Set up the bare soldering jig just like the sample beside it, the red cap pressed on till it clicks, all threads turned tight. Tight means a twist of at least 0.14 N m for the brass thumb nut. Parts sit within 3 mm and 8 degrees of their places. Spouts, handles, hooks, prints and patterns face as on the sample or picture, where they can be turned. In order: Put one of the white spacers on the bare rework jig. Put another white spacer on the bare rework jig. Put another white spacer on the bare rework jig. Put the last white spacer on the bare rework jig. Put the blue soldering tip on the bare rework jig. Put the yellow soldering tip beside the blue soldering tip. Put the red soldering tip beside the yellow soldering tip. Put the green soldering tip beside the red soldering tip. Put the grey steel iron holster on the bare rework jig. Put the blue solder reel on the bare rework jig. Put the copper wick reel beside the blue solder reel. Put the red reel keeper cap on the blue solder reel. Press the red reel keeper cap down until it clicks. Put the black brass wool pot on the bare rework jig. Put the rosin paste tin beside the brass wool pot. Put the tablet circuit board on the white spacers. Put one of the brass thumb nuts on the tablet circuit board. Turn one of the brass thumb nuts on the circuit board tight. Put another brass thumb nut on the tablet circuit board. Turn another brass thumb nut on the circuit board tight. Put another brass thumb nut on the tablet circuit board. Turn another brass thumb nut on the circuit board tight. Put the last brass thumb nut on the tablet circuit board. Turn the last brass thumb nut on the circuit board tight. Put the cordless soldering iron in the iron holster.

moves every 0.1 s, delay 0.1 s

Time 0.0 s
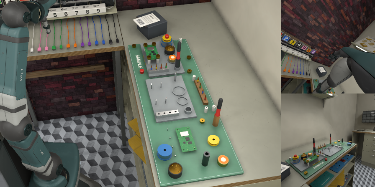C546 R422665508513588546535452581096t515488623i523605624m506606625e396714424

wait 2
Ri501500500
Ri502500500m501500500
Rm502500500
Rm502500500
hold
Ri501500500
hold
Rt500501500i500499500m500499500
R505502500499502500500t500511501i500485501m500488500
R513505500498505500500t500513501i500485501
R524510501497509501500t500514501i500488500m500488500
R535515501495513502500t500513500i500489500m500488500
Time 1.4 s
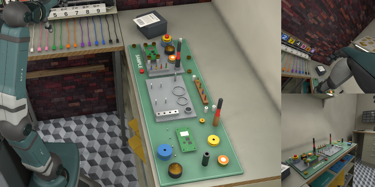C546 R425666508514588545537453580082t515497624i524593626m506597625e396714425

R544518501494515502500t500513500i500488500m500488500
R549520501493515503500t500512500i500488500m500488500
R550521499493515503500t500511500i500488500m500488500
R550521497493514503500t500510500i500488500m500488500
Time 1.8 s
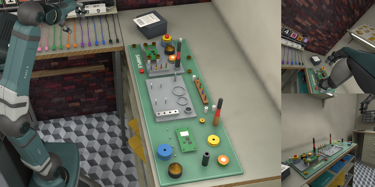C546 R441673508519592534554461575052t515513625i524579625m506582625e394713429

R550521495493513504500t500509500i500495500m500488500
R550522494493513504500t500508500i500495500m500495500
R550523492494512504500t500503500m500496500
R549523489494512505500i500499500
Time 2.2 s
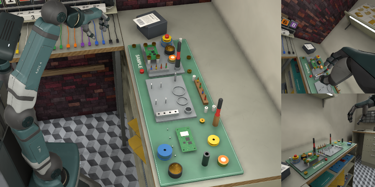C546 R461682507518596522570472566029t515524625i524569626m506569626e398712436

R549523488494511505500t500506499i500496499m500495499
R549524487494511506500t500501500i500499500m500499500
R548524485494510506500t500501500
R548524485494509506500
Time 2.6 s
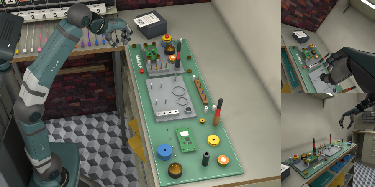C546 R480692502513599511581483556021t515528624i524565625m506565625e405712442

R547523484495509506500i500501500
R546523485495508506500
R539520487496507505500
R529515489497505504500
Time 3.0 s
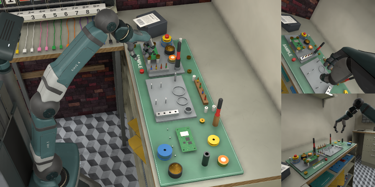C546 R499702496504600503589495546023t515528624i524566625m506566625e417714448

R517507492498503502500
R508503496
hold
hold
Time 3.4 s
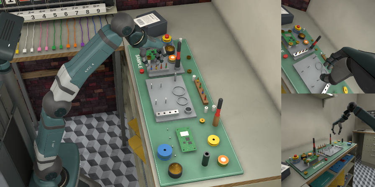C546 R507706493500600500591500541023t515528624i524566625m506566625e424716451

hold
R500500500
hold
Re496495498
Re493492497
R500501500e490488495
Re486483494
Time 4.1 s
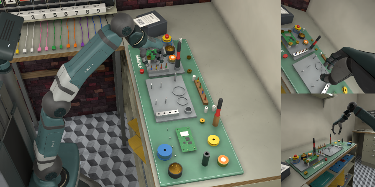C546 R507706493500600500591500542023t515528624i524566625m506566625e424716451

Re487483494
Re488485495
Re487482494
Re487481494
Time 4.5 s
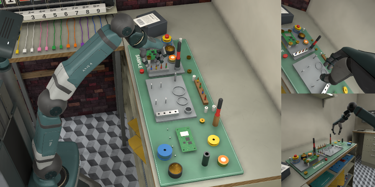C546 R507706493500600500591500542024t515528624i524566625m506566625e421713449

Re487481494
Re487481494
Re487481494
Re487481494
Re487481494
Re487481494
Re487481494
Re487481494
Re487481494
Re487481494
Re486481494
Re487481494
Re487481494
Re487481494
Re487481494
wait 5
Re495495498
Re493491497
R500501500e491489496
Re487482494
Re487482494
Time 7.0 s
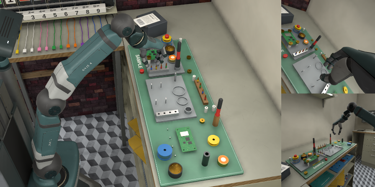C546 R507706493500600500591500542024t515528624i524566625m506566625e420712449

Re488483494
Re489482495
Re488482494
Re488482494
Re488482494
Re488482494
Re488482494
Re488482494
Re488482494
Re488482494
Re488482494
Re488482494
Re488482494
Re488482494
Re488482494
Re488482494
Re488482494
Re488482494
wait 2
B504500500
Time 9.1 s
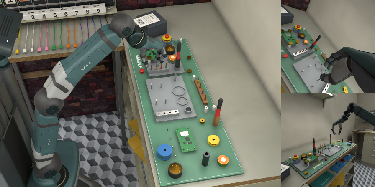C546 R507707493500600500591500542024t515528624i524566625m506566625e419710448

B515500500
B530500500
B540500500
B539500500
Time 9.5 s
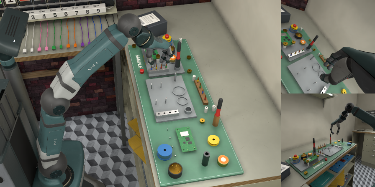C546 R515706493500600500591500542024t515528624i524566625m506566625e425710448

B528500500
hold
hold
hold
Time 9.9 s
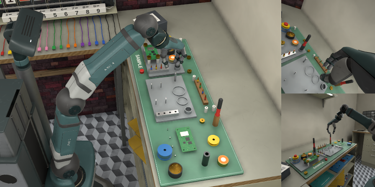C546 R525707492500600500591500542024t515528624i524566625m506566625e437710448

hold
hold
hold
R506503505500499500500
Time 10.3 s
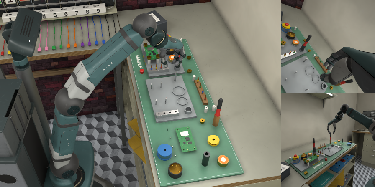C546 R525706492500600500591500542024t515528624i524566625m506566625e437710448

R512506512
R521512520501498499500
R526515526501497498500
R531517531501497498500
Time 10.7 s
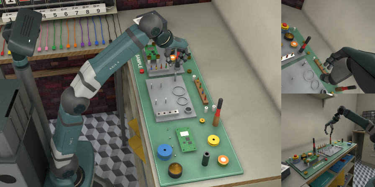C546 R531710498501600501590499543024t515528624i524566625m506566625e441711450

R532518532501497499500
R531522531501498499500
R529526529501498498500
R525532525501498498500
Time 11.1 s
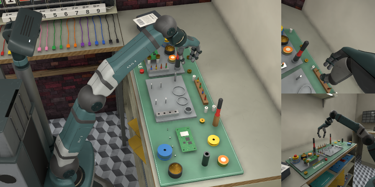C546 R544718511502600501588497547024t515528624i524566625m506566625e454717458

R521537521
R515541516501499499500
R510541510
R504533505
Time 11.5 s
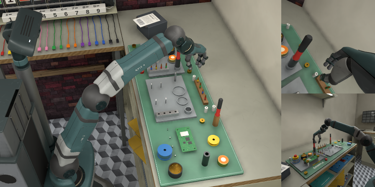C546 R553735519504600502587496549024t515528624i524566625m506566625e457719461

R502524502
R500513500
hold
hold
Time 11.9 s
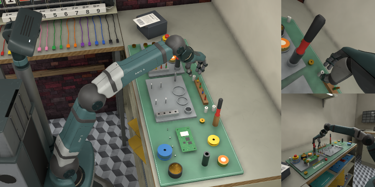C546 R553743520504600503587495549024t515528624i524566625m506566625e454718459

hold
R500505500
R500510500
R500513500
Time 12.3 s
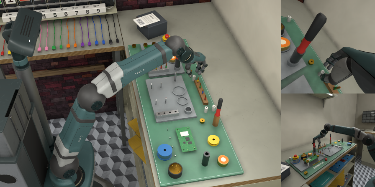C546 R553744520504600503587495549024t515528624i524566625m506566625e453717459

R500511500
R500507500
hold
hold
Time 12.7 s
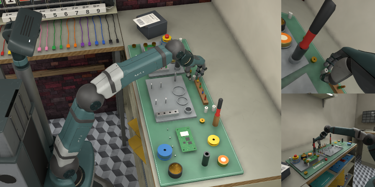C546 R553748520504600503587495549024t515528624i524566625m506566625e452717459

hold
Rt500505500i500495500m500495500
hold
Rt500505500i500495500m500494500
Rt500505500i500494500m500494500
Rt500504500i500495500m500494500
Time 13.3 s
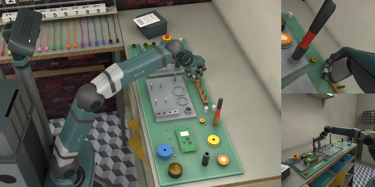C546 R553748520504600503587495549014t515532624i524562626m506561626e452717459

Rt500504500i500494500m500494500
Rt499500500i500494500m500499500
Rm500500499
Rt500506498i499498499m500497498
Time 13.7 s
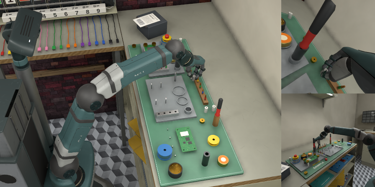C546 R553748520504600503587495549006t515535625i524556626m506556626e452717459

Rt501511497i499499498m500494498
hold
Rt501509498i499497499
Rt500507498i499496499
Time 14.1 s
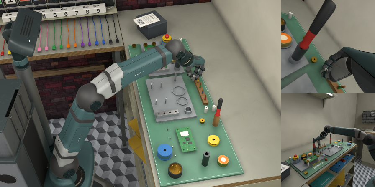C546 R553748520504600503587495549004t516536624i524556625m506555626e452717459

hold
hold
hold
Rt499508497
hold
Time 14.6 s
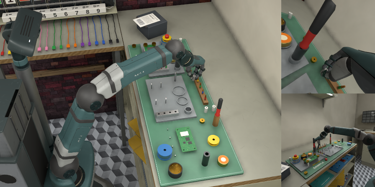C546 R553748520504600503587495549004t516536624i524555626m506555626e452717459

R500496499i499495498
R500489499t499509497
R496479498
R490468497500499500500i499496499
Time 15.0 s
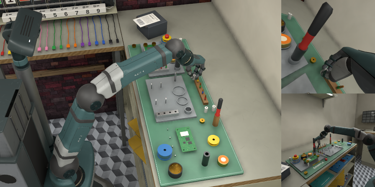C546 R553746519504600503587495549003t516536624i524555625m506555626e453717459

R478465493
R466471488500498500500m500495497
R455480484500498500500
R451489483500498500500
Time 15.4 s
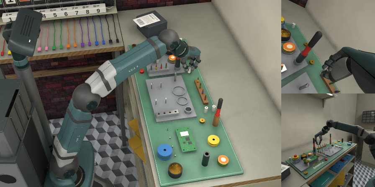C546 R545734517505600503587495550003t516536624i524555626m506555626e447714456

R449495482500498500500t499510497i499495498
R449497482499497501500
R449498483499497501500
R451501484500497501500
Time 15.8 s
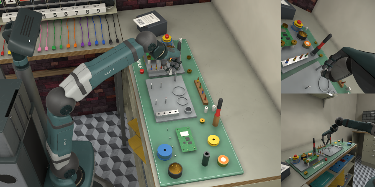C546 R527731510505600503585494552003t516536624i524555625m507555625e427708445

R461507487
R477515493500498501500
R491516498
R497509500
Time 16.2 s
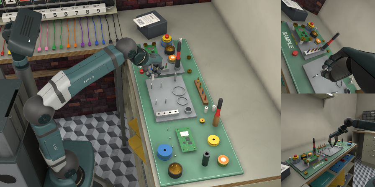C546 R509732504505600503583494555003t516536624i524555625m507555625e413708436

hold
R500500500500500500500
hold
R501500500
R501502501500499499500
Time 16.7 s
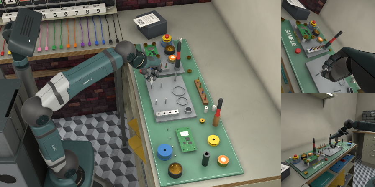C546 R507736504504600503583495556003t516536624i524555625m507555625e412708435

R500504501
R500504500
R500503500
R500503500
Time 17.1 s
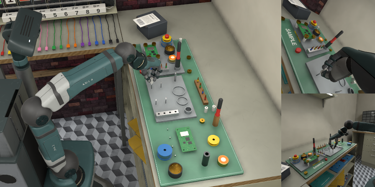C546 R507737504505600503582494557003t516536624i524555625m507555625e412708435

R500503500
hold
R500500500
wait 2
R500505500
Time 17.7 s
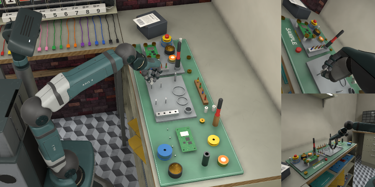C546 R507738504505600503582494557003t516536624i524555625m507555625e412708435

R500509500
R500512500
R500512500
R500513500
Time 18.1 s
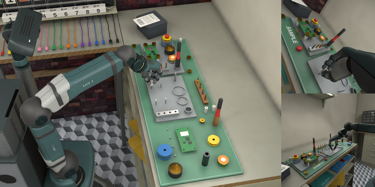C546 R507741505505600503582494557003t516536624i524555625m507555625e411708435

R500511500
R500507500
hold
hold
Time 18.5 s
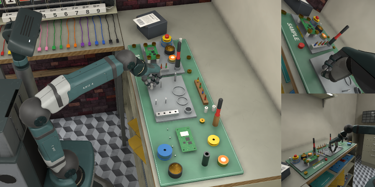C546 R507746505505600503582494557003t516536624i524555625m507555625e411709434

hold
Rt499505498i499498499m500498499
Rt499500500i500499500m500499500
Rt500498500i500502500m500502500
Rt500496500i500504500m500504500
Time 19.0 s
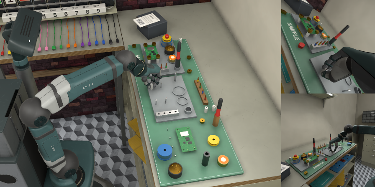C546 R507746505505600503582494557005t516535624i524555625m507555625e411709434

Rt500494500i500508500m500508500
Ri500507500m500507500
Rt500498500m500504500
Ri500501500
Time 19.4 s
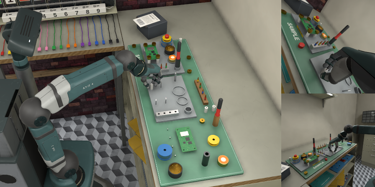C546 R507746505505600503582494557015t516531624i524561625m507561625e411709434

R500498499
R500496500
R501490499t499501500
R503482498500501500500
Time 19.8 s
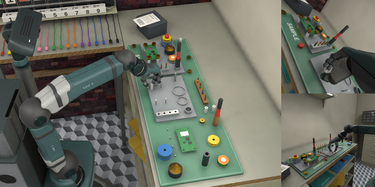C546 R507745504505600503582494557019t516530624i524563625m507564625e411709434

R509474492500503501500
R518471485499506502500
R527473477499509502500
R533480471499510502500
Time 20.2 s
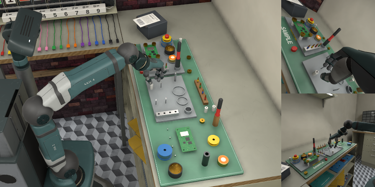C546 R511735501504600502585495553018t515530624i524563625m507564625e414708437

R535485469499511502500
R535488469499511502500
R529493473499509502500
R520502480499505501500
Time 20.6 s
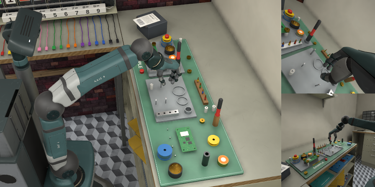C546 R524728490501600501592499539018t515530624i524563625m507564625e423708441

R511506489499503500500
hold
R501501498
hold
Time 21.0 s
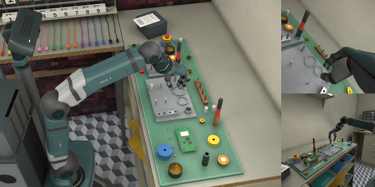C546 R530729485500600500594500534018t515530624i524563625m507564625e426708443

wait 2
R500501500
hold
Re498494499
Re497491499
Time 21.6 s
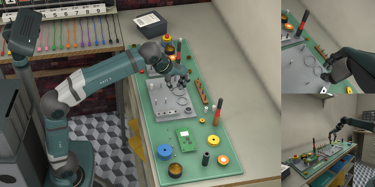C546 R530730484500600500594500534018t515530624i524563625m507564625e426708442

R500500500500500500500e497491499
Re495483498
Re494482498
Re496485498
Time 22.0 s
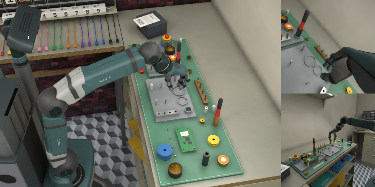C546 R530729484500600500594500534018t515530624i524563625m507564625e425705442

Re496486499
Re496485499
Re496484499
Re496482499
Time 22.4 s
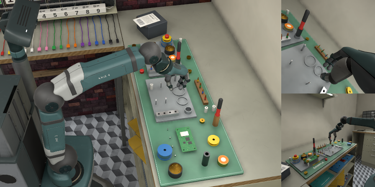C546 R530730484500600500594500534018t515530624i524563625m507564625e423699441

Re496481499
Re497480499
Re497479499
Re498478499
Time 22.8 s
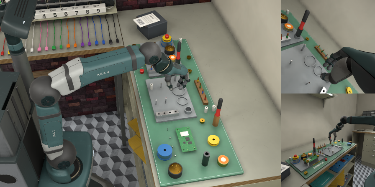C546 R530729484500600500594500534018t515530624i524563625m507564625e422691441

Re498478499
Re499478499
Re499478500
Re500478500
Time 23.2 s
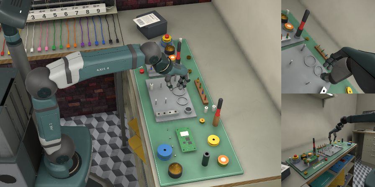C546 R530729484500600500594500534018t515530624i524563625m507564625e421682441

Re500478500
Re501478500
Re501478500
Re502478501
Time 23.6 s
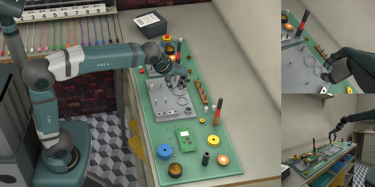C546 R530729484500600500594500534018t515530624i524563625m507564625e421672441

Re503478501
Re503478501
Re504478501
Re504478502
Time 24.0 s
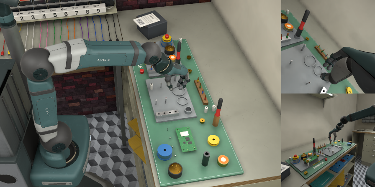C546 R530729484500600500594500534018t515530624i524563625m507564625e422663441

Re505478502
Re505478502
Re506478502
Re506478502
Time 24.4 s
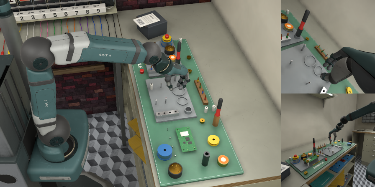C546 R530730484500600500594500534018t515530624i524563625m507564625e424654442

Re507479503
Re507479503
Re507480503
Re507483503
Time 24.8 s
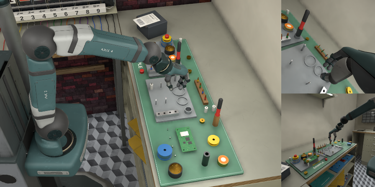C546 R530729484500600500594500534018t515530624i524563625m507564625e427645443

Re506485502
R500499500e505487502
Re505489502
Re504491502
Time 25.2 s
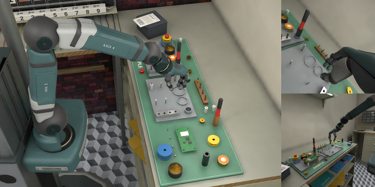C546 R530730484500600500594500534018t515530624i524563625m507564625e430638444

Re504492501
hold
R500499500e502494501
Re502495501
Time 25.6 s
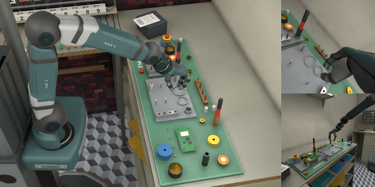C546 R530730484500600500594500534018t515530624i524563625m507564625e431635444

hold
hold
hold
hold
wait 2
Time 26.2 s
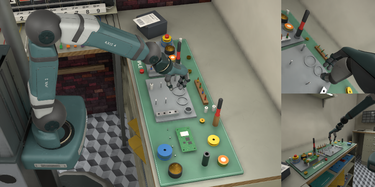C546 R530729484500600500594500534018t515530624i524563625m507564625e432634445

Re502496501
hold
Re504493502
Re505492502
R500500500e506490502
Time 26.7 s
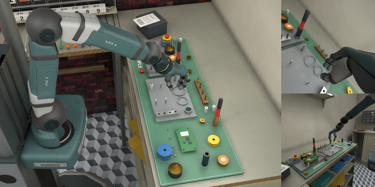C546 R530729484500600500594500534018t515530624i524563625m507564625e433632445

Re506490502
Re507489503
Re508488503
Re509487503
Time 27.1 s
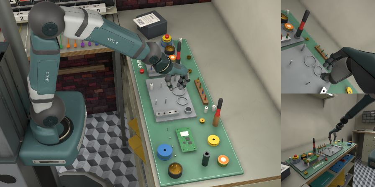C546 R530729484500600500594500534018t515530624i524563625m507564625e435628446

Re510486504
Re511485504
Re512485505
R500501499e513484505
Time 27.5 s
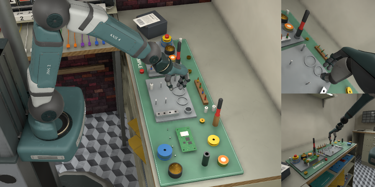C546 R530729484500600500594500534018t515530624i524563625m507564625e439622447

Re514484505
Re515484506
Re515484506
Re515484506
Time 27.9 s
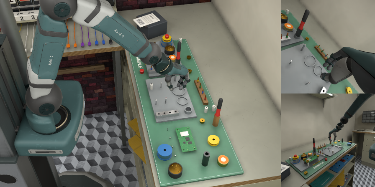C546 R530730484500600500594500534018t515530624i524563625m507564625e445615449

Re516485506
Re516486506
Re516486506
Re516487506
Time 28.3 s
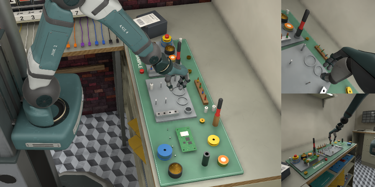C546 R530730484500600500594500534018t515530624i524563625m507564625e452609452

Re516487506
Re516488506
Re516489506
Re516490506
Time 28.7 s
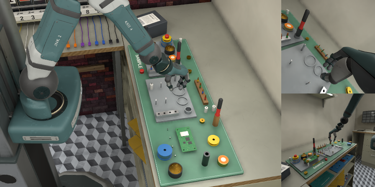C546 R530730484500600500594500534018t515530624i524563625m507564625e459603454

Re516490506
Re516490506
Re516491506
Re516491506
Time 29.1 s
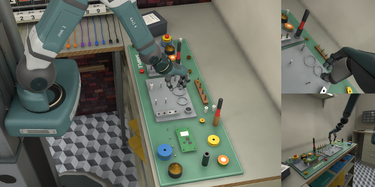C546 R530730484500600500594500534018t515530624i524563625m507564625e465599457

Re516492506
Re515492506
Re515493506
R500499500e515493506
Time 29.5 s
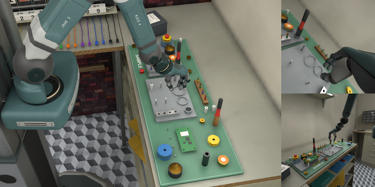C546 R530730484500600500594500534018t515530624i524563625m507564625e472596459

Re515493506
Re514494505
Re512496505
Re509497504
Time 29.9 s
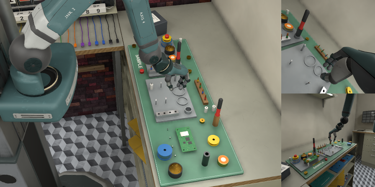C546 R530729484500600500594500534018t515530624i524563625m507564625e478593461

Re508497503
Re507497503
R500499500e506497502
Re504498502
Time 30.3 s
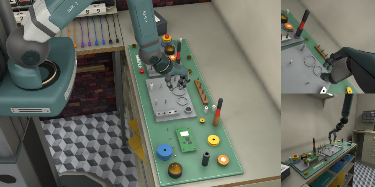C546 R530730484500600500594500534018t515530624i524563625m507564625e482592463

hold
Re503498501
hold
hold
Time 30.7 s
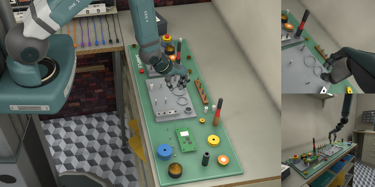C546 R530730484500600500594500534018t515530624i524563625m507564625e483592463

hold
hold
R504495498501501498500t500497500i500503500m500503500
R511492496501502496500
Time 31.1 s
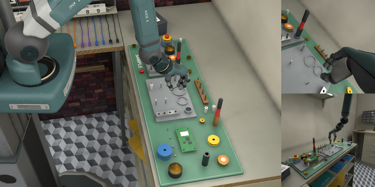C546 R530729484500600500594500534018t515530624i524563625m507564625e484591464

R523498491503503492500
R534508487504505488500
R541514484505506486500
R543515483504506485500
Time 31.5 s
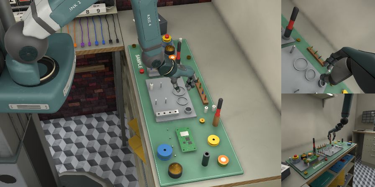C546 R539729481511599503595489529024t515528624i524566625m507567625e487595461

R541518484504505485500
R535521486503505486500
R523522490502503491500
R511520495501501495500
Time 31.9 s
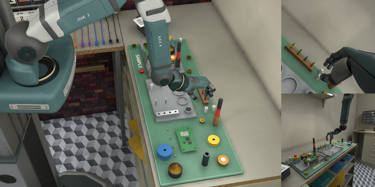C546 R556737475531595507593468521024t515528624i524566625m507567625e496609458

R503512498
hold
R500500499
hold
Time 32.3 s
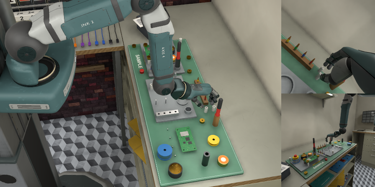C546 R559742474535593507591464520024t515528624i524566625m507567625e499616457

R500501499
R500507499
R500513499
R500516500
R500515500
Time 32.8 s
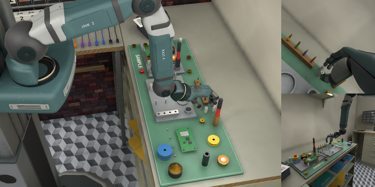C546 R559745474535593507591464520024t515528624i524566625m507567625e500619457

R500509500
hold
hold
R499500499500500500500
Rt500506500i500495500m499494500
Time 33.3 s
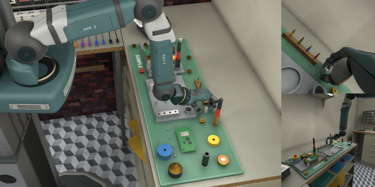C546 R559749474535593507591464520024t515528624i524566625m507567625e501623457

R500500500
Rt500505500i500494500m500494500
Rt500505500i500494500m500494500
Rt500504500i500494500m500494500
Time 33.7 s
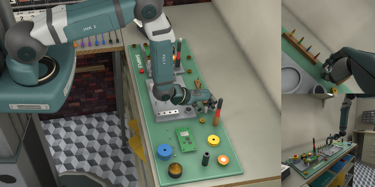C546 R559749474535593507591464520013t515533624i524561626m506561626e501623457

Rt500505500i499494500m500494500
Rt501500500i499494500m500499500
Rt501504499i499498499m500498499
Rt501508497i499497498m500497498
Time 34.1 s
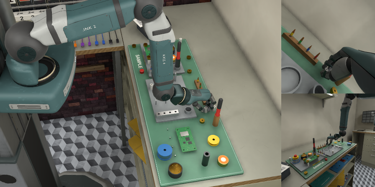C546 R559749474535593507591464520006t515535625i524556626m506556626e501623457

Rt501509497
Rm500497498
Rt500507498
hold
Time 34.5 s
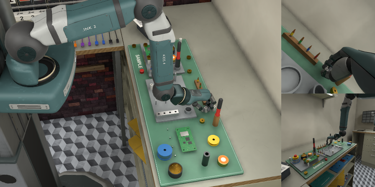C546 R559749474535593507591464520004t515537624i524556626m506556626e501623457

hold
hold
hold
Ri499496499
Rt500508498
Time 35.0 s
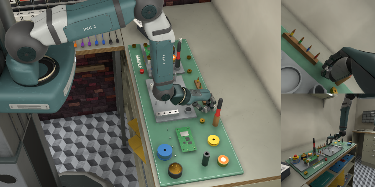C546 R559749474535593507591464520004t515537624i524556626m507556625e501623457

R500499500
R500494500i499496498
R497487500t500508497m499496498
R488481502500499501500
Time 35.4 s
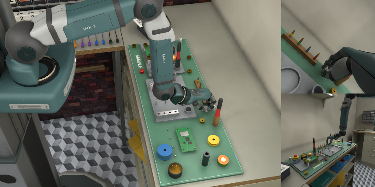C546 R559747474535593507591464520004t515537624i524556625m507556625e500622457

R476478503500498503500
R465482505499497504500m500496499
R457488507499496505500t501509497i499495499
R453492508499496505500
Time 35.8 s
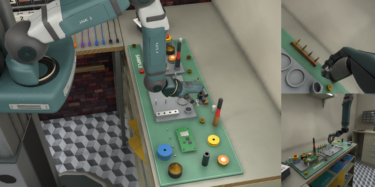C546 R548740475531595507592468523004t515537624i524556625m506555625e497612458

R452492508499495506500i499495498m500496498
R452492508498495506500
R452492508498494505500
R453493508498494505500
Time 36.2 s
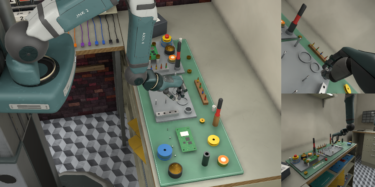C546 R528736479523597507592476530003t515537624i524555625m506555625e493605463

R457494507498494505500
R469500505499496504500
R481507504500497503500
R492508503
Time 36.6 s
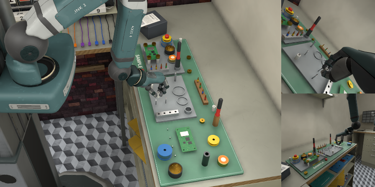C546 R512735481517598506591482537003t515537624i524555625m506555625e489601467

hold
R500500500500500500500
hold
hold
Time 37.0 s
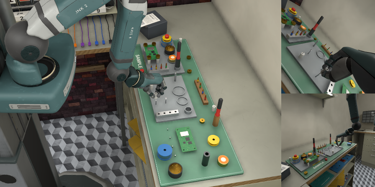C546 R511736481516598507591482537003t515537624i524555625m506555625e489602469

hold
R500501501498498500500
R501503501497496500500
R501504501
R500504500499499500500
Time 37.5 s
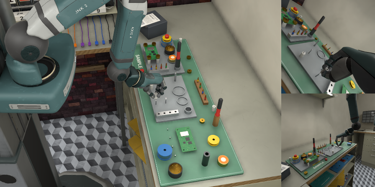C546 R511737482516599505590483539003t515537624i524555625m506555625e489602469

R500503499
R500503499
hold
R500501500
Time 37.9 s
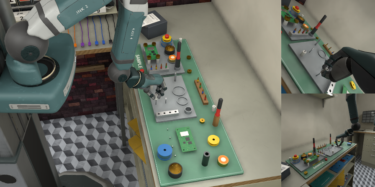C546 R511738481516599504590484541003t515537624i524555625m506555625e490604469

hold
hold
R500505500
R500509500
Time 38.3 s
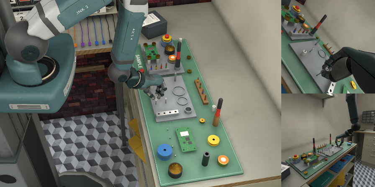C546 R511739482516599504590484541003t515537624i524555625m506555625e490604469

R500512500
R499513500
R499513500t500509497i499496499
R500511500
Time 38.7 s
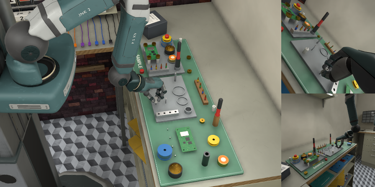C546 R511743482516599504590484541003t515537624i524555625m506555625e492609470

R500506499
R500502499
hold
hold
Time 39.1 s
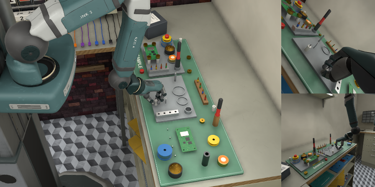C546 R511746482516599504590484541003t515537624i524556626m506556625e493612471

Rt500504499i499497499m500498499
Rt500501500i500500501m500499500
Rt500498500i500502500m500502500
Rt500496500i500504500m500504500
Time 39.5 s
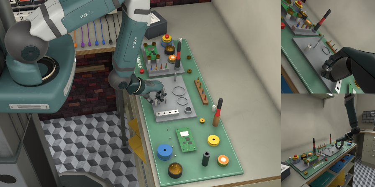C546 R511746482516599504590484541005t515536624i524557626m506556626e493612471

R500500500t500494500i500508499m500507500
Rm500507500
Ri500504500m500504500
Ri500501500m500501500
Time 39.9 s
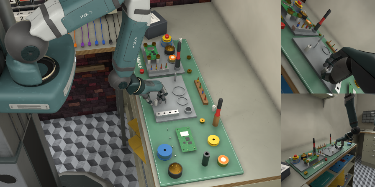C546 R511746482516599504590484541017t515531624i524563625m506563625e493612471

R500498500i500499500
R500495500
R503487500
R507477499500501500500
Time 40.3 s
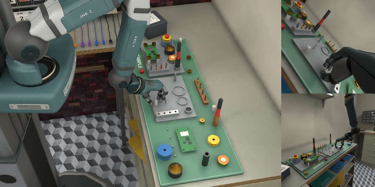C546 R511745482516599504590484541019t515530624i524564625m506564625e493611470

R519474498500503501500
R535478497500505502500
R548486496500506503500
R554492495500507503500
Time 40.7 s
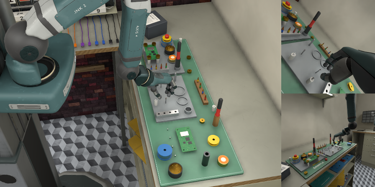C546 R519736481515599503591485537018t515530624i524563625m506564625e489601466

R556496494500506503500
R555497494499506503500
R555497494500505503500
R555497494500505503500
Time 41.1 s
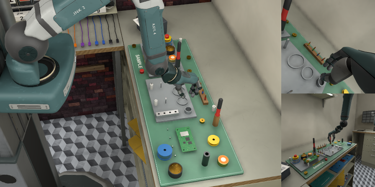C546 R544734478510600502595490528018t515530624i524563625m506564625e490599460

R553502494500505503500
R548512494500504503500
R536520495500503501500
R519523497500501500500
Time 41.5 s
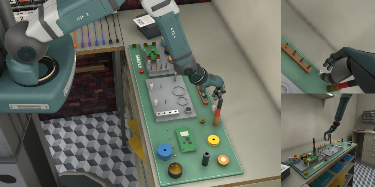C546 R565737476505600501597495522018t515530624i524563625m506564625e495606457

R507518499
R501509499
hold
hold
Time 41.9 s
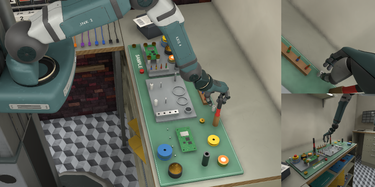C546 R568743476505600501598495521018t515530624i524563625m506564625e498614457

hold
R499505500t500497500i500503500m500503500
R499511500
R499514500
R500512500
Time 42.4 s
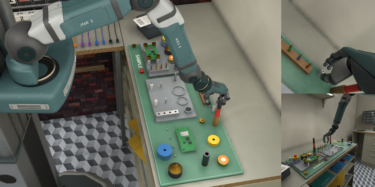C546 R568744476505600501598495521021t515529624i524565625m506565625e499616457

R500507500
hold
hold
R500500500
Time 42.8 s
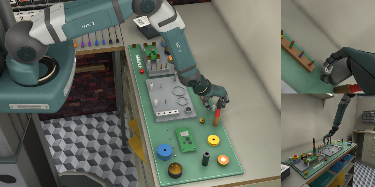C546 R568748476505600501598495521024t515527624i524566625m506567625e499618457

Rt501505500i500495500m500495500
hold
Rt500505500i500494500m500495500
Rt500504500i500494500m500495500
Rt500504500i500494500m500495500
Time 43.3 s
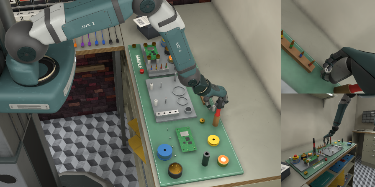C546 R568748476505600501598495521014t515532624i524561626m506561626e499619457

Rt500504500i500494500m500494500
Rt500504500i500494500m500494500
Rt500499500i499497500m500494500
Rt500503499i499498499m500499499
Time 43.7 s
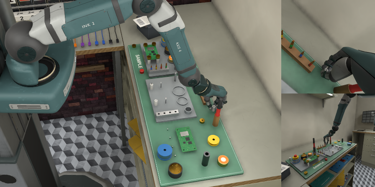C546 R568748476505600501598495521005t515535625i525554626m506555626e499619457

Rt501508497i499497498m500498497
Rt501513496i499496498m500497497
Ri499495498
Rt501510497
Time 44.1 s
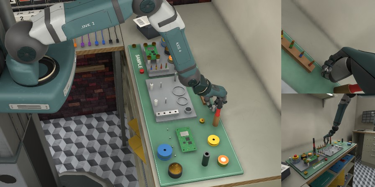C546 R568748476505600501598495521003t515536624i524554626m506555625e499619457

hold
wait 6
R500499500
R500494500
R498487501
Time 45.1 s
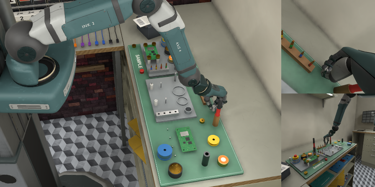C546 R568748476505600501598495521003t515536624i524554625m507555625e499618457

R492477504500499500500
R484471509500498500500
R472476516500496500500
R462486522500494500500
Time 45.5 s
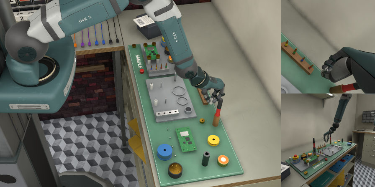C546 R563739478506600501597494523003t515536624i524554625m507555625e496610458

R458493525500493501500
R457495526500492501500
R456496527500492500500
R456496527500491500500
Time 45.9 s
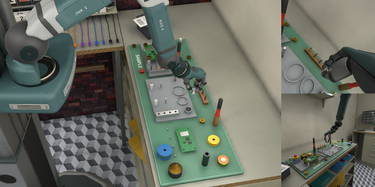C546 R546735488505600501594495533003t515536624i524554625m507555625e491602464

R455497527500491501500
R456496527500491501500
R457497526500491501500
R460497524500491500500
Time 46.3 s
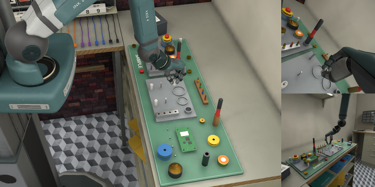C546 R528734499505600502589495545003t515536624i524554625m507555625e485597472

R470503518500493500500
R482509511500496500500
R492508506
hold
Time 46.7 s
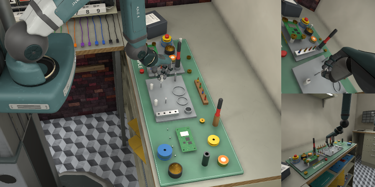C546 R518735505505600502585495553003t515536624i524554625m507555625e481597478

R500500501500500500500
hold
hold
R500502500502502500500
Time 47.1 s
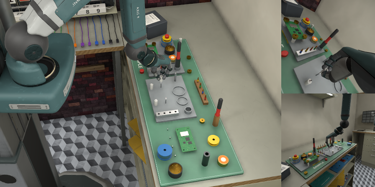C546 R517736506505600503584495553003t515536624i524554625m507555625e481598479

R500503500503504500500
R500504500503503500500
R500504500501501500500
R500504500
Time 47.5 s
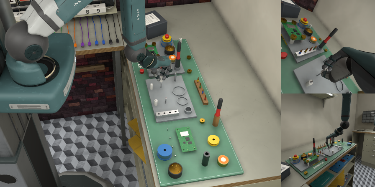C546 R517737506505600506586493550003t515536624i524554625m507555625e482599479

R500503500
hold
hold
hold
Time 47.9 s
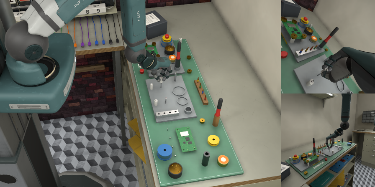C546 R517738506505600506586493550003t515536624i524554625m507555625e482600480

R500505500
R500510500
R500513500
R500512500
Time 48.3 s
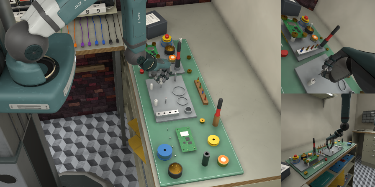C546 R517741506505600506586493550003t515536624i524554625m507555625e483602480

R499512499
R499511500
R500507500
hold
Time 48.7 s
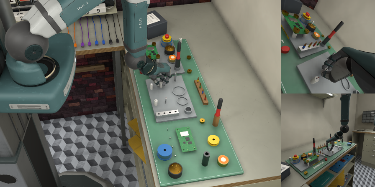C546 R517745506505600506586493550003t515537624i524554626m507555625e485607481

hold
Rt502507498i499496499m499497499
Rt501502500i500499500m500499500
Rt500499500i500501500m500501500
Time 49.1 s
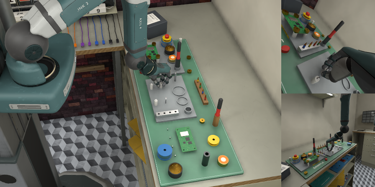C546 R517746506505600506586493550003t515537624i525554626m506555625e485608481

Rt500497500i500503500m500503500
Rt500495500i500505500m500505500
Rt500490500i500513500m500511500
Rt500494500i499509499m500508499
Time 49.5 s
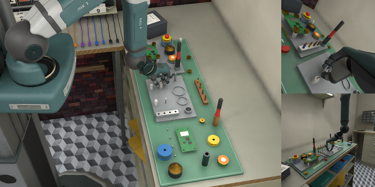C546 R517746506505600506586493550012t515532624i525559626m506560625e485608481

Rm500505500
Rm500501500
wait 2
R500496500
R500491500
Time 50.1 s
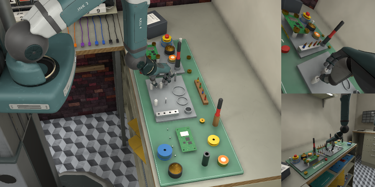C546 R517746506505600506586493550024t515527624i524567625m506567625e485608481

R500479500
R500467500
R500455501
R501448504500499500500
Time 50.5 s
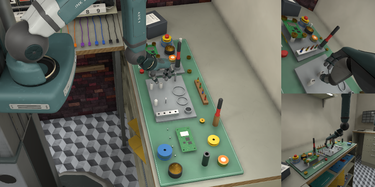C546 R517738506505600506586493550024t515527624i524567625m506567625e482600479

R504447512500498500500
R507451522500496500500
R511462535499495501500
R515474545499493501500
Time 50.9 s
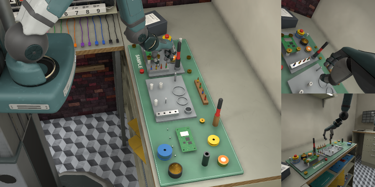C546 R518719509505600506585493552024t515527624i524567625m506567625e470583474

R517487551499493500500
R517497554500493500500
R517502555500493500500
R517504555500493499500
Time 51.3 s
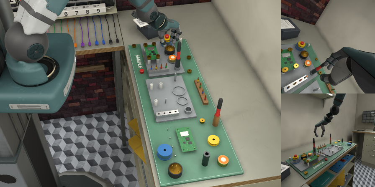C546 R526710531503600505579494561024t515527624i524567625m506567625e468584479

R516504554500494499500
R516505554500495500500
R517505554500495500500
R517507554500495499500
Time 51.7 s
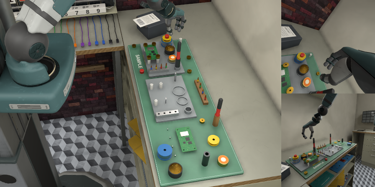C546 R532711550503600504574495567024t515527624i524567625m506567625e471594489

R517512552500495499500
R516519550501496499500
R514530543501497499500
R511540535501497499500
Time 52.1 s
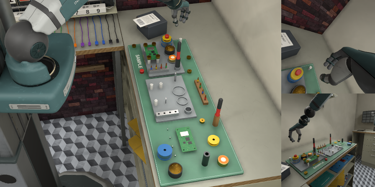C546 R541716575503600503568495573024t515527624i524567625m506567625e474612498

R507548524
R504551514
R502544505
R501532501
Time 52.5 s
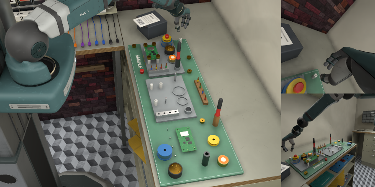C546 R544734586503600503566495575024t515527624i524567625m506567625e476637504

R501517499
R500506499500500500500
hold
R500500500
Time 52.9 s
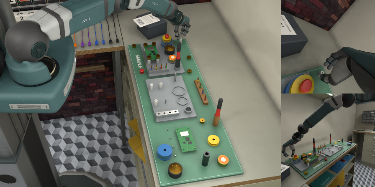C546 R545743586503600504566495575024t515527624i524567625m506567625e476646504

hold
hold
R500506499
R501511499
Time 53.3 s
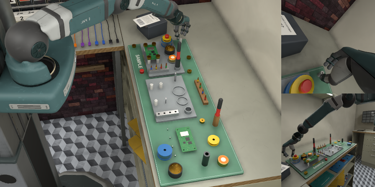C546 R545743587503600504566495575024t515527624i524567625m506567625e476647504

R501514499
R501512500
R500508500
hold
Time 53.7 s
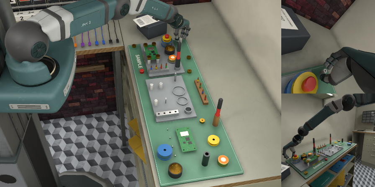C546 R545747586503600504566495575024t515527624i524567625m506567625e476653503

hold
hold
Rt500504500i500497500m500495500
hold
Rt500504500i500497500m500495500
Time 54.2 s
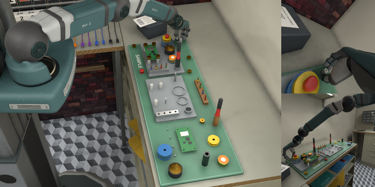C546 R545748586503600504566495575020t515529624i524565625m506564625e476654503

Rt500504500i500497500m500495500
Ri500497500m500495500
Rt500503500i500496500m500495500
Rt500504500i500496500m500495500
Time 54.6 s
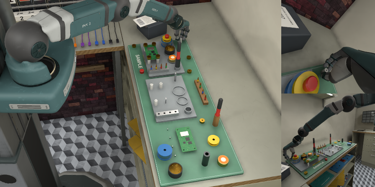C546 R545748586503600504566495575011t515533624i524561625m506558625e476654503

Ri500496500m500495500
Rt500504500i500496500m500495500
Rt499500500i500499500m500499499
Rt500505498m500498498
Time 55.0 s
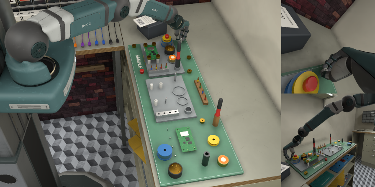C546 R545748586503600504566495575005t516535625i524558625m507553626e476654503

Rt501509497i499498499m500497498
Rt501511497i499496499m499495498
Ri499496498
Ri499495498m499494498
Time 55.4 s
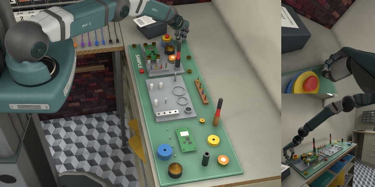C546 R545748586503600504566495575003t516538624i524558626m506553625e476654503

Ri499493498m500497499
Rt500504498i499493498m501500500
Rm501501501
hold
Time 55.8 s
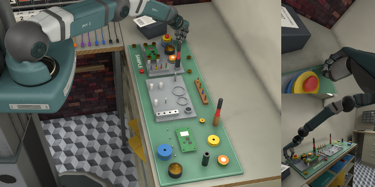C546 R545748586503600504566495575001t515539624i525559626m506550624e476654503

hold
hold
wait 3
R500496500
R500489500
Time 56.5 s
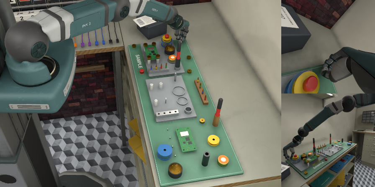C546 R545748586503600504566495575001t515538623i525558625m506550625e476654503

R500476500t501505499i498494498m500501500
R500463499
R500452499
R500446499t502507498
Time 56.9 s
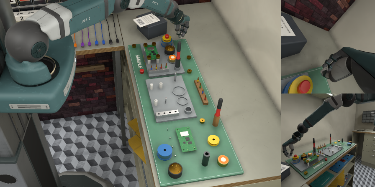C546 R545739587504600504566495575001t515538624i524558625m506550624e476643504

R499444497i498493497
R498445493t501505499i498493498
R496450483500501500500
R494457470500502500500t501506498
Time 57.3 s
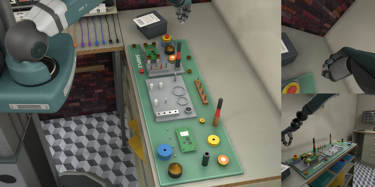C546 R544717585504600504567494574001t516538624i524559625m506550624e475622502

R491469458500503501500t501508497i498492497
R489484451499504501500t502509497i498491497
R489496447499505501500
R489504446500505501500i499492497
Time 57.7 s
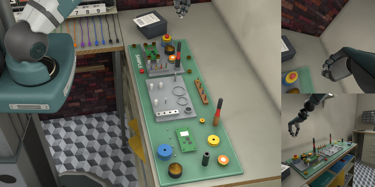C546 R541703570504600504570494571001t516539624i524559626m506550624e471601493

R489507445500505500500t501508498
R489508445499505500500
R489508445499506501500i498491497
R489509445499507501500
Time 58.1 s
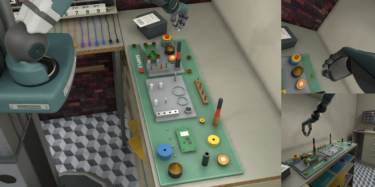C546 R536705547505600504575494566001t515539624i525558625m506551624e470589484

R490508445500507500500
R489508445499507500500
R489508445499507500500
R489508446499508501500
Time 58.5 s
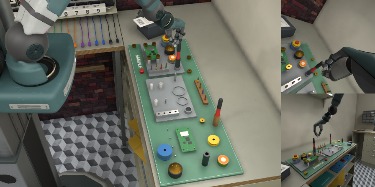C546 R530709525505600504581494558001t515539624i525558626m506551624e469583476

R490509446500509501500
R490510445500509500500
R490516447499509500500t502506498i498492497m500501501
R491524451499509500500t502507498
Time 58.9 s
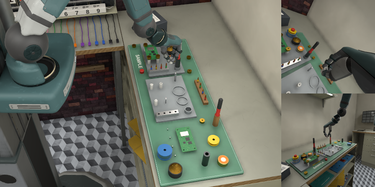C546 R526712505505600503587494549001t515539624i525558626m506551624e470580468

R493534460499508500500t502506498
R495543471500506500500t502504498i498493497
R497543481500504500500
R499535490t502505498i498494498
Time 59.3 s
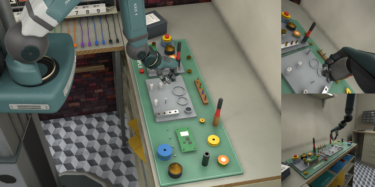C546 R521726486505600502592494538001t515538624i524558625m506551625e480588465

R500522496
hold
hold
hold
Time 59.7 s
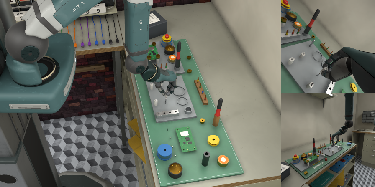C546 R521736484505600502593494536001t516538624i524559625m506551625e487597466

hold
R499500499501501500500
R499500498502502500500
R500501498503503499500
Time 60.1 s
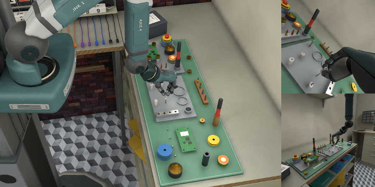C546 R521736483505600503593494535001t516538624i524559625m506551625e487597466

R500501498503503499500
R499501498503503499500
R499500498502503499500
hold
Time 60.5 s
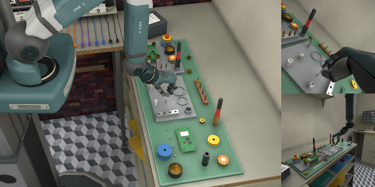C546 R521736483507600506595491531001t516538624i524559625m506551625e488598466

hold
R500500500500500500500
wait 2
R500501500
R500503500500500499500
R500504500
R500503500
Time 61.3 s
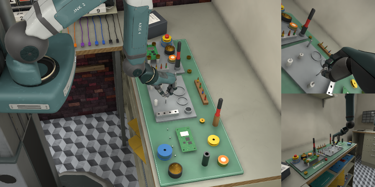C546 R521737483508599507595491530001t516538624i524559625m506551625e488599466

R500503500t500505499
R500503500
hold
R500501500
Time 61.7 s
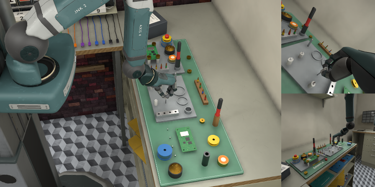C546 R521738483508599507595490530001t515538624i524559625m506551625e489601466

hold
hold
R500505500
R500509500
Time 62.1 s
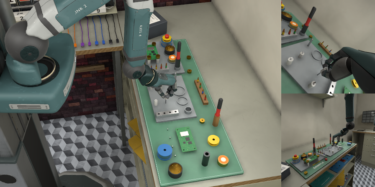C546 R521739483508599507595490530001t515538624i524559625m506551625e489601466

R500512500
R500512500
R500513500
R500511500
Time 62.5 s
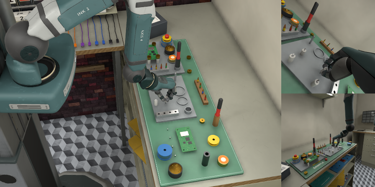C546 R521744483508599507595490530001t515538624i524559625m506551625e491605467

R500507500
hold
hold
Rt501504499i499495498
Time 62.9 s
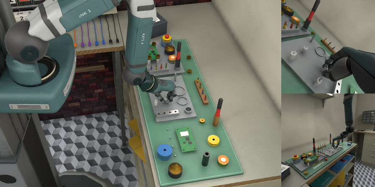C546 R521746483508599507595490530001t515538624i524559625m506551625e493609468

Rt500501499i500498499
Rt500499500i500501500m500501500
Rt500497500i500503500m500504500
Rt500495500i500505500m500506500
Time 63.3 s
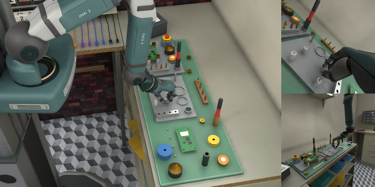C546 R521746483508599507595490530003t515537624i525560625m506551625e493609468

Rt500494501i499506500m500514501
Rt500495500i499503500m500512500
Rt500497500i500499500m500506500
R500499500i500498500
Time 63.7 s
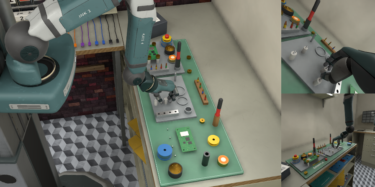C546 R521746483508599507595490530018t515531624i524565625m506564625e493609468

R500497500
R500494500
R500487500
R500481500
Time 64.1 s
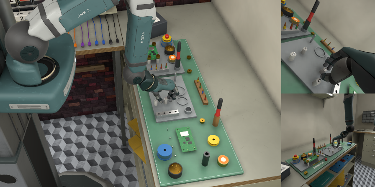C546 R521745483508599507595490530018t515530624i524564625m506564625e492607467

R500479500
R500482500
R500489500
hold
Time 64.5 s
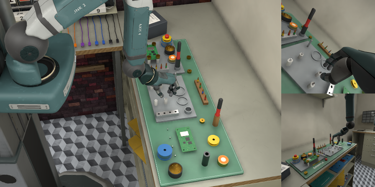C546 R521737483508599507595490530018t515530624i524564625m506564625e489600466

hold
R500500500
hold
Rt500495501i500506501m500496498
Rt500483503i498520503m499485486
Rt500469502i495532501m499482469
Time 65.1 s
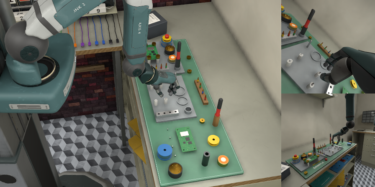C546 R521736483508599507595490530021t515528625i524568626m506561623e488599466

Rt500466498i495532497m500486459
Rt500474496i494521495m501495467
Rm501500483
Rm501500493
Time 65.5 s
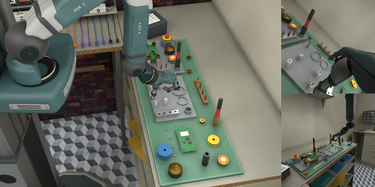C546 R521736483508599507595490530067t515491624i517603624m506544578e488599466

hold
Rt500504501i499497501
R504496502t500517502i499482502
R511491504499499500500t500516501
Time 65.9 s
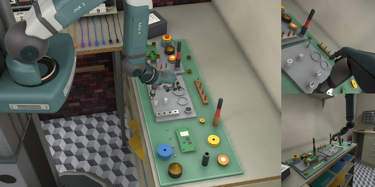C546 R521736483508599507595490530067t515490624i515603624m506543574e488599466

R525492509498497499500t500512500i500487500
R539497514496496498500t500509500i500489500
R549501517496495498500t500513500i500488500
R552502518495494498500t500512500i500488500
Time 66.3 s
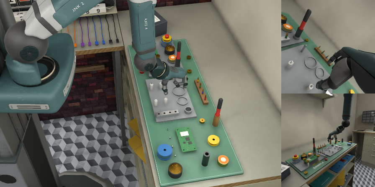C546 R530734486509599505594490534042t515506625i515584625m507543574e487597466

R551502518495494497500t500510500i500488500
R550502518496494497500t500509500i500487500
R540506514497496498500t500509500i500492500
R526511509498497498500t500510500i500494500
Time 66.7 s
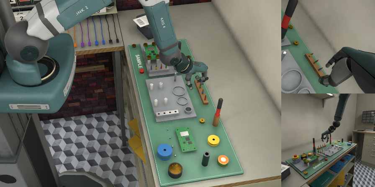C546 R552735493512599498590490542021t515520625i515569626m507543574e491604467

R512510504t500502499i500495499
R504504501t500501500i500498500
Rt500502499i500498499
Rt501507499i501495499m500500499
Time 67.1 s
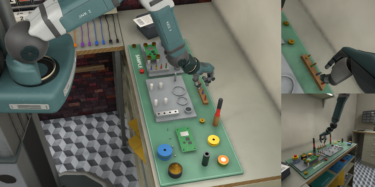C546 R560738496513599497589489544011t515527624i515562625m507543574e493609468

Rt500502500i500501500m499500500
R500506500t500502500i500498500
R500514500t500498500i500502500m500500501
R500519500t500501500i500502500
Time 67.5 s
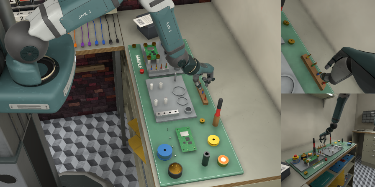C546 R560740495514599497589489544006t515530624i516560625m506543574e493610468

R500520500
R500514500
hold
hold
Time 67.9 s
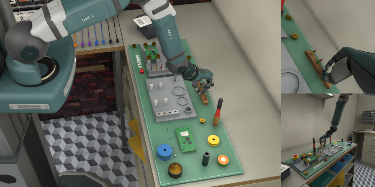C546 R560746496513599497589489544006t515531624i516562625m506543575e495616469

hold
Rt500504500i500497500
hold
Rt500504500i500497500
Rt500503500i500497500
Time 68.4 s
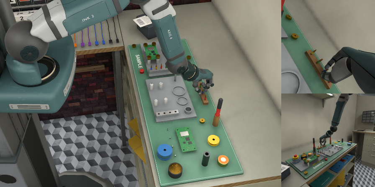C546 R560746496514599497589489544003t515534624i516560625m506543575e495616469

Rt499503500i500497500
Rt499503500i500497500
Rt500504500i501496500
Rt501500500i500499500
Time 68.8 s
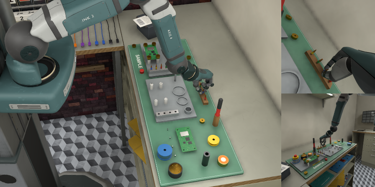C546 R560746496514599497589489544000t515537624i516557625m506543575e495616469

Rt501504498i501496498m500500498
Rt501505498i501495498m500500497
Rt500507498i501494498m500500497
Rm500500497
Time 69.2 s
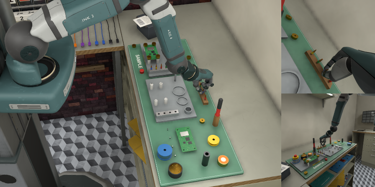C546 R560746496514599497589489544000t516538624i516556625m506544573e495616469

Rm500500497
Rt500505499i500495499m500500497
Rt500503499i500497499m500500497
Rt501503499
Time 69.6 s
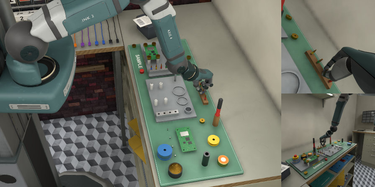C546 R560746496514599497589489544000t515538624i516556625m506544569e495616469

hold
hold
hold
hold
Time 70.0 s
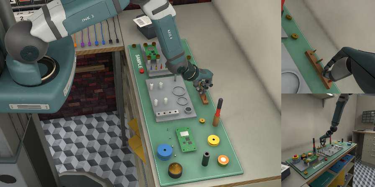C546 R560746496514599497589489544000t515538624i516556625m506544567e495616469

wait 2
R500499500
R500494500
R499488500
R499484499
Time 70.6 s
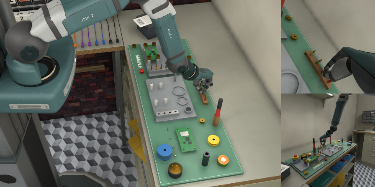C546 R560745496514599497589489544000t515538624i516556625m506544567e495616469

R495484496
R482488488500501501500
R470491480
R462494475500502501500
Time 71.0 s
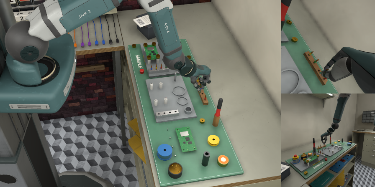C546 R555739492513599497589490544000t515538624i516556625m506544567e493609467

R459497472500502501500
R458498471499502501500t500504499m500500501
R457498471499503501500t500505499i500496499
R457497472500503501500i501495499m500500499
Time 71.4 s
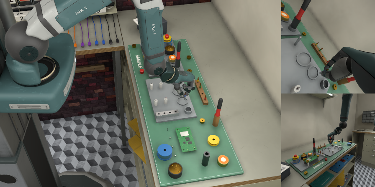C546 R539738483513599496591490541000t515538624i516556625m506544567e491602464

R458497471500503501500t501506498i501494498
R459497472499504501500t501506498i501493498m500501498
R463500475499503501500m500501498
R474506482500503501500i501494498
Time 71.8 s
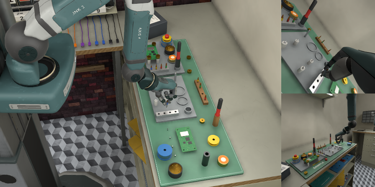C546 R519736470511599495593491536000t515538624i516556625m507544566e490598460

R486510489i501495498
R495508495t500504499i500497499
Rm500499501
Rm500499502
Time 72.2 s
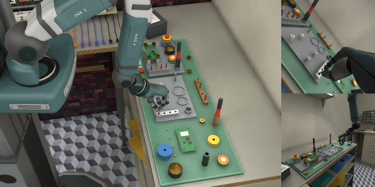C546 R514739466511599494594492534000t515538624i516556625m507545565e492601458

Rt501504499i501496499
R500500500500500500500
R499501500500500499500
R498502500
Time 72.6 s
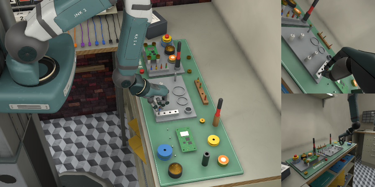C546 R514739466511599494594492534000t515538624i516556626m507544567e492601458

R499505500500500499500
R500506500
hold
hold
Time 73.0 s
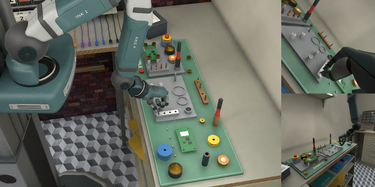C546 R513741466512599495593491534000t515538624i516556626m507544567e493603458

hold
R500503500
R500506500
R500507500
R500506500
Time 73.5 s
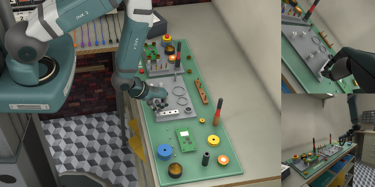C546 R513742466512599495593491534000t515538624i516556626m507544567e494605459

hold
hold
hold
Rt500502499i500498499
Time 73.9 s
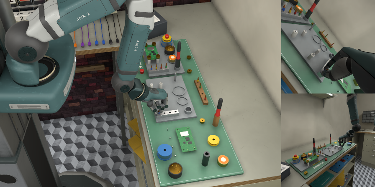C546 R513744466512599495593491534000t515538624i516556626m507544567e495607459

Rt500501500i500499500
Rt500498500i500502500
Rt500496500i500504500
Rt500494500i499506500m500500502
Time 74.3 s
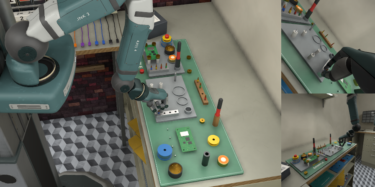C546 R513744466512599495593491534000t515537624i516557626m507544567e495607459

Ri499505500
Rm500500502
Rm500500502
R500498500m500500502
R500496500m500500502
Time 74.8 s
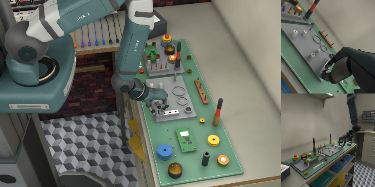C546 R513744466512599495593491534006t515532624i516562626m507544569e495607459

R501489501m500500502
R502480502m500500502
R507472508500499500500m500500502
R515469517500497500500i500499500
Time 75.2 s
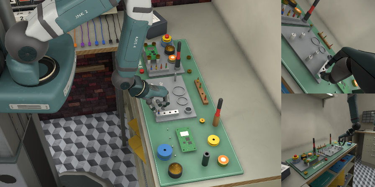C546 R514739467512599495593490534007t515531624i516563626m507544572e492602458

R524476527500495500500m499500501
R531489534500494500500
R534499538500494500500m500500501
R534504539500494499500
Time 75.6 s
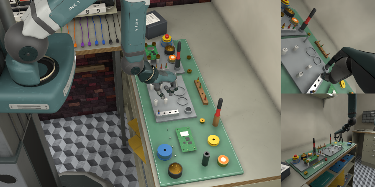C546 R521730474512599496592490539006t515531624i516562626m506544574e485592461

R533505538500494499500
R533506538500495499500
R533506538501496500500
R533506539501496500500
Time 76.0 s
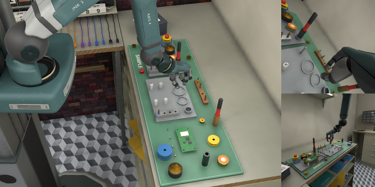C546 R538732492513599497587490548006t515531624i516562626m506544574e486597468

R533505538500496499500
R532505537500496499500
R526507530
R516511520501499500500
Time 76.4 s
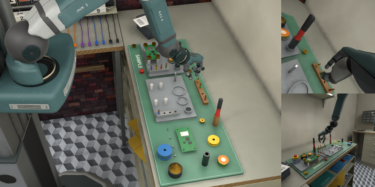C546 R552734507513599497584490553006t515531624i516562626m506544574e489605474

R507511509
R502506503500499499500
hold
hold
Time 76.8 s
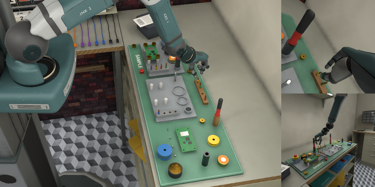C546 R556738513513599498584490554006t515531624i516562626m506544574e490611476

R500507500
R500516500
R500520500
R500519500
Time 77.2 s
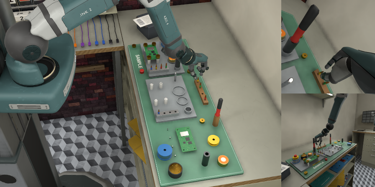C546 R556741513514599498583490554006t515531624i516562626m506544574e491614477

R500511500
hold
hold
Rt500505500i500495500
hold
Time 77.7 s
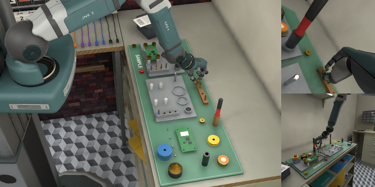C546 R557746513514599498583490554006t515531624i516562626m506544574e492618477

Rt500505500i501494500
Rt500505500i501494500
Rt500505500i501494500
Rt500501499i500497499
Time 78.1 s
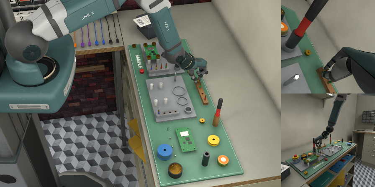C546 R556746513514599498583489554000t515537625i516556626m506544574e492618477

Rt501505498i501493497m500500498
Rt501507497i501493497m500500497
Rt501508498i501493498m500500497
R500500500m500500497
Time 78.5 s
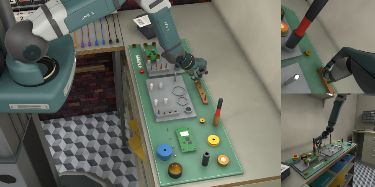C546 R556746513514599498583490554000t515537624i516554626m506544573e492618477

Rm500500497
Rt500506498m500500497
Rt501504498i501495498m500500497
hold
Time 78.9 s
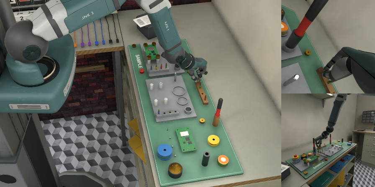C546 R557746513514599498583490554000t515537624i516554626m507544569e492618477

Rt501505499
hold
hold
hold
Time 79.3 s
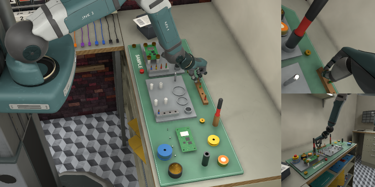C546 R557746513514599498583490554000t515537624i516554626m507544567e492618477

R500499500
R500494500
R500489499
R499484498
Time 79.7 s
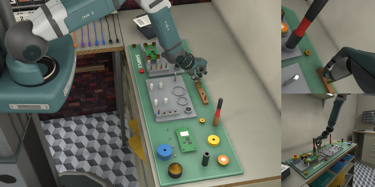C546 R557746513514599498583490554000t515537625i516554626m507544567e492617477

R496482495500501500500
R486486483500502501500
R476492470500503501500
R470495461500504501500
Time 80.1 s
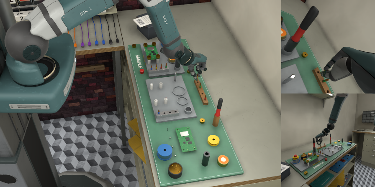C546 R554739510513599498584490553000t515537625i516554626m507544567e490610475

R468497458499504501500
R467497457499505501500
R467497457499505501500t501506498m500500501
R467498457500506501500t501507498i501494498m500501500
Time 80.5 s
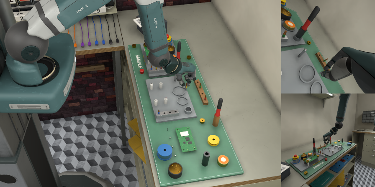C546 R540737493513599497587491548000t515537625i516554626m507544567e489603469

R467498457500507501500t501508498m500500499
R467498457499507501500i501493498m500500498
R470498460499507501500m500500498
R478504470499505501500
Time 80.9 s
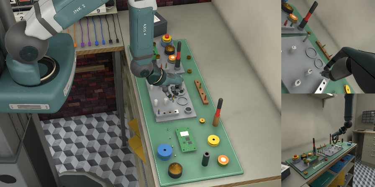C546 R528736478511599496591491540000t515538625i516555626m507544567e489598462

R487509481499503500500
R494508491t501506498i501493498
R498504496500501500500t501504498i501495498m500500501
hold
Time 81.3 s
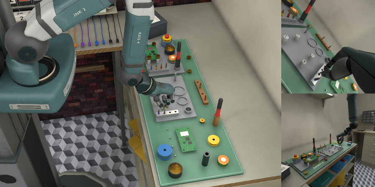C546 R519738468511599494593492535000t515538625i516555626m507544565e491600458

Rm500500502
Rt501505499i500496499
R500501500
R499502500
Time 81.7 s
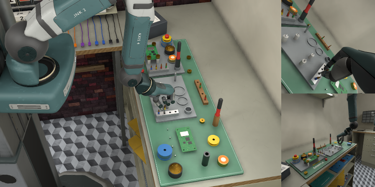C546 R519739467511599494594492534000t515537624i516555626m507544567e492600458

R499504500
R500506500
hold
hold
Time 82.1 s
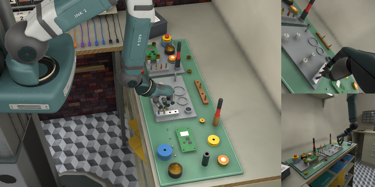C546 R519740467511599494594492534000t515537624i516555626m507544567e493602458

R500500500
hold
R500501500
R500503500
R500506500
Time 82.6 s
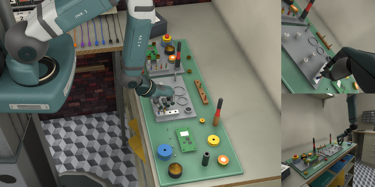C546 R519741467511599494594492534000t515537624i516555626m507544567e493603458

R500505500
hold
hold
hold
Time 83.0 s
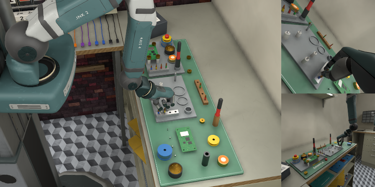C546 R519743467511599494594492534000t515538624i516555626m507544567e494604458

Rt501502499i501497499
Rt500501500i500499500
Rt500498500i500502500
Rt500496500i499504500
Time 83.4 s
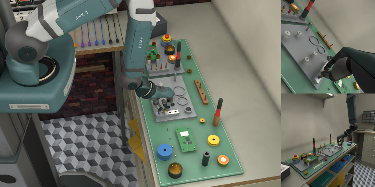C546 R519743467511599494594492534000t515537624i516555626m507544567e494604458

Rt500495500i499504500
hold
Rt501495501i500502500
Rt501495501
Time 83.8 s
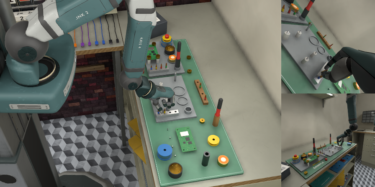C546 R519743467511599494594492534002t515535624i515560626m507544567e494604458

hold
Rt501495501
R499499500
R499496500
R500491500t502496500
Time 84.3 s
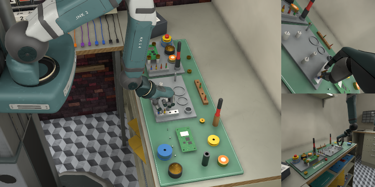C546 R519742467511599494594492534005t514532625i516560626m507544567e494604458

R503482501
R512477505500499500500
R526479512t501503500i500501500m500500502
R539487518500498500500t500504500
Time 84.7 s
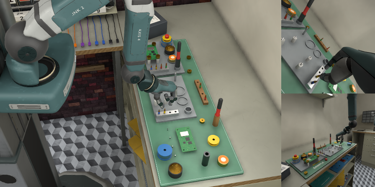C546 R521736468511599494593492535009t516529624i516560626m507544567e490598458

R545496522500498499500i500500499m500500502
R546501523501498499500t499502500m500500502
R546503523m500500502
R546503522501499499500m500500502
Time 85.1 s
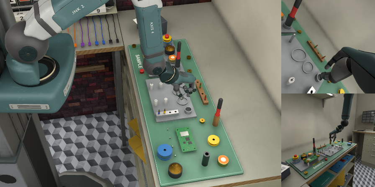C546 R541734477511599495592491537004t515533625i516560625m507544570e489597460

R545504522500498499500m500500502
R538505519500498499500
R526509513m499500502
R514511507501500499500
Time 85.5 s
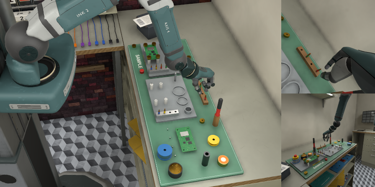C546 R557735485512599495592491539004t515533625i516560625m507544572e492604462

Rm500499501
Rm500499501
hold
hold
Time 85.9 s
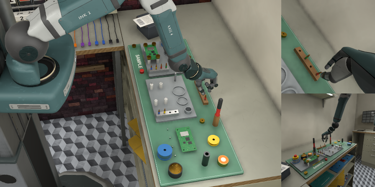C546 R561738487513599496592490539004t515533625i516560625m506543574e494608463

R500509500t500498500i500502500
R500517501
R500520501
R500518500i499501500
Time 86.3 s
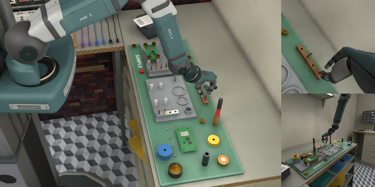C546 R561741487513599496591490539006t515532625i516562625m506543574e495611464

R500512500
R500504500
hold
hold
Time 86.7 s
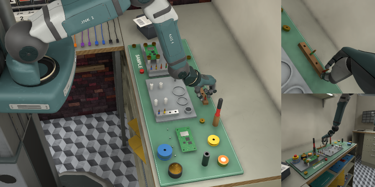C546 R561746487513599496591490539006t515531625i515562625m506543574e497616464

Rt500506500i500496501
hold
Rt500506500i501494500
Rt500505500i501492500
Rt500505500i501493500
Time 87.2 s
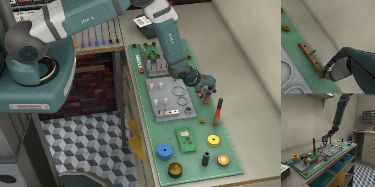C546 R561746487513599496591490539000t515536625i516559626m506543574e497616464

Rt500502499i500497499
Rt501506497i501493497m500500498
Rt501508497i501494497m500500497
Rt501509497i501496498m500500497
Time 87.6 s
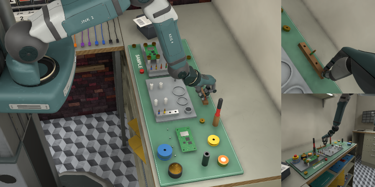C546 R561746487513599496591490539000t515536625i516553626m506543574e497615464

Rt501508498i501497498m500500497
Ri500497498m500500497
hold
Ri500497498m500500497
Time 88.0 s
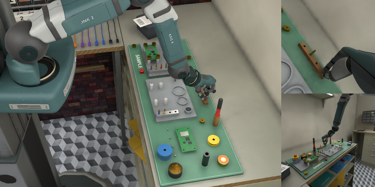C546 R561746487513599496591490539000t515536625i517553626m506543570e497616464

hold
Ri501497498m500500497
hold
hold
Ri500497498m500501499
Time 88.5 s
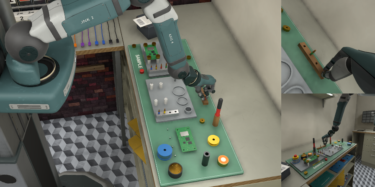C546 R561746487513599496591490539000t515536625i517553626m506544566e497615464

hold
R500495500
R500490499
R499485499
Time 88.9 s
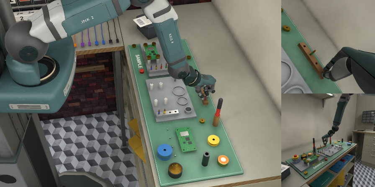C546 R561746487513599496591490539000t515536625i516553626m506544565e497615464

R497484498
R486486493
R474489486500501500500
R464492480500501501500t502509497i500498498
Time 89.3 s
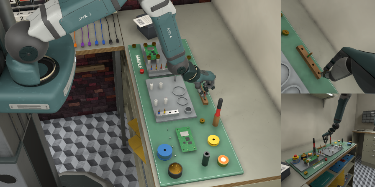C546 R558740486513599496592490539000t515536625i516552626m506544565e494609463

R459495478499502501500
R457497477499502501500
R457497477499502502500
R458497477499502502500
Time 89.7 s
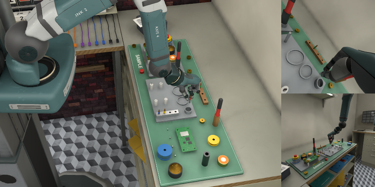C546 R542737477512599495592490537000t515536625i516553626m506544565e492602460

R461498478500503501500
R471504484
R483509491500501501500
R493508496
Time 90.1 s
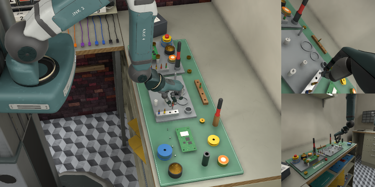C546 R527736470511599495594492534000t515536625i516553626m506544565e491599458

R499503498
hold
hold
R502501500499499502500
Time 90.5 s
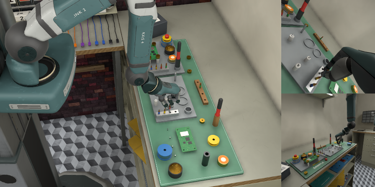C546 R524739468510599494594492534000t515536625i516553626m506544565e492600457

R504501501498499505500
R503502501
R501502500
R500504500
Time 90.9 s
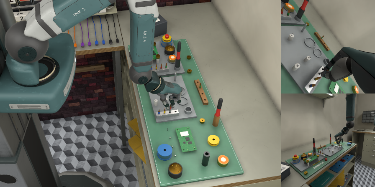C546 R525739468506600493594497534000t515536625i516553626m506544565e491600457

R500504500
hold
hold
hold
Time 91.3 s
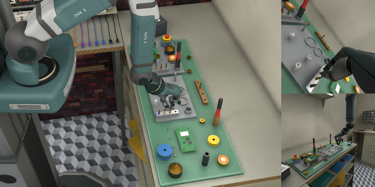C546 R525741468506600493594497534000t515536625i516553626m506544565e492601458

R500503499
R500506500
R500507500
R500506500
hold
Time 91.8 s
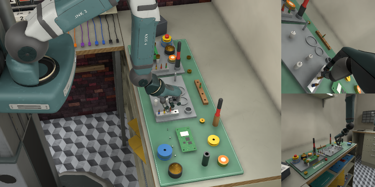C546 R525743468506600493594497534000t515536625i516553626m506544565e493603458

hold
hold
Rt501504499i500499500
Rt500499500i500501500
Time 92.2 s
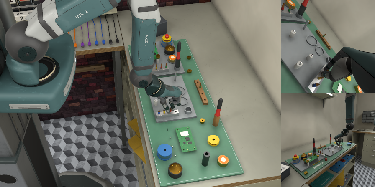C546 R525743468506600493594497534000t515537624i516553626m506544565e493603458

Rt500498500i500502500
Rt500495500i499503500
Rt500493500i499510500m500500502
Rt501493500i499512499m500499505
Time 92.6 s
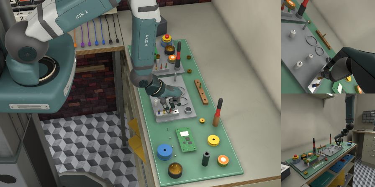C546 R525743468506600493594497534000t515535624i516554626m506544565e493603458

Rt501492501i499508499m500500504
Rt501492501i500501500m500500502
R498500499t501492501i500498500m500500502
R499497499i500497500m500500502
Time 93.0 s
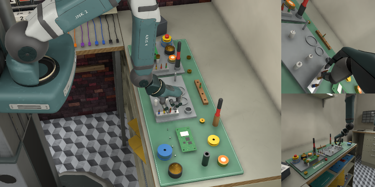C546 R525743468505600492594498534007t514532624i515563626m506544569e493603458

R500489500t502494501m500500502
R501479502500499500500m500500502
R507471508500498499500t502498500m500500502
R515467517500497499500t501503500m500500502
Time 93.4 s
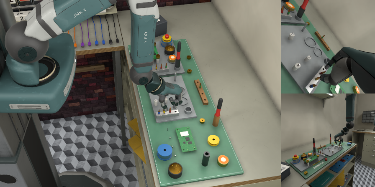C546 R525739469506600492594497535011t515526625i515561626m506544571e491599458

R524473526501496499500t499507500m500500502
R530484533501495498500t499507500
R533494537501495498500
R534498539501495498500
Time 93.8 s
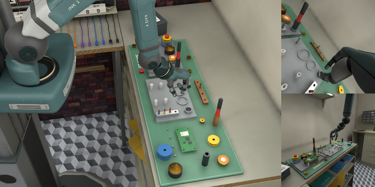C546 R534728478508599493592495540006t515531625i515561626m506544574e485592460

R533500539501495498500
R533500539502495497500
R531506537502496497500
R528516532502497498500
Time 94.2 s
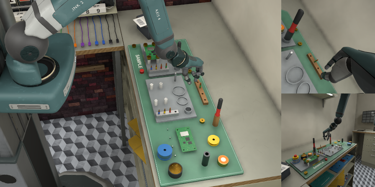C546 R549728494511599495588492546004t515533625i515560626m506544574e487597467

R520523523501498499500
R510523512
R503517505
R500508501
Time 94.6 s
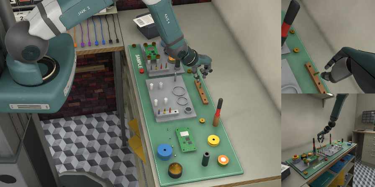C546 R558736504512599497587491549004t515533625i515560626m506544574e491608471

R499502500500500499500
hold
R500500500
R500504500t500498500i500502500
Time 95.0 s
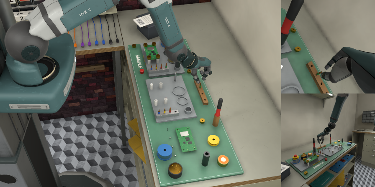C546 R558738504513599497586490549004t515533625i515560626m506544574e492610472

R500512500500500500500
R500518500t500499500
R500520500
R500516500
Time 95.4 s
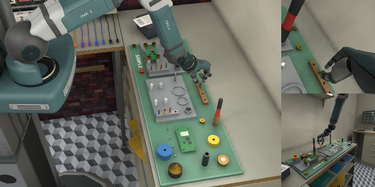C546 R558741504513599497586490549006t515531625i516562626m506544574e493613472

hold
hold
hold
R500500500
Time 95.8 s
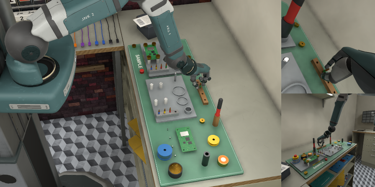C546 R558746504513599497586490549006t515531625i516562626m506544574e494617473

Rt500506500i500494500
hold
Rt500506500i501493500
Rt500505500i501493500
Rt500502499i501495499
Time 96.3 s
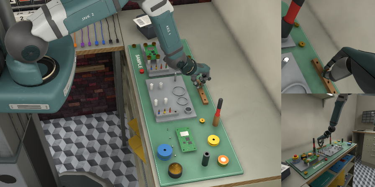C546 R558746504513599497586490549000t515537625i516557626m506544574e494617473

Rt500504498i501494497m500500499
Rt501508497i501493497m500500497
Rt501510497i500496498
Rt501509498m500500497
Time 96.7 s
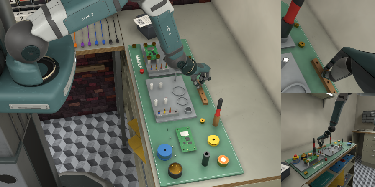C546 R558746504513599497586490549000t515536625i517552626m506544573e494617473

Rm500500497
hold
Ri501497498m500500497
hold
Ri501497498m500500497
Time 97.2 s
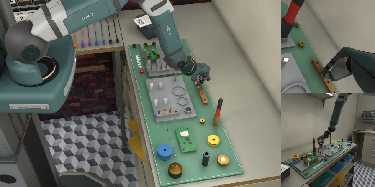C546 R558746504513599497586490549000t515536625i517552626m506544568e494617473

hold
hold
R499497500
R499492500
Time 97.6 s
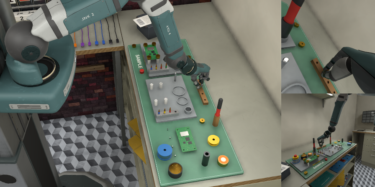C546 R558746504513599497586490549000t515536625i517552626m506544566e494617473

R499486499
R499483498t502508497i500498498m500501499
R493484491500501500500t503506498i500499499m500501500
R483489478500502501500t502506498i500499499m500500501
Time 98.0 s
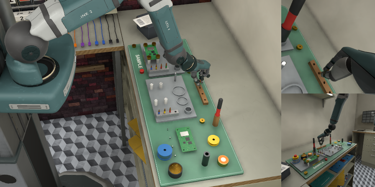C546 R557741504514599497586490549000t515536625i517552626m506545565e493613472

R475492467500504501500i500499499m500499502
R471495460500505501500i500499499m500499502
R469496459499505501500
R468497458499505501500
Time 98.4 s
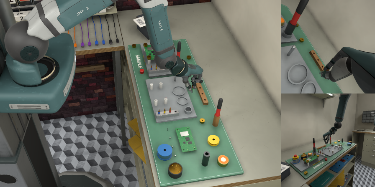C546 R546738490512599496589490544000t516535625i516552626m506544567e491605467

R468497458499506501500t501508498i500499499
R469497458499507501500t501509498i500498499
R475501465499506501500t501509497i500498498m500500499
R484507477500504501500i500497498m500501498
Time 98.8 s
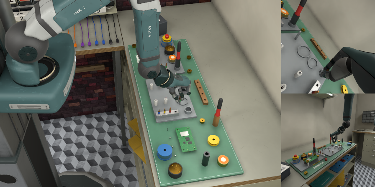C546 R533736473511599495593492536000t516536625i516552626m506544567e490599460

R492509488
R497505495
R500501498500500500500m500500499
hold
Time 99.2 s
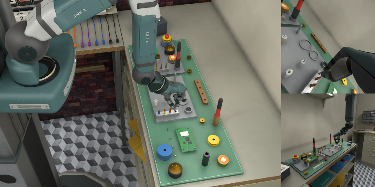C546 R530739469510599494594492534000t516536625i516552626m506545565e492601457

hold
R501501500499500503500
R502502501498499505500
R502503501498499504500
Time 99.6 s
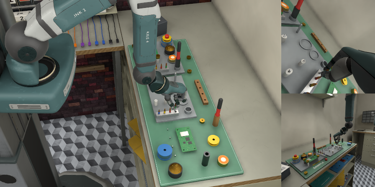C546 R530739469508599493594495534000t516536625i516552626m506545565e492600457

R501503500
R500504500
R500504500
hold
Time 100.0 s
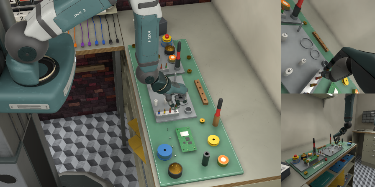C546 R530740469506600492594497534000t516536624i516552626m506545565e492601457

hold
hold
R499500499
R499498499
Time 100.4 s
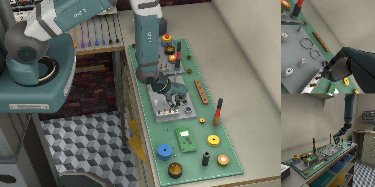C546 R530741469506600492594497534000t516536624i516552626m506545565e492601457

R499496500
R500495500
hold
hold
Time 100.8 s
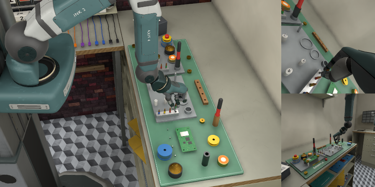C546 R530739469505600492594498534000t516536624i516552626m506545565e491600457

hold
R500500501
R500501501500500501500
R500504501
R500506500
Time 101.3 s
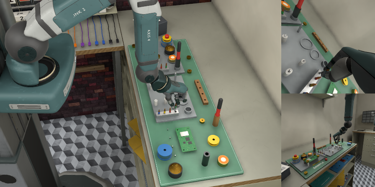C546 R530739469505600492594498534000t516536624i516552626m506545565e491600457

R500505500
hold
hold
R499500500
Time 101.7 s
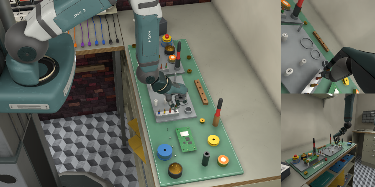C546 R530741469505600492594498534000t516536624i516552626m506545565e492601457

R499498500
R500496499
R500495499
hold
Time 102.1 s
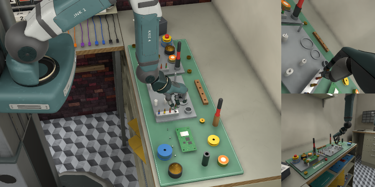C546 R530740469505600492594498534000t516536624i516552626m506545565e491600457

hold
hold
hold
R500501499
R500502499
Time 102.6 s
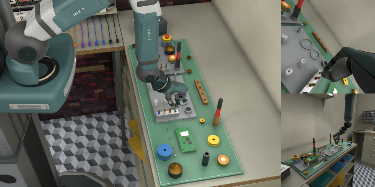C546 R530739469505600492594498534000t516536624i516552626m506545565e491599457

R501503500
R501502500
R501502500
hold
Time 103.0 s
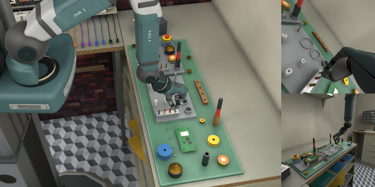C546 R530740469505600492594498534000t516536624i516552626m506545565e492600457

R500500501
R499500501
hold
R499500500
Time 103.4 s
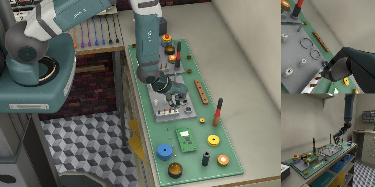C546 R530740469505600492594498534000t516536624i516552626m506545565e492600457

R499500499
hold
R499500499
hold
R500500499
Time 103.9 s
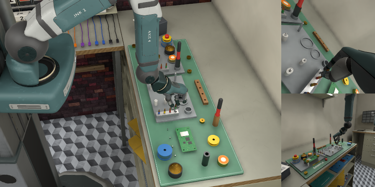C546 R530740469505600492594498534000t516536624i516552626m506545565e492601457

R501500499
R501500499
hold
R501500500
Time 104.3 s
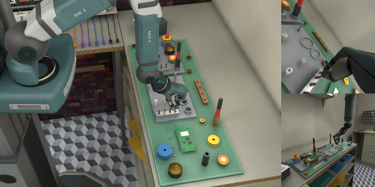C546 R530740469505600492594498534000t516536624i516552626m506545565e492601457

hold
R501500501
hold
R500500501
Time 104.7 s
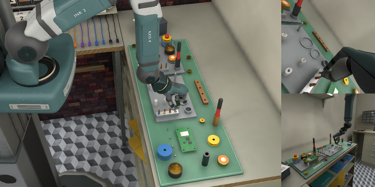C546 R530740469505600492594498534000t516536624i516552626m506545565e492601457

R499500500
hold
R499501499
R499502499
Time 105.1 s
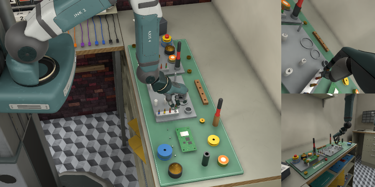C546 R530740469505600492594498534000t516536624i516552626m506545565e492601457

hold
R500501500
hold
hold
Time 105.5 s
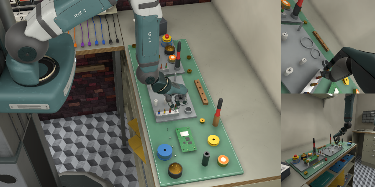C546 R530741469505600492594498534000t516536624i516553626m506545565e492601457

R500502500
R500504500
R500505500
R500505500
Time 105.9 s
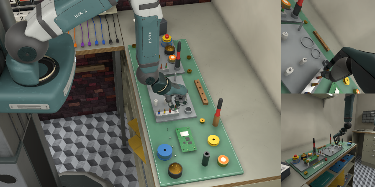C546 R530742469505600492594498534000t516536624i516553626m506545565e493602457

hold
hold
R499501499
hold
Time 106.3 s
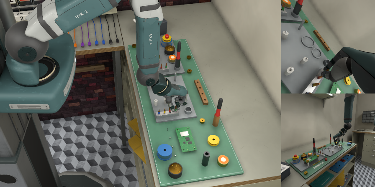C546 R530743469505600492594498534000t516536624i516553626m506545565e493603458

Rt501507498i500498499
Rt500502500i500499500
Rt500499500i500501500
Rt500496500i499503501
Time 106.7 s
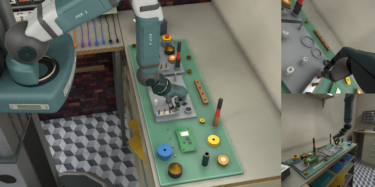C546 R530743469505600492594498534000t516536624i516553626m506545565e493603458

Rt500494500i499505501
Rt500493500i498513500m500499504
Rt500493500m500500506
Rt501493500i500503498m500498505
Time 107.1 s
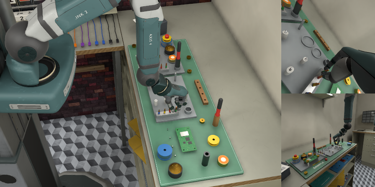C546 R530743469504600492594499534003t514533624i515558627m506544566e493603457

R499500500i500498499m500499504
R499498500t502495501m500500503
R499495500i500498500m500500502
R499489500m500501502
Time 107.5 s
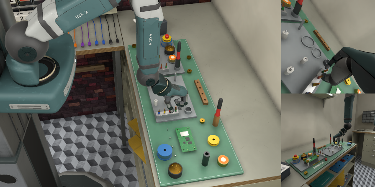C546 R530743469505600492594498534007t514530623i515561626m506543572e493603458

R500483500t503497501
R500481499t503498501
R500483499t502499501
R500490500t500505500
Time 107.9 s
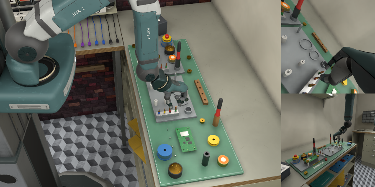C546 R530737469505600492594498534011t516526625i515560626m506544574e490598457

Rt499508500
Rt499507499
hold
hold
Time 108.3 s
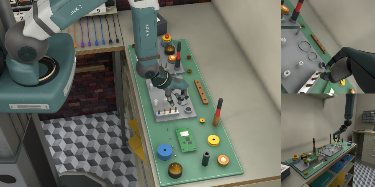C546 R530735469505600492594498534006t516531625i515560626m506544574e489595457

Rt499498501i500504501m500500502
Rt499486503i500516503m499502516
Rt499470502i503529502m498519539
Rt500462498i506535498m497548545
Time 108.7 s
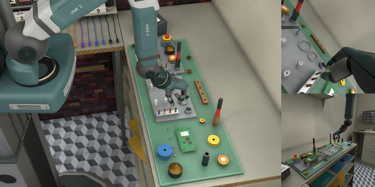C546 R530735469505600492594498534006t515532625i515563626m506544576e489595457

Rt501469496i506529496m501557531
Ri506517496m502539510
Rt500492498m502520501
Rm501508500
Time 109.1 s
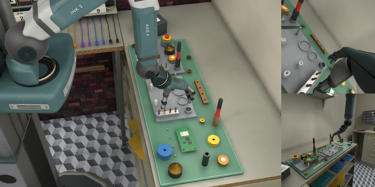C546 R530735469505600492594498534096t515491624i522604625m505599626e489595457

hold
R501497497500501500500t500511502i500485502m500489500
R503491492500502500500i500483502
R507489483501505500500t500514501i500486501m500489500
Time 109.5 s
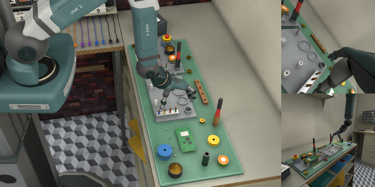C546 R530734469505600492594498534096t515490624i524602625m506603626e489595456

R512494469501510500500t500510500i500490500m500488500
R518498457502514500500t500508500i500490500m500488500
R520499451502515500500t500509500i500490500m500488500
R519499450502515500500t500509500i500489500m500488500
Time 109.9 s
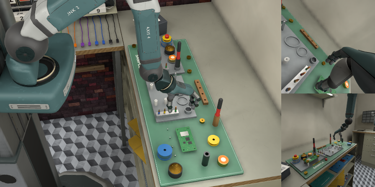C546 R534731460504600493597498524067t515505625i524585626m506588626e488593449

R519499450502515500500t500508499i500494499m500493499
R519499449502515499500t500509499i500495499m500494499
R520499449502514499500t500499500m500498500
R519499449502514499500t500502500i500496500m500496500
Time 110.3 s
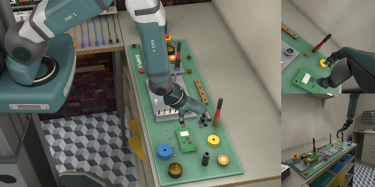C546 R543731437503600496600497500043t515516624i524573625m506575625e490594437

R518499451502513499500t500504500i500499500m500498500
R515502458501511499500i500501500
R510508471501507500500i499500500m500499500
R505510484500504500500i500501500m501500500
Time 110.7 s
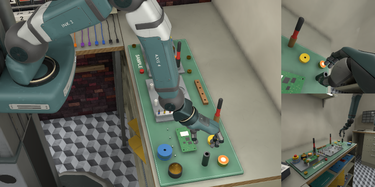C546 R550731418503600499598497481037t515520624i524572625m506572625e490596426

R502506493
Rm500501500
hold
hold
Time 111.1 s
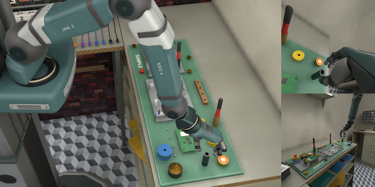C546 R551734414503600499597497478036t515521624i524572625m507572625e491599424

R500506500
R500513500
R500517500
R500515500
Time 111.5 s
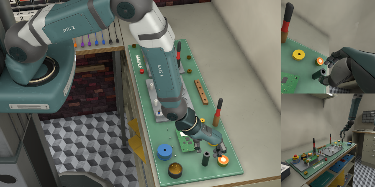C546 R551736414503600499598497478037t515521624i524572625m506573625e492602423

R500509500
hold
R500500500
hold
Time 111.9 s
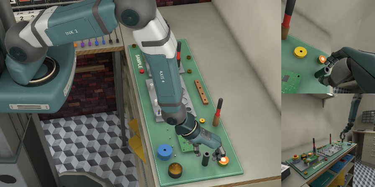C546 R551741414503600499598497478037t515521624i524572625m506573625e494605423

Rt500505500i500496500m500496500
hold
Rt500505500i500496500m500496500
Rt500504500i500496500m500496500
Rt500504500i500496500m500496500
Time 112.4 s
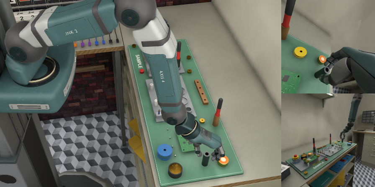C546 R551740414503600499598497478028t515525624i524569625m506569625e494605423

Rt500504500i500496500m500496500
Rt500504500i500496500m500496500
Rt500504500i500496500m500496500
Rt499504500i500496500m500495500
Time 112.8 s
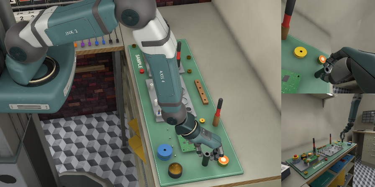C546 R551740414503600499598497478019t516530624i524564625m506564625e494605423

Rt499499500i499500500m500495500
Rt500503499i499499500m500499500
Rt501508498i499497499m500499499
Rt501510497m500499498
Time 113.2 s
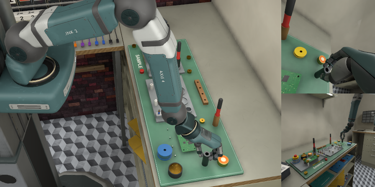C546 R551740414503600499598497478017t515530625i523562625m506560626e494605423

Rt501508498
Rt501508498i500496499m500497499
Ri500495499m500496499
hold
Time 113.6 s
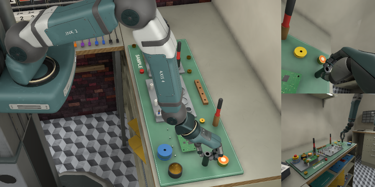C546 R551740414503600499598497478015t516532624i523562626m506562625e494605423

hold
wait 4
R500499500
R500493502500500500500
R499487506500499500500
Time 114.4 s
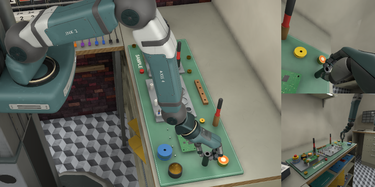C546 R551740414503600499598497478015t516532624i524562626m507561625e494605423

R496486521500496500500
R493489537500492500500
R492492548500490500500t501509498i499495498
R492494552500489500500t501510497i499494498m500496498
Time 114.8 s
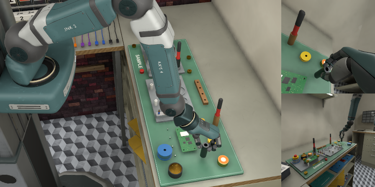C546 R550736420503600499598497482015t516532624i524562626m507561625e493600428

R491493554500488499500t502511497
R491493555500488499500
R491494556501488500500
R491494556501488500500
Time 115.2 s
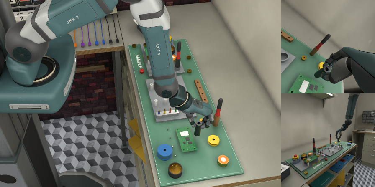C546 R547733443504600499600496501014t516532624i524562625m507561625e492597440

R490494555500488500500
R491495551500489500500
R494501538500492500500
R496507525501495500500
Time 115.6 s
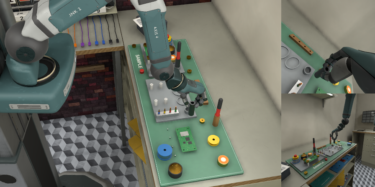C546 R543731465504600500598496518014t516532624i524562625m507561625e489595452

R498507512
R499502505500499500500
hold
hold
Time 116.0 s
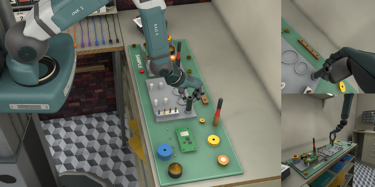C546 R542733472504600501597496522014t516532624i524562625m507561625e490597456

R499501499501502500500
R500503499502503501500
R500503499
R500503499501501500500
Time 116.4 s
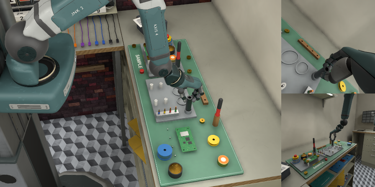C546 R542733472504600502598496521014t516532624i524562625m507561625e490597456

R500503499
R500503500
hold
hold
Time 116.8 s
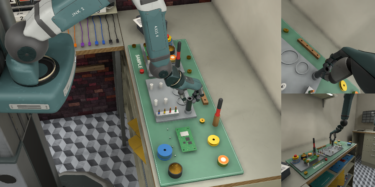C546 R542734472504600503598495519014t516532624i524562625m507561625e491598456

hold
R499500500
R499498500
R500497500
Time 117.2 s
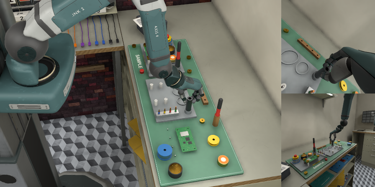C546 R542734472504600503598495519014t516532624i524562625m507561625e491598456

R500496500
R500496499
hold
hold
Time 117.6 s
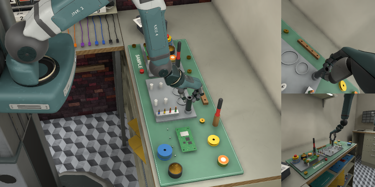C546 R542733472504600503598496520014t516532624i524562625m507561625e490597456

R500500500i498493498m499497499
hold
R500501499501501500500
R500501499501502500500
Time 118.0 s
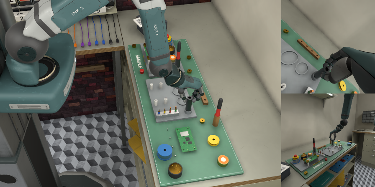C546 R542733472504600503598496520014t516532624i524562625m506561625e490597456

R500502499
R500503500
R500503500
R500503500
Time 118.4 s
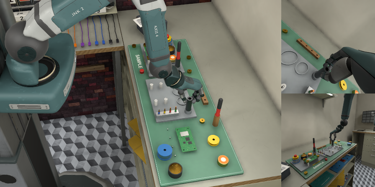C546 R542734471504600504598495518014t516532624i523562625m506561625e491598456

hold
hold
hold
R500502500
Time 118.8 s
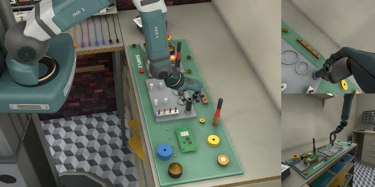C546 R542735471504600504598495518014t516532624i523562626m506561625e491599456

R500505500t500510497
R500507500
R500506500
hold
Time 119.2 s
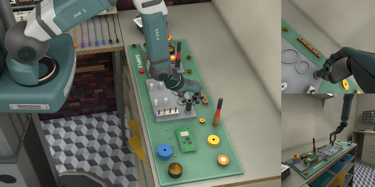C546 R542737471504600504598496518014t516532624i523562625m506561625e492600456

hold
hold
R500500500t500505499i500496499m500498500
Rt501500500i500499500m500499500
Rt500498500i500502500m500502500
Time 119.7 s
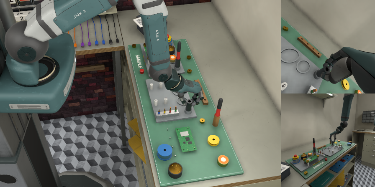C546 R542738471504600504598495518014t516532624i523562625m506561625e492601456

Rt500496500i499504500m500504500
Rt500490500i500511500m500511500
Rt500479500i500521500m500522500
Rt500481500i500519500m500520500
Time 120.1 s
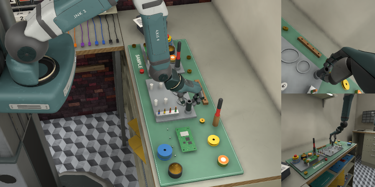C546 R542738471504600504598495518025t516527625i523567626m506566625e492601456

hold
hold
hold
hold
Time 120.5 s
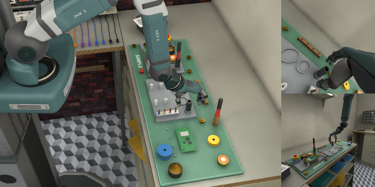C546 R542738471504600504598495518062t516508625i523586626m506586625e492601456

hold
R499499500
R499496500
R499489498500501500500
R498481496
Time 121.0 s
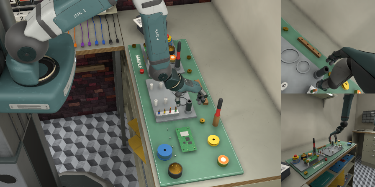C546 R542737471504600504598495518063t516507625i523586626m506586625e492600456

R494479486500503500500
R486485472499505501500
R481495462499507501500
R479504457499508501500
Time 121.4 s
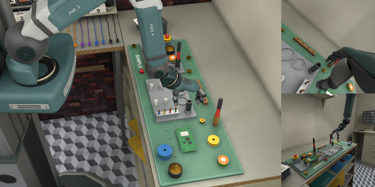C546 R539730466504600503599496514063t516507625i523586626m506586625e488593452

R478509456499509501500
R477511455499509501500
R478511455499510501500
R478511454499511501500
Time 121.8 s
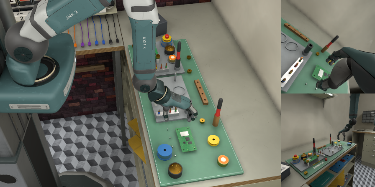C546 R528733446503600502600497500063t516507625i523586626m506586625e489594443

R478511455499511501500
R479511456499511501500
R482512464499509501500
R489514476499506500500
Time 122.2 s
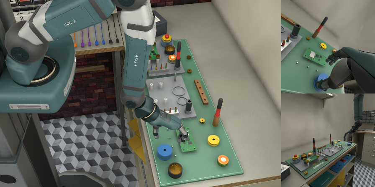C546 R519738428502600500599498484063t516507625i523586626m506586625e491597430

R495512488
R498506495
hold
hold
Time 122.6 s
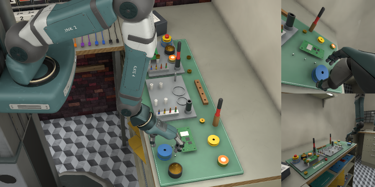C546 R517742424502600500598498480063t516507625i523586626m506586625e493602425

hold
R501507499
R500514499
R500516500
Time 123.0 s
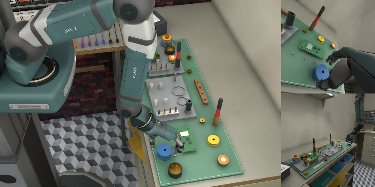C546 R517744424502600499598498480063t516507625i523586626m506586625e493603425

R500514500
R499509500
hold
R500500500500500500500
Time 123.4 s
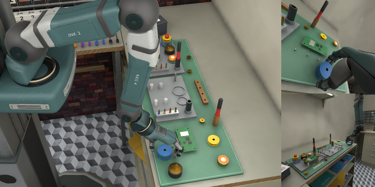C546 R517748424502600499598498480063t516507625i523586626m506586625e496609424

hold
Rt500505500i501496500m500495500
hold
Rt500505500m500495500
Rt499504500i500495500m501495500
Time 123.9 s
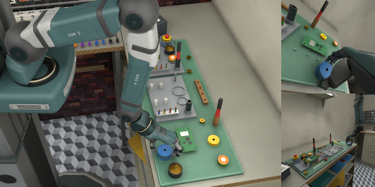C546 R517748424502600499598498480056t516511625i524583626m506582625e496609424

Rt499504500m501495500
Rt500504500i500495500m500495500
Rt500504500i500495500m500495500
Rt500504500i500494500m500495500
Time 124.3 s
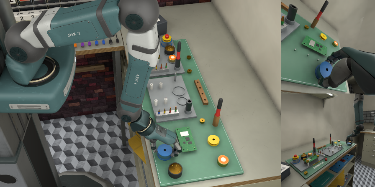C546 R517748424502600499598498480045t515516625i524577626m507576625e496609424

Rt500504500i500494500m500495500
Rt500504500i500494500m500495500
Rt500502500i500498500m500499500
Rt500507499i499497499m500499499
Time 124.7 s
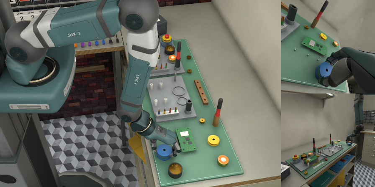C546 R517748424502600499598498480039t515518625i524572626m507571626e496609424

Rt501511498i499496499m500497499
Rt501512498i499495499m500496499
Rt501512498i499493499m500494499
hold
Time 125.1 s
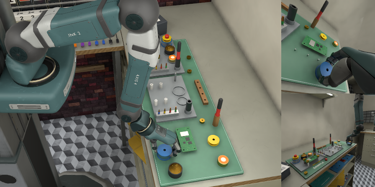C546 R517749424502600499598498480036t515520624i524572626m507571625e496609424

hold
hold
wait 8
R500499500
R500493500
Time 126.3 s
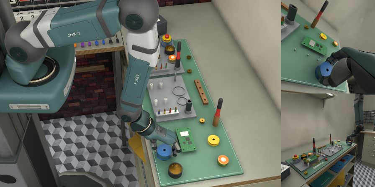C546 R517748424502600499598498480036t515520624i524571626m507571626e496609424

R501485501
R501473507500498500500
R502465515500496500500
R504467529500492500500
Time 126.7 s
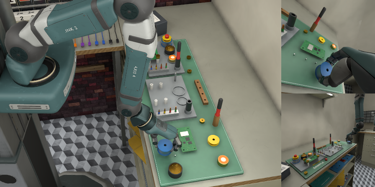C546 R517740425502600499598498482036t515520624i524571626m507571626e493602426

R506476541500488500500
R508486549500486500500
R509494552500485500500
R508498554500485500500
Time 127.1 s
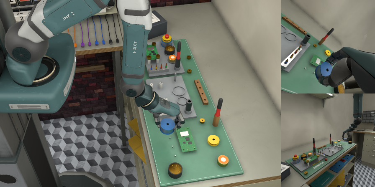C546 R520732439502600499600498496036t515520624i524571626m507571626e488592437

R508498555501486500500
R508498555501487500500
R508498555501487500500
R508498555500487500500
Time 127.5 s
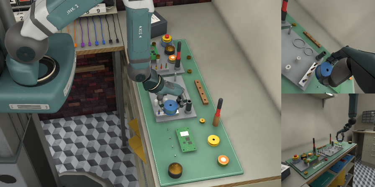C546 R524731464502600500598498519036t515520624i524571626m507571626e487591451

R508498554500487500500
R508498554500488500500
R508498554501489500500
R507497554501490500500
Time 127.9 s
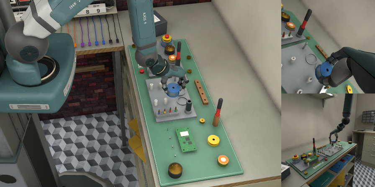C546 R528730486502600500593499537036t515520624i524571626m507571626e484592464

R507497554501490500500
R507497553500491500500
R507499549500492500500
R504504536501494500500
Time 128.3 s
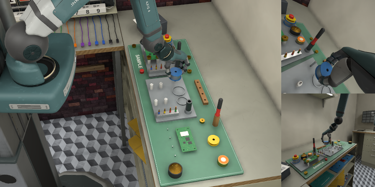C546 R532730508501600500587499549036t515520624i524571626m507571626e482594474

R502509522501496499500
R500507510t500511499m499494498
hold
hold
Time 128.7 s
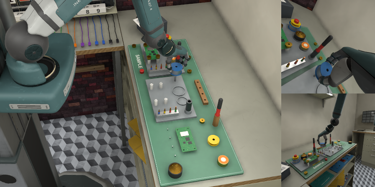C546 R533732516502600501584498554036t515520625i524571626m506571626e482599479

R500500500
hold
R500502501499497498500
R499503501498495496500
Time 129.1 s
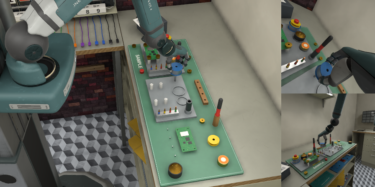C546 R533732516502600501584498554036t515520625i524571626m506571626e482599479

R499503501498496497500
R499502500
R500503500
R500503500500500500500
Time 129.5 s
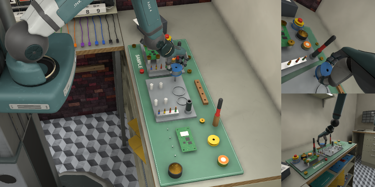C546 R533734516505600499582496558036t515520625i524571626m506571626e482600480

R500502500
hold
hold
hold
R500505500
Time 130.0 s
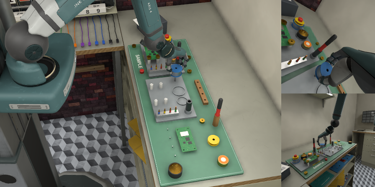C546 R533735516505600499582496558036t515520625i524571626m506571626e482601480

R499510500
R499513500
R500513499
R500514499
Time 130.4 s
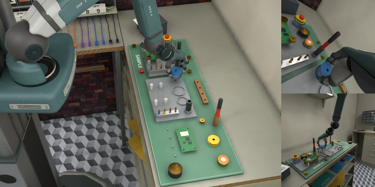C546 R533739516505600499581496558036t515520625i524571626m506571626e484604481

R500514500t500511498
R499513500
R500511500
R500507499
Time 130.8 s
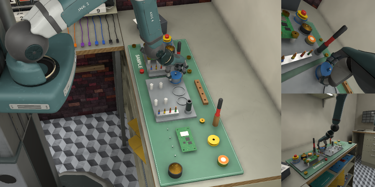C546 R533744516505600499582496558036t515520625i524571626m506571626e486609482

hold
hold
hold
R499500500t500505499i500497499m500497499
Rt500499500i500499500m500499500
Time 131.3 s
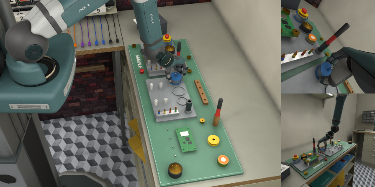C546 R533746516506600499582496558036t515520625i524571626m506571626e486611483

Rt500498500i500502500m500502500
Rt500496500i500504500m500504500
Rt500491500i500511500m500511500
Rt500490500i500513500m500512500
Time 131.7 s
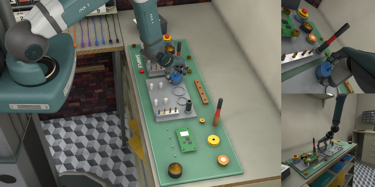C546 R533746516505600499582496558040t514518625i524573626m506573626e486611483

Rt501494500i500508500
Rm501503500
hold
hold
hold
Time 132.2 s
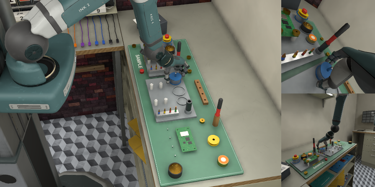C546 R533746516505600499582496558061t515509625i524585626m507585626e486611483

hold
R500498500
R500495500
R501487499
R501476497
R503465492500502500500
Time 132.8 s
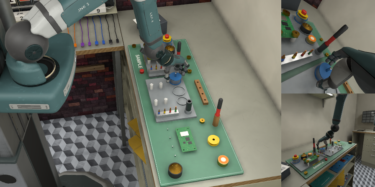C546 R533744516505600499582496558061t515509625i524585626m507585626e485608482

R506457484500504500500
R510457474500506501500
R514464465500509501500
R517474457500511501500
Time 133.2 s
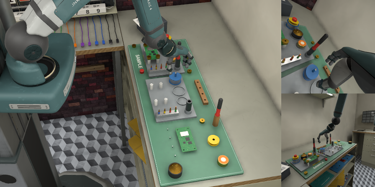C546 R535727510505600499584496554061t515509625i524585626m507585626e481594475

R519482453500511501500
R520487450500512500500
R521489449500512500500
R520490448500513501500
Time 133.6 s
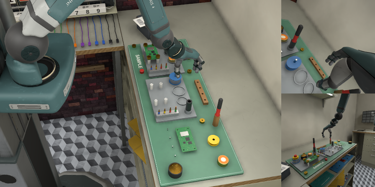C546 R541719494504600499591497541061t515509625i524585626m507585626e480587464

R520490448500513501500
R520490448500512500500
R520490448500512500500
R520492448500512500500
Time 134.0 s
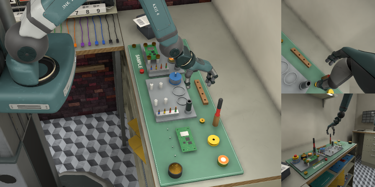C546 R550715471503600499598497522061t515509625i524585626m507585626e481585453

R520496447500512500500
R519506449500511501500
R518519453500510500500
R514533462500508500500
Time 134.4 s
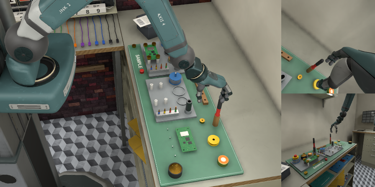C546 R558713450502600499600498505061t515509625i524585626m507585626e483586443

R509544474500506500500
R505550485
R502552493
R500545497
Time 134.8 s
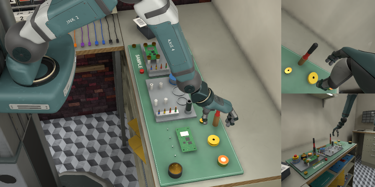C546 R562730438501600500600499496061t515509625i524585626m507585626e493599437

R499534499
R499521500
R500509500
hold
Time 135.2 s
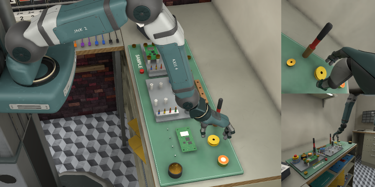C546 R562745438501600500600499496061t515509625i524585626m507585626e499611437

hold
hold
R500505500t500504500i500496500m500496500
R500510500
R501513500t500500499i500501500m500499500
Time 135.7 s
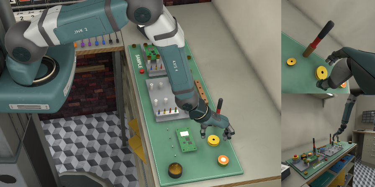C546 R562746438502600499600498496060t515509625i524584626m507584626e499613437

R501511500t500504499i499499499m500497499
R500507500t500502500m500499500
Rt500503500i500497499m500497499
Rt499500500i500499500m500501500
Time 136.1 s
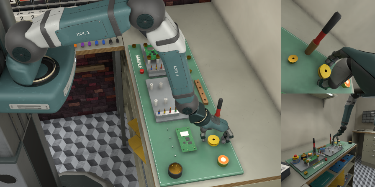C546 R562751438502600499600498496052t515513624i523581625m507580625e501617437

Rm500501500
Rt500504500i500495500m500495500
Ri500495500m500495500
Rt500505500i500496500m500495500
Rt500504500i500496500m500495500
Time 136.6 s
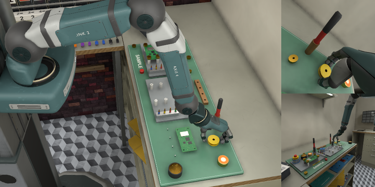C546 R562751438502600499600498496045t515516624i524576625m507576625e501617437

Rt500504500i500496500m500495500
Rt500504500i500496500m500495500
Rt500504500i500496500m500495500
Rt500499500m499500500
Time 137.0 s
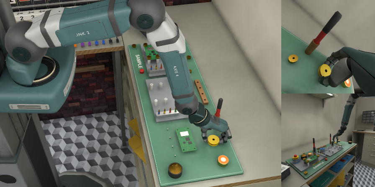C546 R562751438502600499600498496036t515520624i524572625m507571625e501617437

Ri500496500m500501500
Rt500504499i500501500m500498499
Rt500509499i500499500m500495499
Rt500510499i500498500m500495499
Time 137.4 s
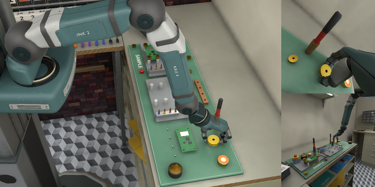C546 R562751438502600499600498496035t515520624i524569625m506570625e501617437

Rm500495499
Rt500508499i499496499m500493498
Rt500509498m500492498
hold
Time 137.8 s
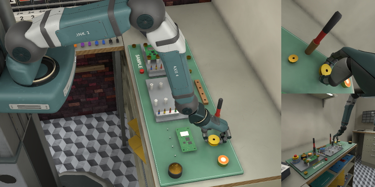C546 R562751438502600499600498496031t515523624i524569625m506569625e501617437

Rt500510498
hold
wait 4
R500498499
R500492499
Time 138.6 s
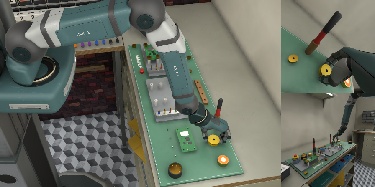C546 R562751438502600499600498496030t515523624i523568625m507568626e501617437

R500483500
R499469500
R499456501
R498448504
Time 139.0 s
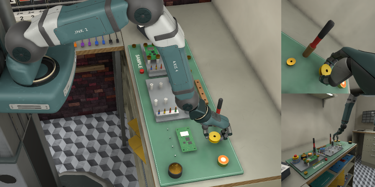C546 R562746437502600499600498496030t515523624i523568625m507568626e498610437

R496447509500499500500
R493450519500496500500
R489457530500494501500
R484469541500492501500
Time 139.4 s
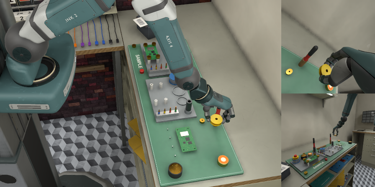C546 R561722441503600500600497499030t515523624i523568625m507568626e489593439

R482480548500490500500
R480491552500489500500
R480498554500488501500
R479501555500488501500
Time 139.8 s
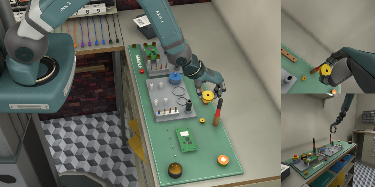C546 R554713460502600500599498512030t515523624i523568625m507568626e481584447

R479501555500488500500
R479501555501488500500
R479501555501488500500
R479502555501488500500
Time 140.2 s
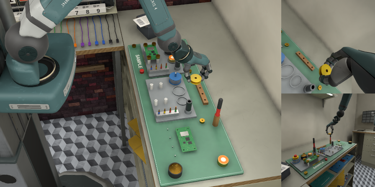C546 R546713482502600500596498530030t515523624i523568625m507568626e479583458

R479504555500488500500
R479512553500489501500
R481522548500490501500
R485535538501492500500
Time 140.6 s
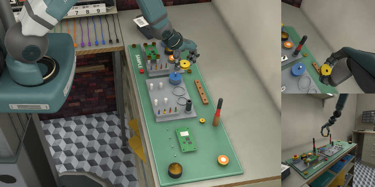C546 R538715504502600500589499545030t515523624i523568625m507568626e476585469

R489543526501494500500
R494539515
R497528507
R499515502
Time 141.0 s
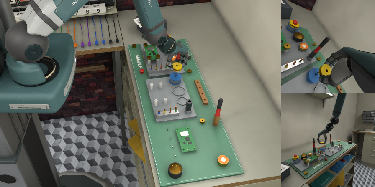C546 R533731515501600500585499553030t515523624i523568625m507568626e481598479

R499505500
hold
hold
R499502500499497498500t499510498i500497499m499492497
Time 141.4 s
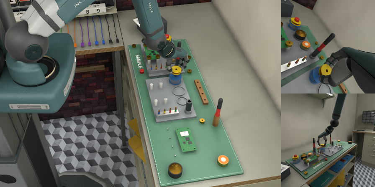C546 R533735516501600501585498553030t515523624i523568625m507568626e483601480

R499503501498495497500
R499504501
R499503501
R500503500
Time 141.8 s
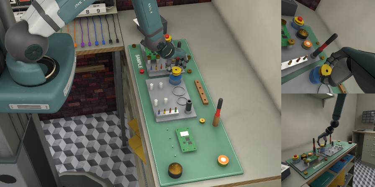C546 R533736516504600499582497557030t515523624i524568625m506568625e483602480

R500503500
hold
R500501500
hold
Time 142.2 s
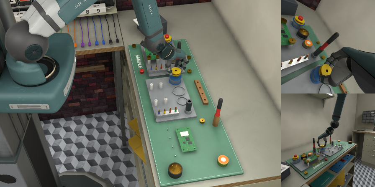C546 R533737516504600499582497557030t515523624i524568625m506568625e483603481

hold
R500504500
R500508500
R500511500
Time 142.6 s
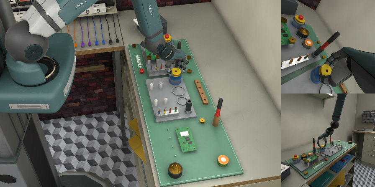C546 R533738516504600499582497557030t515523624i524568625m506568625e483603481

R500510499
R500506499
hold
hold
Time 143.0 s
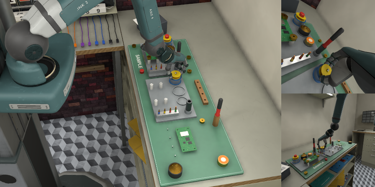C546 R533742516504600499582497557030t515523624i524568625m506568625e485607482

Rt500508499i500498500m500494498
R499500500t500503500i500499500m500498500
Rt500499500i500501500m500501500
Rt500497500i500503500m500503500
Rt500495500i500505500m500505500
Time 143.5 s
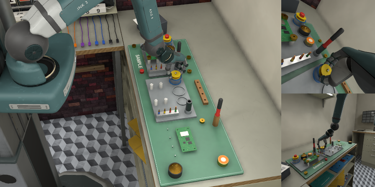C546 R533742516504600499582497557032t515522624i524569625m506570625e485607482

Rt500491500i500510500m500511500
Rt500494500i500508501m500512500
Rm501508500
Ri500501500m501501500
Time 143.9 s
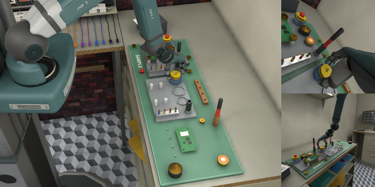C546 R533742516504600499582497557050t515514624i524579625m506581625e485607482

Rm500498500
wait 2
Rm500499500
R500497500
R500493500
R496485501500499500500
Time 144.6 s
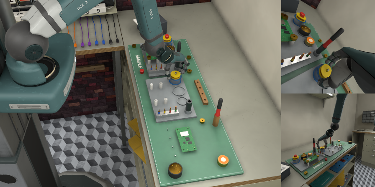C546 R533742516504600499582497557050t515514624i524579625m506580625e485606482

R489480504500498500500
R475482510500496500500
R462488516500493501500
R455492519501492501500
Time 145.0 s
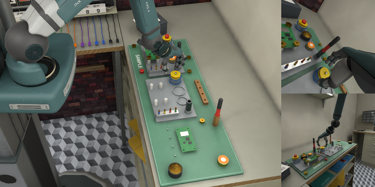C546 R530735518504600499581497558050t515514624i524579625m506580625e480600482

R454494520501492501500
R453498520501491501500
R455505520501491500500
R462518517501493500500
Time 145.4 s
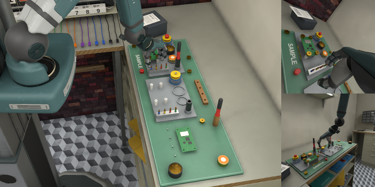C546 R509732526503600501573497568050t515514624i524579625m506580625e472595488

R471530513501495501500
R483530508500497501500
R492524504
R498513501
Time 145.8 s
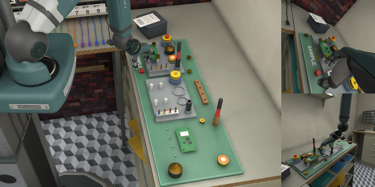C546 R498741532502600502567497574050t515514624i524579625m506580625e470603496

hold
hold
hold
R500501500t500512500i500490500m500489500
R500503500t501504500i500498500m500498500
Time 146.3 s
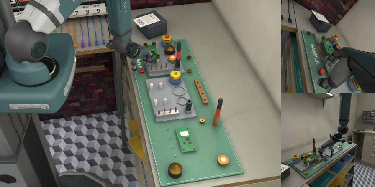C546 R497745532502600502567497574050t515514624i524579625m506580625e471606498

R500506500t500503500i500497500m500496500
R500507499t500504500i500495500m500495500
R499507498t500504500i500495500m500494500
R497506497t500505500i500496500
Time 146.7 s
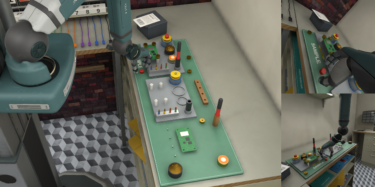C546 R497747532502600502567497574039t515519625i524574625m506574626e472608498

R496504496t500503499m500498499
R496503496t500507499i500497500m500496499
R498504497t500502500i500499500m500499500
R499504499t500504499i500498499m500498499
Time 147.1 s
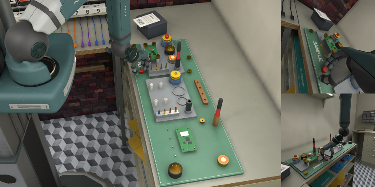C546 R495749531502600502567497574027t515526624i524568625m506568625e472610499

R500503500t500498500i500501500m500502500
hold
Rt500497501
hold
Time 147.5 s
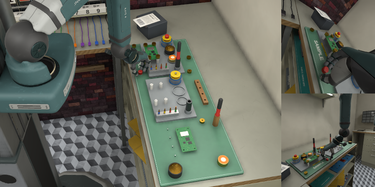C546 R495751530502600502567497574025t515528624i524568625m506567625e472611499

Rt500504500i500495500m500496500
Rt500505500
Rt500505500i500495500m500496500
Rt500504500i500495500m500496500
Rt500504500i500495500m500496500
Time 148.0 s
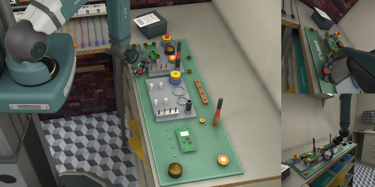C546 R495751530502600502567497574019t515530624i524563625m506565625e472611499

Rt500504500i500495500m500496500
Rt500499500i499500500m500496500
Rt500504499i499498499m500499500
Rt501508498i499496499m500499499
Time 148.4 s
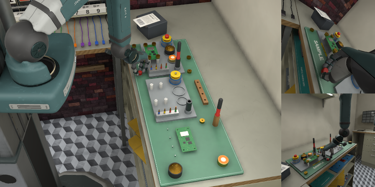C546 R495751530502600502567497574014t515531625i524560626m506561625e472611499

Rt501509498i500496499
Rt501509498i500495499m500497499
hold
Rt500508498
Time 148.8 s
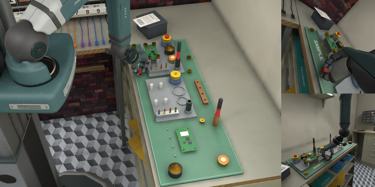C546 R495751530502600502567497574013t515533624i524560626m506561625e472611499

hold
Rm500496498
Ri498495498
Rt501509497
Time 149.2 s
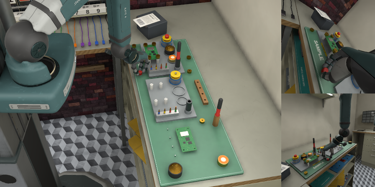C546 R495751530502600502567497574012t515533625i525560626m506561625e472611499

hold
R500499500
R500492500
R501483499
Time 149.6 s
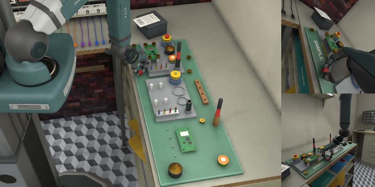C546 R495751530502600502567497574012t515533624i524560626m506561625e472611499

R506469497500501500500
R513460495500503500500
R525460490500506500500t501510497i499494498
R537468485500509500500
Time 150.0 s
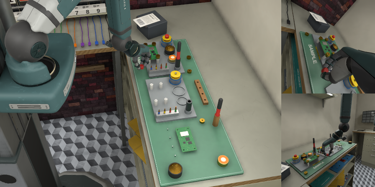C546 R497741530502600502568497574012t515533624i524560626m506561625e470600494

R547482481500511500500
R552494480500511500500
R553501479500511500500t501511497m500496498
R550504479500510500500
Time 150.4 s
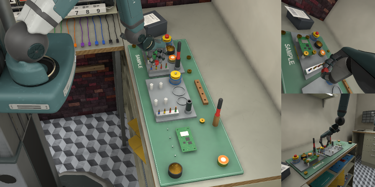C546 R515730522502600502578497563012t515533624i524560625m506561625e474594484

R538508484500507499500
R523512489500504499500
R511509494
hold
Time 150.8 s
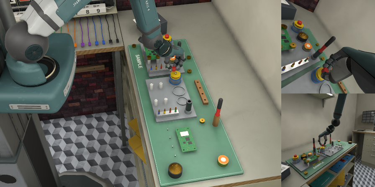C546 R531734516503600502584497554012t515533624i524560625m507561625e481599480

hold
hold
R502501501
R503503501500501501500
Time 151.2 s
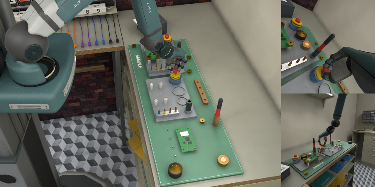C546 R532734515503600502584496553012t515533624i524560625m507561625e482600480

R502504501
R500504500
R499503500
R500503500
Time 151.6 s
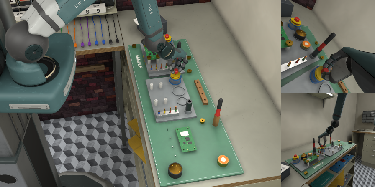C546 R533736516502600502585497553012t515533624i524560625m507561625e483602480

hold
hold
hold
R500501500
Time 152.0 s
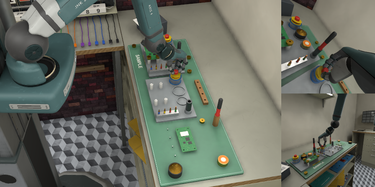C546 R533737516502600502585497553012t515533624i524560625m507561625e483602480

R500503500
hold
hold
hold
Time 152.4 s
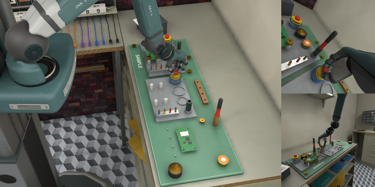C546 R533738516502600502585497553012t515533624i524560625m507561625e484603480

Rt501505499i500497499m500498499
Rt500501500i500499500m500499500
Rt500498500i500502500m500502500
Rt500496500i500504500m500504500
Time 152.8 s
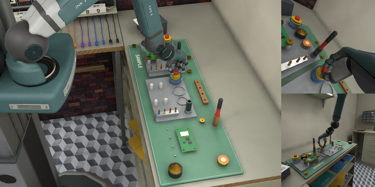C546 R533738516502600502585497553014t515532624i524560626m507561625e484603480

Rt500492500i500510500m500509500
hold
Rt500496500m500504501
Ri500501500
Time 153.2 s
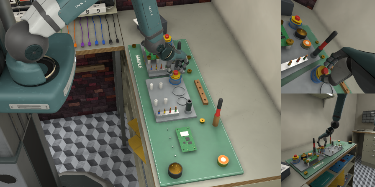C546 R533738516502600502585497553029t515525625i524569626m507569625e484603480

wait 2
R500498500
R500494500
R500491500
R501488500500500499500
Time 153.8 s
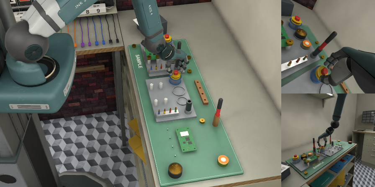C546 R533737516502600502585497553031t515524625i524570626m507570626e483602480

R504489502
R508492505500500499500
R511496507
R511500507500500499500
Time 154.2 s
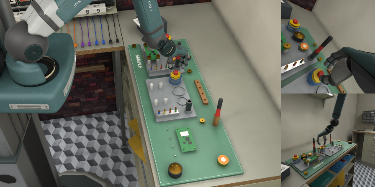C546 R534733517503600502585496553031t515524625i524570626m507570626e482600479

R508502505
R503504502
R500506500
R499508500
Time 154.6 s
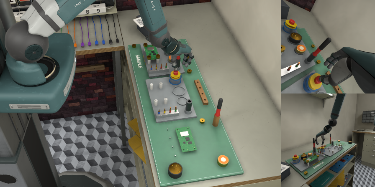C546 R538733519504600502585495553031t515524625i524570626m507570626e483601480

R500508500
R500510500
R500513500
R500514499500500499500t501500500
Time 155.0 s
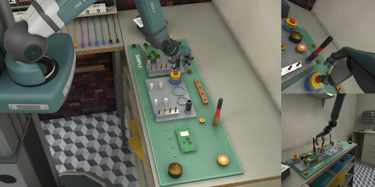C546 R538734519504600502585495553031t515523624i524570626m507570626e483603480

R500516499
hold
hold
R500509499t502493502i500507500m500507500
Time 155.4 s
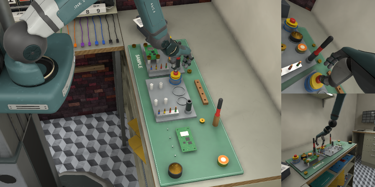C546 R538735519504600502584495553031t514524623i524570626m507570626e484603481

R500502499t502482502i500516500m500515500
R500495499t502478501
R499489495501501499500t502478500
R498487481501503499500t500493499
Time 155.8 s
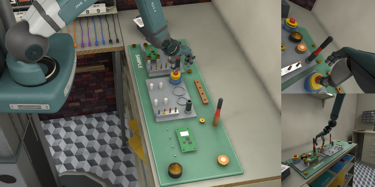C546 R538734519503600502584496553049t515517625i524581626m507580626e483602480

R497491465500506500500t499503500
R496496452500508500500
R495499446500509500500t499504500
R495500444500510500500
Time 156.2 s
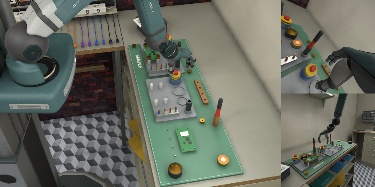C546 R536730507504600502588495547064t516506625i524586626m507585626e483597474

R495500443499511501500
R496500442499512501500
R495501442499512501500
R495501442499512500500
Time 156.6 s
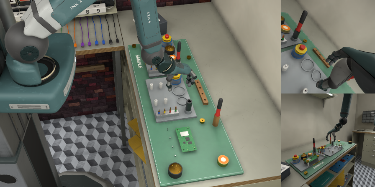C546 R534730484504600502595496532062t515508625i524586626m507585626e485593463

R495501442499513500500
R495501442500514501500
R495501441500514501500
R495501441499514501500
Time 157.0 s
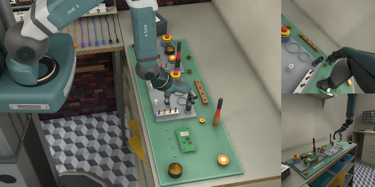C546 R531730460503600501599496514062t515508625i524586626m507585626e488592450

R495501442499514501500
R495500441499514500500
R495500441499515500500
R495501441500515501500
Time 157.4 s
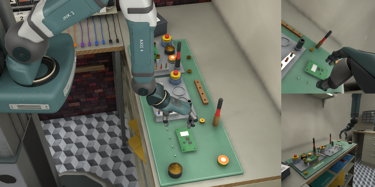C546 R529731437503600500600497494062t515508625i524586626m507585626e488591436

R495502442500515501500
R494510445499513500500
R495519452499511500500
R497524468499507500500
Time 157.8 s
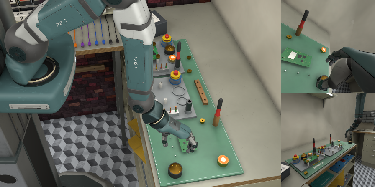C546 R526732414502600500596498473062t515508625i524586626m507585626e486593421

R498523485500503500500
R498514495500501500500
R499505498
hold
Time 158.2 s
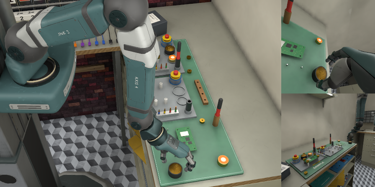C546 R525741406502600499594498466062t515508625i524586626m507585626e490601415

hold
R500505500
R499509500
R499511500
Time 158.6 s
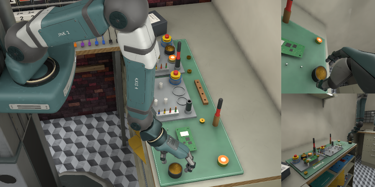C546 R525742406502600499594498466062t515508625i524586626m507585626e490602414

R500511499500501500500
R500511499
R500510500500500500500
hold
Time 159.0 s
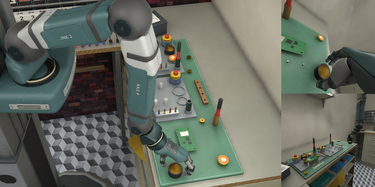C546 R525746405502600499594498466062t515508625i524586626m507585626e492606413

R500502500
hold
R500500500
Rt500504500i500496500m500495500
hold
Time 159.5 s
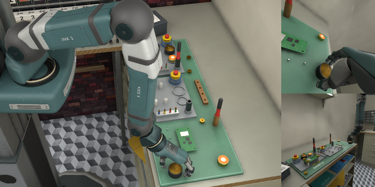C546 R525748405502600499594498466062t515508625i524585626m507585626e493608413

Rt500504500i500496500m500495500
Rt500504500i500495500m500494500
Rt500504500i500495500m500494500
Rt500504500i500494500m500494500
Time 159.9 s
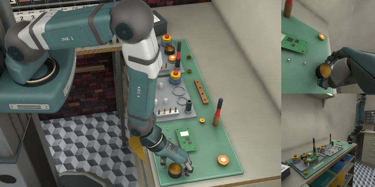C546 R525748405502600499594498466050t515513625i524579626m507577626e493608413

Rt500504500i500494500m500494500
Rt500499500i500494500m500499500
Rt500499500i500494500
Rt500504500i499498500m500497499
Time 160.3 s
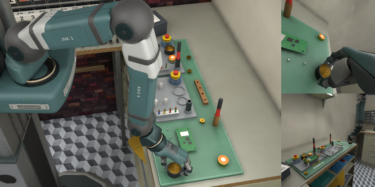C546 R525748405502600499594498466044t515514625i524574626m507573626e493608413

Rt500510499i499498499m500495498
Rt501514498i499497499m500493498
Ri500495498m500494498
Ri500495499
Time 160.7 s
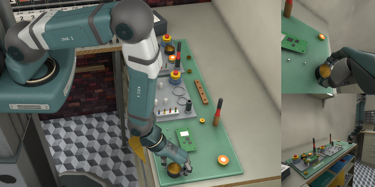C546 R525748405502600499594498466042t515516625i524573626m507572625e493608413

Rt500511498
hold
hold
hold
hold
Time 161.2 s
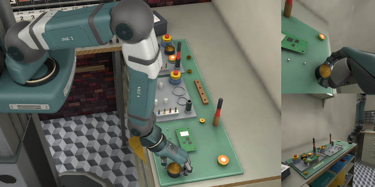C546 R525748405502600499594498466042t515516624i524573625m507572625e493608413

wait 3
R500499500
R500493502
R501486506500499500500
R502484521500495500500
R503485538500490500500
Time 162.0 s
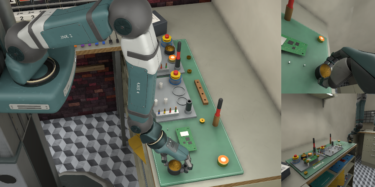C546 R525744407502600499594498467042t515516624i524573625m507572625e492605414

R505486549500487500500
R506487553500486500500
R506487555500486500500
R506487556501486500500
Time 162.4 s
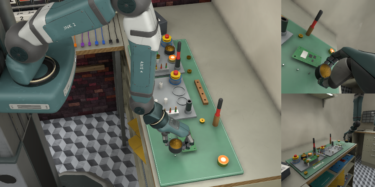C546 R527739424502600499598498483042t515516624i524573625m507572625e492599427

R505487557501486500500
R505487557500486500500
R505487556500486500500
R506487556500486500500
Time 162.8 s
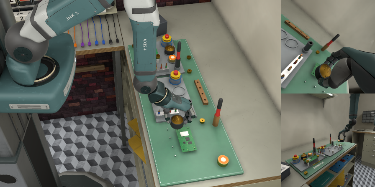C546 R530733449502600499600498506041t515516624i524573625m507572625e490594442

R505487557501487500500
R505487557501487500500
R505488556501488500500
R505489556500488500500
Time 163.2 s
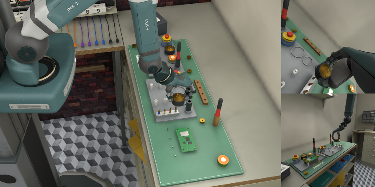C546 R533728472502600500597498525041t515516624i524573625m507572625e486590455

R504497556500488500500
R504508554500489500500
R504525543501492500500
R502537530501495500500
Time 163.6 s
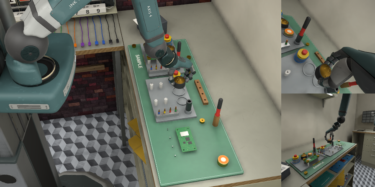C546 R535728492502600500592499539041t515516624i524573625m507572625e483592466

R501537517
R500528507t501511499i499495499
R499515502
hold
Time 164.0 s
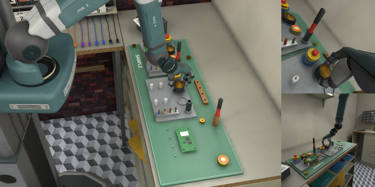C546 R536742500501600501590499543042t515516624i524572625m507572625e488605473

hold
R499499500500499500500
hold
R500500500500500500500
R501500499500500500500
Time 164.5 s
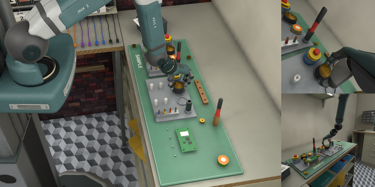C546 R535743500502600501590498544042t516515624i524572625m507572625e489606474

R502501500499499500500
R503502500499498500500
R502503500499499500500
R501503500
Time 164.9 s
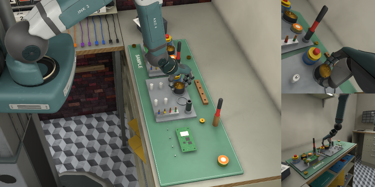C546 R536744500502600499589499545042t516515624i524572625m507572625e489606474

R500504500
R500505500
hold
hold
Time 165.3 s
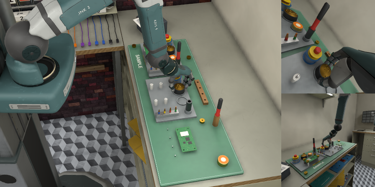C546 R536745500501600499589499545042t516515624i524572625m507572625e490608474

hold
Rt500506500i500498500m500497500
Rt500501500i500499500m500499500
Rt500498500i500502500m500502500
Rt500496500i500504500m500504500
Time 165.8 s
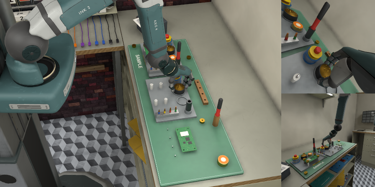C546 R536745500502600499589499545043t515514625i524573626m507573626e490608474

Rt500493500i500511500m500511500
Rt500495500i500509500
Rt500499500
hold
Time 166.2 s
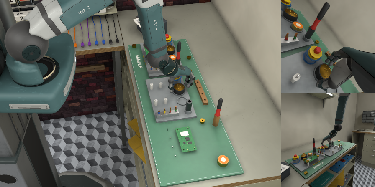C546 R536745500502600499589499545058t515509625i524582626m507582626e490608474

R500498500
R500495500
R500486499
R501473497
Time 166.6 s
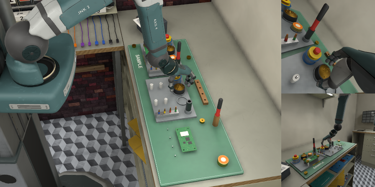C546 R536744500502600499589499545059t515510625i524583625m507584626e490607474

R504462490500502500500
R507456481500504500500
R511458471500507500500
R515465461500509500500
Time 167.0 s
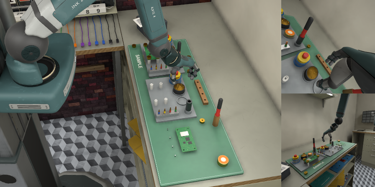C546 R538730496502600499591499542059t515510625i524584625m507584626e485595469

R518475453500511500500
R519483449500512500500
R520488447500513500500
R521489446500513500500
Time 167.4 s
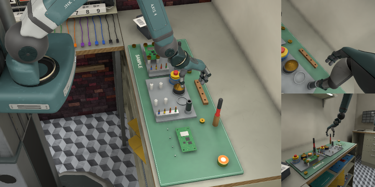C546 R545718476502600499597498526059t515510625i524584625m507584626e482586457

R521490445500513500500
R520490445500512500500
R520490445500512500500
R520489445500511500500
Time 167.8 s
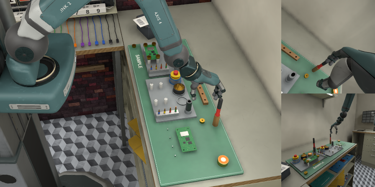C546 R552714457501600500599499510059t515510625i524584625m507584626e482585446

R520491445500511500500
R520493445500511500500
R519502446500510500500
R518514449500509499500
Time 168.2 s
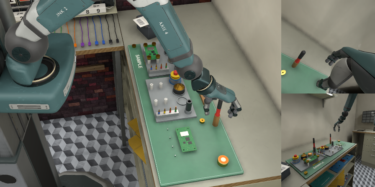C546 R562711432501600500600499491059t515510625i524584625m507584626e483585436

R514530458500507499500
R510543469500505500500
R506551482500503500500
R502554491
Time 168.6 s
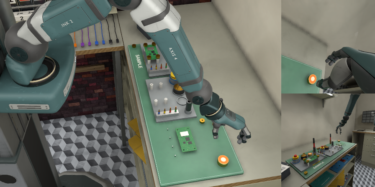C546 R567724416501600500598499482059t515510625i524584625m507584626e490595427

R500549497
R499538499
R499523500
R500510500500500499500
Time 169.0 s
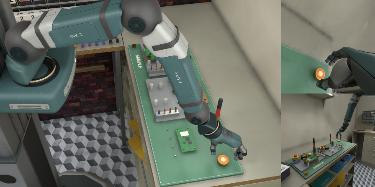C546 R567743415501600500598499481059t515510625i524584625m507584626e497611425

hold
hold
hold
R499506500t500503500i500499500m500499500
R499512500t500507500i499497500m499497500
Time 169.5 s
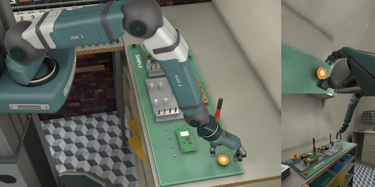C546 R567744415502600500598498481059t515510625i524584625m507584626e498613425

R499514500t500502500i500499500m500499500
R500512500t500505500i500497500m500497500
R499508500t500501500i500499500m500499500
Rt500505499i500497500m500497499
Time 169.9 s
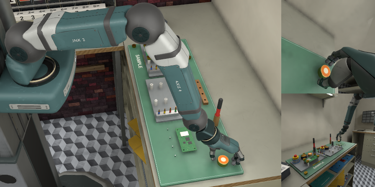C546 R567749415502600500598498481051t516515625i524581625m507581626e499617424

R500500500t499499500i500499500m500498500
Ri500499500m500499500
Rt500503500i500495500m500495500
Rm500495500
Rt500505500i500495500m500495500
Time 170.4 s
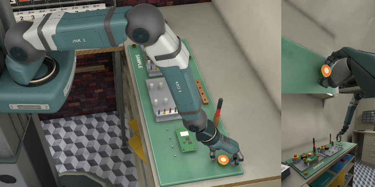C546 R567750415502600500598498481044t515517624i524577626m507577625e500618424

Rt500504500i500495500m500495500
Rt500504500i500494500m500495500
Rt500504500i500495500m500495500
Rt500504500i500494500m500495500
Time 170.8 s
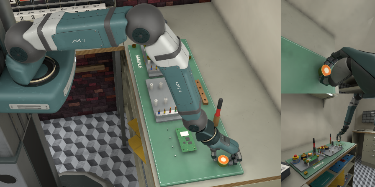C546 R567750415502600500598498481033t516522624i524570626m506571625e500618424

Rt500501500i500499500m500499500
Rt500505499i500498499m500498499
Rt500509498i499497499m500497498
Rt500511497i499495498m500495498
Ri499495499
Rt501511498i499494499m500494499
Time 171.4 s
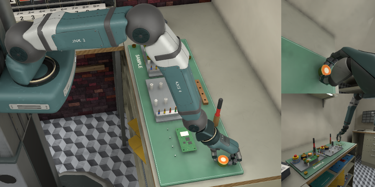C546 R567750415502600500598498481030t515523624i524569625m507569625e500618424

hold
hold
hold
hold
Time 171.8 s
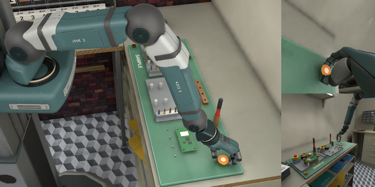C546 R567750415502600500598498481030t515523624i524568625m507569626e500618424

hold
R500499500
R500493500
R500485500
R499472501
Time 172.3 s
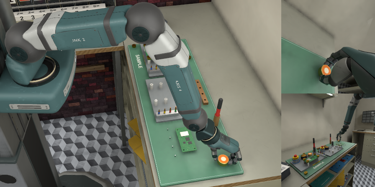C546 R567748415502600500598498481030t515523624i524568625m507569626e499617424

R498461504500499500500
R496454510500498500500
R493454517500497500500
R489460527500495501500
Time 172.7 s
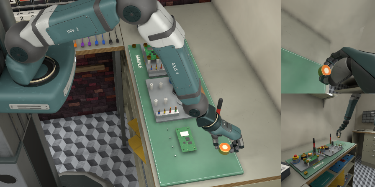C546 R566734417502600499598498482030t515523624i524568625m507569626e495605426

R485467536500493501500
R482478543500492500500
R481486547500491500500
R481493549500490501500
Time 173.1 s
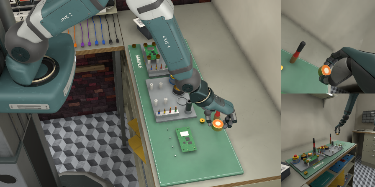C546 R560720431502600499600498491030t515523624i524568625m507569626e487591434

R480496550500490501500
R480497550501490500500
R479497550501490500500
R480498550500489500500
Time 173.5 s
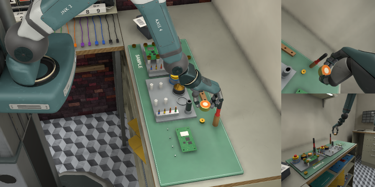C546 R551717453502600500600498508030t515523624i524568625m507569626e484587443

R479501550500489500500
R480507550500489500500
R481514548500489501500
R483526541500491501500
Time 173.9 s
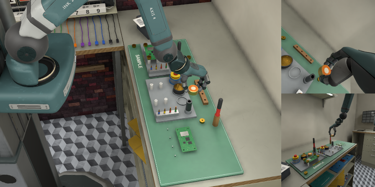C546 R543719473502600500597498524030t515523624i524568625m507569626e482585453

R486537533501493500500
R491544522501495500500
R495545513
R497538506
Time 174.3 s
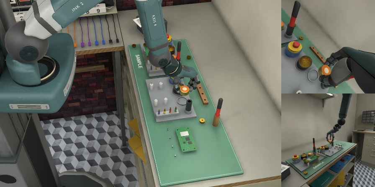C546 R539732484501600500595499532030t515523624i524568625m507569626e487596463

R498527502
R499513500
R500504500
R500500500
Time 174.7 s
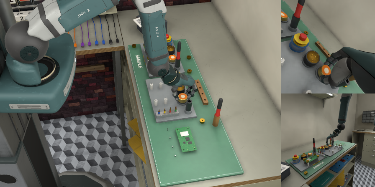C546 R538744486501600501594499533030t515523624i524568625m507569626e492606466

hold
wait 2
R500501500499498499500
R500503500498497498500
R500504500499498499500
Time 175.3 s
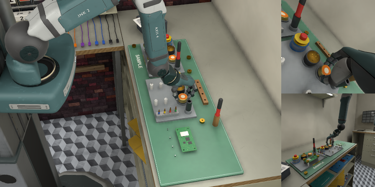C546 R538745486502600500594498534030t515523624i524568625m507569626e493607466

R500503500
R500504500
R500504500
R500503500
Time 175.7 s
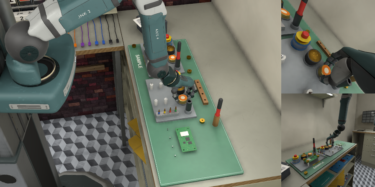C546 R538747486503600499593498535030t515523624i524568625m507569626e493608466

hold
hold
hold
Rt500505499i500497499m500497499
Rt500501500i500499500m500499500
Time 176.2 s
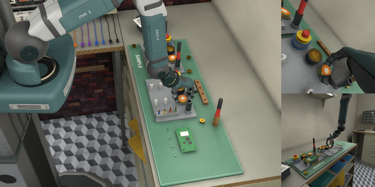C546 R538747486503600499593498535030t515523624i524568625m507569626e493609466

Rt500498500i500502500m500502500
Rt500496500i500505500m500505500
Rt500490500i500512500m500512500
Rt500484500i500517500m500517500
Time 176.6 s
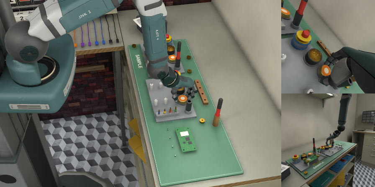C546 R538747486503600499593498535038t515520624i524572625m507573626e493609466

Rt500488500
Rm500506500
hold
hold
R500498500
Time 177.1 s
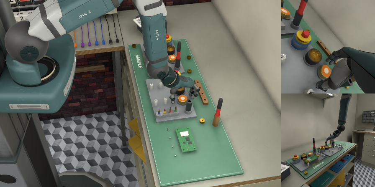C546 R538747486503600499593498535066t515506625i524587625m507587626e493609466

R500495500m500500499
R500488501
R499479501
R497468504500499500500
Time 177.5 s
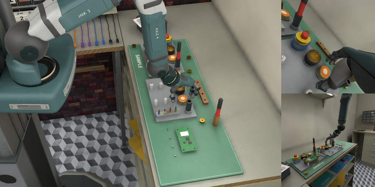C546 R538746486503600499593498535066t515506624i524587625m507587625e493607466

R494459509500498500500
R491455516500496501500
R487456522500495501500
R483461528500493501500
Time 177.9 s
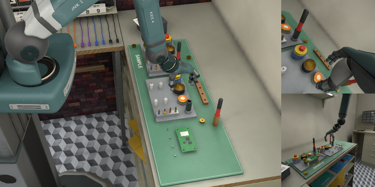C546 R537731489503600500593497537066t515506624i524587625m507587625e484593466

R480467533500492501500
R478471537500491501500
R477473539500490501500
R476475539500491501500
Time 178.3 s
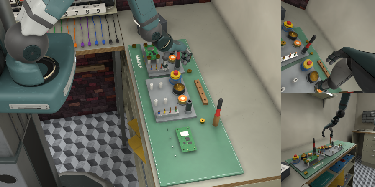C546 R530716501502600500588498547066t515506624i524587625m507587625e472582468

R477476539500491501500
R480483533500492501500
R486494524500495501500
R492502514500497501500
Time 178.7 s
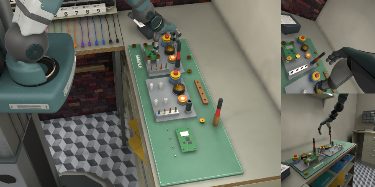C546 R521705516501600500581499559066t515506624i524587625m507587625e463576472

R496503507
hold
hold
hold
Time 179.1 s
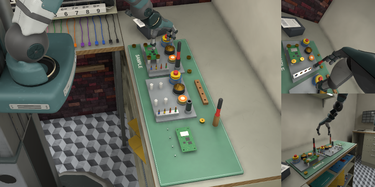C546 R518705521500600500579500562066t515506624i524587625m507587625e462576474

B500500498
B500500491
B500500480
R501500499 B500500469
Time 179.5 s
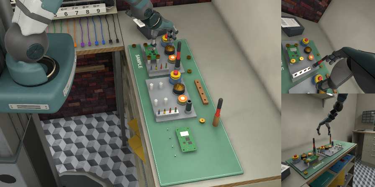C546 R519705520500600500580500561066t515506624i524587625m507587625e463576473

B500500459
R501500499 B500500450
R500500499 B500500442
B500500435
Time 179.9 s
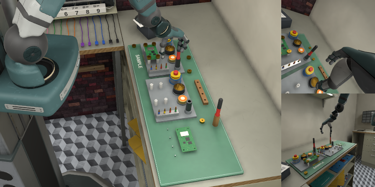C546 R528705504500600499587500550066t515506624i524587625m507587625e466577466

R500500499 B500500429
B500500424
B500500420
R500500499 B500500418
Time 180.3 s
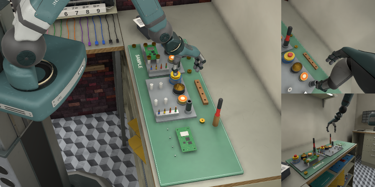C546 R539705477500600499595500531066t515506625i524587625m507587625e470577453

B500500417
B500500417
B500500419
B500500422
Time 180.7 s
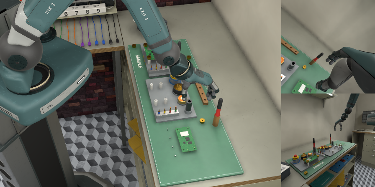C546 R544705443500600499600500507066t515506624i524587625m507587625e471577437

B500500427
B500500432
B500500439
B500500448
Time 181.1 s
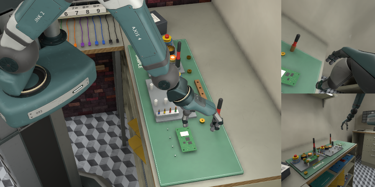C546 R541705414500600500599500486066t515506624i524587625m507587625e469577423

B500500456
R500499501 B500500466
B500500476
R500500501 B500500487
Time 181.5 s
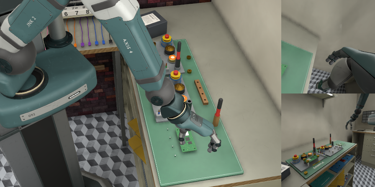C546 R538705399500600500597500475066t515506624i524587625m507587625e466576414

B504500496
B515500500
B529500501
B537500500
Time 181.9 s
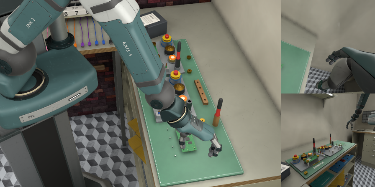C546 R538705394500600499596500473066t515506624i524587625m507587625e467577411

B534500500
B520500500
hold
hold
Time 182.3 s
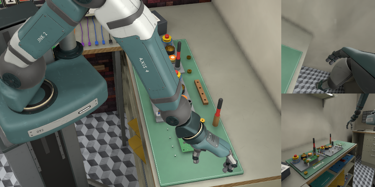C546 R546706383499600500596501473066t515506624i524587625m507587625e474577401

hold
hold
hold
hold
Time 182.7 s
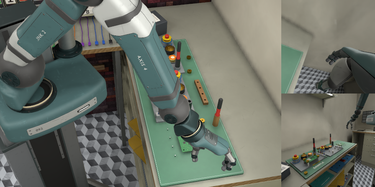C546 R545706384500600500596500473066t515506624i524587625m507587625e474576401

R498502509500498500500
R497506519500496500500
R495511531500493500500
R493514542500491499500
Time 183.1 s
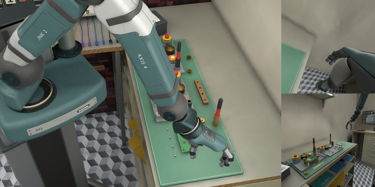C546 R544707389500600500597500477066t515506624i524587625m507587625e475577402

R492516548500490499500
R492517550500489499500
R492518551500489500500
R493517551501489500500
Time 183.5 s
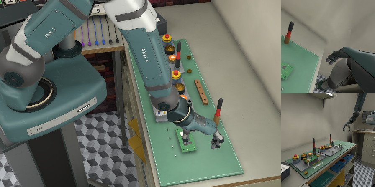C546 R541714409501600499600499492066t515506624i524587625m507587625e479579409

R492520551501489500500
R492523548500489499500
R493530543500490499500
R494537538501491499500
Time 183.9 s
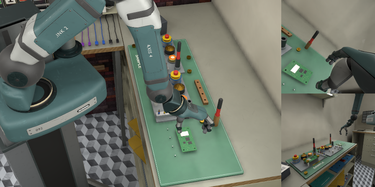C546 R539723428502600500600499508066t515506625i524587625m507587625e485585419

R496542528501494500500
R497544519500496500500
R498537511
R499526505500499499500
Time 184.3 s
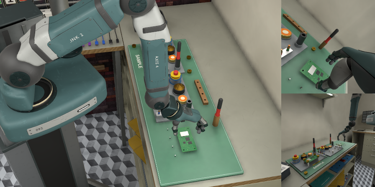C546 R537740438501600500599499516066t515506625i524587625m507587625e494599427

R499513502
R499504501500500500500
hold
hold
R500505500
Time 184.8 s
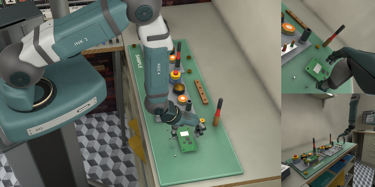C546 R537745439502600500599498517066t515506625i524587625m507587625e498606429

R501510500
R501512500
R500511500
R499507500
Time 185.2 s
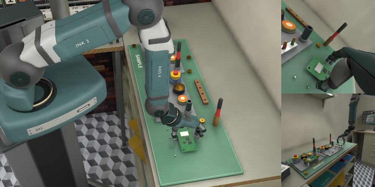C546 R537749439502600500599498517066t515506625i524587625m507587625e499609429

hold
hold
hold
Rt500505500i500495500m500495500
hold
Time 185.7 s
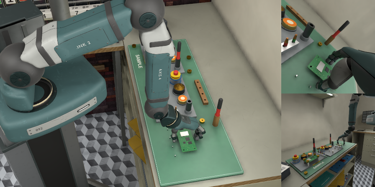C546 R537751439502600500599498517066t515506625i524587625m507587625e500611429

Ri500495500m500495500
Rt500504500i500495500m500495500
Rt500504500i500495500m500495500
Rt500504500i500495500m500495500
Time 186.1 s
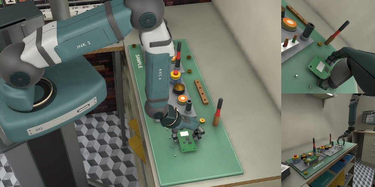C546 R537751439502600500599498517053t515512625i524580626m507580625e500611429

Rt500499500i500495500m500499500
Rt500503500i500499500
Rt500508499i500498499m500498499
Rt501513499i499497499m500496499
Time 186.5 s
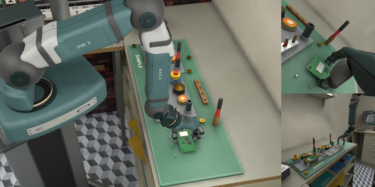C546 R537751439502600500599498517052t515511625i524577626m507578625e500611429

Rt501511499
Rt501511499i499494500m499494499
hold
hold
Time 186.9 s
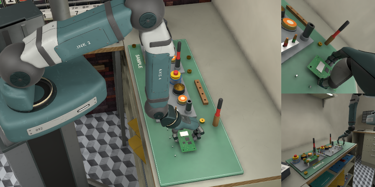C546 R537751439502600500599498517049t515514624i523578625m506578625e500611429

hold
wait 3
R500496500
R501490500
R503480500
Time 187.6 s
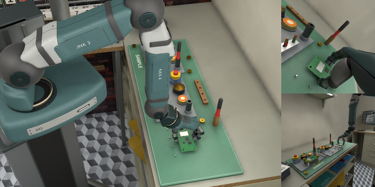C546 R537750439502600500599498517049t515513624i523578626m506578625e499610429

R507469501
R515463503
R526464505
R529472505
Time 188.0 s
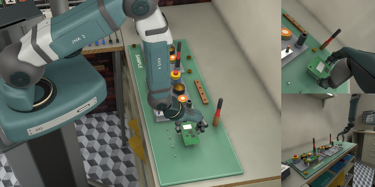C546 R539741440502600500599498517049t515513624i523578626m506578625e495600428

R526482504t499511499i500494499
R517491503
R508496502
hold
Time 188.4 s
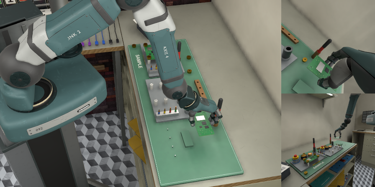C546 R551730441502600500599498517049t514513624i524578625m506578625e492596428

R500500500
hold
B497500500
B489500500
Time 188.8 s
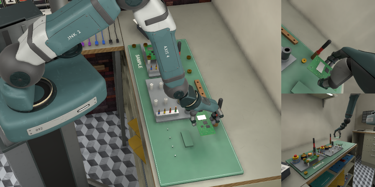C546 R551730442502600500599498517049t514513624i524578625m506578625e492596428

B476500500
B463500500
Rt502511499 B452500500
B444500500
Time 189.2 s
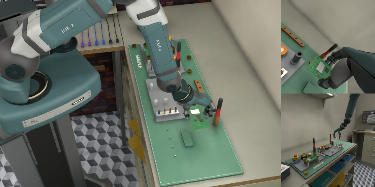C546 R545730451502600500599498517049t514513624i524578625m506578625e487596435

B438500500
B434500500
B433500500
B435500500
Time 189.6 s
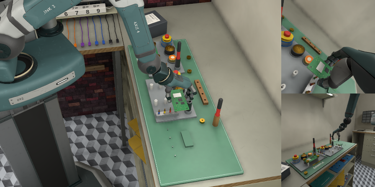C546 R532730469502600500599498517049t515513624i524578625m506578625e473596456

B441500500
B448500500
B458500500
B469500500
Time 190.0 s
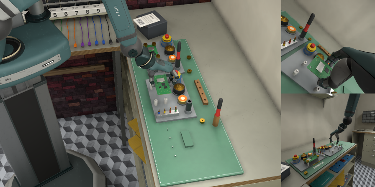C546 R516730492502600500599498517049t515513624i524578625m506578625e458596476

B482500500
hold
hold
hold
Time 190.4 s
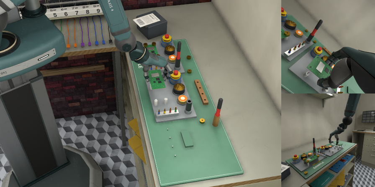C546 R512730497502600500599498517049t515513624i524578625m506578625e453596484

hold
hold
R501506498
R503513496
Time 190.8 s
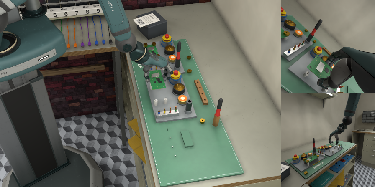C546 R513730497502600500599498517049t515513624i524578625m506578625e453596483

R503517496
R503517496
R503516495500501500500
R503515495
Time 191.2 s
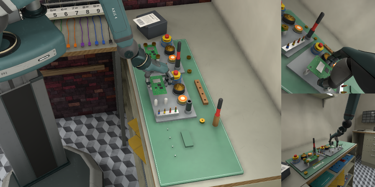C546 R514737496502600500599498516049t515513624i524578625m506578625e456601483

R502509497
hold
hold
hold
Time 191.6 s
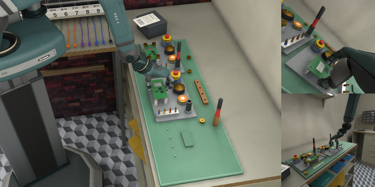C546 R515741495502600500599498515049t515513624i524578625m506578625e458605483

hold
R500497500
R500494500
R500493500499499500500t500511499m501495500
R500493499
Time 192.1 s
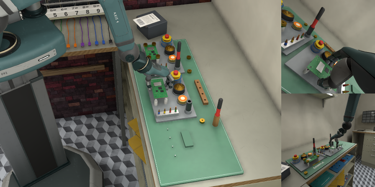C546 R515739495502600500599498515049t515513624i524578625m506578625e458604483

R500493500500500500500
R500493500
R500493500
R500493499
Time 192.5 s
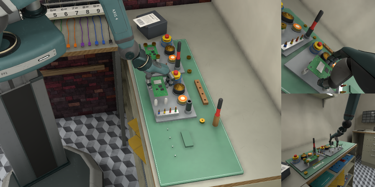C546 R515737495502600499599498516049t515513624i524578625m507578626e457601482

R500493499
R500493500
R500493500
R500494500
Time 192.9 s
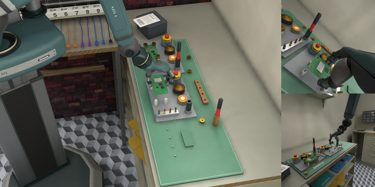C546 R515734494502600499599498516049t515513624i524578625m507578626e455599482

R500498500
R500504500
R500511500
R500517500
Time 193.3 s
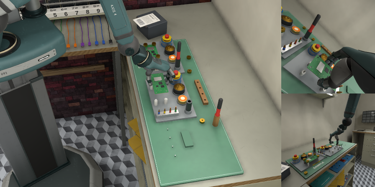C546 R515733494502600499599499516049t515513624i524578625m507578626e455598482

R499519500
R499517500
R500511500
R500506499
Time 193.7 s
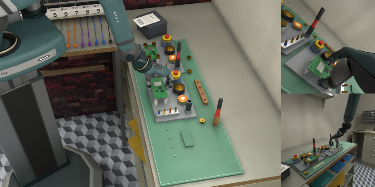C546 R515739495502600499599499516049t515513624i524578625m507578626e458604483

R500504499
R500503500
R500502500
Rt502511499m499494498
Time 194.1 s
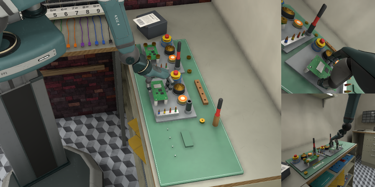C546 R515742494502600499599499516049t515513624i524578625m507578626e459606483

hold
hold
R500503500
R500505500
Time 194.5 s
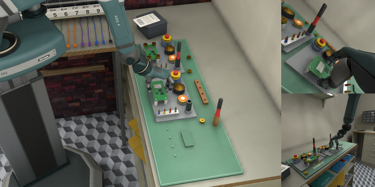C546 R515743494502600499599499516049t516513624i524578625m506578625e459607483

R499504500
hold
hold
hold
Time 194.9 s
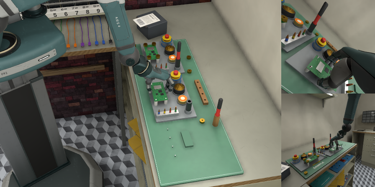C546 R515744495502600499599498516049t516513624i524578625m506578625e460608483

hold
Rt500509499i499496499m500496499
Rt500503500i500499500m500499500
Rt500499500i500501500m500501500
Rt500497500i500503500m500503500
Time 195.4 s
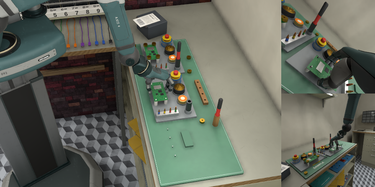C546 R515744495502600499599499516050t515513624i524578625m506578625e460608483

Rt500495500i500505500m500505500
Rt500495500i500506500m500506500
Rt500498500m500504500
hold
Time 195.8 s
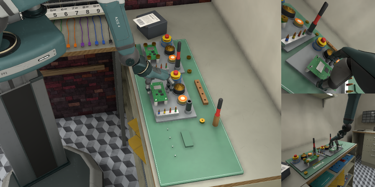C546 R515744494502600499599499516061t515508625i524584625m507584625e460608483

hold
R500497500
R500492500
R499483503500499500500
R497476510500497500500
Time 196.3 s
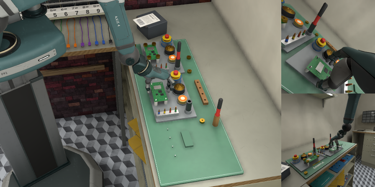C546 R515743494502600499599499516062t515508625i524585625m507585625e459607483

R491477524500494500500
R487484538500492500500
R484492547500490500500
R483498551500489500500
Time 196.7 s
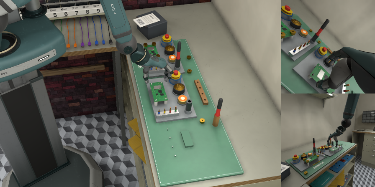C546 R512734503502600499597498523062t515508625i524585625m507585625e455599487

R482502551501489500500
R482502551501489500500
R482501552501489500500
R482501552501489500500
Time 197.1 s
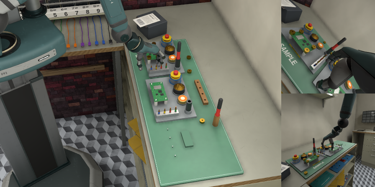C546 R505734524502600500592498538062t515508625i524585625m507585625e451599499

R482501552501489500500
R481501552501489500500
R482501552501490500500
R481502551501490500500
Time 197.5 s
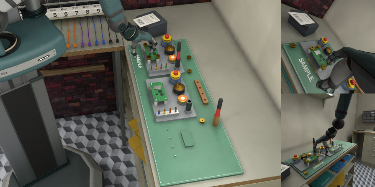C546 R498735545503600501585498552062t515508625i524585625m507585625e447601510

R481502551501490500500
R482503551501490500500
R484511546501492500500
R486520539501493500500
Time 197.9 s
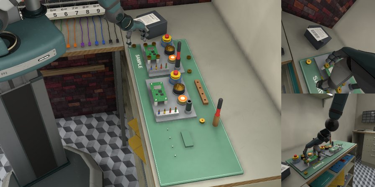C546 R491736566502600501577497564062t515508625i524585625m507585625e441604520

R490524524
R495522511501498500500
R498513503
R499504501
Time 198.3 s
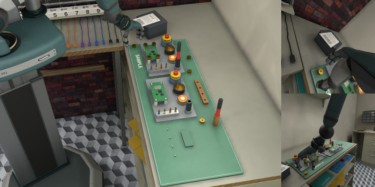C546 R488745577502600502572497569062t515508625i524585625m507585625e441613527

hold
hold
R500501500t500506500i500494500m500494500
R500502500t500512500i500488500m500488500
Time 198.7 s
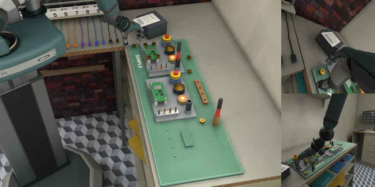C546 R487746578502600503572496569062t515508625i524585625m507585625e441614528

R500504500t500512500i500488500m500488500
R499505500t500511500i500488500m500489500
R499508500t500508500i500495500m500495500
R500510500t500503500i500496500m500496500
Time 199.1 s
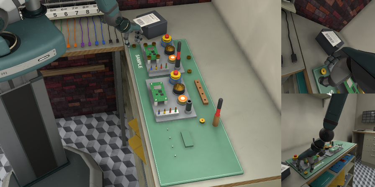C546 R487747578502600503572496569036t515520625i524572625m506572625e441616528

R499508499t500499500i500499500m500499500
R498505498t500503499i500496499m500497499
R498503498t500501500i500499500m500499500
Rt500504499i500499500m500498500
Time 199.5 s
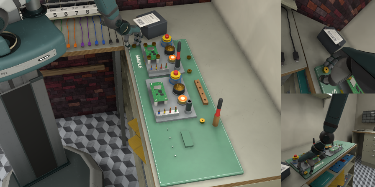C546 R487750578502600503572497569029t515524624i524568625m506568625e442618529

Rt500508498i499497499m500497499
Rt500501500i500501500m500501500
hold
Rt500501501i500498501m500497501
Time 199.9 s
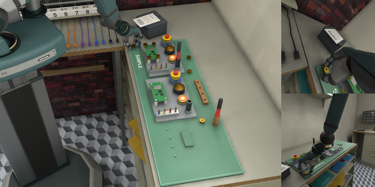C546 R487751577502600503572497569021t515530623i523566625m506566624e442619529

hold
Rt500504500i500495500m500495500
Rt500504500i500494500m500494500
Rt500504500i500495500m500495500
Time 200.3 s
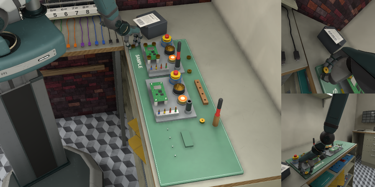C546 R487751577502600503572497569019t516530624i523564626m506564626e442619529

Rt500501500i500494500m500495500
Rt500503499i500499499m500499499
Rt500507498i499498499m500498498
Rt501512496i499497498m500497497
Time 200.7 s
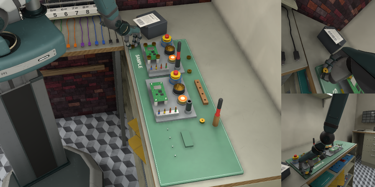C546 R487751577502600503572496569014t515530625i524559626m507559626e442619529

Rt501511497
Ri499494498m499495498
hold
hold
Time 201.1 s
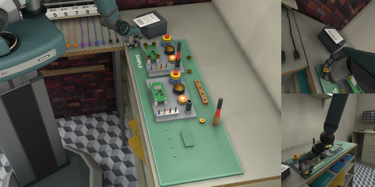C546 R487751577502600503572497569012t516533624i524560625m506560624e442619529

hold
hold
hold
hold
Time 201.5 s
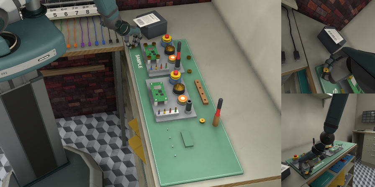C546 R487751577502600503572496569011t516533624i524560625m506559624e442619529

hold
R500497499
R500490499t499509497m501497499
R501481495500500500500
R504472485500502500500
R508473472500505500500
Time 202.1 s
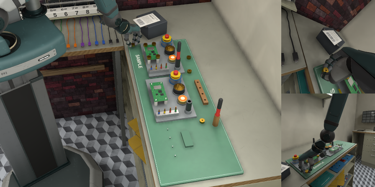C546 R487747577503600503572496569012t515533624i524560625m506559625e441615527

R512482459500508500500
R514491451500509500500
R515496448499510500500
R515497448499510500500
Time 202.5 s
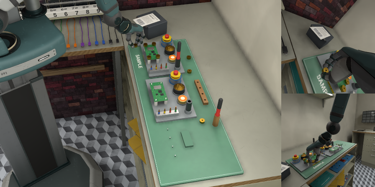C546 R491739561503600503579496561012t515533624i524560625m507560625e443606519

R515497447500511500500
R515496447500511500500
R515497447500511500500
R516497447499511500500
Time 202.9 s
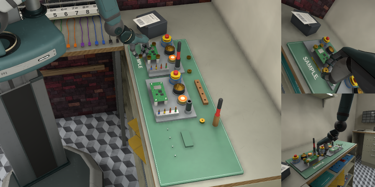C546 R497737540503600502587496549012t515533624i524560625m507560625e448602508

R516497446499512500500
R515496447500512500500
R514497448500512500500
R513500455499510500500
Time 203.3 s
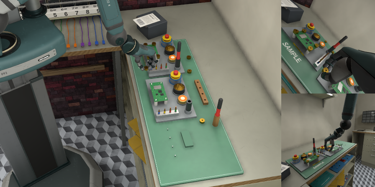C546 R503736518503600502594496533012t515533624i524560625m507560625e452600496

R509506468499506500500
R505509482499504500500t501509498m499496499
hold
R501501497
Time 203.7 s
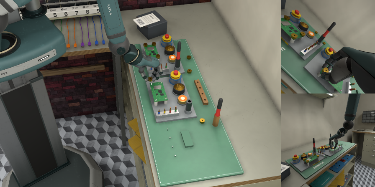C546 R506737505503600501597497524012t515533624i524560625m507560625e455601489

hold
hold
R502502500499498500500
R503503501498497500500
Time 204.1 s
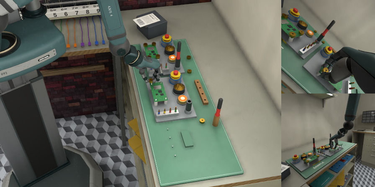C546 R507738504503600501597497523011t516533624i524560625m506559625e456601489

R502504501498498500500
R501503500
R500503500
R500503500500500500500
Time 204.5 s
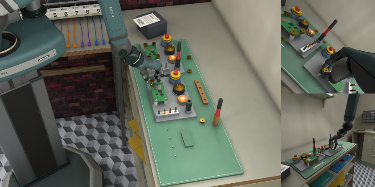C546 R508740504503600499597497525011t516533624i524560625m506559625e456603489

hold
hold
R500503500
R500504500
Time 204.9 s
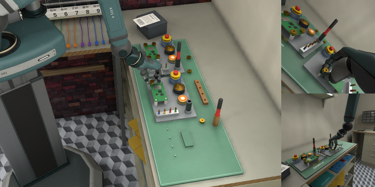C546 R508740504503600499597497526011t516533624i524559625m506559625e457603489

R500504500
hold
hold
hold
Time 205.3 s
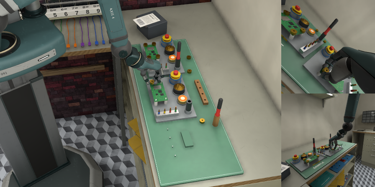C546 R508741504503600499597497526011t515533624i524559625m506559625e457604489

R499501500499499500500
R499499501499498500500
R499497501499498500500
R499496501499498500500
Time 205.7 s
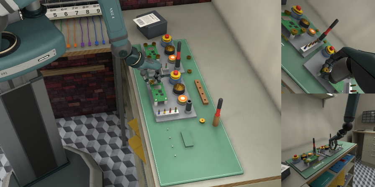C546 R508741504504600498596497527011t515533624i524559625m506559625e457604489

hold
R500498500
hold
hold
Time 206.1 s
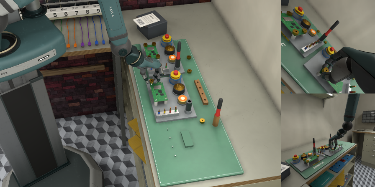C546 R507740505504600497596498528011t515533624i524559625m506559625e456603489

R500501500
R500502500
R500503500
R500504500
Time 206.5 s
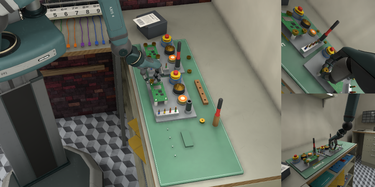C546 R508740505504600497596497528011t515533624i524559625m506559625e456603489

hold
hold
hold
R499501500
R499503500
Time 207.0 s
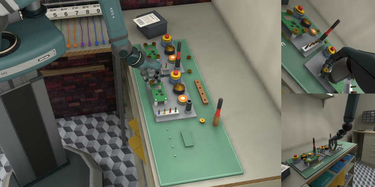C546 R508741505504600497596497528011t515533624i524559625m506559625e457604489

hold
hold
hold
R500496500t500507498i499497499
R500492500t500502500i500499500m500499500
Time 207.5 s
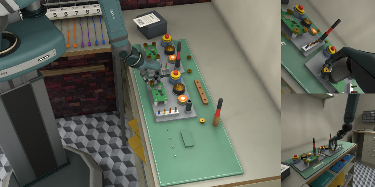C546 R507742505504600497596497528011t515533624i524559625m506559625e457604489

R500488500t500499500i500501500m500501500
R500486499498497500500t500497500i500503500m500503500
R499489495488485501500t500494500i500507500m500508500
R500493492478472503500t500482500i500519500m500519500
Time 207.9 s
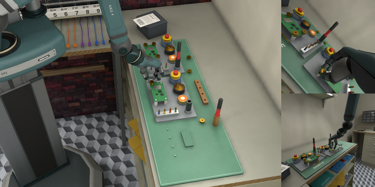C546 R507738505504600496595498530014t515532624i524560625m506561625e455601489

R502494490472461504500t500472500i500528500m500528500
R503493491470455505500t500475500i500526500m500525500
R504492492471452505500
R506492493473450506500
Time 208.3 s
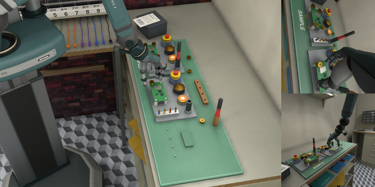C546 R508735500507594467575517564059t515510625i524584626m506584626e453597489

R507493495475449506500
R508494498477448506500t500499500m501501500
R508495501479447507500
R508496503482447508500
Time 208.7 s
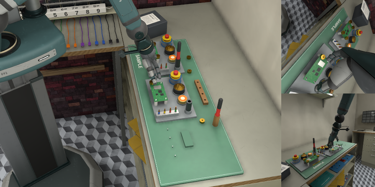C546 R512731497537577448506554584079t515500624i524594625m506594626e452597490

R507497504484447508500
R506498506486446508500
R505499508488445509500
R503501509491446510500
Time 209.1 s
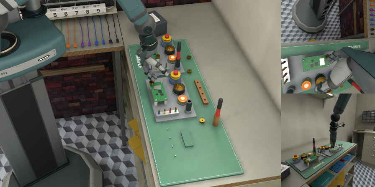C546 R516729500562572470444568548080t515499624i524594625m507594626e453599492

R501502508494453509500
R499503507496464507500
R498506504498479504500
R499509501500496501500
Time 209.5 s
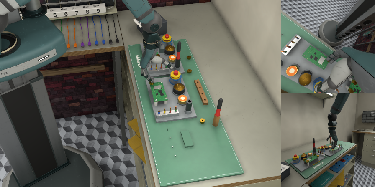C546 R516730505561579505421561494080t515499624i524594625m507594626e455601493

R500507495500523500500
R500505490500547500500
R498504488500559500500i500503500
R496504489500561499500i501504500
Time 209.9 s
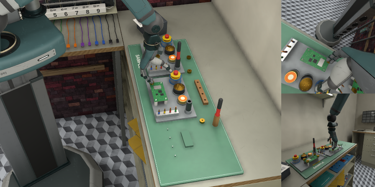C546 R516732503559580489421560514078t515499624i523591626m507593625e456604493

R493504490500562499500i501505500m500502500
R491504491500562499500i501506499
R490504493500562499500i501507499
R488504496500562499500i501508499m499502500
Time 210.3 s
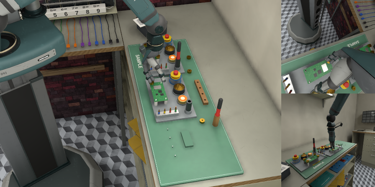C546 R511732498530580448459560569077t515499624i524590626m507593625e457605492

R487504498500562499500i501508499m499502500
R488504501500562500500i501509498
R489504504500562500500i501510498m499502500
R490504507500562500500
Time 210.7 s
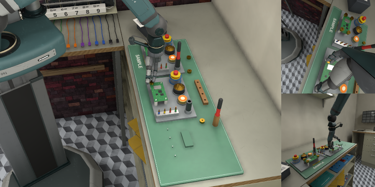C546 R505732497479580444528560575078t515499624i523591626m507594625e457605490

R491504509500562500500i501511498m499503501
R494504510500561500500i501512498
R497503511500560501500
R499504512500560501500i502513498
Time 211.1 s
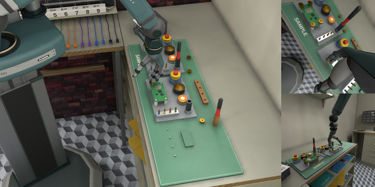C546 R500732502444580480576560527078t515499624i523591625m506594625e456603489

R502504512500560501500
R504504511500560501500i502513498
R507504510500560501500i502513498
R509504508500559501500i502514497m500503500
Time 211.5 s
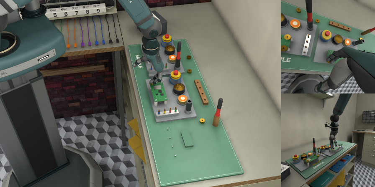C546 R500732508445580523574560469079t515499624i523592626m506594625e456602489

R510505506500559501500
R511505504500559501500i503514497
R512505502500560501500
R512505499500559500500i503515497
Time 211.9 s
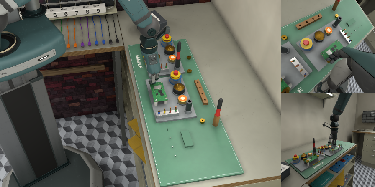C546 R506732513487580559518560422079t515499624i523593626m506594625e455601491

R512505497500559500500m501503500
R511505494500559500500
R509505492500560500500
R507505490500556500500m500501501
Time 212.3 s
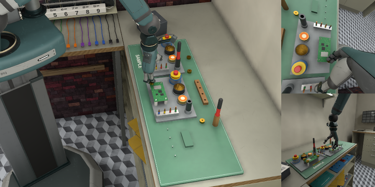C546 R513732511534580549454560435080t515499624i523594626m506596625e455602492

R503506493500536500500
Ri503514496
R500505499500503499500m500501500
hold
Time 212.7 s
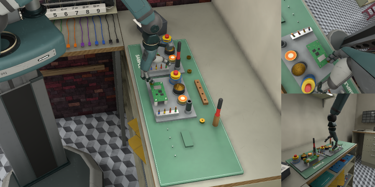C546 R516732508554580525427559466080t515499624i524594626m507595626e455603493

R499505499m499501500
R499502499m499500500
R499498499
R498496502500484499500i502512498
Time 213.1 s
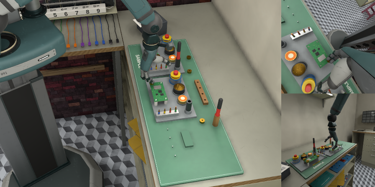C546 R516732508554580525427560467081t515499624i524595625m507595626e455603493

R495497506500461499500m500499500
R493498508500446499500i498494502
R490500507500442500500i498488503
R489500505500441500500i498489502
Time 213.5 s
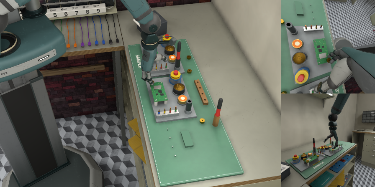C546 R513731511538580547450560438086t515499624i526606623m506595626e454601492

R488500503500442500500
R488499501500442500500
R488499498500442500500i500499500
R489500496500442500500
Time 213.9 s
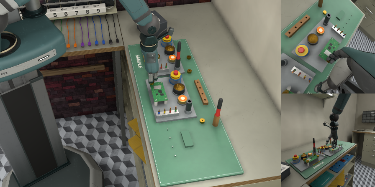C546 R508731513496580560505560420080t515499624i524595625m506595626e454600491

R490500493500442500500
R491500491500442500500
R493500490500442500500
R496500489500441500500
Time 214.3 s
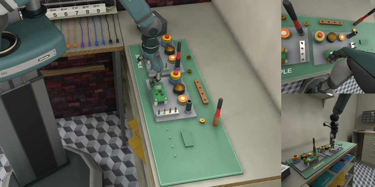C546 R502731510453580538562560450080t515499624i524594625m506595626e455600489

R498500488500441500500
R500500487500441500500
R503500488500441500500
R506500489500440500500
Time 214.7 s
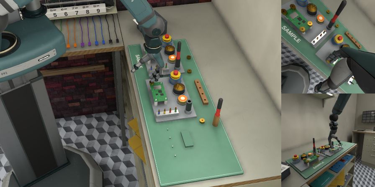C546 R500731503442580483577560522080t515499624i524594625m506595626e456602489

R508500491500440500500
R509500492500440500500
R511500494500440500500
R512500497500439500500
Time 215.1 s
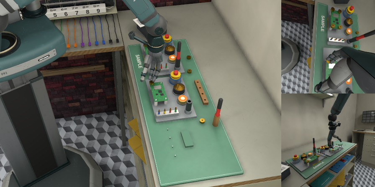C546 R504731497475580445533560573080t515499624i524594625m506595626e456603490

R512500500500439500500
R512500503500439500500
R511500506500439500500
R510500508500439500500
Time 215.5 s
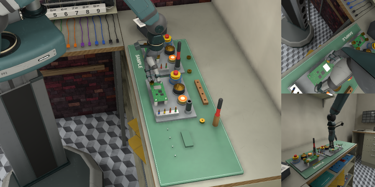C546 R511731497526580446465560572080t515499624i524594625m506595626e456603491

R508500509500439500500
R505501510500440500500
R503502512500441500500
R501504509500458500500
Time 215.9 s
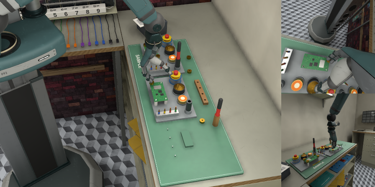C546 R516731502558580486422560519080t515499624i524594625m506595626e455603493

R500507504500481500500
R499506497500512500500
R500505492500540500500
R499504489500556500500i500503500
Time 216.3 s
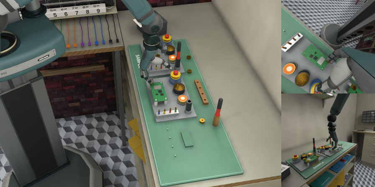C546 R516732505560580504420560495078t515499624i524592625m506593626e456603493

R496503488500561499500
R494504489500562499500i500505500m501502500
R492504491500562499500i500506500
R490504493500563499500i500507499m501503500
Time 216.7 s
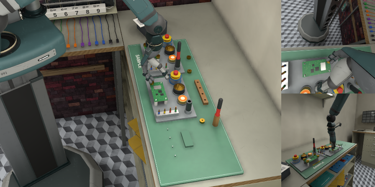C546 R513732499543580458442560555077t515499624i524590626m506593625e456605492

R488504495500562499500i500508499
R487504498500562499500i500509498
R488504501500562500500i500510498
R488504504500563500500
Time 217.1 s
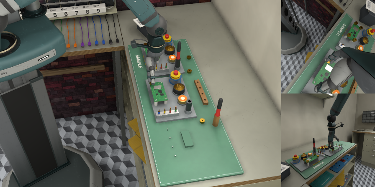C546 R507732497496580440505560580078t515499624i524590626m506594625e457605491

R489504506500562500500i500511498
R491503508500562501500i501512498m500504501
R493503510500561501500i501513498
R496504511500561501500
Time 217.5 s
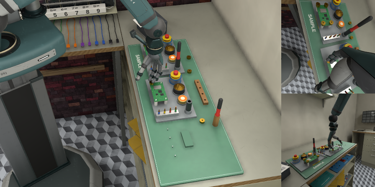C546 R501732500452580465565560547078t515499624i523591625m506594625e457604489

R499504512500561501500i501512498
R502504512500561501500i501513498
R504504512500560501500
R506504511500560501500i501514497
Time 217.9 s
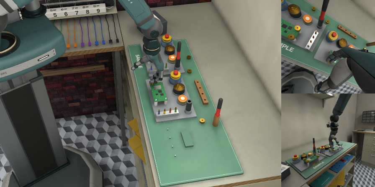C546 R500732507442580514578560482078t515499624i523592626m506594626e456602489

R508504509500559501500m501504500
R510505507500559501500i502514497
R511505505500559501500i502514497
R512505502500559501500
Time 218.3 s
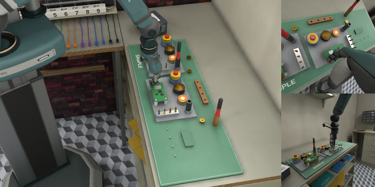C546 R504732512472580553539560430079t515499624i523593626m506594626e455601490

R513505500500559501500i502514497
R512505497500560501500
R511505495500559500500
R510505492500559500500i502514497
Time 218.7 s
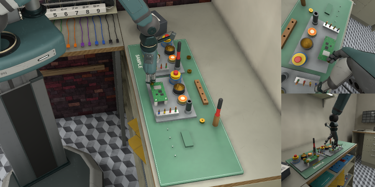C546 R511732513520580557474560425080t515499624i523594625m506595626e455601492

R508505490500559500500
R505505492500544500500i503514497
R501506495500521500500m500502499
hold
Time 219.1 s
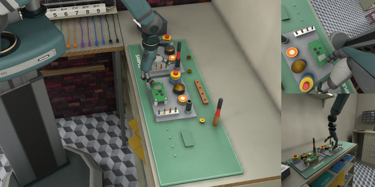C546 R516732508553580527429560464081t515499624i524594625m507596626e455603493

R499506499
Rm500501500
R499502499m500499500
R499498499500500499500
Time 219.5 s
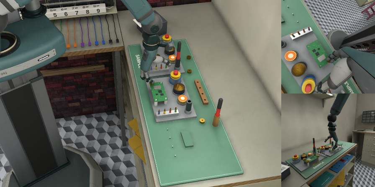C546 R516732508554580525427560467081t515499624i524594626m507597625e455603493

R498497502500484499500
R495497506500461499500i501510497m500498501
R492499508500446500500i500502499
R491499507500442500500i498490502
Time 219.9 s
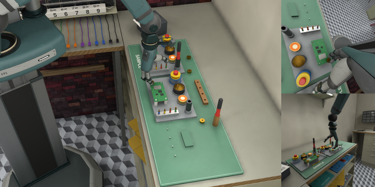C546 R514731510542580543444560443087t515499624i526607623m507595625e454601492

R490500505500442500500i498489503
R488500503500442500500i499491502
R487500500500442500500
R488500498500442500500
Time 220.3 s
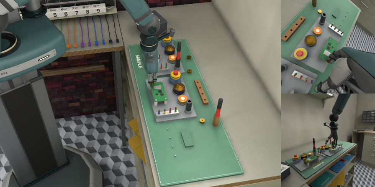C546 R509731513503580560496560420081t515499624i524596625m507594626e454600491

R489500496500442500500
R490500494500442500500
R491500491500442500500
R493500489500442500500
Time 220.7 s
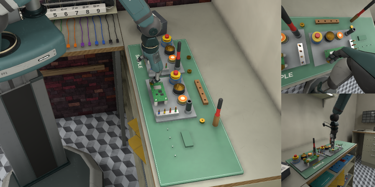C546 R502731511457580542557560444080t515499624i524594625m507594626e455600490

R496500488500441500500
R498500488500441500500
R500500488500441500500
R503500488500440500500
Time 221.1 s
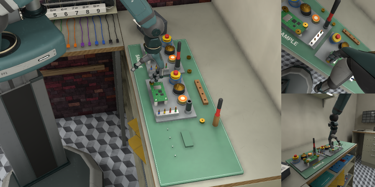C546 R499731504441580490579560514080t515499624i524594625m507594626e456602489

R506499489500440500500
R508500491500440500500
R510500493500440500500
R511500495500440500500
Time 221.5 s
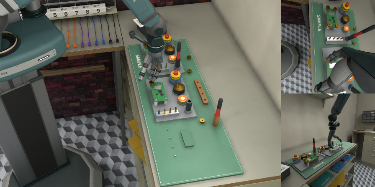C546 R503731498470580448540560569080t515499624i524594625m507594626e456603490

R512500497500439500500
R512500499500439500500
R512500502500439500500
R511500506500439500500
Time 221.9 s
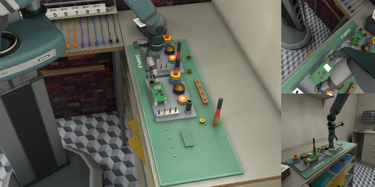C546 R509731496514580441481560578080t515499624i524594625m507594626e456604491

R509500508500439500500
R507500510500439500500
R505500511500440500500
R503502511500441500500
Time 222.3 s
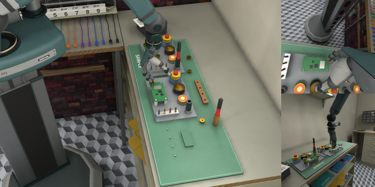C546 R515731502557580480425560527080t515499624i524594625m507594626e456603492

R501505508500458500500
R500507504500481500500
R500506498500512500500
R500505492500540500500
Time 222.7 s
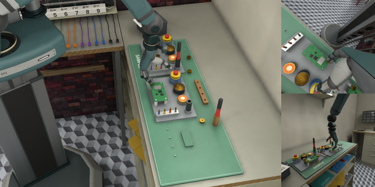C546 R516732505559580508421560489079t515499624i524593626m507594626e455603493

R499504489500556499500i500503500
R497504488500561499500i500505499m500501500
R494504489500562499500m500502500
R492503491500562499500i500507499
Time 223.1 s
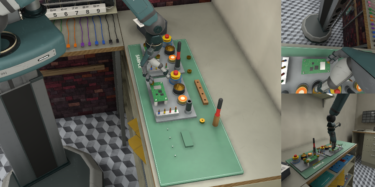C546 R514733500551580469431560541077t515499624i524590626m507593625e456605493

R490503493500563499500m500503500
R488503495500563499500i500508499
R487504498500563499500i500509499
R488504501500562500500
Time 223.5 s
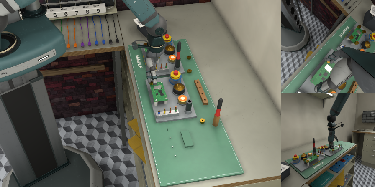C546 R508733496503580440497560580078t515499624i524591626m507594625e457605491

R489504504500562500500i500510499
R490504506500562500500i500511498m499502501
R491504508500562500500i500512498m499503501
R494504510500561501500i500513498
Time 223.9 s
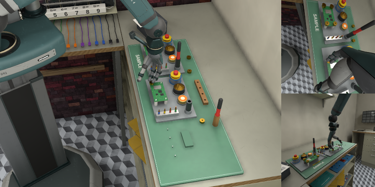C546 R502733499461580455553560560078t515499624i523590626m506594625e457604490

R496504511500561501500m500503501
R499504512500561501500i501513497
R501504512500561501500i501514497
R504504511500560501500i501514497
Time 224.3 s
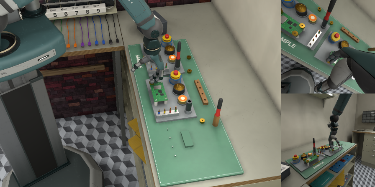C546 R500733506441580507580559491078t515499624i523592626m506593626e456603489

R506504510500560501500i502514497m500504500
R508504509500560501500i502514497
R510504507500560501500i502515497
R511505504500559501500
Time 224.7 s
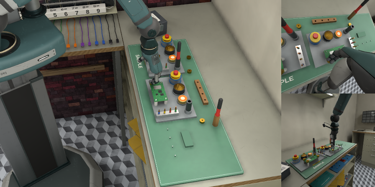C546 R503732511462580546553560440079t515499624i523593625m506594626e455601490

R512505502500559501500m501504500
R512505499500559501500
R512505497500559501500i503514497
R511505495500559501500i503514497
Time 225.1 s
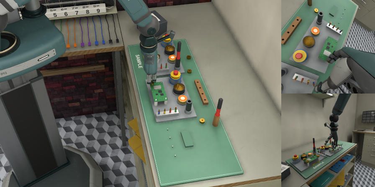C546 R510732513514580559482560422080t515499624i523594625m506595625e455601491

R509505492500560500500
R508505490500559500500i502514497m500502500
R504506492500543500500
R501506495500521500500
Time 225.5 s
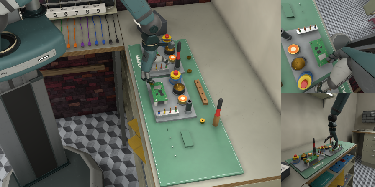C546 R515732509549580534434560454081t515499624i524594625m507596625e455602493

hold
Rm499501500
hold
R499502499i502514496m499500500
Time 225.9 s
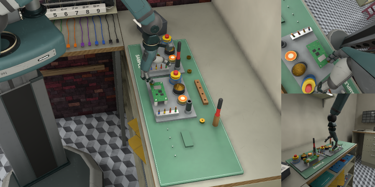C546 R516732508554580525427560467080t515499624i524594626m507596625e455603493

R499498499500500499500
R497497502500484499500m500499500
R495497506500461500500
R493498509500446500500i499495502
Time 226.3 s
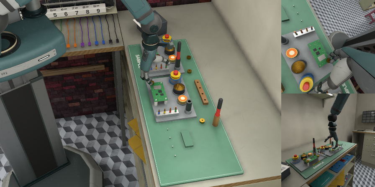C546 R515732508552580529430560461086t515499624i525605623m506596625e455602493

R491499508500442500500i498489503
R489500505500442499500i498489503
R488500503500442500500i499493501
R488500500500442500500
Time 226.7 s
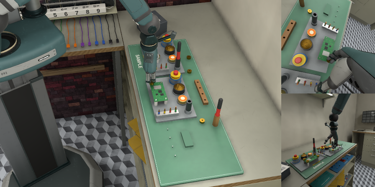C546 R509731513509580559488560421081t515499624i524596625m506595625e454600492

R488500498500442500500
R488500496500442500500
R490500494500442500500
R492500491500442500500
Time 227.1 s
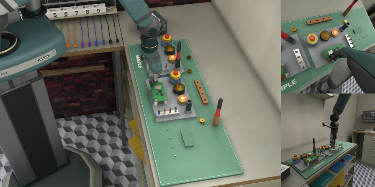C546 R503731512462580546551560438080t515499624i523594625m506595625e455600490

R493500489500442500500
R495500488500441500500
R498500488500441500500
R501500488500441500500
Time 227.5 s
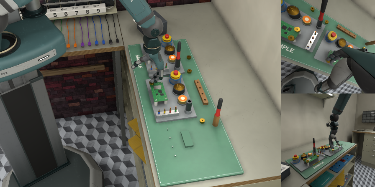C546 R499731505440580502580560497080t515499624i523594625m506595625e455601489

R503500488500441500500
R505500489500440500500
R507500490500439500500
R510500492500440500500
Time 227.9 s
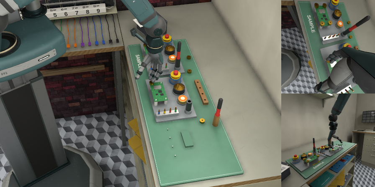C546 R502731499459580456554560559080t515499624i523594625m506595625e456603489

R512500495500440500500
R512500497500439500500
R512500500500439500500
R512499503500440500500
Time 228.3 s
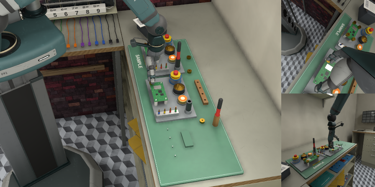C546 R508731496501580440499560580080t515499624i523594625m506595625e456604491

R511499506500439500500
R510500508500439500500
R508500509500439500500
R505501510500440500500
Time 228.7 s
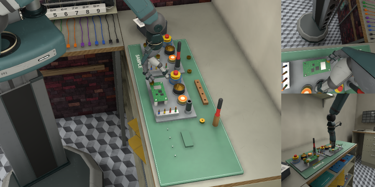C546 R514731499547580462438560550080t515499624i523594625m506595625e456603492

R502502512500441500500
R501505509500458500500
R500507504500481500500
R500506497500512500500
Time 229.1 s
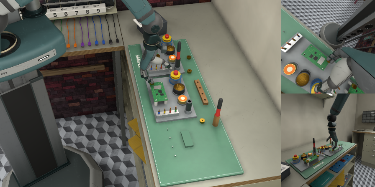C546 R516732505560580506421560492080t515499624i523594625m506595625e455603493

R500505492500540500500
R498504488500557500500i501503500
R496503488500562499500
R494503489500562499500i501505500m501502500
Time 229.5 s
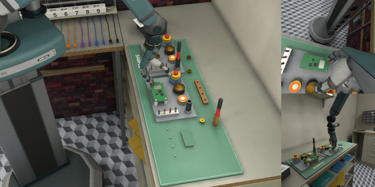C546 R515733501554580474427560533078t515499624i523591625m506593625e456604493

R491503491500562499500i501506500
R490504493500562499500
R488504495500562499500i501507499m500502501
R487504498500562500500i501508499
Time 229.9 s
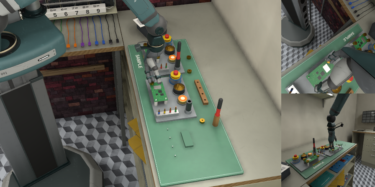C546 R510733497516580442479560577078t515499624i524590626m507594625e457605492

R487504501500563500500i501509499
R488504503500562500500i501510499
R489504506500562500500i501511498
R490504508500562501500i501512498
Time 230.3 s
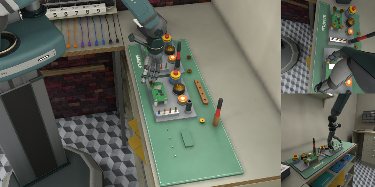C546 R503733498466580451547560565077t515499624i524590626m507593625e457605490

R493504510500561501500i501513497m500503500
R495504511500561501500
R498504512500561501500i502513497
R501504512500560501500i502514497m500503500
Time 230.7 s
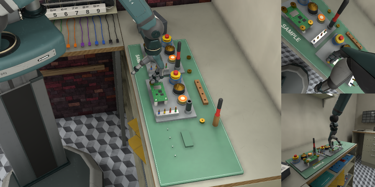C546 R499733504441581495580559507078t515499624i523592626m506594625e456603489

R504504512500559501500m500503500
R506504511500560501500i502514497
R508504510500560501500i502514497m500504500
R510504508500559501500i503514497
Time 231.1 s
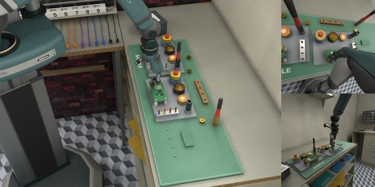C546 R502733511457580542559560445079t515499624i523593625m506594625e456602489

R512504505500559501500i503514497
R513505502500559501500i503514497m501503501
R513505500500559501500
R512505497500559501500
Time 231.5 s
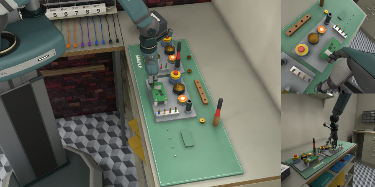C546 R508733513502580560498560420080t515499624i523593625m506595625e455601491

R511505495500559500500i503514497
R510505492500559500500m500502500
R508505490500559500500
R505505492500544500500
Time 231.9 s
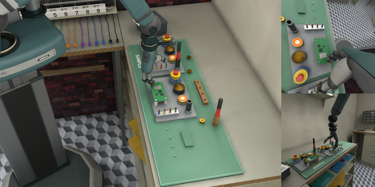C546 R514732511541580544445560442080t515499624i524594625m507595626e455602493

hold
R500505498500505499500
Ri503513498
hold
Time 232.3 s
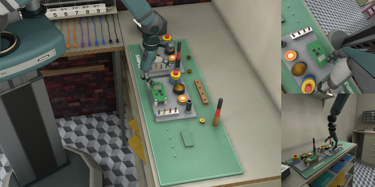C546 R516732508554580525427560466081t515499624i524595625m507595625e455603493

R499504499m499501500
R499500499m500499500
R499497501500490499500
R496497504500468500500m500498500
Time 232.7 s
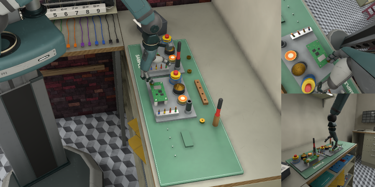C546 R516732508554580526428560466082t515499624i525598626m506596626e455603493

R493499507500450500500
R491499508500443499500i498493501
R490499506500442499500i497488502
R489500503500442500500
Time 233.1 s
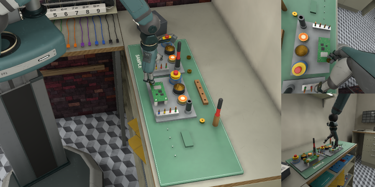C546 R512731512525580555467560427084t515499624i525602624m506594626e454601492

R488500501500442500500i499495501
R488500499500442500500
R488500497500442500500
R489500494500442500500
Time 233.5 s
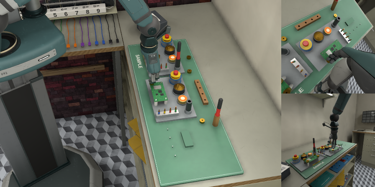C546 R506731513482580557524560424080t515499624i524595625m506594626e455600490

R491500492500442500500
R493500490500442500500
R495500489500441500500
R497500488500441500500
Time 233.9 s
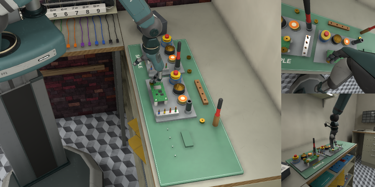C546 R500731508443580519576560475080t515499624i524594626m506594626e455601489

R499500488500441500500
R502500488500440500500
R505500489500440500500
R507500490500440500500
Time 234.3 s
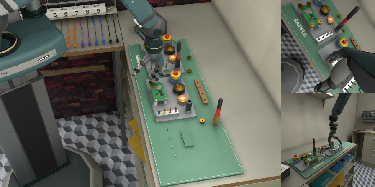C546 R500731501449580469569560541080t515499624i524594626m506594626e456602489

R509500491500440500500
R511500494500440500500
R512500496500439500500
R512500499500439500500
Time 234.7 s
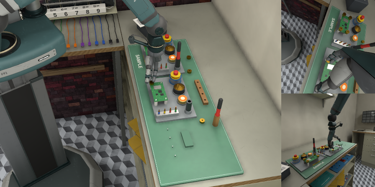C546 R506731497490580441513560579080t515499624i524594626m506594626e456604490

R512499502500439500500
R512499505500439500500
R510500507500439500500
R508500509500440500500
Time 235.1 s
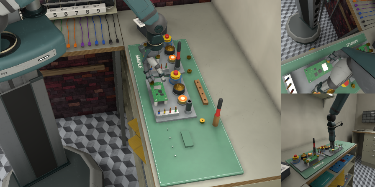C546 R513731498540580455447560560080t515499624i524594626m506594626e456604492

R506500510500440500500
R504502511500440500500
R501505510500450500500
R500511506500474500500
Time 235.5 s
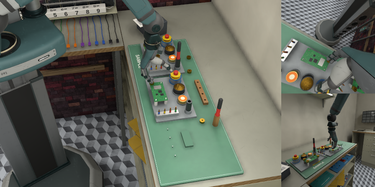C546 R516732504560580500420560500080t515499624i524594626m506594626e455603493

R500512500500503500500
R501510493500533500500
R501509490500554499500i500506499m500503500
R499508488500562498500i501508499
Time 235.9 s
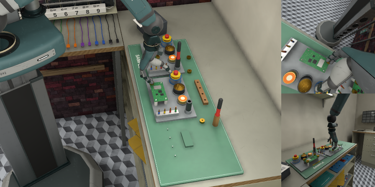C546 R515733503558581490420559512075t515499624i523588626m506591625e456605493

R497508489500558498500i501510499m500505501
R497508492500546498500i501511499
R497508493500537498500i501512499m500506501
R496508494500533498500i501513498
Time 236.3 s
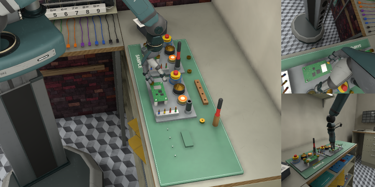C546 R512733499537580453449560562076t515499624i524588626m507592625e457606493

R496508495500532499500i501514498m500507501
R495509495500533499500i501515498
R494509496500533499500i501515497
R494509496500532500500i501516497m499507501
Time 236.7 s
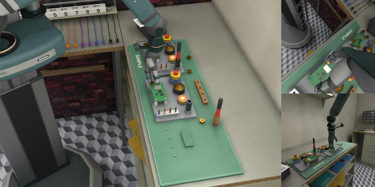C546 R510733497517580442477560577076t515499624i524589626m507592625e457606492

R493509498500538500500i501517497m499508501
R490509500500550500500i501518497
R489509502500559501500i501519496
R489509505500563501500i501520495
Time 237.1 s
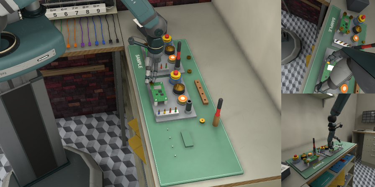C546 R504733498479580444530560575077t515499624i523590626m507593625e457605491

R491509507500564501500i501520495m499509500
R493509509500563502500i501521495
R495509511500563502500i502522495
R497509512500563502500m500509501
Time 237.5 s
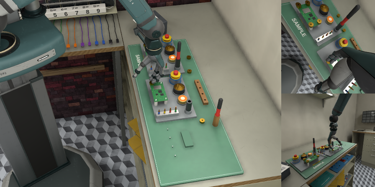C546 R501733502447581476574558533078t515499624i523591625m506593625e457604489

R499509511500562503500i502522495
R502509511500561504500
R502510509500550503500i503522494
R501510505500528503500
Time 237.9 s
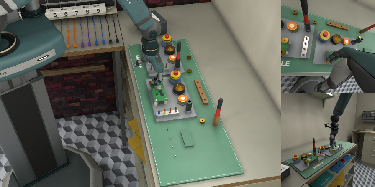C546 R502733509451581532570559459080t515499624i523593626m505595625e456602489

Rm501507501
Ri503521494
Rm501506501
R498509501m502505502
R498503501
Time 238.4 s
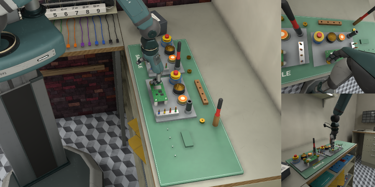C546 R502733510456581539563559449081t515499624i523595625m506596625e456602489

R498497501499496503500i503519495
R495497498499477502500i501500500m501503501
R494497493500457501500i498484505
R495499490500448500500i498483504m500499499
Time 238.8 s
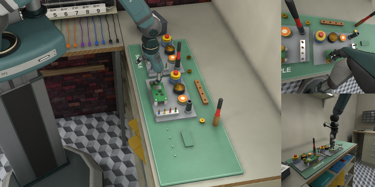C546 R501731510449580532568560458091t515499624i526612621m507599627e455601489

R498500489500446500500m500496499
R500500488500445500500i499496501m499496499
R502500488500445500500m499497500
R504500489500444500500m499498500
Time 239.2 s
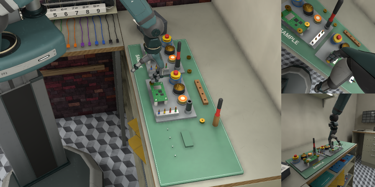C546 R500731503441580488578560516081t515499624i524595625m507596626e456602489

R507500491500444500500i500499500
R508502492500444500500
R508504494500449500500
R506509497500469501500
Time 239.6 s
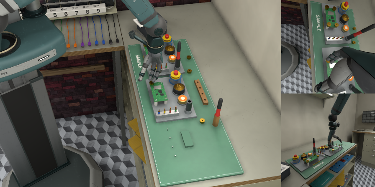C546 R502731498464580453549560563080t515499624i524594626m506595626e456603490

R501512499500494501500
R495511501500525500500
R490509503500549500500i500504500
R489508504500560501500i500507499m501504500
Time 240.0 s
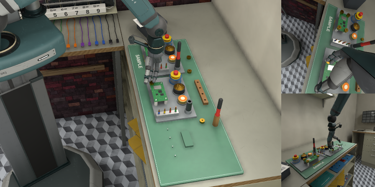C546 R504733498476580445533560573075t515499624i524588626m506591625e457605490

R490507507500563502500i501510499m501505500
R492507509500563502500i501512499
R494507510500562502500i501513498m500506501
R497507511500562503500i502515498
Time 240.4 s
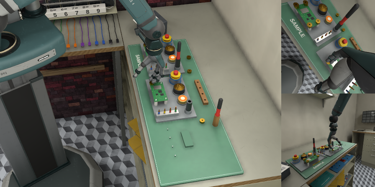C546 R501734503444581483578558523075t515499624i523587626m507592624e457604489

R499507510500556503500i502516498m499506502
R498507506500535503500i502516498
R496508503499514503500i502516497m499505503
Ri502516497
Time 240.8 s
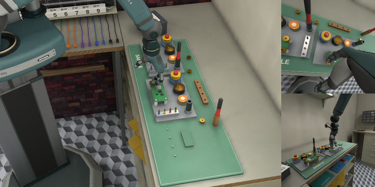C546 R502733508447581524575558469078t515499624i523590626m507594624e456602489

Ri502516496
R495508501t500507500i501502499m499501502
R495503501t500512500i501492500m500500501
R495497501499501503500t500511500i500487501m500500501
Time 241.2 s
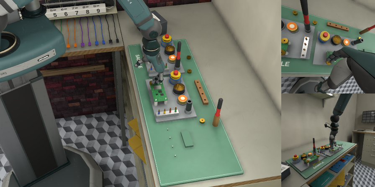C546 R502733508448581527574558466080t515501625i524596625m506595625e456602489

R498490503499499502500t500511500i500487500m500499500
R504485505500496500500t500510500i500489500m499500500
R515488508500490498500t500509500i500488500m500501500
R523493511501485496500t500509500i500493500
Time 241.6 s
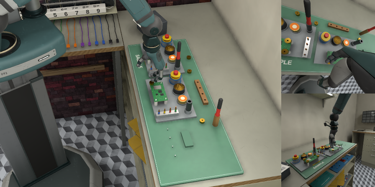C546 R502729510446581525574559468057t515515625i524580626m506595625e455600489

R526496514501483495500t500500499i500499500m500495500
R525497515501483494500t500502500i500497500m500494500
R525497514500483494500t500502500m500488500
R525497514500482494500t500502500m500488500
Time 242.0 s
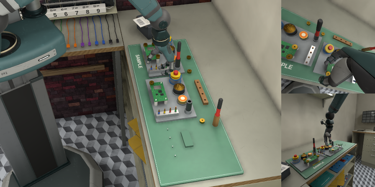C546 R512727514448584513583554486047t515520624i524573626m506592625e456603492

R526496514500482494500t500502500m500488500
R525497514500483493500m500488500
R525497514499483493500t500499500i500499500m500500499
R524497514499483493500t500505499i499497499m500500499
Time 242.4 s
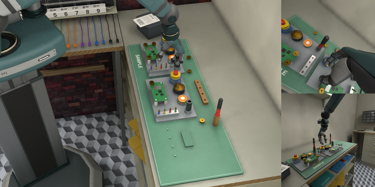C546 R523726519453588500588547508035t515523624i524570626m506577626e458609494

R525496514499483493500t500501500i500500499m500495500
R525497514498483493500i500501500m500496500
R525499514498483493500m500496500
R524502514498483493500t500501500i500500501m500501500
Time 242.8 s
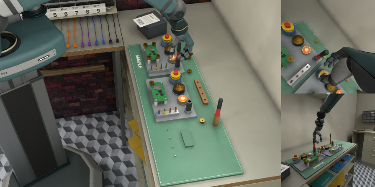C546 R534725525464592487587539530031t515525624i524569625m506573625e460615497

R524509514498483493500t500506499i500497500m500498500
R523519513497484493500t500499500i500500499m500497500
R520533511498486493500i500501499
R515541508498490495500i500502500
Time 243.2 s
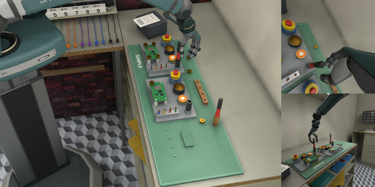C546 R545728530477594476581532549027t515527624i524568625m506571625e462628499

R508538504499495497500
R503527502500498498500
R500514500
hold
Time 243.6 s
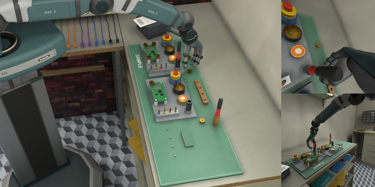C546 R550743532484595472577530557031t515524624i524570625m506570625e463646500

hold
R500500500
R500505500
R499510500
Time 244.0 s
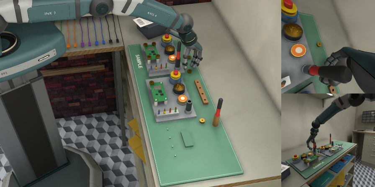C546 R550744532484595472577529557031t515524624i524570625m506570625e463647500

R498511498
R497508496
R495505492500501500500
R494501490500502500500
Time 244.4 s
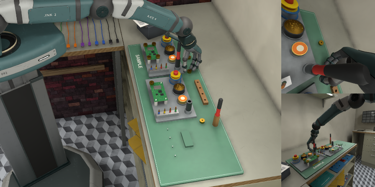C546 R549748531484595472577529557031t515524624i524570625m506570625e463649500

R497496493
R500495498
R501496500
hold
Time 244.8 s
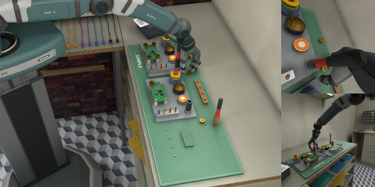C546 R548748529484595473578529555031t515524624i524570625m506570625e463644499

hold
hold
R500500500501502499500
R500499500503505497500
R500498499505508494500
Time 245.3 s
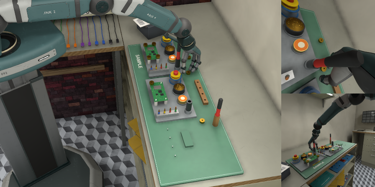C546 R548747529484595473578529555031t515524624i524570625m506570625e463644499

R500497499508510492500
R499498499509511491500
R499498499509511491500
R499498498510511492500
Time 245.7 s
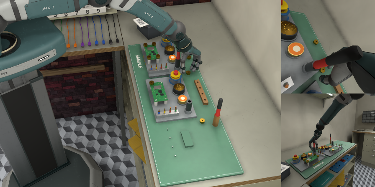C546 R548747529491598485588515546031t515524624i524570625m506570625e463636498

R500498498510511492500
R500498499508508494500
R499499499506505496500
R500499500503503498500
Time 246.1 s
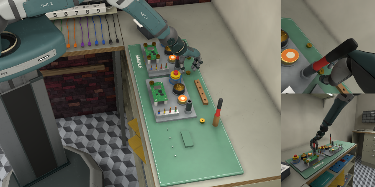C546 R548746529501600497594500534031t515524624i524570625m506570625e463630498

hold
R500500500
hold
R500501500m500501500
R501504501t500504499i500499500m500499500
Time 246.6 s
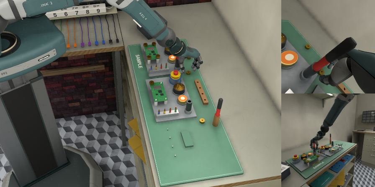C546 R548746529503600501595497530031t515524624i524570625m506570625e463630497

R502508503t500502500i500498500m500498500
R503509503t500503500i500499500m500499500
R504506503t500506499i500497499m500497499
R505503502t500501500i500499500m500499500
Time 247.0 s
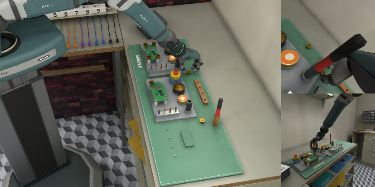C546 R549748530503600501595497531027t515526624i524569625m506569625e463633498

R506501502t500503499i500498500m500498500
R506501502t500497501i500500501m500501501
R505502502t500497501
R503504501
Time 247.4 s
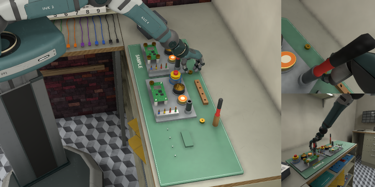C546 R552749531503600501595497531023t515529624i524567625m506567625e464636498

R501505500
hold
hold
hold
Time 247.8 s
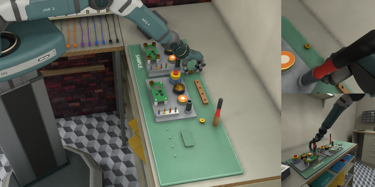C546 R553751531503600501595497531027t515526625i524567626m506568625e464639498

Rt500506500i500494500m500495500
hold
Rt500506500i500494500m500495500
Rt500506500i500494500m500495500
Rt500506500i500494500m500495500
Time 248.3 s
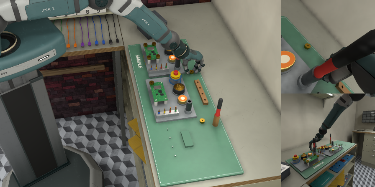C546 R553751531503600501595497531018t515529625i524562626m506563625e464639498

Rt500507500i500493500m500495500
Rt500505498i500498499m500499499
Rt500509497i499497498m500497498
Rt501513496i499496498m500496498
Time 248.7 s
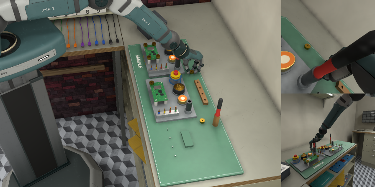C546 R553750531503600501595497531012t515531626i525557626m506560626e464639498

Rt501514496i498494498m500494498
hold
hold
hold
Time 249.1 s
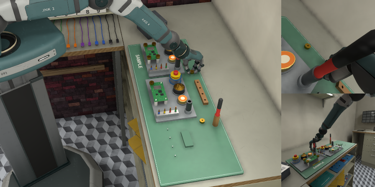C546 R553751531503600501595497531011t515533625i524557626m506560626e464639498

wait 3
R500496500
R500489500
R498476497
R494463493
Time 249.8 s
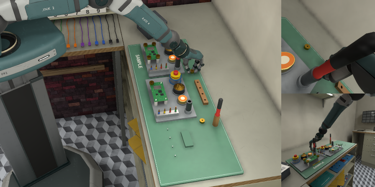C546 R553749531503600501595497531011t515533625i524558626m507560626e464637498

R487458484500502500500
R478463473500503500500
R471475463500504500500
R466489458500505500500
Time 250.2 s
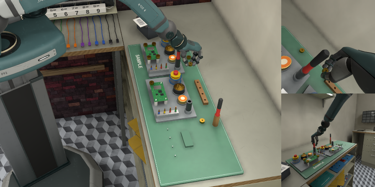C546 R547734525504600501596496528011t515533625i524558626m507560626e461618495

R465500455500506501500
R464505455500506501500
R464506454500507501500t502512497m499494497
R464506454500507501500
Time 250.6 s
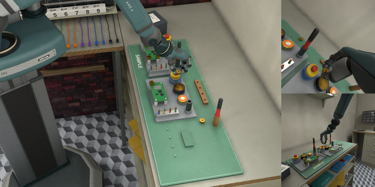C546 R535731509504600501598496522011t515533625i524558626m507560626e458605488

R465506455500507501500
R466506456500508500500
R471508462500507500500
R480512473499505501500
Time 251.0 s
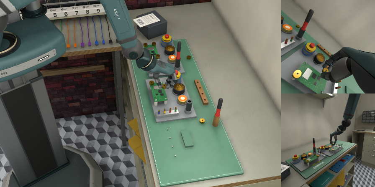C546 R518734489504600501599496510011t515533625i524558626m506560625e457600479

R490511485
R497506494
hold
hold
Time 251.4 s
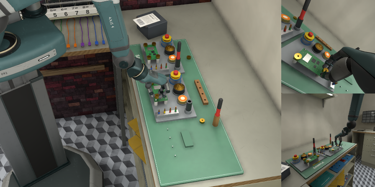C546 R512738482503600500600497505011t515533625i524558626m506560625e458602475

hold
R500500500
R500500500500501500500
R499502500502503500500
R498504500503505501500
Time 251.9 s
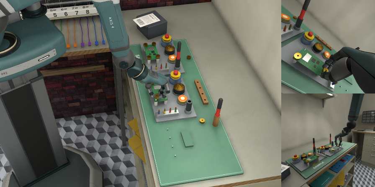C546 R512738482503600500600497505011t515533625i524558626m506560625e458602475

R498504500
R499503500501501500500
R500503500
R500504500
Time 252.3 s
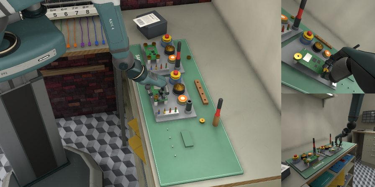C546 R511740482503600503600497501011t515533625i524558626m506560625e458603475

hold
hold
hold
R500501500
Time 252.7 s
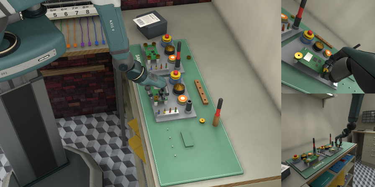C546 R511741482503600503600497501010t515533625i524558626m506559625e459604475

R500503500
Rt500512496m501496498
hold
hold
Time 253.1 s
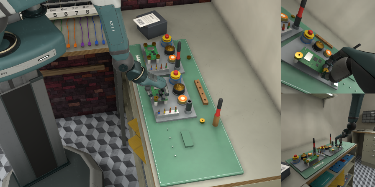C546 R511741482503600503600497501010t515533625i524557626m506559625e459604475

hold
R500496500t500506499i500497499m500498500
R500492500t500500501i499500500m499500500
R500488499499498501500t500498500i500502500m500502500
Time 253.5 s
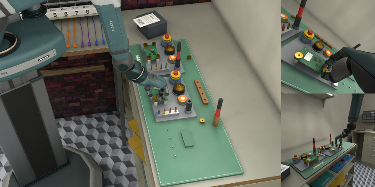C546 R511741482503600503600497501011t515533625i524558626m507560625e459604475

R499487498495494502500t500497499i500504500m500504499
R498491495485481504500t500491499i500512500m500510500
R498494492476467507500t500480499i500522499m500521500
R499494490471457509500t500471500i500530500m500525502
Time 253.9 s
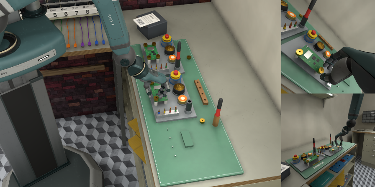C546 R511736480499599489598503519026t515526625i524566626m506568625e456600475

R500493490471453510500i500524500m500523501
R502493491472450510500m500513499
R505492493474449511500i500504499m500506499
R506493495477448511500
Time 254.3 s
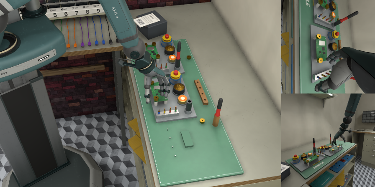C546 R511733475507587451563534570078t515500625i524594626m506593625e455597476

R508494497479447510500
R508495499481447510500
R508496501483446510500
R508497504486445511500
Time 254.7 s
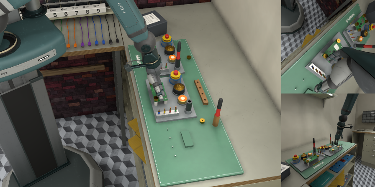C546 R516730474537574444495562578080t515499625i524594625m506594625e455597477

R508499506488444511500
R506500507491445511500
R504501509493446510500
R502501509496452509500
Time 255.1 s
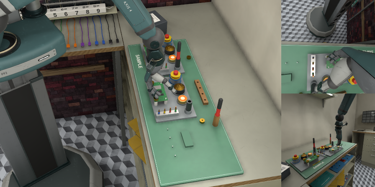C546 R519730477560575473435566538080t515499625i524594625m506594625e456600479

R501502508498463508500
R500506505499479505500
R499510501500496501500
R499508495500523500500
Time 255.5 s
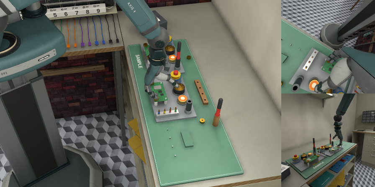C546 R520731481560580497420560503080t515499625i524594625m506594625e458602480

R498505491500546499500
R496504489500558499500i500504500
R494504489500561499500
R492504491500562499500i500506500m500502500
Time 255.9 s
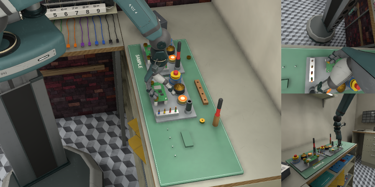C546 R518732477550580468432560543078t515499625i524591626m506593625e459604479

R490504493500562499500
R488504495500563499500i501507499m500502500
R487504498500563499500i501508499m500502501
R488504500500562499500i501509499
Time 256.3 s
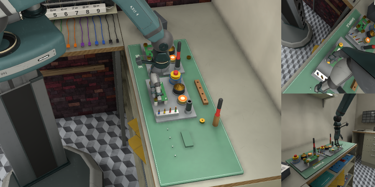C546 R512732474507580440489560579078t515499625i523590626m506594625e459605478

R488504503500562500500i501510499
R489505506500562500500i501510498m500503501
R491505508500562500500i501511498
R493505509500561501500i501512497m500503500
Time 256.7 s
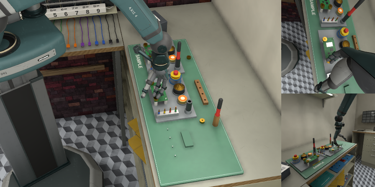C546 R506732476459580456555560558078t515499625i523591626m506594625e459604476

R496505511500561501500
R498505512500561501500i502512497
R501504512500561501500i502513498
R503504511500560501500i502513498
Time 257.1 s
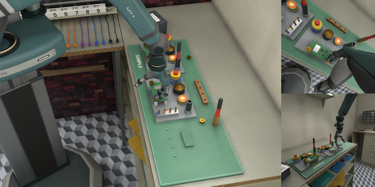C546 R503732484441580509579560488078t515499625i523592625m506594625e458603476

R506504510500559501500i502513498
R508505509500560501500i502514497m500503500
R510505507500560501500
R511505505500559501500
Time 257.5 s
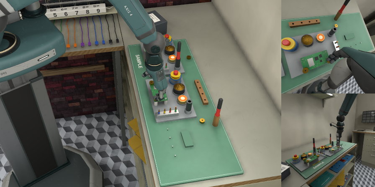C546 R507732489463580547551560438079t515499625i523592625m506594625e457601476

R512505502500559501500i502514497
R512505499500559501500m501503501
R512505497500559501500i503514497
R511505494500559500500
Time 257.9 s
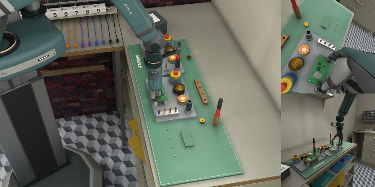C546 R514732490516580558479560423080t515499625i523593625m507595625e457601478

R509506492500559500500i503514497m500502500
R508506490500560500500
R505506490500556500500
R502505492500537499500
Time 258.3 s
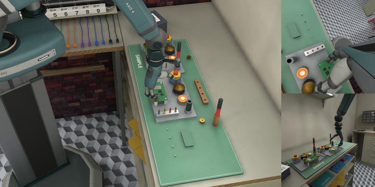C546 R519732486553580527428560464080t515499625i524594625m507595625e458602479

R500505496500515499500
hold
Ri502514497
Rm499501500
R499501499i502515497
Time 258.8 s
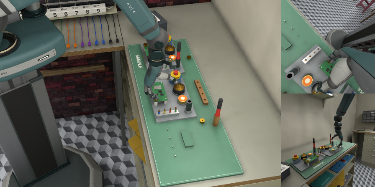C546 R520732484558580515422560480080t515499625i524594625m507595625e458603480

R499497500500497499500
R498497504500477499500i502513497m500499500
R495498508500455499500
R493499509500444499500i499493502
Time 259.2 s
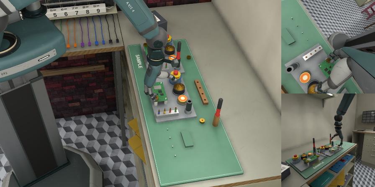C546 R519731485553580527429560464087t515499625i526607623m506595625e457601479

R492499508500442500500i498488503
R490500506500442500500i498489502
R489500504500442500500i499494501
R488500502500442500500
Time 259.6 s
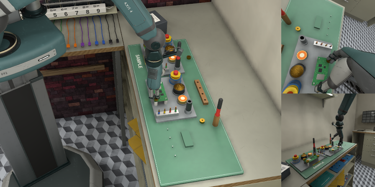C546 R514731490516580558479560423081t515499625i524596625m506595625e457600478

R488500500500442500500
R489500497500443500500
R489500494500442500500
R490500492500441500500
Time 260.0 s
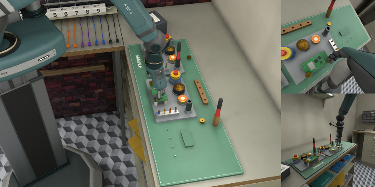C546 R507731489467580551543560433080t515499625i524594626m506595625e457600477

R492500491500442500500
R494500489500441500500
R497500488500441500500
R499500488500441500500
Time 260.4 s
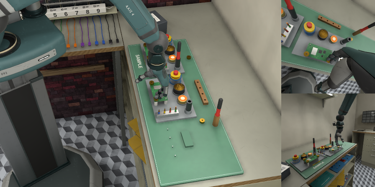C546 R503731484441580509579560488080t515499625i524594626m506595625e457601476

R501500488500441500500
R504500488500440500500
R507500489500440500500
R509500491500440500500
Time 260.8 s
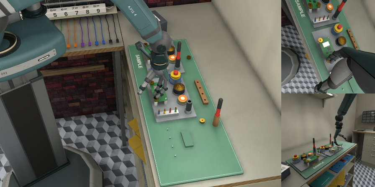C546 R505731477454580461561560552080t515499625i524594626m506595625e458603476

R511500494500439500500
R511500496500439500500
R512500499500439500500
R512500502500439500500
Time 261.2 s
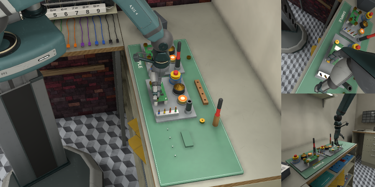C546 R511731473501580440499560580080t515499625i524594626m506595625e458603477

R512500504500439500500
R511500506500439500500
R509500508500439500500
R506501510500440500500
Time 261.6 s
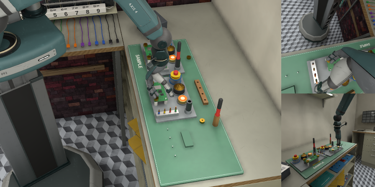C546 R517731476542580457444560557080t515499625i524594626m506595625e458603479

R504502511500444500500
R502505508500464500500
R500507502500490500500
R499506495500522500500
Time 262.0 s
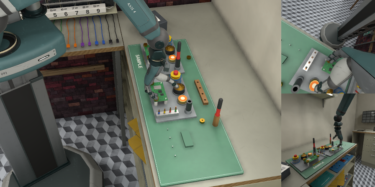C546 R520732481560580498420560503080t515499625i524593626m506595625e458603480

R498505491500546500500
R496505489500558499500i501504499
R494504489500561499500i501505499
R492504491500562499500i501506499
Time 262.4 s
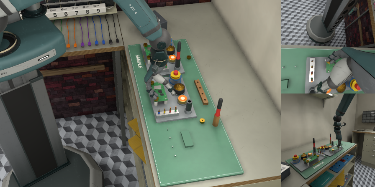C546 R518732477550580468432560543077t515499625i523590626m506593625e459604479

R490504493500563499500i501507499
R488504495500563499500m500502501
R488504498500562499500i501508499
R488504500500562500500i501509499
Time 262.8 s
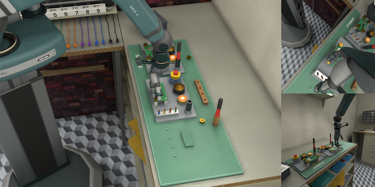C546 R511732474501580440499560580078t515499625i524591626m506593625e459605478

R488504503500562500500m500503501
R489505506500562500500i501510499m500503500
R491505508500562500500
R493504510500562501500i501511498
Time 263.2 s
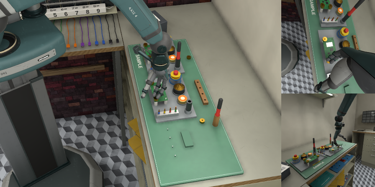C546 R506732476460580456555560558078t515499625i524591626m506593625e459604476

R496505511500561501500m500503500
R498505512500561501500i501512498
R500504511500560501500i501513498
R503504511500560502500i501513497
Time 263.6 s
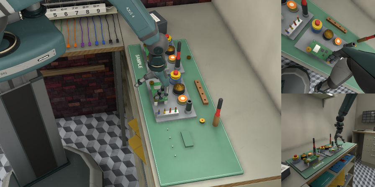C546 R503732484442581509580559488078t515499625i523591626m506594625e458603476

R506505510500560502500i501513497
R508505509500560501500i501513497
R510505507500560501500
R511505505500559501500i502514498
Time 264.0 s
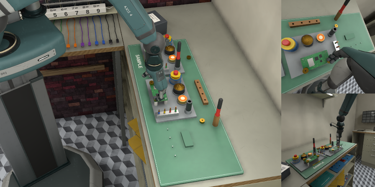C546 R507732489468580551544560433079t515499625i523593625m506594625e457601476

R512505502500559501500i502514498
R512505500500559501500i502514497m501503501
R512506497500559501500
R511506495500559501500i502514496m501501500
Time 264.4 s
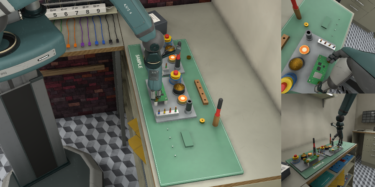C546 R513732490510580559488560421080t515499625i523593626m506595625e457601478

R509506492500560501500
R507506490500560500500i502514497
R505506489500557500500i502514497
R502506493500537500500
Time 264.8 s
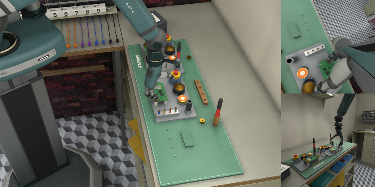C546 R519732486550580533433560457080t515499625i524594625m507595625e457602479

R500506497500515500500
hold
Rm500500501
R499505499
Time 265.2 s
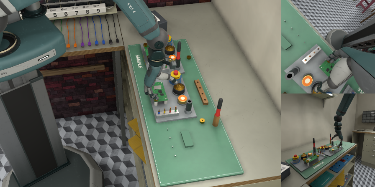C546 R520732484558580515422560480080t515499625i524594625m507595625e458603480

R499501499m499500500
R499498500500497499500
R498497504500477499500
R495498508500456499500
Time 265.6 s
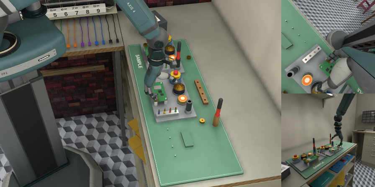C546 R520732484557580516423560479082t515499625i524598625m506595626e457602480

R494499509500445499500i500498501m500499500
R492499508500442500500i499490503
R490500506500441500500i498489503
R488500504500441500500i499492501
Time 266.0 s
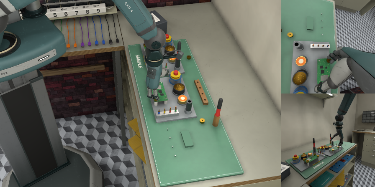C546 R517731489533580550456560433084t515499625i525602624m506594625e457600479

R488500502500442500500
R488500500500443500500
R489500497500442500500
R489500495500442500500
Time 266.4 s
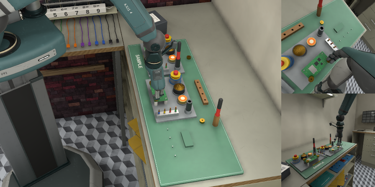C546 R510731490485580558520560423080t515499625i524594625m506594625e457600477

R490500492500442500500
R492500491500442500500
R494500489500441500500
R496500488500441500500
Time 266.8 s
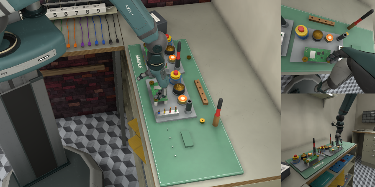C546 R504731486447580528571560463080t515499625i524594625m506594625e457601476

R499500487500441500500
R502500487500440500500
R505500488500440500500
R506500490500440500500
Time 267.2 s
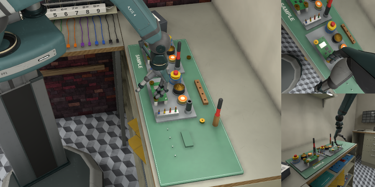C546 R504731479444580477574560530080t515499625i524594625m506594625e458602476

R509500492500439500500
R510500494500440500500
R512500496500439500500
R512500498500439500500
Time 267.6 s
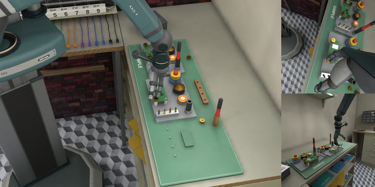C546 R509731474481580443525560576080t515499625i524594625m506594625e458603477

R512500501500439500500
R512500504500439500500
R511499506500440500500
R509500509500440500500
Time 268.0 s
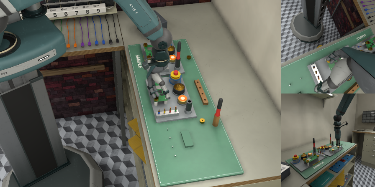C546 R517731475538580453450560562080t515499625i524594625m506594625e458603479

R506501511500440500500
R504503511500444500500
R502505507500464500500
R500507502500490500500
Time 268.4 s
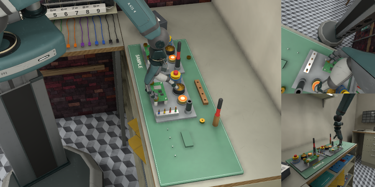C546 R520732481560580495420560507080t515499625i524594625m506594625e458603480

R499506495500522500500
R498505491500546500500i500502500
R496504489500558499500i500504500m500502500
R494504489500561499500i500505500
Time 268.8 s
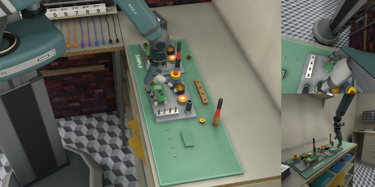C546 R518733478553580473428560535077t515499625i524590626m506593625e459604480

R491504491500562499500i500506500
R490504493500562499500i501507499m501502500
R488504495500563499500i501508499
R488504498500562499500i501509499m501503501
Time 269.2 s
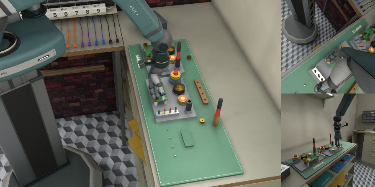C546 R513733474514580441481560578078t515499625i524590626m506593625e459605479

R488504501500562500500i501510499
R488504504500563500500i501511498
R489505506500562500500
R491505508500562500500i500512498
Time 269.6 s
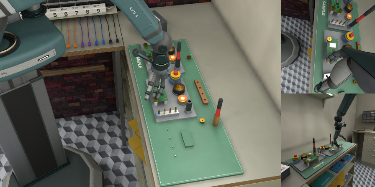C546 R506733476464580452548560564078t515499625i524590626m507593625e459605477

R493504510500561501500i500513498
R496504511500562501500i500513497m500504500
R498505512500561501500i501513497
R501505512500560501500i501514497
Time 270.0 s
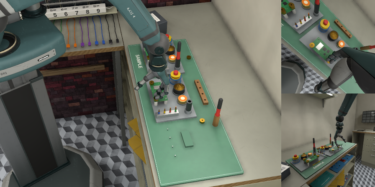C546 R503733482441581496580559505078t515499625i523591626m507593625e458603476

R504505511500560501500i501514497m500504500
R506505510500560501500i501514497
R509504509500560502500i501515497
R510505507500559502500
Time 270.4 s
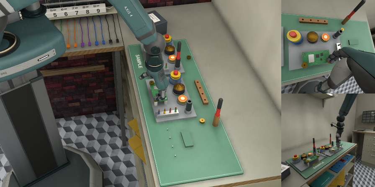C546 R506733488459580543557559443079t515499625i523592625m506594625e458602476

R511505504500559501500i502515497
R511505502500559501500m501504501
R512505499500559501500i502515497
R512505497500559501500i502515497
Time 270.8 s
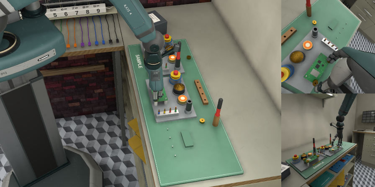C546 R511732490498580560505560420080t515499625i523593625m506595625e457601478

R511506494500560501500
R509506492500559501500i503515497
R507506490500560500500m500503500
R504506489500556500500
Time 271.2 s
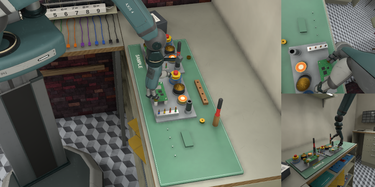C546 R518732487546580538438560450081t515499625i524594626m507595626e457602479

R502507492500537500500
Rm500502499
R499506499
R499506499500501499500i502515496
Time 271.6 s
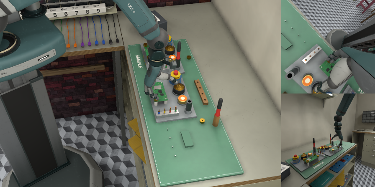C546 R520732484558580515422560480081t515499625i524594626m507596625e458603480

Rm499500500
hold
R499502499i502515496
R498498500500497499500m500499501
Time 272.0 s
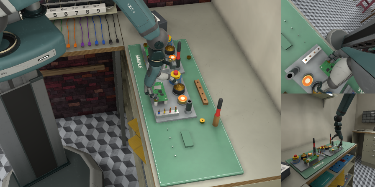C546 R520732484558580515422560480081t515499625i524594626m506596625e458603480

R497497504500477499500m500498500
R496498508500456500500i502510497
R494499509500444500500i500495501
R492500508500442500500i498488503
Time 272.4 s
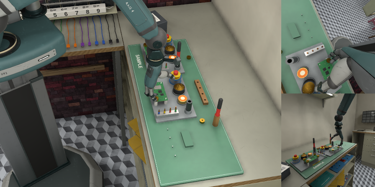C546 R518731487547580537437560450087t515499625i526608622m506594625e457601479

R490500507500442499500i498488503
R488500505500442500500
R487500502500442500500
R488500499500442500500
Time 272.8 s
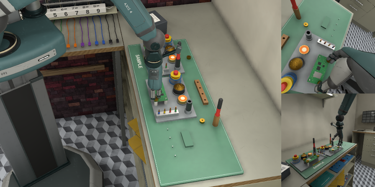C546 R513731490510580559487560421081t515499625i524595625m506594625e457600478

R489499496500442500500
R490499494500442500500
R490500493500442500500
R492501491500442500500
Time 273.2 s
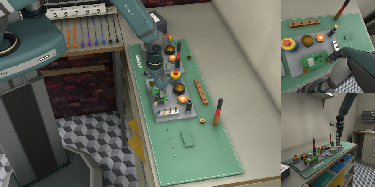C546 R506731488458580543556560443080t515499625i524595625m506594625e457600476

R494500489500441500500
R496500488500441500500
R499500487500441500500
R502500487500440500500
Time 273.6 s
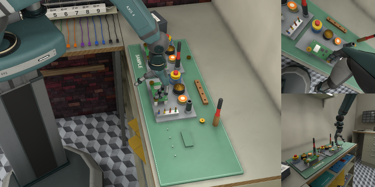C546 R503731483440580503580560496080t515499625i524595625m506594625e458602476

R505500488500440500500
R506500490500440500500
R508500492500440500500
R511500494500439500500
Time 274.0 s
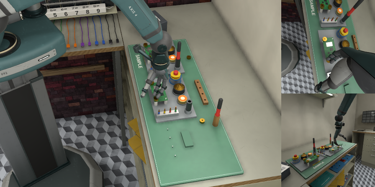C546 R506731475464580452548560564080t515499625i524595625m506594625e458603476

R512500496500439500500
R512500498500439500500
R512500501500439500500
R512500504500439500500
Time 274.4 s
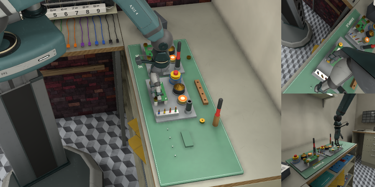C546 R513731474514580441482560578080t515499625i524595625m506594625e459604478

R511500507500440500500
R509500509500440500500
R506501510500439500500
R504502511500444500500
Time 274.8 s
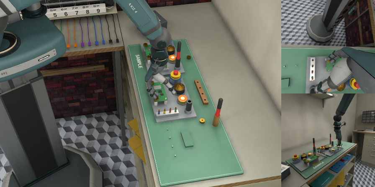C546 R519731478554580473429560536080t515499625i524595625m506594625e458603479

R502505507500464500500
R500507502500490500500
R499506495500522500500
R498505491500546500500
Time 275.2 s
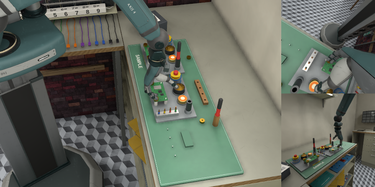C546 R519733481560580495420560507079t515499625i523592626m506594625e458603480

R496504489500559499500
R494504489500562499500i501505500m501501501
R491504491500562499500i501506499
R490504493500562499500i501507499
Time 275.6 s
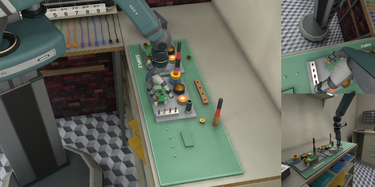C546 R516733476537580453450560562078t515499625i523590626m506593625e459605479

R488504495500562499500i501508499m501502501
R488504497500562500500i501509499
R487504500500562500500
R488505503500562500500i500509499m500503501
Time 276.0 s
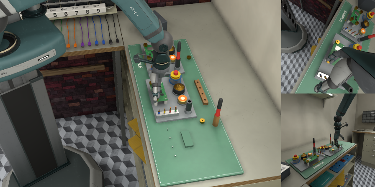C546 R510733474495580440507560580078t515499625i524591626m507593625e459605478

R489505506500562500500i500510498m500503500
R490505508500562500500
R493505510500562501500i500511498
R496504511500561501500i501512498
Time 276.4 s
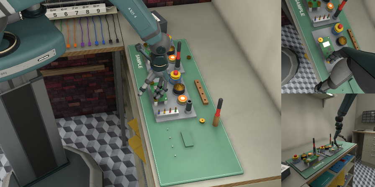C546 R504733478448581472571559538078t515499625i524591626m506593625e459604476

R498504512500561501500
R501504512500561501500i501513498m500504500
R504505511500560501500
R506505510500559501500i501513497
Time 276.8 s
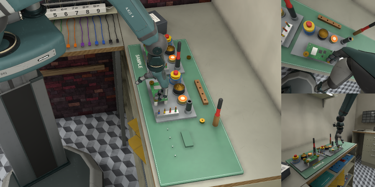C546 R504733485445581522575559471079t515499625i523592626m506594625e458602476

R509505509500560502500i501514497
R510505507500560502500i501514497
R511505505500559501500i502515497
R511505502500559501500
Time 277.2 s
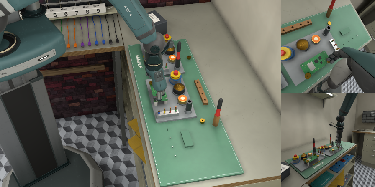C546 R509733490479580556529560425079t515499625i523592625m506594625e457601477

R512505499500559501500i502515497
R512505497500559501500i502515497
R511505494500559501500m501503501
R509506492500560500500i502515497
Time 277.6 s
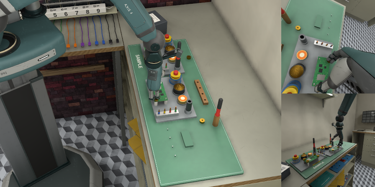C546 R516732489527580554464560429080t515499625i523594625m506595625e457601478

R507506490500560500500
R505506490500556500500i502515497
R502506493500536500500m500502500
R500506496500515500500i502515496
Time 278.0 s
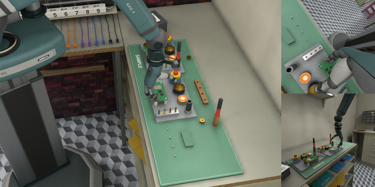C546 R520732484557580518424560476080t515499625i524594626m507596626e458603480

Rm500501500
hold
hold
R499503499
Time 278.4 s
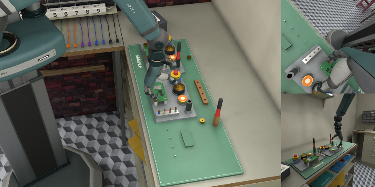C546 R520732484558580515422560480080t515499625i524594625m507595626e458603480

R499499499500500499500m500501500
R498497503500484499500m500500499
R495498507500461499500i502511497m500499500
R493499509500446500500i501506498m500499500
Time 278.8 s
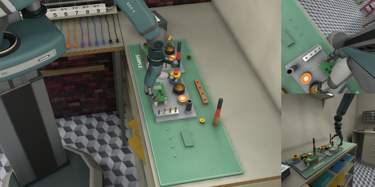C546 R519731485555580524427560468086t515499625i525605623m507596625e457602480

R492499508500442500500i499491502m500499500
R491500507500442500500i498487503
R489500505500442500500
R488500503500442500500i499495501
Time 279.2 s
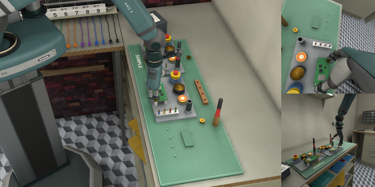C546 R515731490519580557474560424082t515499625i524598625m507595625e457601478

R488500500500443500500
R488500497500442500500
R489500495500442500500
R490500493500441500500
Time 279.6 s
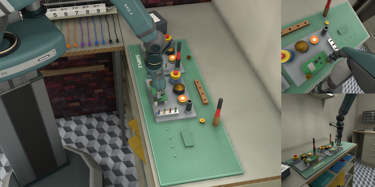C546 R508731489470580553539560430080t515499625i524595625m507595625e457600477

R492500492500442500500
R493500490500441500500
R496500488500441500500
R498500487500441500500
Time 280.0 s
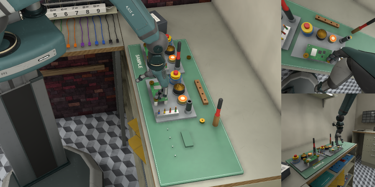C546 R503731484441580513578560483080t515499625i524595625m507595625e457601476

R501500487500441500500
R504500488500440500500
R506500489500439500500
R508500491500439500500
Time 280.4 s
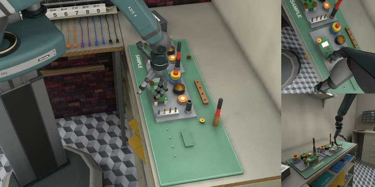C546 R504731478448580470569560540080t515499625i524595625m507595625e458603476

R510500493500440500500
R511500495500440500500
R512500498500439500500
R512500501500439500500
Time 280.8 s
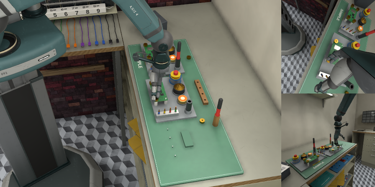C546 R511731473497580440505560580080t515499625i524595625m507595625e459604477

R512500503500439500500
R511499505500440500500
R510499508500439500500
R507501510500439500500
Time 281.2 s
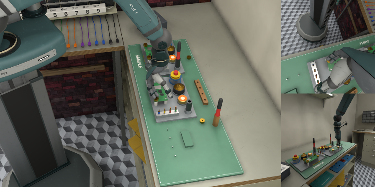C546 R517731476544580459442560554080t515499625i524595625m507595625e458604479

R505503511500441500500
R502507509500458500500
R500512504500481500500
R500511498500512500500
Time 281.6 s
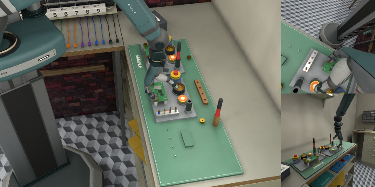C546 R520733481560580495420560506080t515499625i524594625m507595625e458603480

R500510492500541499500
R499509489500558499500i501507500
R496508489500562498500i501509500m500505501
R495508490500554498500i501510499
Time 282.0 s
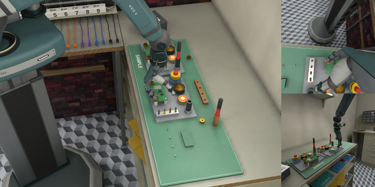C546 R518733478551581470429559539075t515499625i523588626m507591624e459605480

R495508492500543498500i501512499m499506501
R496509494500535499500i501513498
R496509495500532499500i501513498m499506501
R495509495500532499500i502514498m499507501
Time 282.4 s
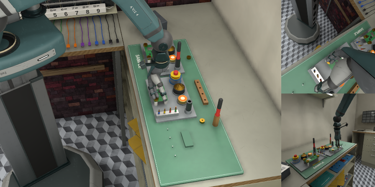C546 R514733475520580444471560575076t515499625i523589626m507592625e459606479

R494509496500533499500i502515498
R494509497500533499500i502516498
R494509497500533500500i502517497m499507502
R492510499500542500500i502518496
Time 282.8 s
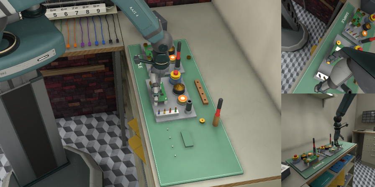C546 R510733474495580440507560580077t515499625i523589627m507593625e459606478

R490510502500554500500i502519496m498507502
R489510504500561501500i502520495m498508501
R490510506500563501500i502521495
R492510509500564502500i502521495
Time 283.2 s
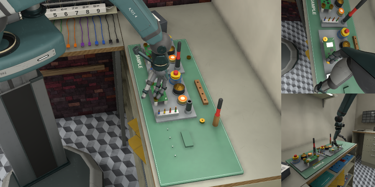C546 R506733477457581460560559554078t515499625i524591626m507593625e459605477

R494510510501564502500i502521495
R497509511501563503500i502522495m499508501
R499510511501562503500i502522494
R502510511501562503500i502522494m500508501
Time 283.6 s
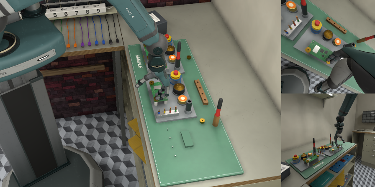C546 R504733483442582503582558496078t515499625i523591626m505594625e458603476

R503510510501561504500i502522494
R503510507501545504500m501507501
R500511504500521504500
Ri501512497m502506502
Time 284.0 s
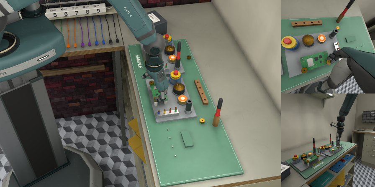C546 R507733488463581546554559440087t515499625i525607622m505595624e458602476

Ri499488504
Ri499483505m502509502
R495505504i499487503m502509502
R495499504i499494501m502509502
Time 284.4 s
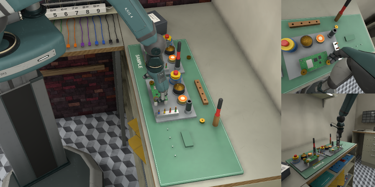C546 R508733487463581546553559439083t515499625i524601624m506594625e458602476

R495496503500494502500m502508502
R495495500500484502500i500499500m502505501
R495497497500471501500m502501501
R495499493500459500500m500497500
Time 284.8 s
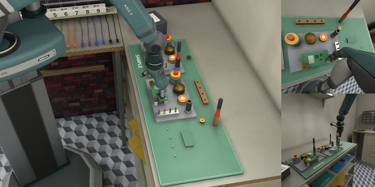C546 R506731488457580542558560445084t515499625i524595625m507602627e457600476

R495500491500452500500m499494499
R497499490500450501500m498494498
R499500489500450501500m499496499
R500501489500449500500
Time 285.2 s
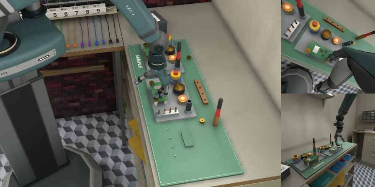C546 R503731483440580502580560498081t515499625i524594625m507595625e457601476

R502500490500449500500
R504499490500449500500
R504500493500463500500
hold
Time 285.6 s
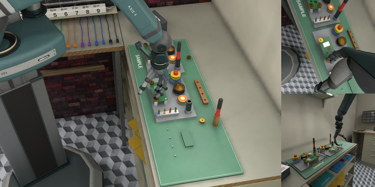C546 R505731477454580462561560551080t515499625i524594625m506594625e458603476

R500500500500497500500
hold
R500500500500500500500
R500502500
R500506500
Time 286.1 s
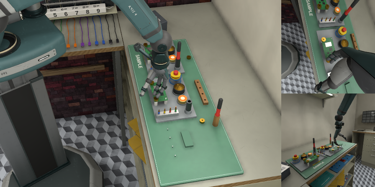C546 R505731477456580458558560555080t515499625i524594625m506594625e458603476

R498510500
R497513499500501500500
R494511501500514500500
R491510503500533501500
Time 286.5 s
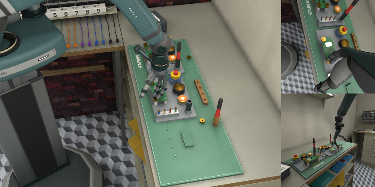C546 R505733477457581460560559554077t515499625i524591625m506592625e459604476

R491509506500545502500i500505500
R492509508500549503500i501508500m500503501
R493508509500549503500i501510499m500504501
R494508509501549503500i502512499m500505501
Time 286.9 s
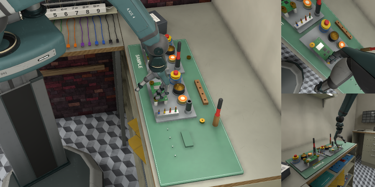C546 R504734482443582493581558509075t515499625i522587626m506592624e458603476

R497508509501549504500i502514498m500505501
R499508510501548504500i503515498m500505502
R499508508500534504500i503516497m500505502
R497508504500516504500i503517497m500505502
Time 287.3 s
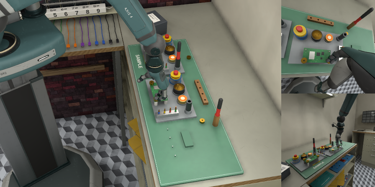C546 R505733486452581532569558458076t515499625i523588626m507593624e458602476

Ri503517497m500506502
Ri503517496
R496509502500501503500i503518496
R499510504500516503500i503518496m499505502
R503510507500537503500i503518496
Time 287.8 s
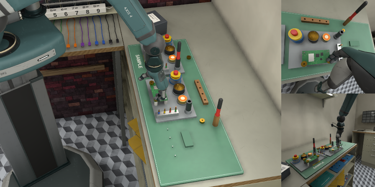C546 R505733487454581536566559453078t515499625i523591625m507594624e458602476

R506510508500551503500i503519496m499506502
R507510507500555503500
R509510505500556503500i503520496
R509510503500555502500
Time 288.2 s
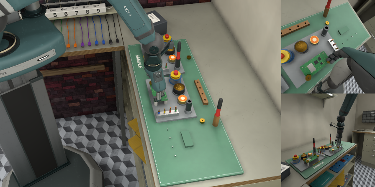C546 R509733490483580558525560424079t515499625i524592625m506594625e457601477

R506511502500540501500i503520495m500505502
R503511501500519501500m501505502
hold
R499511502i502521495
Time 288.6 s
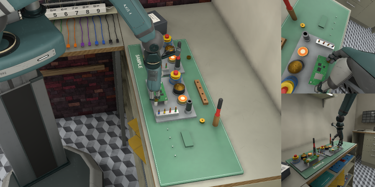C546 R513733490515580559482560422079t515499625i525592626m506594626e457601478

R499511502500501500500i502521494
R501512501500511500500i501522494m501506501
R504514500500524500500
R506514498500538500500i501522494
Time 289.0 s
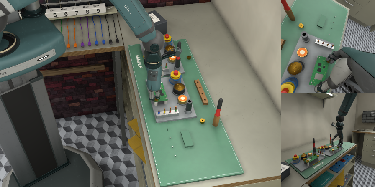C546 R514733490516580558479560423079t515499625i525593626m506594626e457602478

R507514495500549500500
R508514493500553500500i501523494
R506513492500553499500i501524493m501507501
R504514493500539499500i501524493
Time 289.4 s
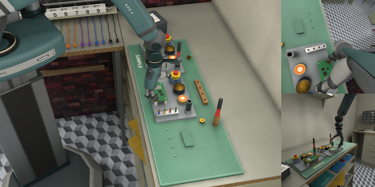C546 R518733487548580535435559453079t515499625i524592626m506594626e458603479

R502514497500519498500i500525493
R502513499m502506501
Ri500525493
Ri501525492
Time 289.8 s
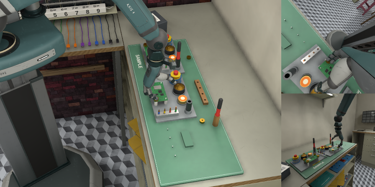C546 R519733484556581517422559478079t515499625i524592626m506595625e458603480

R501513500
R501506500i501525492m503505501
R502499500500498498500
R500497503501480498500m503503500
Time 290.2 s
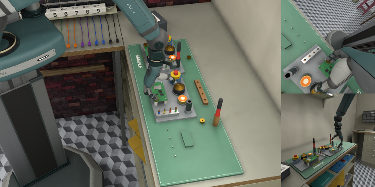C546 R519732484556581517422559478082t515499625i524597625m506597626e458603480

R496499506501459498500i501512496m501499500
R494498508501448498500i499485505m500499499
R492499509500446499500i499479507m498496500
R491500507500446499500i500483505
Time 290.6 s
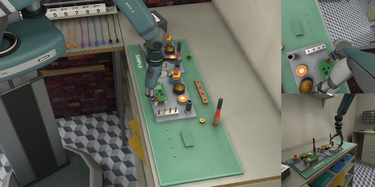C546 R518731487543580541442560445091t515499625i524612621m508598626e457601479

R489500505500446500500i500492502m499497500
R488500502500446500500
R489500500500445500500
R489500498500446500500
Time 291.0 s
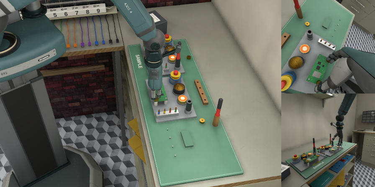C546 R512731490501580560498560420080t515499625i524595626m507594626e457600478

R490500496500446500500
R490500494500446500500
R491501492500445500500
R493501491500445500500
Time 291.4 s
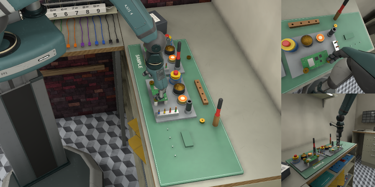C546 R506731488459580544555560442080t515499625i524595626m507594626e457601476

R495500490500445500500
R497500489500445500500
R499500488500444500500
R502500488500445500500
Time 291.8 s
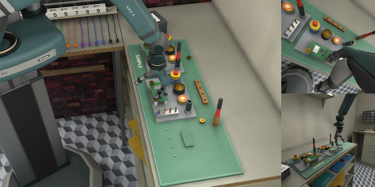C546 R503731484440580507579560491080t515499625i524595626m507594626e458602476

R505500489500445500500
R506502490500444500500
R507503492500445500500
R504508495500464500500
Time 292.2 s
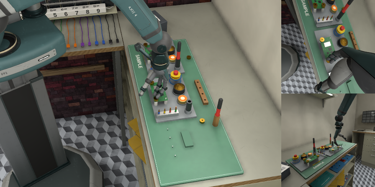C546 R505732476458580457556560557080t515499625i524595626m507594626e458603476

R499513497500488500500
R493512500500520501500
R489511503500546501500
R488510506500559502500i501505499m500502500
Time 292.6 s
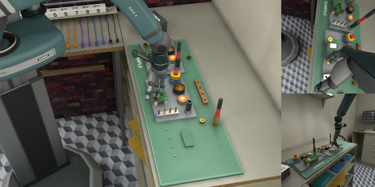C546 R507733476473580447539560570078t515499625i523591626m506593626e459605477

R489509508501562502500i501508499
R491508510501562503500i502511499m500504501
R494508511501561503500i502513499m500505502
R497508512501561503500i502514498
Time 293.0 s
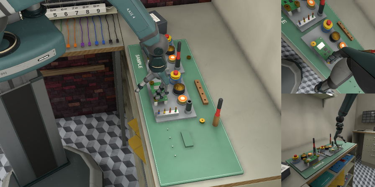C546 R504734481443582491581558512075t515499625i523587626m507592624e458603476

R499508512501559503500i502515498m499506502
R499508509500540504500i503516497
R497509504500517504500i503517497m499506502
R496509502i503517497
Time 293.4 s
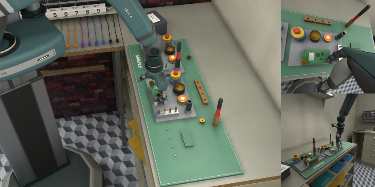C546 R505733487453581534568558455077t515499625i523589626m506593624e458602476

Ri503518497m500506502
R496509502t500504500i502505499m500497502
R496505502t500511500i501493500m500488501
R496498502t500511500i501491500
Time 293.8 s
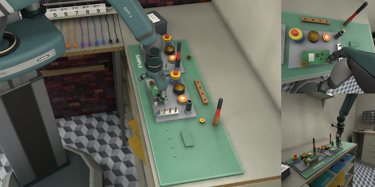C546 R505733487453581535566558453074t515501625i523590626m506591625e458602476

R498488501t500510500i500489500m500488500
R503478498500499499500t500510500i500490500m500487500
R512481493500494495500t500510500i500488500m500489500
R521490489500490491500t500509500i500494500
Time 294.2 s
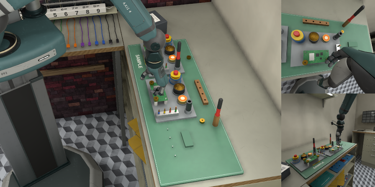C546 R505728487453581535567558454045t515515625i524577626m506574626e456599476

R526497488499488489500t500499499m500498499
R527501487498486488500t500503499i500496499m500497499
R526502487498486488500t500503500i500498500m500499500
R526503487497487487500t500503500i500498500m500499500
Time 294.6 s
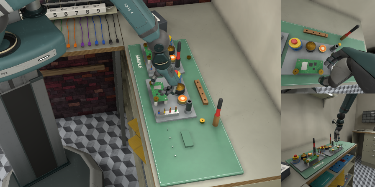C546 R516727481460588525583546468034t515520624i524570625m506569625e456598473

R525503487496487487500t500506499i500497499m500498499
R525503487495486488500t500502500i500500499m500501500
R525503487494487488500i500501500
R524503487494487488500
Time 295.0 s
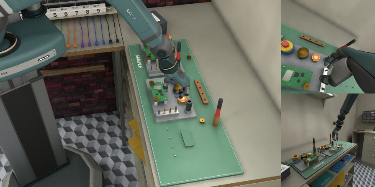C546 R527728475473595512594529483029t515524624i524569625m506569625e457601471

R525503487493488488500
R524503488493488488500
R524503488492488488500
R524503487491488488500
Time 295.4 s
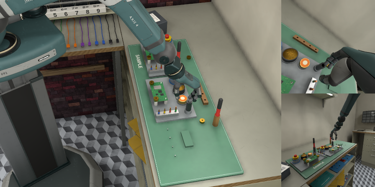C546 R538730469488599499599512499031t515524624i524570625m506570625e460605469

R523507487491488488500
R523511488490489489500
R521523489491490490500
R517534491492492491500
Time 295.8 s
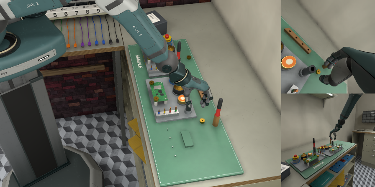C546 R549733464505599484599497515031t515524624i524570625m506570625e462612467

R511535494495495494500
R505528497498498497500
R501516500
R499506500
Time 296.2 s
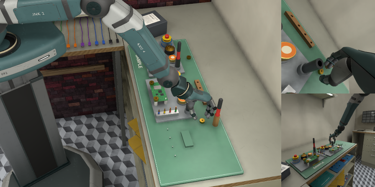C546 R553746461513597478597491521031t515524624i524570625m506570625e466625466

hold
hold
R499505500
R498510499
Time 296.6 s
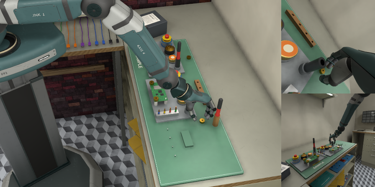C546 R553747461513597479597491521031t515524624i524570625m506570625e466627466

R494509498
R489504497500501500500
R486501496
R487499495
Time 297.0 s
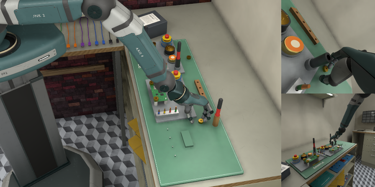C546 R550750460513597479598491520031t515524624i524570625m506570625e466628466

R493497497
R498495499
R500496500
hold
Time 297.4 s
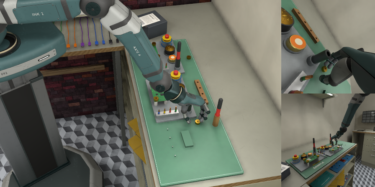C546 R548748459513597478598491520031t515524624i524570625m506570625e466625465

hold
R501494500502502500500
R502489500504505501500
R503491499507508502500
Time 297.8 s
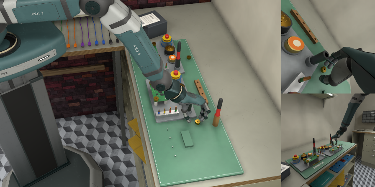C546 R548747460513597480598491518031t515524624i524570625m506570625e466624465

R504497498510511503500
R505500498511513504500
R505501498511513503500
R503501499509511502500
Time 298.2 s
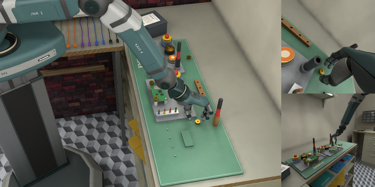C546 R549745459506600492600494501031t515524624i524570625m506570625e465623464

R502500499506508502500
R501500499503504501500
hold
hold
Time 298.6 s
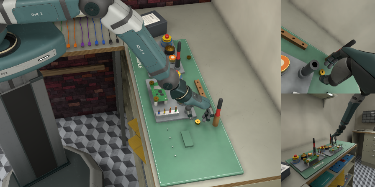C546 R550746459504600499600496491031t515524624i524570625m506570625e466624464

R499500500500500500500
hold
R500505500
R501510500
R500512500
R499511500
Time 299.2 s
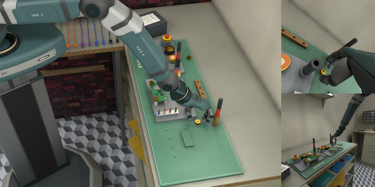C546 R550748459504600499599496491031t515524624i524570625m506570625e466626464

R500506500
hold
hold
hold
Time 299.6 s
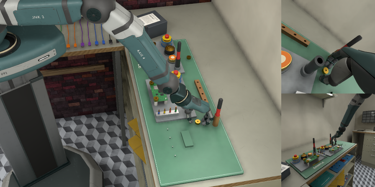C546 R550751459504600499600496491031t515524624i524570625m506570625e466629464

Rt500505500i500496500m500495500
hold
Rt500505500i500496500m500495500
Rt500504500i500495500m500495500
Rt500504500m500495500
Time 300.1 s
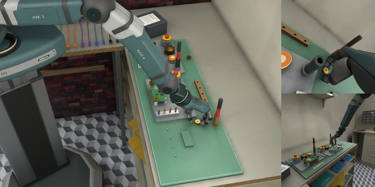C546 R550751459504600499600496491022t515528624i524565625m506565625e466629464

Rt500504500i500495500m500495500
Rt500505500i500495500m500495500
Rt500503500i500495500m500499500
Ri500499499m500499499
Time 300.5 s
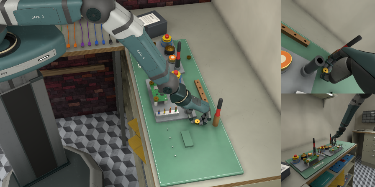C546 R550751459504600499600496491014t515531625i524561626m506560626e466629464

Rt500506498i499498499m500497498
Rt501511497i499497499m500495498
Rt501512496i499495499m500495498
Ri499495498
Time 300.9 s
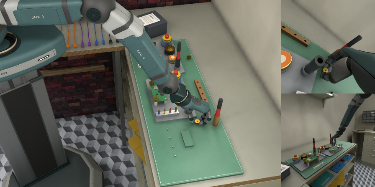C546 R550751459504600500600496491012t515532625i524560626m506559625e466629464

Ri499494498m500494498
hold
hold
hold
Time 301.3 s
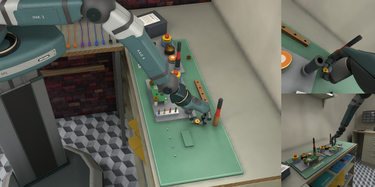C546 R550751459504600499599496491012t516532624i524560625m507559625e466629464

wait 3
R500496500
R499490500
R498478502
R496465505500499500500
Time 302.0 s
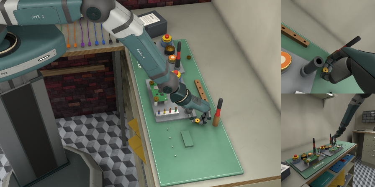C546 R550749459504600499600496491012t516532624i524560625m507559625e466627464

R492457512500498500500
R486456520500497500500
R479462528500495501500
R474471535500494501500
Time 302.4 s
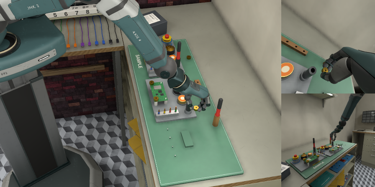C546 R548735463504600500600496493012t516532624i524560625m507559625e462612466

R471479541500493501500
R470486543500492501500
R470489544500492500500
R469491544500491500500
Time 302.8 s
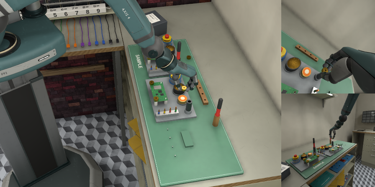C546 R535723480504600500600496503012t516532624i524560625m507559625e456598474

R469496544500491501500
R469506544500491501500
R473520538501492500500
R480534528501494500500
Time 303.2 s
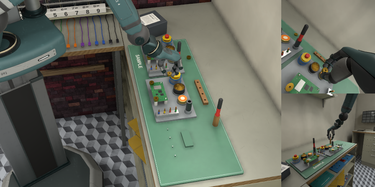C546 R523722498504600500599496516012t516532624i524560625m507559625e452593483

R488538518
R494533509500498501500
R498521504500499500500
hold
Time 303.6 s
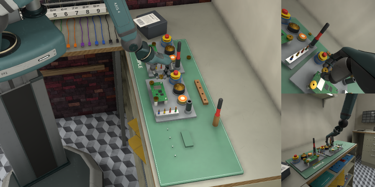C546 R517736506503600501597497522012t516532624i524560625m507559625e456602488

hold
R500499500
hold
R500501500
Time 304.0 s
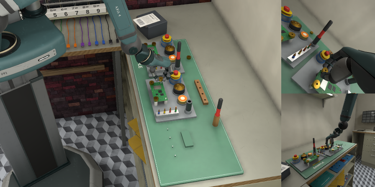C546 R517738506504600501597496522012t516532624i524560625m507559625e457604489

R501502499
R501502499500501500500
R501503500
R500503500
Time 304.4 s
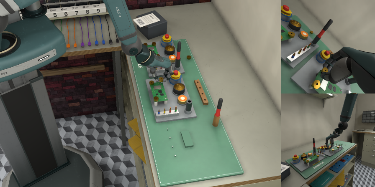C546 R517739506503600501598496522012t516532624i524560625m507559625e458605489

R499503500500500500500
R499503500
hold
hold
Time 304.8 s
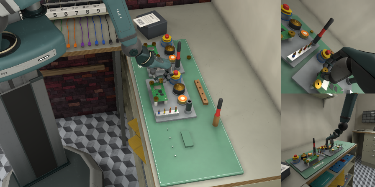C546 R517740506503600501598496522012t516532624i524560625m507559625e458606489

hold
R500501500
R500503499
hold
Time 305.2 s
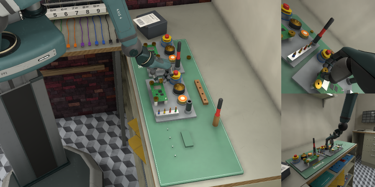C546 R517741506503600501598496522012t516532624i524560625m507559625e458607489

hold
hold
R500496500t500508498i499496498m499496498
R499491500t500503500i500499500m500499500
R499488499498497500500t500499500i500501500m500501500
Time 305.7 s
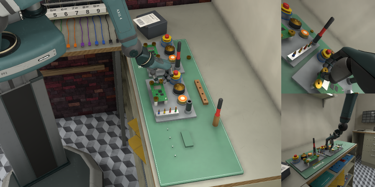C546 R517741506503600501598497522012t516532624i524560625m507559625e458607489

R499487498494492501500t501497500i500503500m500503500
R499491495484480502500t500489500i500510500m500512500
R501494492474466503500t500479500i500521500m500521500
R501494490470457505500t499470500i500528500m500527500
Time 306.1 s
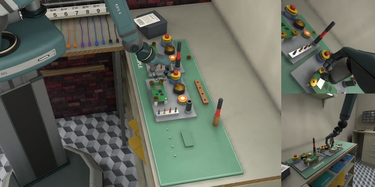C546 R517737505503600495595499530016t516530624i524562625m507561625e456602488

R502493491470454505500t499477500i500523500m500524500
R504493492472452505500
R506493494473450506500
R508493496476450507500
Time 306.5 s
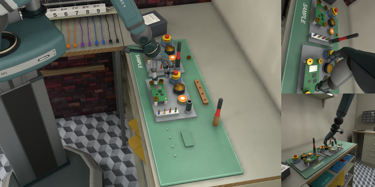C546 R518733500515588454554531578077t515500625i524593626m507593626e455601489

R508494499478449507500
R508495501480448507500
R508496503483447507500
R507497505485447508500
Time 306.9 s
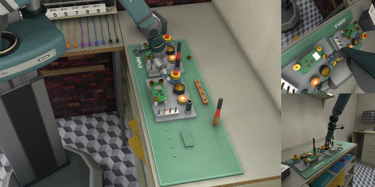C546 R523730499544574450487561578080t515499624i524594625m507594625e456602491

R506498507487446508500
R504500509489446509500
R503501510491447510500
R501501509494454509500
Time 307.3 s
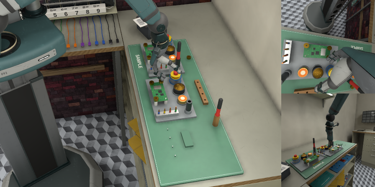C546 R526730502564573474438568540080t515499624i524594625m507594625e457605492

R499502507497464507500
R499506504499480503500
R500510500500497501500
R500508495500523500500
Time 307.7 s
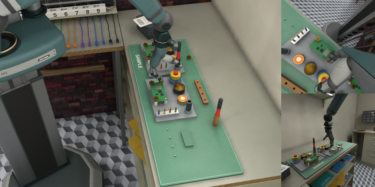C546 R526731507560580508421560490080t515499624i524594625m507594625e458608493

R500505490500546500500i500502500
R498504488500558499500i500504500
R495504488500562499500i500505499m500502500
R493504490500562499500i500506499
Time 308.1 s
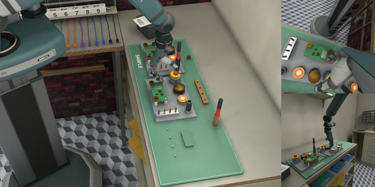C546 R525732503555580477426560530078t515499624i524590626m507593625e459610493

R491504492500562499500i501507499
R489504494500562499500i501508499
R488504496500562499500m500503501
R487504499500562500500i501509499
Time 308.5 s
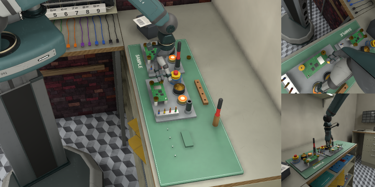C546 R520732499517580442476560576078t515499624i524590626m507593625e460611492

R487504502500562500500i501510499
R488504504500562500500i501510499
R490504507500562500500i501511498
R491505509500561500500i501512498
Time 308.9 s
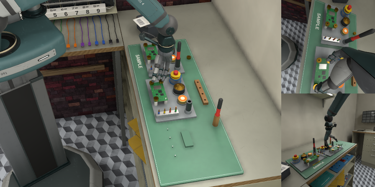C546 R513732500467580450544560567078t515499624i523591626m507594625e460610490

R494504511500561501500m499503500
R496504512500561501500i501513497
R499504512500560501500m500504500
R502504512500560501500i502513497
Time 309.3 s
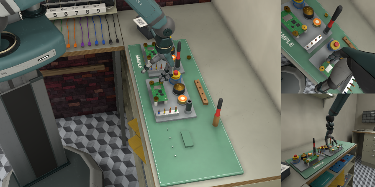C546 R509732506441580492580560510079t515499624i523592626m506594625e459608489

R504504511500560501500i502513497
R507505510500560501500i502513497
R509505509500560501500i502513498
R510504507500559501500i502514498
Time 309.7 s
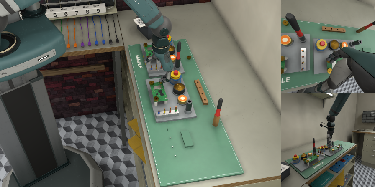C546 R512732512455580540561560448079t515499624i523593625m506594625e458607490

R512505504500559501500
R512505501500559501500i503513497
R512505499500559500500i503514497
R511506497500559500500m500502500
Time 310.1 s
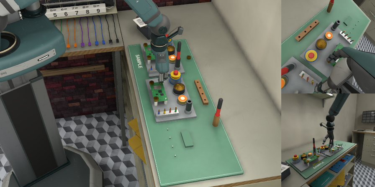C546 R518732515499580560501560420080t515499624i523593626m506595625e458607491

R511506494500560500500
R509506492500560500500
R507506490500556500500
R503506493500536500500m500501500
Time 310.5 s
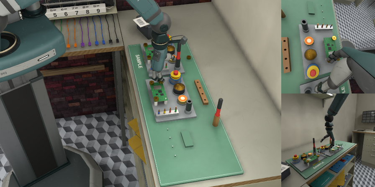C546 R524732513540580545447560440081t515499624i524594626m507596625e458608493

R500506496500515500500
Rm500500501
R499506499m499500500
Ri502514496
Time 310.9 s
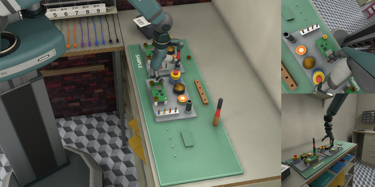C546 R526732510554580525427560467080t515499624i524594626m507595625e458609493

R499503499
R500499499m501500500
R498496501500488499500i502514497m501499500
R495497505500466499500
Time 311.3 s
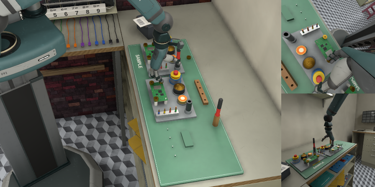C546 R526732510554580525427559467081t515499624i524596625m506595625e458608493

R493498508501449499500i500500501
R491499508500442499500i498489503
R490500506500441500500i498488503
R488500503500442500500i499492501
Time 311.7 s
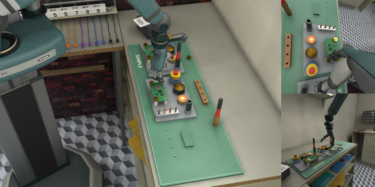C546 R523731513535580549453560435086t515499624i526605623m507594625e457606492

R488500501500442500500
R488500499500442500500
R489500496500442500500
R490500494500442500500
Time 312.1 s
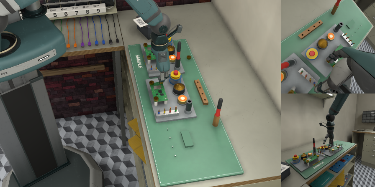C546 R515731514481580557526560424080t515499624i524595625m507594625e457606491

R491500492500442500500
R492500490500442500500
R495500489500442500500
R497500488500441500500
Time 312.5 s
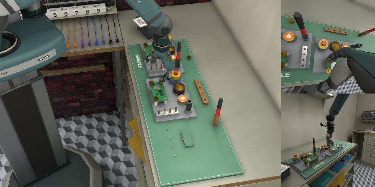C546 R511731511447580529570560461080t515499624i524595625m507594625e458606489

R500499488500441500500
R502500488500441500500
R505500488500440500500
R507500490500440500500
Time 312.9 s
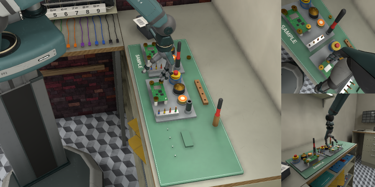C546 R510731504443580480575560526080t515499624i524595625m507594625e459608489

R509500492500440500500
R511500494500440500500
R512500497500439500500
R512500499500439500500
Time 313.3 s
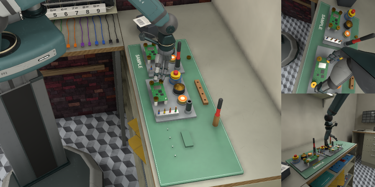C546 R515731498485580442520560577080t515499624i524595625m507594625e459610490

R512500502500439500500
R511499505500440500500
R510499507500439500500
R508500509500439500500
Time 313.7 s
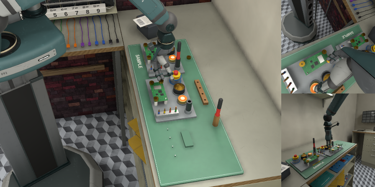C546 R521731499530580448461560570080t515499624i524595625m507594625e459610492

R506501510500440500500
R504502512500440500500
R502504510500453500500
R500507505500476500500
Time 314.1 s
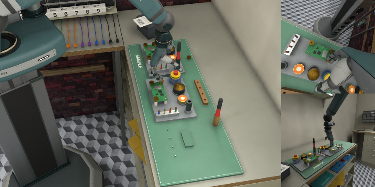C546 R526731505560580495420560506080t515499624i524595625m507594625e458609493

R500507498500506500500
R500505493500535500500i500501500
R499505489500554500500
R497504488500561499500i500504500
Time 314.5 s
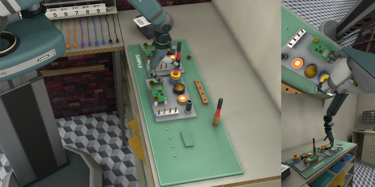C546 R525732505559580495420560506078t515499624i524591625m507593625e459610493

R494504489500562499500i500505500
R492504490500562499500m499502501
R490504492500562499500i500507500
R488504495500562499500i500507499
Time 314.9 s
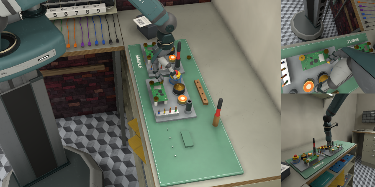C546 R522732500535580451453560564078t515499624i523591626m507593625e459611492

R488504497500562499500i501508499
R488504500500563500500i501509498m500502500
R488504503500562500500i501510498
R489504506500562500500m500503500
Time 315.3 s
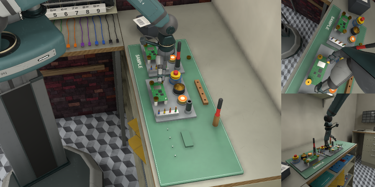C546 R516732498492580440511560579078t515499624i523591626m506593626e460611491

R490504508500562500500i501511498
R493504510500562501500
R495504511500561501500i501512498
R498504512500560501500m500503500
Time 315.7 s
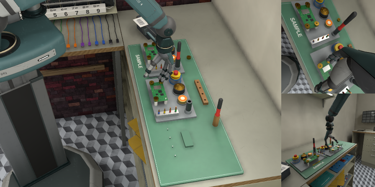C546 R510732503446580474572560535078t515499624i523591626m506594625e459609489

R500504512500561501500i502512497
R503504512500561501500i502513497
R506505511500560501500
R508504510500560501500i502513498m500503500
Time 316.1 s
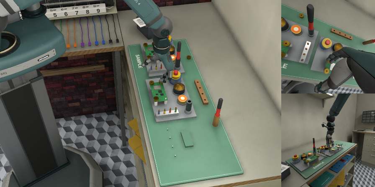C546 R510732510445580524574560469079t515499624i523592625m506594625e458607489

R510504508500560501500
R511505505500559501500i502513498
R512505503500559501500
R512505500500559501500i503514497
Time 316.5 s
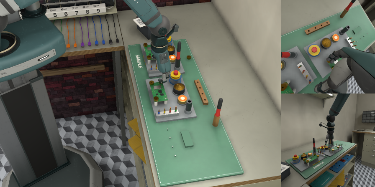C546 R515732514481580557526560424080t515499624i523593626m506595625e458607491

R512505498500559501500
R511505495500560500500
R510505493500560500500m501501501
R508506491500560500500
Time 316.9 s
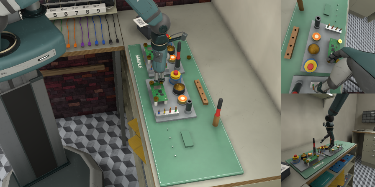C546 R522732514530580552461560430081t515499624i523594626m506596625e458607492

R505506491500547500500
R502506495500525500500i502513497
Rm499501500
Rm499500500
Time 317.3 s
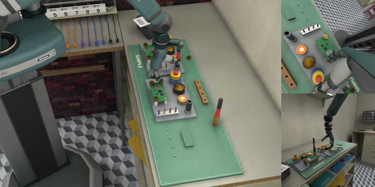C546 R525732510554580526428560465080t515499624i524594625m507595626e458609493

hold
R499503499i502514497
R499499499
R498497501500488500500
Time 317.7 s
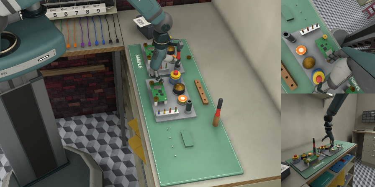C546 R526732510554580525427560467080t515499624i524594625m506595626e458609493

R496498505500466500500i501510497m500499500
R493499507500449499500i500504499
R491499507500442499500i498491502
R490499506500442500500i498489503
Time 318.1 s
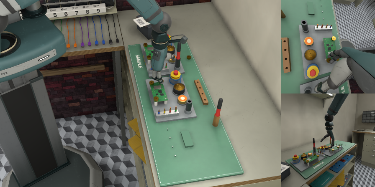C546 R523731513535580549453560435086t515499624i525606623m506594626e457607492

R488500504500442500500i499491502
R488500501500442500500
R488500499500442500500i500498500
R488500496500442500500
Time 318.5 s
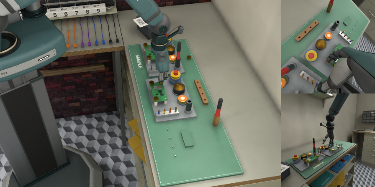C546 R517731515493580560509560421081t515499624i524595626m506594626e457606491

R489500494500441500500
R491500492500442500500
R493500490500442500500
R495500489500442500500
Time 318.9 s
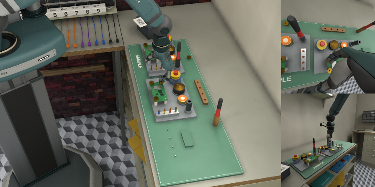C546 R511731512451580535565560454080t515499624i524594625m506594626e458606490

R497500488500441500500
R500499488500441500500
R503500488500440500500
R505500488500440500500
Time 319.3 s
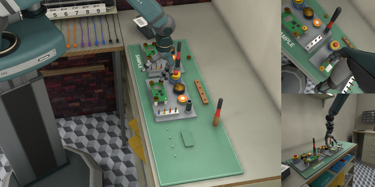C546 R510731504443580480575560527080t515499624i524594625m506594626e459608489

R507500490500440500500
R509500492500440500500
R511500494500440500500
R512500497500439500500
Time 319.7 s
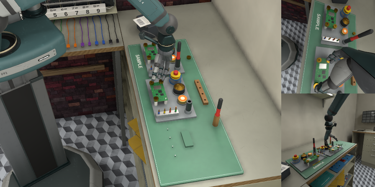C546 R514731499479580444529560575080t515499624i524594625m506594626e459610490

R512500499500439500500
R512500502500439500500
R511500505500439500500
R510500507500439500500
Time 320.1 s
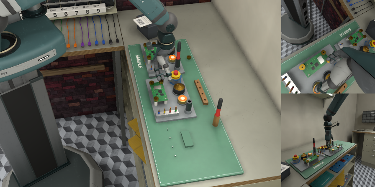C546 R521731499524580445469560573080t515499624i524594625m506594626e459610492

R508499509500440500500
R506500510500440500500
R504501512500440500500
R501504510500453500500
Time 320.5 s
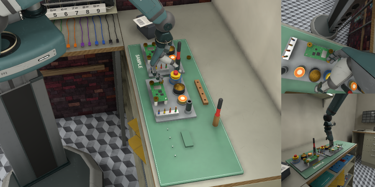C546 R526731504559580489421560514080t515499624i524594625m506594626e458609493

R500507505500476500500
R500507498500506500500
R500505492500536500500
R499505489500554500500
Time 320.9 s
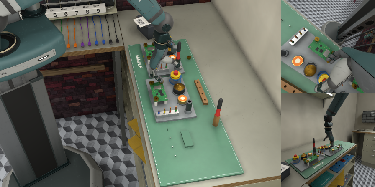C546 R526732507560580505420560493079t515499624i524592626m506594626e458609493

R497504488500561499500i500504500m500501500
R494504489500562499500m500502500
R492504490500562499500i501506499
R490504492500561499500i501507499
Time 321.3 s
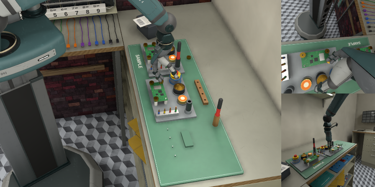C546 R523733500540580455446560559078t515499624i523590626m506593625e459611493

R488504495500562499500i501508499
R487504497500563500500i501508499m500502500
R487504500500562500500i501509498
R488504503500562500500
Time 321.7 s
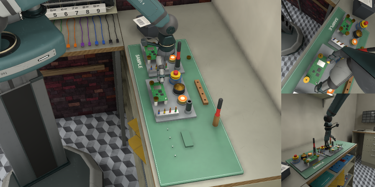C546 R516732498492580440511560579078t515499624i523591626m506594625e460611491

R489504506500562500500i501510498
R490504508500561501500
R492504510500561501500i502511499m500503501
R495504511500561501500
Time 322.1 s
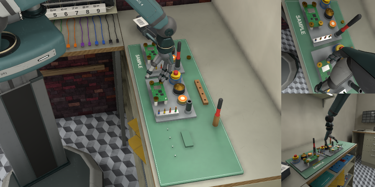C546 R511733502450580468568560543078t515499624i523591625m506594625e460610490

R497504512500561501500i502512498
R500504513500560501500i502513498
R503505513500560501500i502513497
R506505512500560501500i502513497m501503500
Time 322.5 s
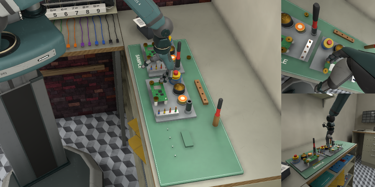C546 R510732508442580512579559485079t515499624i523592626m506594625e459608489

R508505510500559501500
R509505508500559501500i503513497
R511505506500559501500i503514497
R512505504500559501500
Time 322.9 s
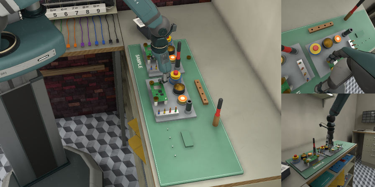C546 R514732514475580555534560428080t515499624i523593625m506594625e458607490

R513505501500559501500
R513505498500559501500
R512505495500560500500
R510505493500560500500i503514498
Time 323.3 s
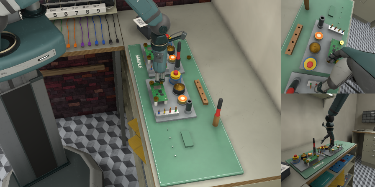C546 R521732514524580555468560427080t515499624i524594625m507595625e458607492

R508505491500560500500
R505506491500547500500
R502507494500525500500m500499500
Ri502513496m499499500
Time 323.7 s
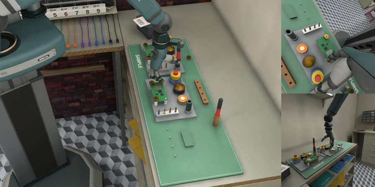C546 R525732510554580526428560465081t515499624i524594626m507596625e458608493

Ri502514496m499499500
R500506499
R500503499m500499500
R500499499
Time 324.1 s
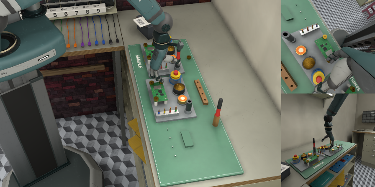C546 R525732510554580524427559467080t515499624i524594626m506595625e458609493

R498497501500488499500i502514496
R495497505500466499500i502511497
R493499507500449500500i501506498
R492499508500442500500i499492502
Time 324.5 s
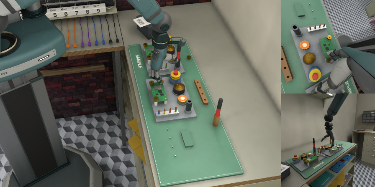C546 R524731511548580536436560452086t515499624i526606622m506594625e458607493

R490499506500441500500i498488503
R488500503500442499500i498490503
R487500501500442500500i499495501
R488500499500442500500
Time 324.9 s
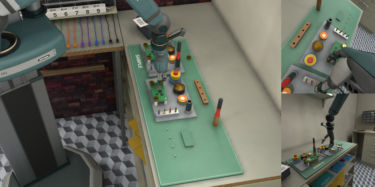C546 R518731515500580560501560420081t515499624i524596625m506594625e457606491

R489500497500442500500i500499500
R489500494500442500500
R491500491500442500500
R493500490500442500500
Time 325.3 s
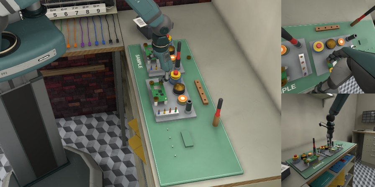C546 R512731512455580540560560447080t515499624i524594625m506594625e458606490

R495500489500441500500
R497500488500441500500
R500500488500441500500
R502500488500441500500
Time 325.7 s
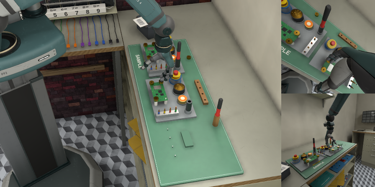C546 R509731507440580499580560501080t515499624i524594625m506594625e459607489

R505500489500440500500
R507500490500440500500
R509500492500440500500
R511499494500440500500
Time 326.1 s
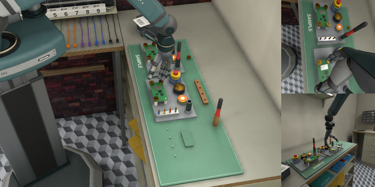C546 R512731500462580454551560562080t515499624i524594625m506594625e459609490

R512500496500439500500
R512500499500439500500
R512500502500439500500
R511500505500440500500
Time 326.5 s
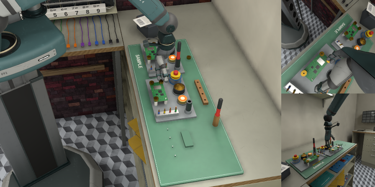C546 R520731498518580442477560576080t515499624i524594625m506594625e459610491

R510500507500440500500
R508499509500439500500
R506500511500439500500
R504502512500440500500
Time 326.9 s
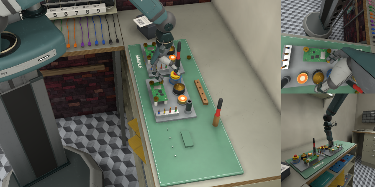C546 R525731502552580471430560539080t515499624i524594625m506594625e459609493

R502504509500453500500
R500507505500476500500
R499507498500506500500
R500505493500536500500
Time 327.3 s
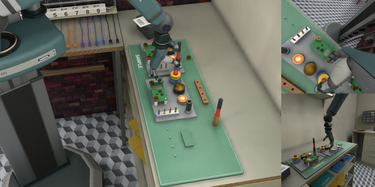C546 R526732507559580507421560490079t515499624i524592625m506594625e458609493

R499505489500554500500
R497504488500561499500i500505500m500501500
R494504489500562499500
R491504490500562499500i500507499m500502500
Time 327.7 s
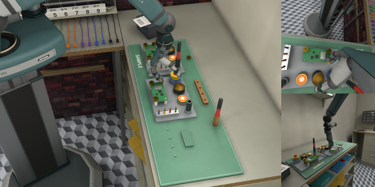C546 R524733502549580465434560546078t515499624i523590626m506593625e459611493

R489504492500562499500m500502501
R488504495500562499500i501509499
R488504498500562500500i501509499
R488504501500562500500i501510498
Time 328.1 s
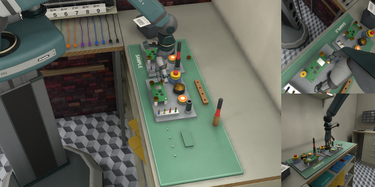C546 R518733498505580440494560580078t515499624i523590626m506593625e460612492

R488504503500562500500i501511498
R489504506500562500500m500503501
R490504508500562501500i501512498m500504500
R493504510500561501500i501512498
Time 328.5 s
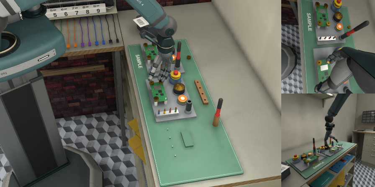C546 R512733501458580458557560556078t515499624i523591626m506593626e460611490

R495504511500561501500i501513497
R498504512500561501500
R501504513500561501500i501514497m500504500
R503504512500560501500
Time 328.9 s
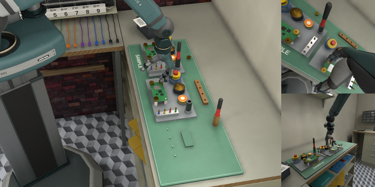C546 R509733506440580499580560502079t515499624i523592625m506594625e459609489

R506504511500560501500i502514497
R508505510500560501500
R510505508500559501500
R511505505500559501500i502514498
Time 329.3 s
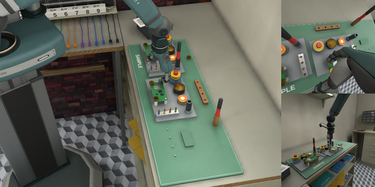C546 R512733513460580544554560441080t515499624i523593625m506594625e458607490

R512505503500559501500i503514498
R513505500500560501500
R512506497500560500500
R511506495500560500500
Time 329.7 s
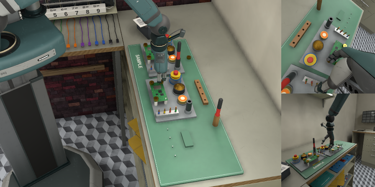C546 R520732515512580559484560422080t515499624i523593626m506595625e458607492

R510506493500559500500i503515496
R508506491500559501500
R505506491500547500500m500501500
R501506494500525500500
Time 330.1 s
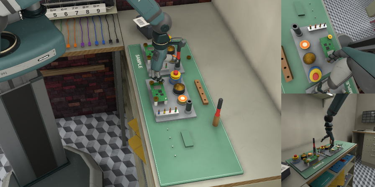C546 R525732511551580531432560458081t515499624i524594625m507596625e458608493

hold
R499506499500502500500m500500501
hold
hold
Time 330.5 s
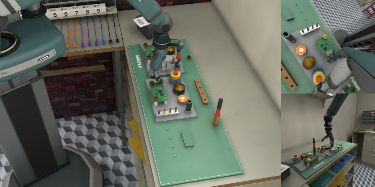C546 R526732510554580524427560467080t515499624i524594625m507595626e458609493

R499501499m499501500
R499497500500497499500m499501500
R497497503500477499500i502513497m500500499
R494498506500456500500i501508498m500499499
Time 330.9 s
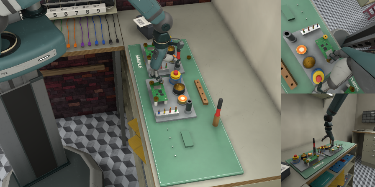C546 R525731510553580527429560463085t515499624i525603623m506596626e458608493

R492499508500444500500i499493502
R491499507500442499500i498488503
R489500505500442499500i498489502
R488500502500442500500i499494501
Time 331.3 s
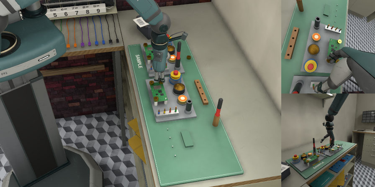C546 R521731514524580555468560427083t515499624i525600624m506594625e457606492

R488500500500442500500
R488500498500442500500
R489500495500442500500
R490500493500442500500
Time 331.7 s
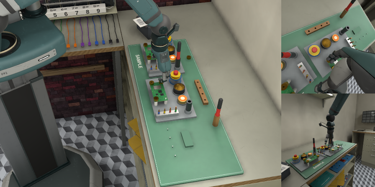C546 R514731514470580552541560431080t515499624i524594625m506594625e457606491

R492500491500442500500
R494500489500441500500
R496500488500441500500
R498500488500441500500
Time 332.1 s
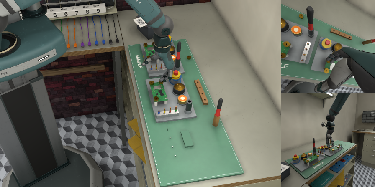C546 R510731508441580512578560485080t515499624i524594625m506594625e458607489

R501500488500441500500
R503500488500440500500
R506500489500440500500
R508500491500440500500
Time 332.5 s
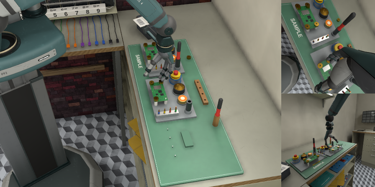C546 R511731502453580463563560549080t515499624i524594625m506594625e459609489

R510500493500439500500
R512499495500439500500
R512500498500439500500
R512500501500439500500
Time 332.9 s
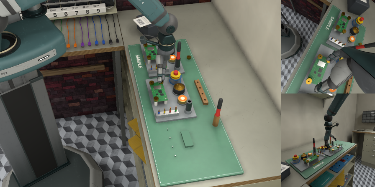C546 R516731498492580440512560579080t515499624i524594625m506594625e459610491

R512500503500439500500
R511500506500439500500
R509500508500440500500
R507500510500440500500
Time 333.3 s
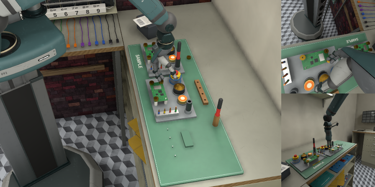C546 R524731501545580460440560553080t515499624i524594625m506594625e459610492

R505501511500440500500
R503503511500444500500
R500508507500464500500
R499512502500490500500
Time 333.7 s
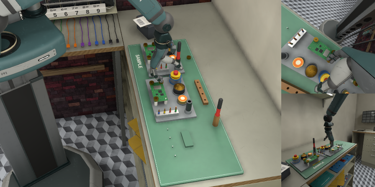C546 R526732507560580505420560493080t515499624i524594625m506594625e458609493

R500511495500522500500
R500510490500548500500i500505500
R499509487500560499500m500503501
R496509487500563498500i501509499
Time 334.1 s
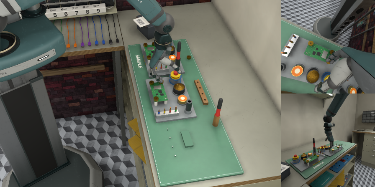C546 R524733504556581482423559523075t515499624i523588626m506592624e459611493

R493509487500564498500i501511499m501504502
R491509489500563499500i502512499m501505502
R489509491500563499500i502513498
R487510493500564499500i502513498m501505501
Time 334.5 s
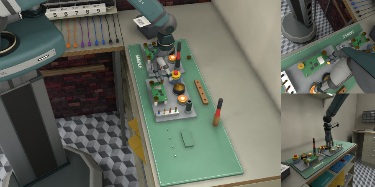C546 R520733499522580444470560574077t515499624i523589626m506592625e460612492

R485510496500564500500i502514497m501506501
R485510499500564501500i502515497
R486510502500563501500i502515497
R487510505500563502500i502515497
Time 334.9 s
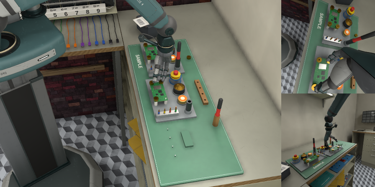C546 R513733500472581448540559570078t515499624i524591626m507594625e460611490

R488510508500563502500i502516497m500505501
R491510510500563503500
R493510512500562503500i501517497
R496510512500562504500i501518497
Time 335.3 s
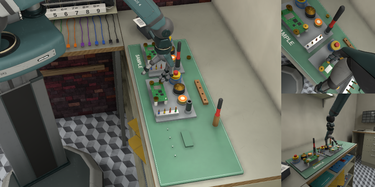C546 R510733504445582484579558523079t515499624i524591626m507594625e459609489

R498510512500561504500i502518496m500505502
R501511511500557504500
R500511508500538504500i502518495
R497511504i502518495m501503502
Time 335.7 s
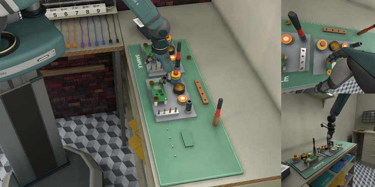C546 R512733511454581536566558453080t515499624i524593626m506596625e458607489

hold
hold
R495506502t500498500i501519495m501504502
R495499502
R497491503
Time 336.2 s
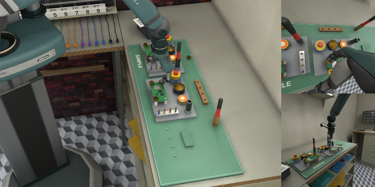C546 R511732512456581539563559450084t515499624i524597625m507597625e458606490

R499482503i500499501
R503467505500500500500i499487504m500498500
R507456509500498498500i499486504m499497499
R513455517501495496500i499491502m499497499
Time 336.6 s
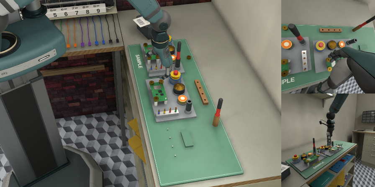C546 R511725513454580539562560449091t515497624i525606623m507600627e455601490

R519459525501492495500
R524467533502490493500
R527475538502489492500i500499500
R529482540502488491500
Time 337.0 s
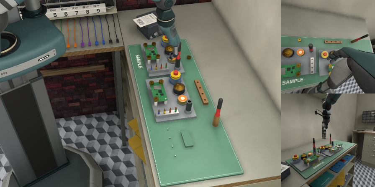C546 R517709521456582536570556456085t515497624i524597625m506597626e451595492

R530485541502489490500
R530488542503489490500
R530493542503489490500
R529505540502490490500
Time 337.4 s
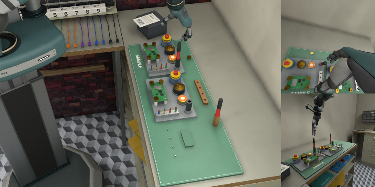C546 R532701539462587531584546472085t515497624i524596625m506597626e452601499

R527519537502491491500
R520535527502494493500
R512546517502496495500
R506552508
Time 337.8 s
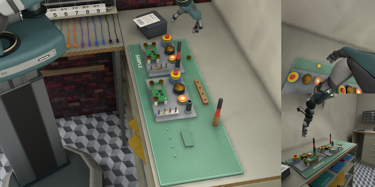C546 R543707553469591529592537485085t515497624i524596625m506597626e457617505

R502554503
R500554500
R500550499
R500540499
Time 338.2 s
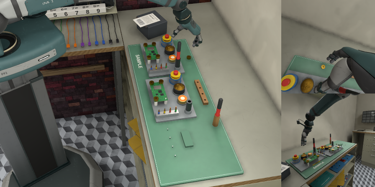C546 R545726556470591529593535486085t515497624i524596625m506597626e460635507

R500528499
R500515500
hold
hold
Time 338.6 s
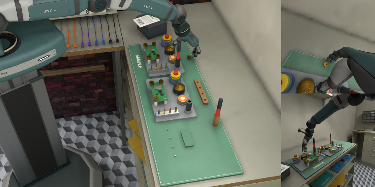C546 R545742556470591529593535486085t515497624i524596625m506597626e460647507

hold
R499504499
R499509499
R496509501
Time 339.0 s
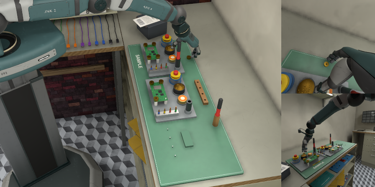C546 R545743556470591529593535486085t515497624i524596625m506597626e460648507

R494505503500499500500
R492501504
R492500504500499500500
R495497503500499500500
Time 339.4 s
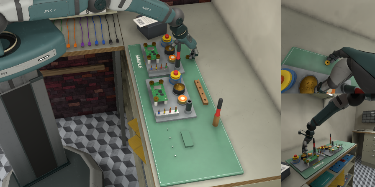C546 R543745557470591529593535487085t515497624i524596625m506597626e460648508

R499495501
hold
R500498500
hold
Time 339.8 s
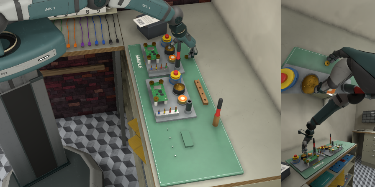C546 R542744557470591528593534488085t515497624i524596625m506597626e459645509

hold
R501500500500497498500t500506500i500493500m500495500
R502499500499494496500t500512500i500487500m500489500
R504499500499490494500t500511500i500487500m500489500
R505499501498487492500t500511500i500488500m500488500
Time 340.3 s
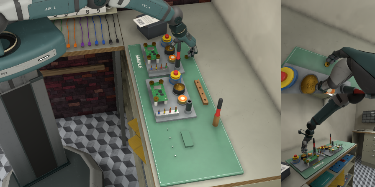C546 R542743557472592526595531493068t515505625i524587625m506589626e459644509

R506499501497485490500t500510500i500488500m500488500
R506498501497485490500t500510500i500488500m500488500
R506498501496485489500t500509500i500493500m500488500
R506498501496485489500t500510500i500495500m500494500
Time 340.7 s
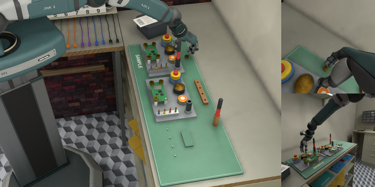C546 R545743557480597516598518513041t515517625i524572625m506574626e459643509

R505499501496486489500t500503500i500497500m500495500
R505499501496486489500t500504500
R505500501495486490500t500502499i500498500m500497499
R505500501495487490500t501507498i500496499m500496498
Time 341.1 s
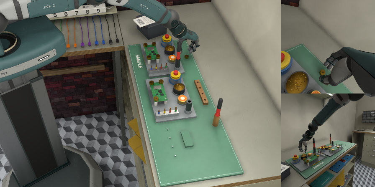C546 R548743557492599508595505530030t515523625i524568625m506568626e459641509

R503505501496491492500t500501500i501500500m501500500
R502509501498494495500i500501500
R501508500499497497500m500502501
hold
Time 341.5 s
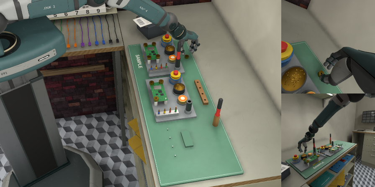C546 R550745558503600502590497544026t515526624i524567625m507567625e459643509

R500500500500500500500
hold
R499500500
hold
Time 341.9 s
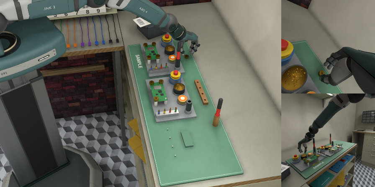C546 R550746558503600501590497544027t515525624i524567625m506568625e459644509

hold
R500505499
R500510499
R501510500
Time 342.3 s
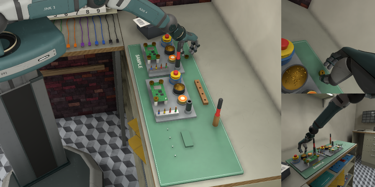C546 R550746558503600501590497544027t515525624i524567625m506568625e459644509

R503506502
R504503503
R504502502
R504502502
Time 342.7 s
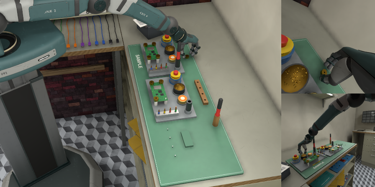C546 R551750558503600501590497544027t515525624i524567625m506568625e459649509

R502504501
R501503500
hold
Rt500501500
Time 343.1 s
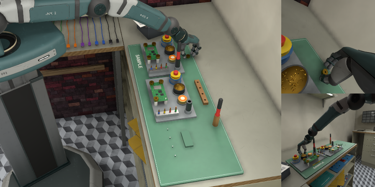C546 R552751559503600501590497544027t515525625i524567625m506568625e459653509

hold
Rt500506500i500496500m500495500
hold
Rt500506500i500496501m500494500
Rt500506499i500496500m500494499
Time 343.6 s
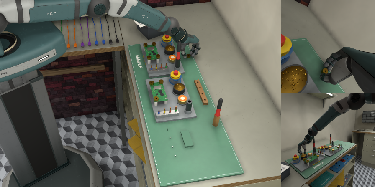C546 R552751559503600501590497544021t515528625i524565625m506564626e459653509

Rt500506500i500495500m500494500
Rt500503500i500494500m500497500
Rt500501500i500495500m500501500
Rt500505498i500499499m500498499
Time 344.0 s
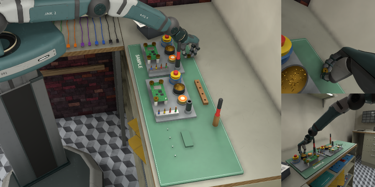C546 R552751559503600501590497544014t515530625i524560626m506559626e459653509

Rt500510497i499498498m500495498
R500501500t501514496i499496498m500493497
Rt501511497m500495498
Rt501512497m499495498
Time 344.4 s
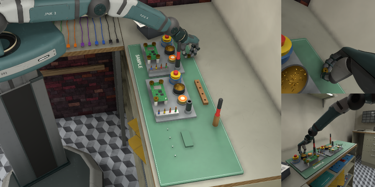C546 R552751559503600501590497544012t515532625i524559625m507558625e459653509

hold
hold
Ri499495499m500494498
hold
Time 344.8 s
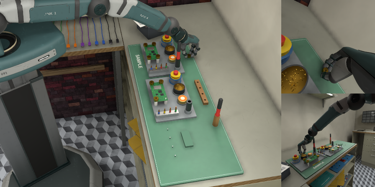C546 R552751559503600501590497544011t516533624i524559625m506558625e459653509

hold
hold
R500499500
R500494500
R500485500
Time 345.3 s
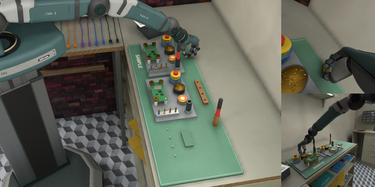C546 R552751559503600501590497544011t516533625i524559626m506558626e459653509

R500470500
R500458500
R500450500
R499447499
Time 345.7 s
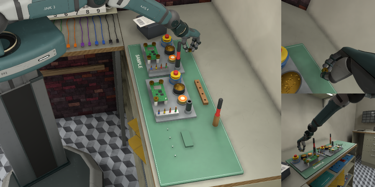C546 R552740559503600502590496544011t516533625i524559626m506558626e459641509

R498446496t499511497i498494498
R496448490500501500500
R492454479500503500500
R488463469500504501500
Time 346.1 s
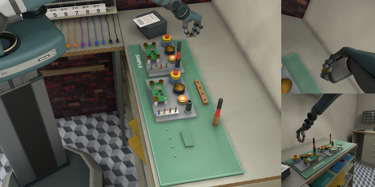C546 R552718557504600502590496543011t516533625i524559626m506558626e457621507

R484479459500505501500
R482493452499505501500
R481505450499506501500
R481511450500506500500
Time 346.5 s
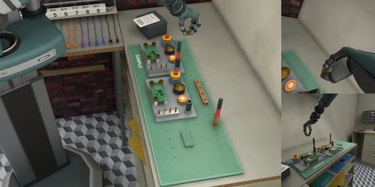C546 R545708541504600501593496537011t516533625i523559626m506558626e453603500

R481514450500507500500
R482513450500507501500
R482513450500507501500
R482514450500507500500
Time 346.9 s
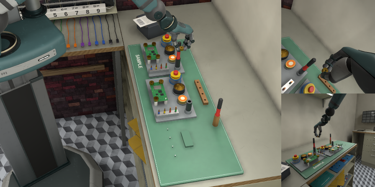C546 R538712524504600501596496529011t516533625i523559626m506558626e451596492

R482513450500508500500
R482514450500508501500t498511497i499494498
R482517451500508501500
R483522454500508500500
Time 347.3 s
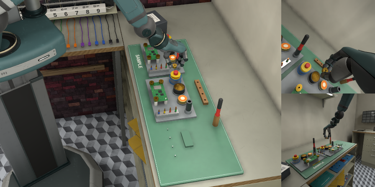C546 R529719501504600501599496517011t515532625i523559626m506558626e452593484

R486531463500507500500
R490538472499505500500
R495535484
R498527492
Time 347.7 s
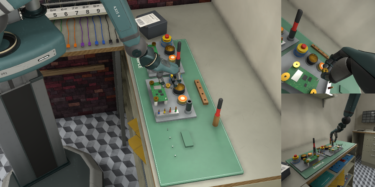C546 R523729487504600501600496507011t514532625i524559625m506558626e456599477

R499514497500501500500
hold
R500500500500500500500
hold
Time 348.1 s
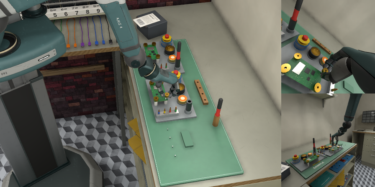C546 R522738484504600500600496506011t514532625i524559625m506558626e459605476

hold
R499501499
R497503499
R498504500
R499504500
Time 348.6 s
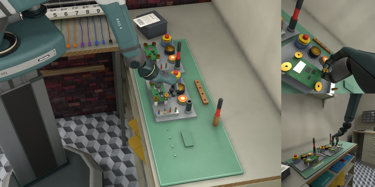C546 R521739483504600500600496506011t514532625i524559625m506558626e459605476

R500503500
R500503500
R500502500t501511497m500494497
hold
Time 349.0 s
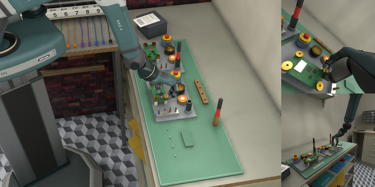C546 R521741484503600500600497506011t514532625i524559625m506558626e460606476

hold
R500501500
R500503500
hold
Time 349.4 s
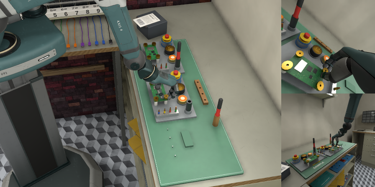C546 R521741484504600500600496506011t515532625i524559625m506558625e460607476

hold
R500497500t500509498i499496499m500496499
R500492500t500503499i500499499m500499499
R500489499498497500500t500499500i500501500m500501500
R499487498494493501500t500497500i500503500m500503500
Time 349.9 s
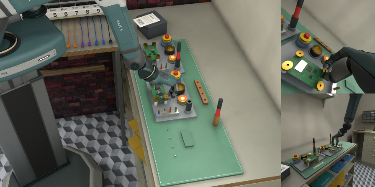C546 R521740484503600500600497506012t515532625i524559626m506558626e460606476

R497490495484480505500t500494500i500507500m500508500
R498493492475467508500t500483500i500518500m500519500
R499494490471458509500t500474499i500527500m500528500
R501493490471454510500t500475499i500527500m500525500
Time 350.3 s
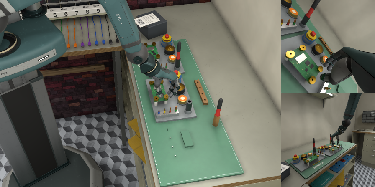C546 R521736481500598480594507533028t515524625i524567625m506567625e458602476

R503493491472452510500m500517500
R505493493475450510500
R506493495477449510500
R507494498479449510500
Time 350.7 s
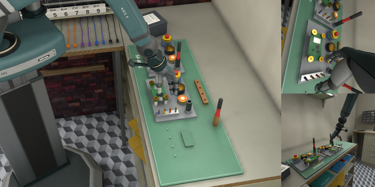C546 R522733476514584447551540576078t515500624i524594625m506593626e457601477

R508495499482449510500
R509496501484448511500
R508497503486447511500
R507498506488446511500
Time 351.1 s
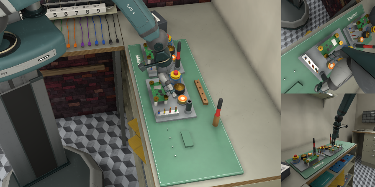C546 R526730476543573447484565575079t515500624i524594625m506594626e458603479

R506500508491446511500
R504501509493447511500
R502501509496454509500
R500502507498464507500
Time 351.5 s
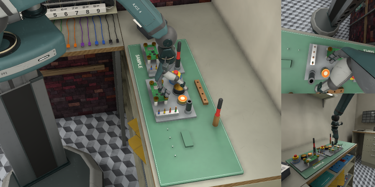C546 R530730480562576479430565529080t515499624i524594625m506594626e460606480

R500506504499480504500
R500510500500497502500
R499508495500523500500
R498505491500546499500
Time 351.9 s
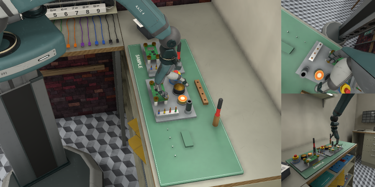C546 R530732483560580497420560504079t515499624i524593625m506594626e461609480

R496505489500558499500i501504500
R494504490500561499500i501505500
R491504491500562499500i501506499m500502500
R490505493500562499500
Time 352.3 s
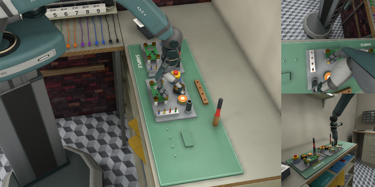C546 R527732478542580458443560556077t515499624i524590626m506593625e462611480

R488505495500562499500i501507499m500503500
R487504498500562499500i501508499
R488504500500562500500i501509499
R488505503500562500500i501509499
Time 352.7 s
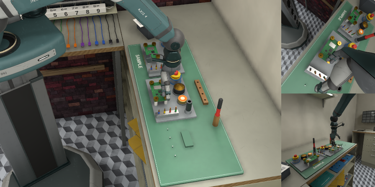C546 R520732476495580440507560580077t515499624i524591626m506593625e462611478

R489505506500562500500i501510499
R491505508500562500500
R493505510500562500500i501511498
R495505511500561501500i501512498m500503501
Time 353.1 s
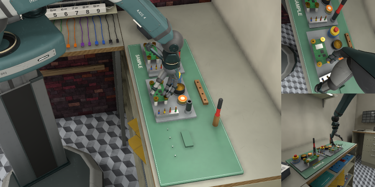C546 R515732479451580466566560546078t515499624i524591626m507594625e461610477

R498505512500561501500i501513498
R501505512500560501500i501513497
R503505511500560501500i501514497
R506505510500560501500
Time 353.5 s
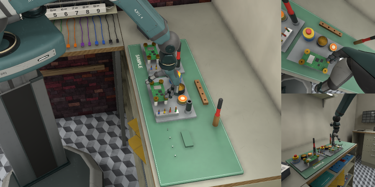C546 R514732486443581515578559480078t515499624i524591626m506594625e461608476

R508505509500560501500i501514497
R509505507500559501500
R511505505500559501500i501515497
R512505502500559501500m501504500
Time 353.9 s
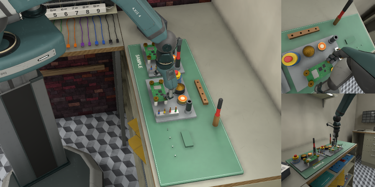C546 R518732491474580554537560429079t515499624i523593626m506594626e460606477

R512506500500559501500
R511506497500559501500i502515497
R510506494500559501500
R509506492500559500500i502515496
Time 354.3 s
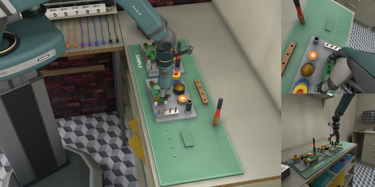C546 R525732491522580556472560425080t515499624i523593626m506595626e460607479

R507506490500560500500
R505506490500556500500
R502506493500537500500
Rm500502500
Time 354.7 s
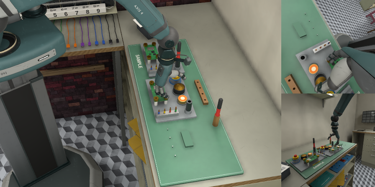C546 R530732487556580522426560470080t515499624i524595625m507595625e460608480

Rm499501500
hold
R499505499500501499500
R499502499
R498498500500497499500
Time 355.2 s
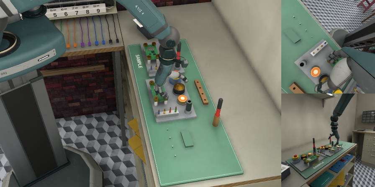C546 R530732485558580515422560480080t515499624i524595625m507595625e461609480

R497497504500477500500m500499500
R495498507500456500500i501508499
R494499509500444499500i499494502m500498500
R492499509500442499500i499488503
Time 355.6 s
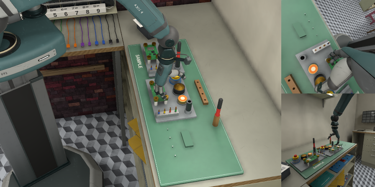C546 R528731488550580533433560456087t515499624i525608622m506595625e460607480

R490500507500442500500i499489502
R488500504500442500500
R488500501500442500500
R488500499500442500500
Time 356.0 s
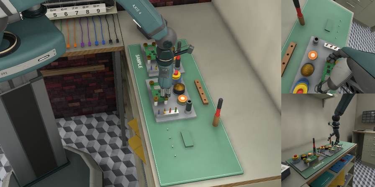C546 R523731492509580559487560421080t515499624i524595625m506594625e459606479

R488500497500442500500
R489500495500441500500
R491500493500442500500
R492500491500442500500
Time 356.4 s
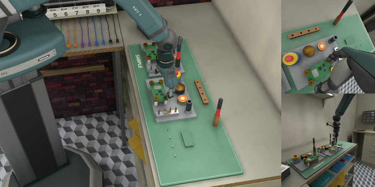C546 R516731490462580547550560438080t515499624i524595625m506594625e460606477

R494500489500441500500
R497500487500440500500
R500500487500441500500
R501500488500441500500
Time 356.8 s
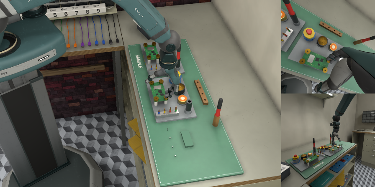C546 R513731484440580502580560497080t515499624i524595625m506594625e460608476

R504500489500440500500
R506500490500440500500
R509500491500440500500
R511499493500440500500
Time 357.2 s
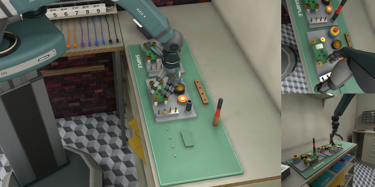C546 R515731478455580460560560552080t515499624i524595625m506594625e461609477

R512500496500439500500
R512500499500439500500
R512500502500439500500
R511500504500439500500
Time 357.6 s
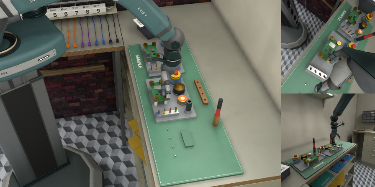C546 R522731475508580440490560579080t515499624i524595625m506594625e461610478

R510500506500440500500
R509500508500440500500
R507500510500440500500
R504502511500444500500
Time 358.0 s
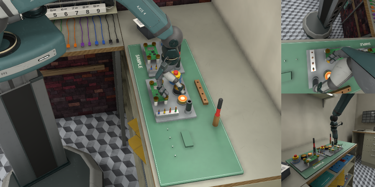C546 R528731478547580462438560550080t515499624i524595625m506594625e461609480

R502505508500464500500
R500508502500489500500
R499506495500521500500
R499506491500546500500
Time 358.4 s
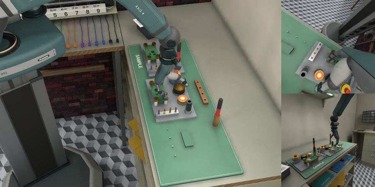C546 R529732483560580497420560504079t515499624i524593625m506594625e461609480

R496505489500559499500
R494504489500561499500i500505499m500502500
R491504491500562499500
R490504493500562499500i500506500
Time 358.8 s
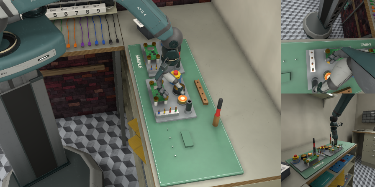C546 R527732478542580458443560556077t515499624i524591626m506593625e462611480

R488504495500562499500i500507500
R488504498500562500500i500508499
R488505501500563500500i501509499m500502501
R488505503500563500500i501510498
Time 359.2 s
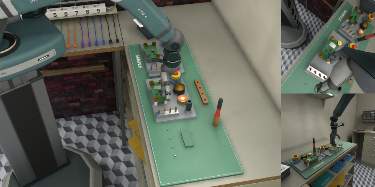C546 R521732476502580440498560580078t515499624i523590626m506594625e462611478

R489504505500562500500i501511498
R491505508500562500500i501511498m500503501
R493505510500562500500i501511498
R496505511500561501500i501512498
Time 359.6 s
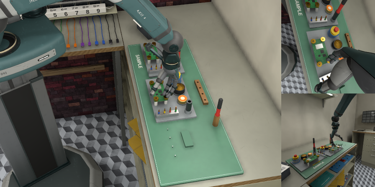C546 R514732479451580466566560546078t515499624i524591626m507593625e461610477

R498505512500561501500i501513498
R501505512500561501500
R503505511500560501500i501514497m500504500
R506505510500560502500
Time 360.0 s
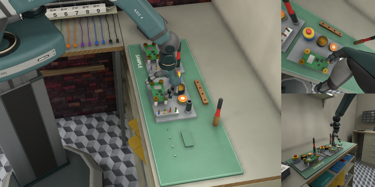C546 R513732485442581509580559489078t515499624i523591626m506593626e461608476

R508505509500560502500i501514497
R510505507500560501500i501515497m501504500
R511505504500559501500
R512505502500559501500m501504500
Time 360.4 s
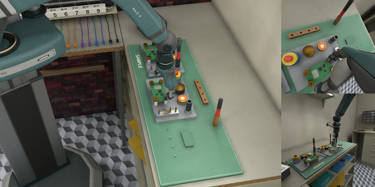C546 R518732491473580554537560429079t515499624i523592625m506594625e460607477

R512505499500559501500i502515497
R512506497500559501500i502515497
R511506494500560501500i502515497
R509506492500560500500i502515497
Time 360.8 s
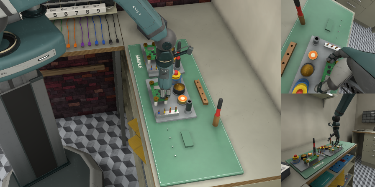C546 R525732491522580556472560425079t515499624i523593625m506595625e460607479

R507506490500560500500i502515497
R504506489500556500500
R502506492500536500500m500502501
R499507496500515500500i502515496
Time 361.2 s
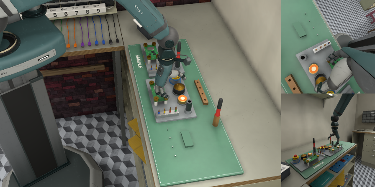C546 R530732487556580522426560470080t515499624i524594626m507596625e460608480

Rm500501500
Rm500501500
R499506499
R499503499
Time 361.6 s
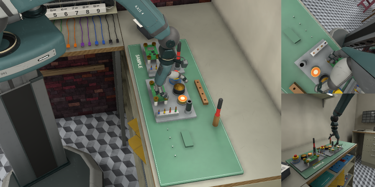C546 R530732485558580515423560480080t515499624i524594625m507595626e461609480

R499499499
R498498503500484500500
R496498507500461500500m500499499
R493499509500446500500i501506498
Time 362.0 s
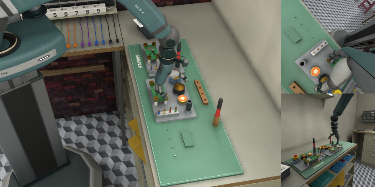C546 R530731486556580520424560473084t515499624i525602624m507596626e460608480

R492499508500442499500i499491502
R490500507500442499500i498487503m500499500
R489500505500442500500
R488500503500442500500i499495501
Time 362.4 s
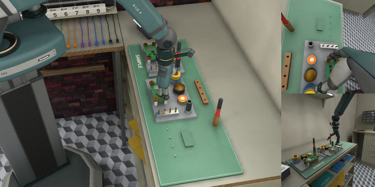C546 R525731491525580555467560427083t515499624i524600624m507595625e459606479

R488500500500442500500
R488500497500442500500
R489500495500442500500
R490500493500442500500
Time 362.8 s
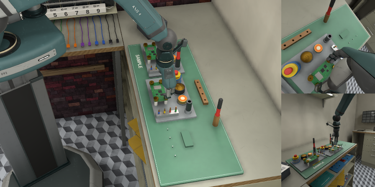C546 R518731491476580555532560427080t515499624i523595625m507594625e460606478

R491500491500441500500
R493500489500441500500
R496500488500441500500
R499500488500441500500
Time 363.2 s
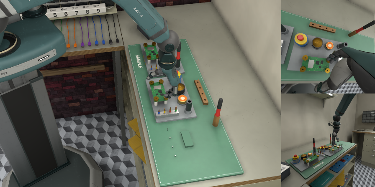C546 R513731487443580519576560475080t515499624i523595625m507594625e460607476

R501500488500440500500
R503500488500440500500
R506500489500440500500
R508500491500440500500
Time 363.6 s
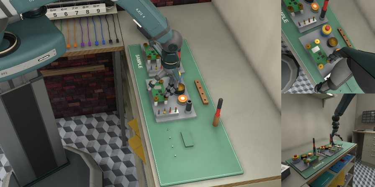C546 R514731480449580469568560541080t515499624i523595625m507594625e461609477

R511500493500439500500
R512500496500439500500
R512500498500440500500
R512500500500439500500
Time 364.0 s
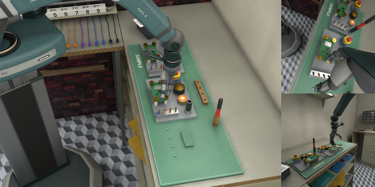C546 R520731475491580441512560579080t515499624i523595625m507594625e461610478

R511500503500439500500
R510500506500439500500
R509499508500440500500
R508500510500440500500
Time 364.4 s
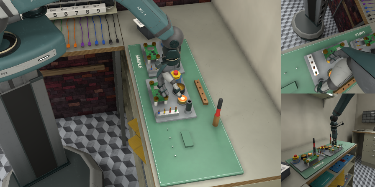C546 R526731477540580455447560560080t515499624i523595625m507594625e461610479

R506502511500441500500
R502505508500458500500
R500507504500481500500
R499506498500512500500
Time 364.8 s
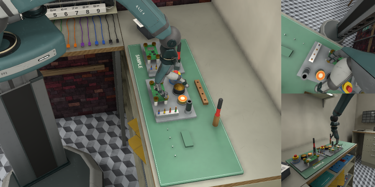C546 R530732483560580496420560506080t515499624i523595625m507594625e461609480

R499506492500540500500
R497505489500556500500i501503500
R495504489500561499500i501505500
R492504490500562499500i501506500m499502501
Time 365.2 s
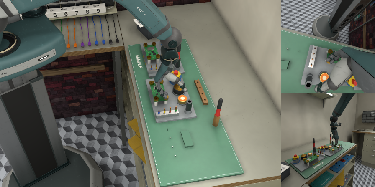C546 R528733480552580471429559538077t515499624i523590626m507593625e461611480

R490504492500562499500
R488504495500562499500i501508499
R487505497500562499500
R488505500500562500500i502509499
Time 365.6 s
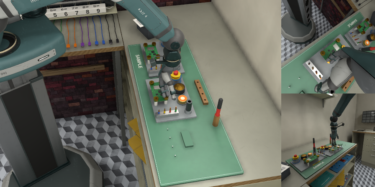C546 R523732476518580443475560576077t515499624i523590626m507593625e462611479

R488505503500563500500i502510498
R489505505500563500500i502511498m500503501
R490505507500562500500i502512498
R492504509500562501500i502513498
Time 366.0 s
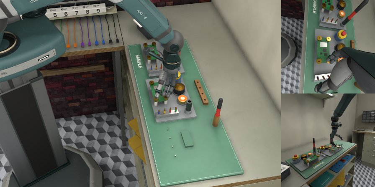C546 R516733478463580453550560562077t515499624i524590626m507593625e462611477

R495505511500561501500m499504500
R498505512500561501500i502513497m499504500
R500505512500561501500i502514497
R503505512500561501500i502515497
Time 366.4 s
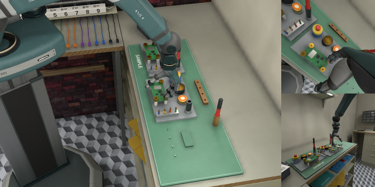C546 R513733484441581498580559503077t515499624i523591626m507593625e461609476

R505505511500560501500i502515497m499505500
R508505509500560501500i502515497
R509505507500559501500i502516496
R511505505500560502500
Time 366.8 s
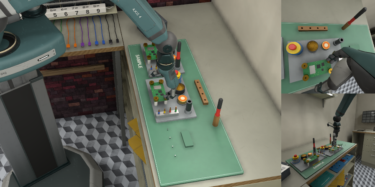C546 R516733490460580544555559442078t515499624i523592626m506594625e460607477

R512505503500559502500i503516496m500505500
R512505500500559501500
R512505497500559500500i503515497
R511506495500559500500i503515497
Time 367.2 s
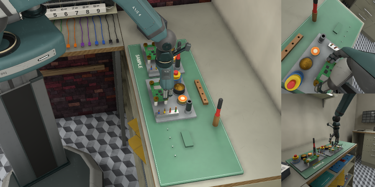C546 R522732492506580560493560420080t515499624i523594625m506595625e460607479

R510506492500560501500
R508506490500560501500
R505506489500559500500
R502506490500544500500
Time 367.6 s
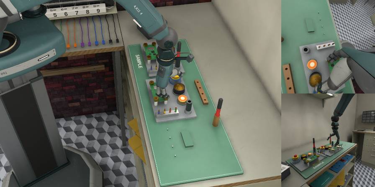C546 R529732489548580536436560452080t515499624i524594625m506595625e460608480

R500506495500521500500
Ri503514497m499502500
hold
Ri503514498
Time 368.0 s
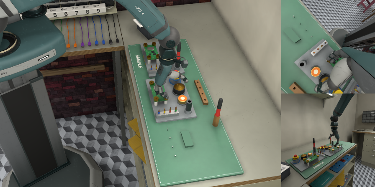C546 R530732486558580515423560480081t515499624i524595625m507596625e461609480

R498503499
R499499498
R498498502500484500500m501498500
R496499506500461500500
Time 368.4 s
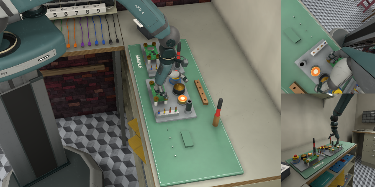C546 R530731486557580516423560478084t515499624i525600626m506597625e460608480

R493500509500446499500i500500499
R492499509500442499500i498490502m500499500
R491499507500442500500i497488502
R489500505500442500500
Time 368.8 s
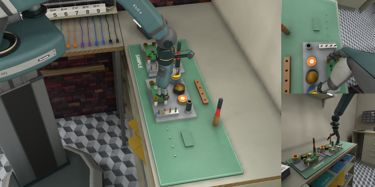C546 R526731491531580552459560431083t515499624i525600625m507595625e460606480

R488500502500441500500
R487500500500441500500
R488500497500442500500
R489500495500442500500
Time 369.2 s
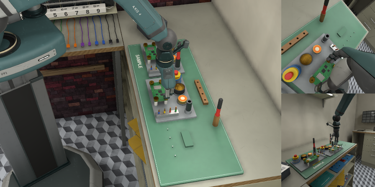C546 R519731492482580557524560424080t515499624i524595625m506595625e460606478

R490500493500442500500
R492500492500442500500
R493500490500441500500
R496500488500441500500
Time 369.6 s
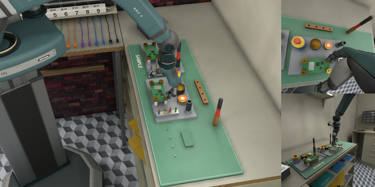C546 R514731488445580525573560467080t515499624i524595625m506595625e460607477

R499500487500441500500
R501500488500441500500
R503500488500440500500
R506500489500440500500
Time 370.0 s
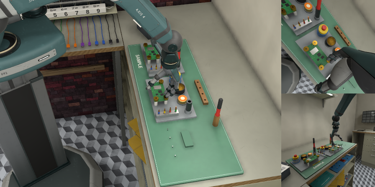C546 R514731481445580475573560533080t515499624i524595625m506595625e461609477

R508500491500439500500
R510500493500439500500
R511500495500439500500
R512500498500440500500
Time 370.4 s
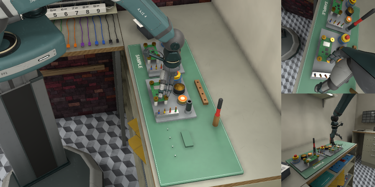C546 R518731476478580444529560574080t515499624i524595625m506595625e461610478

R512500501500440500500
R512500503500439500500
R511499506500439500500
R509499508500440500500
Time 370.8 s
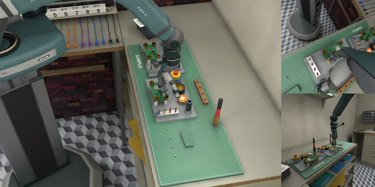C546 R526731476535580451454560565080t515499624i524595625m506595625e461610479

R507501510500440500500
R505502511500441500500
R503504508500457500500
R500507504
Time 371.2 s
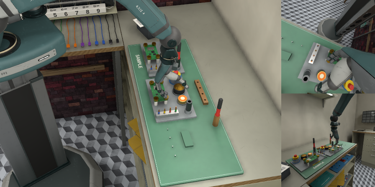C546 R529732482559580488422560516080t515499624i524595625m506595625e461609480

R499507497500513500500
R499506492500540500500
R497505489500556499500
R495505489500561499500i501505500
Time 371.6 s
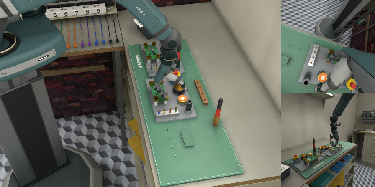C546 R529733481557580483423559522078t515499624i523591626m506594625e461610480

R492505490500562499500
R490505492500563499500i501506499
R489505494500563499500i501507499
R488505497500562499500i501508499
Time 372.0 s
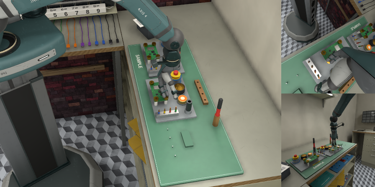C546 R523733476518580443476560576077t515499624i523590626m507593625e462611479

R488505499500562500500i501509498m500502501
R488505502500562500500i501510498
R489505505500562500500i501510498
R490505507500562500500i501511498
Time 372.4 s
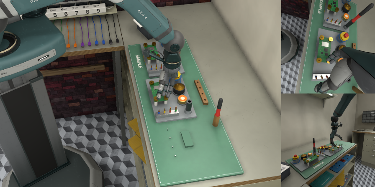C546 R517733477468580449543560567078t515499624i524591625m507593625e462611478

R492504509500562501500m499503501
R494504511500561501500i501512499
R497505512500561501500i501512499m499503501
R500505512500561501500
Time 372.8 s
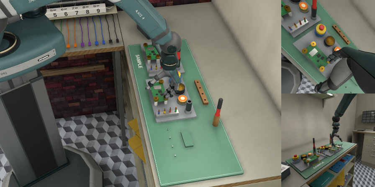C546 R513733483441581492580559511078t515499624i523592626m506594626e461609477

R502505511500560501500i502513497m500503500
R505505510500560502500
R508506509500560502500i502513497m500503500
R509506508500560501500i502514497m500504500
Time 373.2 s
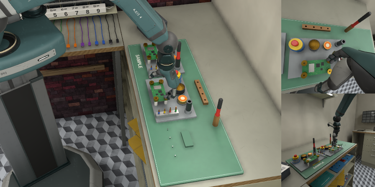C546 R515733489455580539561560448078t515499624i523592626m506594626e460607477

R510505506500559501500
R511505503500559501500
R512506501500559501500i503514497
R512506498500559501500i503514497
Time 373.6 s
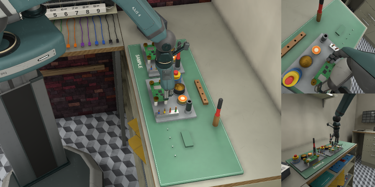C546 R522732492500580560502560420079t515499624i523593625m506594625e460607478

R511506495500559501500i503514497m500503500
R510506493500559501500
R508506491500560500500
R506506489500560500500i503514497
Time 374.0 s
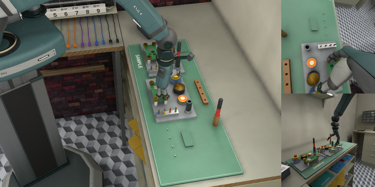C546 R528732489544580541442560445080t515499624i524594625m506595625e460608480

R503506491500544500500
R501506495500521500500i503514497m500502500
hold
R499506499i503514496m499501500
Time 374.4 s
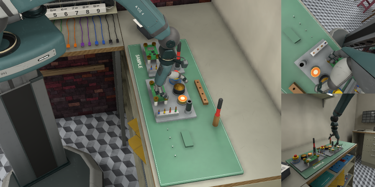C546 R530732485558580515422560480080t515499624i524594625m507596625e461609480

hold
R499503499
R499499499500500499500i503514497m499501500
R498497502500484499500m500499500
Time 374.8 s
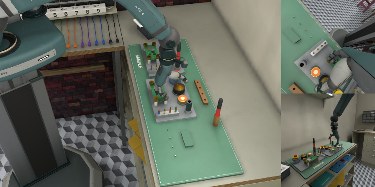C546 R530732485558580515422560480081t515499624i524595625m506596625e461609480

R496498507500461500500
R494499509500446500500i499499501
R492499509500442499500i498489503
R490499507500442499500i498488503
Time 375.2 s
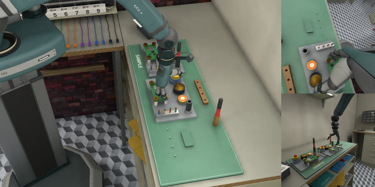C546 R527731489540580544446560441085t515499624i526605623m506595625e460607480

R489500505500442500500
R489500502500442500500
R488500500500442500500
R488500498500442500500
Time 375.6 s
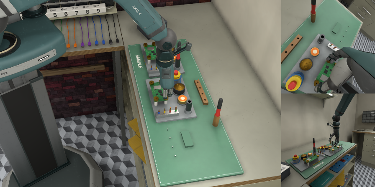C546 R521731492494580560508560420080t515499624i524595625m506595625e460606478

R488500495500442500500
R490500493500441500500
R492500491500441500500
R494500490500442500500
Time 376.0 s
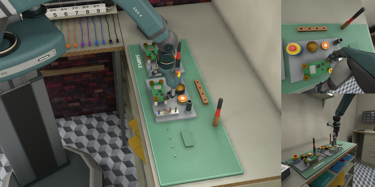C546 R515731489452580536565560453080t515499624i524595625m506595625e460606477

R495500488500442500500
R498500488500441500500
R501500487500440500500
R504500488500440500500
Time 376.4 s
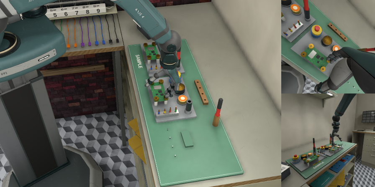C546 R513731482441580487578560517080t515499624i524595625m506595625e461608476

R506500489500440500500
R508500491500439500500
R510500493500439500500
R511500496500439500500
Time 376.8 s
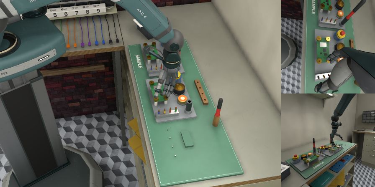C546 R517731476472580447537560571080t515499624i524595625m506595625e461610477

R512500498500440500500
R512500500500440500500
R512500503500439500500
R511500506500439500500
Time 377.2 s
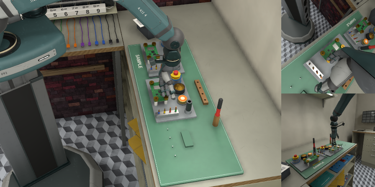C546 R524731476523580444470560574080t515499624i524595625m506595625e461610479

R509500508500440500500
R507500510500440500500
R505501511500440500500
R502506508500457500500
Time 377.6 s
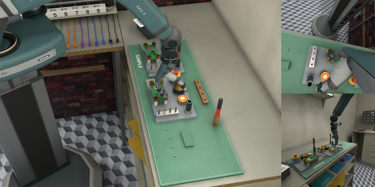C546 R529732481557580482424560524080t515499624i524595625m506595625e461609480

R500513503
R499513497500513500500
R500511491500541500500
R498510488500557499500i500507499
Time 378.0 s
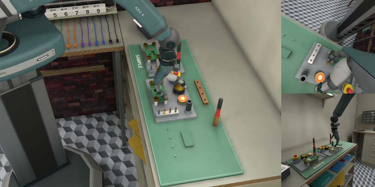C546 R528733482558581488421559515075t515499624i524588626m506592625e461610480

R496509488500562498500i500509499m501504501
R493509488500564498500i501510499
R490509490500564498500i501511499m501505502
R488510492500564499500i501512499
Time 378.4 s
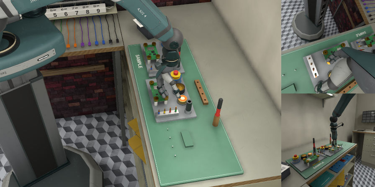C546 R525733477534580451453560565076t515499624i523589626m506592624e462612480

R487510494500564499500i501513498m502505501
R486510497500564500500i501513498
R486511500500563500500i501514497m502505501
R486511503500563501500
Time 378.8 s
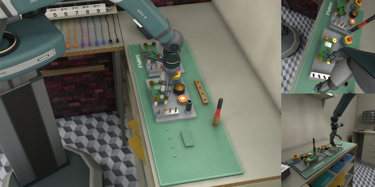C546 R518733477478580444531560574078t515499624i524590626m506594625e462611478

R487511506500563501500i500515497m501505501
R489511508501563502500i500515498
R492510510501563503500i500516498m501505502
R495510511501562504500i500516497
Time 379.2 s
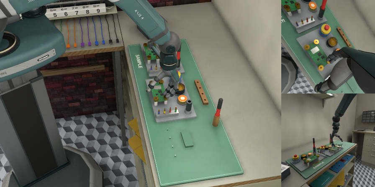C546 R514733481447582477575558531078t515499624i524591625m507594625e461609477

R498511512501562504500i500517496
R500511512501562504500i500518496m500505501
R502510511501561504500
R501511508500544504500i501519496
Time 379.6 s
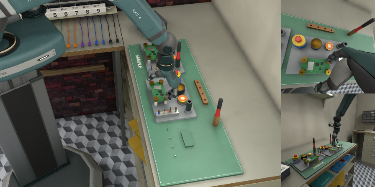C546 R515733488452581533569558457078t515499624i523591626m507594625e460607477

R499511504500521504500
Ri502519495
hold
R496512502500502503500m500504502
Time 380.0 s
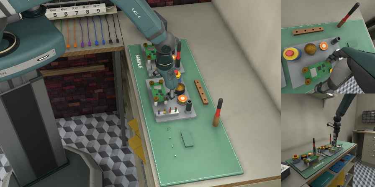C546 R516733490463581546554559440079t515499624i523592626m507595625e460607477

R500512504500518503500i502519495
R504512506500541503500i502520495
R508511506501555503500i502520494
R510511504501559503500i502521494
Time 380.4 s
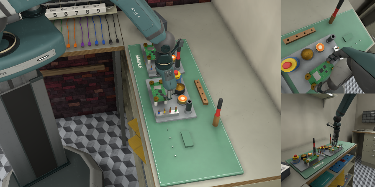C546 R519733491482580557529560425079t515499624i523593626m506594625e460607477

R507512502500544503500i502520494
R503512502500521502500
Ri502520495m501506501
hold
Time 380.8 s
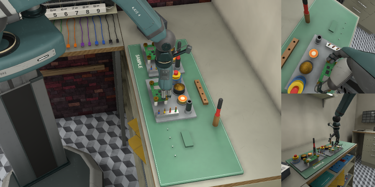C546 R523733492509580560490560421079t515499624i524594625m506594626e460607479

Rt500505500i501510498m500502500
R499508502t500514501i500490501m500490500
R499502502t500514501i500487501m500489500
R499492502t500512500i499486500m500489499
R500479501t500509500i499489500m500488500
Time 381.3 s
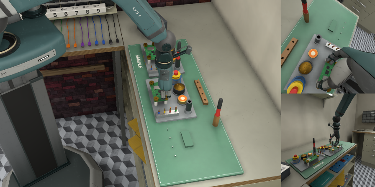C546 R522733492508580560489560421061t515510625i524586626m507587626e460607479

R503469496500497498500t500509500i500490500m500488500
R510463492500492496500t500500499i500498500m500499500
R515468489500487495500t500499500i500499500m500498500
R517479487499484493500t500501500i500499500m500498500
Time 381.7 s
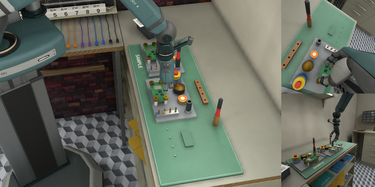C546 R523724491508580560492560421039t515520625i524574626m506574626e456599478

R518490487499483493500t500506499i500496499m500494499
R519495486498484492500t500501500i500499500m500499500
R518497487498484492500t500503500i500498500m500498500
R518497487497483492500t500499500i500501500m499500500
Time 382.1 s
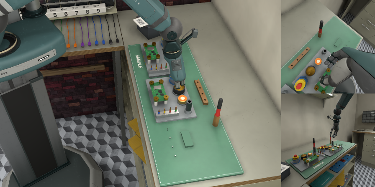C546 R531716485501580560519559421035t515522624i524572625m507572625e456598474

R517498487496483493500t500504500i500498500m500497500
R517498487496484493500t500501500i500500501m500499500
R517498488496484493500t500504500i500498500m500498500
R517497488495484493500t500499500i500499500m500501500
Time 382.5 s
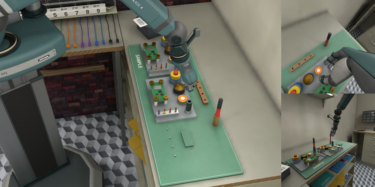C546 R538715480496583555544551426033t515523624i524572625m506570625e457600471

R517498488495484493500
R517497488494484493500
R516497489494484493500
R516497489493485493500
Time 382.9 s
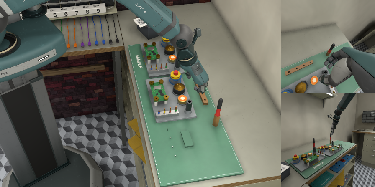C546 R545714475492587548562542434033t515523624i524571625m506571625e458603469

R516498489493485493500
R516498489492485493500
R515497489492485493500
R515497489491485493500
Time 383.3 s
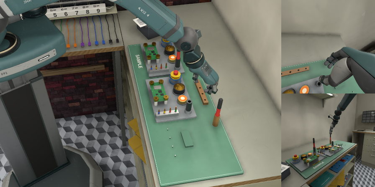C546 R552713469491593535581527449033t515522624i524571625m506571625e459605467

R515497489491485493500
R515498489491485494500
R515497490490486494500
R514498490490486494500
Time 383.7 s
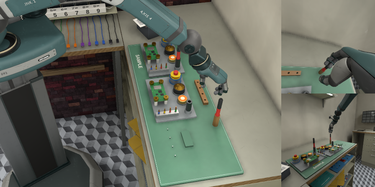C546 R558712465493597523592515463033t515522624i524571625m506571625e461608465

R514498490490486494500
R514498490490487494500
R511503492492490495500
R508508495494493497500
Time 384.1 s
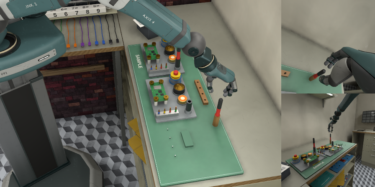C546 R565711459499600506599502484033t515522624i524571625m506571625e462611464

R504508497497496498500
R501504499
hold
R499500500500500500500
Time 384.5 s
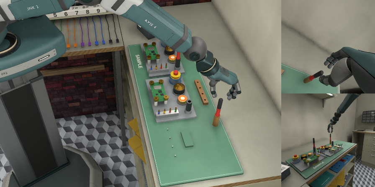C546 R567714457502600500600498490033t515522624i524571625m506571625e463614464

R500500500
R500505500
R500513500
R500519500
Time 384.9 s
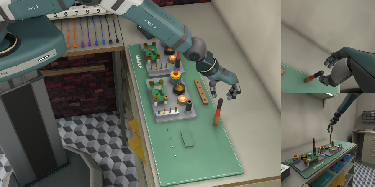C546 R567714457502600500600498491033t515522624i524571625m506571625e463615464

R500522500
R500521500
R499520500
R499514500
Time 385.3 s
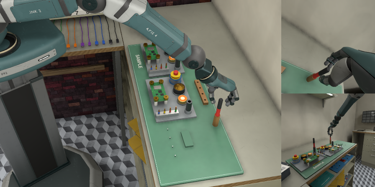C546 R567723458501600500600499490033t515522624i524571625m506571625e465621464

hold
hold
hold
R500500500t500504500i500495500m500495500
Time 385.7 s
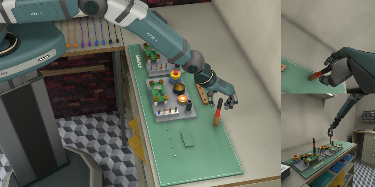C546 R567726458502600500600498490033t515522624i524571625m506571625e465623464

hold
Rt500504500i500495500m500495500
Rt500504500i500495500m500495500
Rt500504500i500495500m500495500
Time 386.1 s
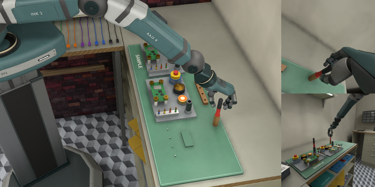C546 R567726458502600500600498490024t515527624i524565626m506566625e465623464

Rt500504500i500494500m500495500
Rt500504500i500494500m500495500
Rt500504500i500494500m500495500
Rt500504500i500494500m500495500
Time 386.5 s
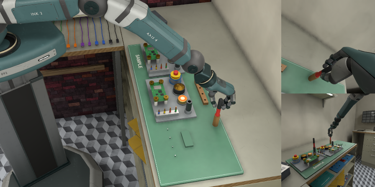C546 R567726458502600500600498490014t515531624i524559626m506560625e465623464

Rt500502500i500494500m500495500
Rt500503499i499498499m500498499
Rt500508498i499497498m500497498
Rt501514496i498495497m500496497
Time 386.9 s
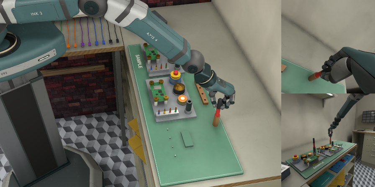C546 R567726458502600500600498490009t515532625i524555626m506556626e465623464

Rm500495497
Rt501513496i499493498m499493497
hold
hold
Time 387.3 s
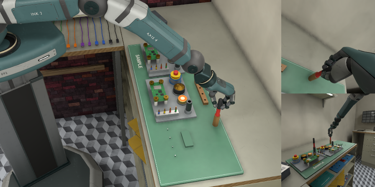C546 R567726458502600500600498490006t515534624i524555626m506556625e465623464

hold
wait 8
R500497500
R500490500
R500483500
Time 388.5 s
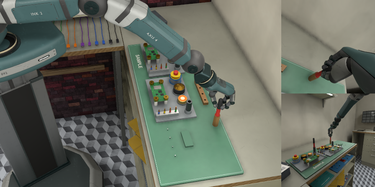C546 R567726458502600500600498490006t515534624i524554626m506556625e465623464

R499479500
R499477500
R500476500
R498476501
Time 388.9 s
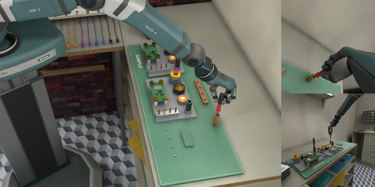C546 R567718458502600500600498490006t515534624i524554626m506556625e464617464

R491474505500499500500
R482474510
R468482517500498500500
R459492523500497501500
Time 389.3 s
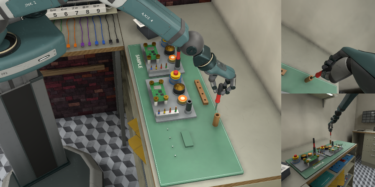C546 R564708460502600500600498491006t515534624i524554626m506556625e460607465

R455497525500496501500
R460500523500496501500
R471506517
R483510510500498500500
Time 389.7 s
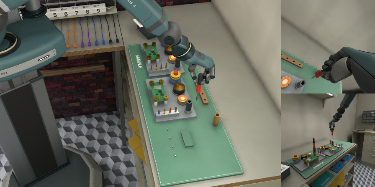C546 R547706469502600500600498496006t515534624i524554626m506556625e452593469

hold
R499503502500500501500
R500500501
hold
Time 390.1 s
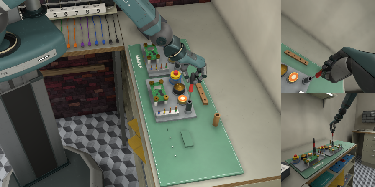C546 R542708472502600500600498498006t515534624i524554626m506556625e452592470

R500501500
R499506501
R499511501500499499500t502513496i498493497
R500516501
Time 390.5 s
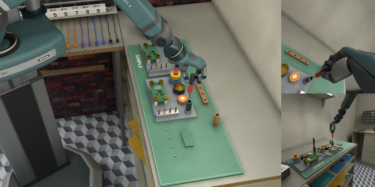C546 R542710472501600500600499498006t515534624i524554626m506556625e452593470

R500519500500500500500
R500520500t502512496i498494498m500494497
R499517500t502509497i498496498m501495498
R499511500
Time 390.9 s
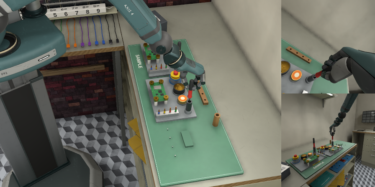C546 R542718472502600500600498498006t516534624i524554625m506556625e455598470

R500506500
R500503500m499496498
R500503500
Rt500510497i499494498m500495498
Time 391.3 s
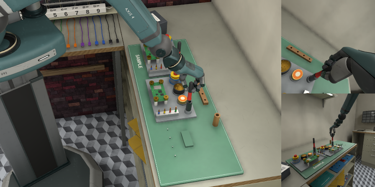C546 R542720472502600500600498498006t516534624i524555625m507556625e457600470

Ri499495498m500496498
hold
hold
R499502500t500509498
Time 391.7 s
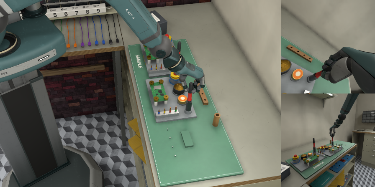C546 R542721472502600500600498498006t516534624i524555625m506556625e457600470

R500504500
R500505500
R500504500
R499503500
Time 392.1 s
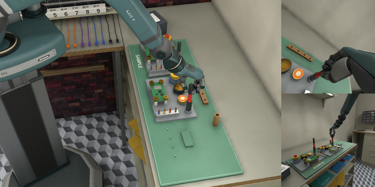C546 R542722472502600500600498498007t516534624i524555625m506556625e457601470

hold
hold
hold
Rt500507498i499496499m500497499
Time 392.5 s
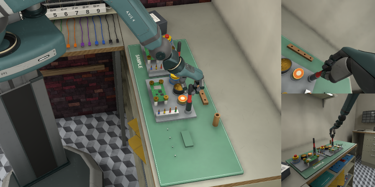C546 R542723472502600500600498498006t516534624i524555625m506556625e458602470

Rt500502500i500499500m500499500
Rt500499500i500501500m500501500
Rt500497500i500503500m500503500
Rt500495500i500505500m500505500
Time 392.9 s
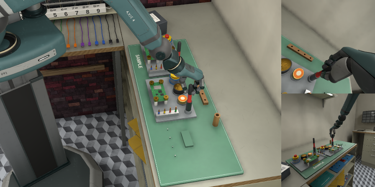C546 R542723472502600500600498498008t516533625i524555626m506557625e458602470

Rt500483499i501516499m500517499
Rt500477500i500527500m500522500
Rt499483500i499522500m500520500
hold
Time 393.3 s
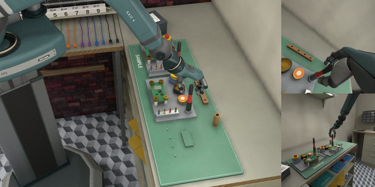C546 R542723472502600500600498498040t516518625i525572625m506573625e458602470

hold
hold
hold
R500499500
R500496500
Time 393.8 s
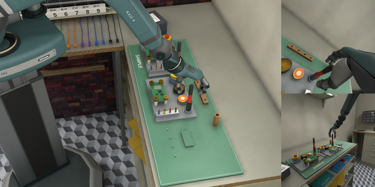C546 R542723472502600500600498498060t515509625i524584625m506584625e458602470

R500492500
R499482500
R498472500
R494460500
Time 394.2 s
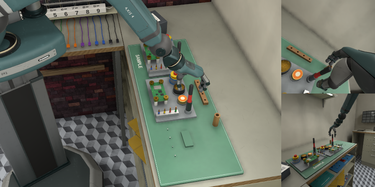C546 R542718473502600500600498498060t515509625i524584625m506584625e456599470

R487455499
R474459499
R462470499500500501500
R455485500500500502500
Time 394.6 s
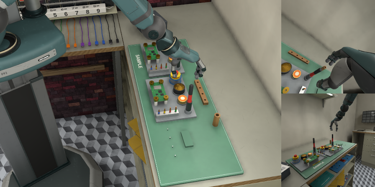C546 R534701472502600500600498498060t515509625i524584625m506584625e447586470

R454499500
R466510500
R481515499
R492511499
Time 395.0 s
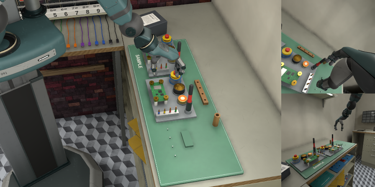C546 R518701473501600500600499498060t515509625i524584625m506584625e438577470

R498504500500500501500
hold
hold
hold
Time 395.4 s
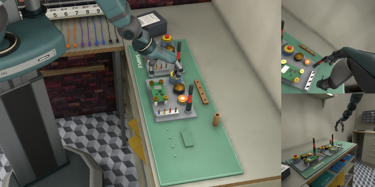C546 R517703472500600500600500498060t515509625i524584625m506584625e438578470

hold
hold
hold
hold
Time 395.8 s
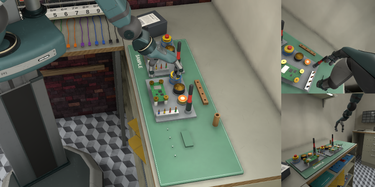C546 R517703472500600500600500498060t515509625i524584625m506584625e438578470

hold
hold
hold
hold
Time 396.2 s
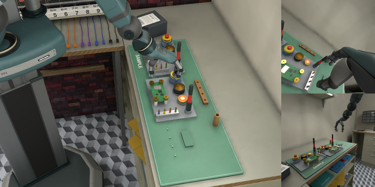C546 R517703472500600500600500498060t515509625i524584625m506584625e438578470

done
